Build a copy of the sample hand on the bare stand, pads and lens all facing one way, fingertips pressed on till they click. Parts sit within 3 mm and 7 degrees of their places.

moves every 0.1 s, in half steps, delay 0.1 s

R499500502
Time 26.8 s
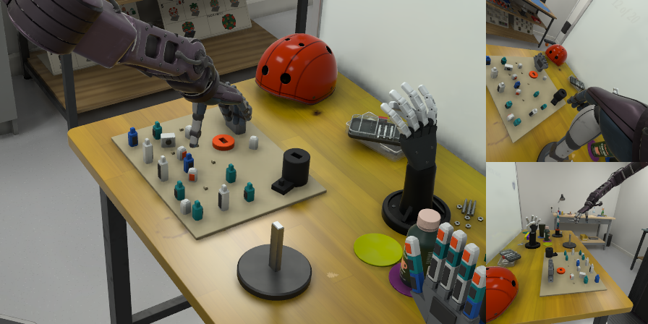C535 R495684533500600500560500580081t513490603i518589604m503590605r489590602l476588586e449602470

B503497504
B511488515
R502500504 B522477528
B531468540
B537462547
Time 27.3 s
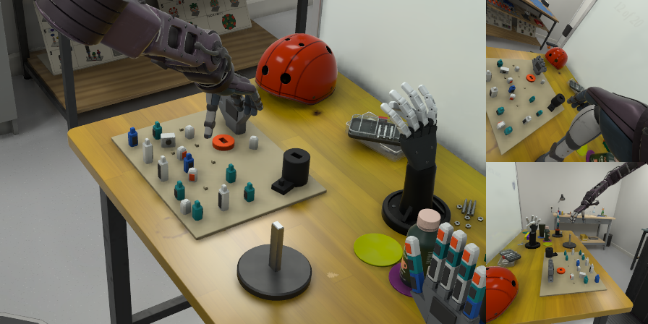C535 R503683542501600501556499583081t513490603i518589604m503590605r489590602l476588586e460602475

B540460550
B538462548
B531468541
B523476530
B512488515
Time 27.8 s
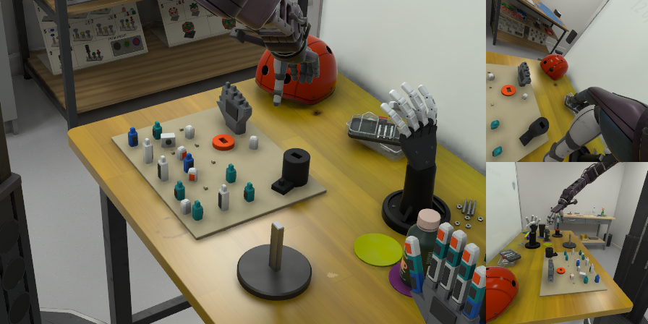C535 R529685572500600500541500591081t513490603i518589604m503590605r489590602l476588586e496602498

hold
hold
hold
hold
hold
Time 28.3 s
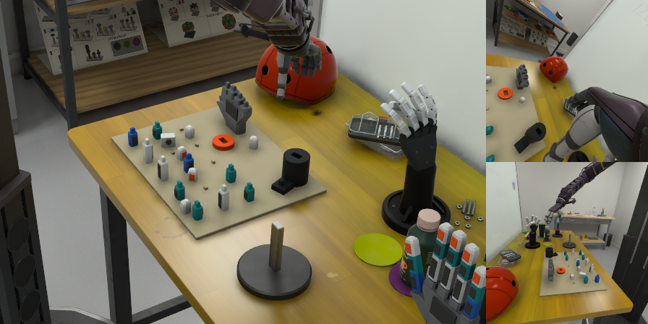C535 R529684574500600500539500592081t513490603i518589604m503590605r489590602l476588586e501602502

hold
hold
hold
hold
Rr500498500
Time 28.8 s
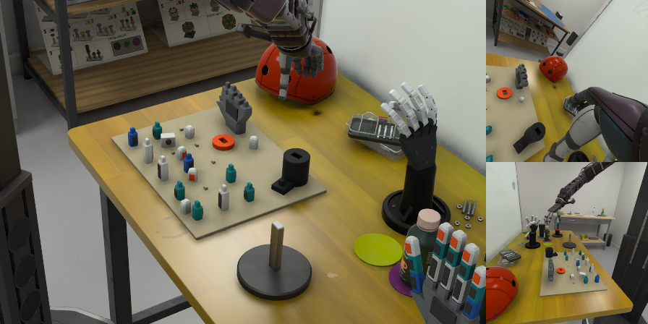C535 R530684574500600500539500592081t513490603i518589604m503590605r489590602l476588586e501602503

Ri501500500m501500500r500479500l501492504
Ri502500500r501454487l503466504
Rm502500500r502450465l506447486
Rr502467454l505456465
Rr501489469l502478463
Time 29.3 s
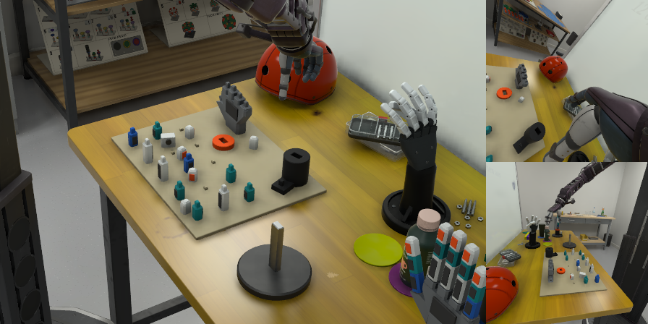C535 R530684574500600500539500592081t513490603i520589604m505590605r491538580l481543583e501602503

Rr501498486l500498478
Rr500500496l500501491
R499502502t500506501i500492501m500493500
R500508503500506500500t500511501m500489500
R503520505500514500500t500508501m500490500
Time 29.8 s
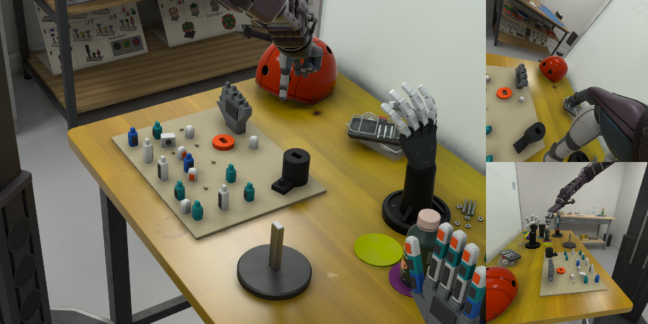C535 R531684574500600500540500592080t513493604i520584605m505586605r492534556l482533551e501602503

R506540505498524499500t500505500i500496500m500495500
R506556508498532499500t500505501i500496500m500498500l500500499
R506562511500536500500t500514501i500492501m500494500r500500498l500500498
R506562511501538498500t500501500i500499500m500499500r500499500l501500500
R506560508500540497500t500497499m500501500r500499500
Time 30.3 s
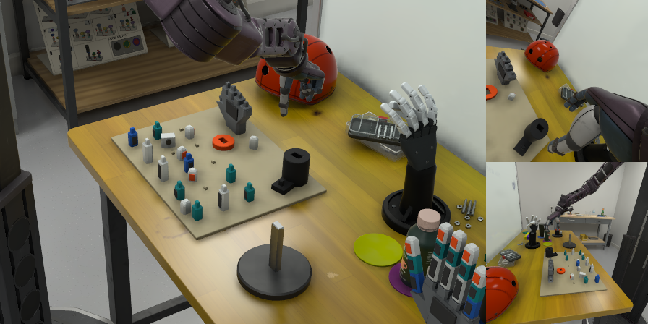C535 R533697576500600500562500578057t513506605i520575606m505576605r492534555l482533549e491621504

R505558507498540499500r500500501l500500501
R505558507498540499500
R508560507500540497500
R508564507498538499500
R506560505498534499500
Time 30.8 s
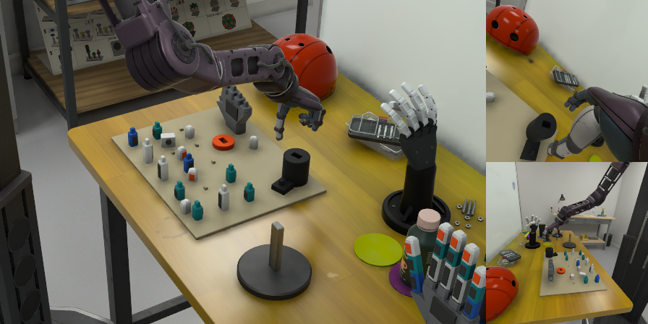C535 R535714578500600500586500551065t513501604i520578605m505578605r492534556l482533550e476642517

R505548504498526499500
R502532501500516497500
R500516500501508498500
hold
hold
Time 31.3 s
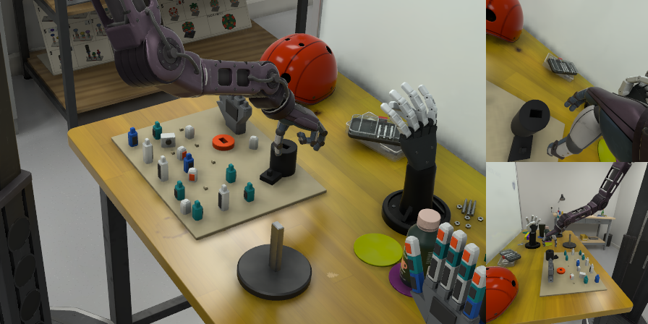C535 R536723579500600500594500535065t513501604i520578605m505578605r492534556l482533550e470649528

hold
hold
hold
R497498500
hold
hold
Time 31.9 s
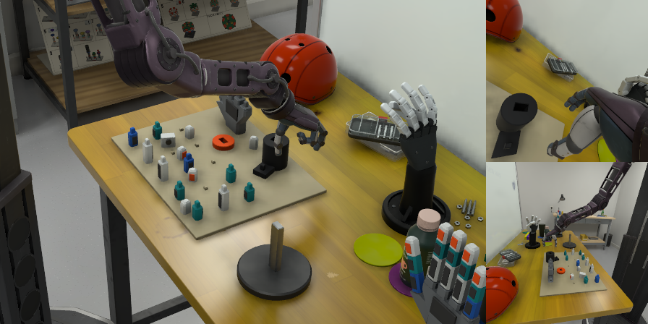C535 R535723579500600500594500535065t513501604i520578605m505578605r492534556l482533550e470649528

R497498503
R493496508
R488492514498498499500
R476492527498494499500
R466492542500492500500
R462498549500492500500
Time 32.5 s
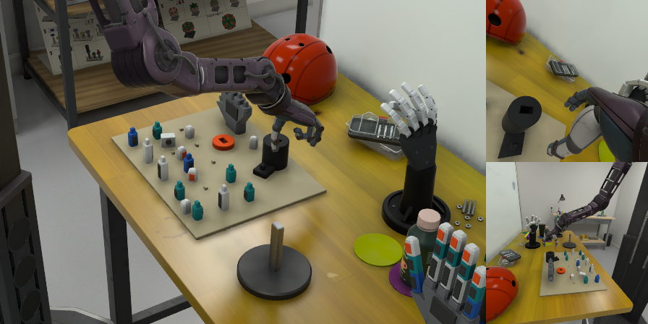C535 R533722582501600500593500537065t513501604i520578605m505578605r492534556l482533550e468650529

R464502548500492500500
R473506534500494500500
R486508519500496500500
R492506509
hold
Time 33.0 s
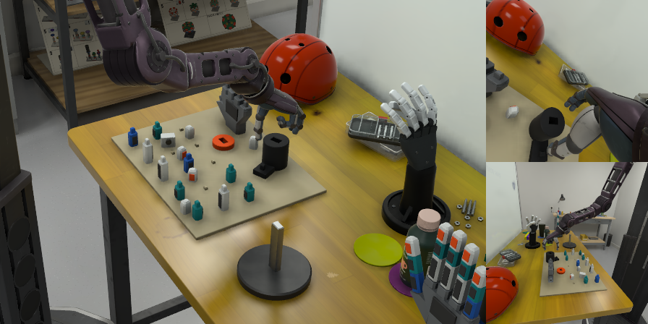C535 R526723591501600500591500543065t513501604i520578605m505578605r492534556l482533550e465652533

hold
hold
R499506504
R501514508
R499524510
R499532507500502503500t500506500i500495500m500495500
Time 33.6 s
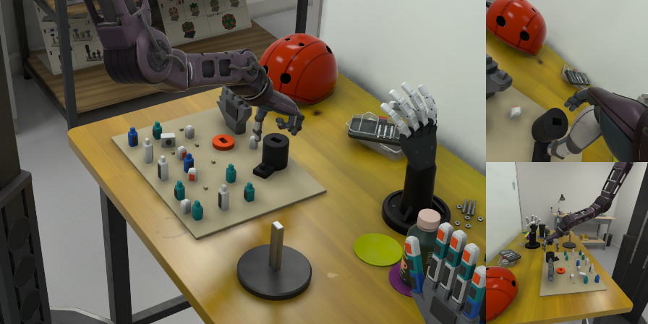C535 R525724593500600500590500543065t513501604i520578605m505578605r492534556l482533550e465652535

R499530504
R499522502500500500500t500506500i500495500m500495500
R499510502t500505500i500495500m500495500
Rt500505500i500495500m500495500
Rt500505500i500495500m500495500
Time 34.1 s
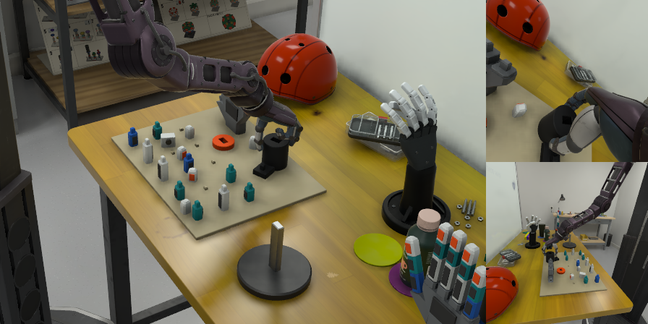C535 R526731594499600500591500542052t513507604i520572605m505572605r492534556l482533550e466652540

Ri500498500m500498500
Rt501515499i500494500m500494499r500500498l501500498
Rt502526496i499489499m500489498
Rt502529494i499487498m500487497r500500497
R498490499t502528494i499485498m500486497l501500498
R500476494500502500500m500485497r500500498
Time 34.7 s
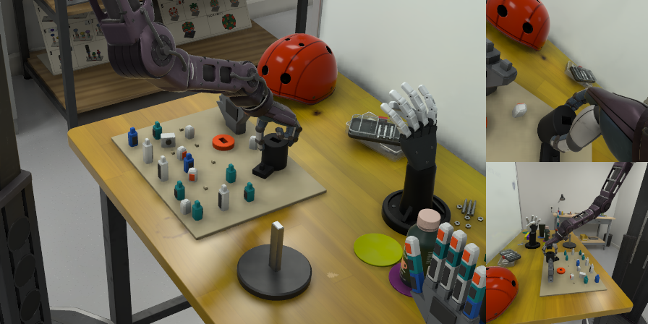C535 R525731594499600500591500542047t513510605i520570605m505570605r492534554l482533549e466652540

R498462477500504500500r500500498l500500498
R497450455500506500500r500500498l500500498
R495446429500510500500
R495448414500512500500r500500498l500500498e487480412
R495450405500514500500
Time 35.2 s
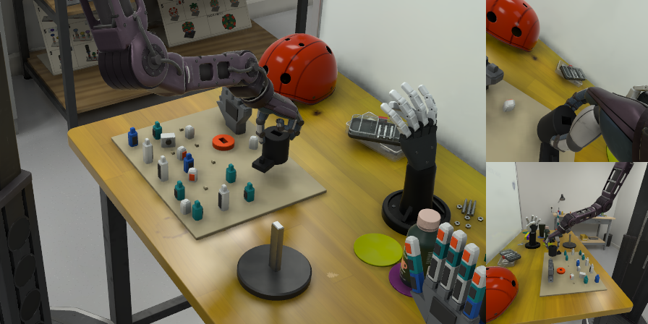C535 R525721584499600500593501538047t513510605i520570605m506570605r492533551l482533546e463651528

R498454402500514500500
R497458400500514500500i498485498r500501498l500501499
R496460401500516500500
R494462400498516499500
R496466398498516499500
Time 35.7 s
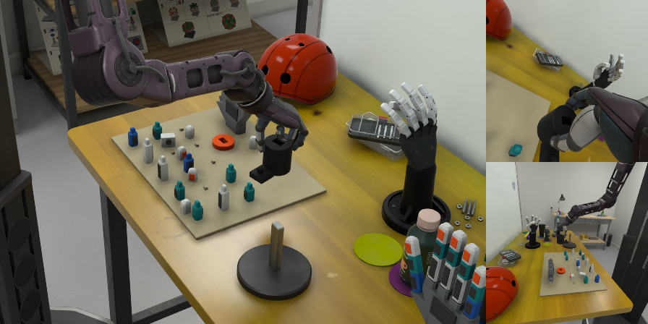C535 R525708558499600501597500525047t513510605i520570605m506570605r492534548l482534544e457644505

R496470398500514500500r500501499l500501499
R496472398500514500500
R496474395499514502500
R497480400500514500500e484452451
R497490410498512499500r499501500e487458463
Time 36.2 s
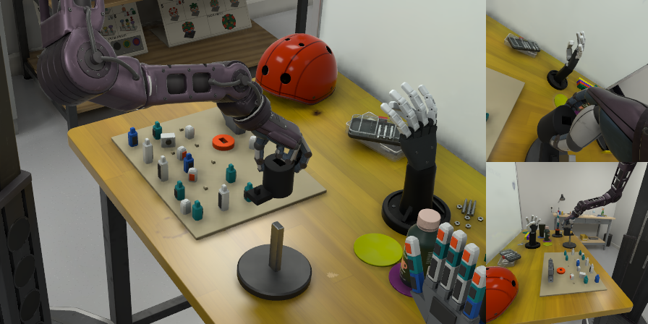C535 R524700530499600501599500512047t513510605i520570605m506570605r492535547l482535543e449632489

R496498425498510499500
R497508452
R498514477499504502500
R498510493
hold
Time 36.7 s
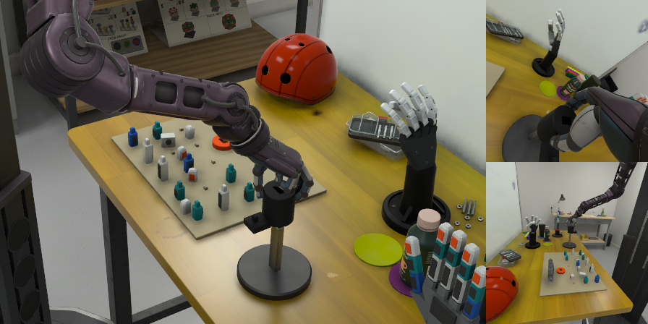C535 R523701512500600501600500504047t513510605i520570605m506570605r491536547l482535543e447625484

hold
hold
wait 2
R500500506
hold
hold
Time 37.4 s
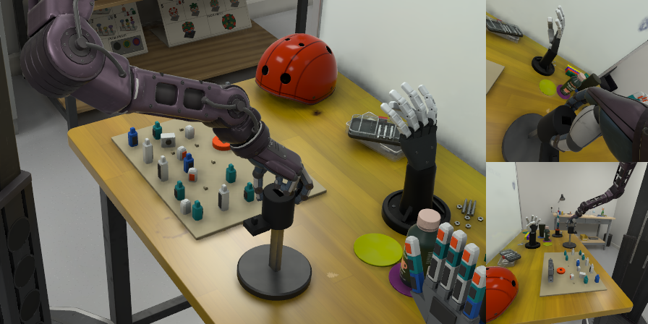C535 R523702512499600500600501504047t513510605i520570605m506570605r491536547l482535543e447626484

hold
R500504503498498499500
R503510503
R502514504
R500518503
R499528502
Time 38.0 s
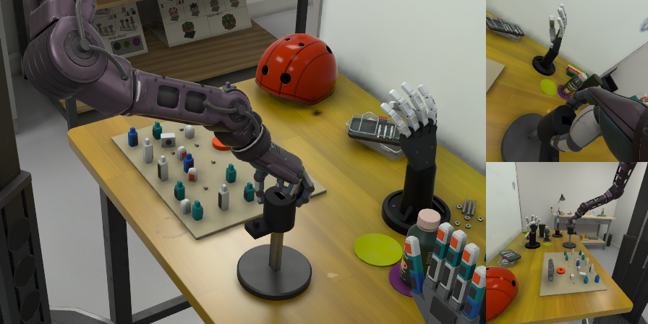C535 R524704512500600500600500505047t513510605i520570605m506570605r491536547l482535543e448627485

R499536502
R499540504
R500540503
R500540503
R500540503
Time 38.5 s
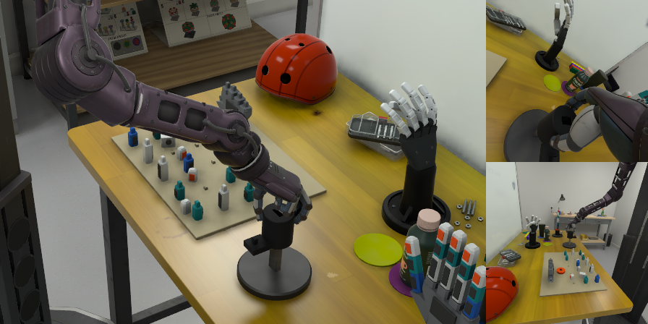C535 R524714512500600500600501505047t513510605i520569605m506569605r491536547l482535543e449632490

R500542503
R500540503
R500540503
R500538503
R500526503
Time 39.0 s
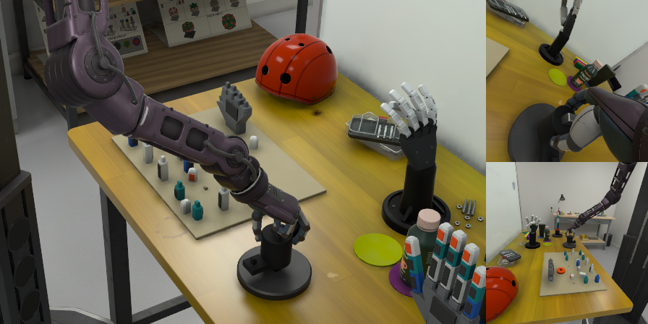C535 R524725512500600500600500505047t513510605i520569605m506569606r491536547l482535543e452638496

R500514503
hold
hold
Rt501522496i499490499m500490498
R500498503t500508500i500496500m500497500
Rt500499500i500501500m500501500
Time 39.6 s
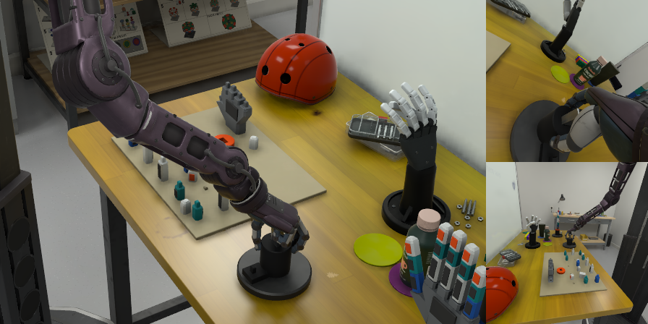C535 R524729512500600500600501505048t513509605i520569605m505569606r491536547l482535543e453640499

R499496502t500497500i500503500m500503500
R497488503t500496500i500505500m500505500
R497478503t500492500i500509500m500509500r500500501l501498502
R498464506t500494500i500506500m500506500r500498505l501498503
R495454514499502502500t500499500i500501500m500501500r500499504l500499505
R488460538499504502500t500503500l500499503
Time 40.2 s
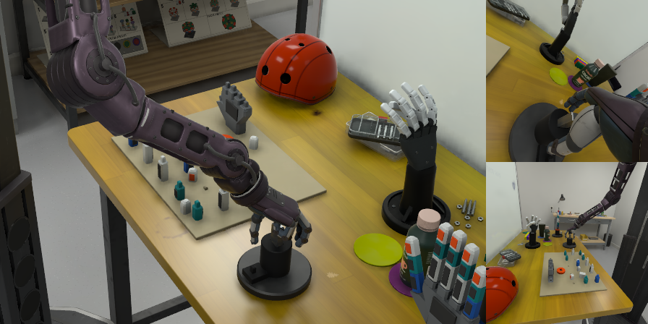C535 R524724513500600500600500505064t513501605i520578605m505577606r491535549l482533545e451638496

R480470565500504500500i500498500r500500502
R475482587500506500500l500500501
R472492603500506500500r500500502l501500501e475536544
R471500607500508500500l501500501e491530540
R471506607500508500500r500500502l501500501e507524538
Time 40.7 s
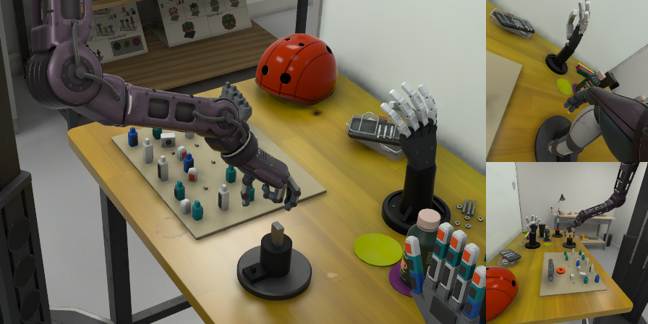C535 R519717530499600499600501500060t513503605i520576605m505576606r491534553l482533548e443643501

R470510604500508500500l500500501e517522539
R471512607500508500500l500500501e526522541
R469514606500510500500l500500501e522524551
R470514604500510500500r500499501e523524559
R470516604500508500500e523522565
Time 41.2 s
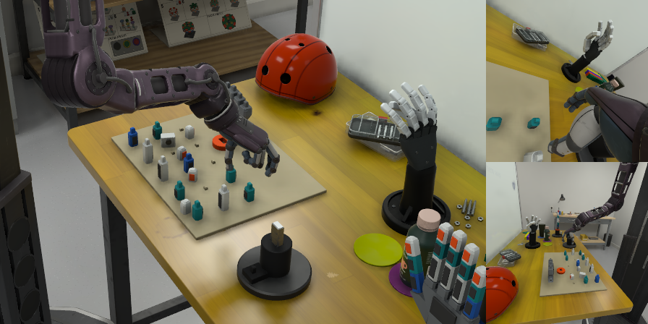C535 R511720558500600499600500491060t513503605i520576605m505576606r491534555l482533550e446650513

R472518603500508500500e522522572
R470520604502510501500e525518578
R472522603500508500500e515516587
R472524603501508498500e501514596
R470526601501508498500
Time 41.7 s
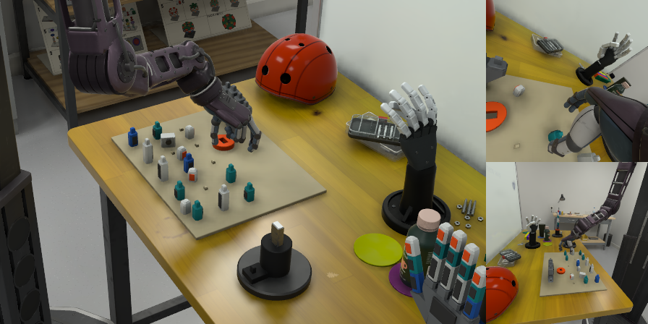C535 R504725586500600500599500483060t513503605i520576605m505576606r491533556l482533550e451655534

R474524588500506500500
R478522571502504501500
R485520548
R490516526500502500500
R495508512
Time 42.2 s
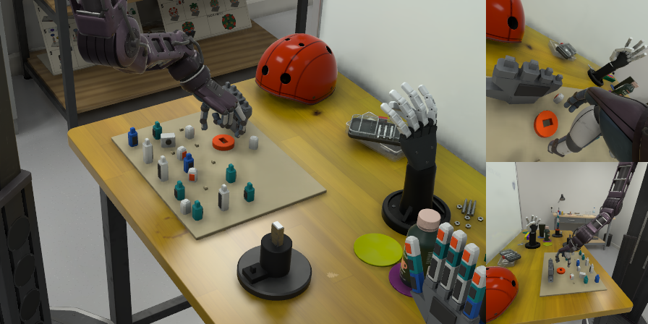C535 R498732607500600501598500478060t513503605i520576605m505576606r491533556l482533550e450655556

hold
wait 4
R498500499
hold
R498500499
hold
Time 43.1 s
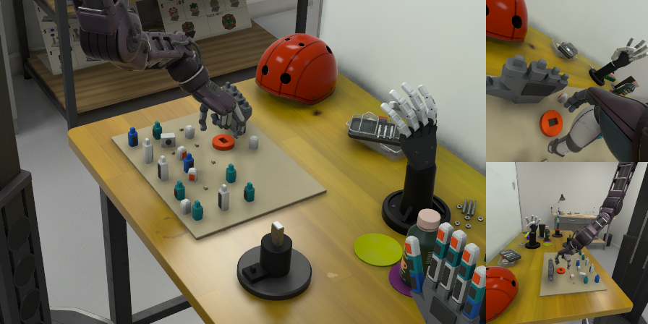C535 R497733608500600500597500477060t513503605i520576605m505576606r491533556l482533550e451655559

hold
R502506504
R506514508500502500500
R506524508
R503532508500502500500t500504500i500495500m500495500
R500530506
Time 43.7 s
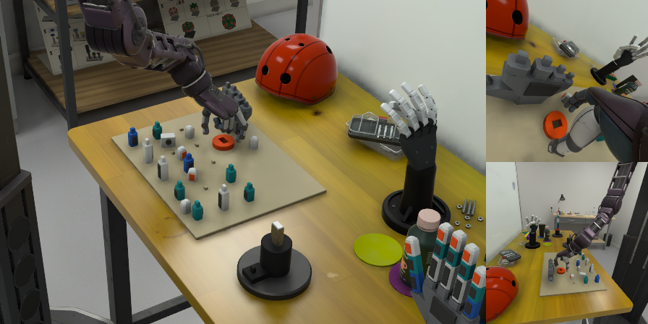C535 R498737609500600500597500476059t513503605i520575605m505575606r491533556l482533550e452654562

R500520503m500495500
R498510499t499503500i500495500m500495500
Rt499503500i500495500m500494500
Rt500503500i500495500m500494500
Rt500503500i500495500m500494500
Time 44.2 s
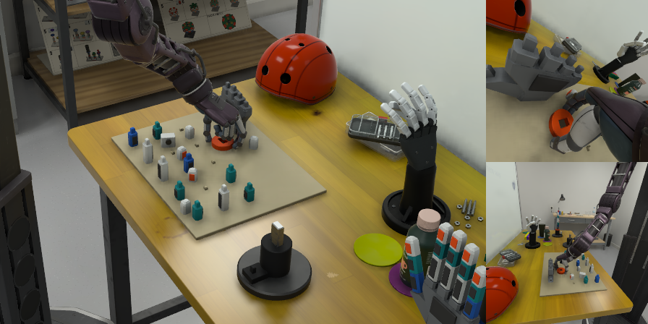C535 R499741610500600500597500476046t512509605i520567605m505567606r491533556l482533550e455652568

R499500502t500499500i500495500m500499500
Rt500501500i500499500m500498499
Rt501510499i500497499m500495498r500500499l500500499
R499498502t501520497i499494498m500491497r500500497l501500498
R499488502t502525495i499490498m500489497
R498478499t501523496l501501498
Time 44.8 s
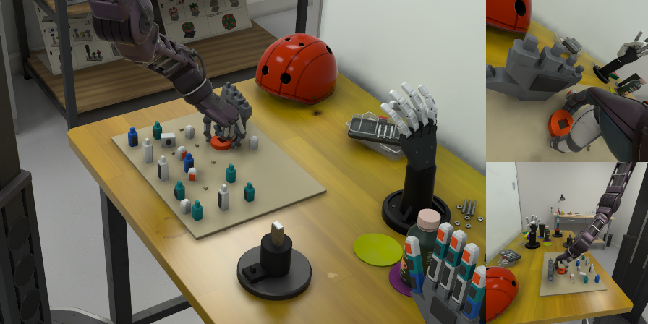C535 R499741610500600500597500476042t513510605i520565605m505564605r491533555l482533549e455652569

R499474489t501524496i499488499m500487497r500500498l501500498
R503472479i499488498r500500498
R510470458r500500498l500500498
R515470437500502500500
R520468416t502524495r500500498l500500498
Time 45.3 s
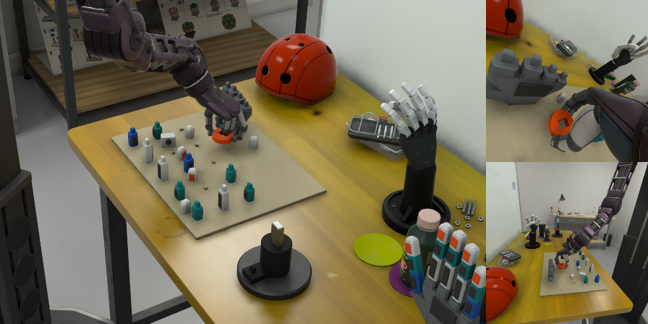C535 R500734605500600500597500476041t513510605i521564605m506564605r492533551l483533546e452655557

R523466403
R526468398498502499500r500501498l500501498e506492399
R524470399
R524470399500502500500
R524472399500502500500
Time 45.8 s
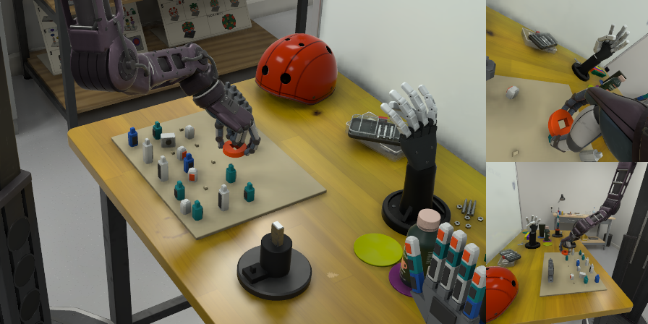C535 R506725580500600500597500474041t513510605i521564605m506564605r492534549l482534544e452655532

R526472398500502500500i498489498r500501499l500501499
R526472398500502500500
R526474398e510460419
R526474398498502499500e512456423
R527476399r500501499
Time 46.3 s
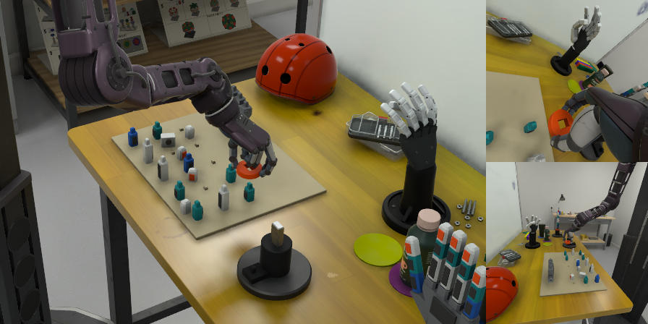C535 R513718552500600501596500473041t513510605i520564605m506564605r492535548l482535543e453646509

R526476398500504500500
R524478399
R524480399
R524484412
R519490424498502499500e513462466
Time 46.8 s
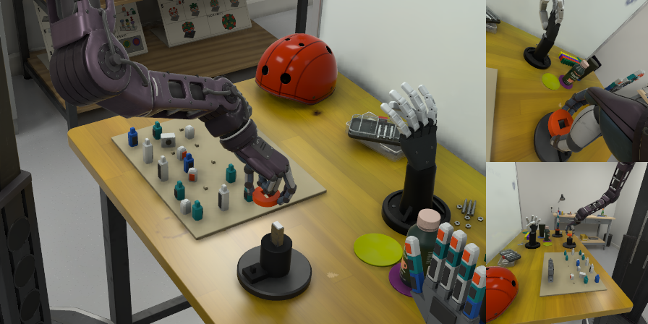C535 R520712525500600501596500471041t513510605i520564605m506564605r492536547l482535543e454634492

R512498450e511474481
R507502471e505490494
R502502489
hold
R499500502
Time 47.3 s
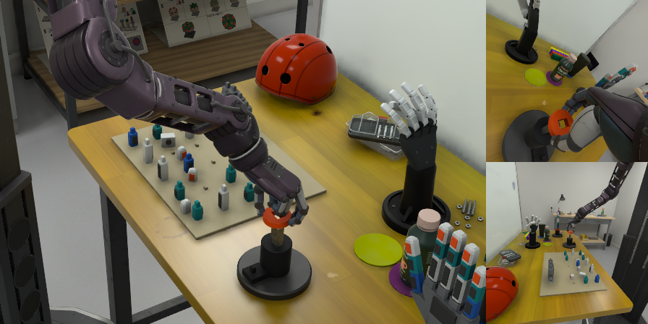C535 R524711512500600500595500470041t513510605i520564605m506564605r492536547l482535543e455628487

hold
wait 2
R499498504
R499498507
hold
hold
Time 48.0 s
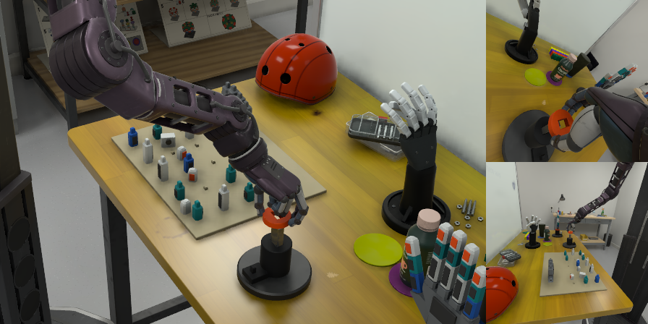C535 R524711512501600500595500470041t513510605i520564605m506564605r492536547l482535543e455628487

hold
R502506501502498504500
R503514503500498506500
R503518503
R500518503500500503500
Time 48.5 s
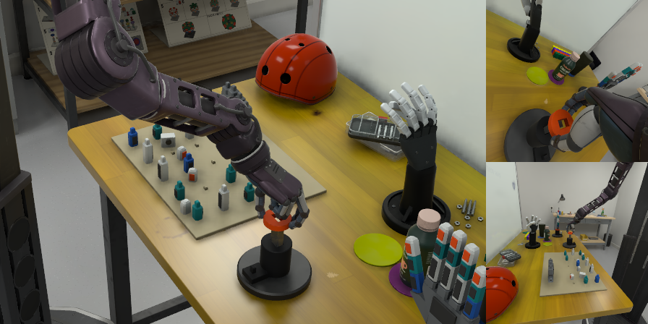C535 R524714512498600501596502471041t513510605i520564605m506564605r492536547l482535543e457628488

R499524502
R499532502500500500500
R497536503
R497532503
R499524502
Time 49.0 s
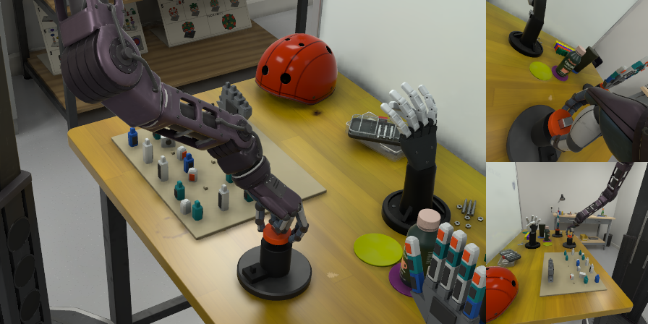C535 R524722512497600501596503471041t513510605i520564605m506564605r492536547l482535543e458633492

R499514502
hold
hold
R499500502t501518497i499491499m500491498
R499498502t500506500i500497500m500497500
Rt500499500i500501500m500501500
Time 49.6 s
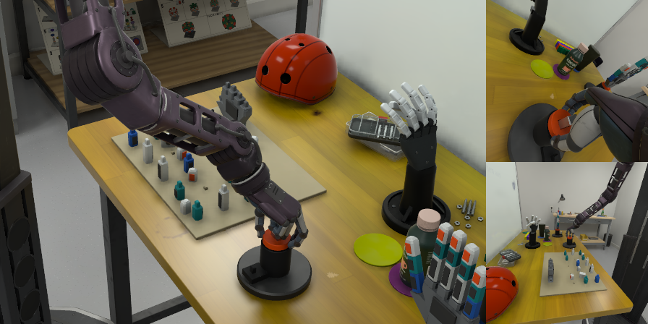C535 R524724512498600501596503471041t513510604i520564605m506564605r492536547l482535543e458635494

R497496503t500497500i500503500m500503500
R496488502t500496500i500505500m500505500
R498480506t500493500i499510500m500510500r500500503l500499503
R497478521497494500500t500496500i499508500r500499503
R493480542493488502500t500507500i499496500m500495500r500498508l501498507
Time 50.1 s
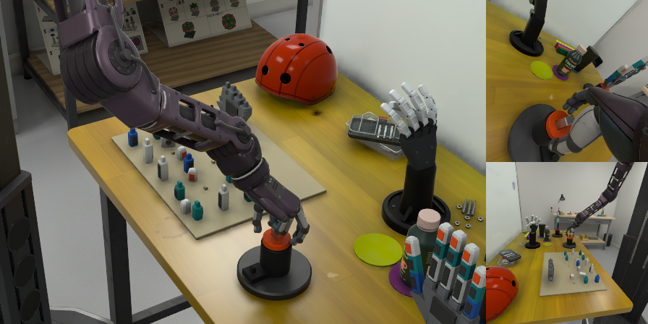C535 R524721513497600501596503471056t513504605i520572606m506572606r492536548l482534544e457634493

R488480569487480502500t500512500i500489500m500488500e516502506
R484482592483474501500t500512500e521508516
R481484601480470501500t500504500
R483486602480468501500t500503500i500497500
R483488599480466501500i500497499m500498499
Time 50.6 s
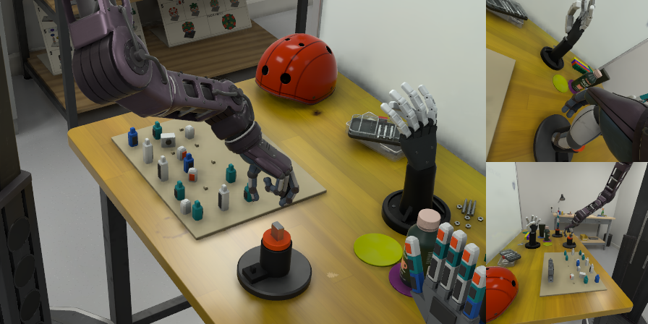C535 R520716533498599486600501492035t513515605i520563606m506562606r492534555l482533550e461635496

R481490598480466499500t500509498i500494499m500495498r500500499l500500499
R481492595480466496500t499502500i500500499m500500499r499500500l500500501
R481492595480466496500i500502500m500502500l500500501
R481494595480466496500r500500501
R480494596481466494500e523522559
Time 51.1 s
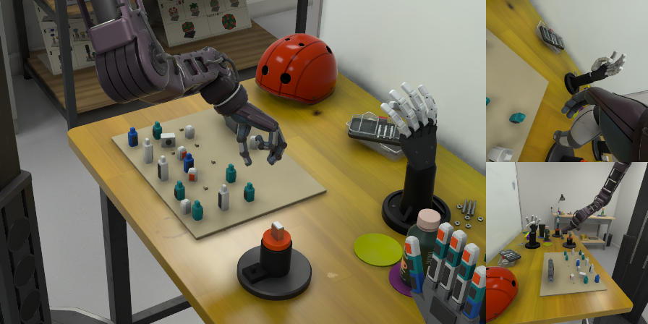C535 R516714558507595468597500524031t512518605i520561605m506561605r491534555l482533551e466642507

R479494601482466493500l500500499
R479492606482468493500
R478494611485472493500e480536584
R477494615490478494500e454540592
R477494615495488496500e440536602
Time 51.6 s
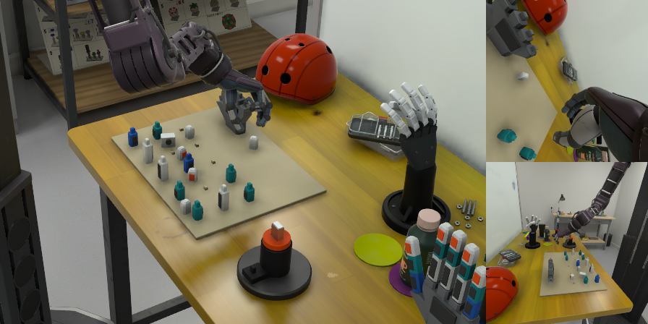C535 R511712585524587458587500550032t512517605i520562605m506562605r492534556l482533550e468649526

R477496615e449524610
R478498614
R479498612
R481502601
R482504585
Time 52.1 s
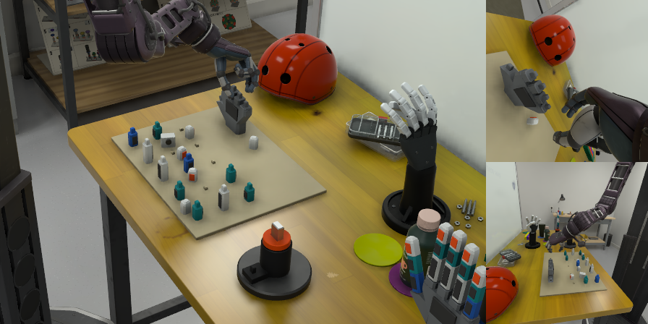C535 R506711615527587458585500553032t512517605i520562605m506562605r492534556l482533550e458654555

R487506560
R491506535
R495504514
hold
hold
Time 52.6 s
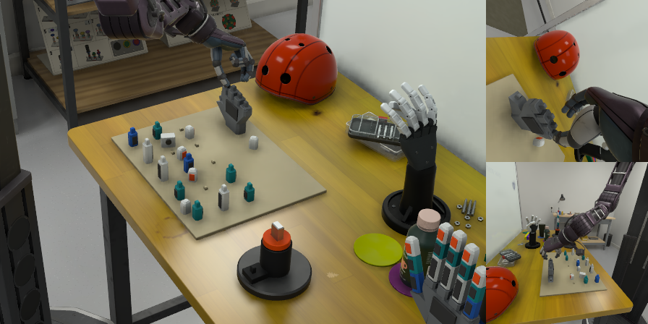C535 R504713627527587458585500553032t512517605i520562605m506562605r492534556l482533550e457651571

hold
hold
R498500499
R497500497
R497500497
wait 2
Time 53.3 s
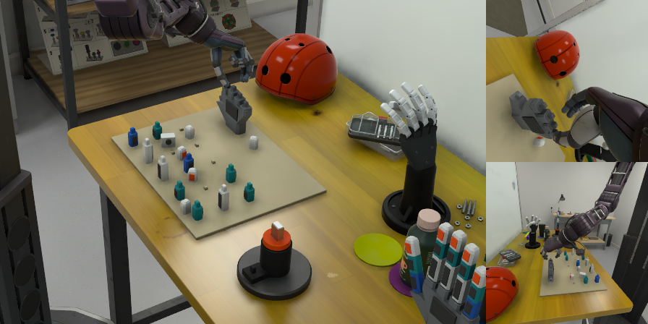C535 R504713626527587458585500553032t512517605i520562605m506562605r492534556l482533550e457651570

R500504500
R503512500
R504520501
R502526501
R499530502
R500530500t500506500i500496501m500496501
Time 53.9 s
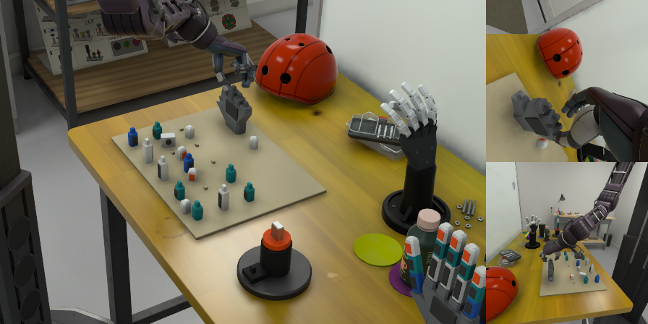C535 R505717626526587458585500553032t512517605i520562605m506562605r492534556l482533550e457650573

R500524500499500502500
R500516500t500506500i500495500m500495500
Rt500505500i500493500m500494500
Rt500505500i500494500m500494500
Rt500505500i500494500m500495500
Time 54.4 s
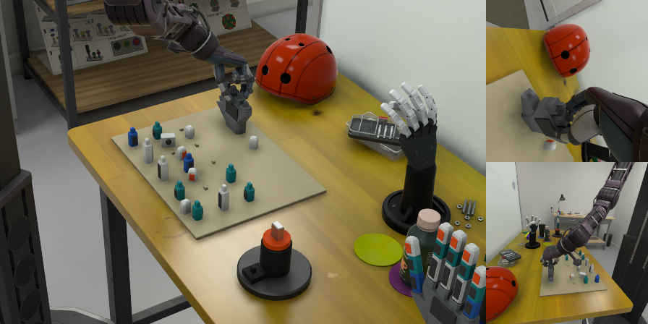C535 R505723627526587457585501553020t512524605i520556606m506556605r492534556l482533550e458647577

Rt500501499i500499499m500494499
R497500500t501507498i499495499m499497499r500500499
Rt502516495i499492497m499494497r500500498l500500498
Rt502524491i498488496m499491495r500500497l501500498
R497498500t502524491m500490495
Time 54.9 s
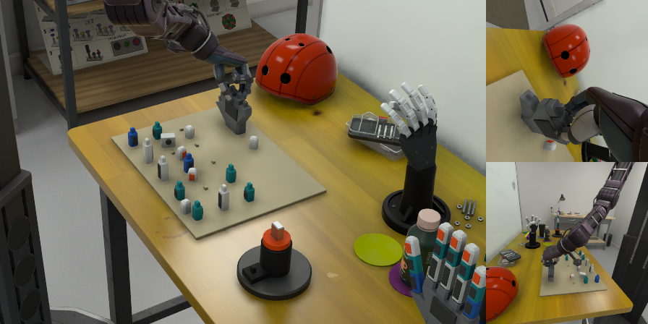C535 R505723627526587457585501553014t513526605i520553606m505552606r492534555l482533549e458647578

R497488500t502520493i498489497m500491496r500500498l501501498
R498478499t501516495i499491497m500493497r500500498
R501466487r500500498l500500498
R502460470r500500498l500500498
R506456444t501518493i499491497m499491496r500500498
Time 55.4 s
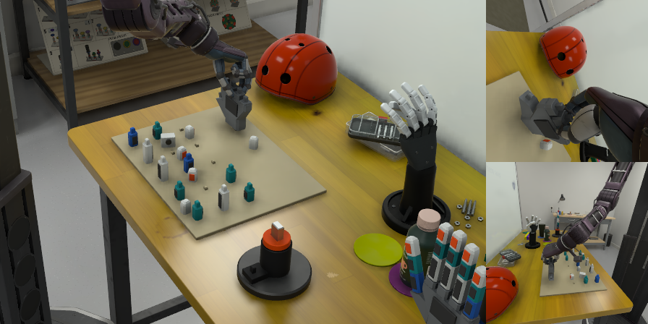C535 R505719626526587458585501553013t513527605i520552605m506552605r492534552l483533546e457649573

R510458421t502520492i499490497m499490496r500500498l500500498
R513462406t502522491i498489496m499489495r500500498l500501498
R514466398r500501498
R514470396e491504397
R514472396i499488496l500501499e475502404
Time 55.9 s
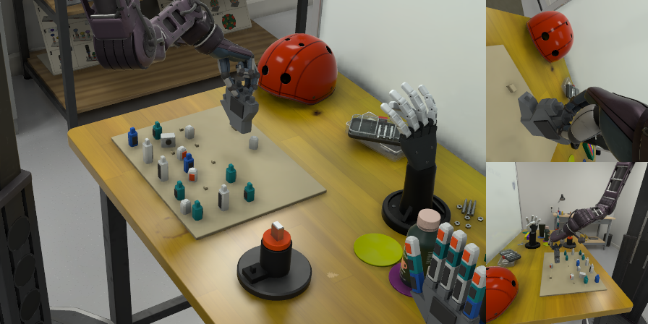C535 R508709605526587458585500553012t513528604i519552605m506552605r492534548l482534543e458655548

R514472396498500499500e470496410
R514474396r499501499e471490411
R516476397e472484417
R516478397e479476418
R516478397
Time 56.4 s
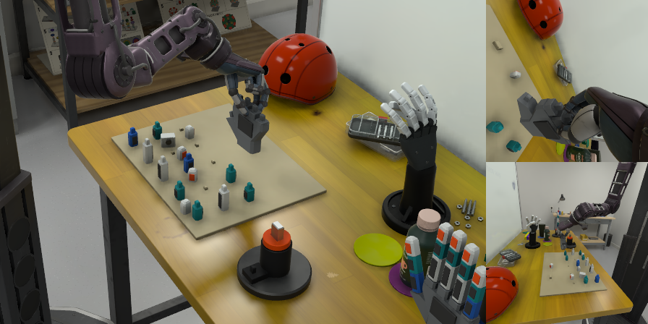C535 R513702577526587458585500553012t513528604i521552605m506553605r491535547l482535542e451653523

R517480395
R515482394
R514482396
R516482397
R517482395
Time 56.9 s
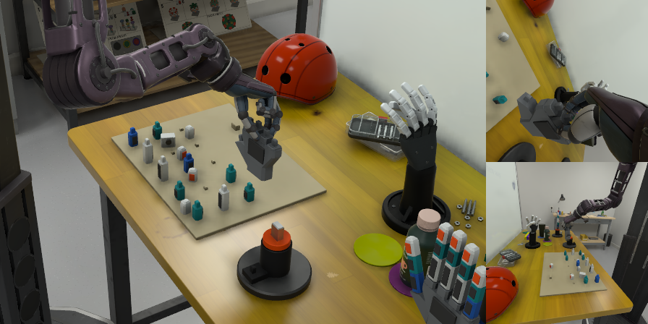C535 R517697548526587458585500553012t513528604i521552605m506553605r491535547l482535542e448642501

R516486397
R516488397498500499500e497436439
R512490410
R510494424
R506500450
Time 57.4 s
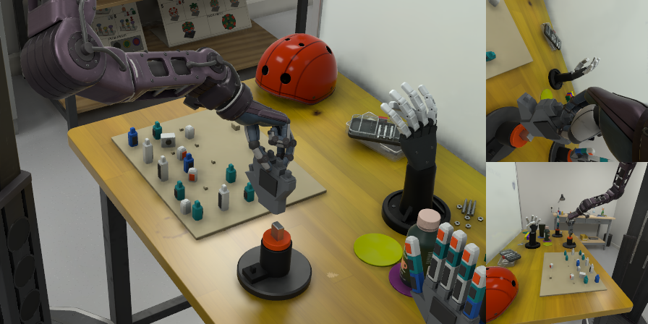C535 R522693521527586457585500553012t513528604i521552605m506553605r491535547l482535542e447626484

R504504471
R502504489
hold
hold
R497498503
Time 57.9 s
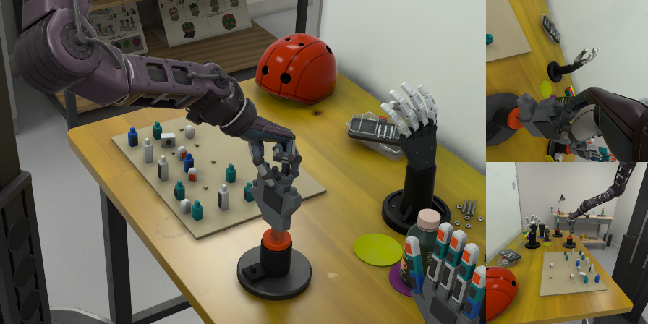C535 R523694512527586457585500553012t513528604i521552605m506553605r491535547l482535542e446623481

hold
hold
R499498504
R499498507
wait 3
R503502500511502499500
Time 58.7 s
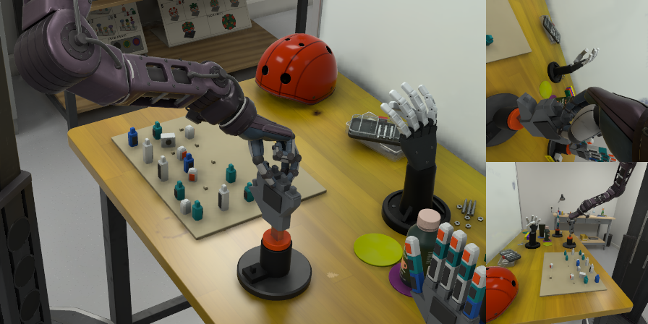C535 R523694513527586457585500553012t513528604i521552605m506553605r491535547l482535542e446623482

R507504498521504500500
R504506498516504500500
R502508501
R499512504
R497518503
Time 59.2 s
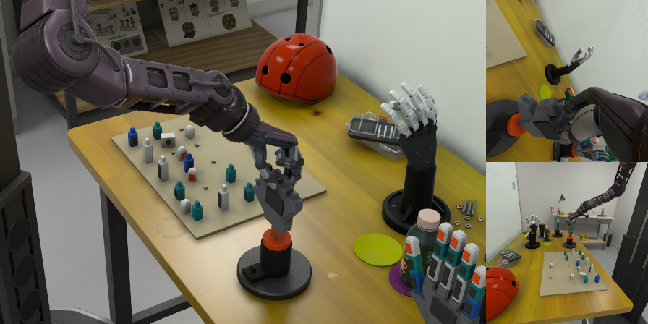C535 R524696512526590465586495551012t513528604i521552605m506553605r491535547l482535542e445623482

R497528503
R497536503
R499528504
R500514503
hold
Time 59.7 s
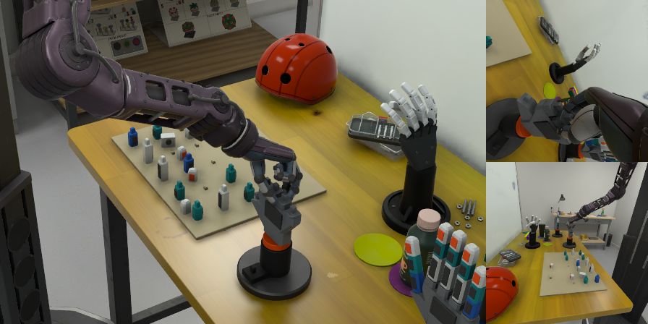C535 R524703513526590465586495551012t513528604i521552605m506552605r491535547l482535542e445628485

hold
hold
R499500502t502516494i498492497m499491496r500501500
R499498502t501506499i499497499m500497499r500501500
Rt500499500i500501500m500501500r500499500
R499496502t500497500i501503500m500503500r500499500
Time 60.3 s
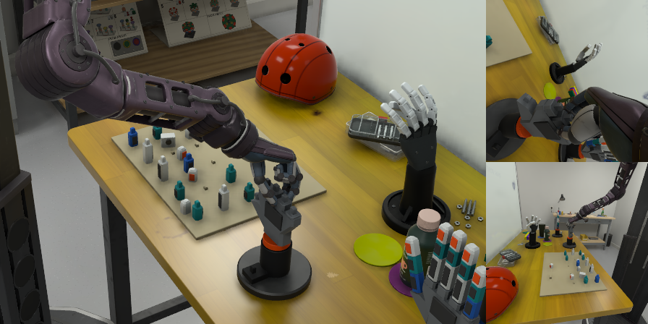C535 R524703513526590465586495551013t512527604i520552605m506552605r491536547l482535542e445628485

R499490502t500496500i501505500m500505500
R499480502t500492500i500509500m500509500r500500503l500499503
R499464504i499507500m500506500r500499503
R499454504t500496500i499504500r500499506l500498505
R497460503l500499502
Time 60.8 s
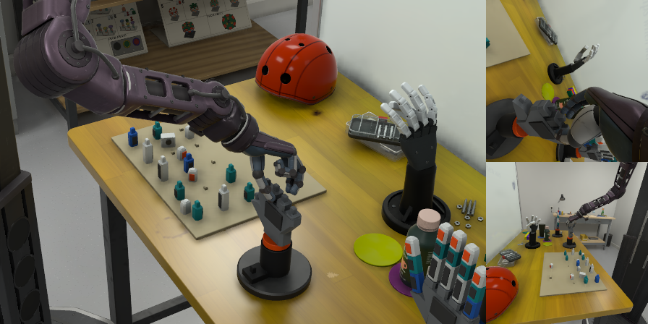C535 R524699513526590465586495551029t512519605i520560605m506561606r491535549l482534545e445626483

R499474502i500499500m500499500
R500486503r500500502l501500501
Rr500500502l500500502
hold
Rl500500501
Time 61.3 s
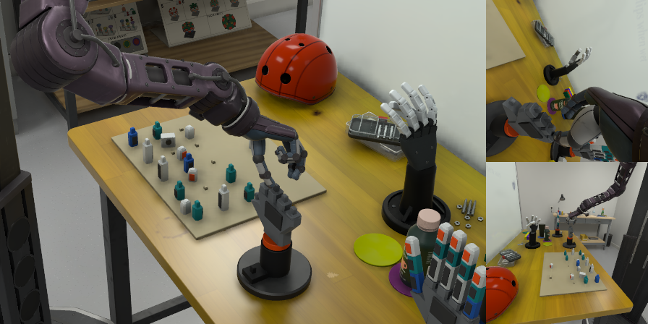C535 R524693513526590465586495551030t512518605i520560605m506561605r491534554l482533548e445622481

Rl501500501
Rt500497501i499505501m499497498
Rt501488502i498514502m498485489
Rt500479500i496523500m499478474
Rt500476498i495523497m500480466l500500501
Rt500482497i495515496m501491473
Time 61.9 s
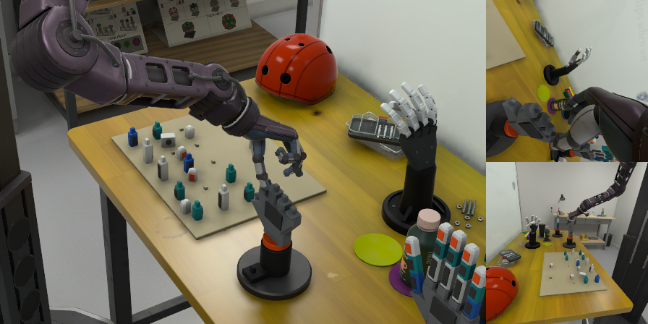C535 R524693513526590465586495551044t512503606i517579607m504541587r491534555l482533549e445622481

Rm501498483
hold
Rm500500496
Rm500500498
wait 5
R492496509500498500500t500503501i499495502
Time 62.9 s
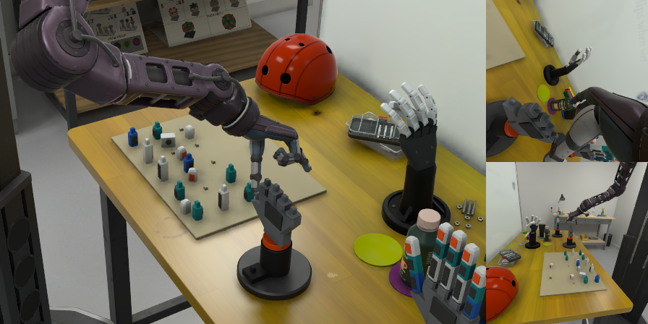C535 R524693513526590465586495551061t512489603i513589603m505537563r491534555l482533550e445622481

R484494521500494500500t500512501i499482502
R470498538498486499500
R456504554498480499500t500513500
R443510572497472500500t500511500i500491500e485506502
R435514581497466500500t500513500i500489500
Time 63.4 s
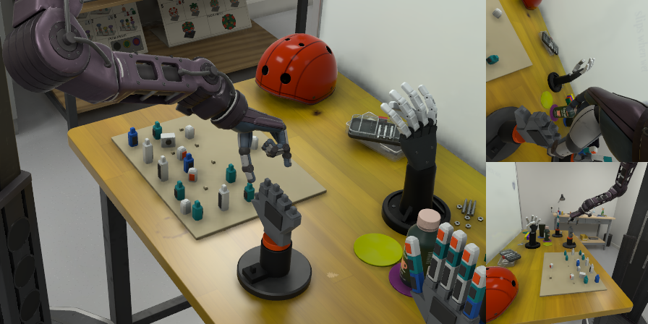C535 R518692520530590468581495559040t512502604i512572606m505537563r491534555l482533550e442622481

R433516583499464502500t500509500i500493500
R435518581500462500500t500508499i501495499m500500499l500500499
R437520578498462499500t500501500m500500499l501500500
R439520577497462500500t500503500i500498500m500500501
R440520572497462500500t500501500i500498500m500500501
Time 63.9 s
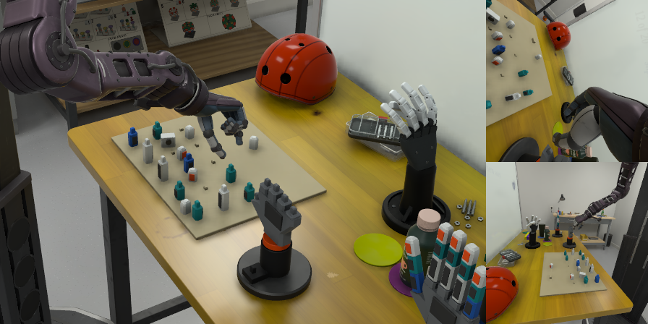C535 R501697541540589477557496582021t513515604i513561605m505537562r491534555l482533550e438626484

R441520571498462499500t501511498i501489498m500500499r500500498l500500499
R444522571500462500500t500504500i500496500m500500499r501500500l499500500
R444522571500462500500t501511498i501490498m500500498r500500498l500500499
R442524569498462499500t499497501i499506501m500500501r500500501l500500501
R442524569498462499500
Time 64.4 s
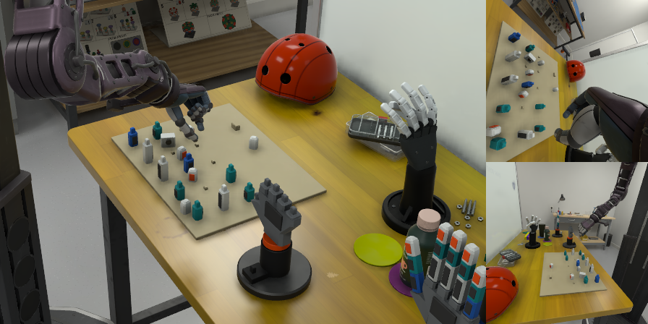C535 R486703561546588491525497597011t513522604i513554605m505536561r492534555l482533550e441631488

R444524571497462500500t499494501
R445526569497462500500
R445528569500462500500
R444528571500462500500
R441532574498462499500
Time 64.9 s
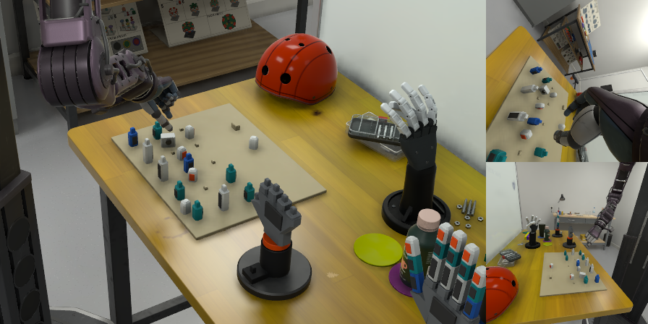C535 R471710580548587506490499599017t512519604i513560605m505536562r492534555l482533550e449638496

R440536575498464499500
R439540577500464500500
R440546575500464500500
R450550563500470500500
R464550548500476500500
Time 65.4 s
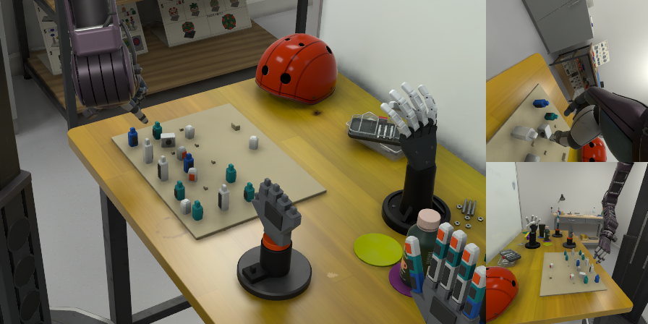C535 R455720600545586522457500590017t512518604i513560605m505536562r492534555l482533550e455648513

R479542527499486502500
R491530511499494502500
R497516503
hold
hold
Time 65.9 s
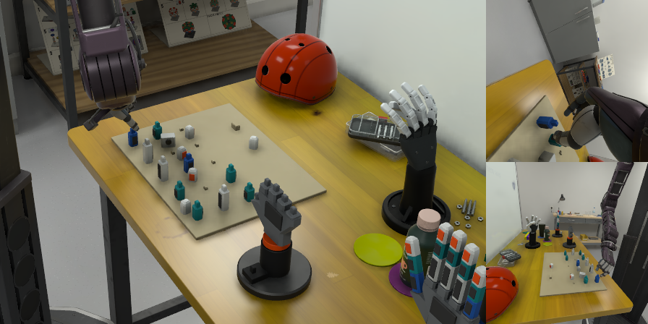C535 R450729606543586527447500585017t512518604i513560605m505536562r492534555l482533550e455652523

hold
hold
R498500499
hold
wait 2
R502508501
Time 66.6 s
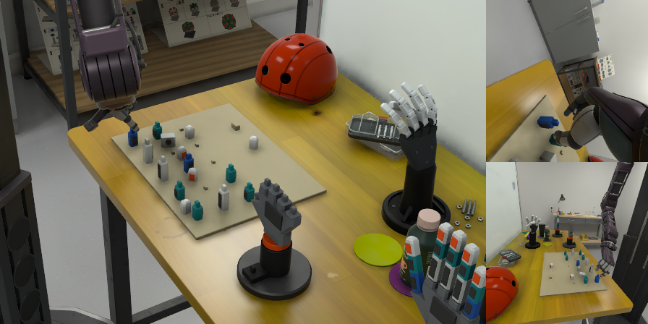C535 R450729606542587527447500585017t512518604i513560605m505536562r492534555l482533550e455652523

R502516504
R502526504500502500500
R500534503t500505500i500495500
R499530502
R499520502i500495500
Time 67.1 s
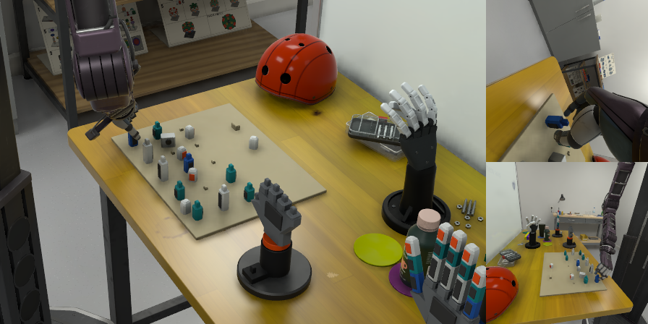C535 R451735606543587526448500585014t512520604i513558605m505536562r492534555l482533550e452653525

R499510502t500504500i500495500
Ri500495500
Rt500503500i500495500
Ri500498500
Rt501504499i501495498m500500499l500500499
Rt501509497i502490496m500500498r500500498l500500498
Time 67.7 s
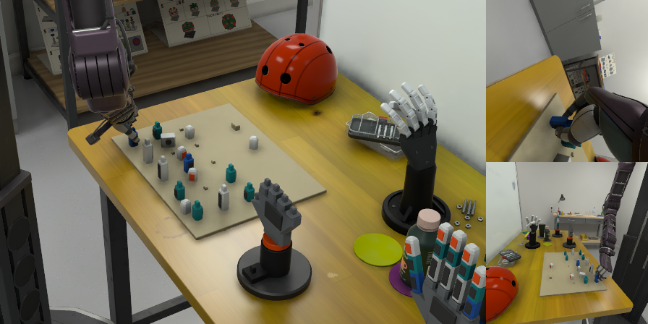C535 R451737607543587526448500585007t512524605i513552606m505536562r492534555l482533550e451654527

Rt501513496i502487495m500500497l501500498
R499490502t501513496r500500497l501500498
R500478500m500500497l501500498
R503464497500504500500r500500498
R505452491500510500500m500500497r500500498l500500498
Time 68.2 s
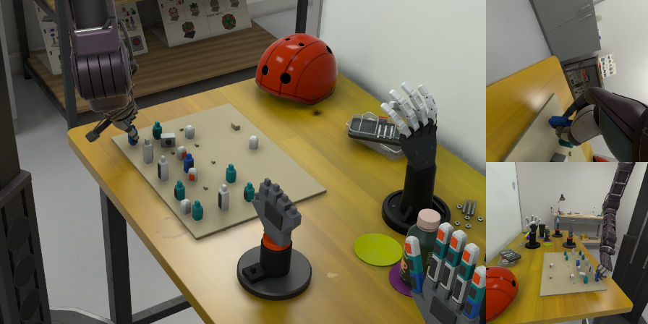C535 R451735606543587526448500585006t513525604i513551605m505537559r492534553l483533548e452653526

R518444473500522500500
R534442455500536500500m500500497r500500498l500500498e478478433
R548444439500546500500e457474428
R556446429501554498500m500500498r500500498l500501498e438472431
R559452426500558497500e428472443
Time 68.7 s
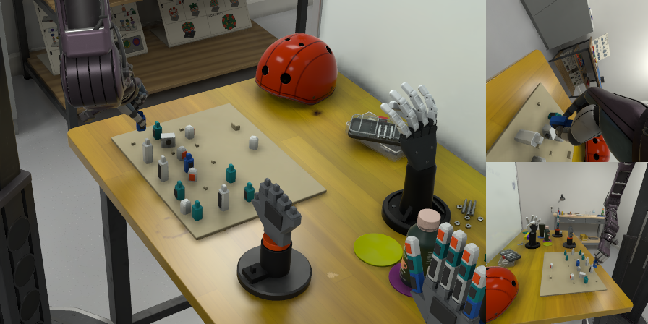C535 R458721597547587515470500595006t513526604i513551605m506537555r492533550l482533545e449648511

R559456426500558497500m500501498r500501498e436474455
R557460428498558499500e462474462
R559462429498558499500e488476468
R560464431500558497500e492478472
R562464429500558497500e494482476
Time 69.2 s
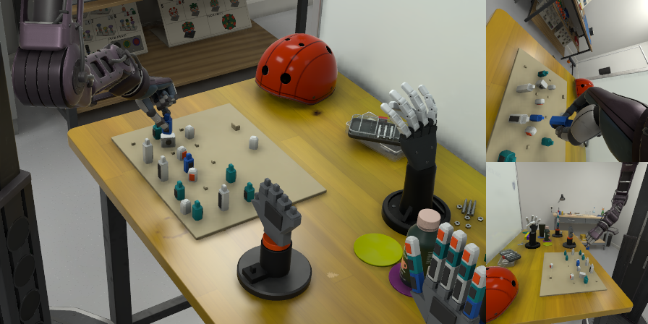C535 R473709576548587489522500598006t513526604i513551605m506538553r492534548l482534544e438641499

R562464426498560499500r499501499l500501499e497484479
R563466425498558499500e495486485
R565466422498556499500e489488488
R568466416498554499500e495488488
R571466413498546499500
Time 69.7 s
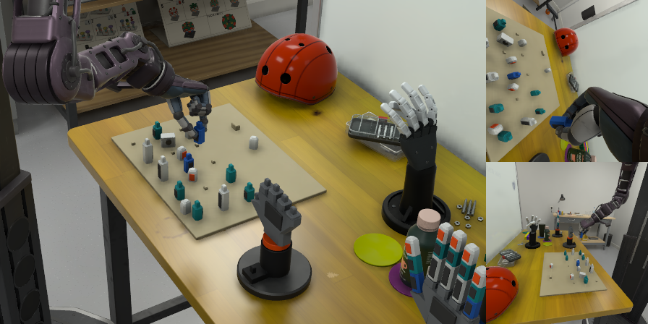C535 R490699555536587467568500574006t513526604i513551605m506538553r491535547l482535543e437636493

R572466411498534499500e510476477
R570468410498518499500
R569472409
R570474407498502499500
R570476410e520452467
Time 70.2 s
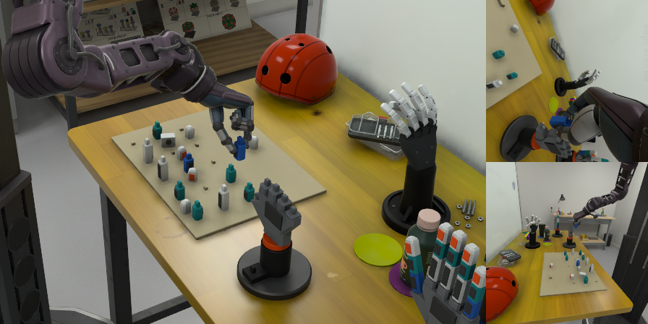C535 R508691530527587458584500554006t513526604i513551605m506538553r491535547l482535543e442627484

R568482413e504474483
R560490422e498490493
R547504437e502502501
R534516455e509506505
R518522479
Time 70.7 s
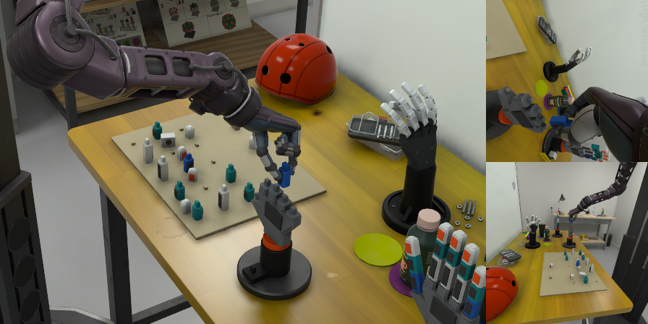C535 R525688508527587458584500554006t513526604i513551605m506538553r491535547l482535543e445620479

R507520495
R499514502
hold
hold
hold
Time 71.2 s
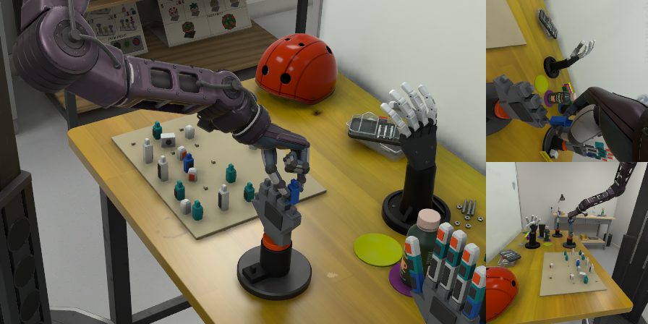C535 R528692505527587458584500554006t513526604i513551605m506538553r491535547l482535543e445622481

R502506504499500502500
R505514504499500504500
R503518503
R500518503
R497518503
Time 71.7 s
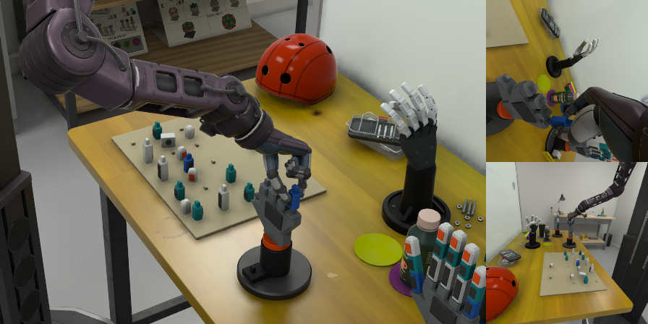C535 R529695505525587458584502554006t513526604i513551605m506538553r491535547l482535543e447623482

R497518503
Rt502513496i502489497r500501500
hold
hold
hold
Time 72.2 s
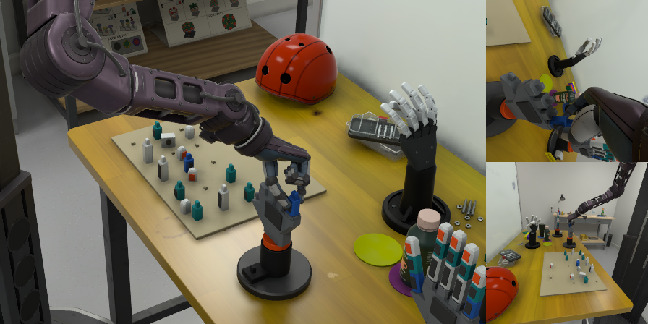C535 R528698505526587458584501554006t512526604i513551605m506538553r491536547l482535543e447625483

Rt502509497i501491497
R499498502t500503499i500497499
Rt500499500i500501500
R500496503t500497500i500503500
R499488504t500495500i500505500
R499478504t500493500i500507500m500498503r500498502l500499503
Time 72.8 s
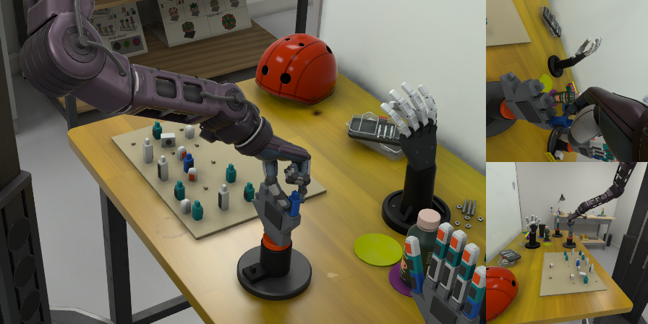C535 R529698505525587458584502554010t512524604i513554605m506538553r491536547l482535543e447625483

R495468506502500501500t500496500m500498506r500498505
R486462509506500502500i500504500m500499507r500500504l501498505
R468472522510500506500t501499501m500500505r500500503l500500503e476484487
R446490535515500510500m500501504l500500502e461498496
R431508546522500514500r500500502l500500501e462500498
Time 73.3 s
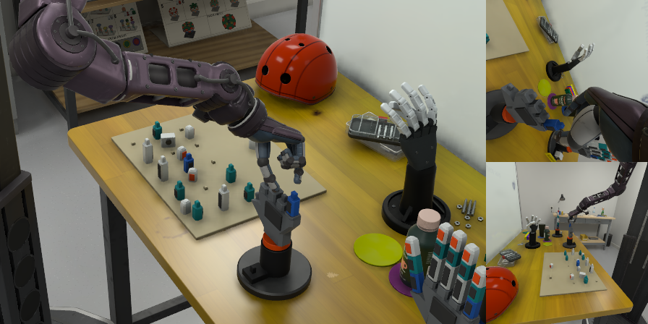C535 R524691508522590463584501554017t512518604i513561605m506536560r491535552l482534547e445620480

R423524552528502516500l500500501e466498500
R425534556530502518500r500500502
R429542555531500519500l501500501
R436548553533500520500
R441552552533500520500r500500501
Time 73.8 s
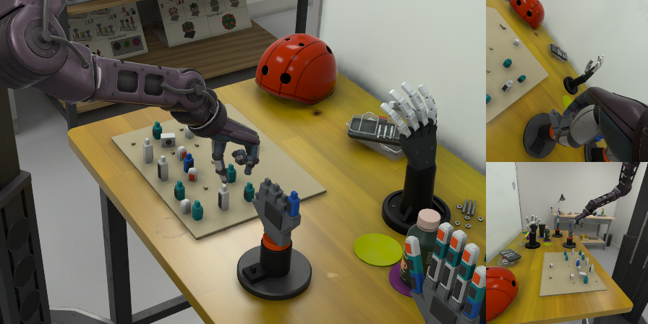C535 R504699522508599487584500554018t513518605i513561605m506537562r491534554l482534549e436621480

R447558555531500519500l500499501
R454564553531502519500
R460574552531502519500r500499501
R468580552530500518500
R483576544524500515500
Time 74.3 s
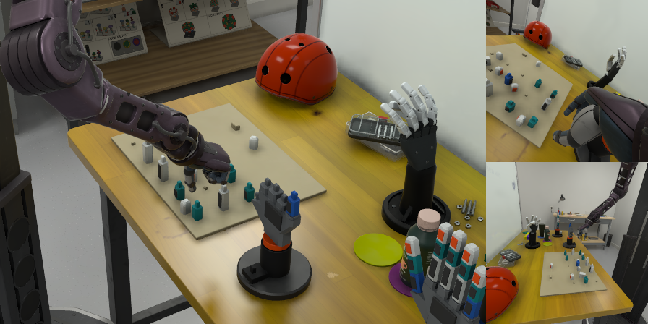C535 R491717537490598517585500553018t513518605i513561605m506537562r492534555l482533550e441626484

R497566531518500513500
R501548520512500508500
R502528510505500504500
R499512504502500501500
hold
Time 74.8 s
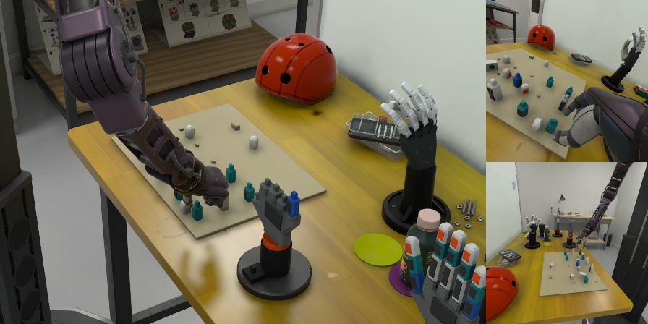C535 R490730544482594529585500553018t513518605i513561605m506537562r492533556l482532550e457632491

hold
hold
R498504509
R496510517
R493522520
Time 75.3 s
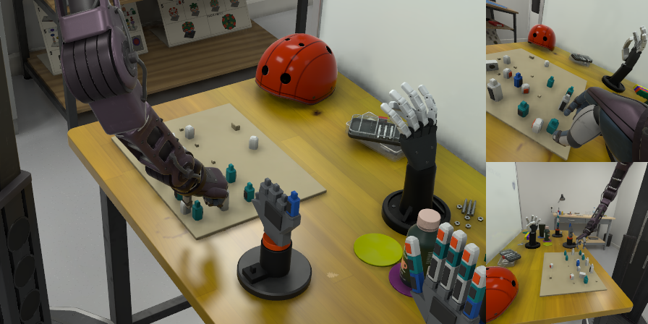C535 R489731544482594529585500553018t513518605i513561605m506537562r492533556l482532550e457633492

R494532519t500506500i500495500
R498532511
R500524506t500506500i500495500
R500512503499500502500t500505500i500495500
Rt499505500i500495500
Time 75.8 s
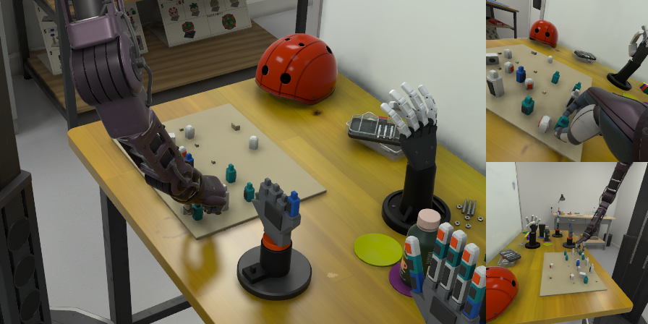C535 R489738547482594529585500553010t513524605i513556605m506537562r492533556l482532550e458638498

Rt499506500i500495500
Rt500502499i500498499
R499500502t501507498i501493498m500500499r500500499l501500499
Rt501512496i502488496m500500497r500500497l501500498
R499498502t501515495i502486495
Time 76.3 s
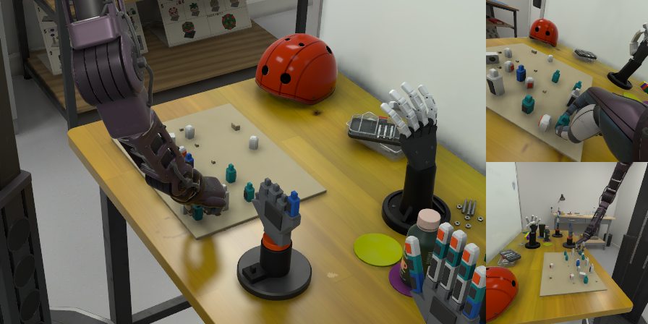C535 R489738547482594529585500553006t513526605i513553605m506537562r492533555l482532550e459638499

R499488502m500500497l501500498
R500474503500498500500m500500497r500500498l501500498
R505458497501480498500r500500498
R514444491501460498500m500500497r500500498l500500498
R519442485500448500500
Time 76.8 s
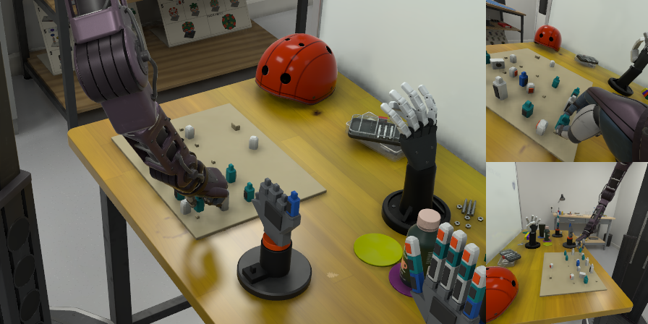C535 R489731547480594527579499561005t513527605i513552605m506537557r492533552l483533547e461634495

R524446481499442502500m500500498r500500498l500500498
R524450478500440503500m500500498r500500498
R524452478502440501500
R525454477500440500500
R525456477499440502500t502514496m500501498r500501499l500501499
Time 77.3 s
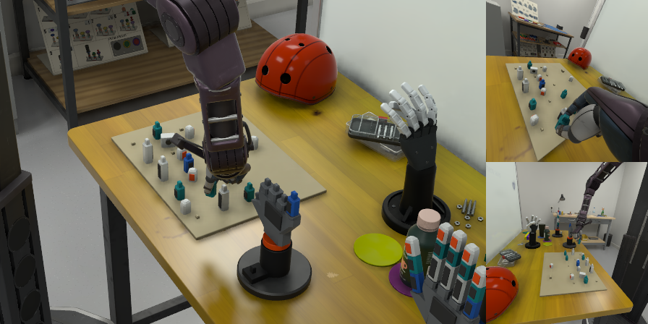C535 R495718540469594514537499593005t513527605i513552605m506537554r492533549l482533544e490615498

R523456477499440502500
R521458479499440502500
R523460480499440502500
R523462480499440502500r500501499l500501499
R521464479500440500500
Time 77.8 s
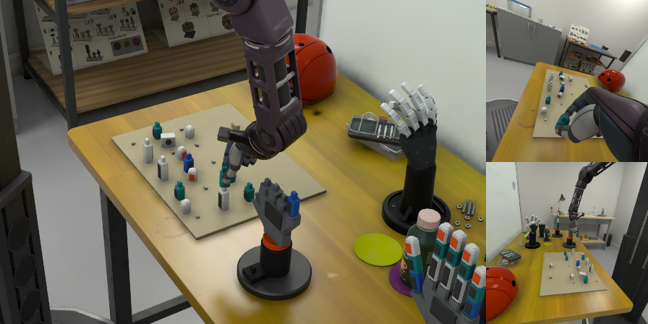C535 R502707534466594494483500599005t513527605i513552605m506538552r492534548l482534544e503605508

R521464479500440500500
R521464479499440502500
R520464480499440502500t501514495r499501499l500501500
R520464480500440500500
R518466479500442500500
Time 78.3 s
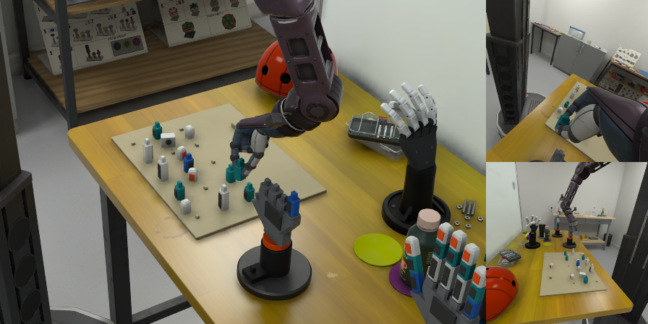C535 R508698527474594477433500574005t513527605i513552605m506538552r492535547l482535543e508599514

R520464477499442502500
R520464477499440502500
R521466476500440500500
R521466473500442500500
R522464472499442502500
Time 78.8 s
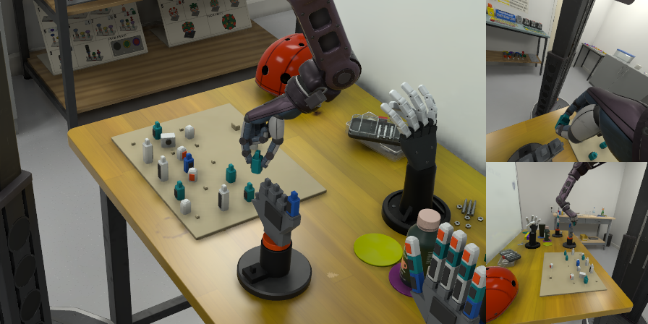C535 R515689520490594468404500529005t513527605i513552605m506538552r491536547l482535543e511593517

R523464470499440502500
R526466470500440500500
R528468468498442499500
R530470462498442499500
R531480461499446502500
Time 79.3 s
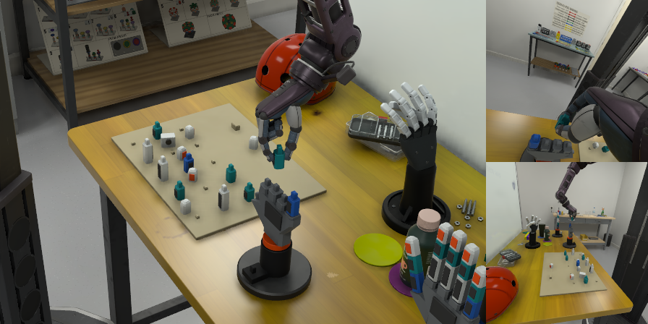C535 R523680511509594467403500474005t513527605i513552605m506538552r491536547l482535543e513584518

R523504470499456502500
R514526481498468499500
R504532493498484499500
R498528499
hold
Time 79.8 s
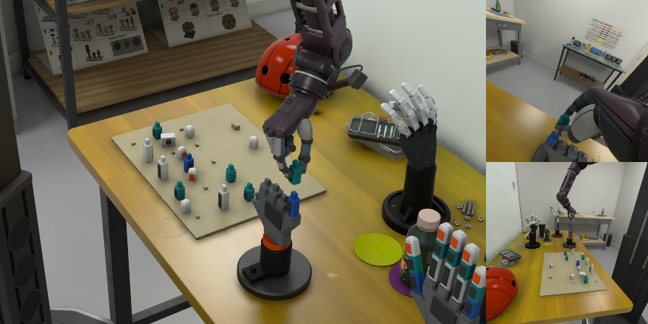C535 R528684505518594470415499447005t513527605i513552605m506538552r491536547l482535543e513585518

R497504503
hold
hold
R502506501
R503514503501498498500
R500518503
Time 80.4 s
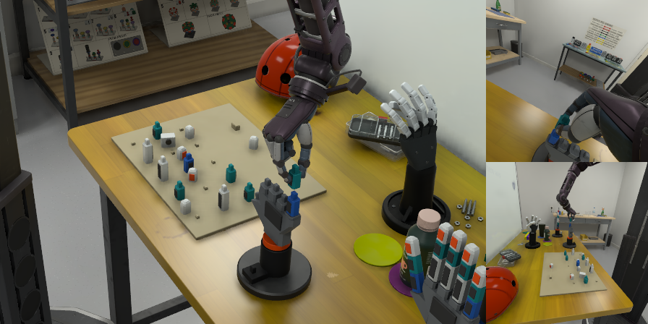C535 R528686505518594470415499447005t513527605i513552605m506538552r491536547l482535543e512588517

R499518502
R499518502
R499518502
hold
hold
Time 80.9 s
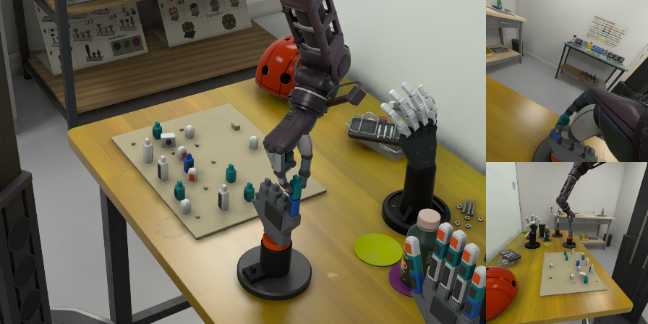C535 R529691505519594471416500446005t513527605i513552605m506538552r491536547l482535543e511593517

hold
Rt501511497i501490497
Rt500504499i500496499
Rt500499500i500501500
Rt500497500i500503500
Rt500495500i500505500
Rt500492500i500507500m500499504r500500503l501498502
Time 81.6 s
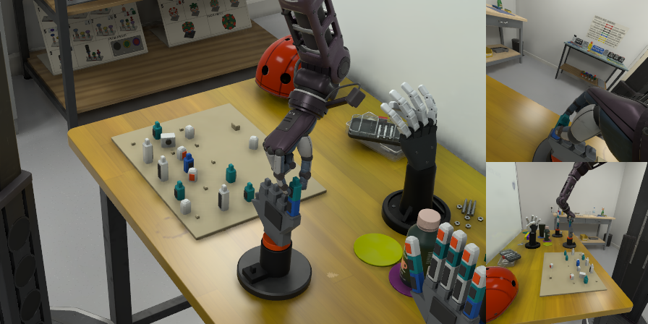C535 R529691505519594471416500446009t513525605i513555605m506538552r491536547l482535543e511594517

Rt500494500i500504500m500498506r500499503l500499502
Rt500497500m499499507r500499506l500498505
Rm499500505r500500504l500499503
Rm500500504r500500503l501498503
R499498502m500500502r500500502l501499502
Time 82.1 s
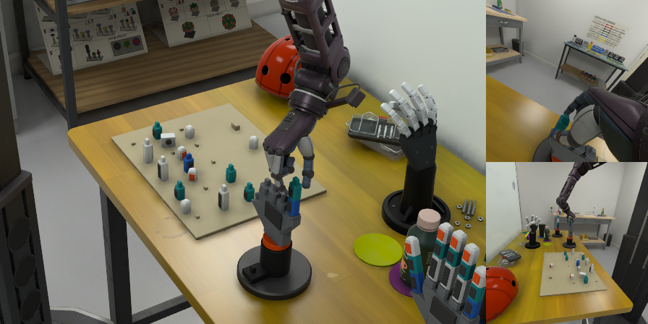C535 R529691505519594471416500446017t513519605i513560605m505536560r491535553l482533547e511594517

R499488502m500500502
R496478505500502500500
R490476515500510500500r500500501l500500501
R484480528500522500500t500494500i500505500
R474494549502536501500t500493500i500507500l500501501
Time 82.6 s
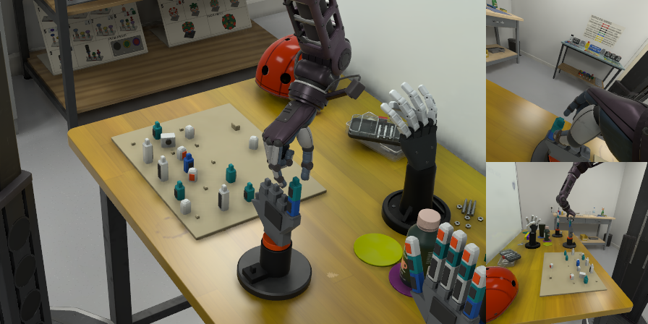C535 R527687507517594470413500450017t513519605i513560605m505536562r491534555l482532549e512590517

R466506563502548501500r500499501
R461514567502556501500
R461518567503558500500
R463520563504558501500
R465520562504558501500
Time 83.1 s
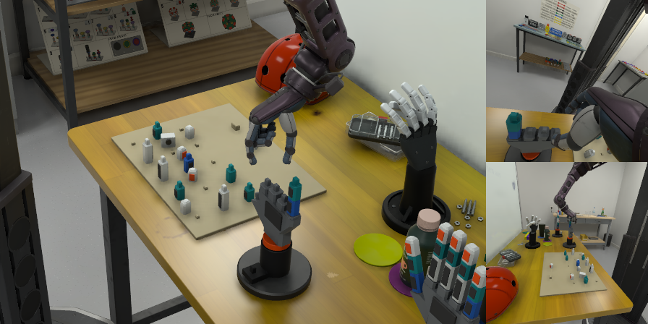C535 R518690523501594467400500495027t513512605i513567605m505536562r491533556l482533550e511595518

R466520558504556498500
R468520555504556498500
R468520555504558498500
R468520552504556498500
R468520552504558498500
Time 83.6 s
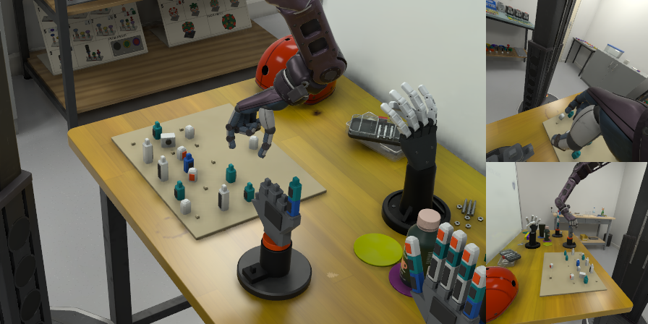C535 R509696538486595474412500547027t513512605i513567605m505536562r491533556l482533550e510600518

R468520549503558497500
R469522547503556497500
R468522549503558497500
R469522550503558497500
R469522547503556497500
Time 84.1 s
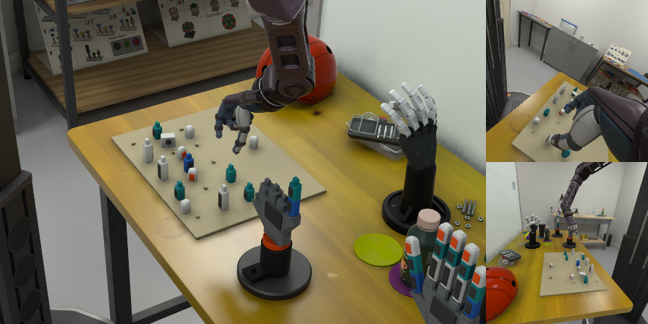C535 R501702552476596486448500586027t513512605i513567605m505536562r491533556l482533550e508601515

R469522547501556496500
R468522549501558496500
R467522551501558496500
R467524551501558496500
R468524549501556496500
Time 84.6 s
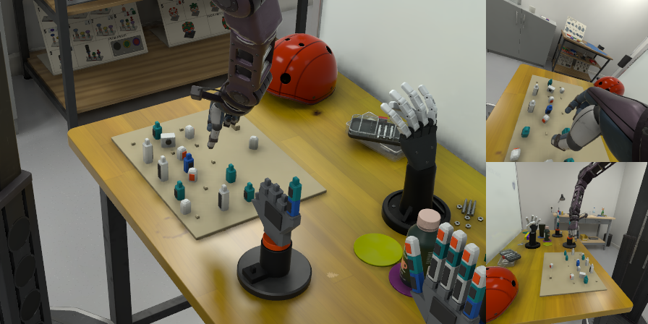C535 R493708565475597500499500600027t513512605i513567605m505536562r491533556l482533550e504607511

R465524549501558496500
R467524551500558494500
R465526552498558496500e417582483
R466526555498556496500
R466526558500556494500
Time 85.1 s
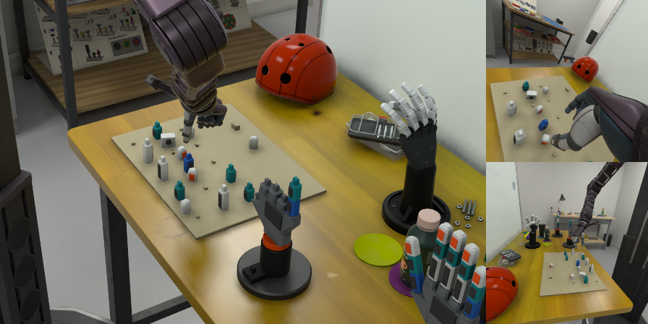C535 R484714578481597511550500586027t513512605i513567605m505536562r491533556l482533550e487625503

R463528558498556496500
R462530559498558496500
R462532562498558496500
R462534565497556497500e382562583
R462536562497552497500e414546592
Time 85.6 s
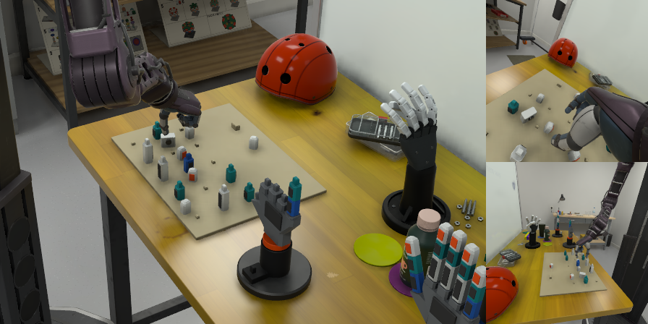C535 R475723593490598517587500549027t513512605i513567605m505536562r491533556l482533550e454648512

R464536559497548497500e444532592
R475528544497534497500e471520570
R485518527498520499500e488510545
R492510512e496504520
R497504503501502498500e499500507
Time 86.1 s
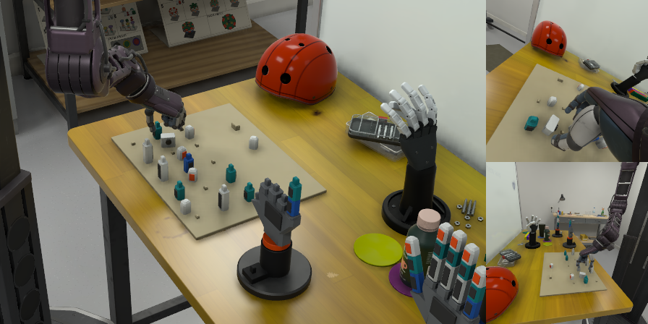C535 R469730605497598517598500519027t513512605i513567605m505536562r491533556l482533550e441656532

hold
hold
R499504507
R501512514499502502500e513504519
R501524517e523504528
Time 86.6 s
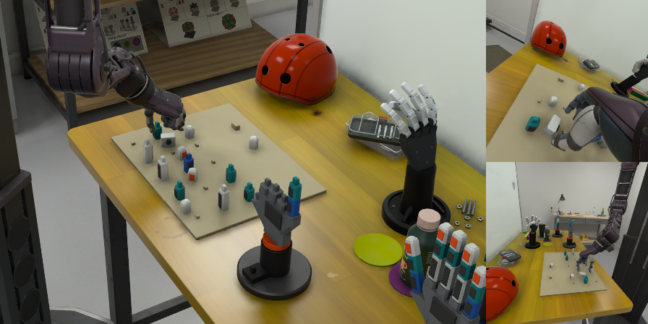C535 R469731605497598518598499518027t513512605i513567605m505536562r491533556l482533550e441656533

R502532513t500506500i500495500e526502531
R502530507498500499500e516502524
R500522503t500506500i500495500
R499512502t500505500i500495500
Rt500505500i500495500
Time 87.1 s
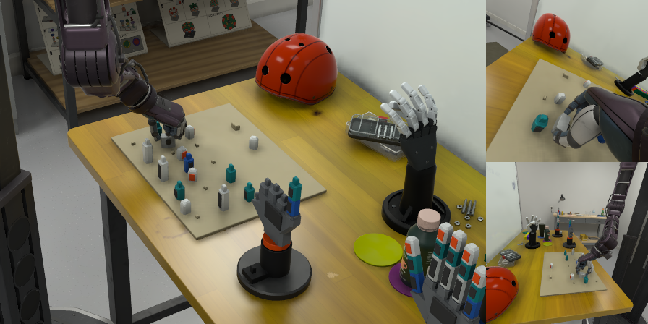C535 R470738607498599517598500518019t513518605i513562605m505536562r491533556l482533550e445656539

R497500500t500505500i500495500
Rt500502499i500498499
Rt501507498i501493498m500500499r500500499l500500499
Rt501512497i502488497m500500497r500500497l500500498
R499498502t501514497i502487497l501500498
R499488502i501487497m500500497l501500498
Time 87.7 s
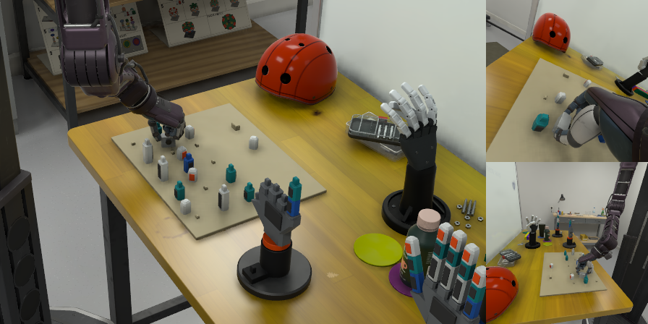C535 R470738607497599517598500517014t513521604i513559605m505536561r491533555l482533549e445656540

R500476500m500500497r500500498l501501498e512498484
R501462496500504500500r500500498e511496475
R503452487500510500500m500500497r500500498l500500498e503496469
R514450462500522500500e496494456
R527454436500534500500m500500497r500500498l500500498e490490444
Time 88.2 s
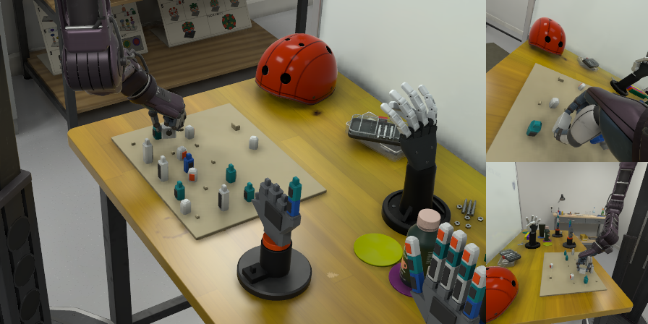C535 R470730606498599517599500514014t513521605i513559605m505536557r492533551l482534546e446656535

R538464411501546498500e486486440
R542474396501554498500e482486442
R544482395500558500500m500501499r500501498l500501498e480486450
R545486393500560500500e479486460
R544490395498560499500e481488467
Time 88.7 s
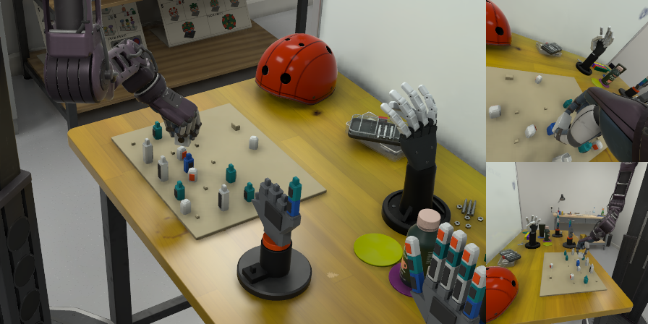C535 R480721583504598517596501472014t513521605i512559605m505537554r492534549l482534544e443652520

R545492393498560499500e485488471
R545494393498558499500e490490475
R548498390498556499500r500501499e495488475
R546500389498548499500e502486473
R548502388498538499500e509482465
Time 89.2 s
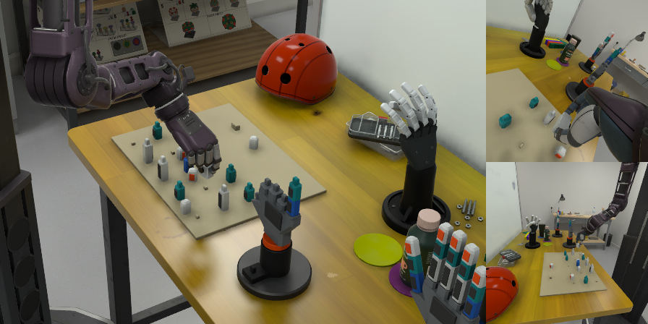C535 R493719554513598513569501427014t513521605i512559605m505537553r492534548l482535543e439649512

R546504389500522500500e517476456
R548506390e522470450
R548510390e525466453
R548514393498500499500e529470461
R539518409e528478474
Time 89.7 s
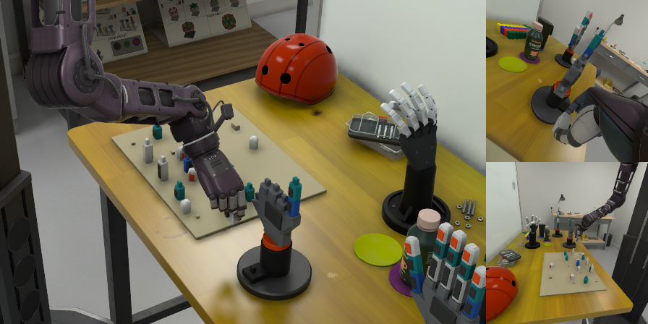C535 R506721523514598511554501416014t513521605i512559605m505537553r492535547l482535543e444642500

R530522428
R518522455
R510518479
R502510494
hold
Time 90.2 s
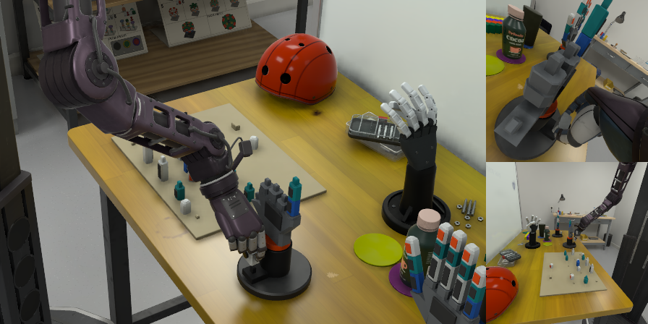C535 R513727506515598510554501416014t513521605i512559605m505537553r492535547l482535543e449639497

hold
R503506503496498502500
R507514504495496503500
R506518505
R500518503
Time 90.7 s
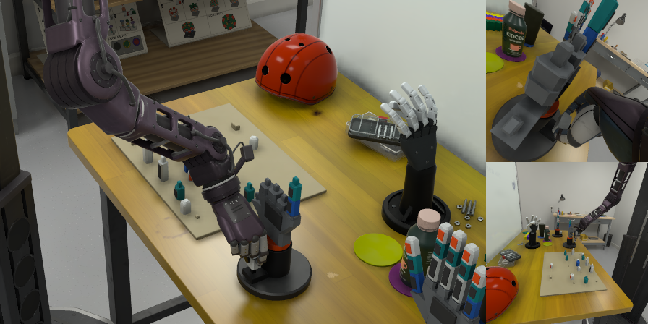C535 R514729506514599509555500417014t513521605i512559605m505537553r492535547l482535543e451640499

R497518503
R497518503
R499512502t500513496r500501500
hold
hold
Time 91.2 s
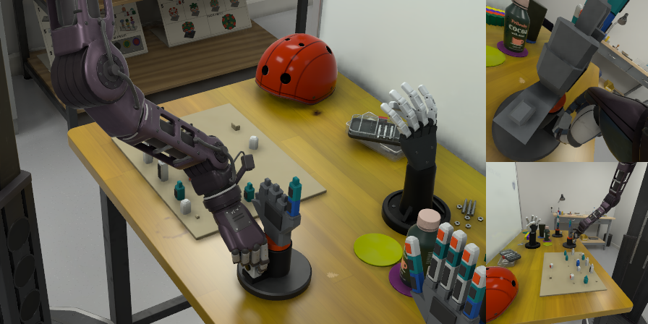C535 R514733506513599508556499417014t513521604i512559605m505537553r492535547l482535543e452642502

hold
R499500502t500510498i502490498
Rt500503500i501497500
Rt500499500i500501500
R500498503t500497500i499503500
R500488503t500495500i499505500
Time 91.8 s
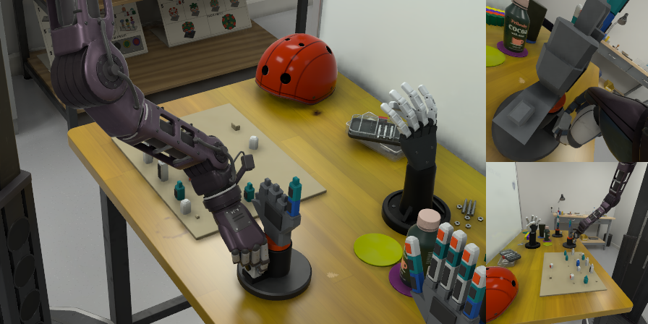C535 R514733506513599508556499417016t512520604i513560605m505537553r492536547l482535543e452642502

R499474502t500493500i500506500m500499504r500500501l500500502
R497458503t500495500i500504500m500500505r500498505l500499502
R497446500t500502500i500499500m500499509r500498508l501498507e495472464
R499440502t501509499i501492499m500500505e497468460
R499438502t500504500i500495500m500500504
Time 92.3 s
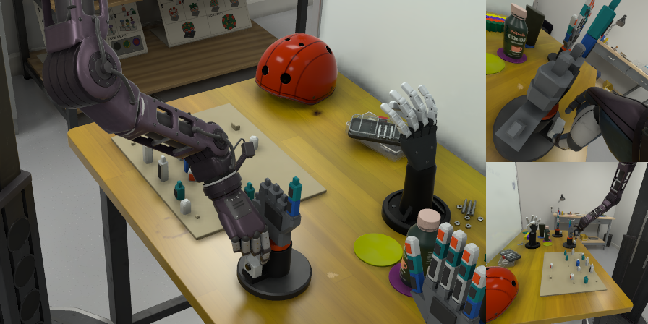C535 R514725506513599508556499417024t512514604i512565605m505537558r492534552l482533546e450638496

R496440505500496500500t500504500i500497500
R491442513498490499500t501507499i501493499m500500499r500500499l500500499
R476450537500480500500t500499500i500500501m500500501r500500501l500500501
R459460562500470500500i500502500e484478478
R445478585500460500500m500500501r500500501l500500501e484488488
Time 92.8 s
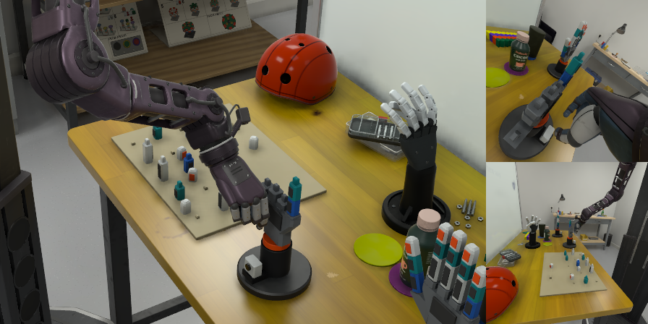C535 R512710509513599509562499422011t513523604i513557605m505536561r492534555l482533549e447631488

R436494601500452500500e484500500
R434506607502446501500e488508505
R432512608503442500500e495510509
R435516605503440500500e502514513
R435520605502440501500e508518518
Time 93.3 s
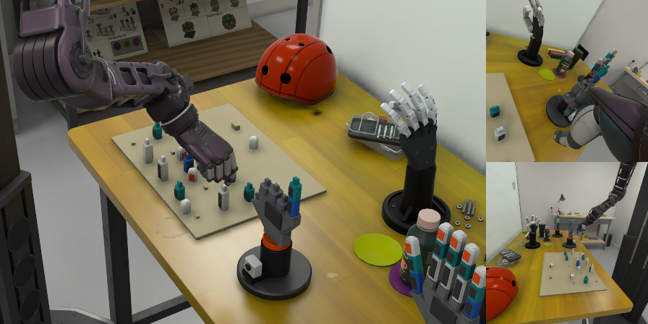C535 R496708535508599514590499456017t513519604i513561605m505536562r492534556l482533550e443631487

R435524605502440501500e514522523
R436526604502440501500e520526528
R436528604502440501500e524530534
R436530604502442501500e524534542
R436534604502444501500e525536551
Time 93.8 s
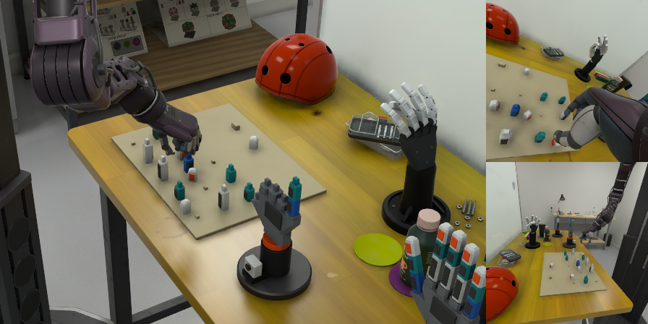C535 R478714562499599517600499509017t513519604i513561605m505536562r492534556l482533550e446637494

R439536601502448501500e522538557
R447536589502458501500e517534557
R455534573500466500500
R472526547500478500500
R484518528502488501500
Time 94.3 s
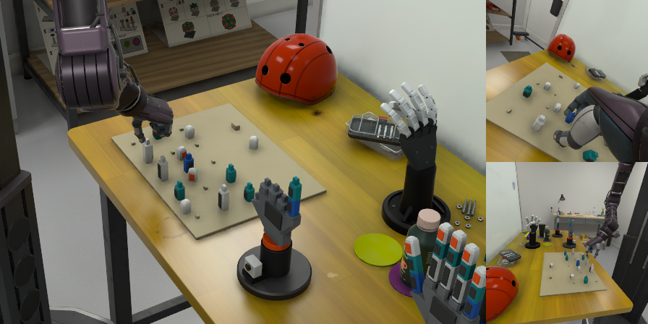C535 R463723586492599515587499549017t513519604i513561605m505536562r492534556l482533550e450647509

R492510512500494503500
hold
R500500503500500500500
hold
hold
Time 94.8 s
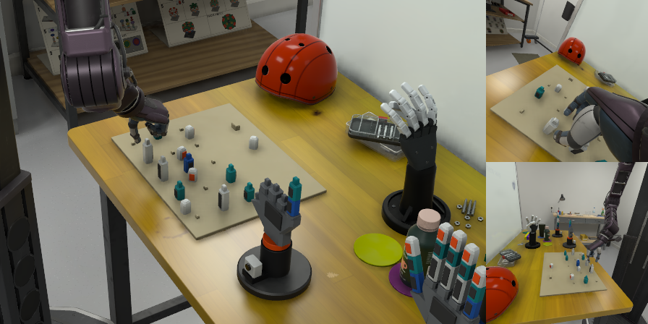C535 R461726589491598515584500555017t513519604i513561605m505536562r492534556l482533550e451648512

R499506507
R498514514
R498526514
R498534511t500505500i500496500
R498530509
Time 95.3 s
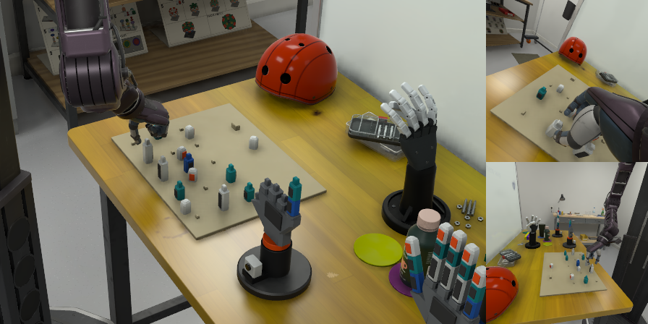C535 R461729591491598515584499554017t513519604i513561605m505536562r492534556l482533550e450650515

R497522503
R499512502t500503500i500496500
Rt500503500
Ri500496500
Rt500503500i500496500
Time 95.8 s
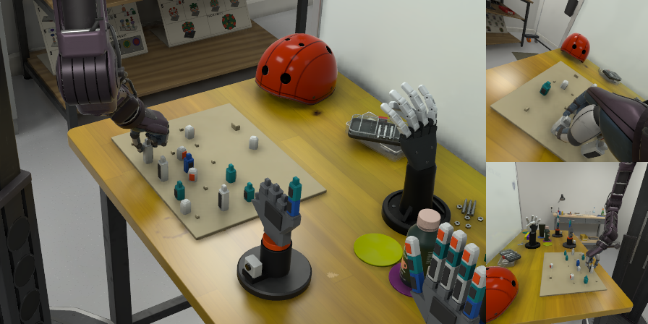C535 R461734592491598515584500554009t513524604i513556605m505536562r492534556l482533550e448651518

Rt500503500i500496500
Rt499500500i500499500
R499498502t500505498i500495498m500500499r500500499l500500499
R499488502t501510497i501490497m500500497r500500497l500500498
R500476500500498500500t502513496i502488496l501500498
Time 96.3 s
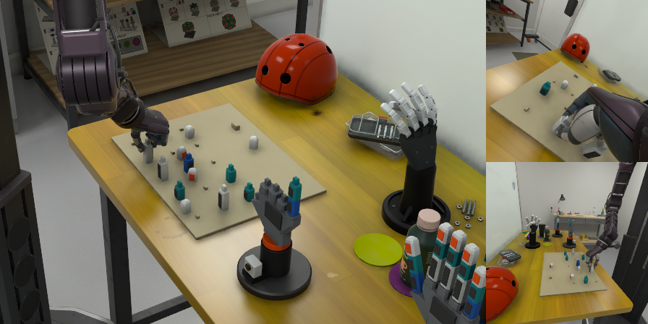C535 R461734592491598515584500554007t512525604i513553605m505536562r492534556l482533550e448651518

R504460495500490500500m500500497l501500498
R511446488500480500500t502513496i502488496m500500497r500500498l501500498e557474462
R522438472500464500500t501513496r500500498e594454450
R535440456500450500500m500500497r500500498l500500498
R540446448499442502500
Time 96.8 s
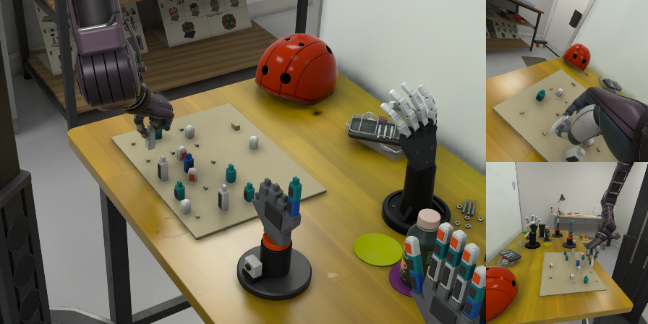C535 R463722589489598514575499566005t513527604i513552605m505537558r492534552l483533547e460645509

R542452446499440502500m500500497r500500498l500500498
R542458449499438502500
R541462450499440502500
R541464450500440500500m500501498r500501498l500501499
R539466452500440500500
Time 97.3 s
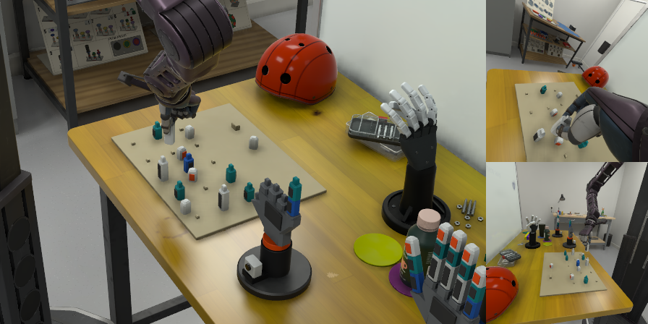C535 R474710575484599505529500596005t512527604i513552605m506537554r492534550l483533545e491621503

R539466452499440502500
R539468452499440502500
R538470453500442500500r499501499l500501499
R536470452500440500500
R536472452497440500500
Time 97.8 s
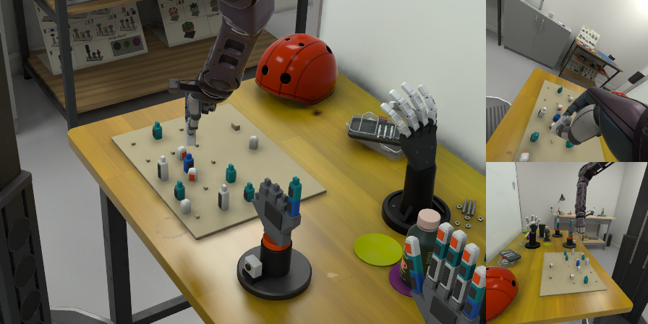C535 R485701561484599496474500597005t512527604i513552605m506538553r492535548l482534544e505601508

R538472453497440500500
R538472453500440500500
R536474452500440500500
R535474451499440502500
R536474449497440500500
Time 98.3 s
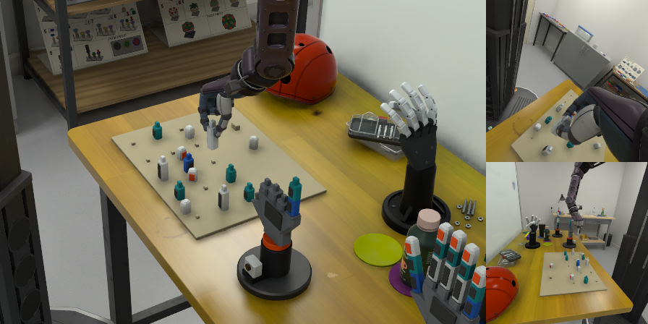C535 R495694547489599488426500568005t512527604i513552605m506538553r491535547l482535543e511590515

R539474449498440499500
R539474449498440499500
R537476448500442500500
R539476443500440500500
R541478440498440499500
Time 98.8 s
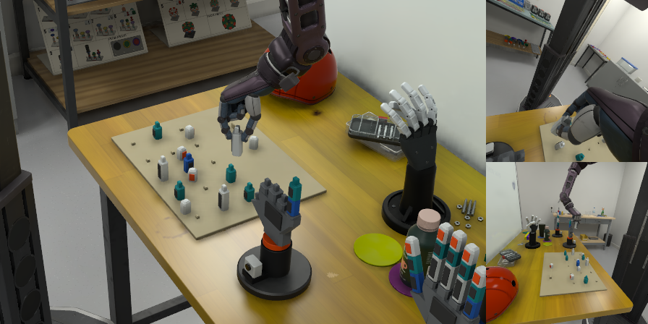C535 R506687533497599484402501519005t512527604i513552605m506538553r491535547l482535543e513584519

R545478439498440499500
R548482436498440499500
R549486434498442499500e507484514
R541500440498450499500e502502501
R534514452500460500500e494520489
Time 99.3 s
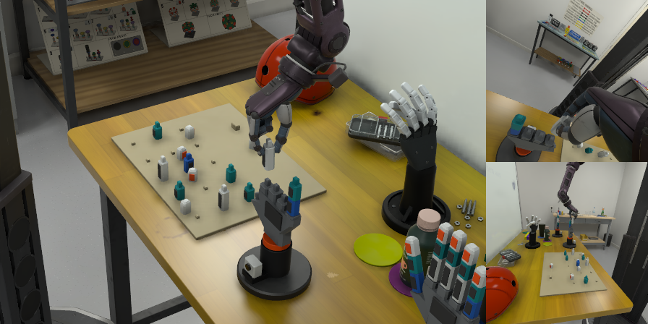C535 R519682516507599485406501465005t512527604i513552605m506538553r491535547l482535543e514578523

R520522475500474500500
R505522491
R497514500498498499500
hold
R497500503
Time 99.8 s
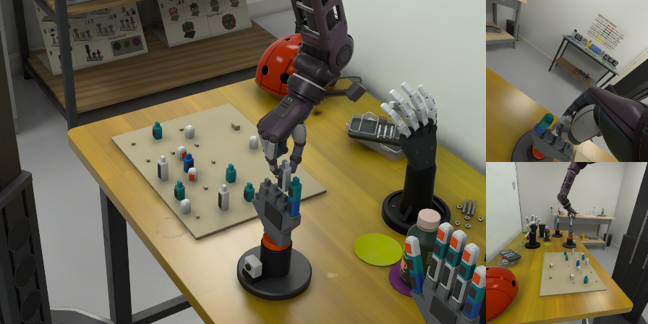C535 R525687509510599486416501446005t512527604i513552605m506538553r491535547l482535543e513584519

hold
R499500502
R503506503499498502500
R506514502497498503500
R503518503497500503500
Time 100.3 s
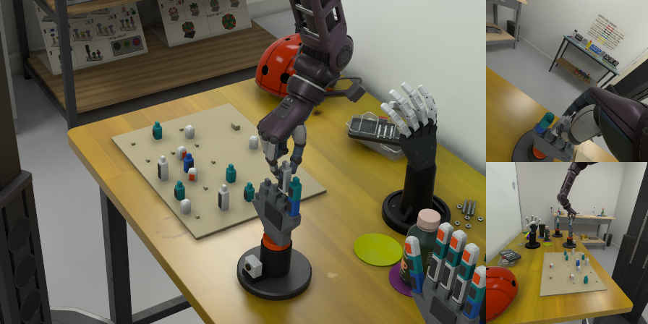C535 R525688510509599486416500446005t512527604i513552605m506538553r491535547l482535543e512586517

R499518502e481544476
R497518500t503512496r500501499
R497518500
R497512503
hold
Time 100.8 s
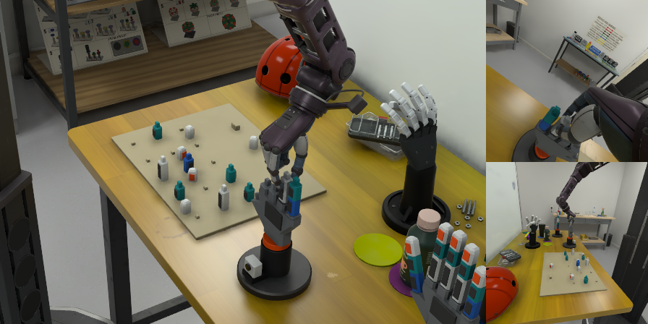C535 R525693510508599485416498446005t513527604i513552605m506538553r491536547l482535543e508596512

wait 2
Rt500506498i501494498
R499498502t500499500i500499500
Rt500498500i500502500
R499498502t500496500i500504500
R497488500t500496500i500505500
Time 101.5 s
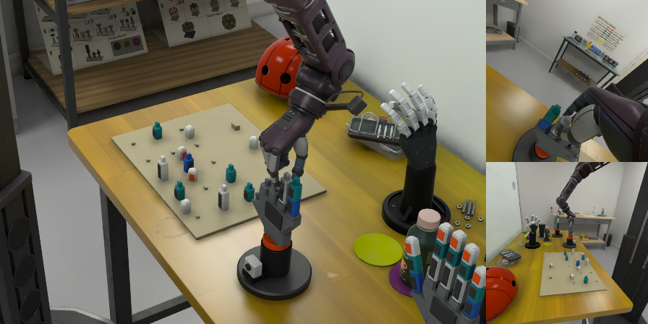C535 R526693510508599485416498446008t514525604i513553605m506538553r491536547l482535543e508597512

R496478502
R486474509502500501500t500497500m500499504r500500501l500499503
R474480520503500503500t500497500i500502500m500498506r500498505
R454494537507500504500t499497500i500502500m500499507r500499504l501498503
R437510551509500505500m500500505r500497504l500499504
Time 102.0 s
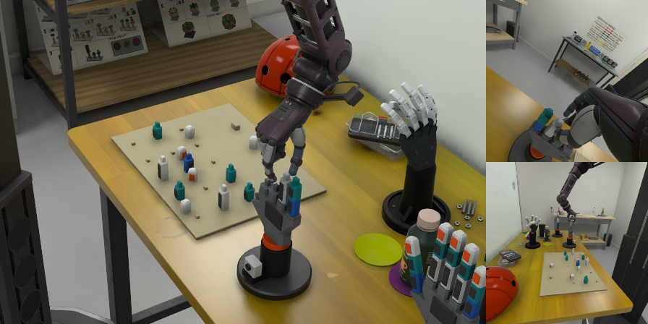C535 R523689511507599486416498446014t513521604i513558605m506536556r492535548l482534545e511589515

R431526562512500508500m500501504r500499504
R432538568513500509500r500500504
R437550572515500507500l501500501
R444556573515500507500l501500501e471584496
R454562574516500509500r500500501e479580518
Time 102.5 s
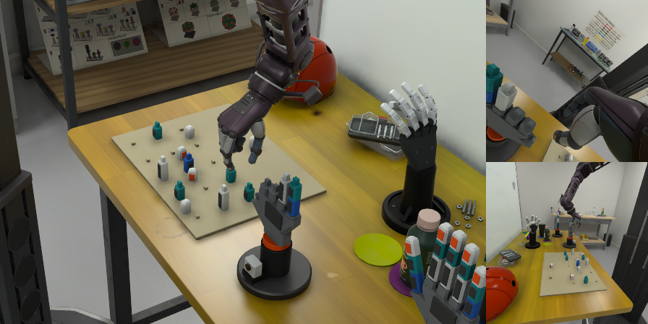C535 R506697528501600497416499445017t513519604i513560605m506537562r492534555l482533549e507600511

R464568578516498509500e483576538
R477572575515498507500e484574552
R489574573513500506500e483572562
R501570562512500505500e480568565
R510558549509500505500e479554564
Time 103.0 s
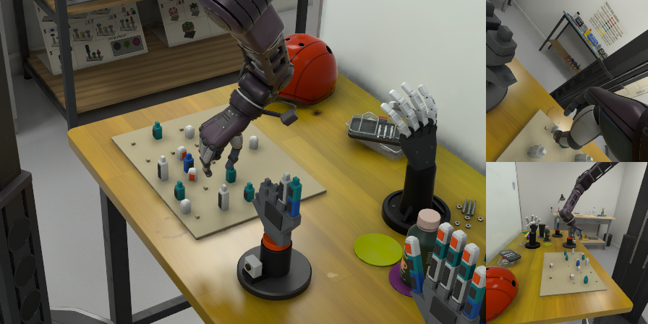C535 R498716548493599510417500444017t513519604i513560605m506537562r492534556l482533550e502621522

R511542530506500502500e482538551
R505526515
R502514504501500498500
R500504500
hold
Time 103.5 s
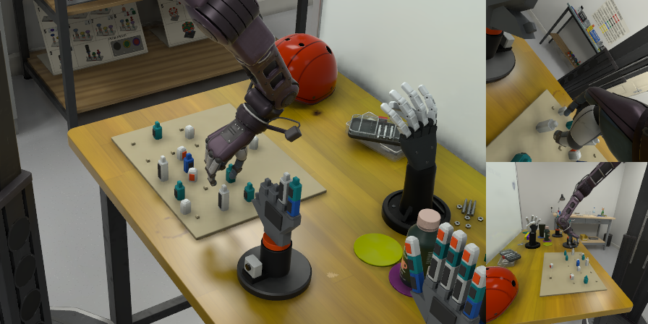C535 R500726556490598514417500444017t513519604i513560605m506537562r492534556l482533550e498630534

hold
hold
hold
R498506499
R500514497
R501524498
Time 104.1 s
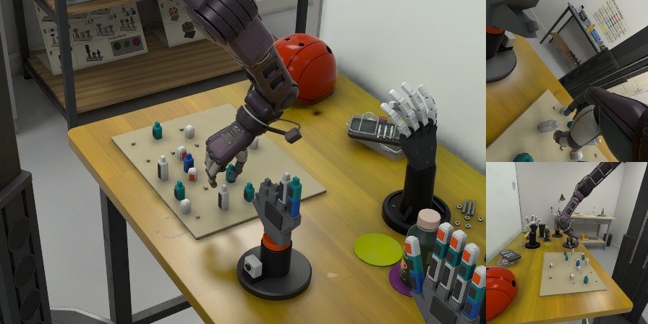C535 R500727555491598515417500444017t513519604i513560605m506537562r492534556l482533550e497630534

R500532500500502500500t500504500i500496500
R499528502
R499520502i500496500
Rt500503500i500496500
Ri500496500
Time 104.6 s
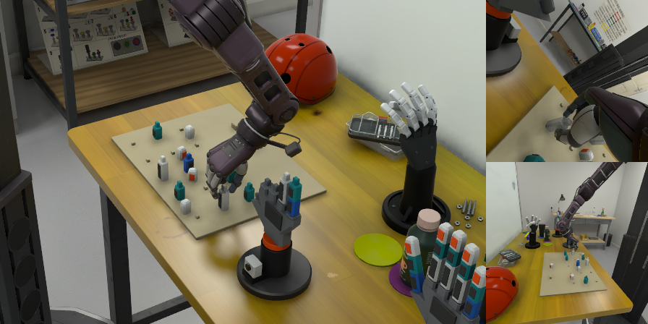C535 R500734555490598515416500445012t513522604i513556605m506537562r492534556l482533550e493636541

Rt500503500i500496500
Ri500495500
Rt500503500i500495500
Rt500501500i500498499
Rt500506498i501493497m500500499r500500499l500500499
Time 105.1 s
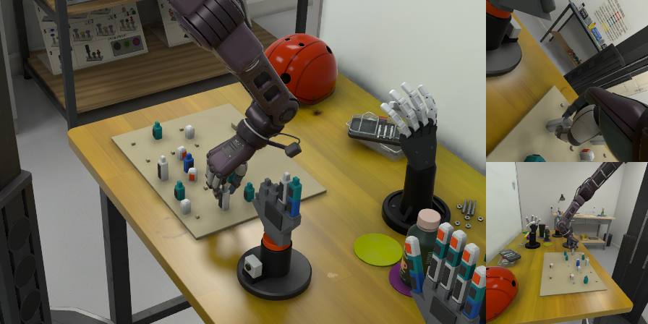C535 R500734555490598515416500445007t513524604i513552606m506537562r492534556l482533550e492636541

R499488502t501511497i502489496m500500497r500500497l500500498
R498476499t501513496i502488496l501500498
R502462491m500500497l501500498
R506448481t501513496m500500497r500500498l501500498
R513430466r500500498
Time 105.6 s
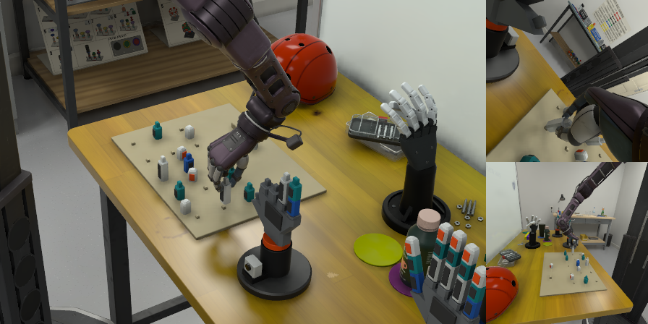C535 R501728554491598515416500445006t513525604i513551605m506537559r492534553l483533547e496632536

R519418453m500500497r500500498l500500498
R525412444
R527410439m500500498r500500498l500500498
R528412437500500500500m500500498r500500498
R530414436
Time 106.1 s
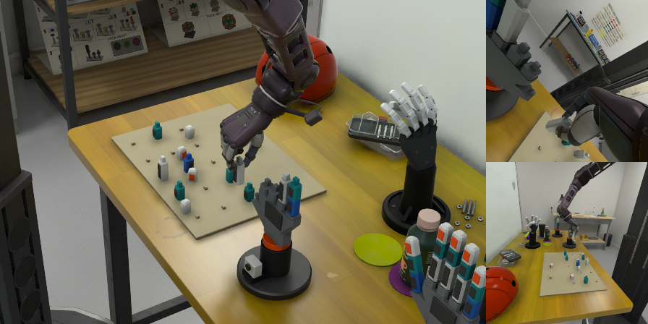C535 R507706540491599515416501445006t513525604i513551605m506537555r492534550l482533545e506611520

R531416434
R532422435502500501500m500501498r500501499l500501499
R529440443
R522460453500500500500
R515484468
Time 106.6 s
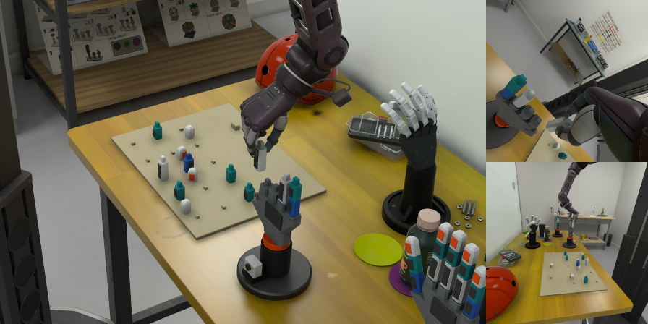C535 R516687523492598516416501445006t513525604i513551605m506538552r492534548l482534543e513584518

R507504482r499501499l500501500
hold
hold
hold
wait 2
R503502503500498497500
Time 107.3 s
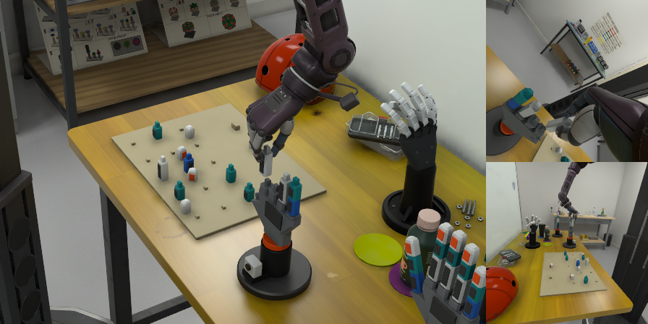C535 R517687520492598515416501445006t513525604i513551605m506538552r491535548l482535543e513583518

R506504502500496497500
R504506501
R500508503
R497514503
R499516502
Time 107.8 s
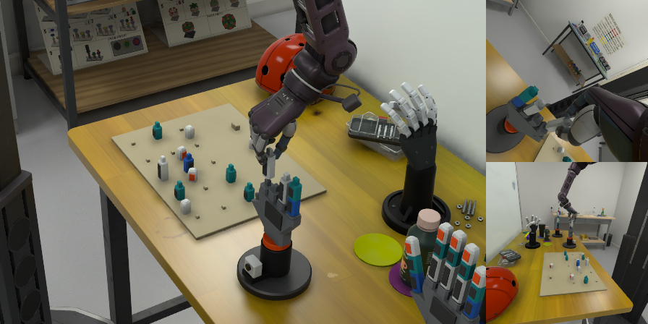C535 R518688520492599515417502444006t513525604i513551605m506538552r491535548l482535543e512585517

R499520502
R499518502
R497510500
hold
hold
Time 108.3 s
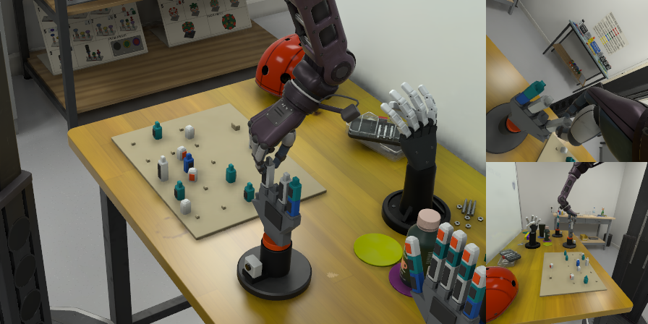C535 R518693520492599515417502444006t513525604i513551605m506538552r491535548l482535543e511590516

Rt501506498i501494498
Rt500501500i500499500
R499498502t500498500i500502500
Rt500496500i500504500
R497490503t500495500i500507500m500500502r500500501l500500501
R496480505t500495500i500507500m500497504r500500503l500499503
R489480512t500498500m500499507r500499503
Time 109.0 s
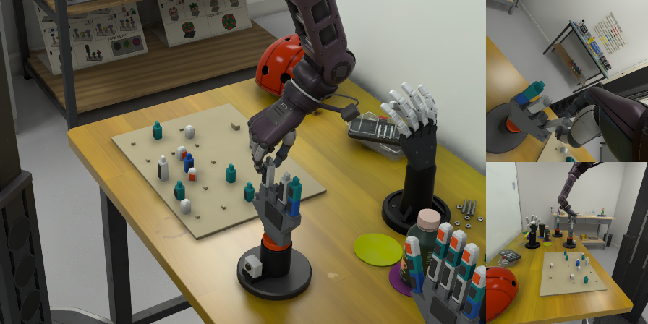C535 R518692520492599515418502444012t512521604i513555605m506538553r491535548l482535543e512589516

R480492523t500498500m499499506r501497503l501498503
R465508541500502500500m499500505r501498503l501499503
R449522559m500500503r500499503
R438532571500502500500m500500502r500500502
R433540577499502502500l500500501
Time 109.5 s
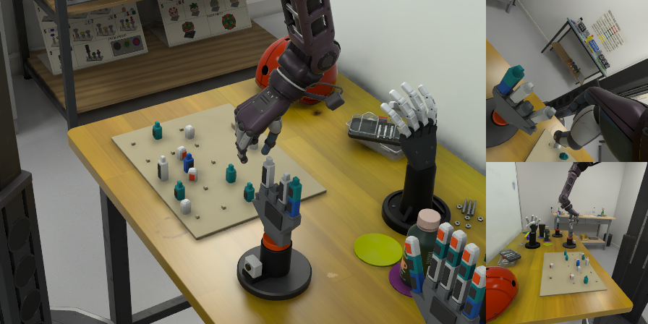C535 R511692528493599515417502444017t512518604i513560605m505536561r492533553l482533548e512588517

R430544580r500500501l500500501
R430546580500502500500l500500501
R432546578500504500500r500501501l500500501
R432548578
R433550580502504501500r500501501
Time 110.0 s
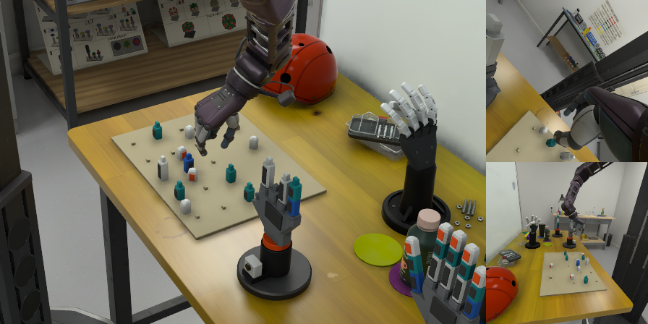C535 R494704548492599515416501446017t512518604i513560605m505536562r492533555l482533550e507607518

R435550578
R434552575500502500500
R436554574500502500500
R442550566
R453544554500502500500
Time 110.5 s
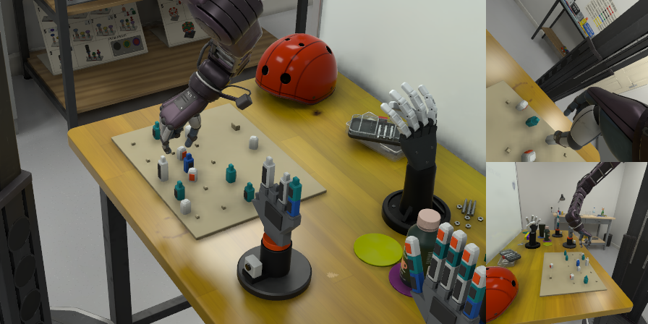C535 R476718569491599515415500448017t512518604i513560605m505536562r492534555l482533550e498629530

R467534535
R483522517
R493510508
hold
hold
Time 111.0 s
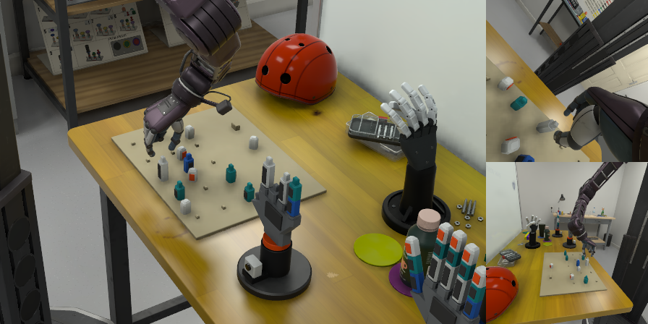C535 R469726578491598515414500449017t512518604i513560605m505536562r492534555l482533550e491637538

R498500499
hold
hold
R500506500
R501516498
R501526498
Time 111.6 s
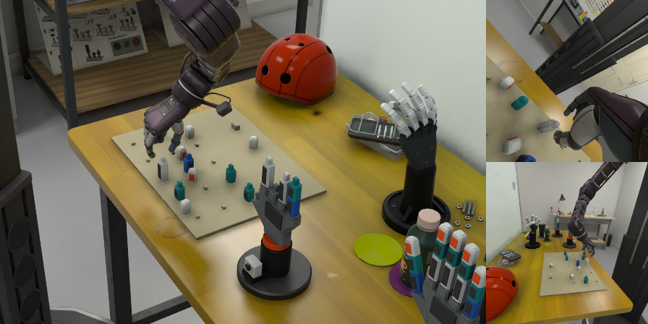C535 R469727577491598515414500449017t512518604i513560605m505536562r492534555l482533550e491637538

R501532498500502500500t500504500i499496500
R498528499
R497520500500500500500i500496500
Rt500503500i500495500
R499502502
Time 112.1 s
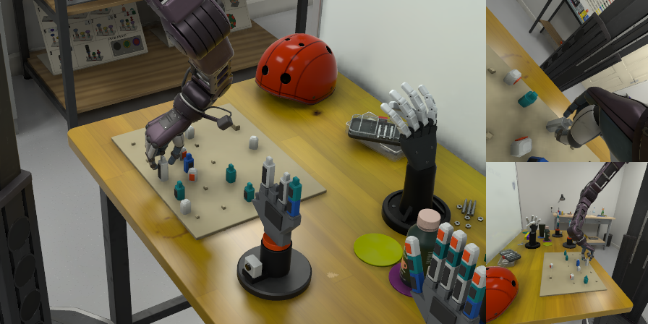C535 R470734577491598515414500449012t512522604i513557605m505536562r492534555l482533550e487641542

R499500502t500503500i500495500
Ri500495500
Rt500503500i501495500
Rt500501500i500497499
R500498500t501506499i501493498m500500499r500500499l500500499
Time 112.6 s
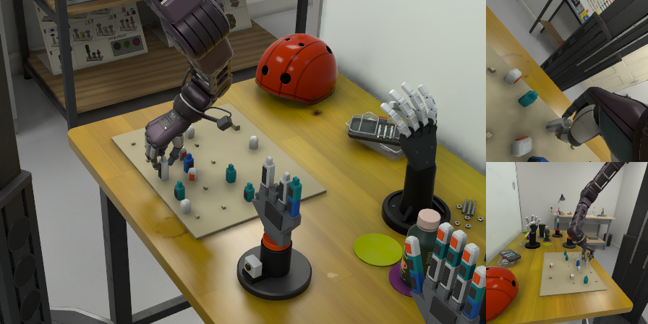C535 R470734577491598515414500449007t512524604i513552606m505536562r492534555l482533550e487641542

R500490500t501511497i502489496m500500497r500500497l501500498
R499478502t501513496i502488495
R497458500t501514496i502487496m500500497l501500498
R498440499m500500497r500500498l501500498
R498432499i502487496r500500498
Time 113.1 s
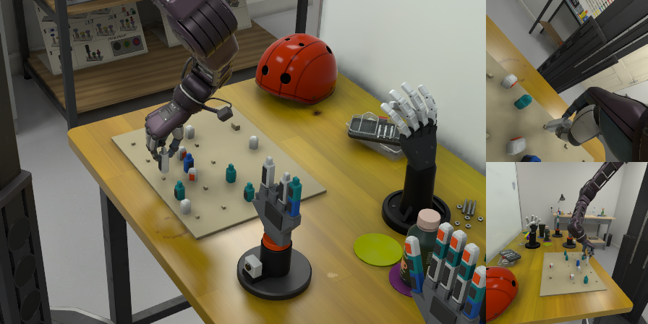C535 R470727577492598515414500449006t513525604i513550605m505536558r492534553l483533548e490638539

R499434502m500500497r500500498l500500498
R497450503
R497468500m500500498r500500498l500500498
R497484500
Rm500501498r500500498l500501498
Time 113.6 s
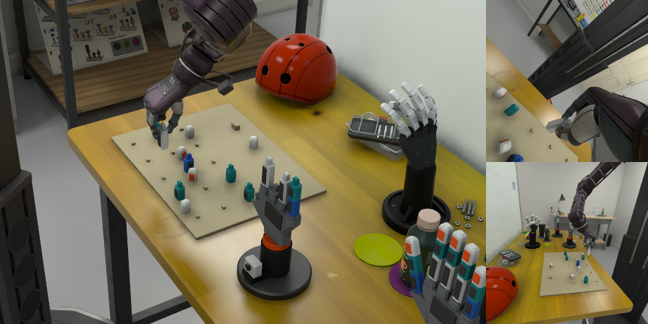C535 R470714577492598515414500449006t512525604i513550606m505537555r492534550l483533545e497631533

hold
hold
Rr499501499l500501499 B498498505
B491490518
B482480536
B476472551
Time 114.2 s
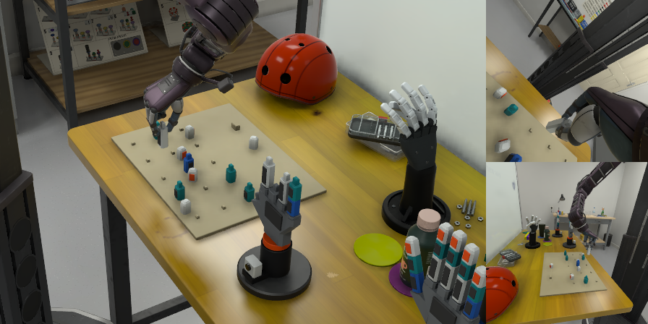C535 R469714577491599515415500447006t512525604i513550606m505538553r492534548l482534543e499630533

Rr500501499l500501500 B472467558
B471466560
B475471553
B482478540
B490488521
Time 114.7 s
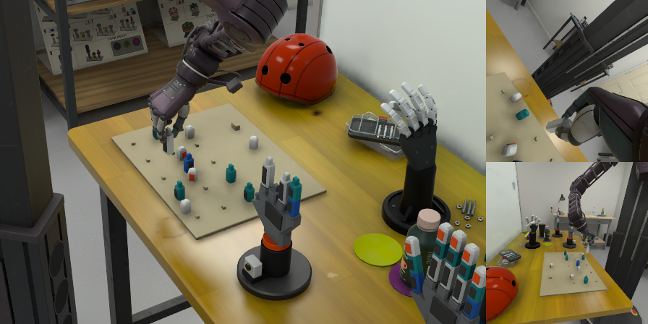C535 R473714571488598513427500431006t512525604i513550606m505538553r491535547l482535543e509630536

hold
hold
hold
hold
hold
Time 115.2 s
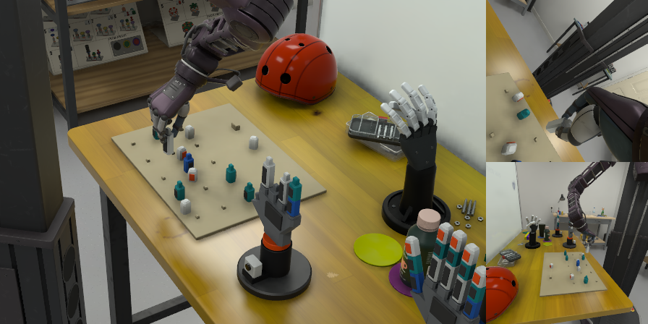C535 R473714572488598512430500428006t512525604i513550606m505538553r491535547l482535543e511630536

hold
hold
hold
R497502500
R499512502e500512500
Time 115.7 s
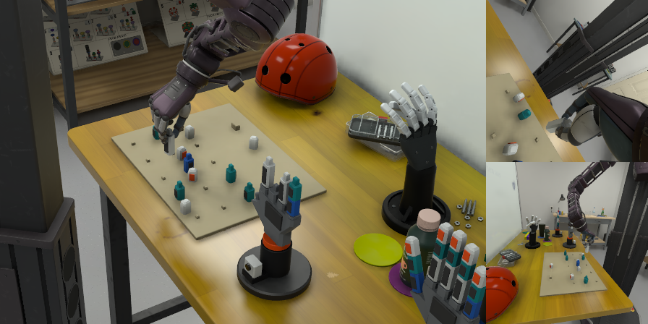C535 R473714571488598512430500429006t512525604i513550606m505538553r491535547l482535543e511630536

R500528500e501528498
R500540500e500540500
R497546500e499544502
R497544500e500542500
R497532500e504536498
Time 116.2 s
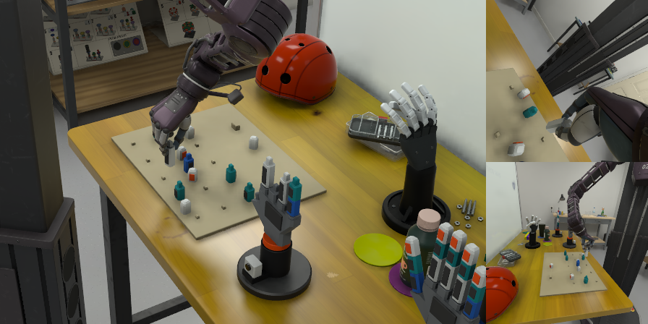C535 R473722571487598512430500429006t512525604i513550606m505538553r491535547l482535543e511638537

R500514500
hold
Rt502514496r500501500
hold
hold
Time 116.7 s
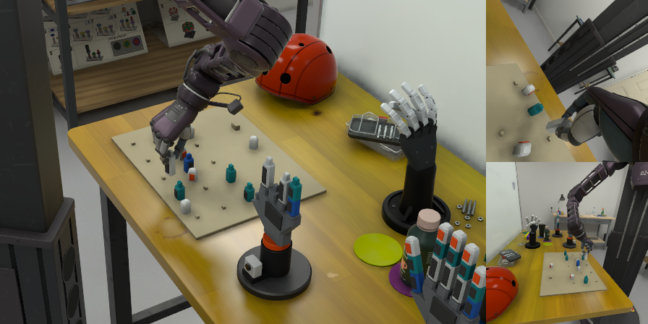C535 R473726571488598512430500429006t512525604i513550606m505538553r492536547l482535543e511642536

R501490496
R506478490
R518460476500502500500
R530446462500506500500
R542434449500506500500
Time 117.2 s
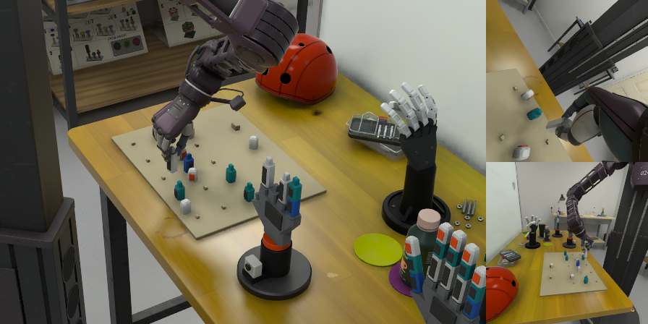C535 R475722569488598512430500429006t513525604i513550606m505538553r492536547l482535543e515638534

R548426441500506500500
R550424437500508500500
R551424436500508500500
R554426435499508502500
R554428435499508502500
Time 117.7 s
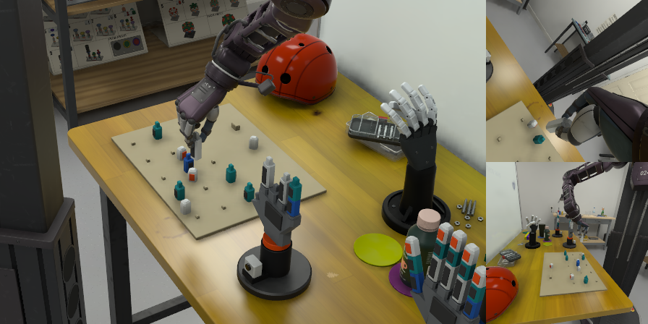C535 R488703553489598514425501434006t513525604i513550606m505538553r492536547l482535543e528610525

R555430434500508500500
R556432432500508500500
R559432432500508500500
R558434431500508500500
R557440428500506500500
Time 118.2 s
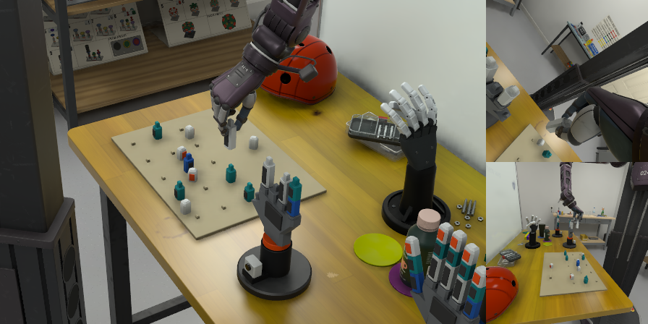C535 R504684535490598515420501440006t513525604i513550606m505538553r492536547l482535543e529576530

R557446428500506500500
R555460434499506502500
R544482446499504502500
R532510464
R516536482498502499500
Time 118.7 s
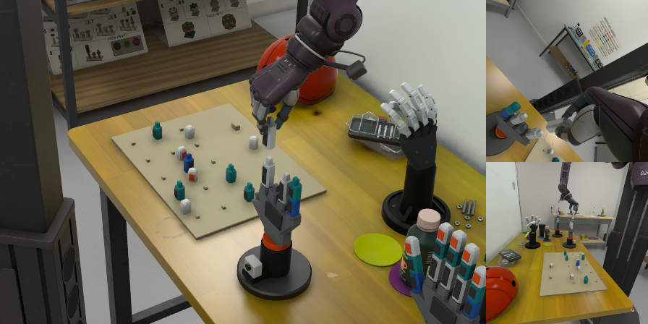C535 R519672517491598515417501444006t513525604i513550606m505538553r492536547l482535543e525564524

R505552494
R500554500
R499544502
R496530502
R496516502
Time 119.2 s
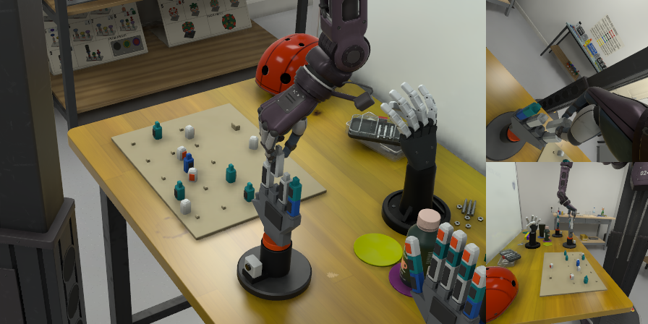C535 R521684514491598515416501445006t513525604i513550606m505538553r492536547l482535543e528575523

hold
hold
hold
hold
R500504503498496499500
R502510504498496496500
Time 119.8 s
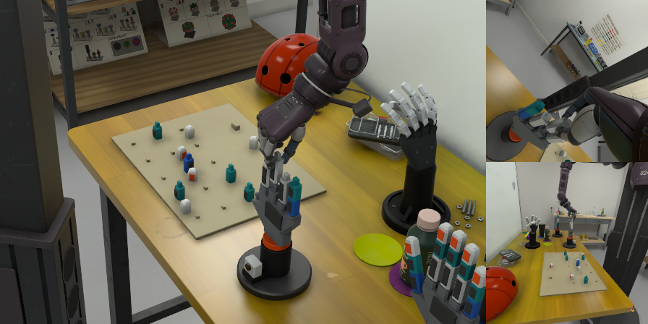C535 R521686514491599515417501445006t513525604i513550606m505538553r492536547l482535543e529577523

R499516504
R499518502498498499500
R499520502
R499518502500500500500
hold
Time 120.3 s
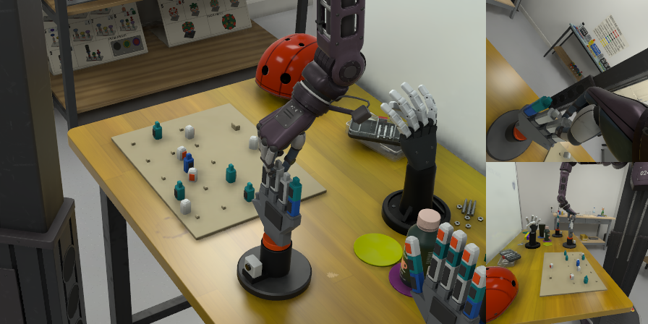C535 R522691514492599514418502443006t513525604i513550606m505538553r492536547l482535543e529581524

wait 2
R499502502t501510497i501490496
Rt500503499i500497499
R499500502t500499500i500501500
Rt500497500i500503500
Rt500495500i499505500
Rt500492500i499510500m500500502r500498502l500498502
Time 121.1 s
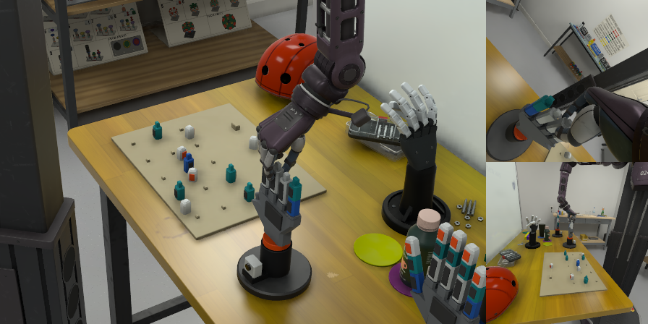C535 R522692514492599514418502443009t513523604i513552606m505537553r492536547l482535543e530583524

Rt500496500i500507500m500499506r500497503l500499502
Rt500499500m500499504r500498505l501498505
Rm500500505l500499503
Ri500499500m500500504r500500503
Rm500500504l500500501
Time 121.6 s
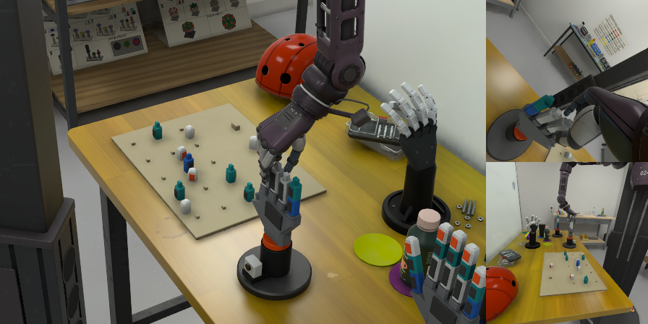C535 R522692514492599514418502443018t513518604i513560606m505537558r492534552l482533547e530583524

R499490502m500500502r500500502l501500501
R496480502m500500501l501500501
R496466502r500500502l500500501
R497456500l500500501
R499462502l500500502
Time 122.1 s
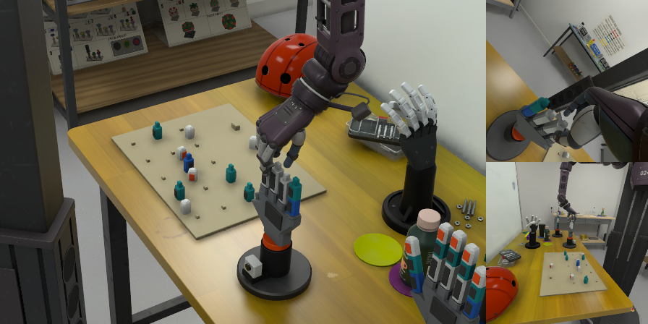C535 R522688514493599514418502443017t513518604i513560606m505536562r492534554l482533548e529579524

R499474502
R499486502
hold
hold
hold
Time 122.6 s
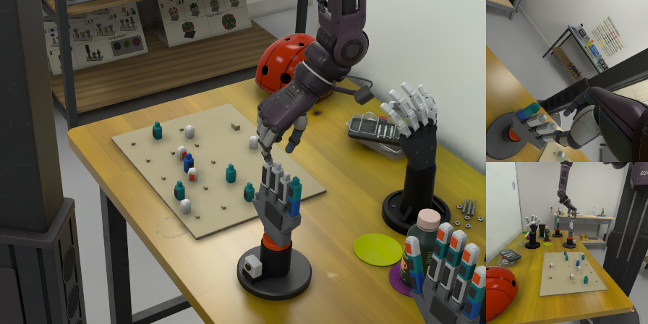C535 R522682514492599514418502443017t513518604i513560606m505536562r492533555l482533550e528573524

R497494500
R497482500e500486494
R497466503e500470494
R497454503e500458497
R496448502e498452499
R496452502e498456499
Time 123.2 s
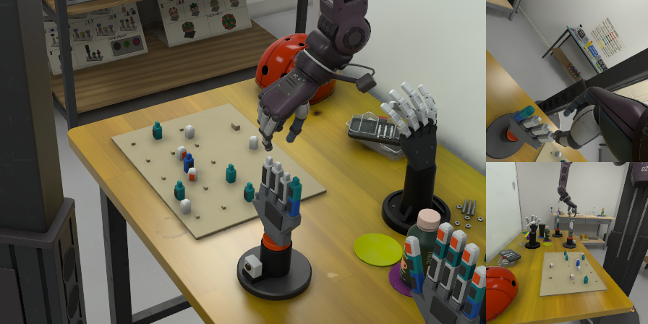C535 R522675514492599514418502443017t513518604i513560606m505536562r492533555l482533550e528566523

R499462502e501466498
R500474503e506478500
R499490502
hold
hold
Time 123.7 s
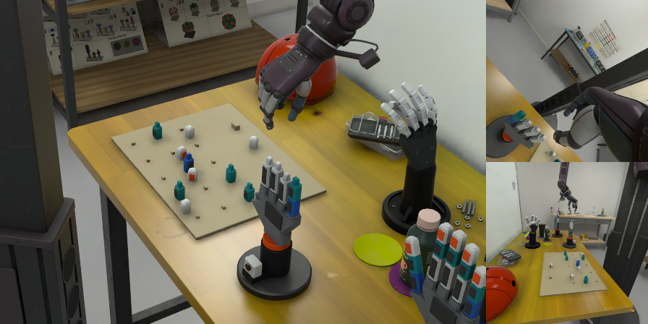C535 R522667514492599514418502443017t513518604i513560606m505536562r492533555l482533550e528558523

hold
hold
B502502496
B510510483
B521521465
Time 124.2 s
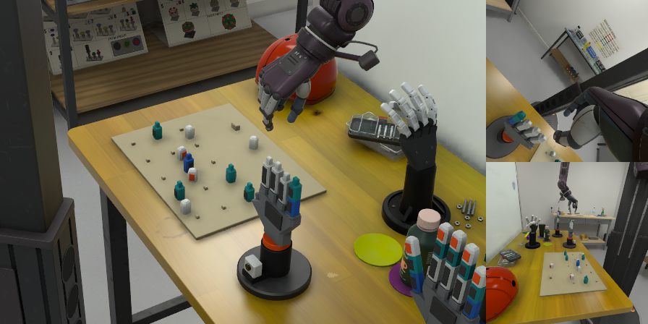C535 R521667514492599514417502444017t513518604i513560606m505536562r492533555l482533550e528558523

B531529450
B534532445
B532531449
B524524461
B513512479
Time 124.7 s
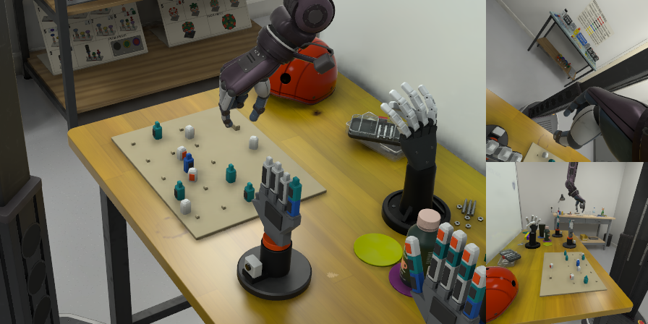C535 R505666514495599515409502459017t513518604i513560606m505536562r492533555l482533550e515558521

hold
hold
hold
hold
hold
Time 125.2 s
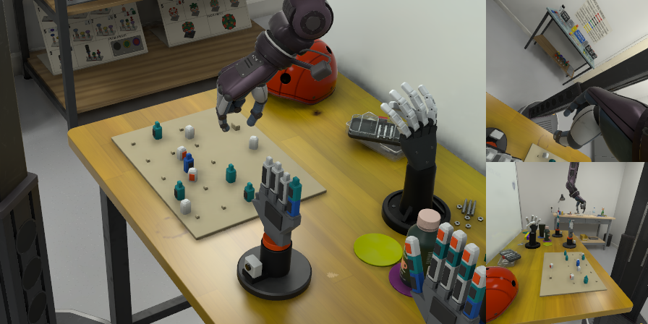C535 R505667512495599515408501462017t513518604i513560606m505536562r492533555l482533550e512558520

hold
hold
hold
hold
hold
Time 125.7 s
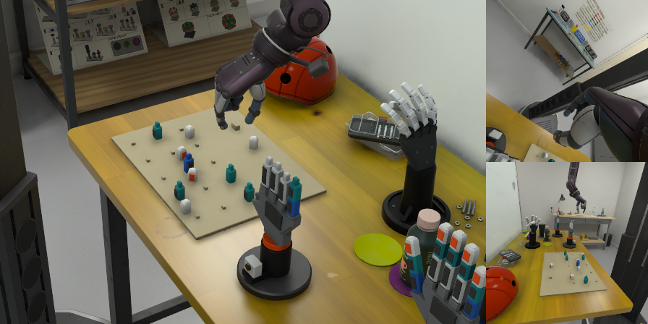C535 R505667513495599515408502462017t513518604i513560606m505536562r492533555l482533550e512558520

R495500512500502500500i500501500
R492506522
R487524539500506500500
R481542555502510501500
R476558570503514503500
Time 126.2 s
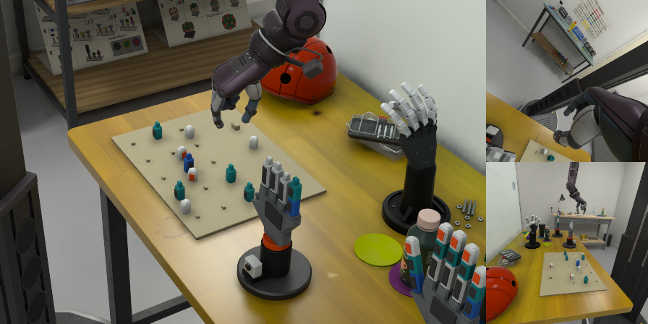C535 R503670519496599516406502465017t513518604i513561606m505536562r492533555l482533550e513560521

R474568576504518501500
R474572578503520500500
R473574580503520500500
R474574578504522501500
R474574578504522501500
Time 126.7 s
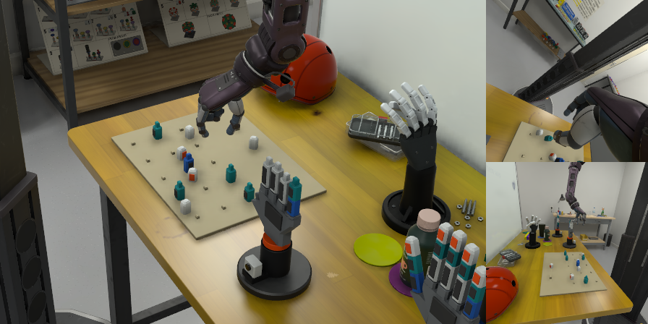C535 R496689539497598519402501481017t513518604i513561606m505536562r492533555l482533550e515579521

R474576576503522500500
R474576576504520498500
R474578576506520500500
R475578574506520500500
R475578574504520498500
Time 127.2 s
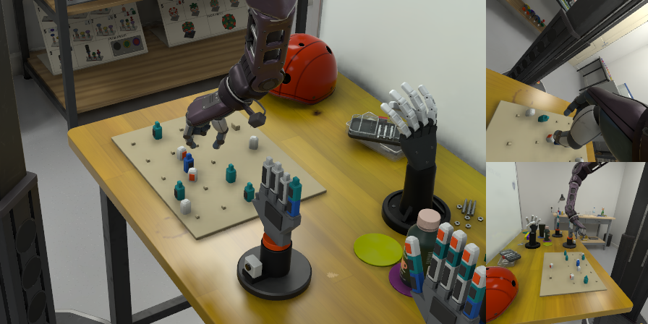C535 R490710559500597523400500501017t513518604i513561606m505536562r492533555l482533550e510604525

R476576570504520498500
R479570561503516500500
R482562551501512498500
R488544535501508498500
R493528518501506498500
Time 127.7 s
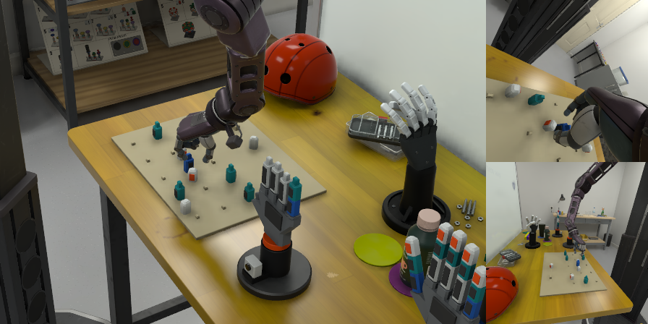C535 R485729575503597525401500515017t513518604i513561606m505536562r492533555l482533550e500625535

R496512507
R499504502
hold
hold
R496506502
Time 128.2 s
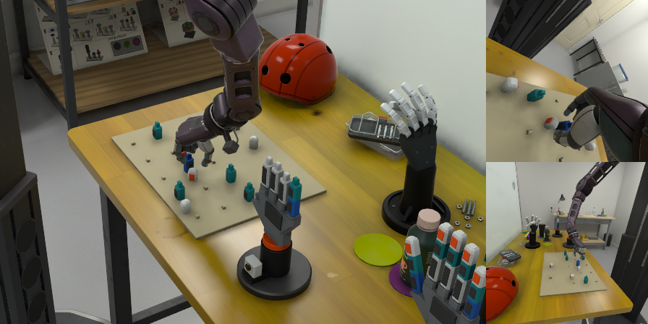C535 R485732577504597525401500517017t513518604i513561606m505536562r492533555l482533550e497629537

R494514500
R496524502
R499530502t500504500i500494500
R497526503
R497518500t500504500i500494500
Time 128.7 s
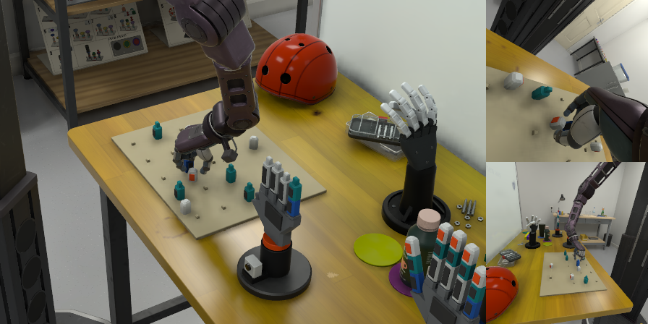C535 R484737577504597525401500517014t513520604i513558606m505536562r492533555l482533550e493634540

R498510499t500504500i500494500
Ri500494500
Rt500503500i501494499
Rt500501500i501496499
R499500502t500507498i501492497m500500499r500500499l500500499
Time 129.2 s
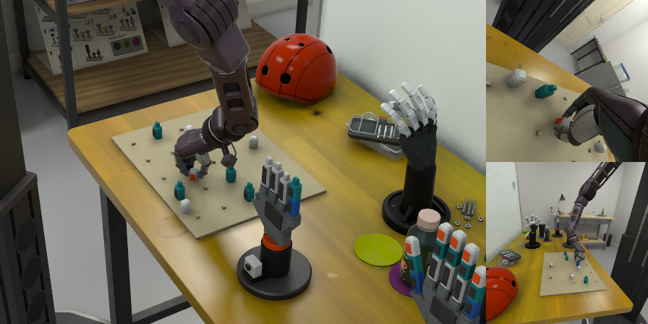C535 R484739577504597525401500517008t513523605i513551606m505536562r492533555l482533550e490636542

Rt501512496i502489496m500500497r500500497l501500498
R499498502t501514496i502487496
R499488502m500500497l501500498
R500474500i502487495m500500497r500500498l500500498
R500454497t502513496r500500498
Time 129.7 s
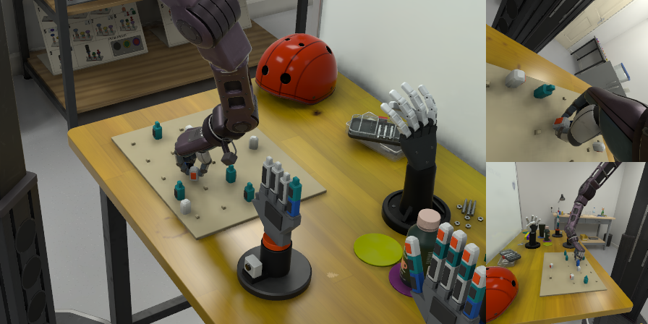C535 R484737577505597525401500517006t513525604i514550606m506537559r492533552l483533548e491635541

R502432491m500500497r500500498l500500498
R506414484500506500500
R511402478500512500500m500500497r500500498l500501498
R518400468500518500500
R523402459502522501500
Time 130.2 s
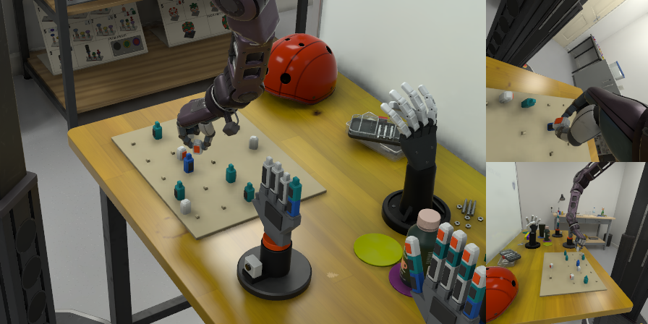C535 R487717573507597525403501523006t513525604i514550605m506537555r492533550l482534545e505618530

R528408453502524501500m500501499r500501499l500501498
R532414448500526503500
R533422444500526503500
R533432444502526501500
R537436442500526500500r500501499
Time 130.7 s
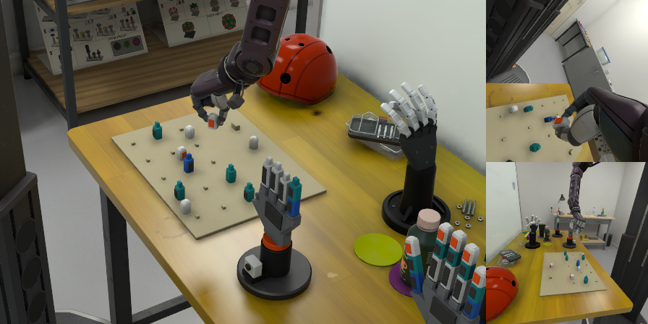C535 R495694558511597522411500545007t513525604i514550605m506538553r492534548l482535543e513591519

R542438436501528498500
R549440429501530498500
R553444424503530497500
R553450421501530496500t502513496r499501499
R554456417500528497500
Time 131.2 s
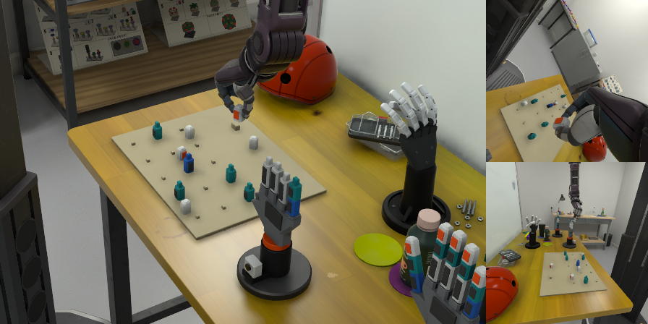C535 R507678539517597519425500567007t513525604i514550605m506538553r492535547l482535543e516570527

R554462414501526498500
R555470413501524498500
R556484411501522498500
R556498411501520498500
R546520426500512497500
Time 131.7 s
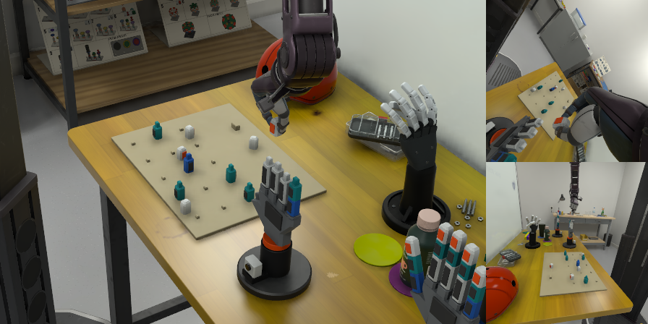C535 R521670516520597515442500582007t513525604i514550605m506538553r491536547l482535543e516570525

R534538442498506499500
R519540466
R508532488
R502520501500500497500
hold
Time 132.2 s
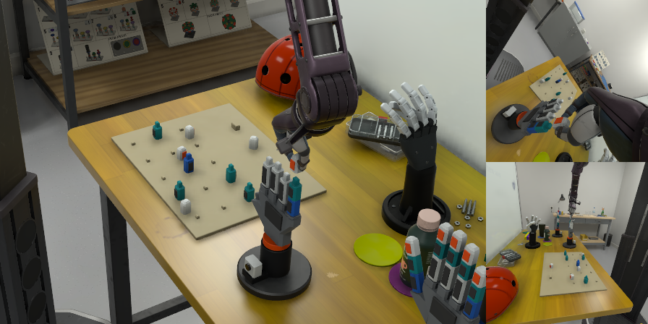C535 R528679505521597514446500584007t513525604i514550605m506538553r491536547l482535543e512583516

hold
hold
R500506500501500498500
R500512500503502500500
R499516502503502500500
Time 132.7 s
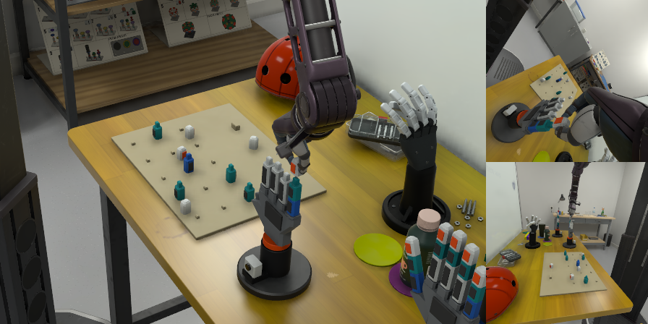C535 R528680505522597514446500584007t513525604i514550605m506538553r491536547l482535543e512585515

R499516502
hold
R497502503
hold
hold
R499508502t504521493i503481492
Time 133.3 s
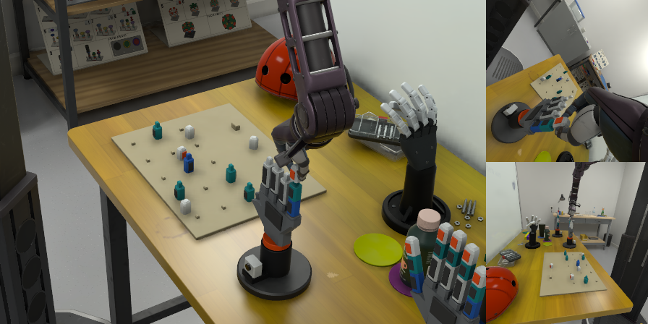C535 R528683505522596515447499585007t513525604i514550605m506538553r491536547l482535543e511588513

R499516502t504528488i504474487
R497520503i505474487
R499520504t504528488
R500518503i505473486
hold
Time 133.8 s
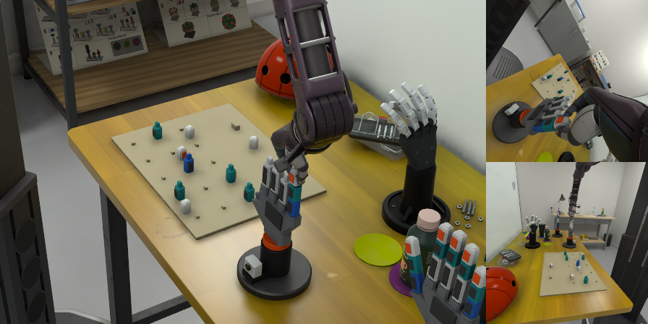C535 R528685504522596515446499584005t513526604i513550605m506538553r491536547l482535543e510591512

R497508503
hold
hold
R497504503t504521492i504479491
R497500503t501508498i501493498
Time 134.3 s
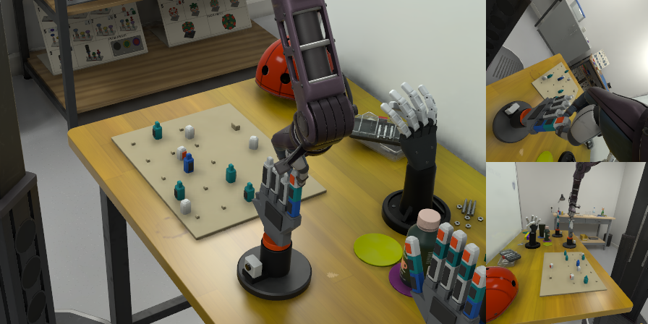C535 R528686504522596515446499584005t513526604i513550605m506538553r491536547l482535543e509591512

R497500503t500499500i500501500
R497498503t500497500i500503500
R497490503t500495500i500505500
R497478503t500493500i500508500m500500502r500500503l500500502
R500460503t500496500m500499506r500499503l500499503
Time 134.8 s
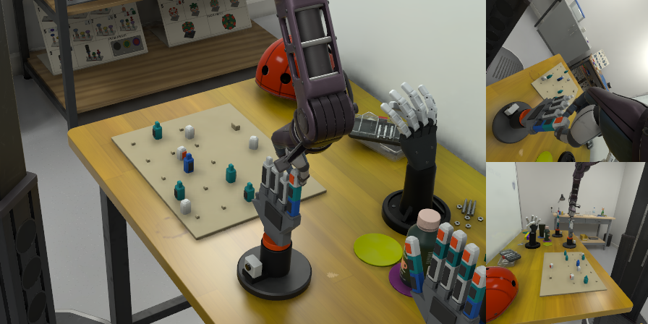C535 R528684504522596515447499585012t513522604i513554605m506538553r491536547l482535543e510590512

R498450506t500497500i500505500m500498506r500498506l501498505
R490456518m500499506r500499504l500499503
R480474533499500502500m500500504r500500503l500500503
R469498557496500505500r500500502l500500501
R460520576498500506500l501500501
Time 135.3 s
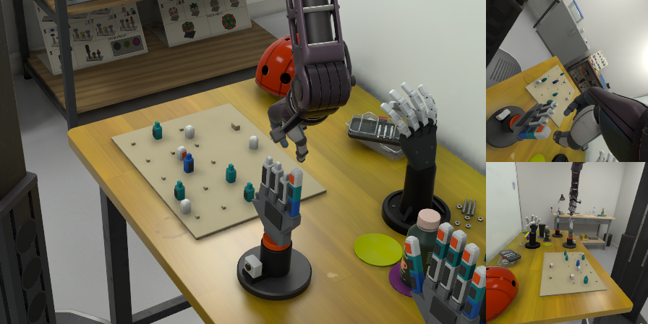C535 R526675509522597514447500585018t513518604i513561605m506536561r491534553l481533548e514579518

R453534584498500506500r500500502l501500501
R451542587496500507500
R451548590496500507500r500500501l500500501
R451552587496500507500
R452554586493500508500
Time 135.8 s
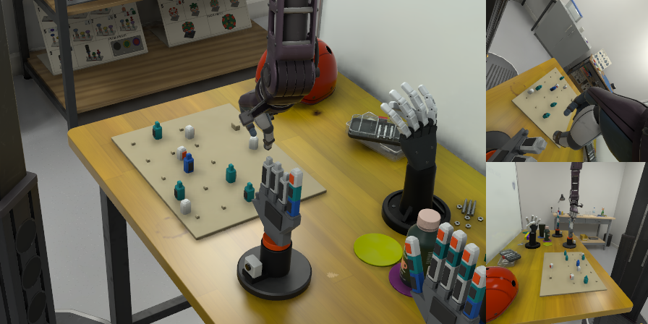C535 R513686531516598511447499585018t513517604i513561605m506536562r491534555l482533549e515577521

R453554584493500508500
R455554583496500507500
R453556581496500507500
R453558581496500507500
R454560580495500506500
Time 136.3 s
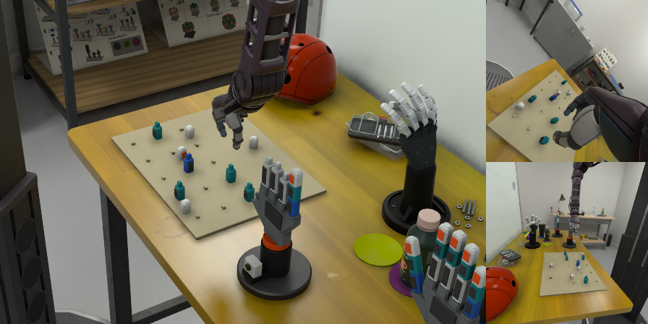C535 R501702553509599506447499585018t513517604i513561605m506536562r491534555l482533550e512591518

R456560581495502506500
R456560581496502507500
R456564581496500507500
R457564577495500506500
R461558569496500505500
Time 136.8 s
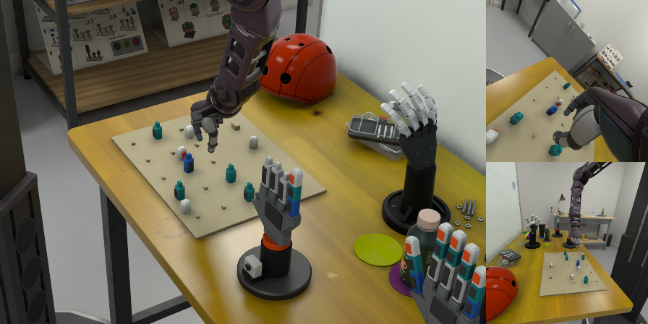C535 R489719575503600502447499585018t513517604i513561605m506536562r491534555l482533550e507612527

R470548556497500503500
R478538537
R489524519
R493512508500500500500
hold
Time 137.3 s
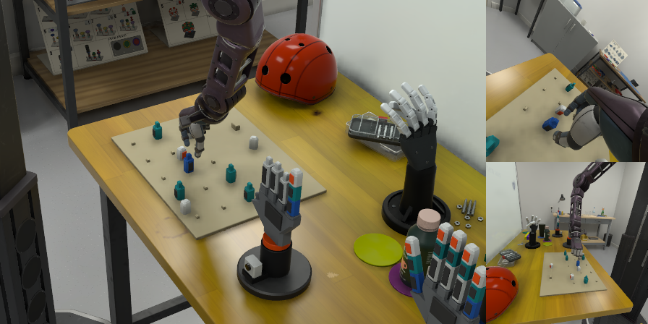C535 R484729585500600501447500585018t513517604i513561605m506536562r491534555l482533550e502624540

hold
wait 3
R498500499
hold
hold
hold
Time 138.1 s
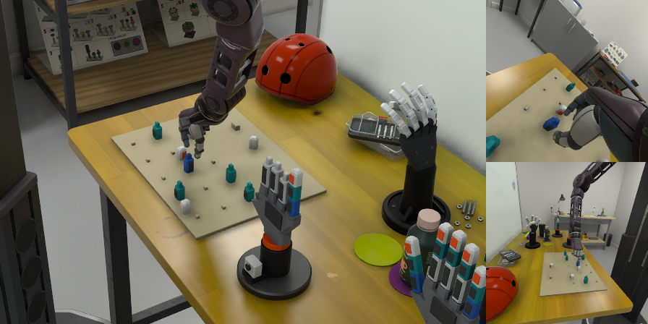C535 R483730585500600501447500585018t513517604i513561605m506536562r491534555l482533550e501625541

R494504500
R490512499
R490524499499500502500
R493532499t500504501i500495500
R496528502
R497520500t500504500i500495500
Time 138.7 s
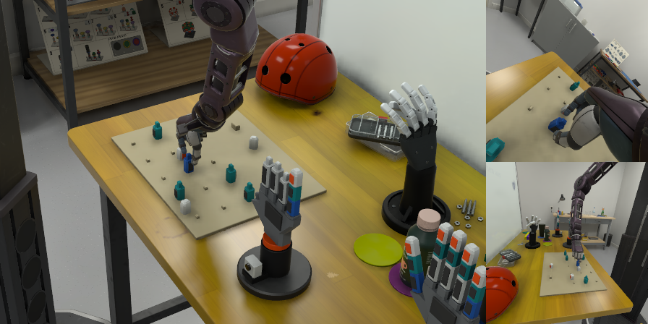C535 R482734585499600500447500585018t513518604i513560605m506536562r491534555l482533550e498629543

R497510500t500506500i500495500
Ri500495500
Rt499505500i500495500
Rt499505500i500494500
Rt500504499i500495499
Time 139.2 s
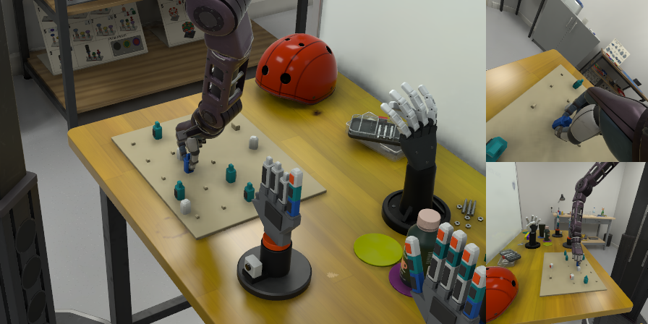C535 R482737585499600500447500585007t513525605i513553606m506536562r491534555l482533550e496631544

Rt501509497i502490496m500500498r500500498l501500499
R500498500t502514495i503486494m500500497l501500498
R500490500r500500498
R500478500t502515495i502486495m500500497r500500498l500500498
R502468491501508498500m500500497r500500498l500500498
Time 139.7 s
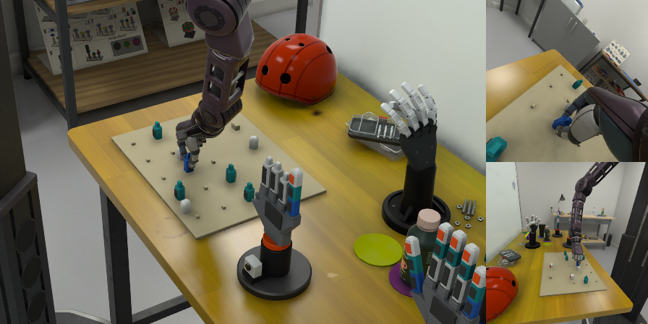C535 R482736585499600500447500585005t513526604i514551605m506536559r491534553l482533548e497630543

R507464480503516497500r500500498
R513464466504526493500m500500497r500500498l500500498
R518462458505534491500
R519462453504536490500t501514496m500500498r500500498l500501498
R522466453504538490500
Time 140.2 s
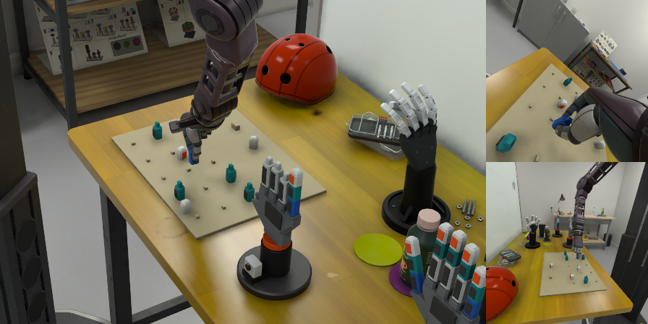C535 R485727578504600502464500593005t513526604i513551605m506537555r492534551l482533545e498625525

R524470454502540489500m500501498r500501498l500501498
R526470451502544486500
R527466444500552484500e377514401
R531464437499558483500e358520419
R534466434497560482500t502514495r500501499e351522442
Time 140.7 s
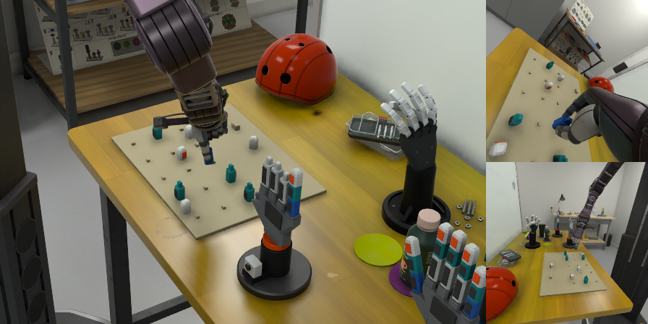C535 R493718565515599500502500600006t513526605i513551605m506538553r492535548l482535543e478625498

R533468438496560483500
R531468440493560483500
R534468440492560485500
R535470435492560485500
R537472434491556486500
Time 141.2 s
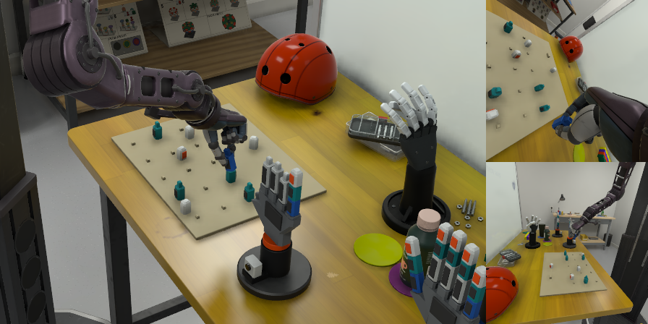C535 R503708547525596484554500584005t513526604i513551605m506538553r492536548l482535543e444631491

R535476435489552488500
R532484445491542492500
R522496466494528495500
R510504482497516497500
hold
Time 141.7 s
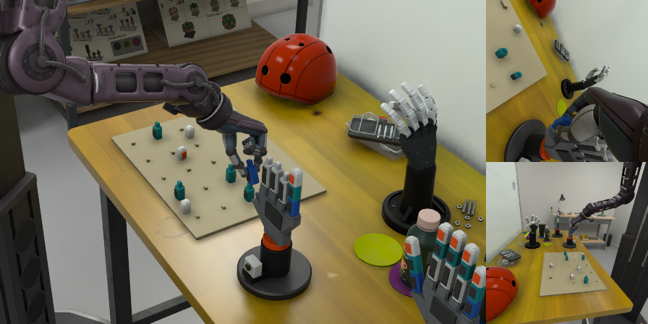C535 R512702530523592467583500556005t513526604i513551605m506538553r492536548l482535543e431636498

R497500503498502499500
hold
R499500504
R500504503499502502500
R502510504496502502500
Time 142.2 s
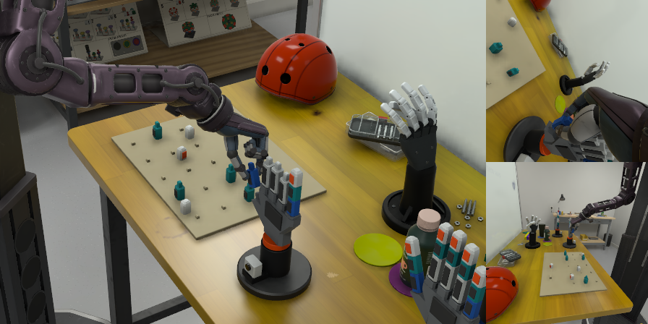C535 R512702529522591466584500554005t513526604i513551605m506538553r492536548l482535543e430637499

R505514504496502502500
R504516501
R504518495
R502518494
R502514494
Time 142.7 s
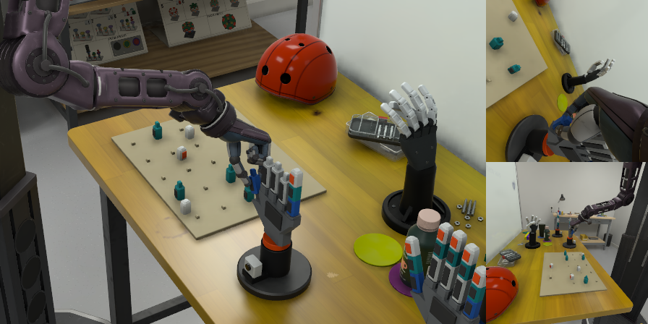C535 R513706529521591463585502552005t513526604i513551605m506538553r492536547l482535543e432639501

R501506498
hold
hold
hold
hold
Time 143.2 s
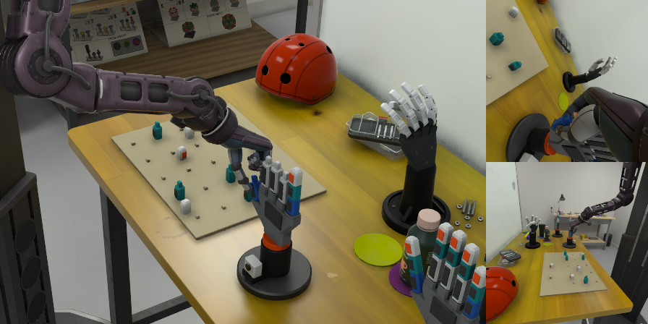C535 R514708528521591463585502552006t513526604i513551605m506538553r492536547l482535543e432639502

R499500504
hold
R499500504
R499500504
hold
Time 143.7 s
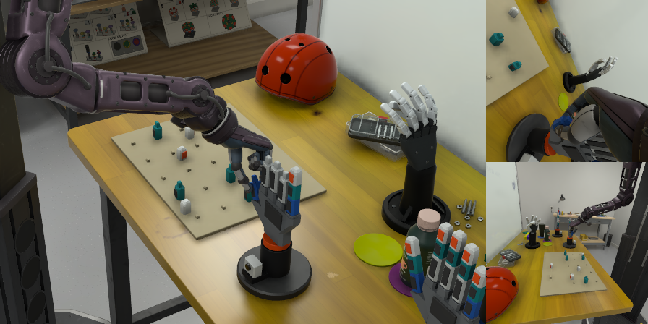C535 R514708528521591463585502552006t513526604i513551605m506538553r492536548l482535543e432639502

hold
Rt501508498i501492498
Rt500501500i500499500
Rt500498500i500502500
Rt500496500i500504500
Rt500494500i500507500m500500502r500500501l500500501
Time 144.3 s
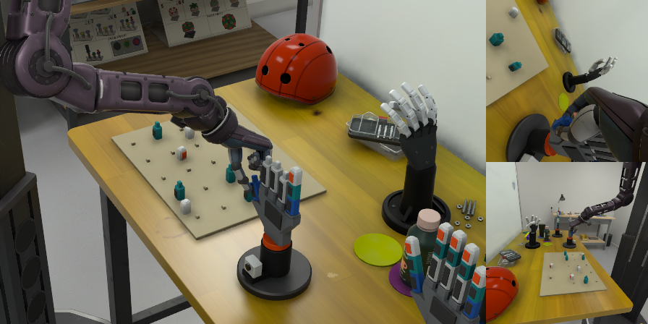C535 R514708528521591464585502552008t513525605i513553606m506538553r492536548l482535543e432639502

Rt500494500i500506500l500499503
Rt500497500m500498506r500498505
Rm500499506r500499504l501499504
Rm499499506r500499502
Rm499501504r500500502l500500502
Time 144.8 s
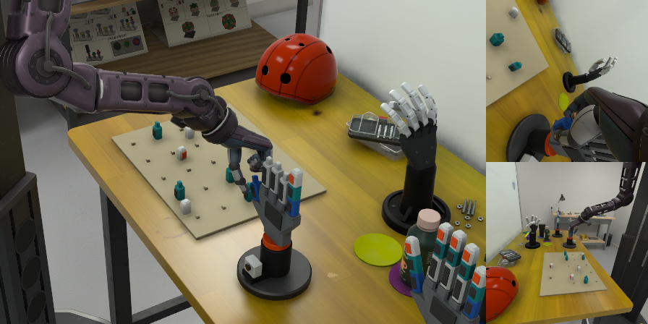C535 R514708528521591464585502552016t513519604i513560606m506536558r492534551l482533546e432640502

hold
Rl500500501
R499496504r500500502l500500501
R495486509
R491482516502500501500l500500501
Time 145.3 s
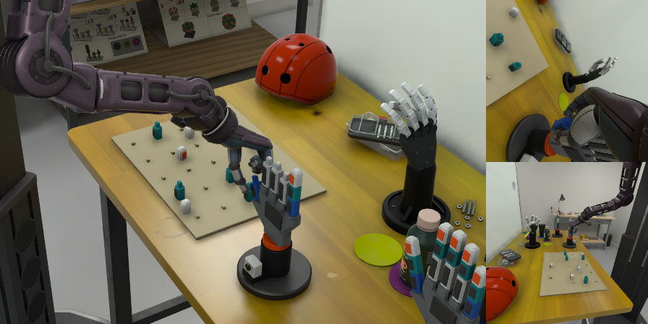C535 R514708528521591464585502552017t513519604i513560606m505537562r492534554l482533549e432639502

R489488531506500505500r500500501
R489502546513500509500t500499500i500501500l501500501e520500496
R490516566525500514500e543496487
R489528573530500518500e558492485
R487534573533500520500i499500500e563492489
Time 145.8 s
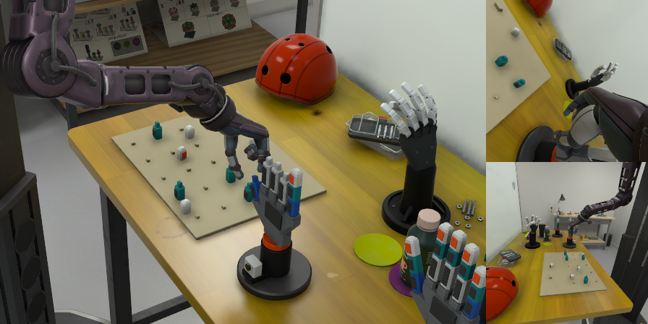C535 R511707538515595473585501553018t513519604i513561606m505537562r492534555l482533550e436639501

R488536572535500520500e557498499
R488538569535500520500
R489540570535500520500
R489544570535500520500
R492546567534500519500
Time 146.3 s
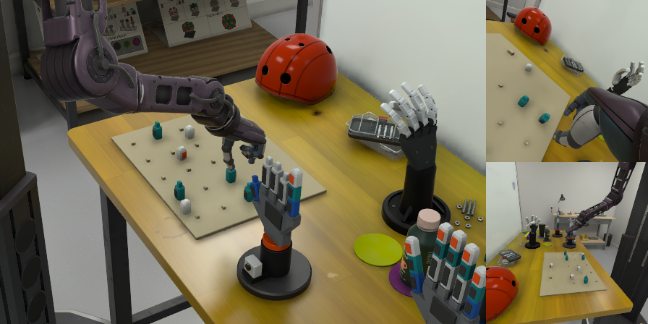C535 R508718558497600504585501553018t513518604i512561606m505537562r492534555l482533550e450640502

R492548564530500518500
R492544552524500515500
R494534534516500509500
R498520514507500504500
hold
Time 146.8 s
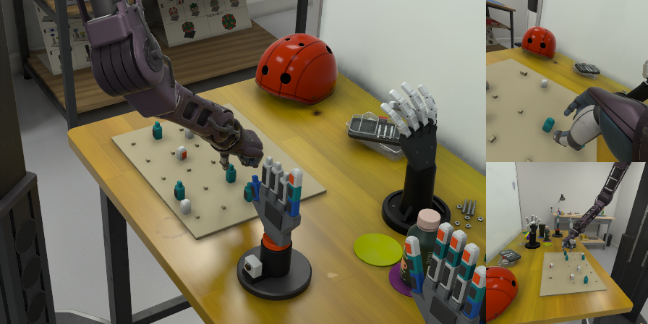C535 R506729573483594528585500553018t513518604i512561606m505537562r492534555l482533550e465641511

R499500502
hold
hold
R496502507
R494504513
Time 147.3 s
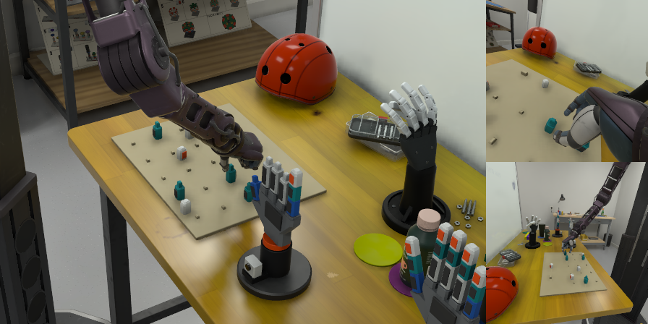C535 R506731574482594529585500553018t513518604i512561606m505537562r492534555l482533550e466641512

R493510518503500500500
R491518519
R494526516
R495528509t500505500i500494500
R498522506
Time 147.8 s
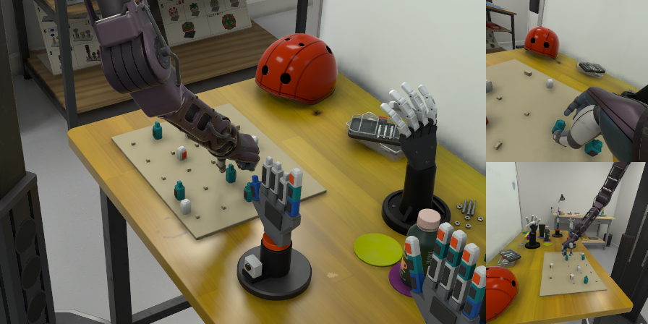C535 R504735577482594530585499553018t513518604i512561606m505537562r492534555l482533550e467643517

R499514504t500505500i500493500
R499506502t500504500i501493500
Rt500504500i501493500
Rt500504500i501493500
Rt500502499i500495498
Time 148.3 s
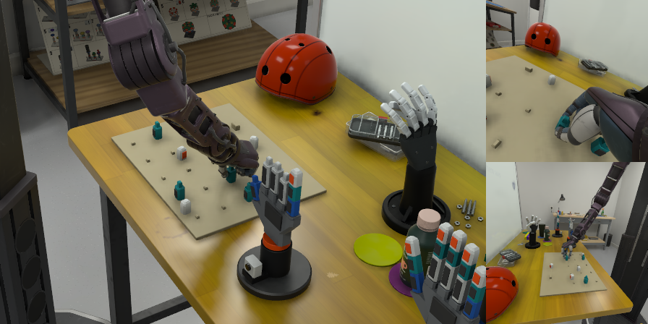C535 R504738578482594530585499553008t513524605i513552606m505537562r492534555l482533550e468644521

Rt500508498i501491497m500500499r500500499l500500499
Rt501513496i502487495m500500497r500500497l500500498
Rt501515495
R497490503t501516495i502486495m500500497l501500498
R499478502500496500500m500500497r500500498l501500498
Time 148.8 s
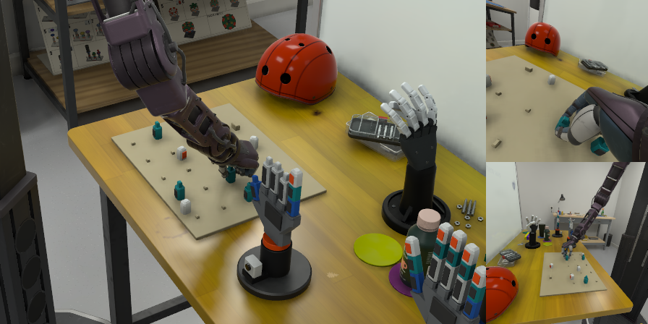C535 R504738578482594530585499553006t513525604i513550606m505537560r492534553l482533548e468644521

R502466494500486500500t502514496r500500498
R506458487500474500500m500500497r500500498l500500498
R507454480500460500500
R507454471500448500500m500500498r500500498l500500498
R509454465499442502500m500500498r500500498
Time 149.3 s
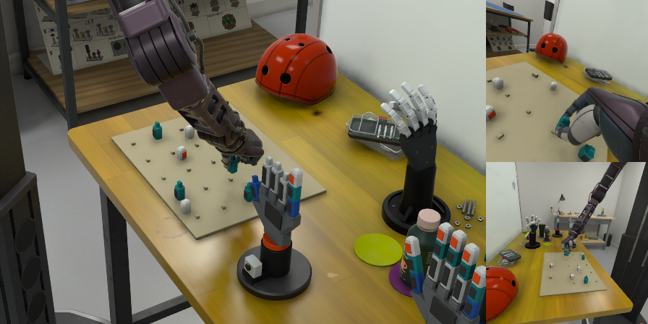C535 R505729575478594527574499568006t513525604i513550606m505537556r492534551l482533546e479635513

R510454464499442502500
R510456464499442502500m500500498r500501498l500501499
R509458465499442502500
R508460467499442502500
R506460468500442503500
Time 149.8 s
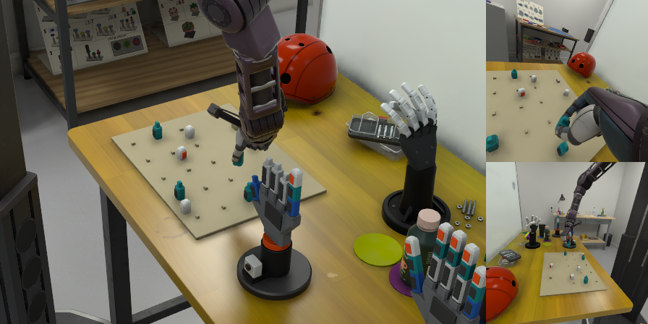C535 R507718566468594511530499595006t513525604i513550606m505538554r492535548l482534544e503616520

R508462470499440502500
R508462470499440502500m500500499r499501499l500501499
R507464471499442502500
R507464471500442500500
R507466471500442500500
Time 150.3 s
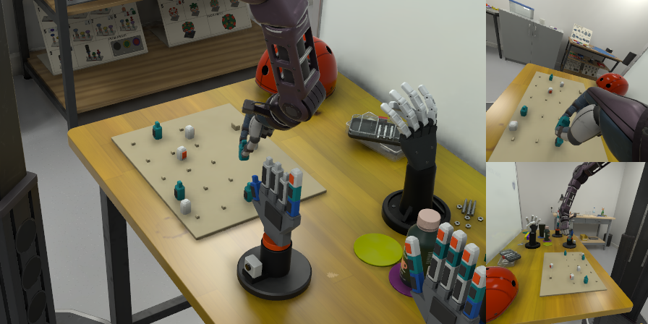C535 R509708557466594493477499597006t513525604i513550606m505538553r491535547l482535543e509608525

R505466473499442502500
R504466471499442502500
R507466471500442500500
R504466471499442502500
R504466471499442502500
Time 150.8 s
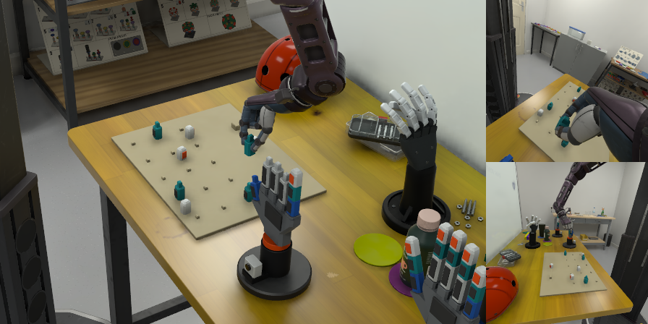C535 R511700548475594477431499572006t513525604i513550606m505538553r491535547l482535543e512602528

R505468470500442500500
R503466469500442500500
R502466467498442499500
R503466466497442500500
R505466464499444502500
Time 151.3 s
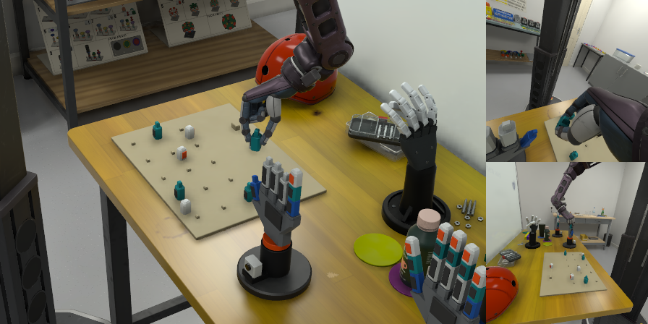C535 R513691539491594467403500526006t513525604i513550606m505538553r491535547l482535543e514595528

R506466463500444500500
R506464460500442500500
R506464457499444502500
R507468453499446502500
R507474453500450500500
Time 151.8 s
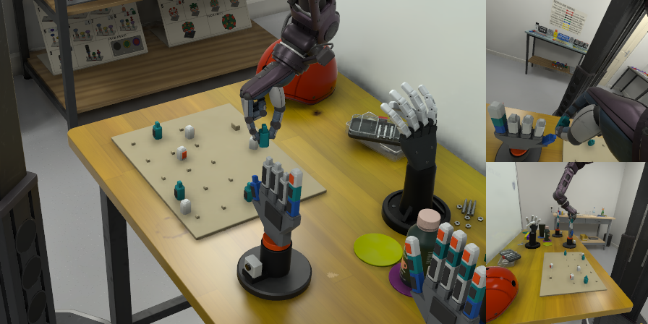C535 R516682528509594466404499473006t513525604i513550606m505538553r491535547l482535543e515585524

R505490467500464500500
R500504482498478499500
R498506493
R497502500499498502500
hold
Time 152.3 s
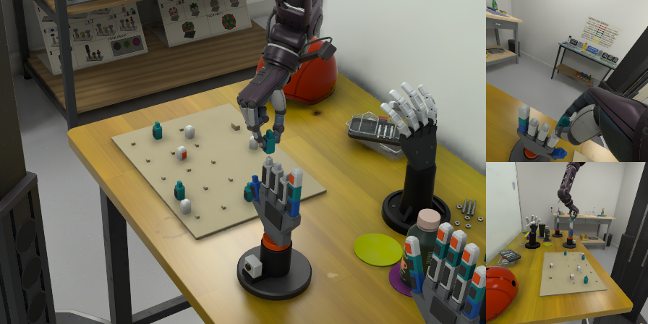C535 R518680520518594470415500447006t513525604i513550606m505538553r491535547l482535543e515581522

R499498502500500500500
R499500502
R502506501500498500500
R503512500
R500516500500498500500
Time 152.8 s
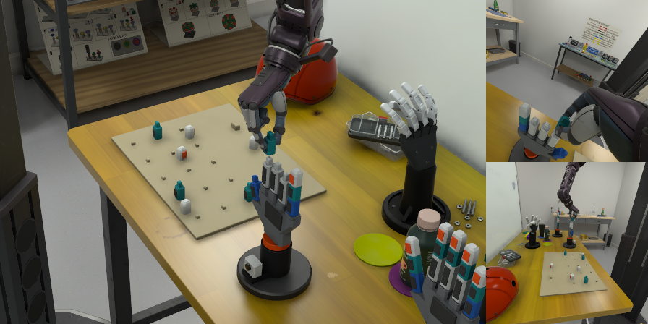C535 R518681520518594470416499446006t513525604i513550606m505538553r491535547l482535543e515582522

R499518502
R499518502
R499518502
R497512500
hold
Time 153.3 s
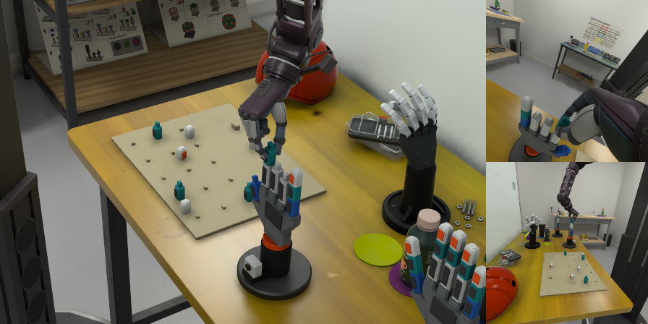C535 R518686520518594470416499446006t513525604i513550606m505538553r491535547l482535543e515586524

hold
Rt501511497i502490497
R499500502t500504499i500496499
Rt500499500i500501500
Rt500497500i499503500
Rt500495500i499505500
Rt500492500i500510499m500499504r500500503l500499503
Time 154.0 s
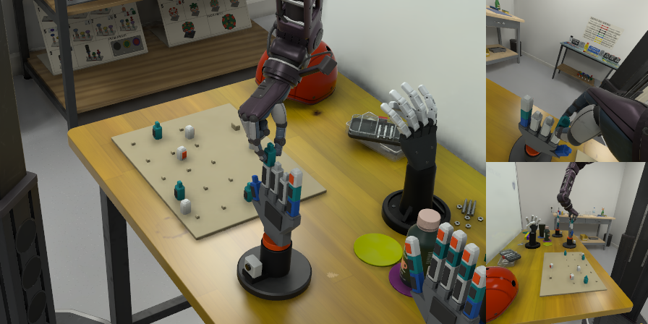C535 R518686520518594470416499445009t513523604i513552606m505537552r491535547l482535543e515587524

Rt500496500i500507499r500499503l500499502
Rt500499500i500504500m500499507r500499506l501498505
Rm500500505r500500504l500499502
Ri500499500m500500505r500500503
R499496502m500500502r500500502l500500501
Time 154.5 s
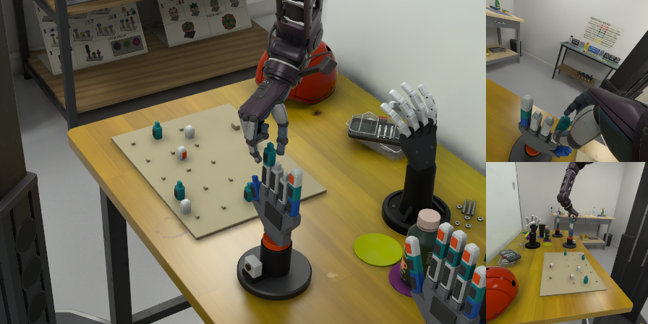C535 R518686520518594470416499445017t513518604i512561606m505536559r491534552l482533547e515587524

R499488502m500500502
R497476503r500500502
R493466505503500500500l500500501
R488464511504500501500l500500501
R476484524505500504500r500499501
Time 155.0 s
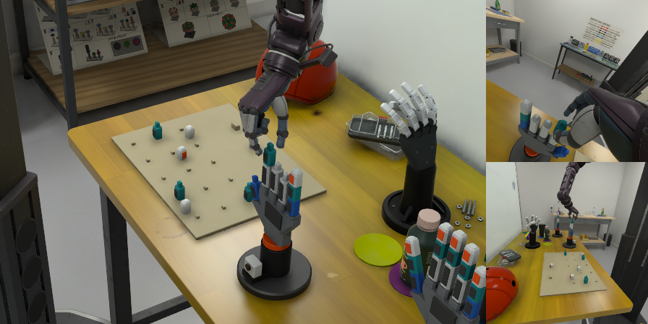C535 R518682521518594471416499445016t513519604i513560605m505536562r491534555l482533548e515583522

R463510539508500507500t500499500i500501500l501500501
R451538553512502508500
R445556561515502510500
R443566562518500510500
R443568559519500511500
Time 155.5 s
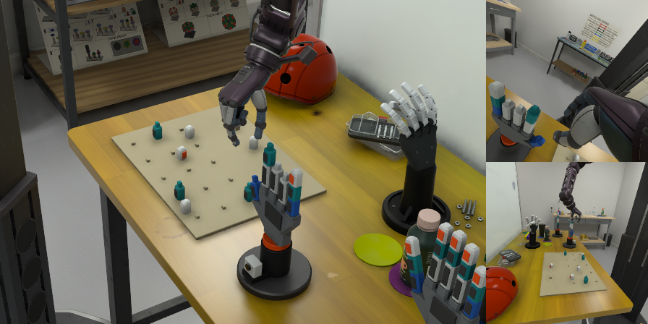C535 R508687532512597480416499446018t513518604i513561605m505536562r491534556l482533549e515587525

R443572559521502513500
R444574558521502513500
R446576556521500513500e483566535
R447576555522500511500
R449578556521500510500
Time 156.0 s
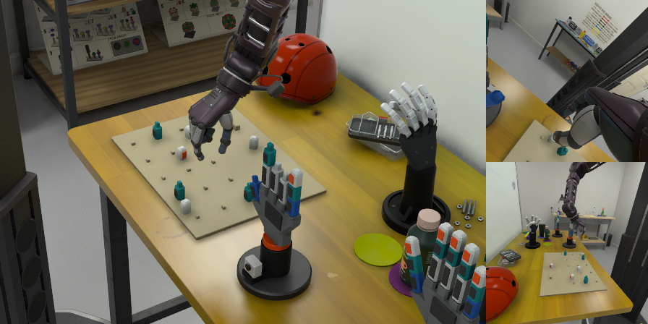C535 R493707547500600497416499446018t513518604i513561605m505536562r491533556l482533549e512605533

R450578552518502510500
R455572546515502507500
R464562535513500506500
R476546524
R487528512504500501500
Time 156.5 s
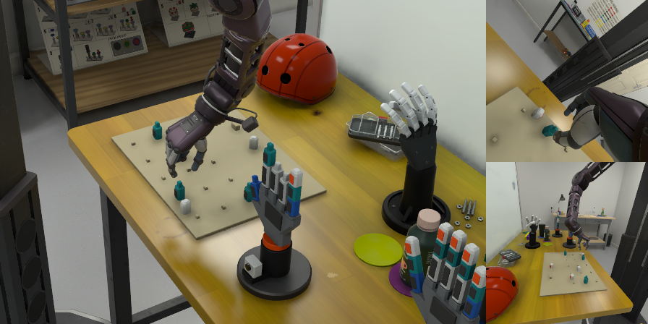C535 R481726561491599513415500447018t513518604i513561605m505536562r491533556l482533549e502624541

R493512505
hold
hold
hold
hold
R500508500
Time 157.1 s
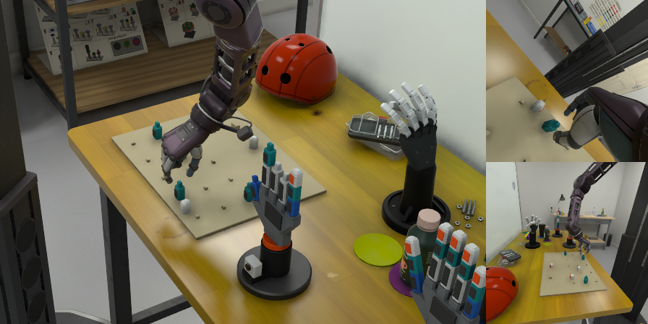C535 R479730562491598515415500447018t513518604i513561605m505536562r491533556l482533549e499627543

R500516500
R497524500502500501500
R497530500t500505500i500495500
R497528500
R497520500t500505500i500495500
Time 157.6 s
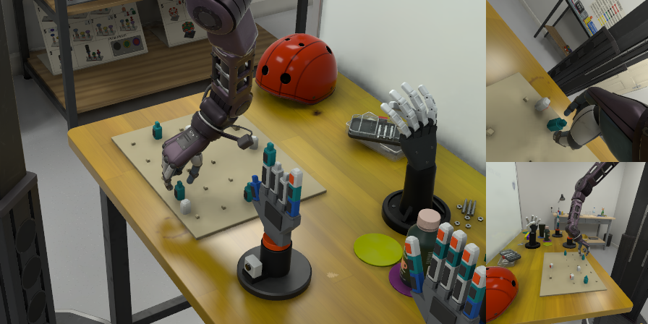C535 R479735562490598515415500447017t513519604i513560605m505536562r491533556l482533549e495632545

Rt500504500i500495500
R498502499t500504500i500495500
Ri500495500
Rt500504500i501495500
R499500502t500503499i501496499
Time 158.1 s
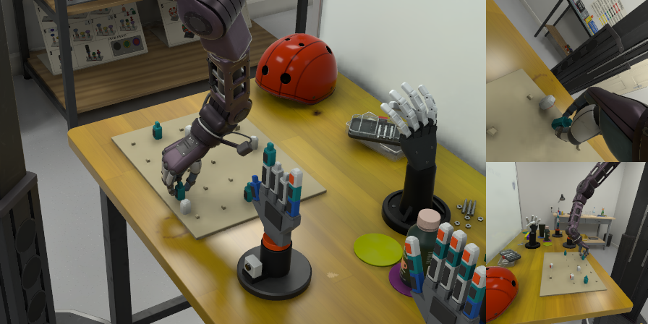C535 R479738562490598515415500447007t513525605i513553606m505536562r491533556l482533549e493634546

Rt500509497i501491497m500500498r500500498l500500499
Rt501513496i502487495m500500497l500500498
R499498502t501513496r500500497
R499490502t501514496i502487495m500500497l501500498
R500478500m500500497r500500498l501501498
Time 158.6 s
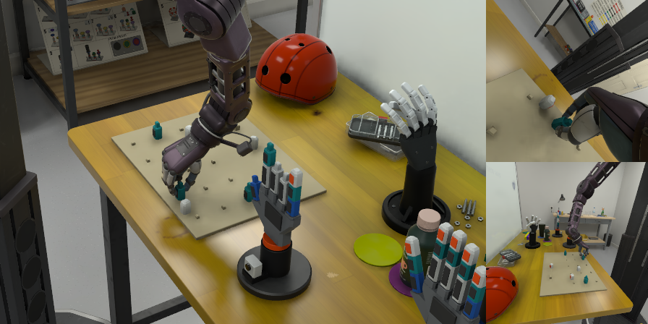C535 R479738562490598515415500447005t513526604i513551605m505536560r492533554l482533548e493634546

R504466495r500500498
R508456488
R521442476t502514496m500500497r500500498l500500498
R530430465
R535420456
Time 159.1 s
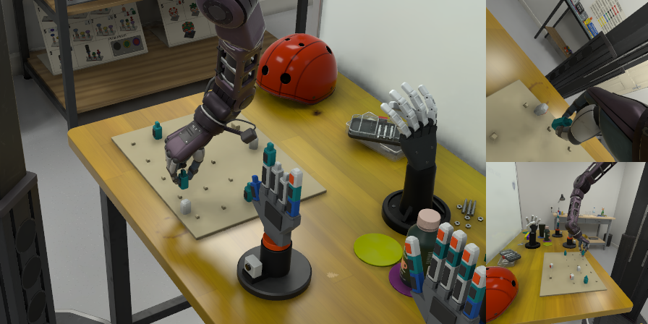C535 R481728560491598515415500447005t513526604i513551605m505536556r492533551l482534545e501625540

R539416452m500501498r500501498l500500498
R542416449
R543416450
R543416450
R545416449r500501499l500501500
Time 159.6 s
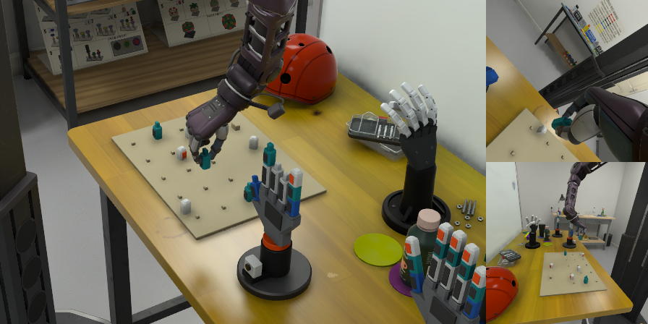C535 R492706547491598516415500447006t513526604i513551605m505537553r492534549l482534543e512603528

R543418447
R546420447
R546420447
R547420446r500501499
R547422446
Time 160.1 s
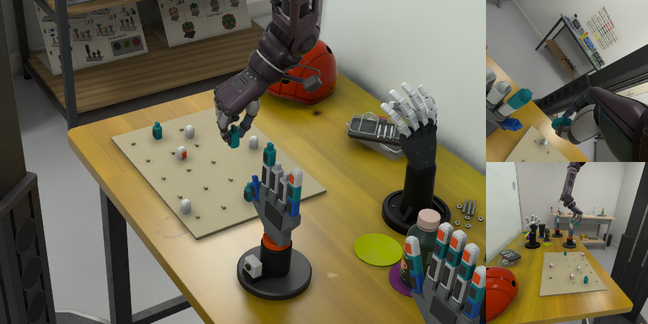C535 R505685532491598515415500447006t513526604i513551605m505537553r492535548l482535543e515579521

R549426444
R550428443
R550434443500498500500
R545450449e489476485
R538470456500500500500
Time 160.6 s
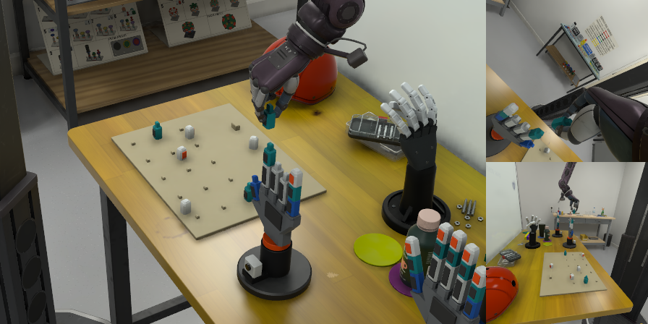C535 R519665517490598516416500446006t513526604i513551605m505537553r492536547l482535543e512562518

R525502471
R513528485
R504546495
R500554500
R497556503
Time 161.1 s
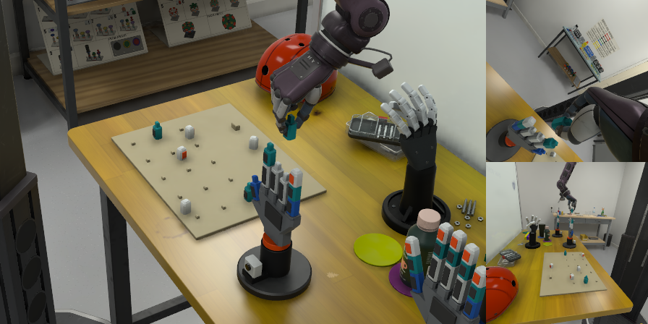C535 R525667509490598516416500446006t513526604i513551605m505537553r492536547l482535543e513567517

R497554503
R497542503
R499528502
R499514502
hold
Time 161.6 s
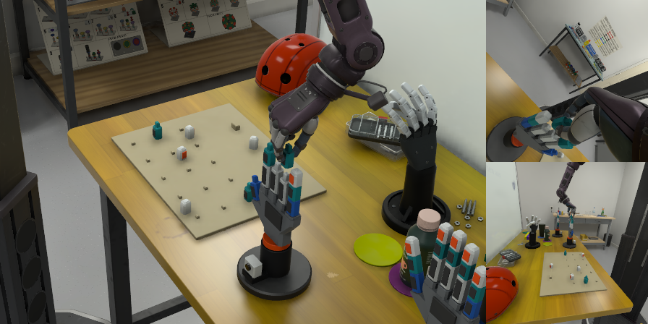C535 R525679509490598516416500446006t513526604i513551605m505537553r492536547l482535543e514579519

hold
hold
R497498503
R497498503501498498500
R497504503502496494500
R499512502504494490500
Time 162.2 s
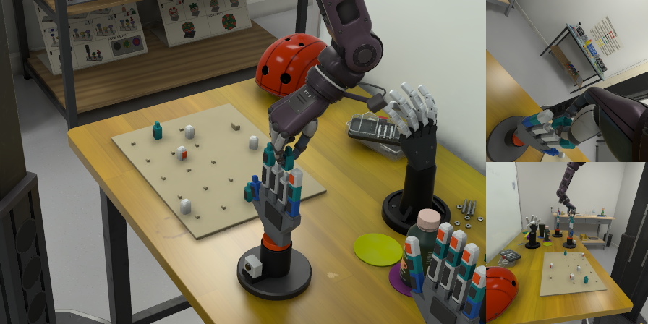C535 R525680509491598516416501446006t513526604i513551605m505537553r492536547l482535543e514579519

R499516502502494491500
R497516503
R497518503
R499518502
R499512502
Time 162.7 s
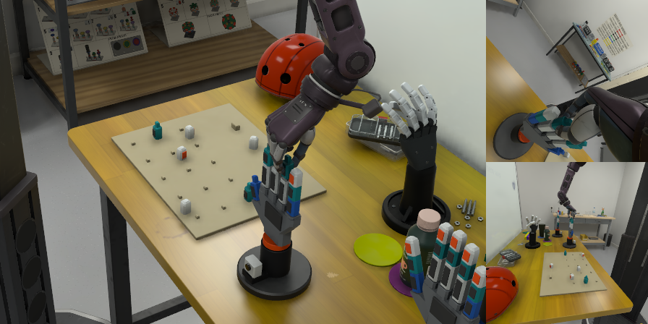C535 R525685510495598518418506443006t513526604i513551605m505537553r492536547l482535543e514581520

hold
hold
Rt501510497i502490497
Rt500504499i500497499
Rt500499500i500501500
Rt500497500i500503500
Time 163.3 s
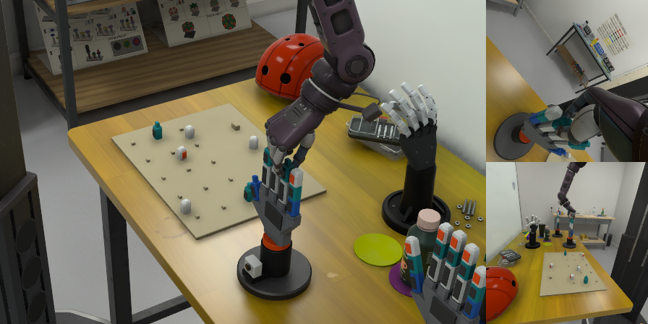C535 R525686509495598517418506443006t513526604i513552605m505537553r492536547l482535543e514582520

Rt500495500i500505500
Rt500493500i500507500m500501503r500500503l501498502
R499498502t500495500i500505500m500499506r500499503l501498503
Rt500498500m500498506r500498506l500499504
Rm500499506l500499503
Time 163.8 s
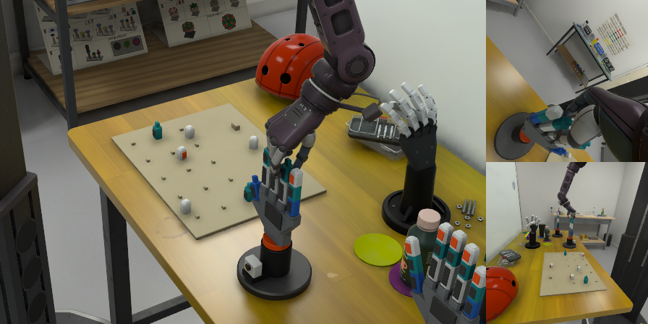C535 R525686510495598517418506443017t513519605i513559605m505538556r492536549l482534544e514582520

Rr500500503
R499496502m500501503r500500502l500500501
R499488502l500500501
R497476503r500500502l500500501
R493466508500504500500l500500501
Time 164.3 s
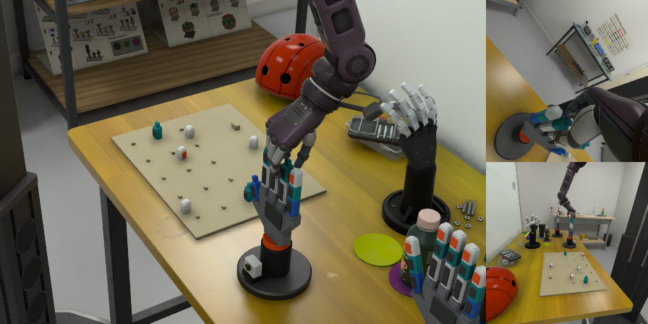C535 R526685509495598517418506443017t513519605i513560605m505537562r492534554l482533548e514581520

R488464516499508502500t500499500i500501500l500500501
R476478540499514502500l500500502
R462498562502520501500
R452514580502526501500
R445524590502532501500
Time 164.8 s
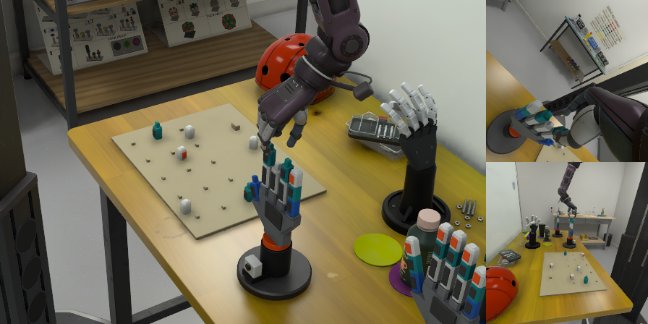C535 R521679517496598518413505451018t513518604i513561605m505537562r492534555l482533550e514574519

R444532592503536503500
R445536590503538503500
R447536589503538503500
R449536583503538503500
R450536581503538503500
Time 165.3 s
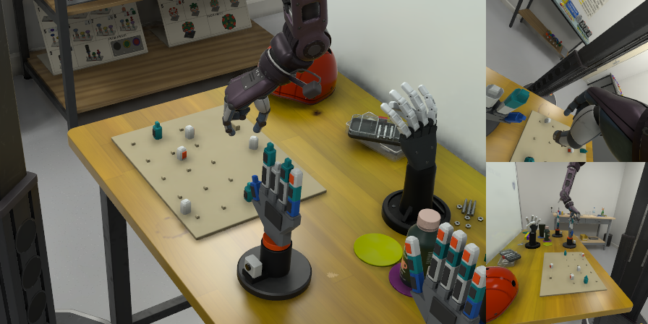C535 R507688541501598520402504482018t513518604i513561605m505537562r492534555l482533550e515581521

R449536580502538501500
R450536579503538500500
R451538577503538500500
R451540577504538501500
R453538578504538501500
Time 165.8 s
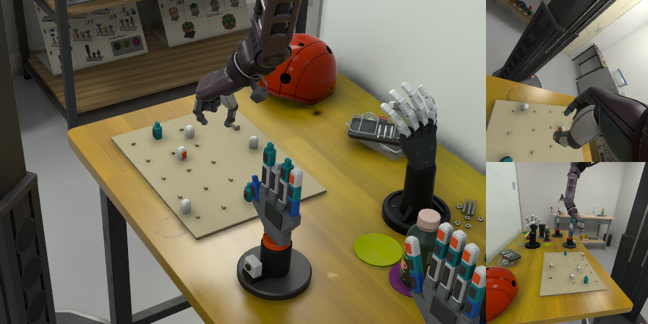C535 R494698562507598520402503518018t513518604i513561605m505537562r492534556l482533550e514593525

R453540578503538500500
R451540577503538500500
R450542579503538500500
R450544581504538498500
R449546583503538497500
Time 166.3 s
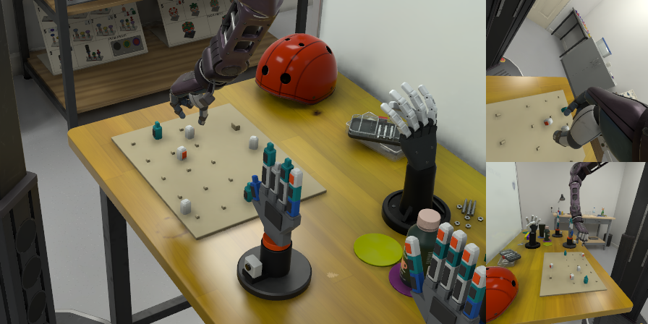C535 R482709582513597519414501551018t513518604i513561605m505537562r492534556l482533550e510609533

R446546583501538498500
R448550584503536500500
R448552584504534498500
R454546571503530497500
R462542559503524497500
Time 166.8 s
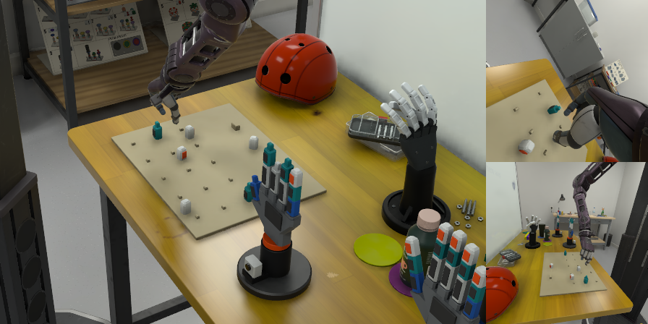C535 R469723605519597516436500577018t513518604i513561605m505537562r492534556l482533550e499628545

R473532540501516498500
R483522522501508498500
R494510510
hold
R500500500500500500500
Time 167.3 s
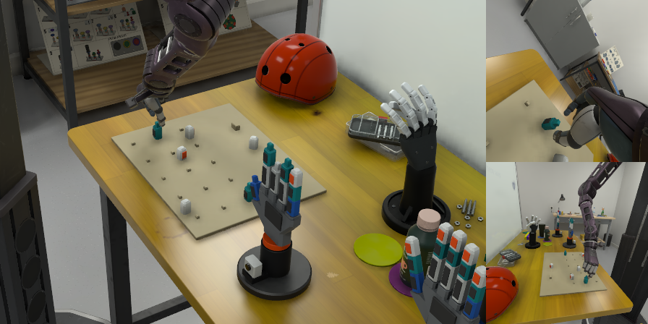C535 R463730614522596514447500585018t513518604i513561605m505537562r492534556l482533550e488637551

hold
hold
R496506502
R496514502
R497526503
R497532503t500505500i500496500
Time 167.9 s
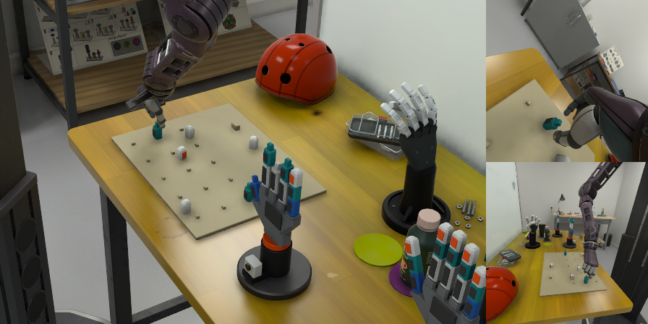C535 R463732614522597514447500585018t513518604i513561605m505537562r492534556l482533550e487638551

R497528500
R498520499t500505500i500496500
R498510499t500504500i500495500
Rt500504500
R499500502t500504500i500495500
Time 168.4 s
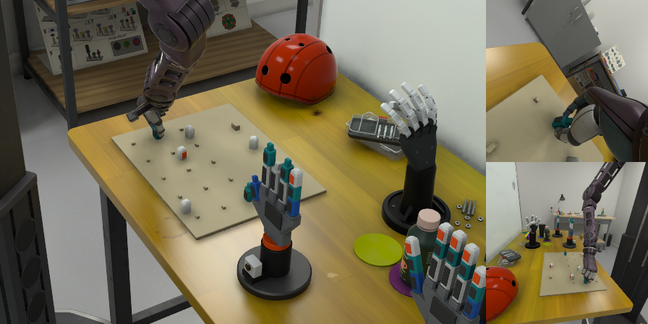C535 R463738614522597514447500585010t513524605i513556605m505537562r492534556l482533550e481643551

Rt499504500i500495500
Rt500502499i500497499
Rt501508497i501493497m500500498r500500499l501500498
Rt502513496i502488496m500500497r500500497
Rt501514496i502488496
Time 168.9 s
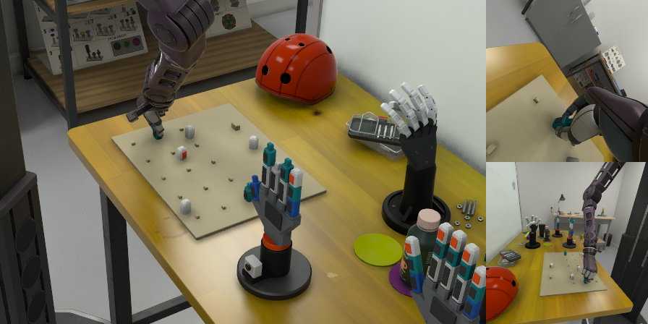C535 R463738615522597514447500585007t513526604i513553605m505537562r492534555l482533550e480643552

Rt501513496m500500497l501500498
R498498499i502487496m500500497r500500498
Rr499500498l500500498
R498500499m500500497r499500498l500500498
hold
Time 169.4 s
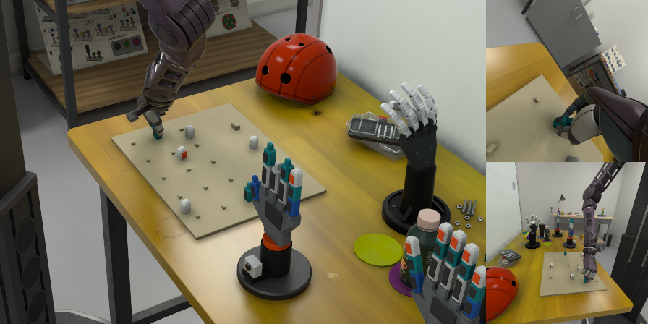C535 R463738614522597514447500585005t513527604i513553605m506537557r492534552l483533547e481643551

Rm500500498r500500498l500500498
R499494502m500500498r500501498
R499484502
R501476498
R505472488m500501498r500501498l500501499
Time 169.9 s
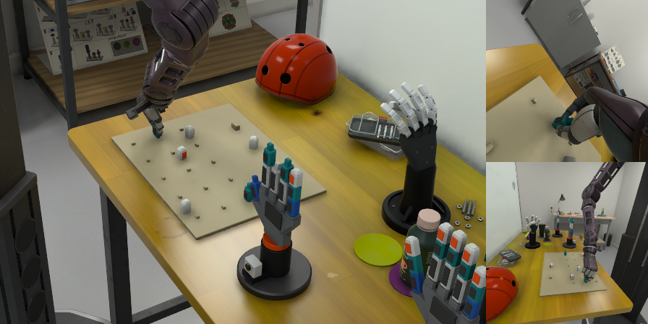C535 R463736614522596514447500585005t513527604i513552605m506537554r491535549l482533544e482642551

R512468474498498499500
R525462456494498498500
R534458440491500495500
R542456425490500494500
R545456417490500494500
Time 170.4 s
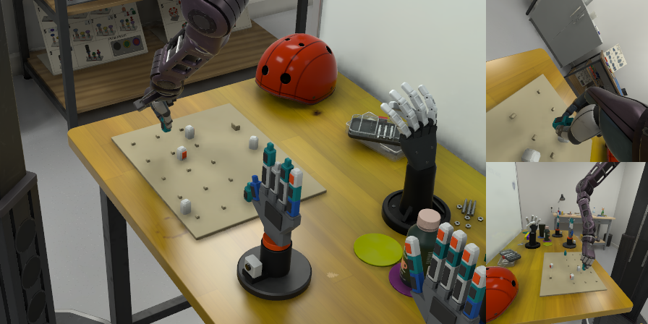C535 R469726603525596510447505584006t513527604i513552605m506538552r492536547l482534543e494633545

R549456416488500495500
R548458417487500494500
R547458416487500491500
R545460417488500492500
R549460416488500492500
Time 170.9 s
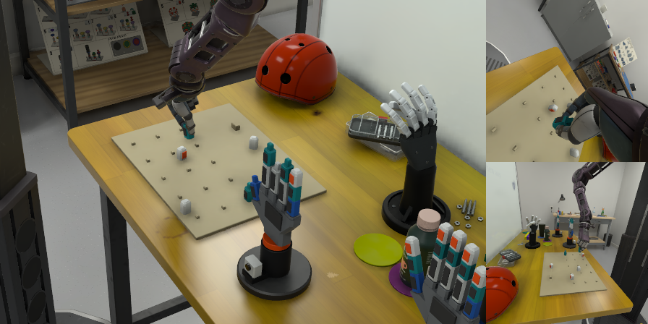C535 R483714580531595500447518583006t513527604i513552605m506538552r492536547l482534543e506616533

R551460414485500493500
R549462416485500493500
R548464414488500492500
R548464417488500492500
R548464414487500494500
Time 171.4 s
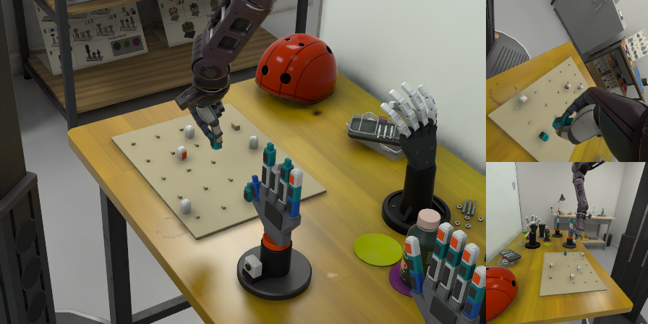C535 R497704556538592489449531580006t513527604i513552605m506538552r492536547l482534543e512598523

R549466416488500492500
R548470417490500494500
R542478428491500495500
R532486445493500496500
R519496466
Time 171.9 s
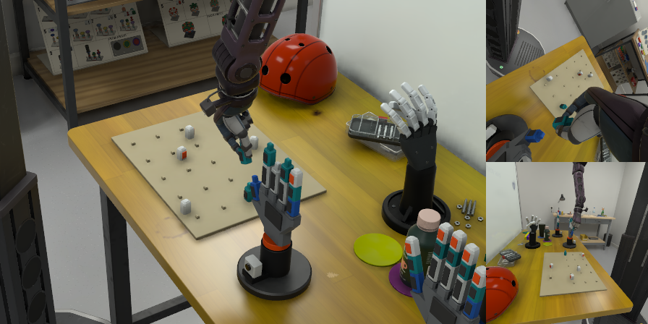C535 R509697535542588481451540577006t513527604i513552605m506538552r492536547l482534543e514583520

R510500482
R502500494498500499500
hold
R497500503
hold
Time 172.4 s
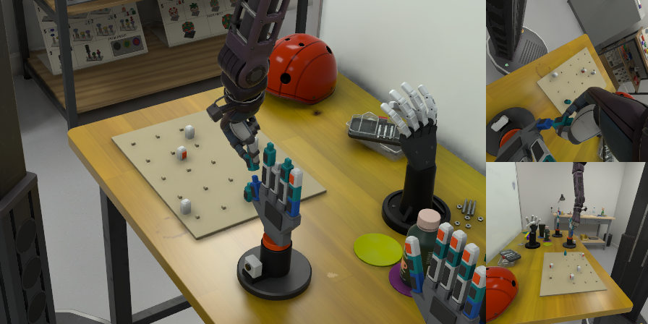C535 R511697531543588479451542576006t513527604i513552605m506538552r492536547l482534543e514582519

hold
hold
R498500506
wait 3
R499504502
R498512499500498503500
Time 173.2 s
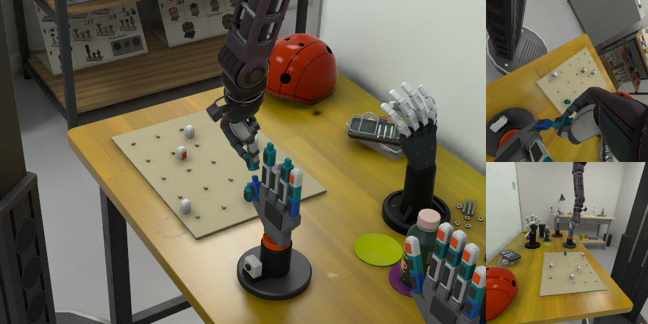C535 R511697532543588479451542577006t513527604i513552605m506538552r492536547l482534543e514582519

R501516496
R502516494500500500500
R501516496
R501516496
R500510497
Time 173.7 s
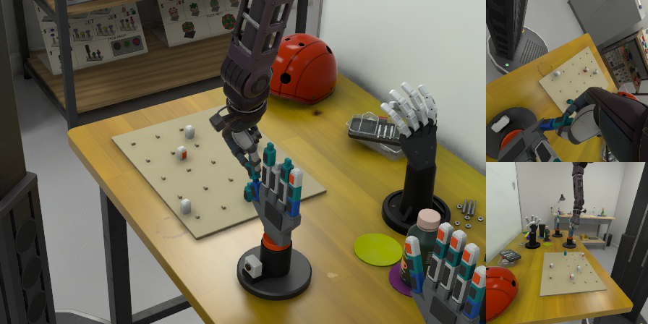C535 R512701530543588480450541576006t513527604i513552605m506538552r492536547l482534543e513586519

hold
R499500502
hold
Rt501509498i501490497l500501500
Rt500503499i500497499
R497498503t500499500i500501500l500499500
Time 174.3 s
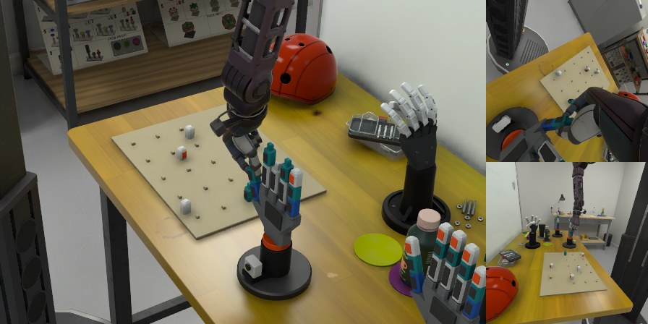C535 R512702530543588480450541576006t513527604i513553605m506538552r492536547l482534543e513587519

Rt500497500i500503500l500499500
R497496503t500495500i500505500
R495488506t500493500i500506500m500499504r500500501l501500503
R492476512t500495500i500504500m500499505r500498505
R489464519502504501500r500500504l500501504
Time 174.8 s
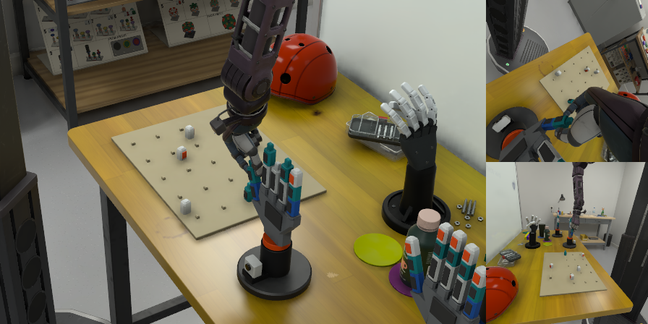C535 R512701530543588480450541576014t513522604i513558605m506538553r492536547l481533544e513586519

R486458528504512501500t500498500i500501500m500500505r500499503l500499504
R489476540507526501500m500500505r500500502
R492502552510538501500l501499502
R497524553514548502500r500500502
R499538550516556500500m500500501
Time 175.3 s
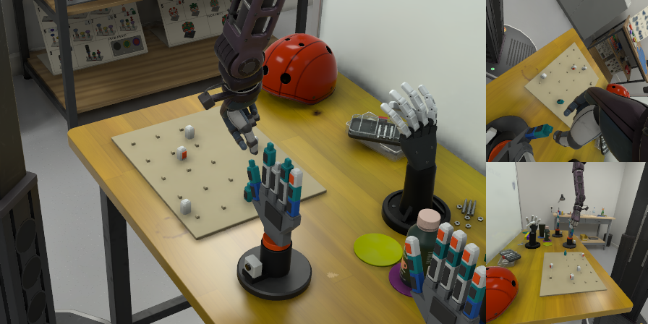C535 R510695538538590477464537586018t513518604i513560605m506537561r492534553l482532549e514581520

R500544545517558499500r500500502l500500501
R501546541515558498500
R503544537515556495500
R501544535515556492500e485564514
R501546535515558492500
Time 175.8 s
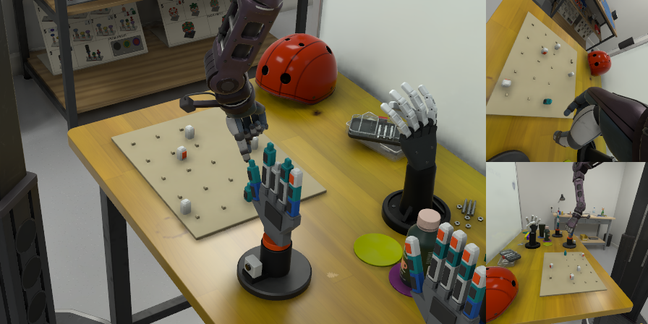C535 R510706549525593474514523596018t513518604i513561605m506537562r492534555l482533550e511597520

R503548537515558489500
R502550534513558488500
R502552534511558488500
R504556532509556487500
R502556531507552485500
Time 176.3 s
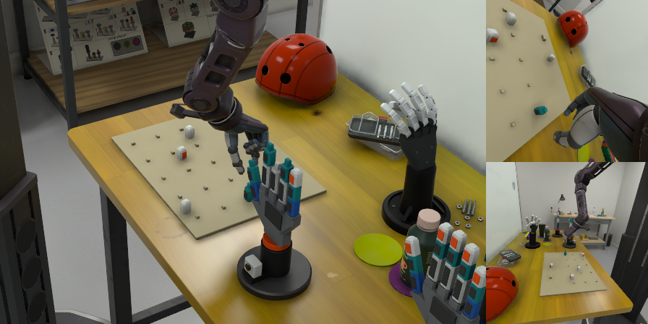C535 R511720558519595474564508576018t513518604i513561605m506537562r492534555l482533550e504616525

R500544524505540488500
R500530516502524491500
R499516507
hold
R500500500500500500500
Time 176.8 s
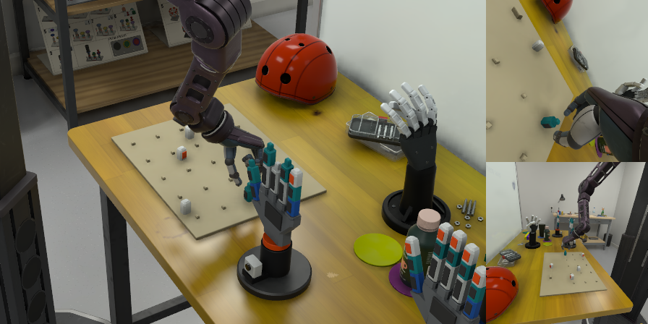C535 R512730563519594472585499553018t513518604i513561605m506537562r492534555l482533550e495630531

hold
R499500502
R500506503
R500514503
R500524503500502500500
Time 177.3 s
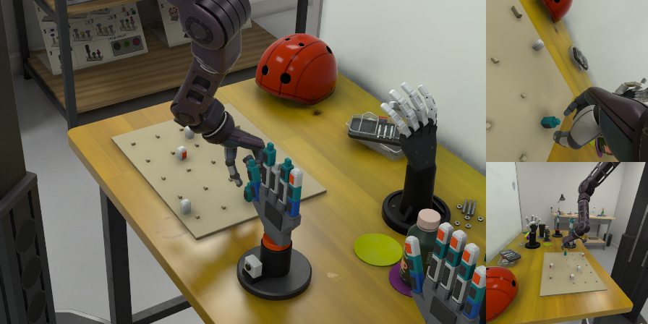C535 R512731563519594472585499553018t513518604i513561605m506537562r492534555l482533550e494631531

R502530501t500505500i500495500
R500528503
R500520503i500495500
R499510502t500504500i500494500
Rt500504500i500495500
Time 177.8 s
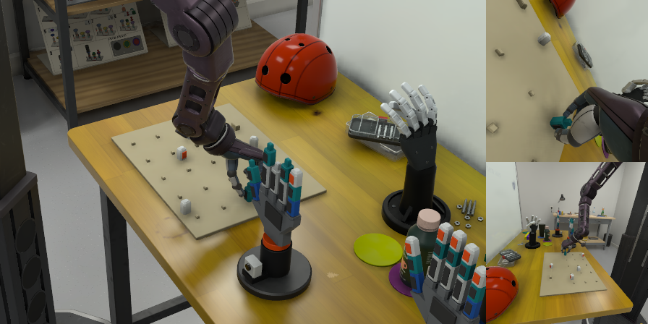C535 R513738563518594471585499552012t513522604i513556605m506537562r492534555l482533550e490636534

Ri500494500
Rt500499500i500497500
Rt500504499i501494498l500500499
Rt501510497i502489496m500500498r500500498l501500498
Rt501514496i502487495m500500497
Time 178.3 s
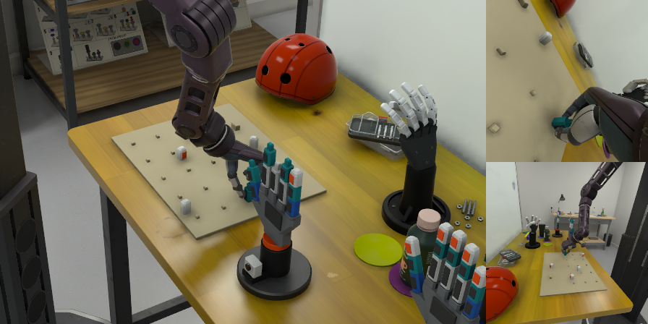C535 R512738564518594472585499552008t513524605i513551606m506537562r492534555l482533550e489636534

Rr500500498l501500498
R498498499t501514496m500500497r500500498l501500498
Ri502487496r500500498
Rm500500497r500500498l500500498
hold
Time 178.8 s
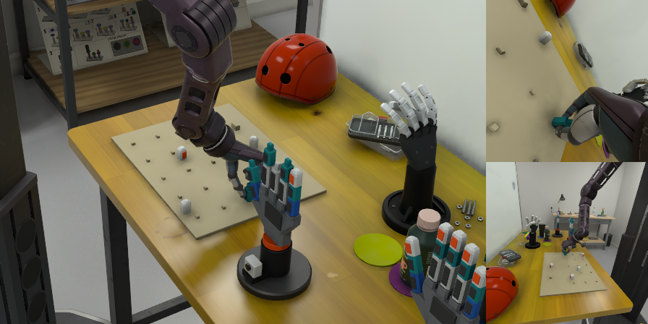C535 R512738563518594472585499552006t513525604i513550605m506537558r492534552l483533547e489636534

Ri502487495m500500497r500500498l500500498
hold
R500494500
R498482499m500500498r500501498l500501499
R498468496
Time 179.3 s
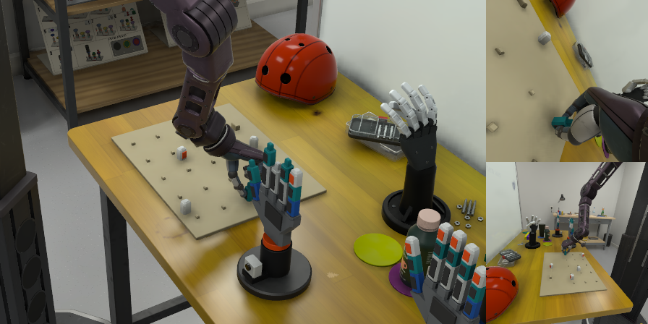C535 R513737563518594471585499552006t513525604i513550605m506537554r492534550l482533545e490635534

R499454489e536462481
R503436476
R507418461r499501499l500501499
R509408450
R509404444
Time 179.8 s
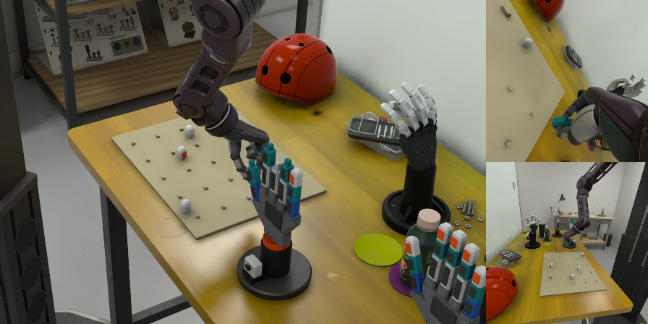C535 R514721557518594472585499552006t513525604i513550605m506537553r492535548l482534544e500623527

R507402443
R510402443500498500500
R512402441
R510404440
R510404437
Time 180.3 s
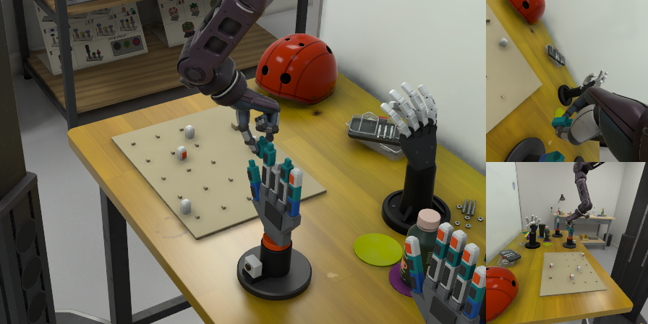C535 R517695541519594472585499553006t513525604i513550605m506537553r491536547l482535543e511597519

R511404435
R511408435
R512412434
R511426435500498500500e499424520
R510444443
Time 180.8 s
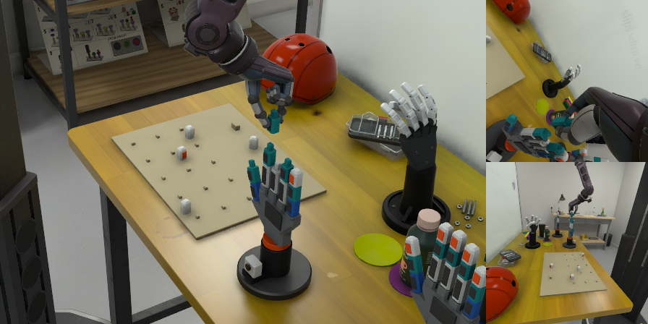C535 R520671523519594472584499554006t513525604i513550605m506537553r491536547l482535543e515569523

R507476458
R504512474
R502540489
R501554498
R500552503
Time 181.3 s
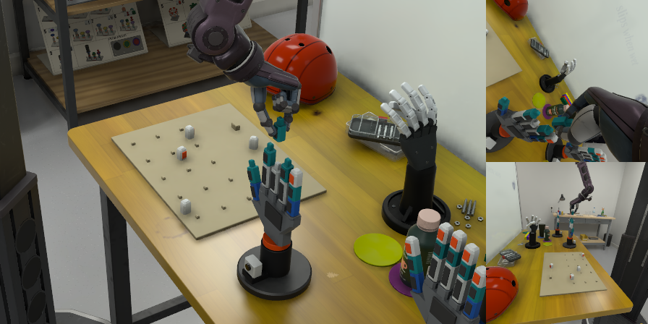C535 R522671515519594473584499554006t513525604i513550605m506537553r491536547l482535543e515566523

R497540503
R497522503
R497508503
hold
hold
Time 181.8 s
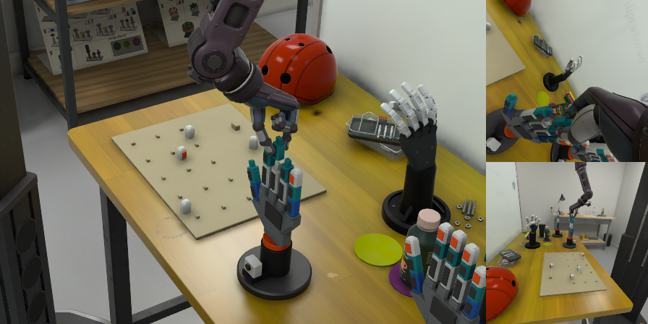C535 R521679515519594473584499554006t513525604i513550605m506537553r491536547l482535543e514574520

hold
R499506504500498500500
R500514506502498501500
R500518506502498501500
R500520503
R497520503
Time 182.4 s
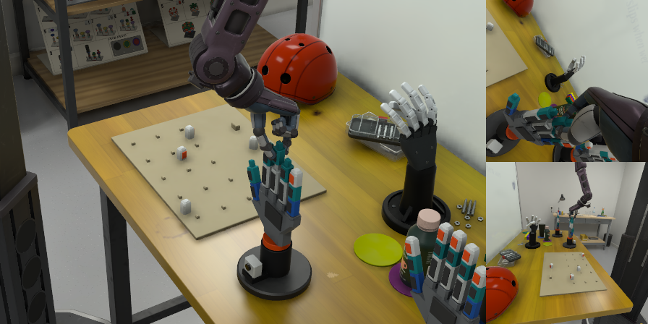C535 R522682515519595474583499555006t513525604i513550605m506537553r491536547l482535543e514577520

R499518502
R497510503
R500502503500500500500
hold
R499500502
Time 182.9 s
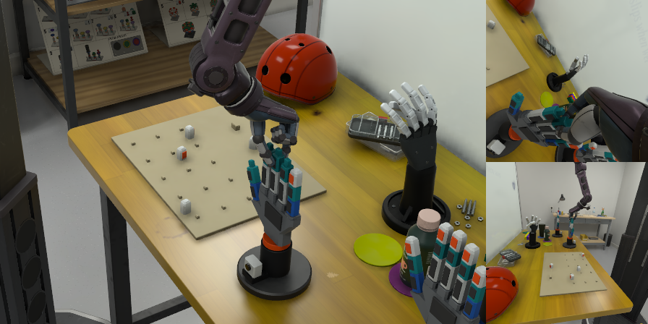C535 R522685516518595474583499555006t512525604i513550605m506537553r491536547l482535543e514580519

Rt502510497i502490497
Rt501503499i501497499
R499498502t500499500i500501500
Rt500497500i500503500
R499496502t500495500i499505500
R499488502t500493500i499508500m500501503r500500501l500500501
R497478503t500496500m500500505r500498506l500499504
R493468508500496500500t500499500i500503500m499500506
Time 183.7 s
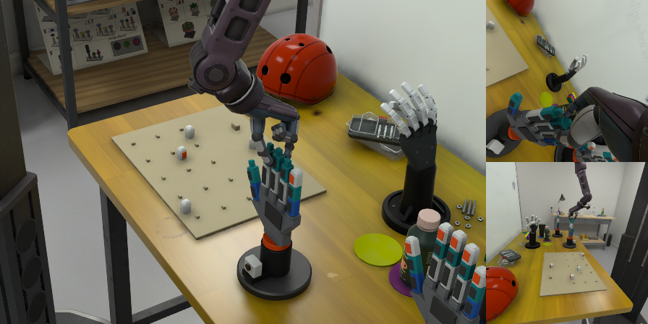C535 R522683516518595474583499555016t513519604i512558606m506538554r491536548l482534544e514579519

R490464515500492500500t500499500i500502500m499500505r500499503l500499502
R480480535500484500500m500499504r500500502l500500501
R467504556500474500500m500499503l500500501
R454526577500462500500m500500502
R449540589500452500500m500500501r500500502l501500501
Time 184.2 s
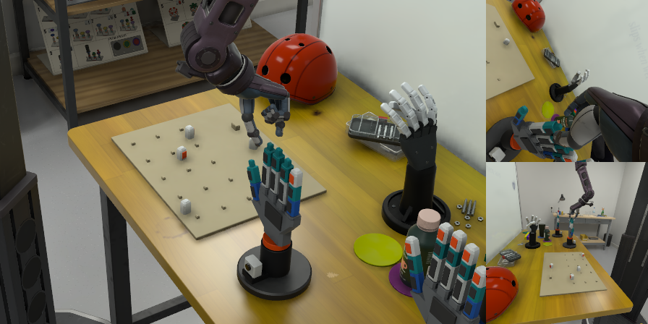C535 R517679524522595476574499567018t512518604i512561606m505536561r491534554l481533547e515575520

R445550593500446500500l501500501
R445554593500444500500l501500501
R449554589500442500500i500499500l500500501
R451554584500442500500l500500501
R452554580500442500500
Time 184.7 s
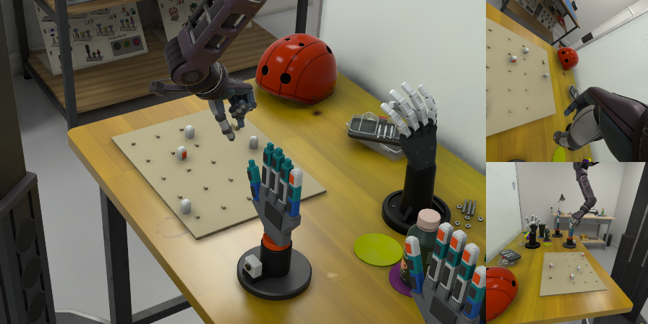C535 R503693549532594490532499595019t512518604i512561606m505536562r491534555l482533549e512591518

R452556580500442500500
R454558580500442500500
R455558583500442500500
R455560583500442500500
R452564583500444500500
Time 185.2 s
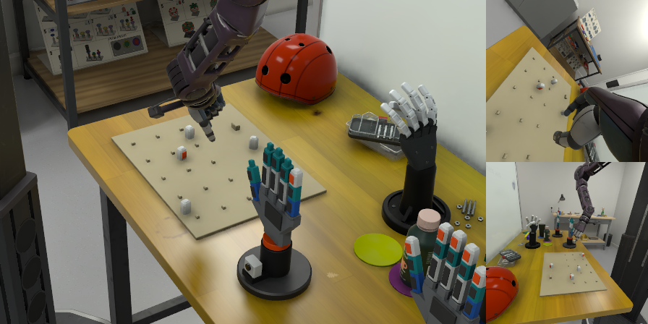C535 R491709571533594508478500598018t512518604i512561606m505536562r491534555l482533549e508607521

R452566583500446500500e475568550
R454564580502448501500e468566555
R461560572502456501500e462562547
R468552555499468502500
R478538534497480500500
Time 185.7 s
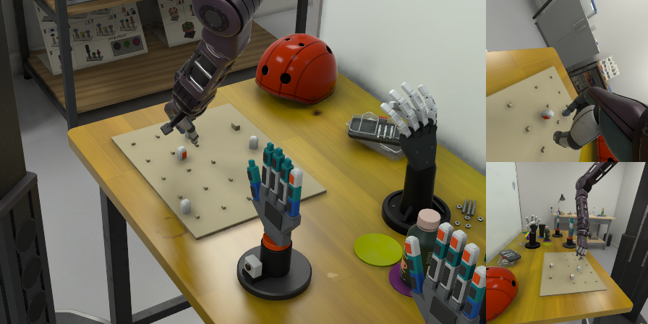C535 R480726591526594522437499578018t512518604i512561606m505536562r491534555l482533549e499626533

R489522519498488499500
R493510508
R497502503
hold
hold
R496506502
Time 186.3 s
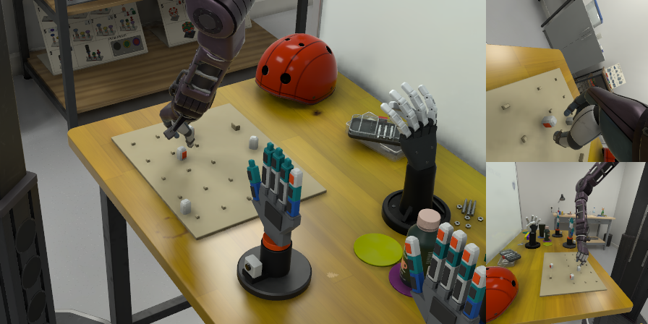C535 R478731595525594524431500573018t512518604i512561606m505536562r491534555l482533549e496630540

R495514503
R495524503500498500500
R496530502t500504500i500494500
R496528502
R497520500t500504500i500493499
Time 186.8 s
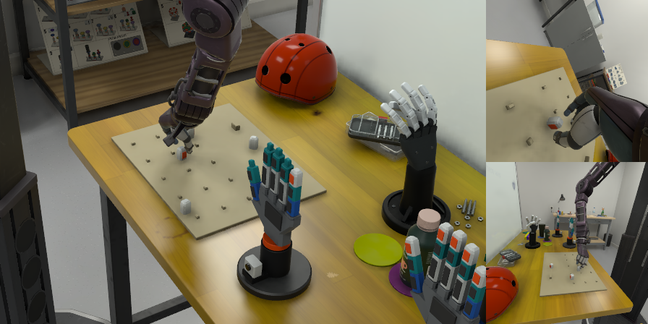C535 R477736595524594524431499572017t512518604i512560606m505536562r491534555l482533549e494633545

R500510500t500504500i500493499
Rt500504500i501494500
Rt500504500
Rt500501500i500499500
R497500500t501505499i501495498r500500499
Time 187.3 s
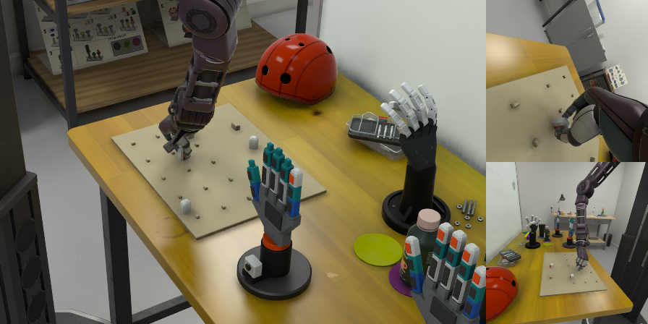C535 R477738596524594524431499572008t513523605i513551606m505536562r491534555l482533549e492634548

Rt501510497i501490496m500500497r500500497l500500498
R497498500t501513496i502488495l501500498
R498490499
R501480496500504500500t501513496i502488496m500500497r500500498l501501498
R509466481500512500500r500500498
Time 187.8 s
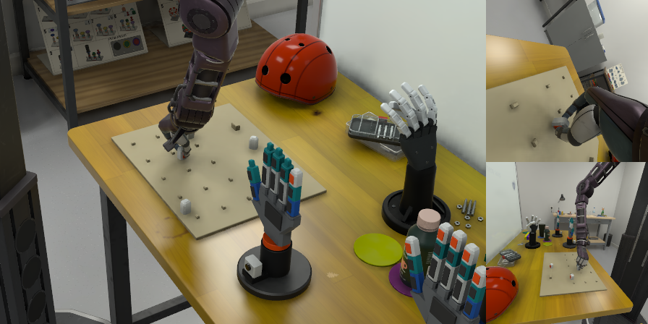C535 R477737595524594524431499572006t513525604i513550605m506536559r491534553l482533547e493634547

R516452466500520500500m500500497r500500498l500500498e514478411
R522442453500526500500e514468401
R526438449503532500500i502487495m500500497r500500498l500500498
R531432443501538498500
R538426432500548500500
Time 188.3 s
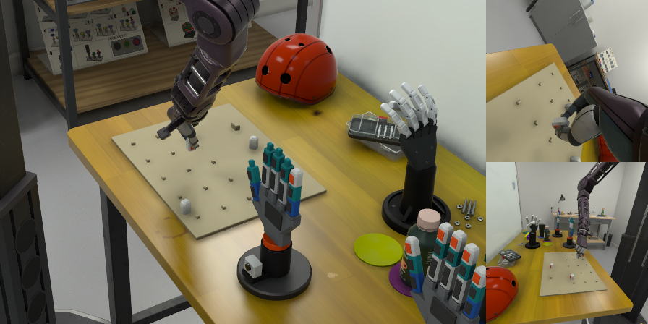C535 R483723584529594518449499586006t513525604i513550605m506537555r492534550l482534545e498626528

R543420423500554500500m500501498r500501498l500501499
R543420420500558500500
R543422420498560499500
R546424420500562497500
R547424422500562497500
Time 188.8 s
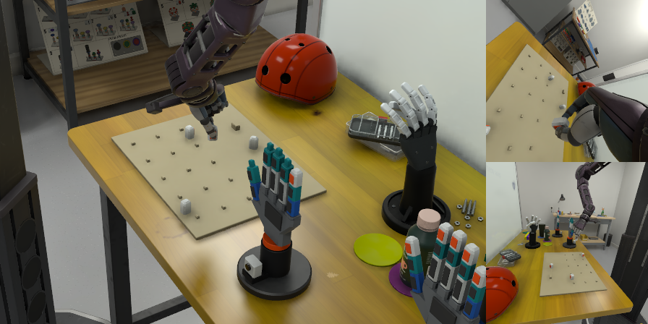C535 R495702563533594501497500600006t513525604i513550605m506538553r492535548l482535543e507605517

R546426420501560498500
R547426419501560498500
R550428419498560499500
R551428414498560499500
R552428413500558497500
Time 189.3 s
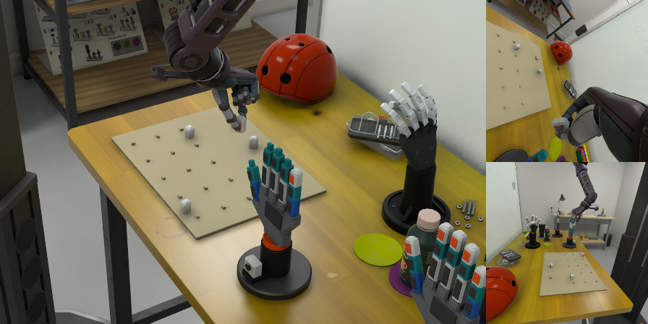C535 R508683541529594483550500587006t513525604i513550605m506538553r492535548l482535543e513584518

R552434413500554497500
R549442416500548497500
R543458426500538497500
R533480444498526499500
R523502464500516500500
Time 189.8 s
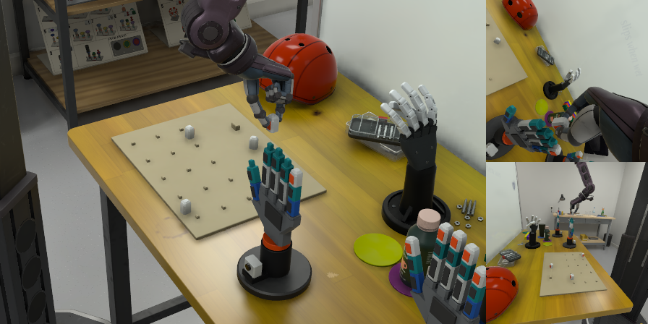C535 R520669519521594473580499559006t513525604i513550605m506538553r492535548l482535543e516567527

R512516484500510500500
R500518497
hold
hold
hold
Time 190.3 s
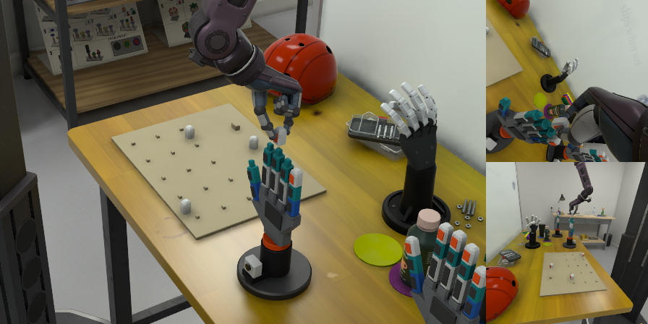C535 R522672516519594472584500554006t513525604i513550605m506538553r492535548l482535543e516569526

R499500502
hold
R499506502501504496500
R499514502502506494500
R499518502
R499518502
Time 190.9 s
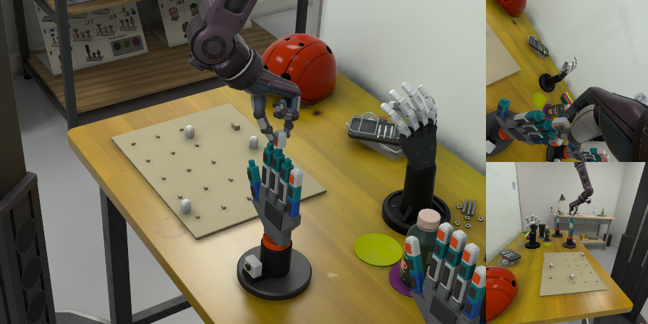C535 R522674516520594472585497552006t513525604i513550605m506538553r492535548l482535543e516571524

R499512502
hold
hold
R499510502
R499518502t503520493i503481492r500501500
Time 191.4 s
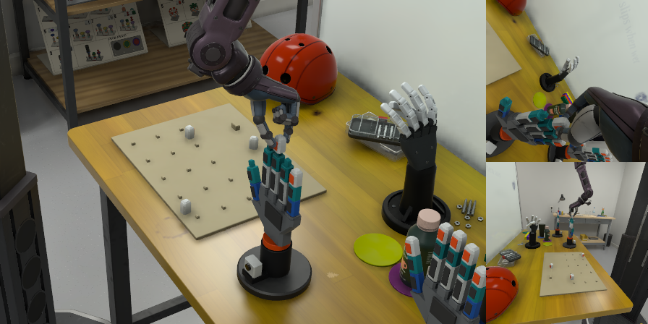C535 R522676516520594472585497552006t512525604i513550605m506538553r492535548l482535543e515573523

R499520502t504527489i505474487
R499522502t505527489i503473486
R499516502t508527489r500501499
Ri503476487l500500499
hold
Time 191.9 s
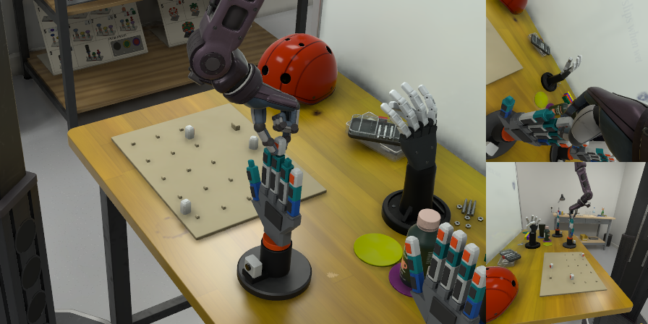C535 R522680516521594472585497552003t509527604i515546604m506538553r492536547l482535543e515576521

Rt510527488i504478488
Rt508522492i503483492
R498502499t502508498i501494498
R498498499t499499500i500501500
Rt500497500i500502500
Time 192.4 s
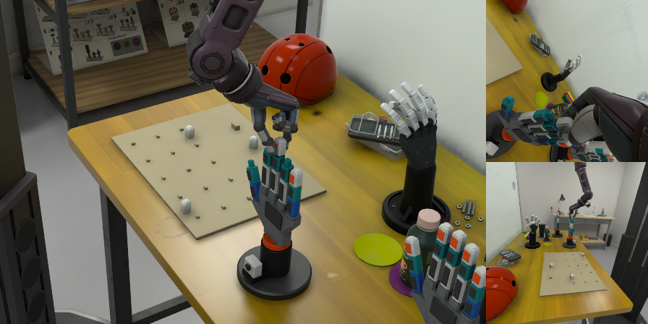C535 R522679516520594472585497552006t509525604i514548605m506538553r492536547l481535542e515576521

R499498502t500496499i500503499
R496486499t503493500i500510500m500499504r500499504l500499503
R493472496t504493500i499512500r500499503
R493466499t503497501i499508501m500498506r500498506l501498505
R496466502500502500500t501501500m500500505r500500503l500500503
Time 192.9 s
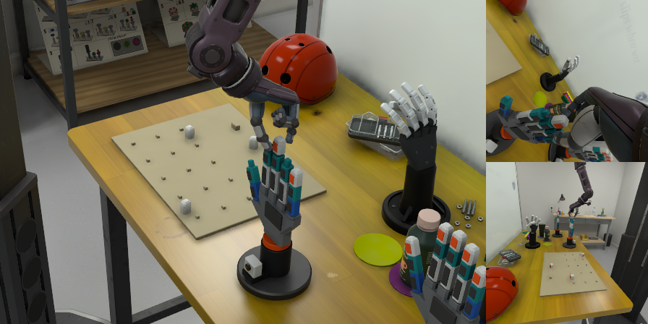C535 R521676515520594472585497552019t512516604i513560605m506537556r492535550l481534545e515574523

R499472502m500500505r500500503l500500503
R499480502r500500502
R499488502
Rr500499502l501499502
hold
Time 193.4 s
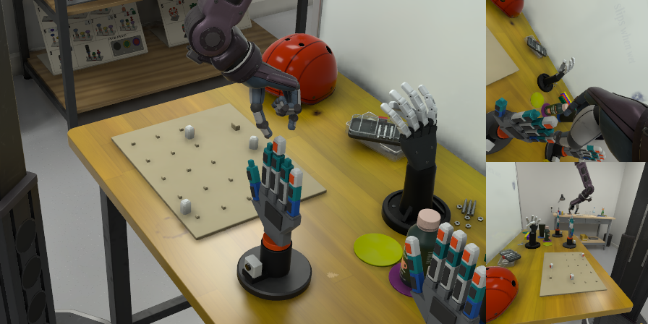C535 R521670515520594472586497551018t512518604i513561605m506536562r492534554l481534549e516568526

hold
R497510503
R496518505
R497524503
R497524503
R499520502
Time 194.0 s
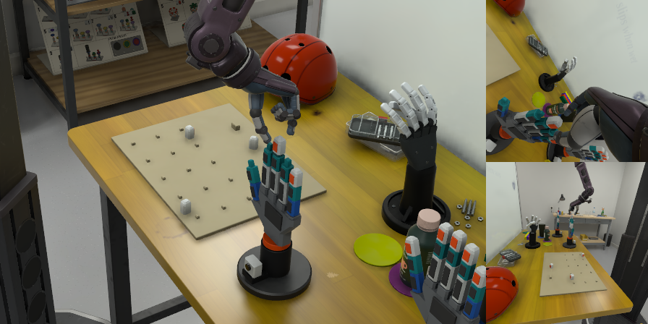C535 R521674515520594472586497551018t512518604i513561605m506536562r492534555l482533550e516571524

R500512503
hold
hold
Rt501504500i500495500
hold
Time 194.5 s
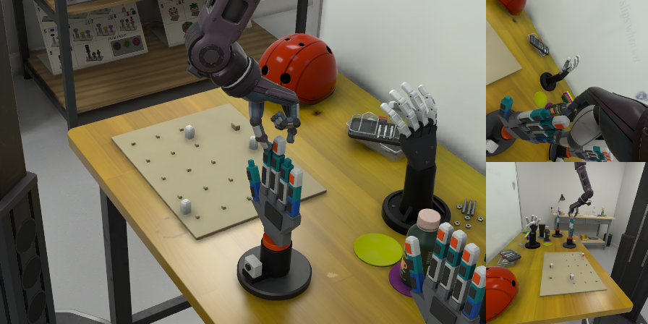C535 R521677515520594472586497551018t512518604i513561605m506536562r492534555l482533550e515574522

Ri500495500
Rt500503500i500495500
Rt500503500i500495500
Ri500495500
Rt500503500i501495500
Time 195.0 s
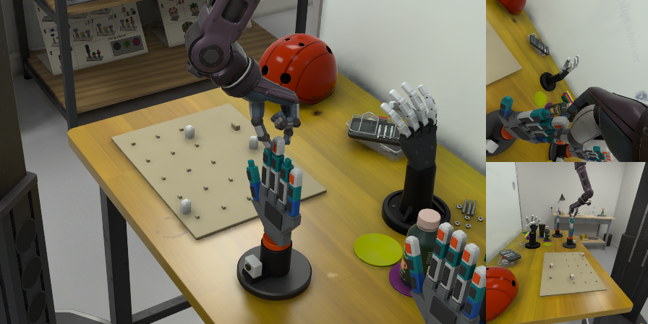C535 R521677515520594472586497551009t513523604i513553606m506536562r492534555l482533550e515574522

Rt500499500i500498499
Rt500505499i501494498l500500499
Rt501510497i502490496m500500498r500500498l500500498
Rt501514496i502488496m500500497l501500498
Rr500500497l501500498
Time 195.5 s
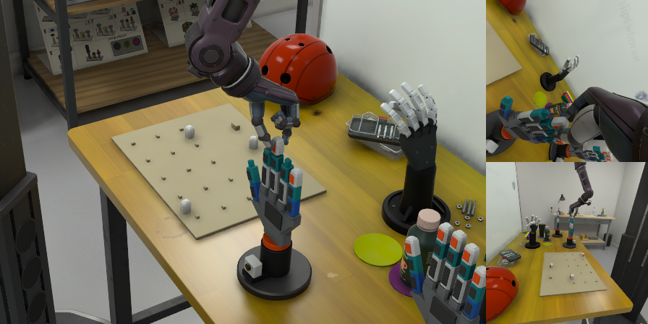C535 R521677515520594472586497551007t513524604i514550605m506536561r492534554l482533549e515574522

Rm500500497l501500498
Ri502488496r500500498
Rm500500497r500500498l500500498
Rr500500498l500500498
hold
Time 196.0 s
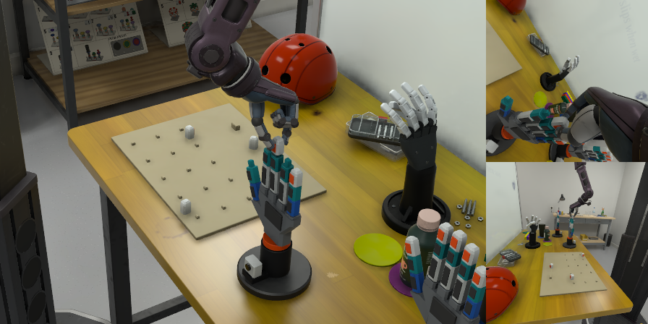C535 R521677515520594472586497551006t513525604i514550605m506536557r492533551l483533546e515574522

R497500503t501516495i502485494m500500498r500500498l500501498
R497508503t503527489i505475487r500501498
R499516502t505533484i507469482
R497520500m500501498l500501499
R497522500t506533483i507469481r499501499
R500518500
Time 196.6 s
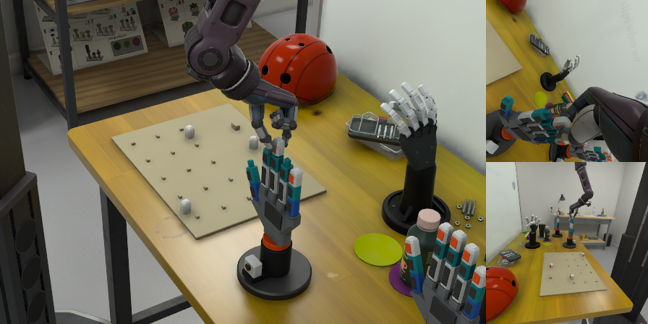C535 R521678515520594472586497552005t512526604i513550605m506537554r492534548l482534544e515575522

Rt506532484i507468481l500501499
hold
hold
R498506499t503517494i503482493
R498500499t501500500i500499500l500499500
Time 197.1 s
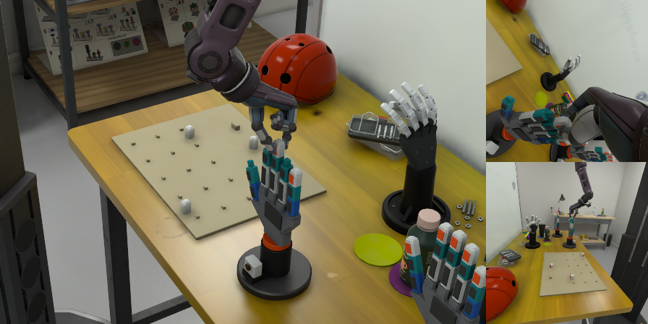C535 R521679516521594472586496552004t511527603i513550605m506538553r491535548l482535543e515576521

Rt500498500i500502500
R497500500t500496500i500504500
R496488502t500493500i500508500m500500502r500500502l500500501
R496474502t501492501i500509500m500498503l501499502
R496468502t502495501i500506500m500498506r500499505l501499505
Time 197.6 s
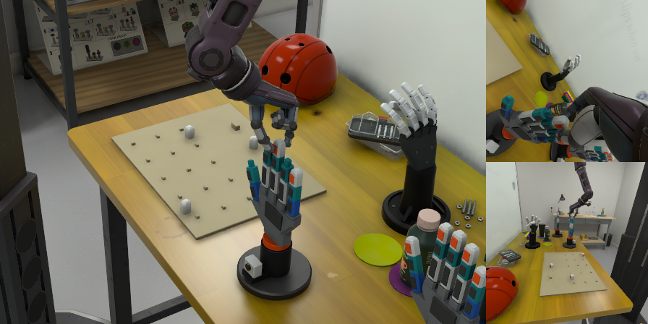C535 R521677515520594472586497551014t511521604i513557605m506537554r491535549l481534543e515575522

R497468503t501499501i500502500m499499506r500499503
R497474503m499500505r500500502
R499480502m500501504r500500502l500500503
R499488502m500500502l500500501
Rm500501501l500500502
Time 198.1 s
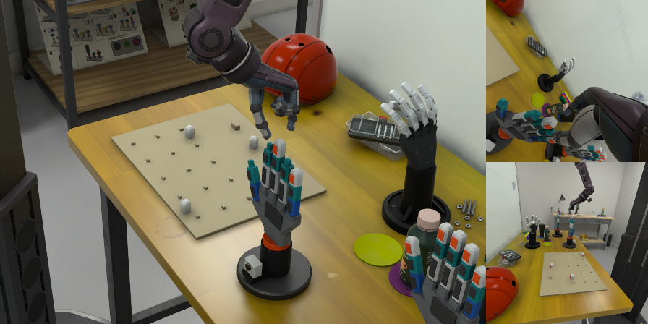C535 R521670515520594472586497551018t512518605i513561605m505536562r491534553l482533549e516569525

Rr500500502
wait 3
R495500512
R489502525502498501500
R479514545503498503500
R472528566507498504500
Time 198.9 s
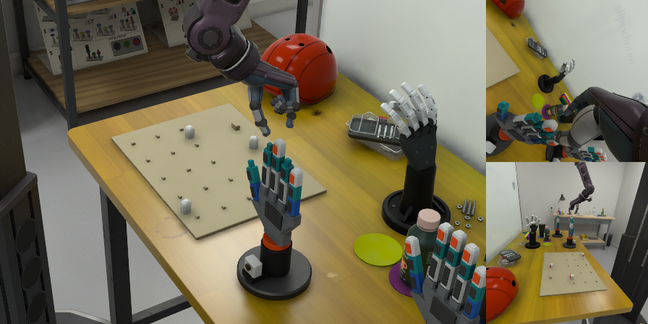C535 R520671517520594473585497552018t512518605i513561605m505537562r491534555l482533550e516568526

R467540583509496505500
R464548590509496508500
R461550593511496509500
R461552593513496509500
R461554593513496509500
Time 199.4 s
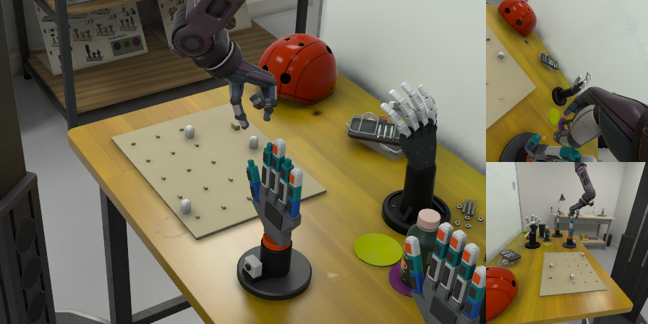C535 R512681539515597480584498554018t512518605i513561605m505537562r491534555l482533550e514580520

R463554595513494509500
R463556595513494509500
R462556592513496509500
R462556592513496509500
R462556592514494512500
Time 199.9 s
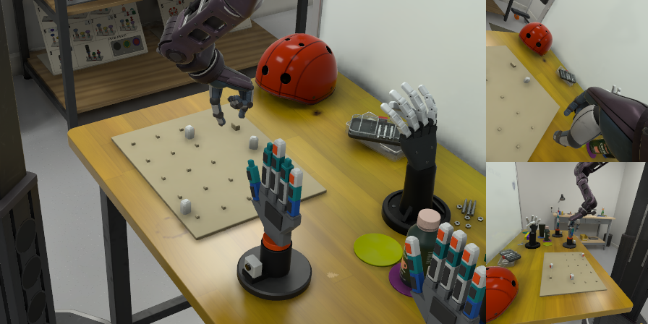C535 R502696564507599492582498557018t512518605i513561605m505537562r491534555l482533550e508603518

R464558593514494512500e468576533
R464558590512494511500
R462558592512496511500
R464558590512496508500
R464560590512496508500
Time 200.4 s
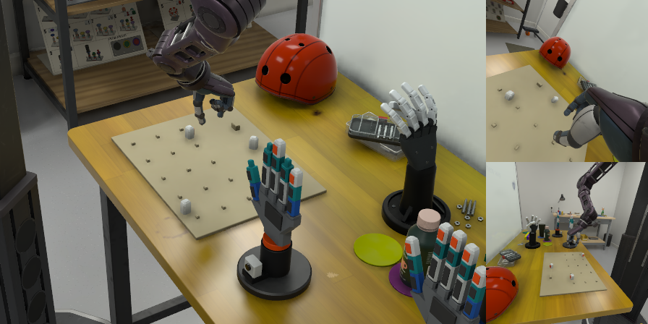C535 R492712589497600504579500561018t512518605i513561605m505537562r491534555l482533550e499625527

R465560586511496509500
R469556579509496508500
R475550566506498505500e457538558
R482538542505498504500e469524545
R489524522e479514524
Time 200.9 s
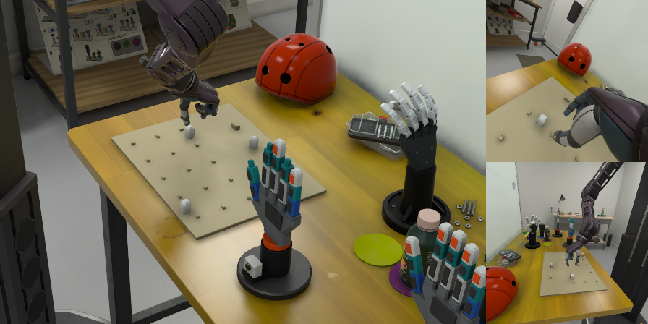C535 R483728611490599512577500564018t512518605i513561605m505537562r491534555l482533550e485640542

R495510509e489508509
R497502503e497504503
hold
hold
R496506505
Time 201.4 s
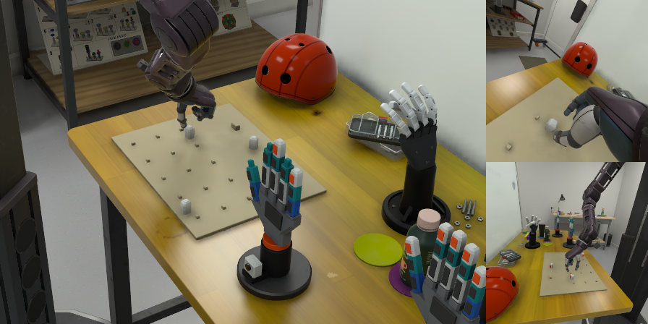C535 R482731614489599513577500564018t512518605i513561605m505537562r491534555l482533550e482642546

R494514510501500498500
R493524515503500500500
R495532512t501506500i500495500
R495530506
R497522503t500506500i500495500
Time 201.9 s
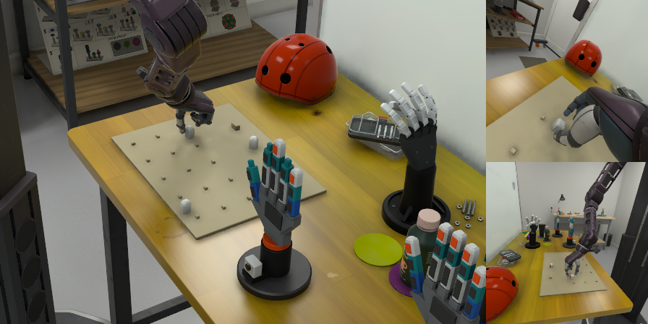C535 R481737616489598514577500564014t513521605i513559605m505537562r491534555l482533550e478644549

R499510502t500505500i500495500
Rt500505500i500495500
Rt500505500i500495500
Rt500502499i500497499
Rt500507497i501492497m500500499r500500499l500500499
Rt501512496i502488496m500500497r500500497l500500498
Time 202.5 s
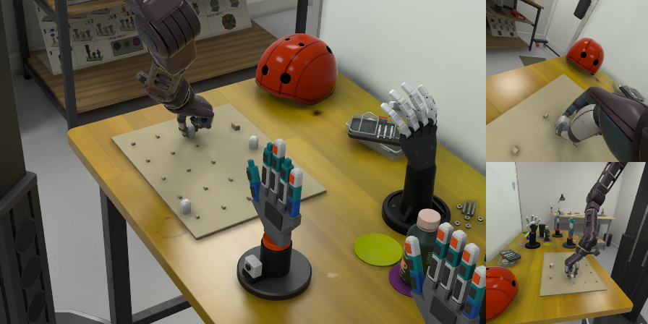C535 R481739616489598514577500564006t513526605i513554606m505537562r491534555l482533550e475646551

Rt501514495i502487495l501500498
R498492499500498500500i502488496m500500497l501500498
R501480496500494500500m500500497r500500498l501501498
R509468481500484500500r500500498
R513458464500474500500t501513496m500500497r500500498l500500498
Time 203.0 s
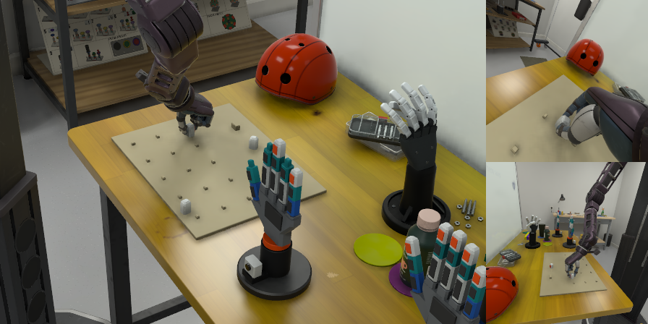C535 R481737616489598514575500566005t513527604i513552605m505537558r491534552l482533547e477645549

R520446446500460500500e581442443
R527438433499450502500i502487496m500500498r500500498l500500498
R528438429500444503500m500500498r500501498
R528440429500442503500
R527442433499440502500m500501498r500501498l500501498
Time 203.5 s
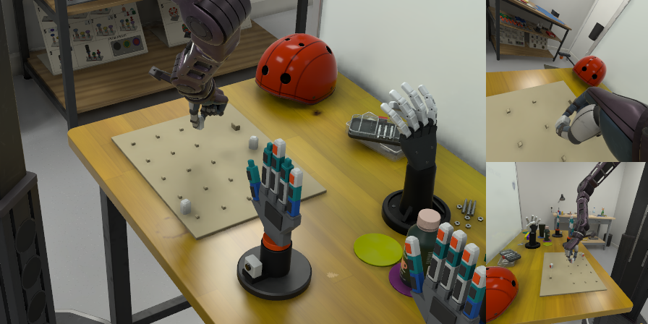C535 R487723601485598509546500589005t513527604i513552605m505537555r492534549l482534545e497629535

R528444434499440502500
R525446437500442503500
R525448437500442503500
R524450439499442502500
R524452442499442502500t502513496r500501499
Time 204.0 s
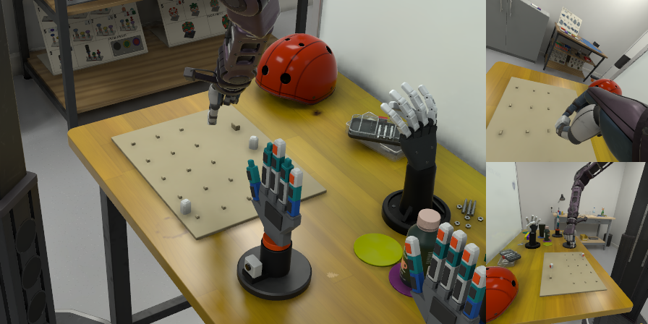C535 R494708583482598499494500600005t513527604i513552605m505538553r492535547l482535543e506611523

R524452442499440502500
R526452440499440502500
R526454440499442502500
R523454440499442502500
R523454440499442502500
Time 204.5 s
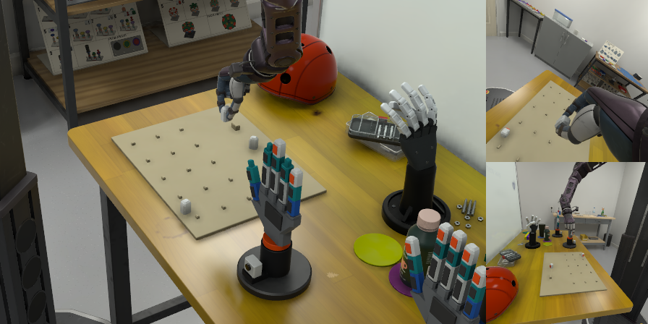C535 R501696567485598489444500583005t513527604i513552605m505538553r492536547l482535543e511598520

R524454439497442500500
R524456439497442500500
R523456437497442500500
R525456434497442500500
R525454432498442499500
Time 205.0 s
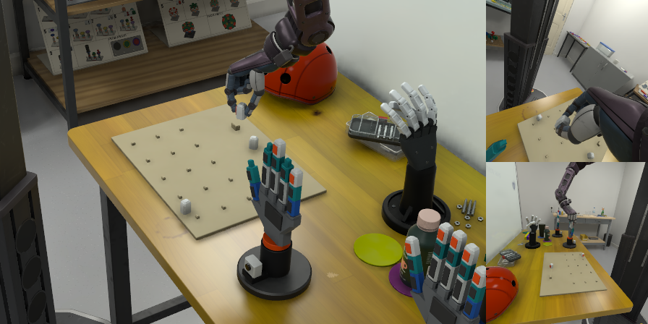C535 R508684550493598482409501542005t513527604i513552605m505538553r492536547l482535543e514585522

R525454432500442500500
R526452430499442502500
R527454426497442500500
R529456424498444499500
R530456420498444499500
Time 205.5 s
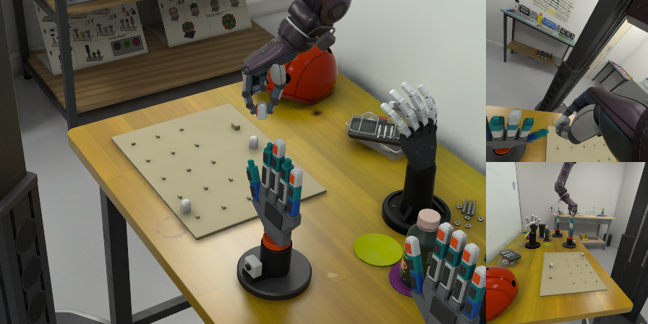C535 R516672531504598481401502489005t513527604i513552605m505538553r492536547l482535543e516569527

R531462418497448500500e497456521
R526480430497458500500
R521502449498470499500
R512526471498482499500
R504542490498492499500
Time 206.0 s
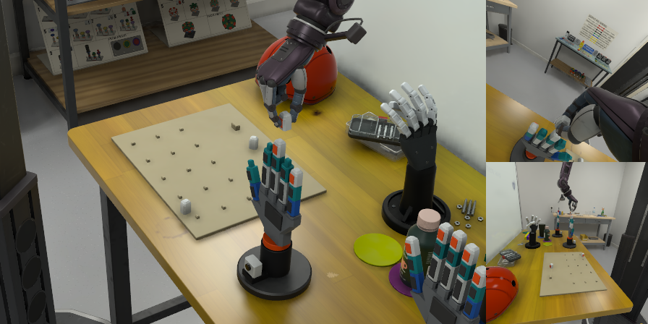C535 R524665512512598484414502449005t513527604i513552605m505538553r492536547l482535543e516560530

R498542499500496500500
R497530500
R499514502
R497504503
hold
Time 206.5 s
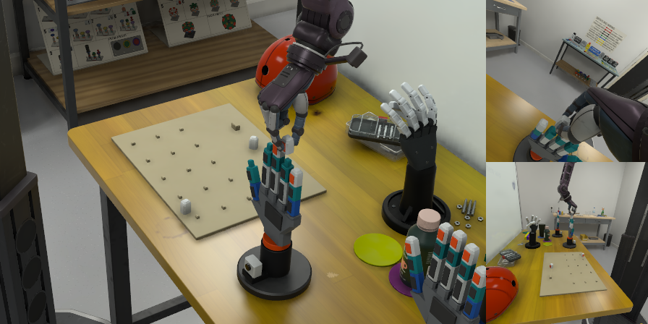C535 R525674510512598484416502446005t513527604i513552605m505538553r492536547l482535543e516569527

hold
R502506501500500503500
R504514501500500506500
R503518500
R500516500
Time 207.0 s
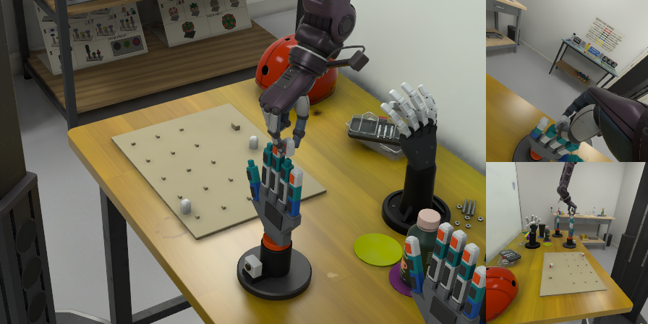C535 R525676510510598484416500446005t513527604i513552605m505538553r492536547l482535543e516571526

R497510500
hold
hold
hold
R499508502t502516495i502484494
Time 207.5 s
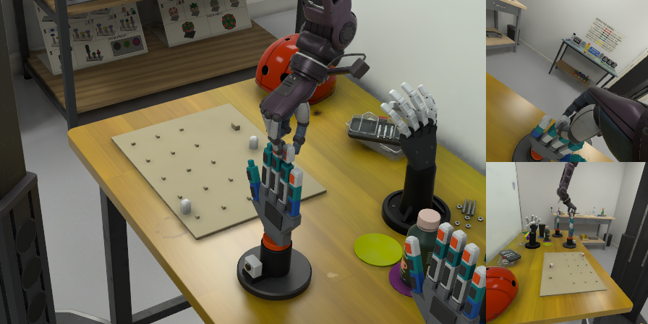C535 R525678510510598484416500446005t513527604i513552605m505538553r492536547l482535543e516574525

R499516502t503524490i504476489r500500501
R497520503t503527488i505473487
R500522503
hold
Ri505473487r500500499
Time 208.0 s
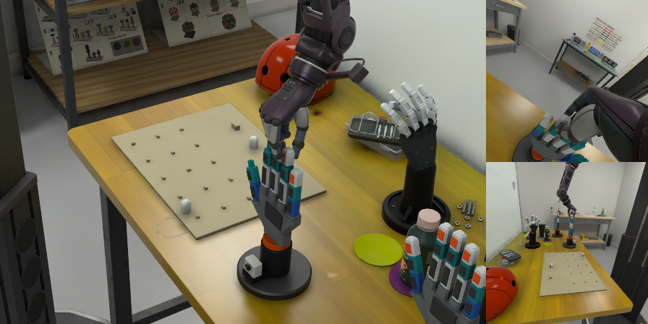C535 R525680510510598484416500446004t514528604i513552605m505538553r492536547l482535543e515577523

hold
hold
R499504502t501514495i502485495
R499500502t499500500i499500500r500500501
R499500502t500498500i500502500
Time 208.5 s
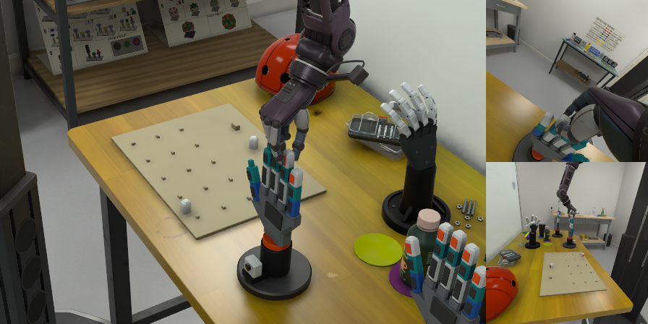C535 R525681510510598484416500446005t514528604i513552605m505538553r492536547l482535543e515578523

R499498502t500496500i500504500
R497488503t500493500i500506500m500500502r500500501l500500501
R497474503t499493500i499506500m500499506r500500503l501498502
R496458502t499495500i500503500m500498506r500499503l500498504
R497444503502502501500t499497500i500502500m500499506r500497504l500499503
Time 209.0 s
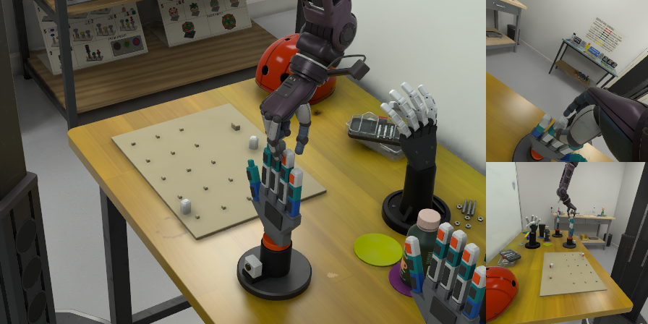C535 R525677510510598484416500446016t514520604i513560605m505537556r492536549l482534544e516575525

R495444506502506501500m500500504r500498503l500500502
R488454511503510503500r500499503l500501503
R473482525507518504500m500500502
R457512540512526508500r500500502l500500501
R445540551518536507500l501499502
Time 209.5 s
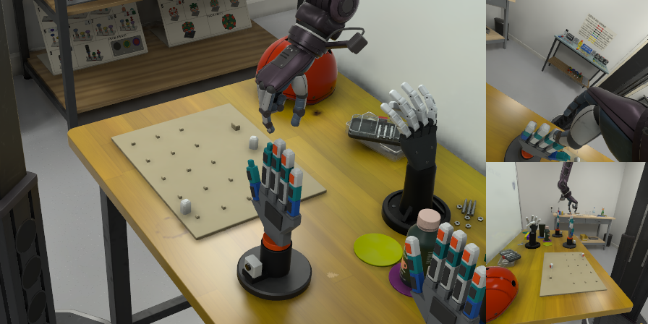C535 R521668514506599488411500455018t513518604i513561605m505536562r492533554l482534549e516562529

R439560555522546508500
R437570554524552505500r500501501l500500501
R440572554526554504500
R443574551526554501500
R445574548528554498500
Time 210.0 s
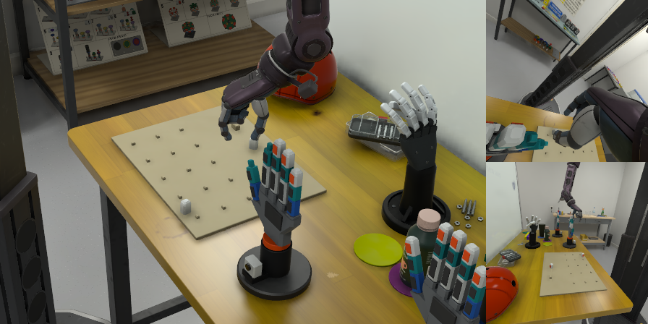C535 R506684529499600507400500497018t513518604i513561605m505536562r492534555l482533550e515575523

R445576548528554495500
R448578545526554491500
R446582543525554490500
R446584543525552487500
R446590543522552484500
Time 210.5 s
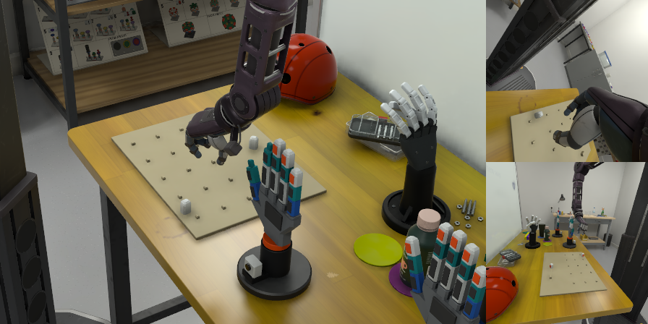C535 R492706542514595528411499546018t513518604i513561605m505536562r492534555l482533550e510595516

R448596542520552483500
R457590534517544483500
R470578522510534485500
R482558511505522491500
R492536506
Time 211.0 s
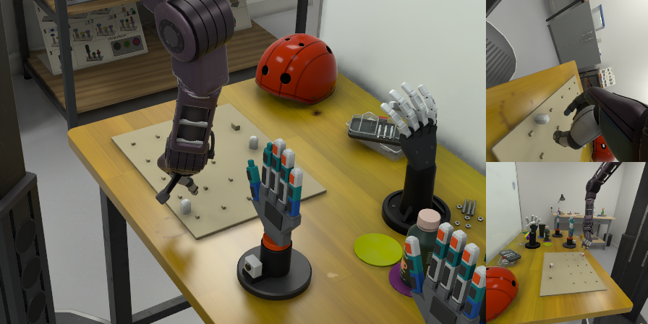C535 R482728551537587532436500576018t513518604i513561605m505536562r492534555l482533550e489622506

R497516503500502497500
hold
hold
R499500502500500500500
hold
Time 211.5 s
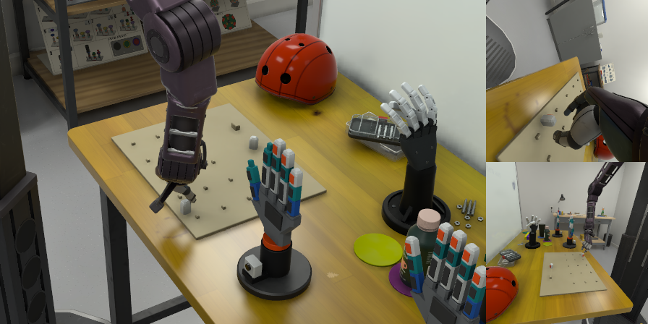C535 R482731551539587531437500578018t513518604i513561605m505536562r492534555l482533550e484627506

hold
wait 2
R497506503
R498514506
R498526506
R498532506t500504500i500495500
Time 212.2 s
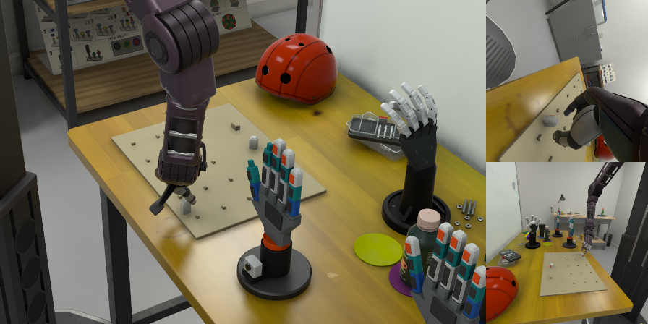C535 R482733551539587531437500578018t513518604i513561605m505536562r492534555l482533550e483629507

R499528504
R497520503t500504500i500495500
Rt500504500i500495500
Ri500495500
R499500502t499503500i500495500
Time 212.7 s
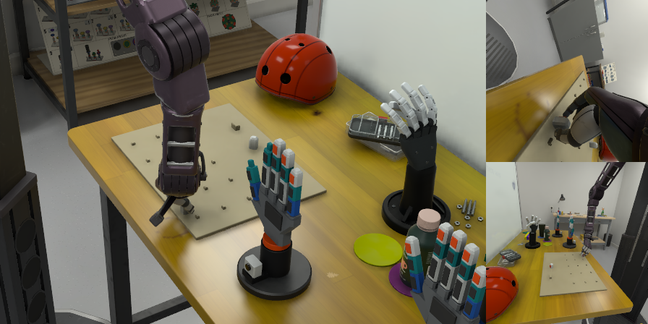C535 R481739552539587531437500578011t513523604i513555605m505536562r492534555l482533550e480634512

Rt499503500i500494500
R499500502t500499500i500498499
Rt501505499i501494498m500500499r500500499
R500498500t502511497i502490496m500500497r500500497l500500498
R499488502t502515496i502488496l501500498
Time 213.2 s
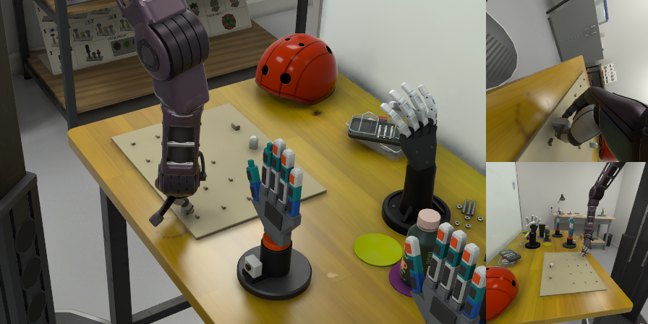C535 R481739552539587531437500578008t512523605i513551605m505536562r492534555l482533550e480634512

R500476500m500500497
R501456498500494500500i502487496m500500497r500500498l501501498
R507438495500486500500r500500498l500500498
R517420486500470500500m500500497r500500498l500500498
R529406475500456500500r499500498l500500498
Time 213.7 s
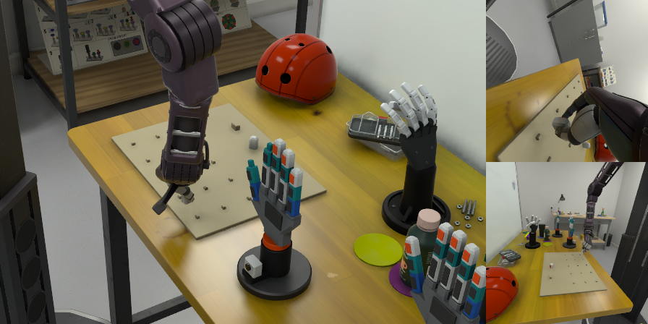C535 R482730551538587533434501575006t513525604i513550605m506537558r492534552l482534547e486626507

R540398466502448501500
R546398463500442500500m500500498r500500498l500500498
R548402460500440500500
R548408460500440500500
R550410458499440502500m500501498r500501499l500501499
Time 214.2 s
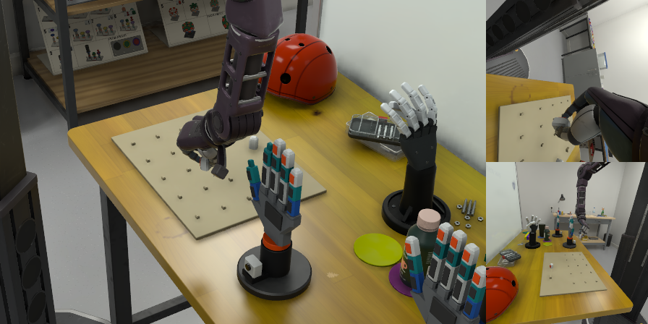C535 R492705542519586547407501536006t513525604i513550606m506537555r492534549l482534544e507599512

R550412458500440503500
R554412457502438501500
R555414455500440500500
R559414453500442500500r499501499
R559420453499446502500
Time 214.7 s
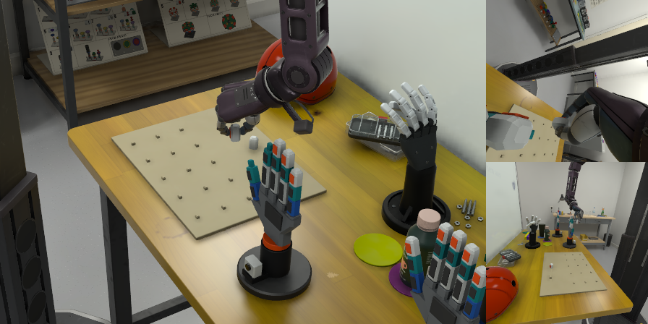C535 R505681530492586550402501482006t513525604i513550606m506538553r492535548l482535543e515578522

R555436455499456502500
R546458463500468500500
R531494474500478500500
R517522486498486499500
R505532494498494499500
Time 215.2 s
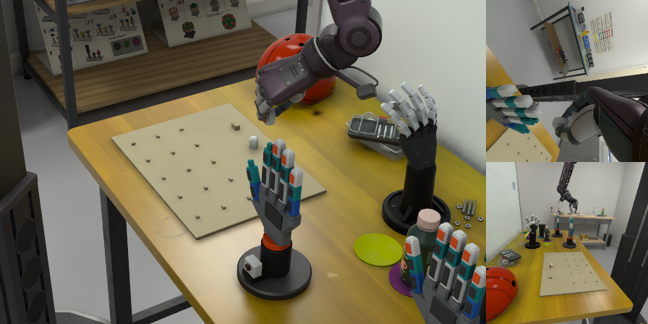C535 R518668520474586544414501448006t513525604i513550606m506538553r491536547l482535543e516572526

R500526500
R497514503
hold
hold
R499500502
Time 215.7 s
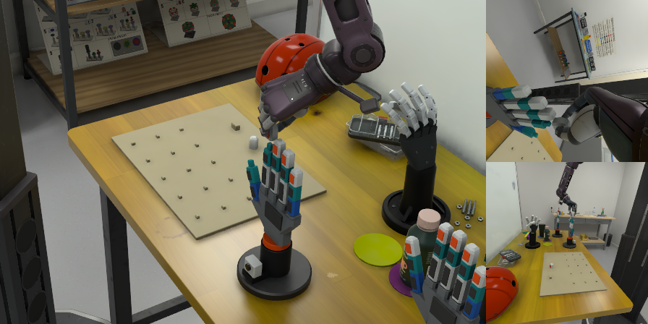C535 R519674519473586543416501446006t513525604i513550606m506538553r491536547l482535543e515578523

hold
hold
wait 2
R497496503
hold
R497498503
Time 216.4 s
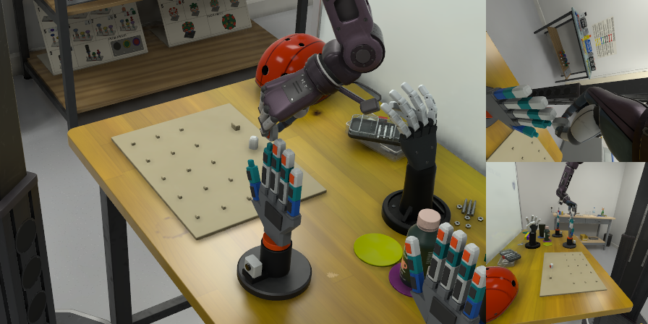C535 R519674519474586543416501446006t513525604i513550606m506538553r491536547l482535543e515578523

hold
hold
R495502503497494492500
R495506503492492485500
R495506503492494488500
R497508503
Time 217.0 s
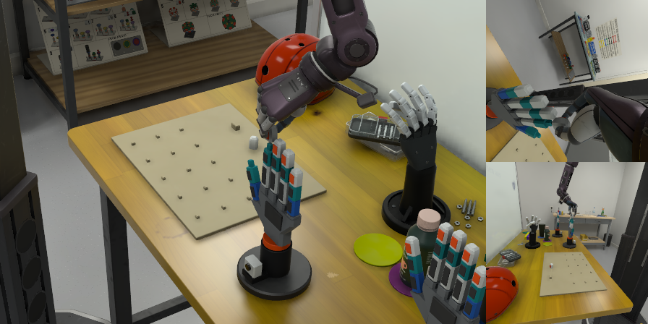C535 R518675519478589539418505443006t513525604i513550606m506538553r491536547l482535543e516575524

R499514502
R497516500
R497510500
Rt503514496i502488496
hold
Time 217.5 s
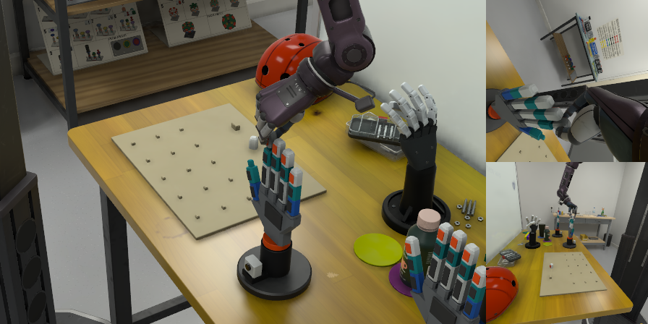C535 R518678519478590538418505443006t512525604i513550606m506538553r491536547l482535543e515577523

hold
R499508502t503516495i502485494
R499516502t504525489i504476488m500500501
R499522502t505528487i505474486
R499522502t506529487i506473486
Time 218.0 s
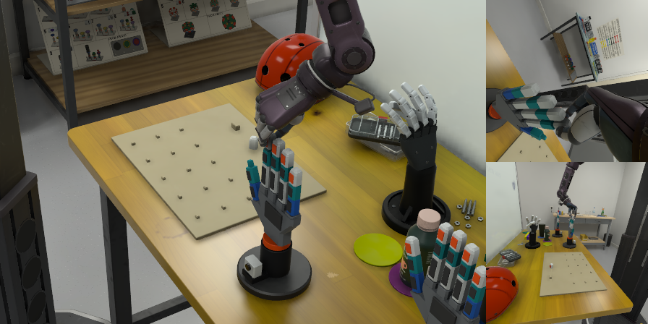C535 R518679519478590538418505443005t512526604i513550605m506538553r491536547l482535543e515579522

R499518502m500500499
Rt505527488i506472486
hold
hold
R499502502t503521492i504478490
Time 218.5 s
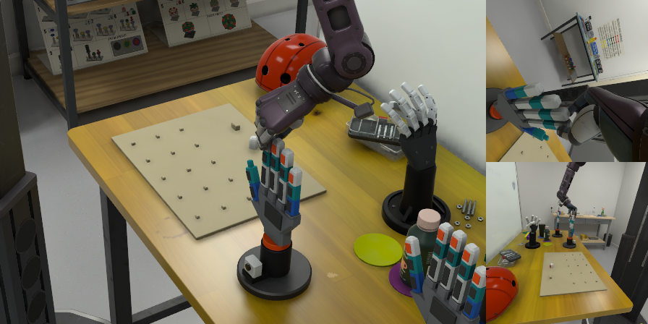C535 R518681519478590538418505443005t511527604i513550605m506538552r491536547l482535543e515581521

R499498502t501507498i501492498
Rt500499500i500501500
R497498503t500497500i499503500
R496488502t500495500i500505500
R496476502t501493500i500508499m500498503r500500503l500500501
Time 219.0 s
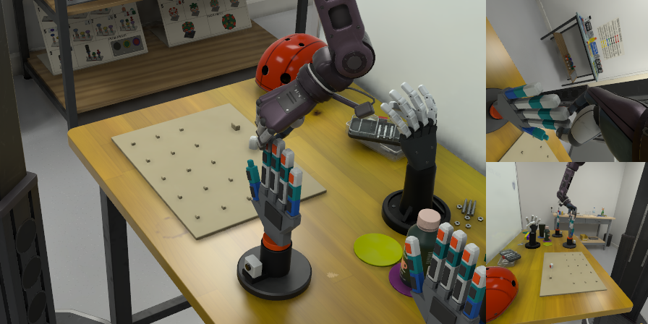C535 R518680519478590538418505443009t511524604i513553605m506538552r491536547l482535543e515580522

R496464505498504499500t501495501i500506500m500499506r500499503l500498505
R498460511498508499500t501498500m500500506r500500504
R498474530500516500500t501500500m499501506r500500503l500499502
R495494551499528502500t501500500i500501500m499500505r500500503l501500501
R492516570499540502500m500499503l501500501
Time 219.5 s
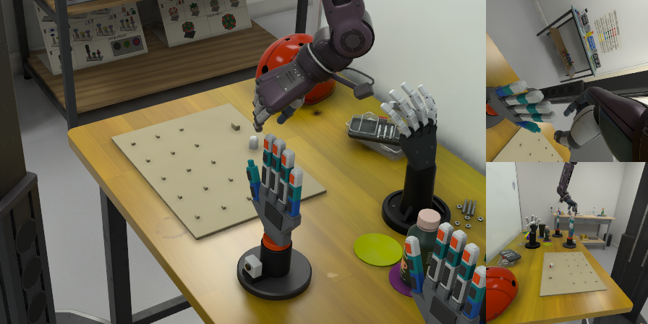C535 R518673524483590539413505450017t512519604i513560605m505537560r491535552l481533547e516572526

R493532578497550500500m500500502
R493540581497556500500r500500502l500500501
R491542580498556499500l500500502
R492542576500556500500
R491542572499556502500r500499501
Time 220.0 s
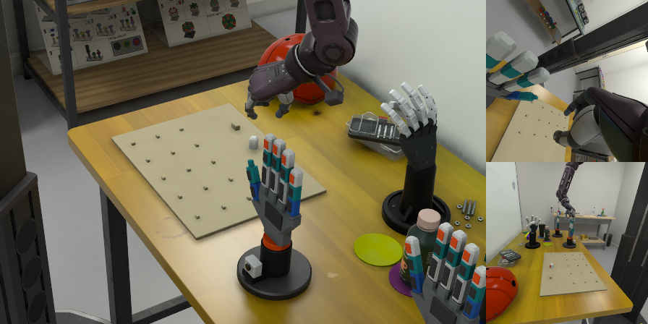C535 R517683544502591541400504495018t513518604i513561605m505536562r491535555l482533550e515579523

R492542570497556500500
R492542567497556500500
R493542566500558500500
R493544566500558500500
R493544566499556502500
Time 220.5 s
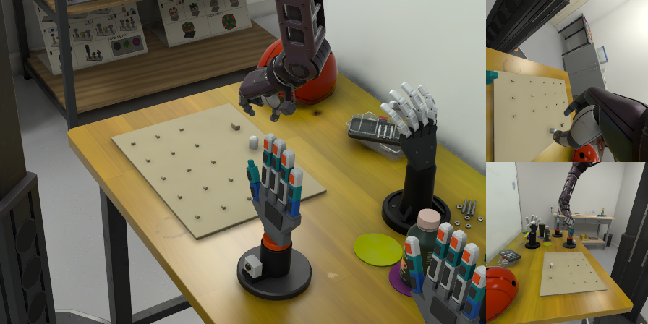C535 R517694562520592533411503546018t513518604i513561605m505536562r491534555l482533550e513590519

R493544566499556502500
R493544566500556500500
R493544566500556500500
R493546566499556502500
R495548567499556502500
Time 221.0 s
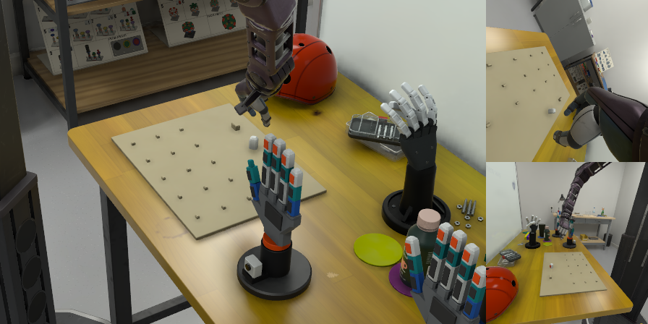C535 R516706579532593518447501585018t513518604i513561605m505536562r491534555l482533550e507606518

R496550571500556500500
R496552571501556498500
R495556573501556498500
R495560573500554500500
R495556567500548500500
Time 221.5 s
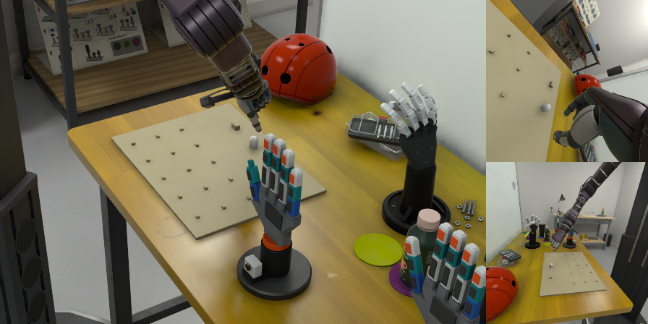C535 R515720597535594501496500600018t513518604i513561605m505536562r491534555l482533550e492631525

R494552559500542500500
R496540539501528498500
R497526521501516498500
R499512507
R499504502
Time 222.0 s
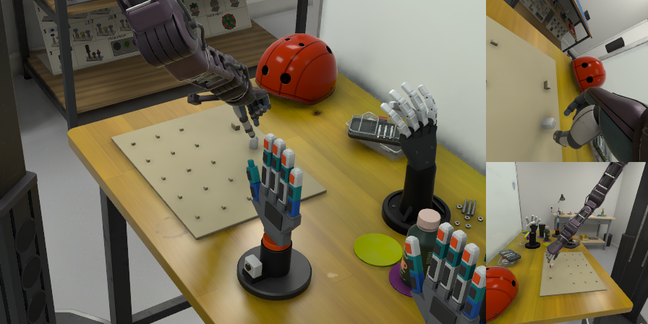C535 R515731608533594492524500597018t513518604i513561605m505536562r491534555l482533550e475646542

R498500499498500499500
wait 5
R500500500
hold
hold
hold
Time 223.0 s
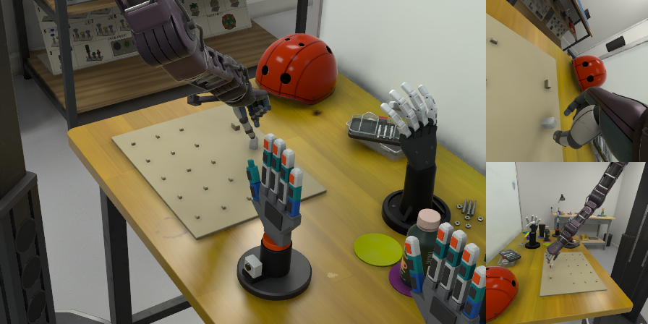C535 R515731608533594492524500597018t513518604i513561605m505536562r491534555l482533550e474646543

R499506502
R497514503
R497526503
R497532503500502500500t500505500i500495500
R499528502
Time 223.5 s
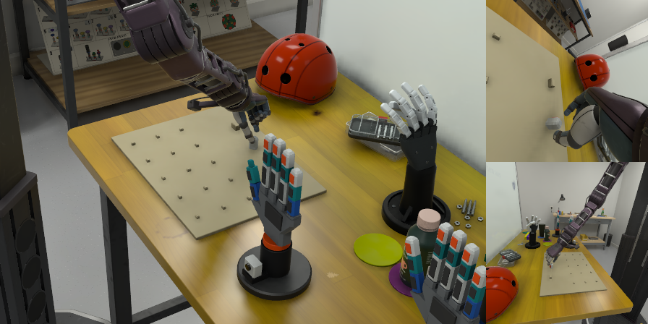C535 R515736608533594492524500597018t513518604i513561605m505536562r491534555l482533550e473647547

R497520500i500495500
Rt500504500i500495500
R497502500t500504500i500495500
Ri500495500
Rt500504500i501494500
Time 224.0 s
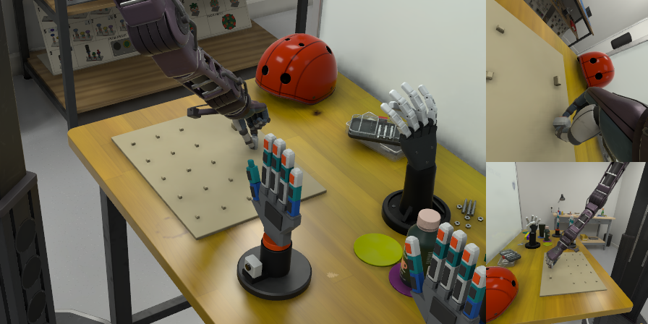C535 R515739608533594491525500597007t513525605i513554606m505537562r491534555l482533550e471647553

Rt500504499i500495499
Rt501509497i502491496m500500498r500500498l501500498
R498498499t501514495i502487494m500500497
R501488498500498500500i502488495r500500497
R501478493502494501500t501514496m500500497l501500498
R497466476502480504500i502487496r500500498
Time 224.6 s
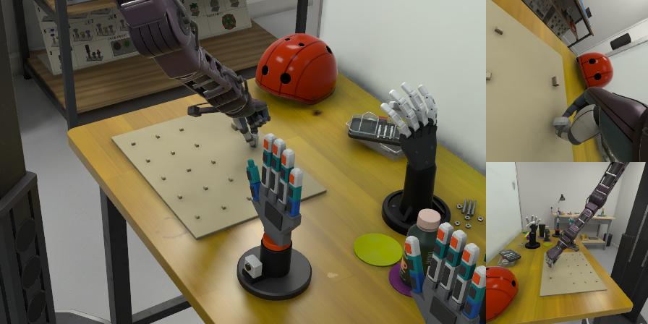C535 R515738608533594492524500597005t513526604i513551605m505537560r491534553l482533548e472647551

R494456458502464507500m500500497r500500498l500500498
R492452440499450510500
R492454432499444513500m500500497r500500498l500500498
R492456432498442514500
R494456434497440513500m500500498r500501498l500501498
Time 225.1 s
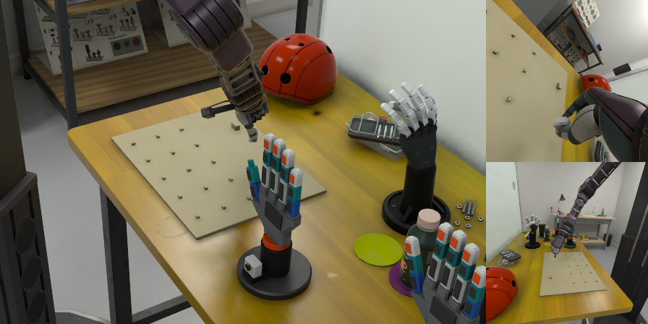C535 R513726596527596504485500599005t512526604i513551605m505537556r492534550l482533546e492633534

R496456435495440512500t502513496m500500498r500501498
R497458436492442512500e547434509
R497460439492442512500
R497462442491440511500m500501499r500501499l500501499
R498462445491440511500
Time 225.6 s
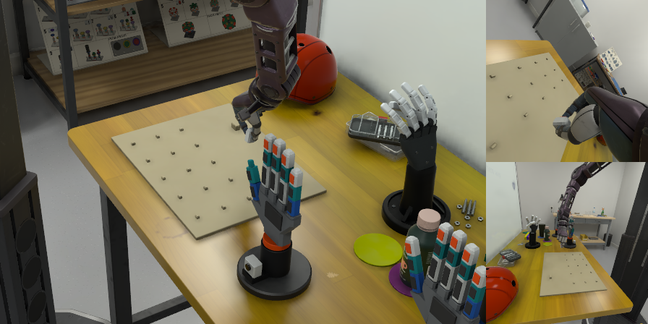C535 R512716579514598511436500577005t513526604i513551605m505537554r492535548l482534544e508613533

R496464444489440509500
R496464444488440508500
R495464445488440505500
R495462445488440505500
R495464445489440504500
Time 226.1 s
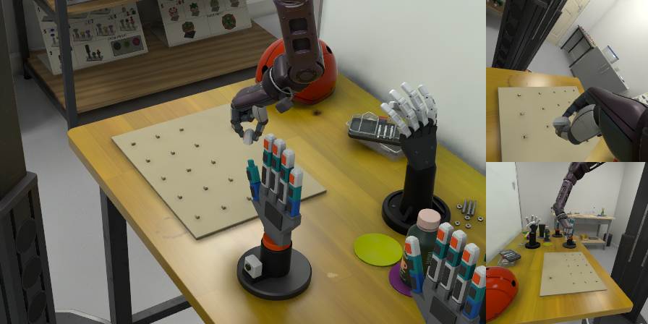C535 R511706564503600506405501532006t513526604i513551605m505538553r492535548l482535543e513604535

R495464442487440502500
R496462441486440501500
R496462438487440499500
R496464435489440498500
R495464432490444496500
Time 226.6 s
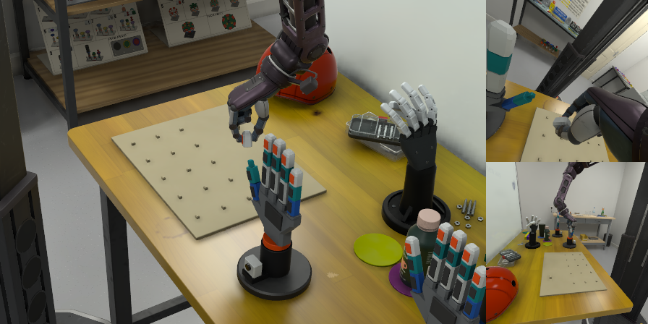C535 R510697547502600496402501478006t513526604i513551605m505538553r492535548l482535543e515595532

R494468437490450496500
R496480449491462498500
R499494467494478498500
R499500486498490499500
hold
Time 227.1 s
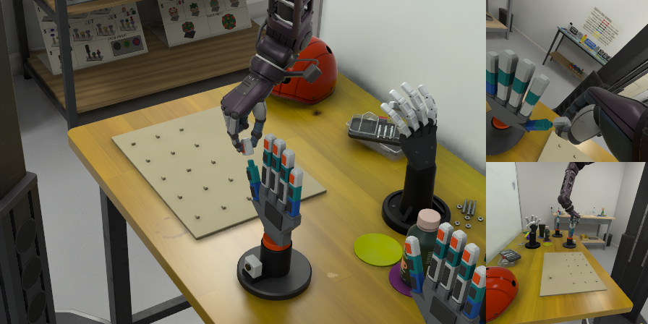C535 R509692534507599491416501446006t513526604i513551605m505538553r492535548l482535543e515589527

R499498502
hold
R499500502497500500500
R500506500496492502500
R503510500495486503500
R504514498
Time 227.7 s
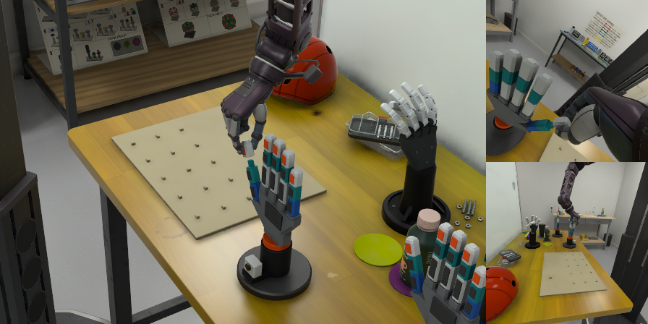C535 R510693533506599490418499443006t513526604i513551605m505538553r492535548l482535543e515589528

R503516497
R501510496
hold
hold
hold
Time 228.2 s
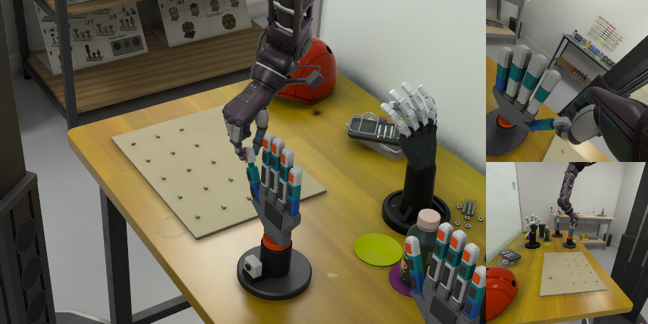C535 R510695533506599489419498441006t513526604i513551605m505538553r492535548l482535543e515592530

hold
hold
R500508497499496502500t502516494i503484494
R501514496499492502500t503525489i505476489
R504518493499494502500t504527488i506473487
R505520491t504527488r500501499
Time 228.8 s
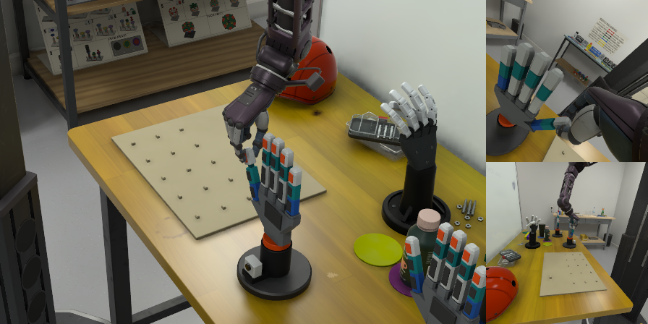C535 R510696533505599488421497439005t512527604i513552605m505538553r492535548l482535543e515593530

Ri506472486
hold
hold
R503500497502500501500t504523490i505476489
R503496500505502504500t504521492i504478491
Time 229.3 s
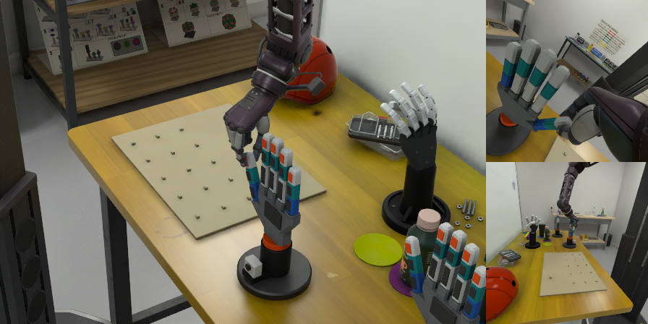C535 R511698532505599488422496438004t512528604i513551605m505538553r492536547l482535543e515595531

R500496500506510500500t504519493i504480492
R498498499505518494500t503518493i503481492
R497500500506522490500t503517494i503481493
R497500500506522490500t502513496i503486495
R497500500502514494500t501505499i501495499
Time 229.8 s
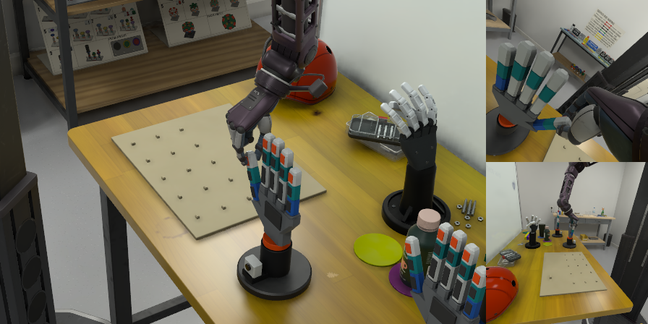C535 R511697532506600492415501447005t512527604i513552605m505538553r492536547l482535543e515592529

R499500502501506498500t500499500i500501500
Rt500497500i499503500
Rt500496500i499505500
Rt501493500i500507500m500498503r500499504l500500501
Rt501495500m500499503r500499503l501498505
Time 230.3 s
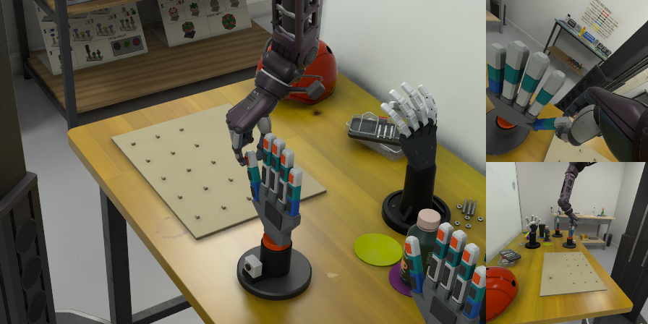C535 R512697532508599493412504453010t512524604i513555605m505538553r492536547l482535543e515592528

Ri500503500m500499506r500498506l500499503
Rm500500505r500500503
Rm500500505r500500503l501499502
Rm500500502r500500502
Rm500500502l501499502
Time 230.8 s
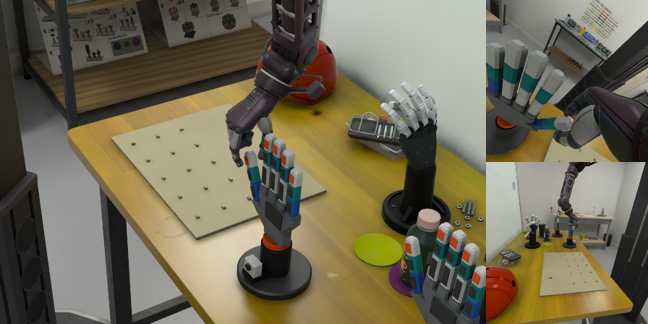C535 R511697532508599493412504453017t513519604i513560606m505536560r492535553l482533547e515592528

R499498502m500500502l500500501
R497490503r500500501l500500501
R495480506
R492462509r500499501l500500501
R489448512
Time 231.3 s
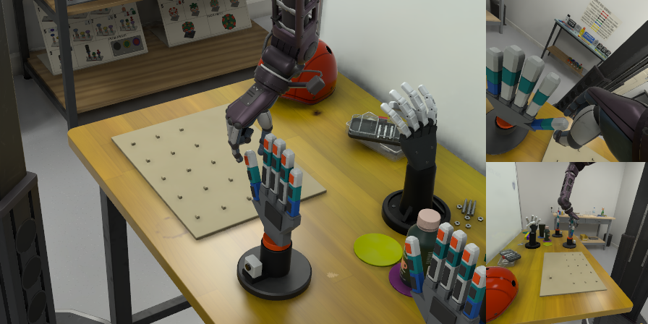C535 R511694533508599493412504452017t513519604i513560606m505536562r492534555l482532549e515590527

R491440511
R492440509
R495454506
R497474503
R499488502
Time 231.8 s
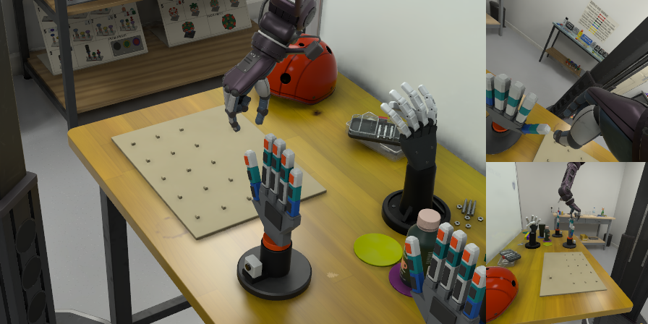C535 R510680535508599493412504452017t513519604i513560606m505536562r492534555l482532550e515580521

hold
hold
hold
hold
hold
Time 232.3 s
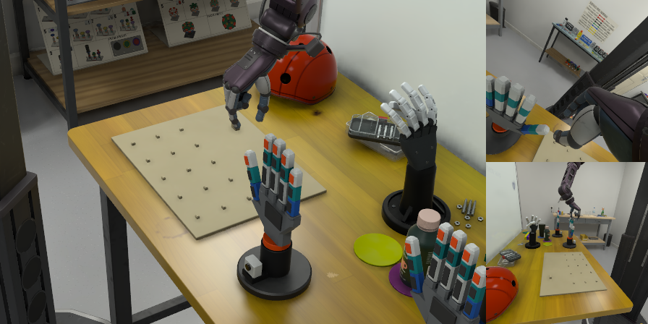C535 R510679535508599493412504453017t513519604i513560606m505536562r492534555l482532550e514579520

hold
hold
hold
hold
hold
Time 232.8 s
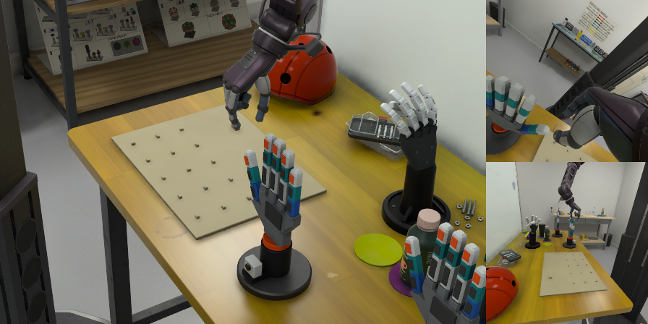C535 R510679535508599493412504453017t513519604i513560606m505536562r492534555l482532550e514579520

done
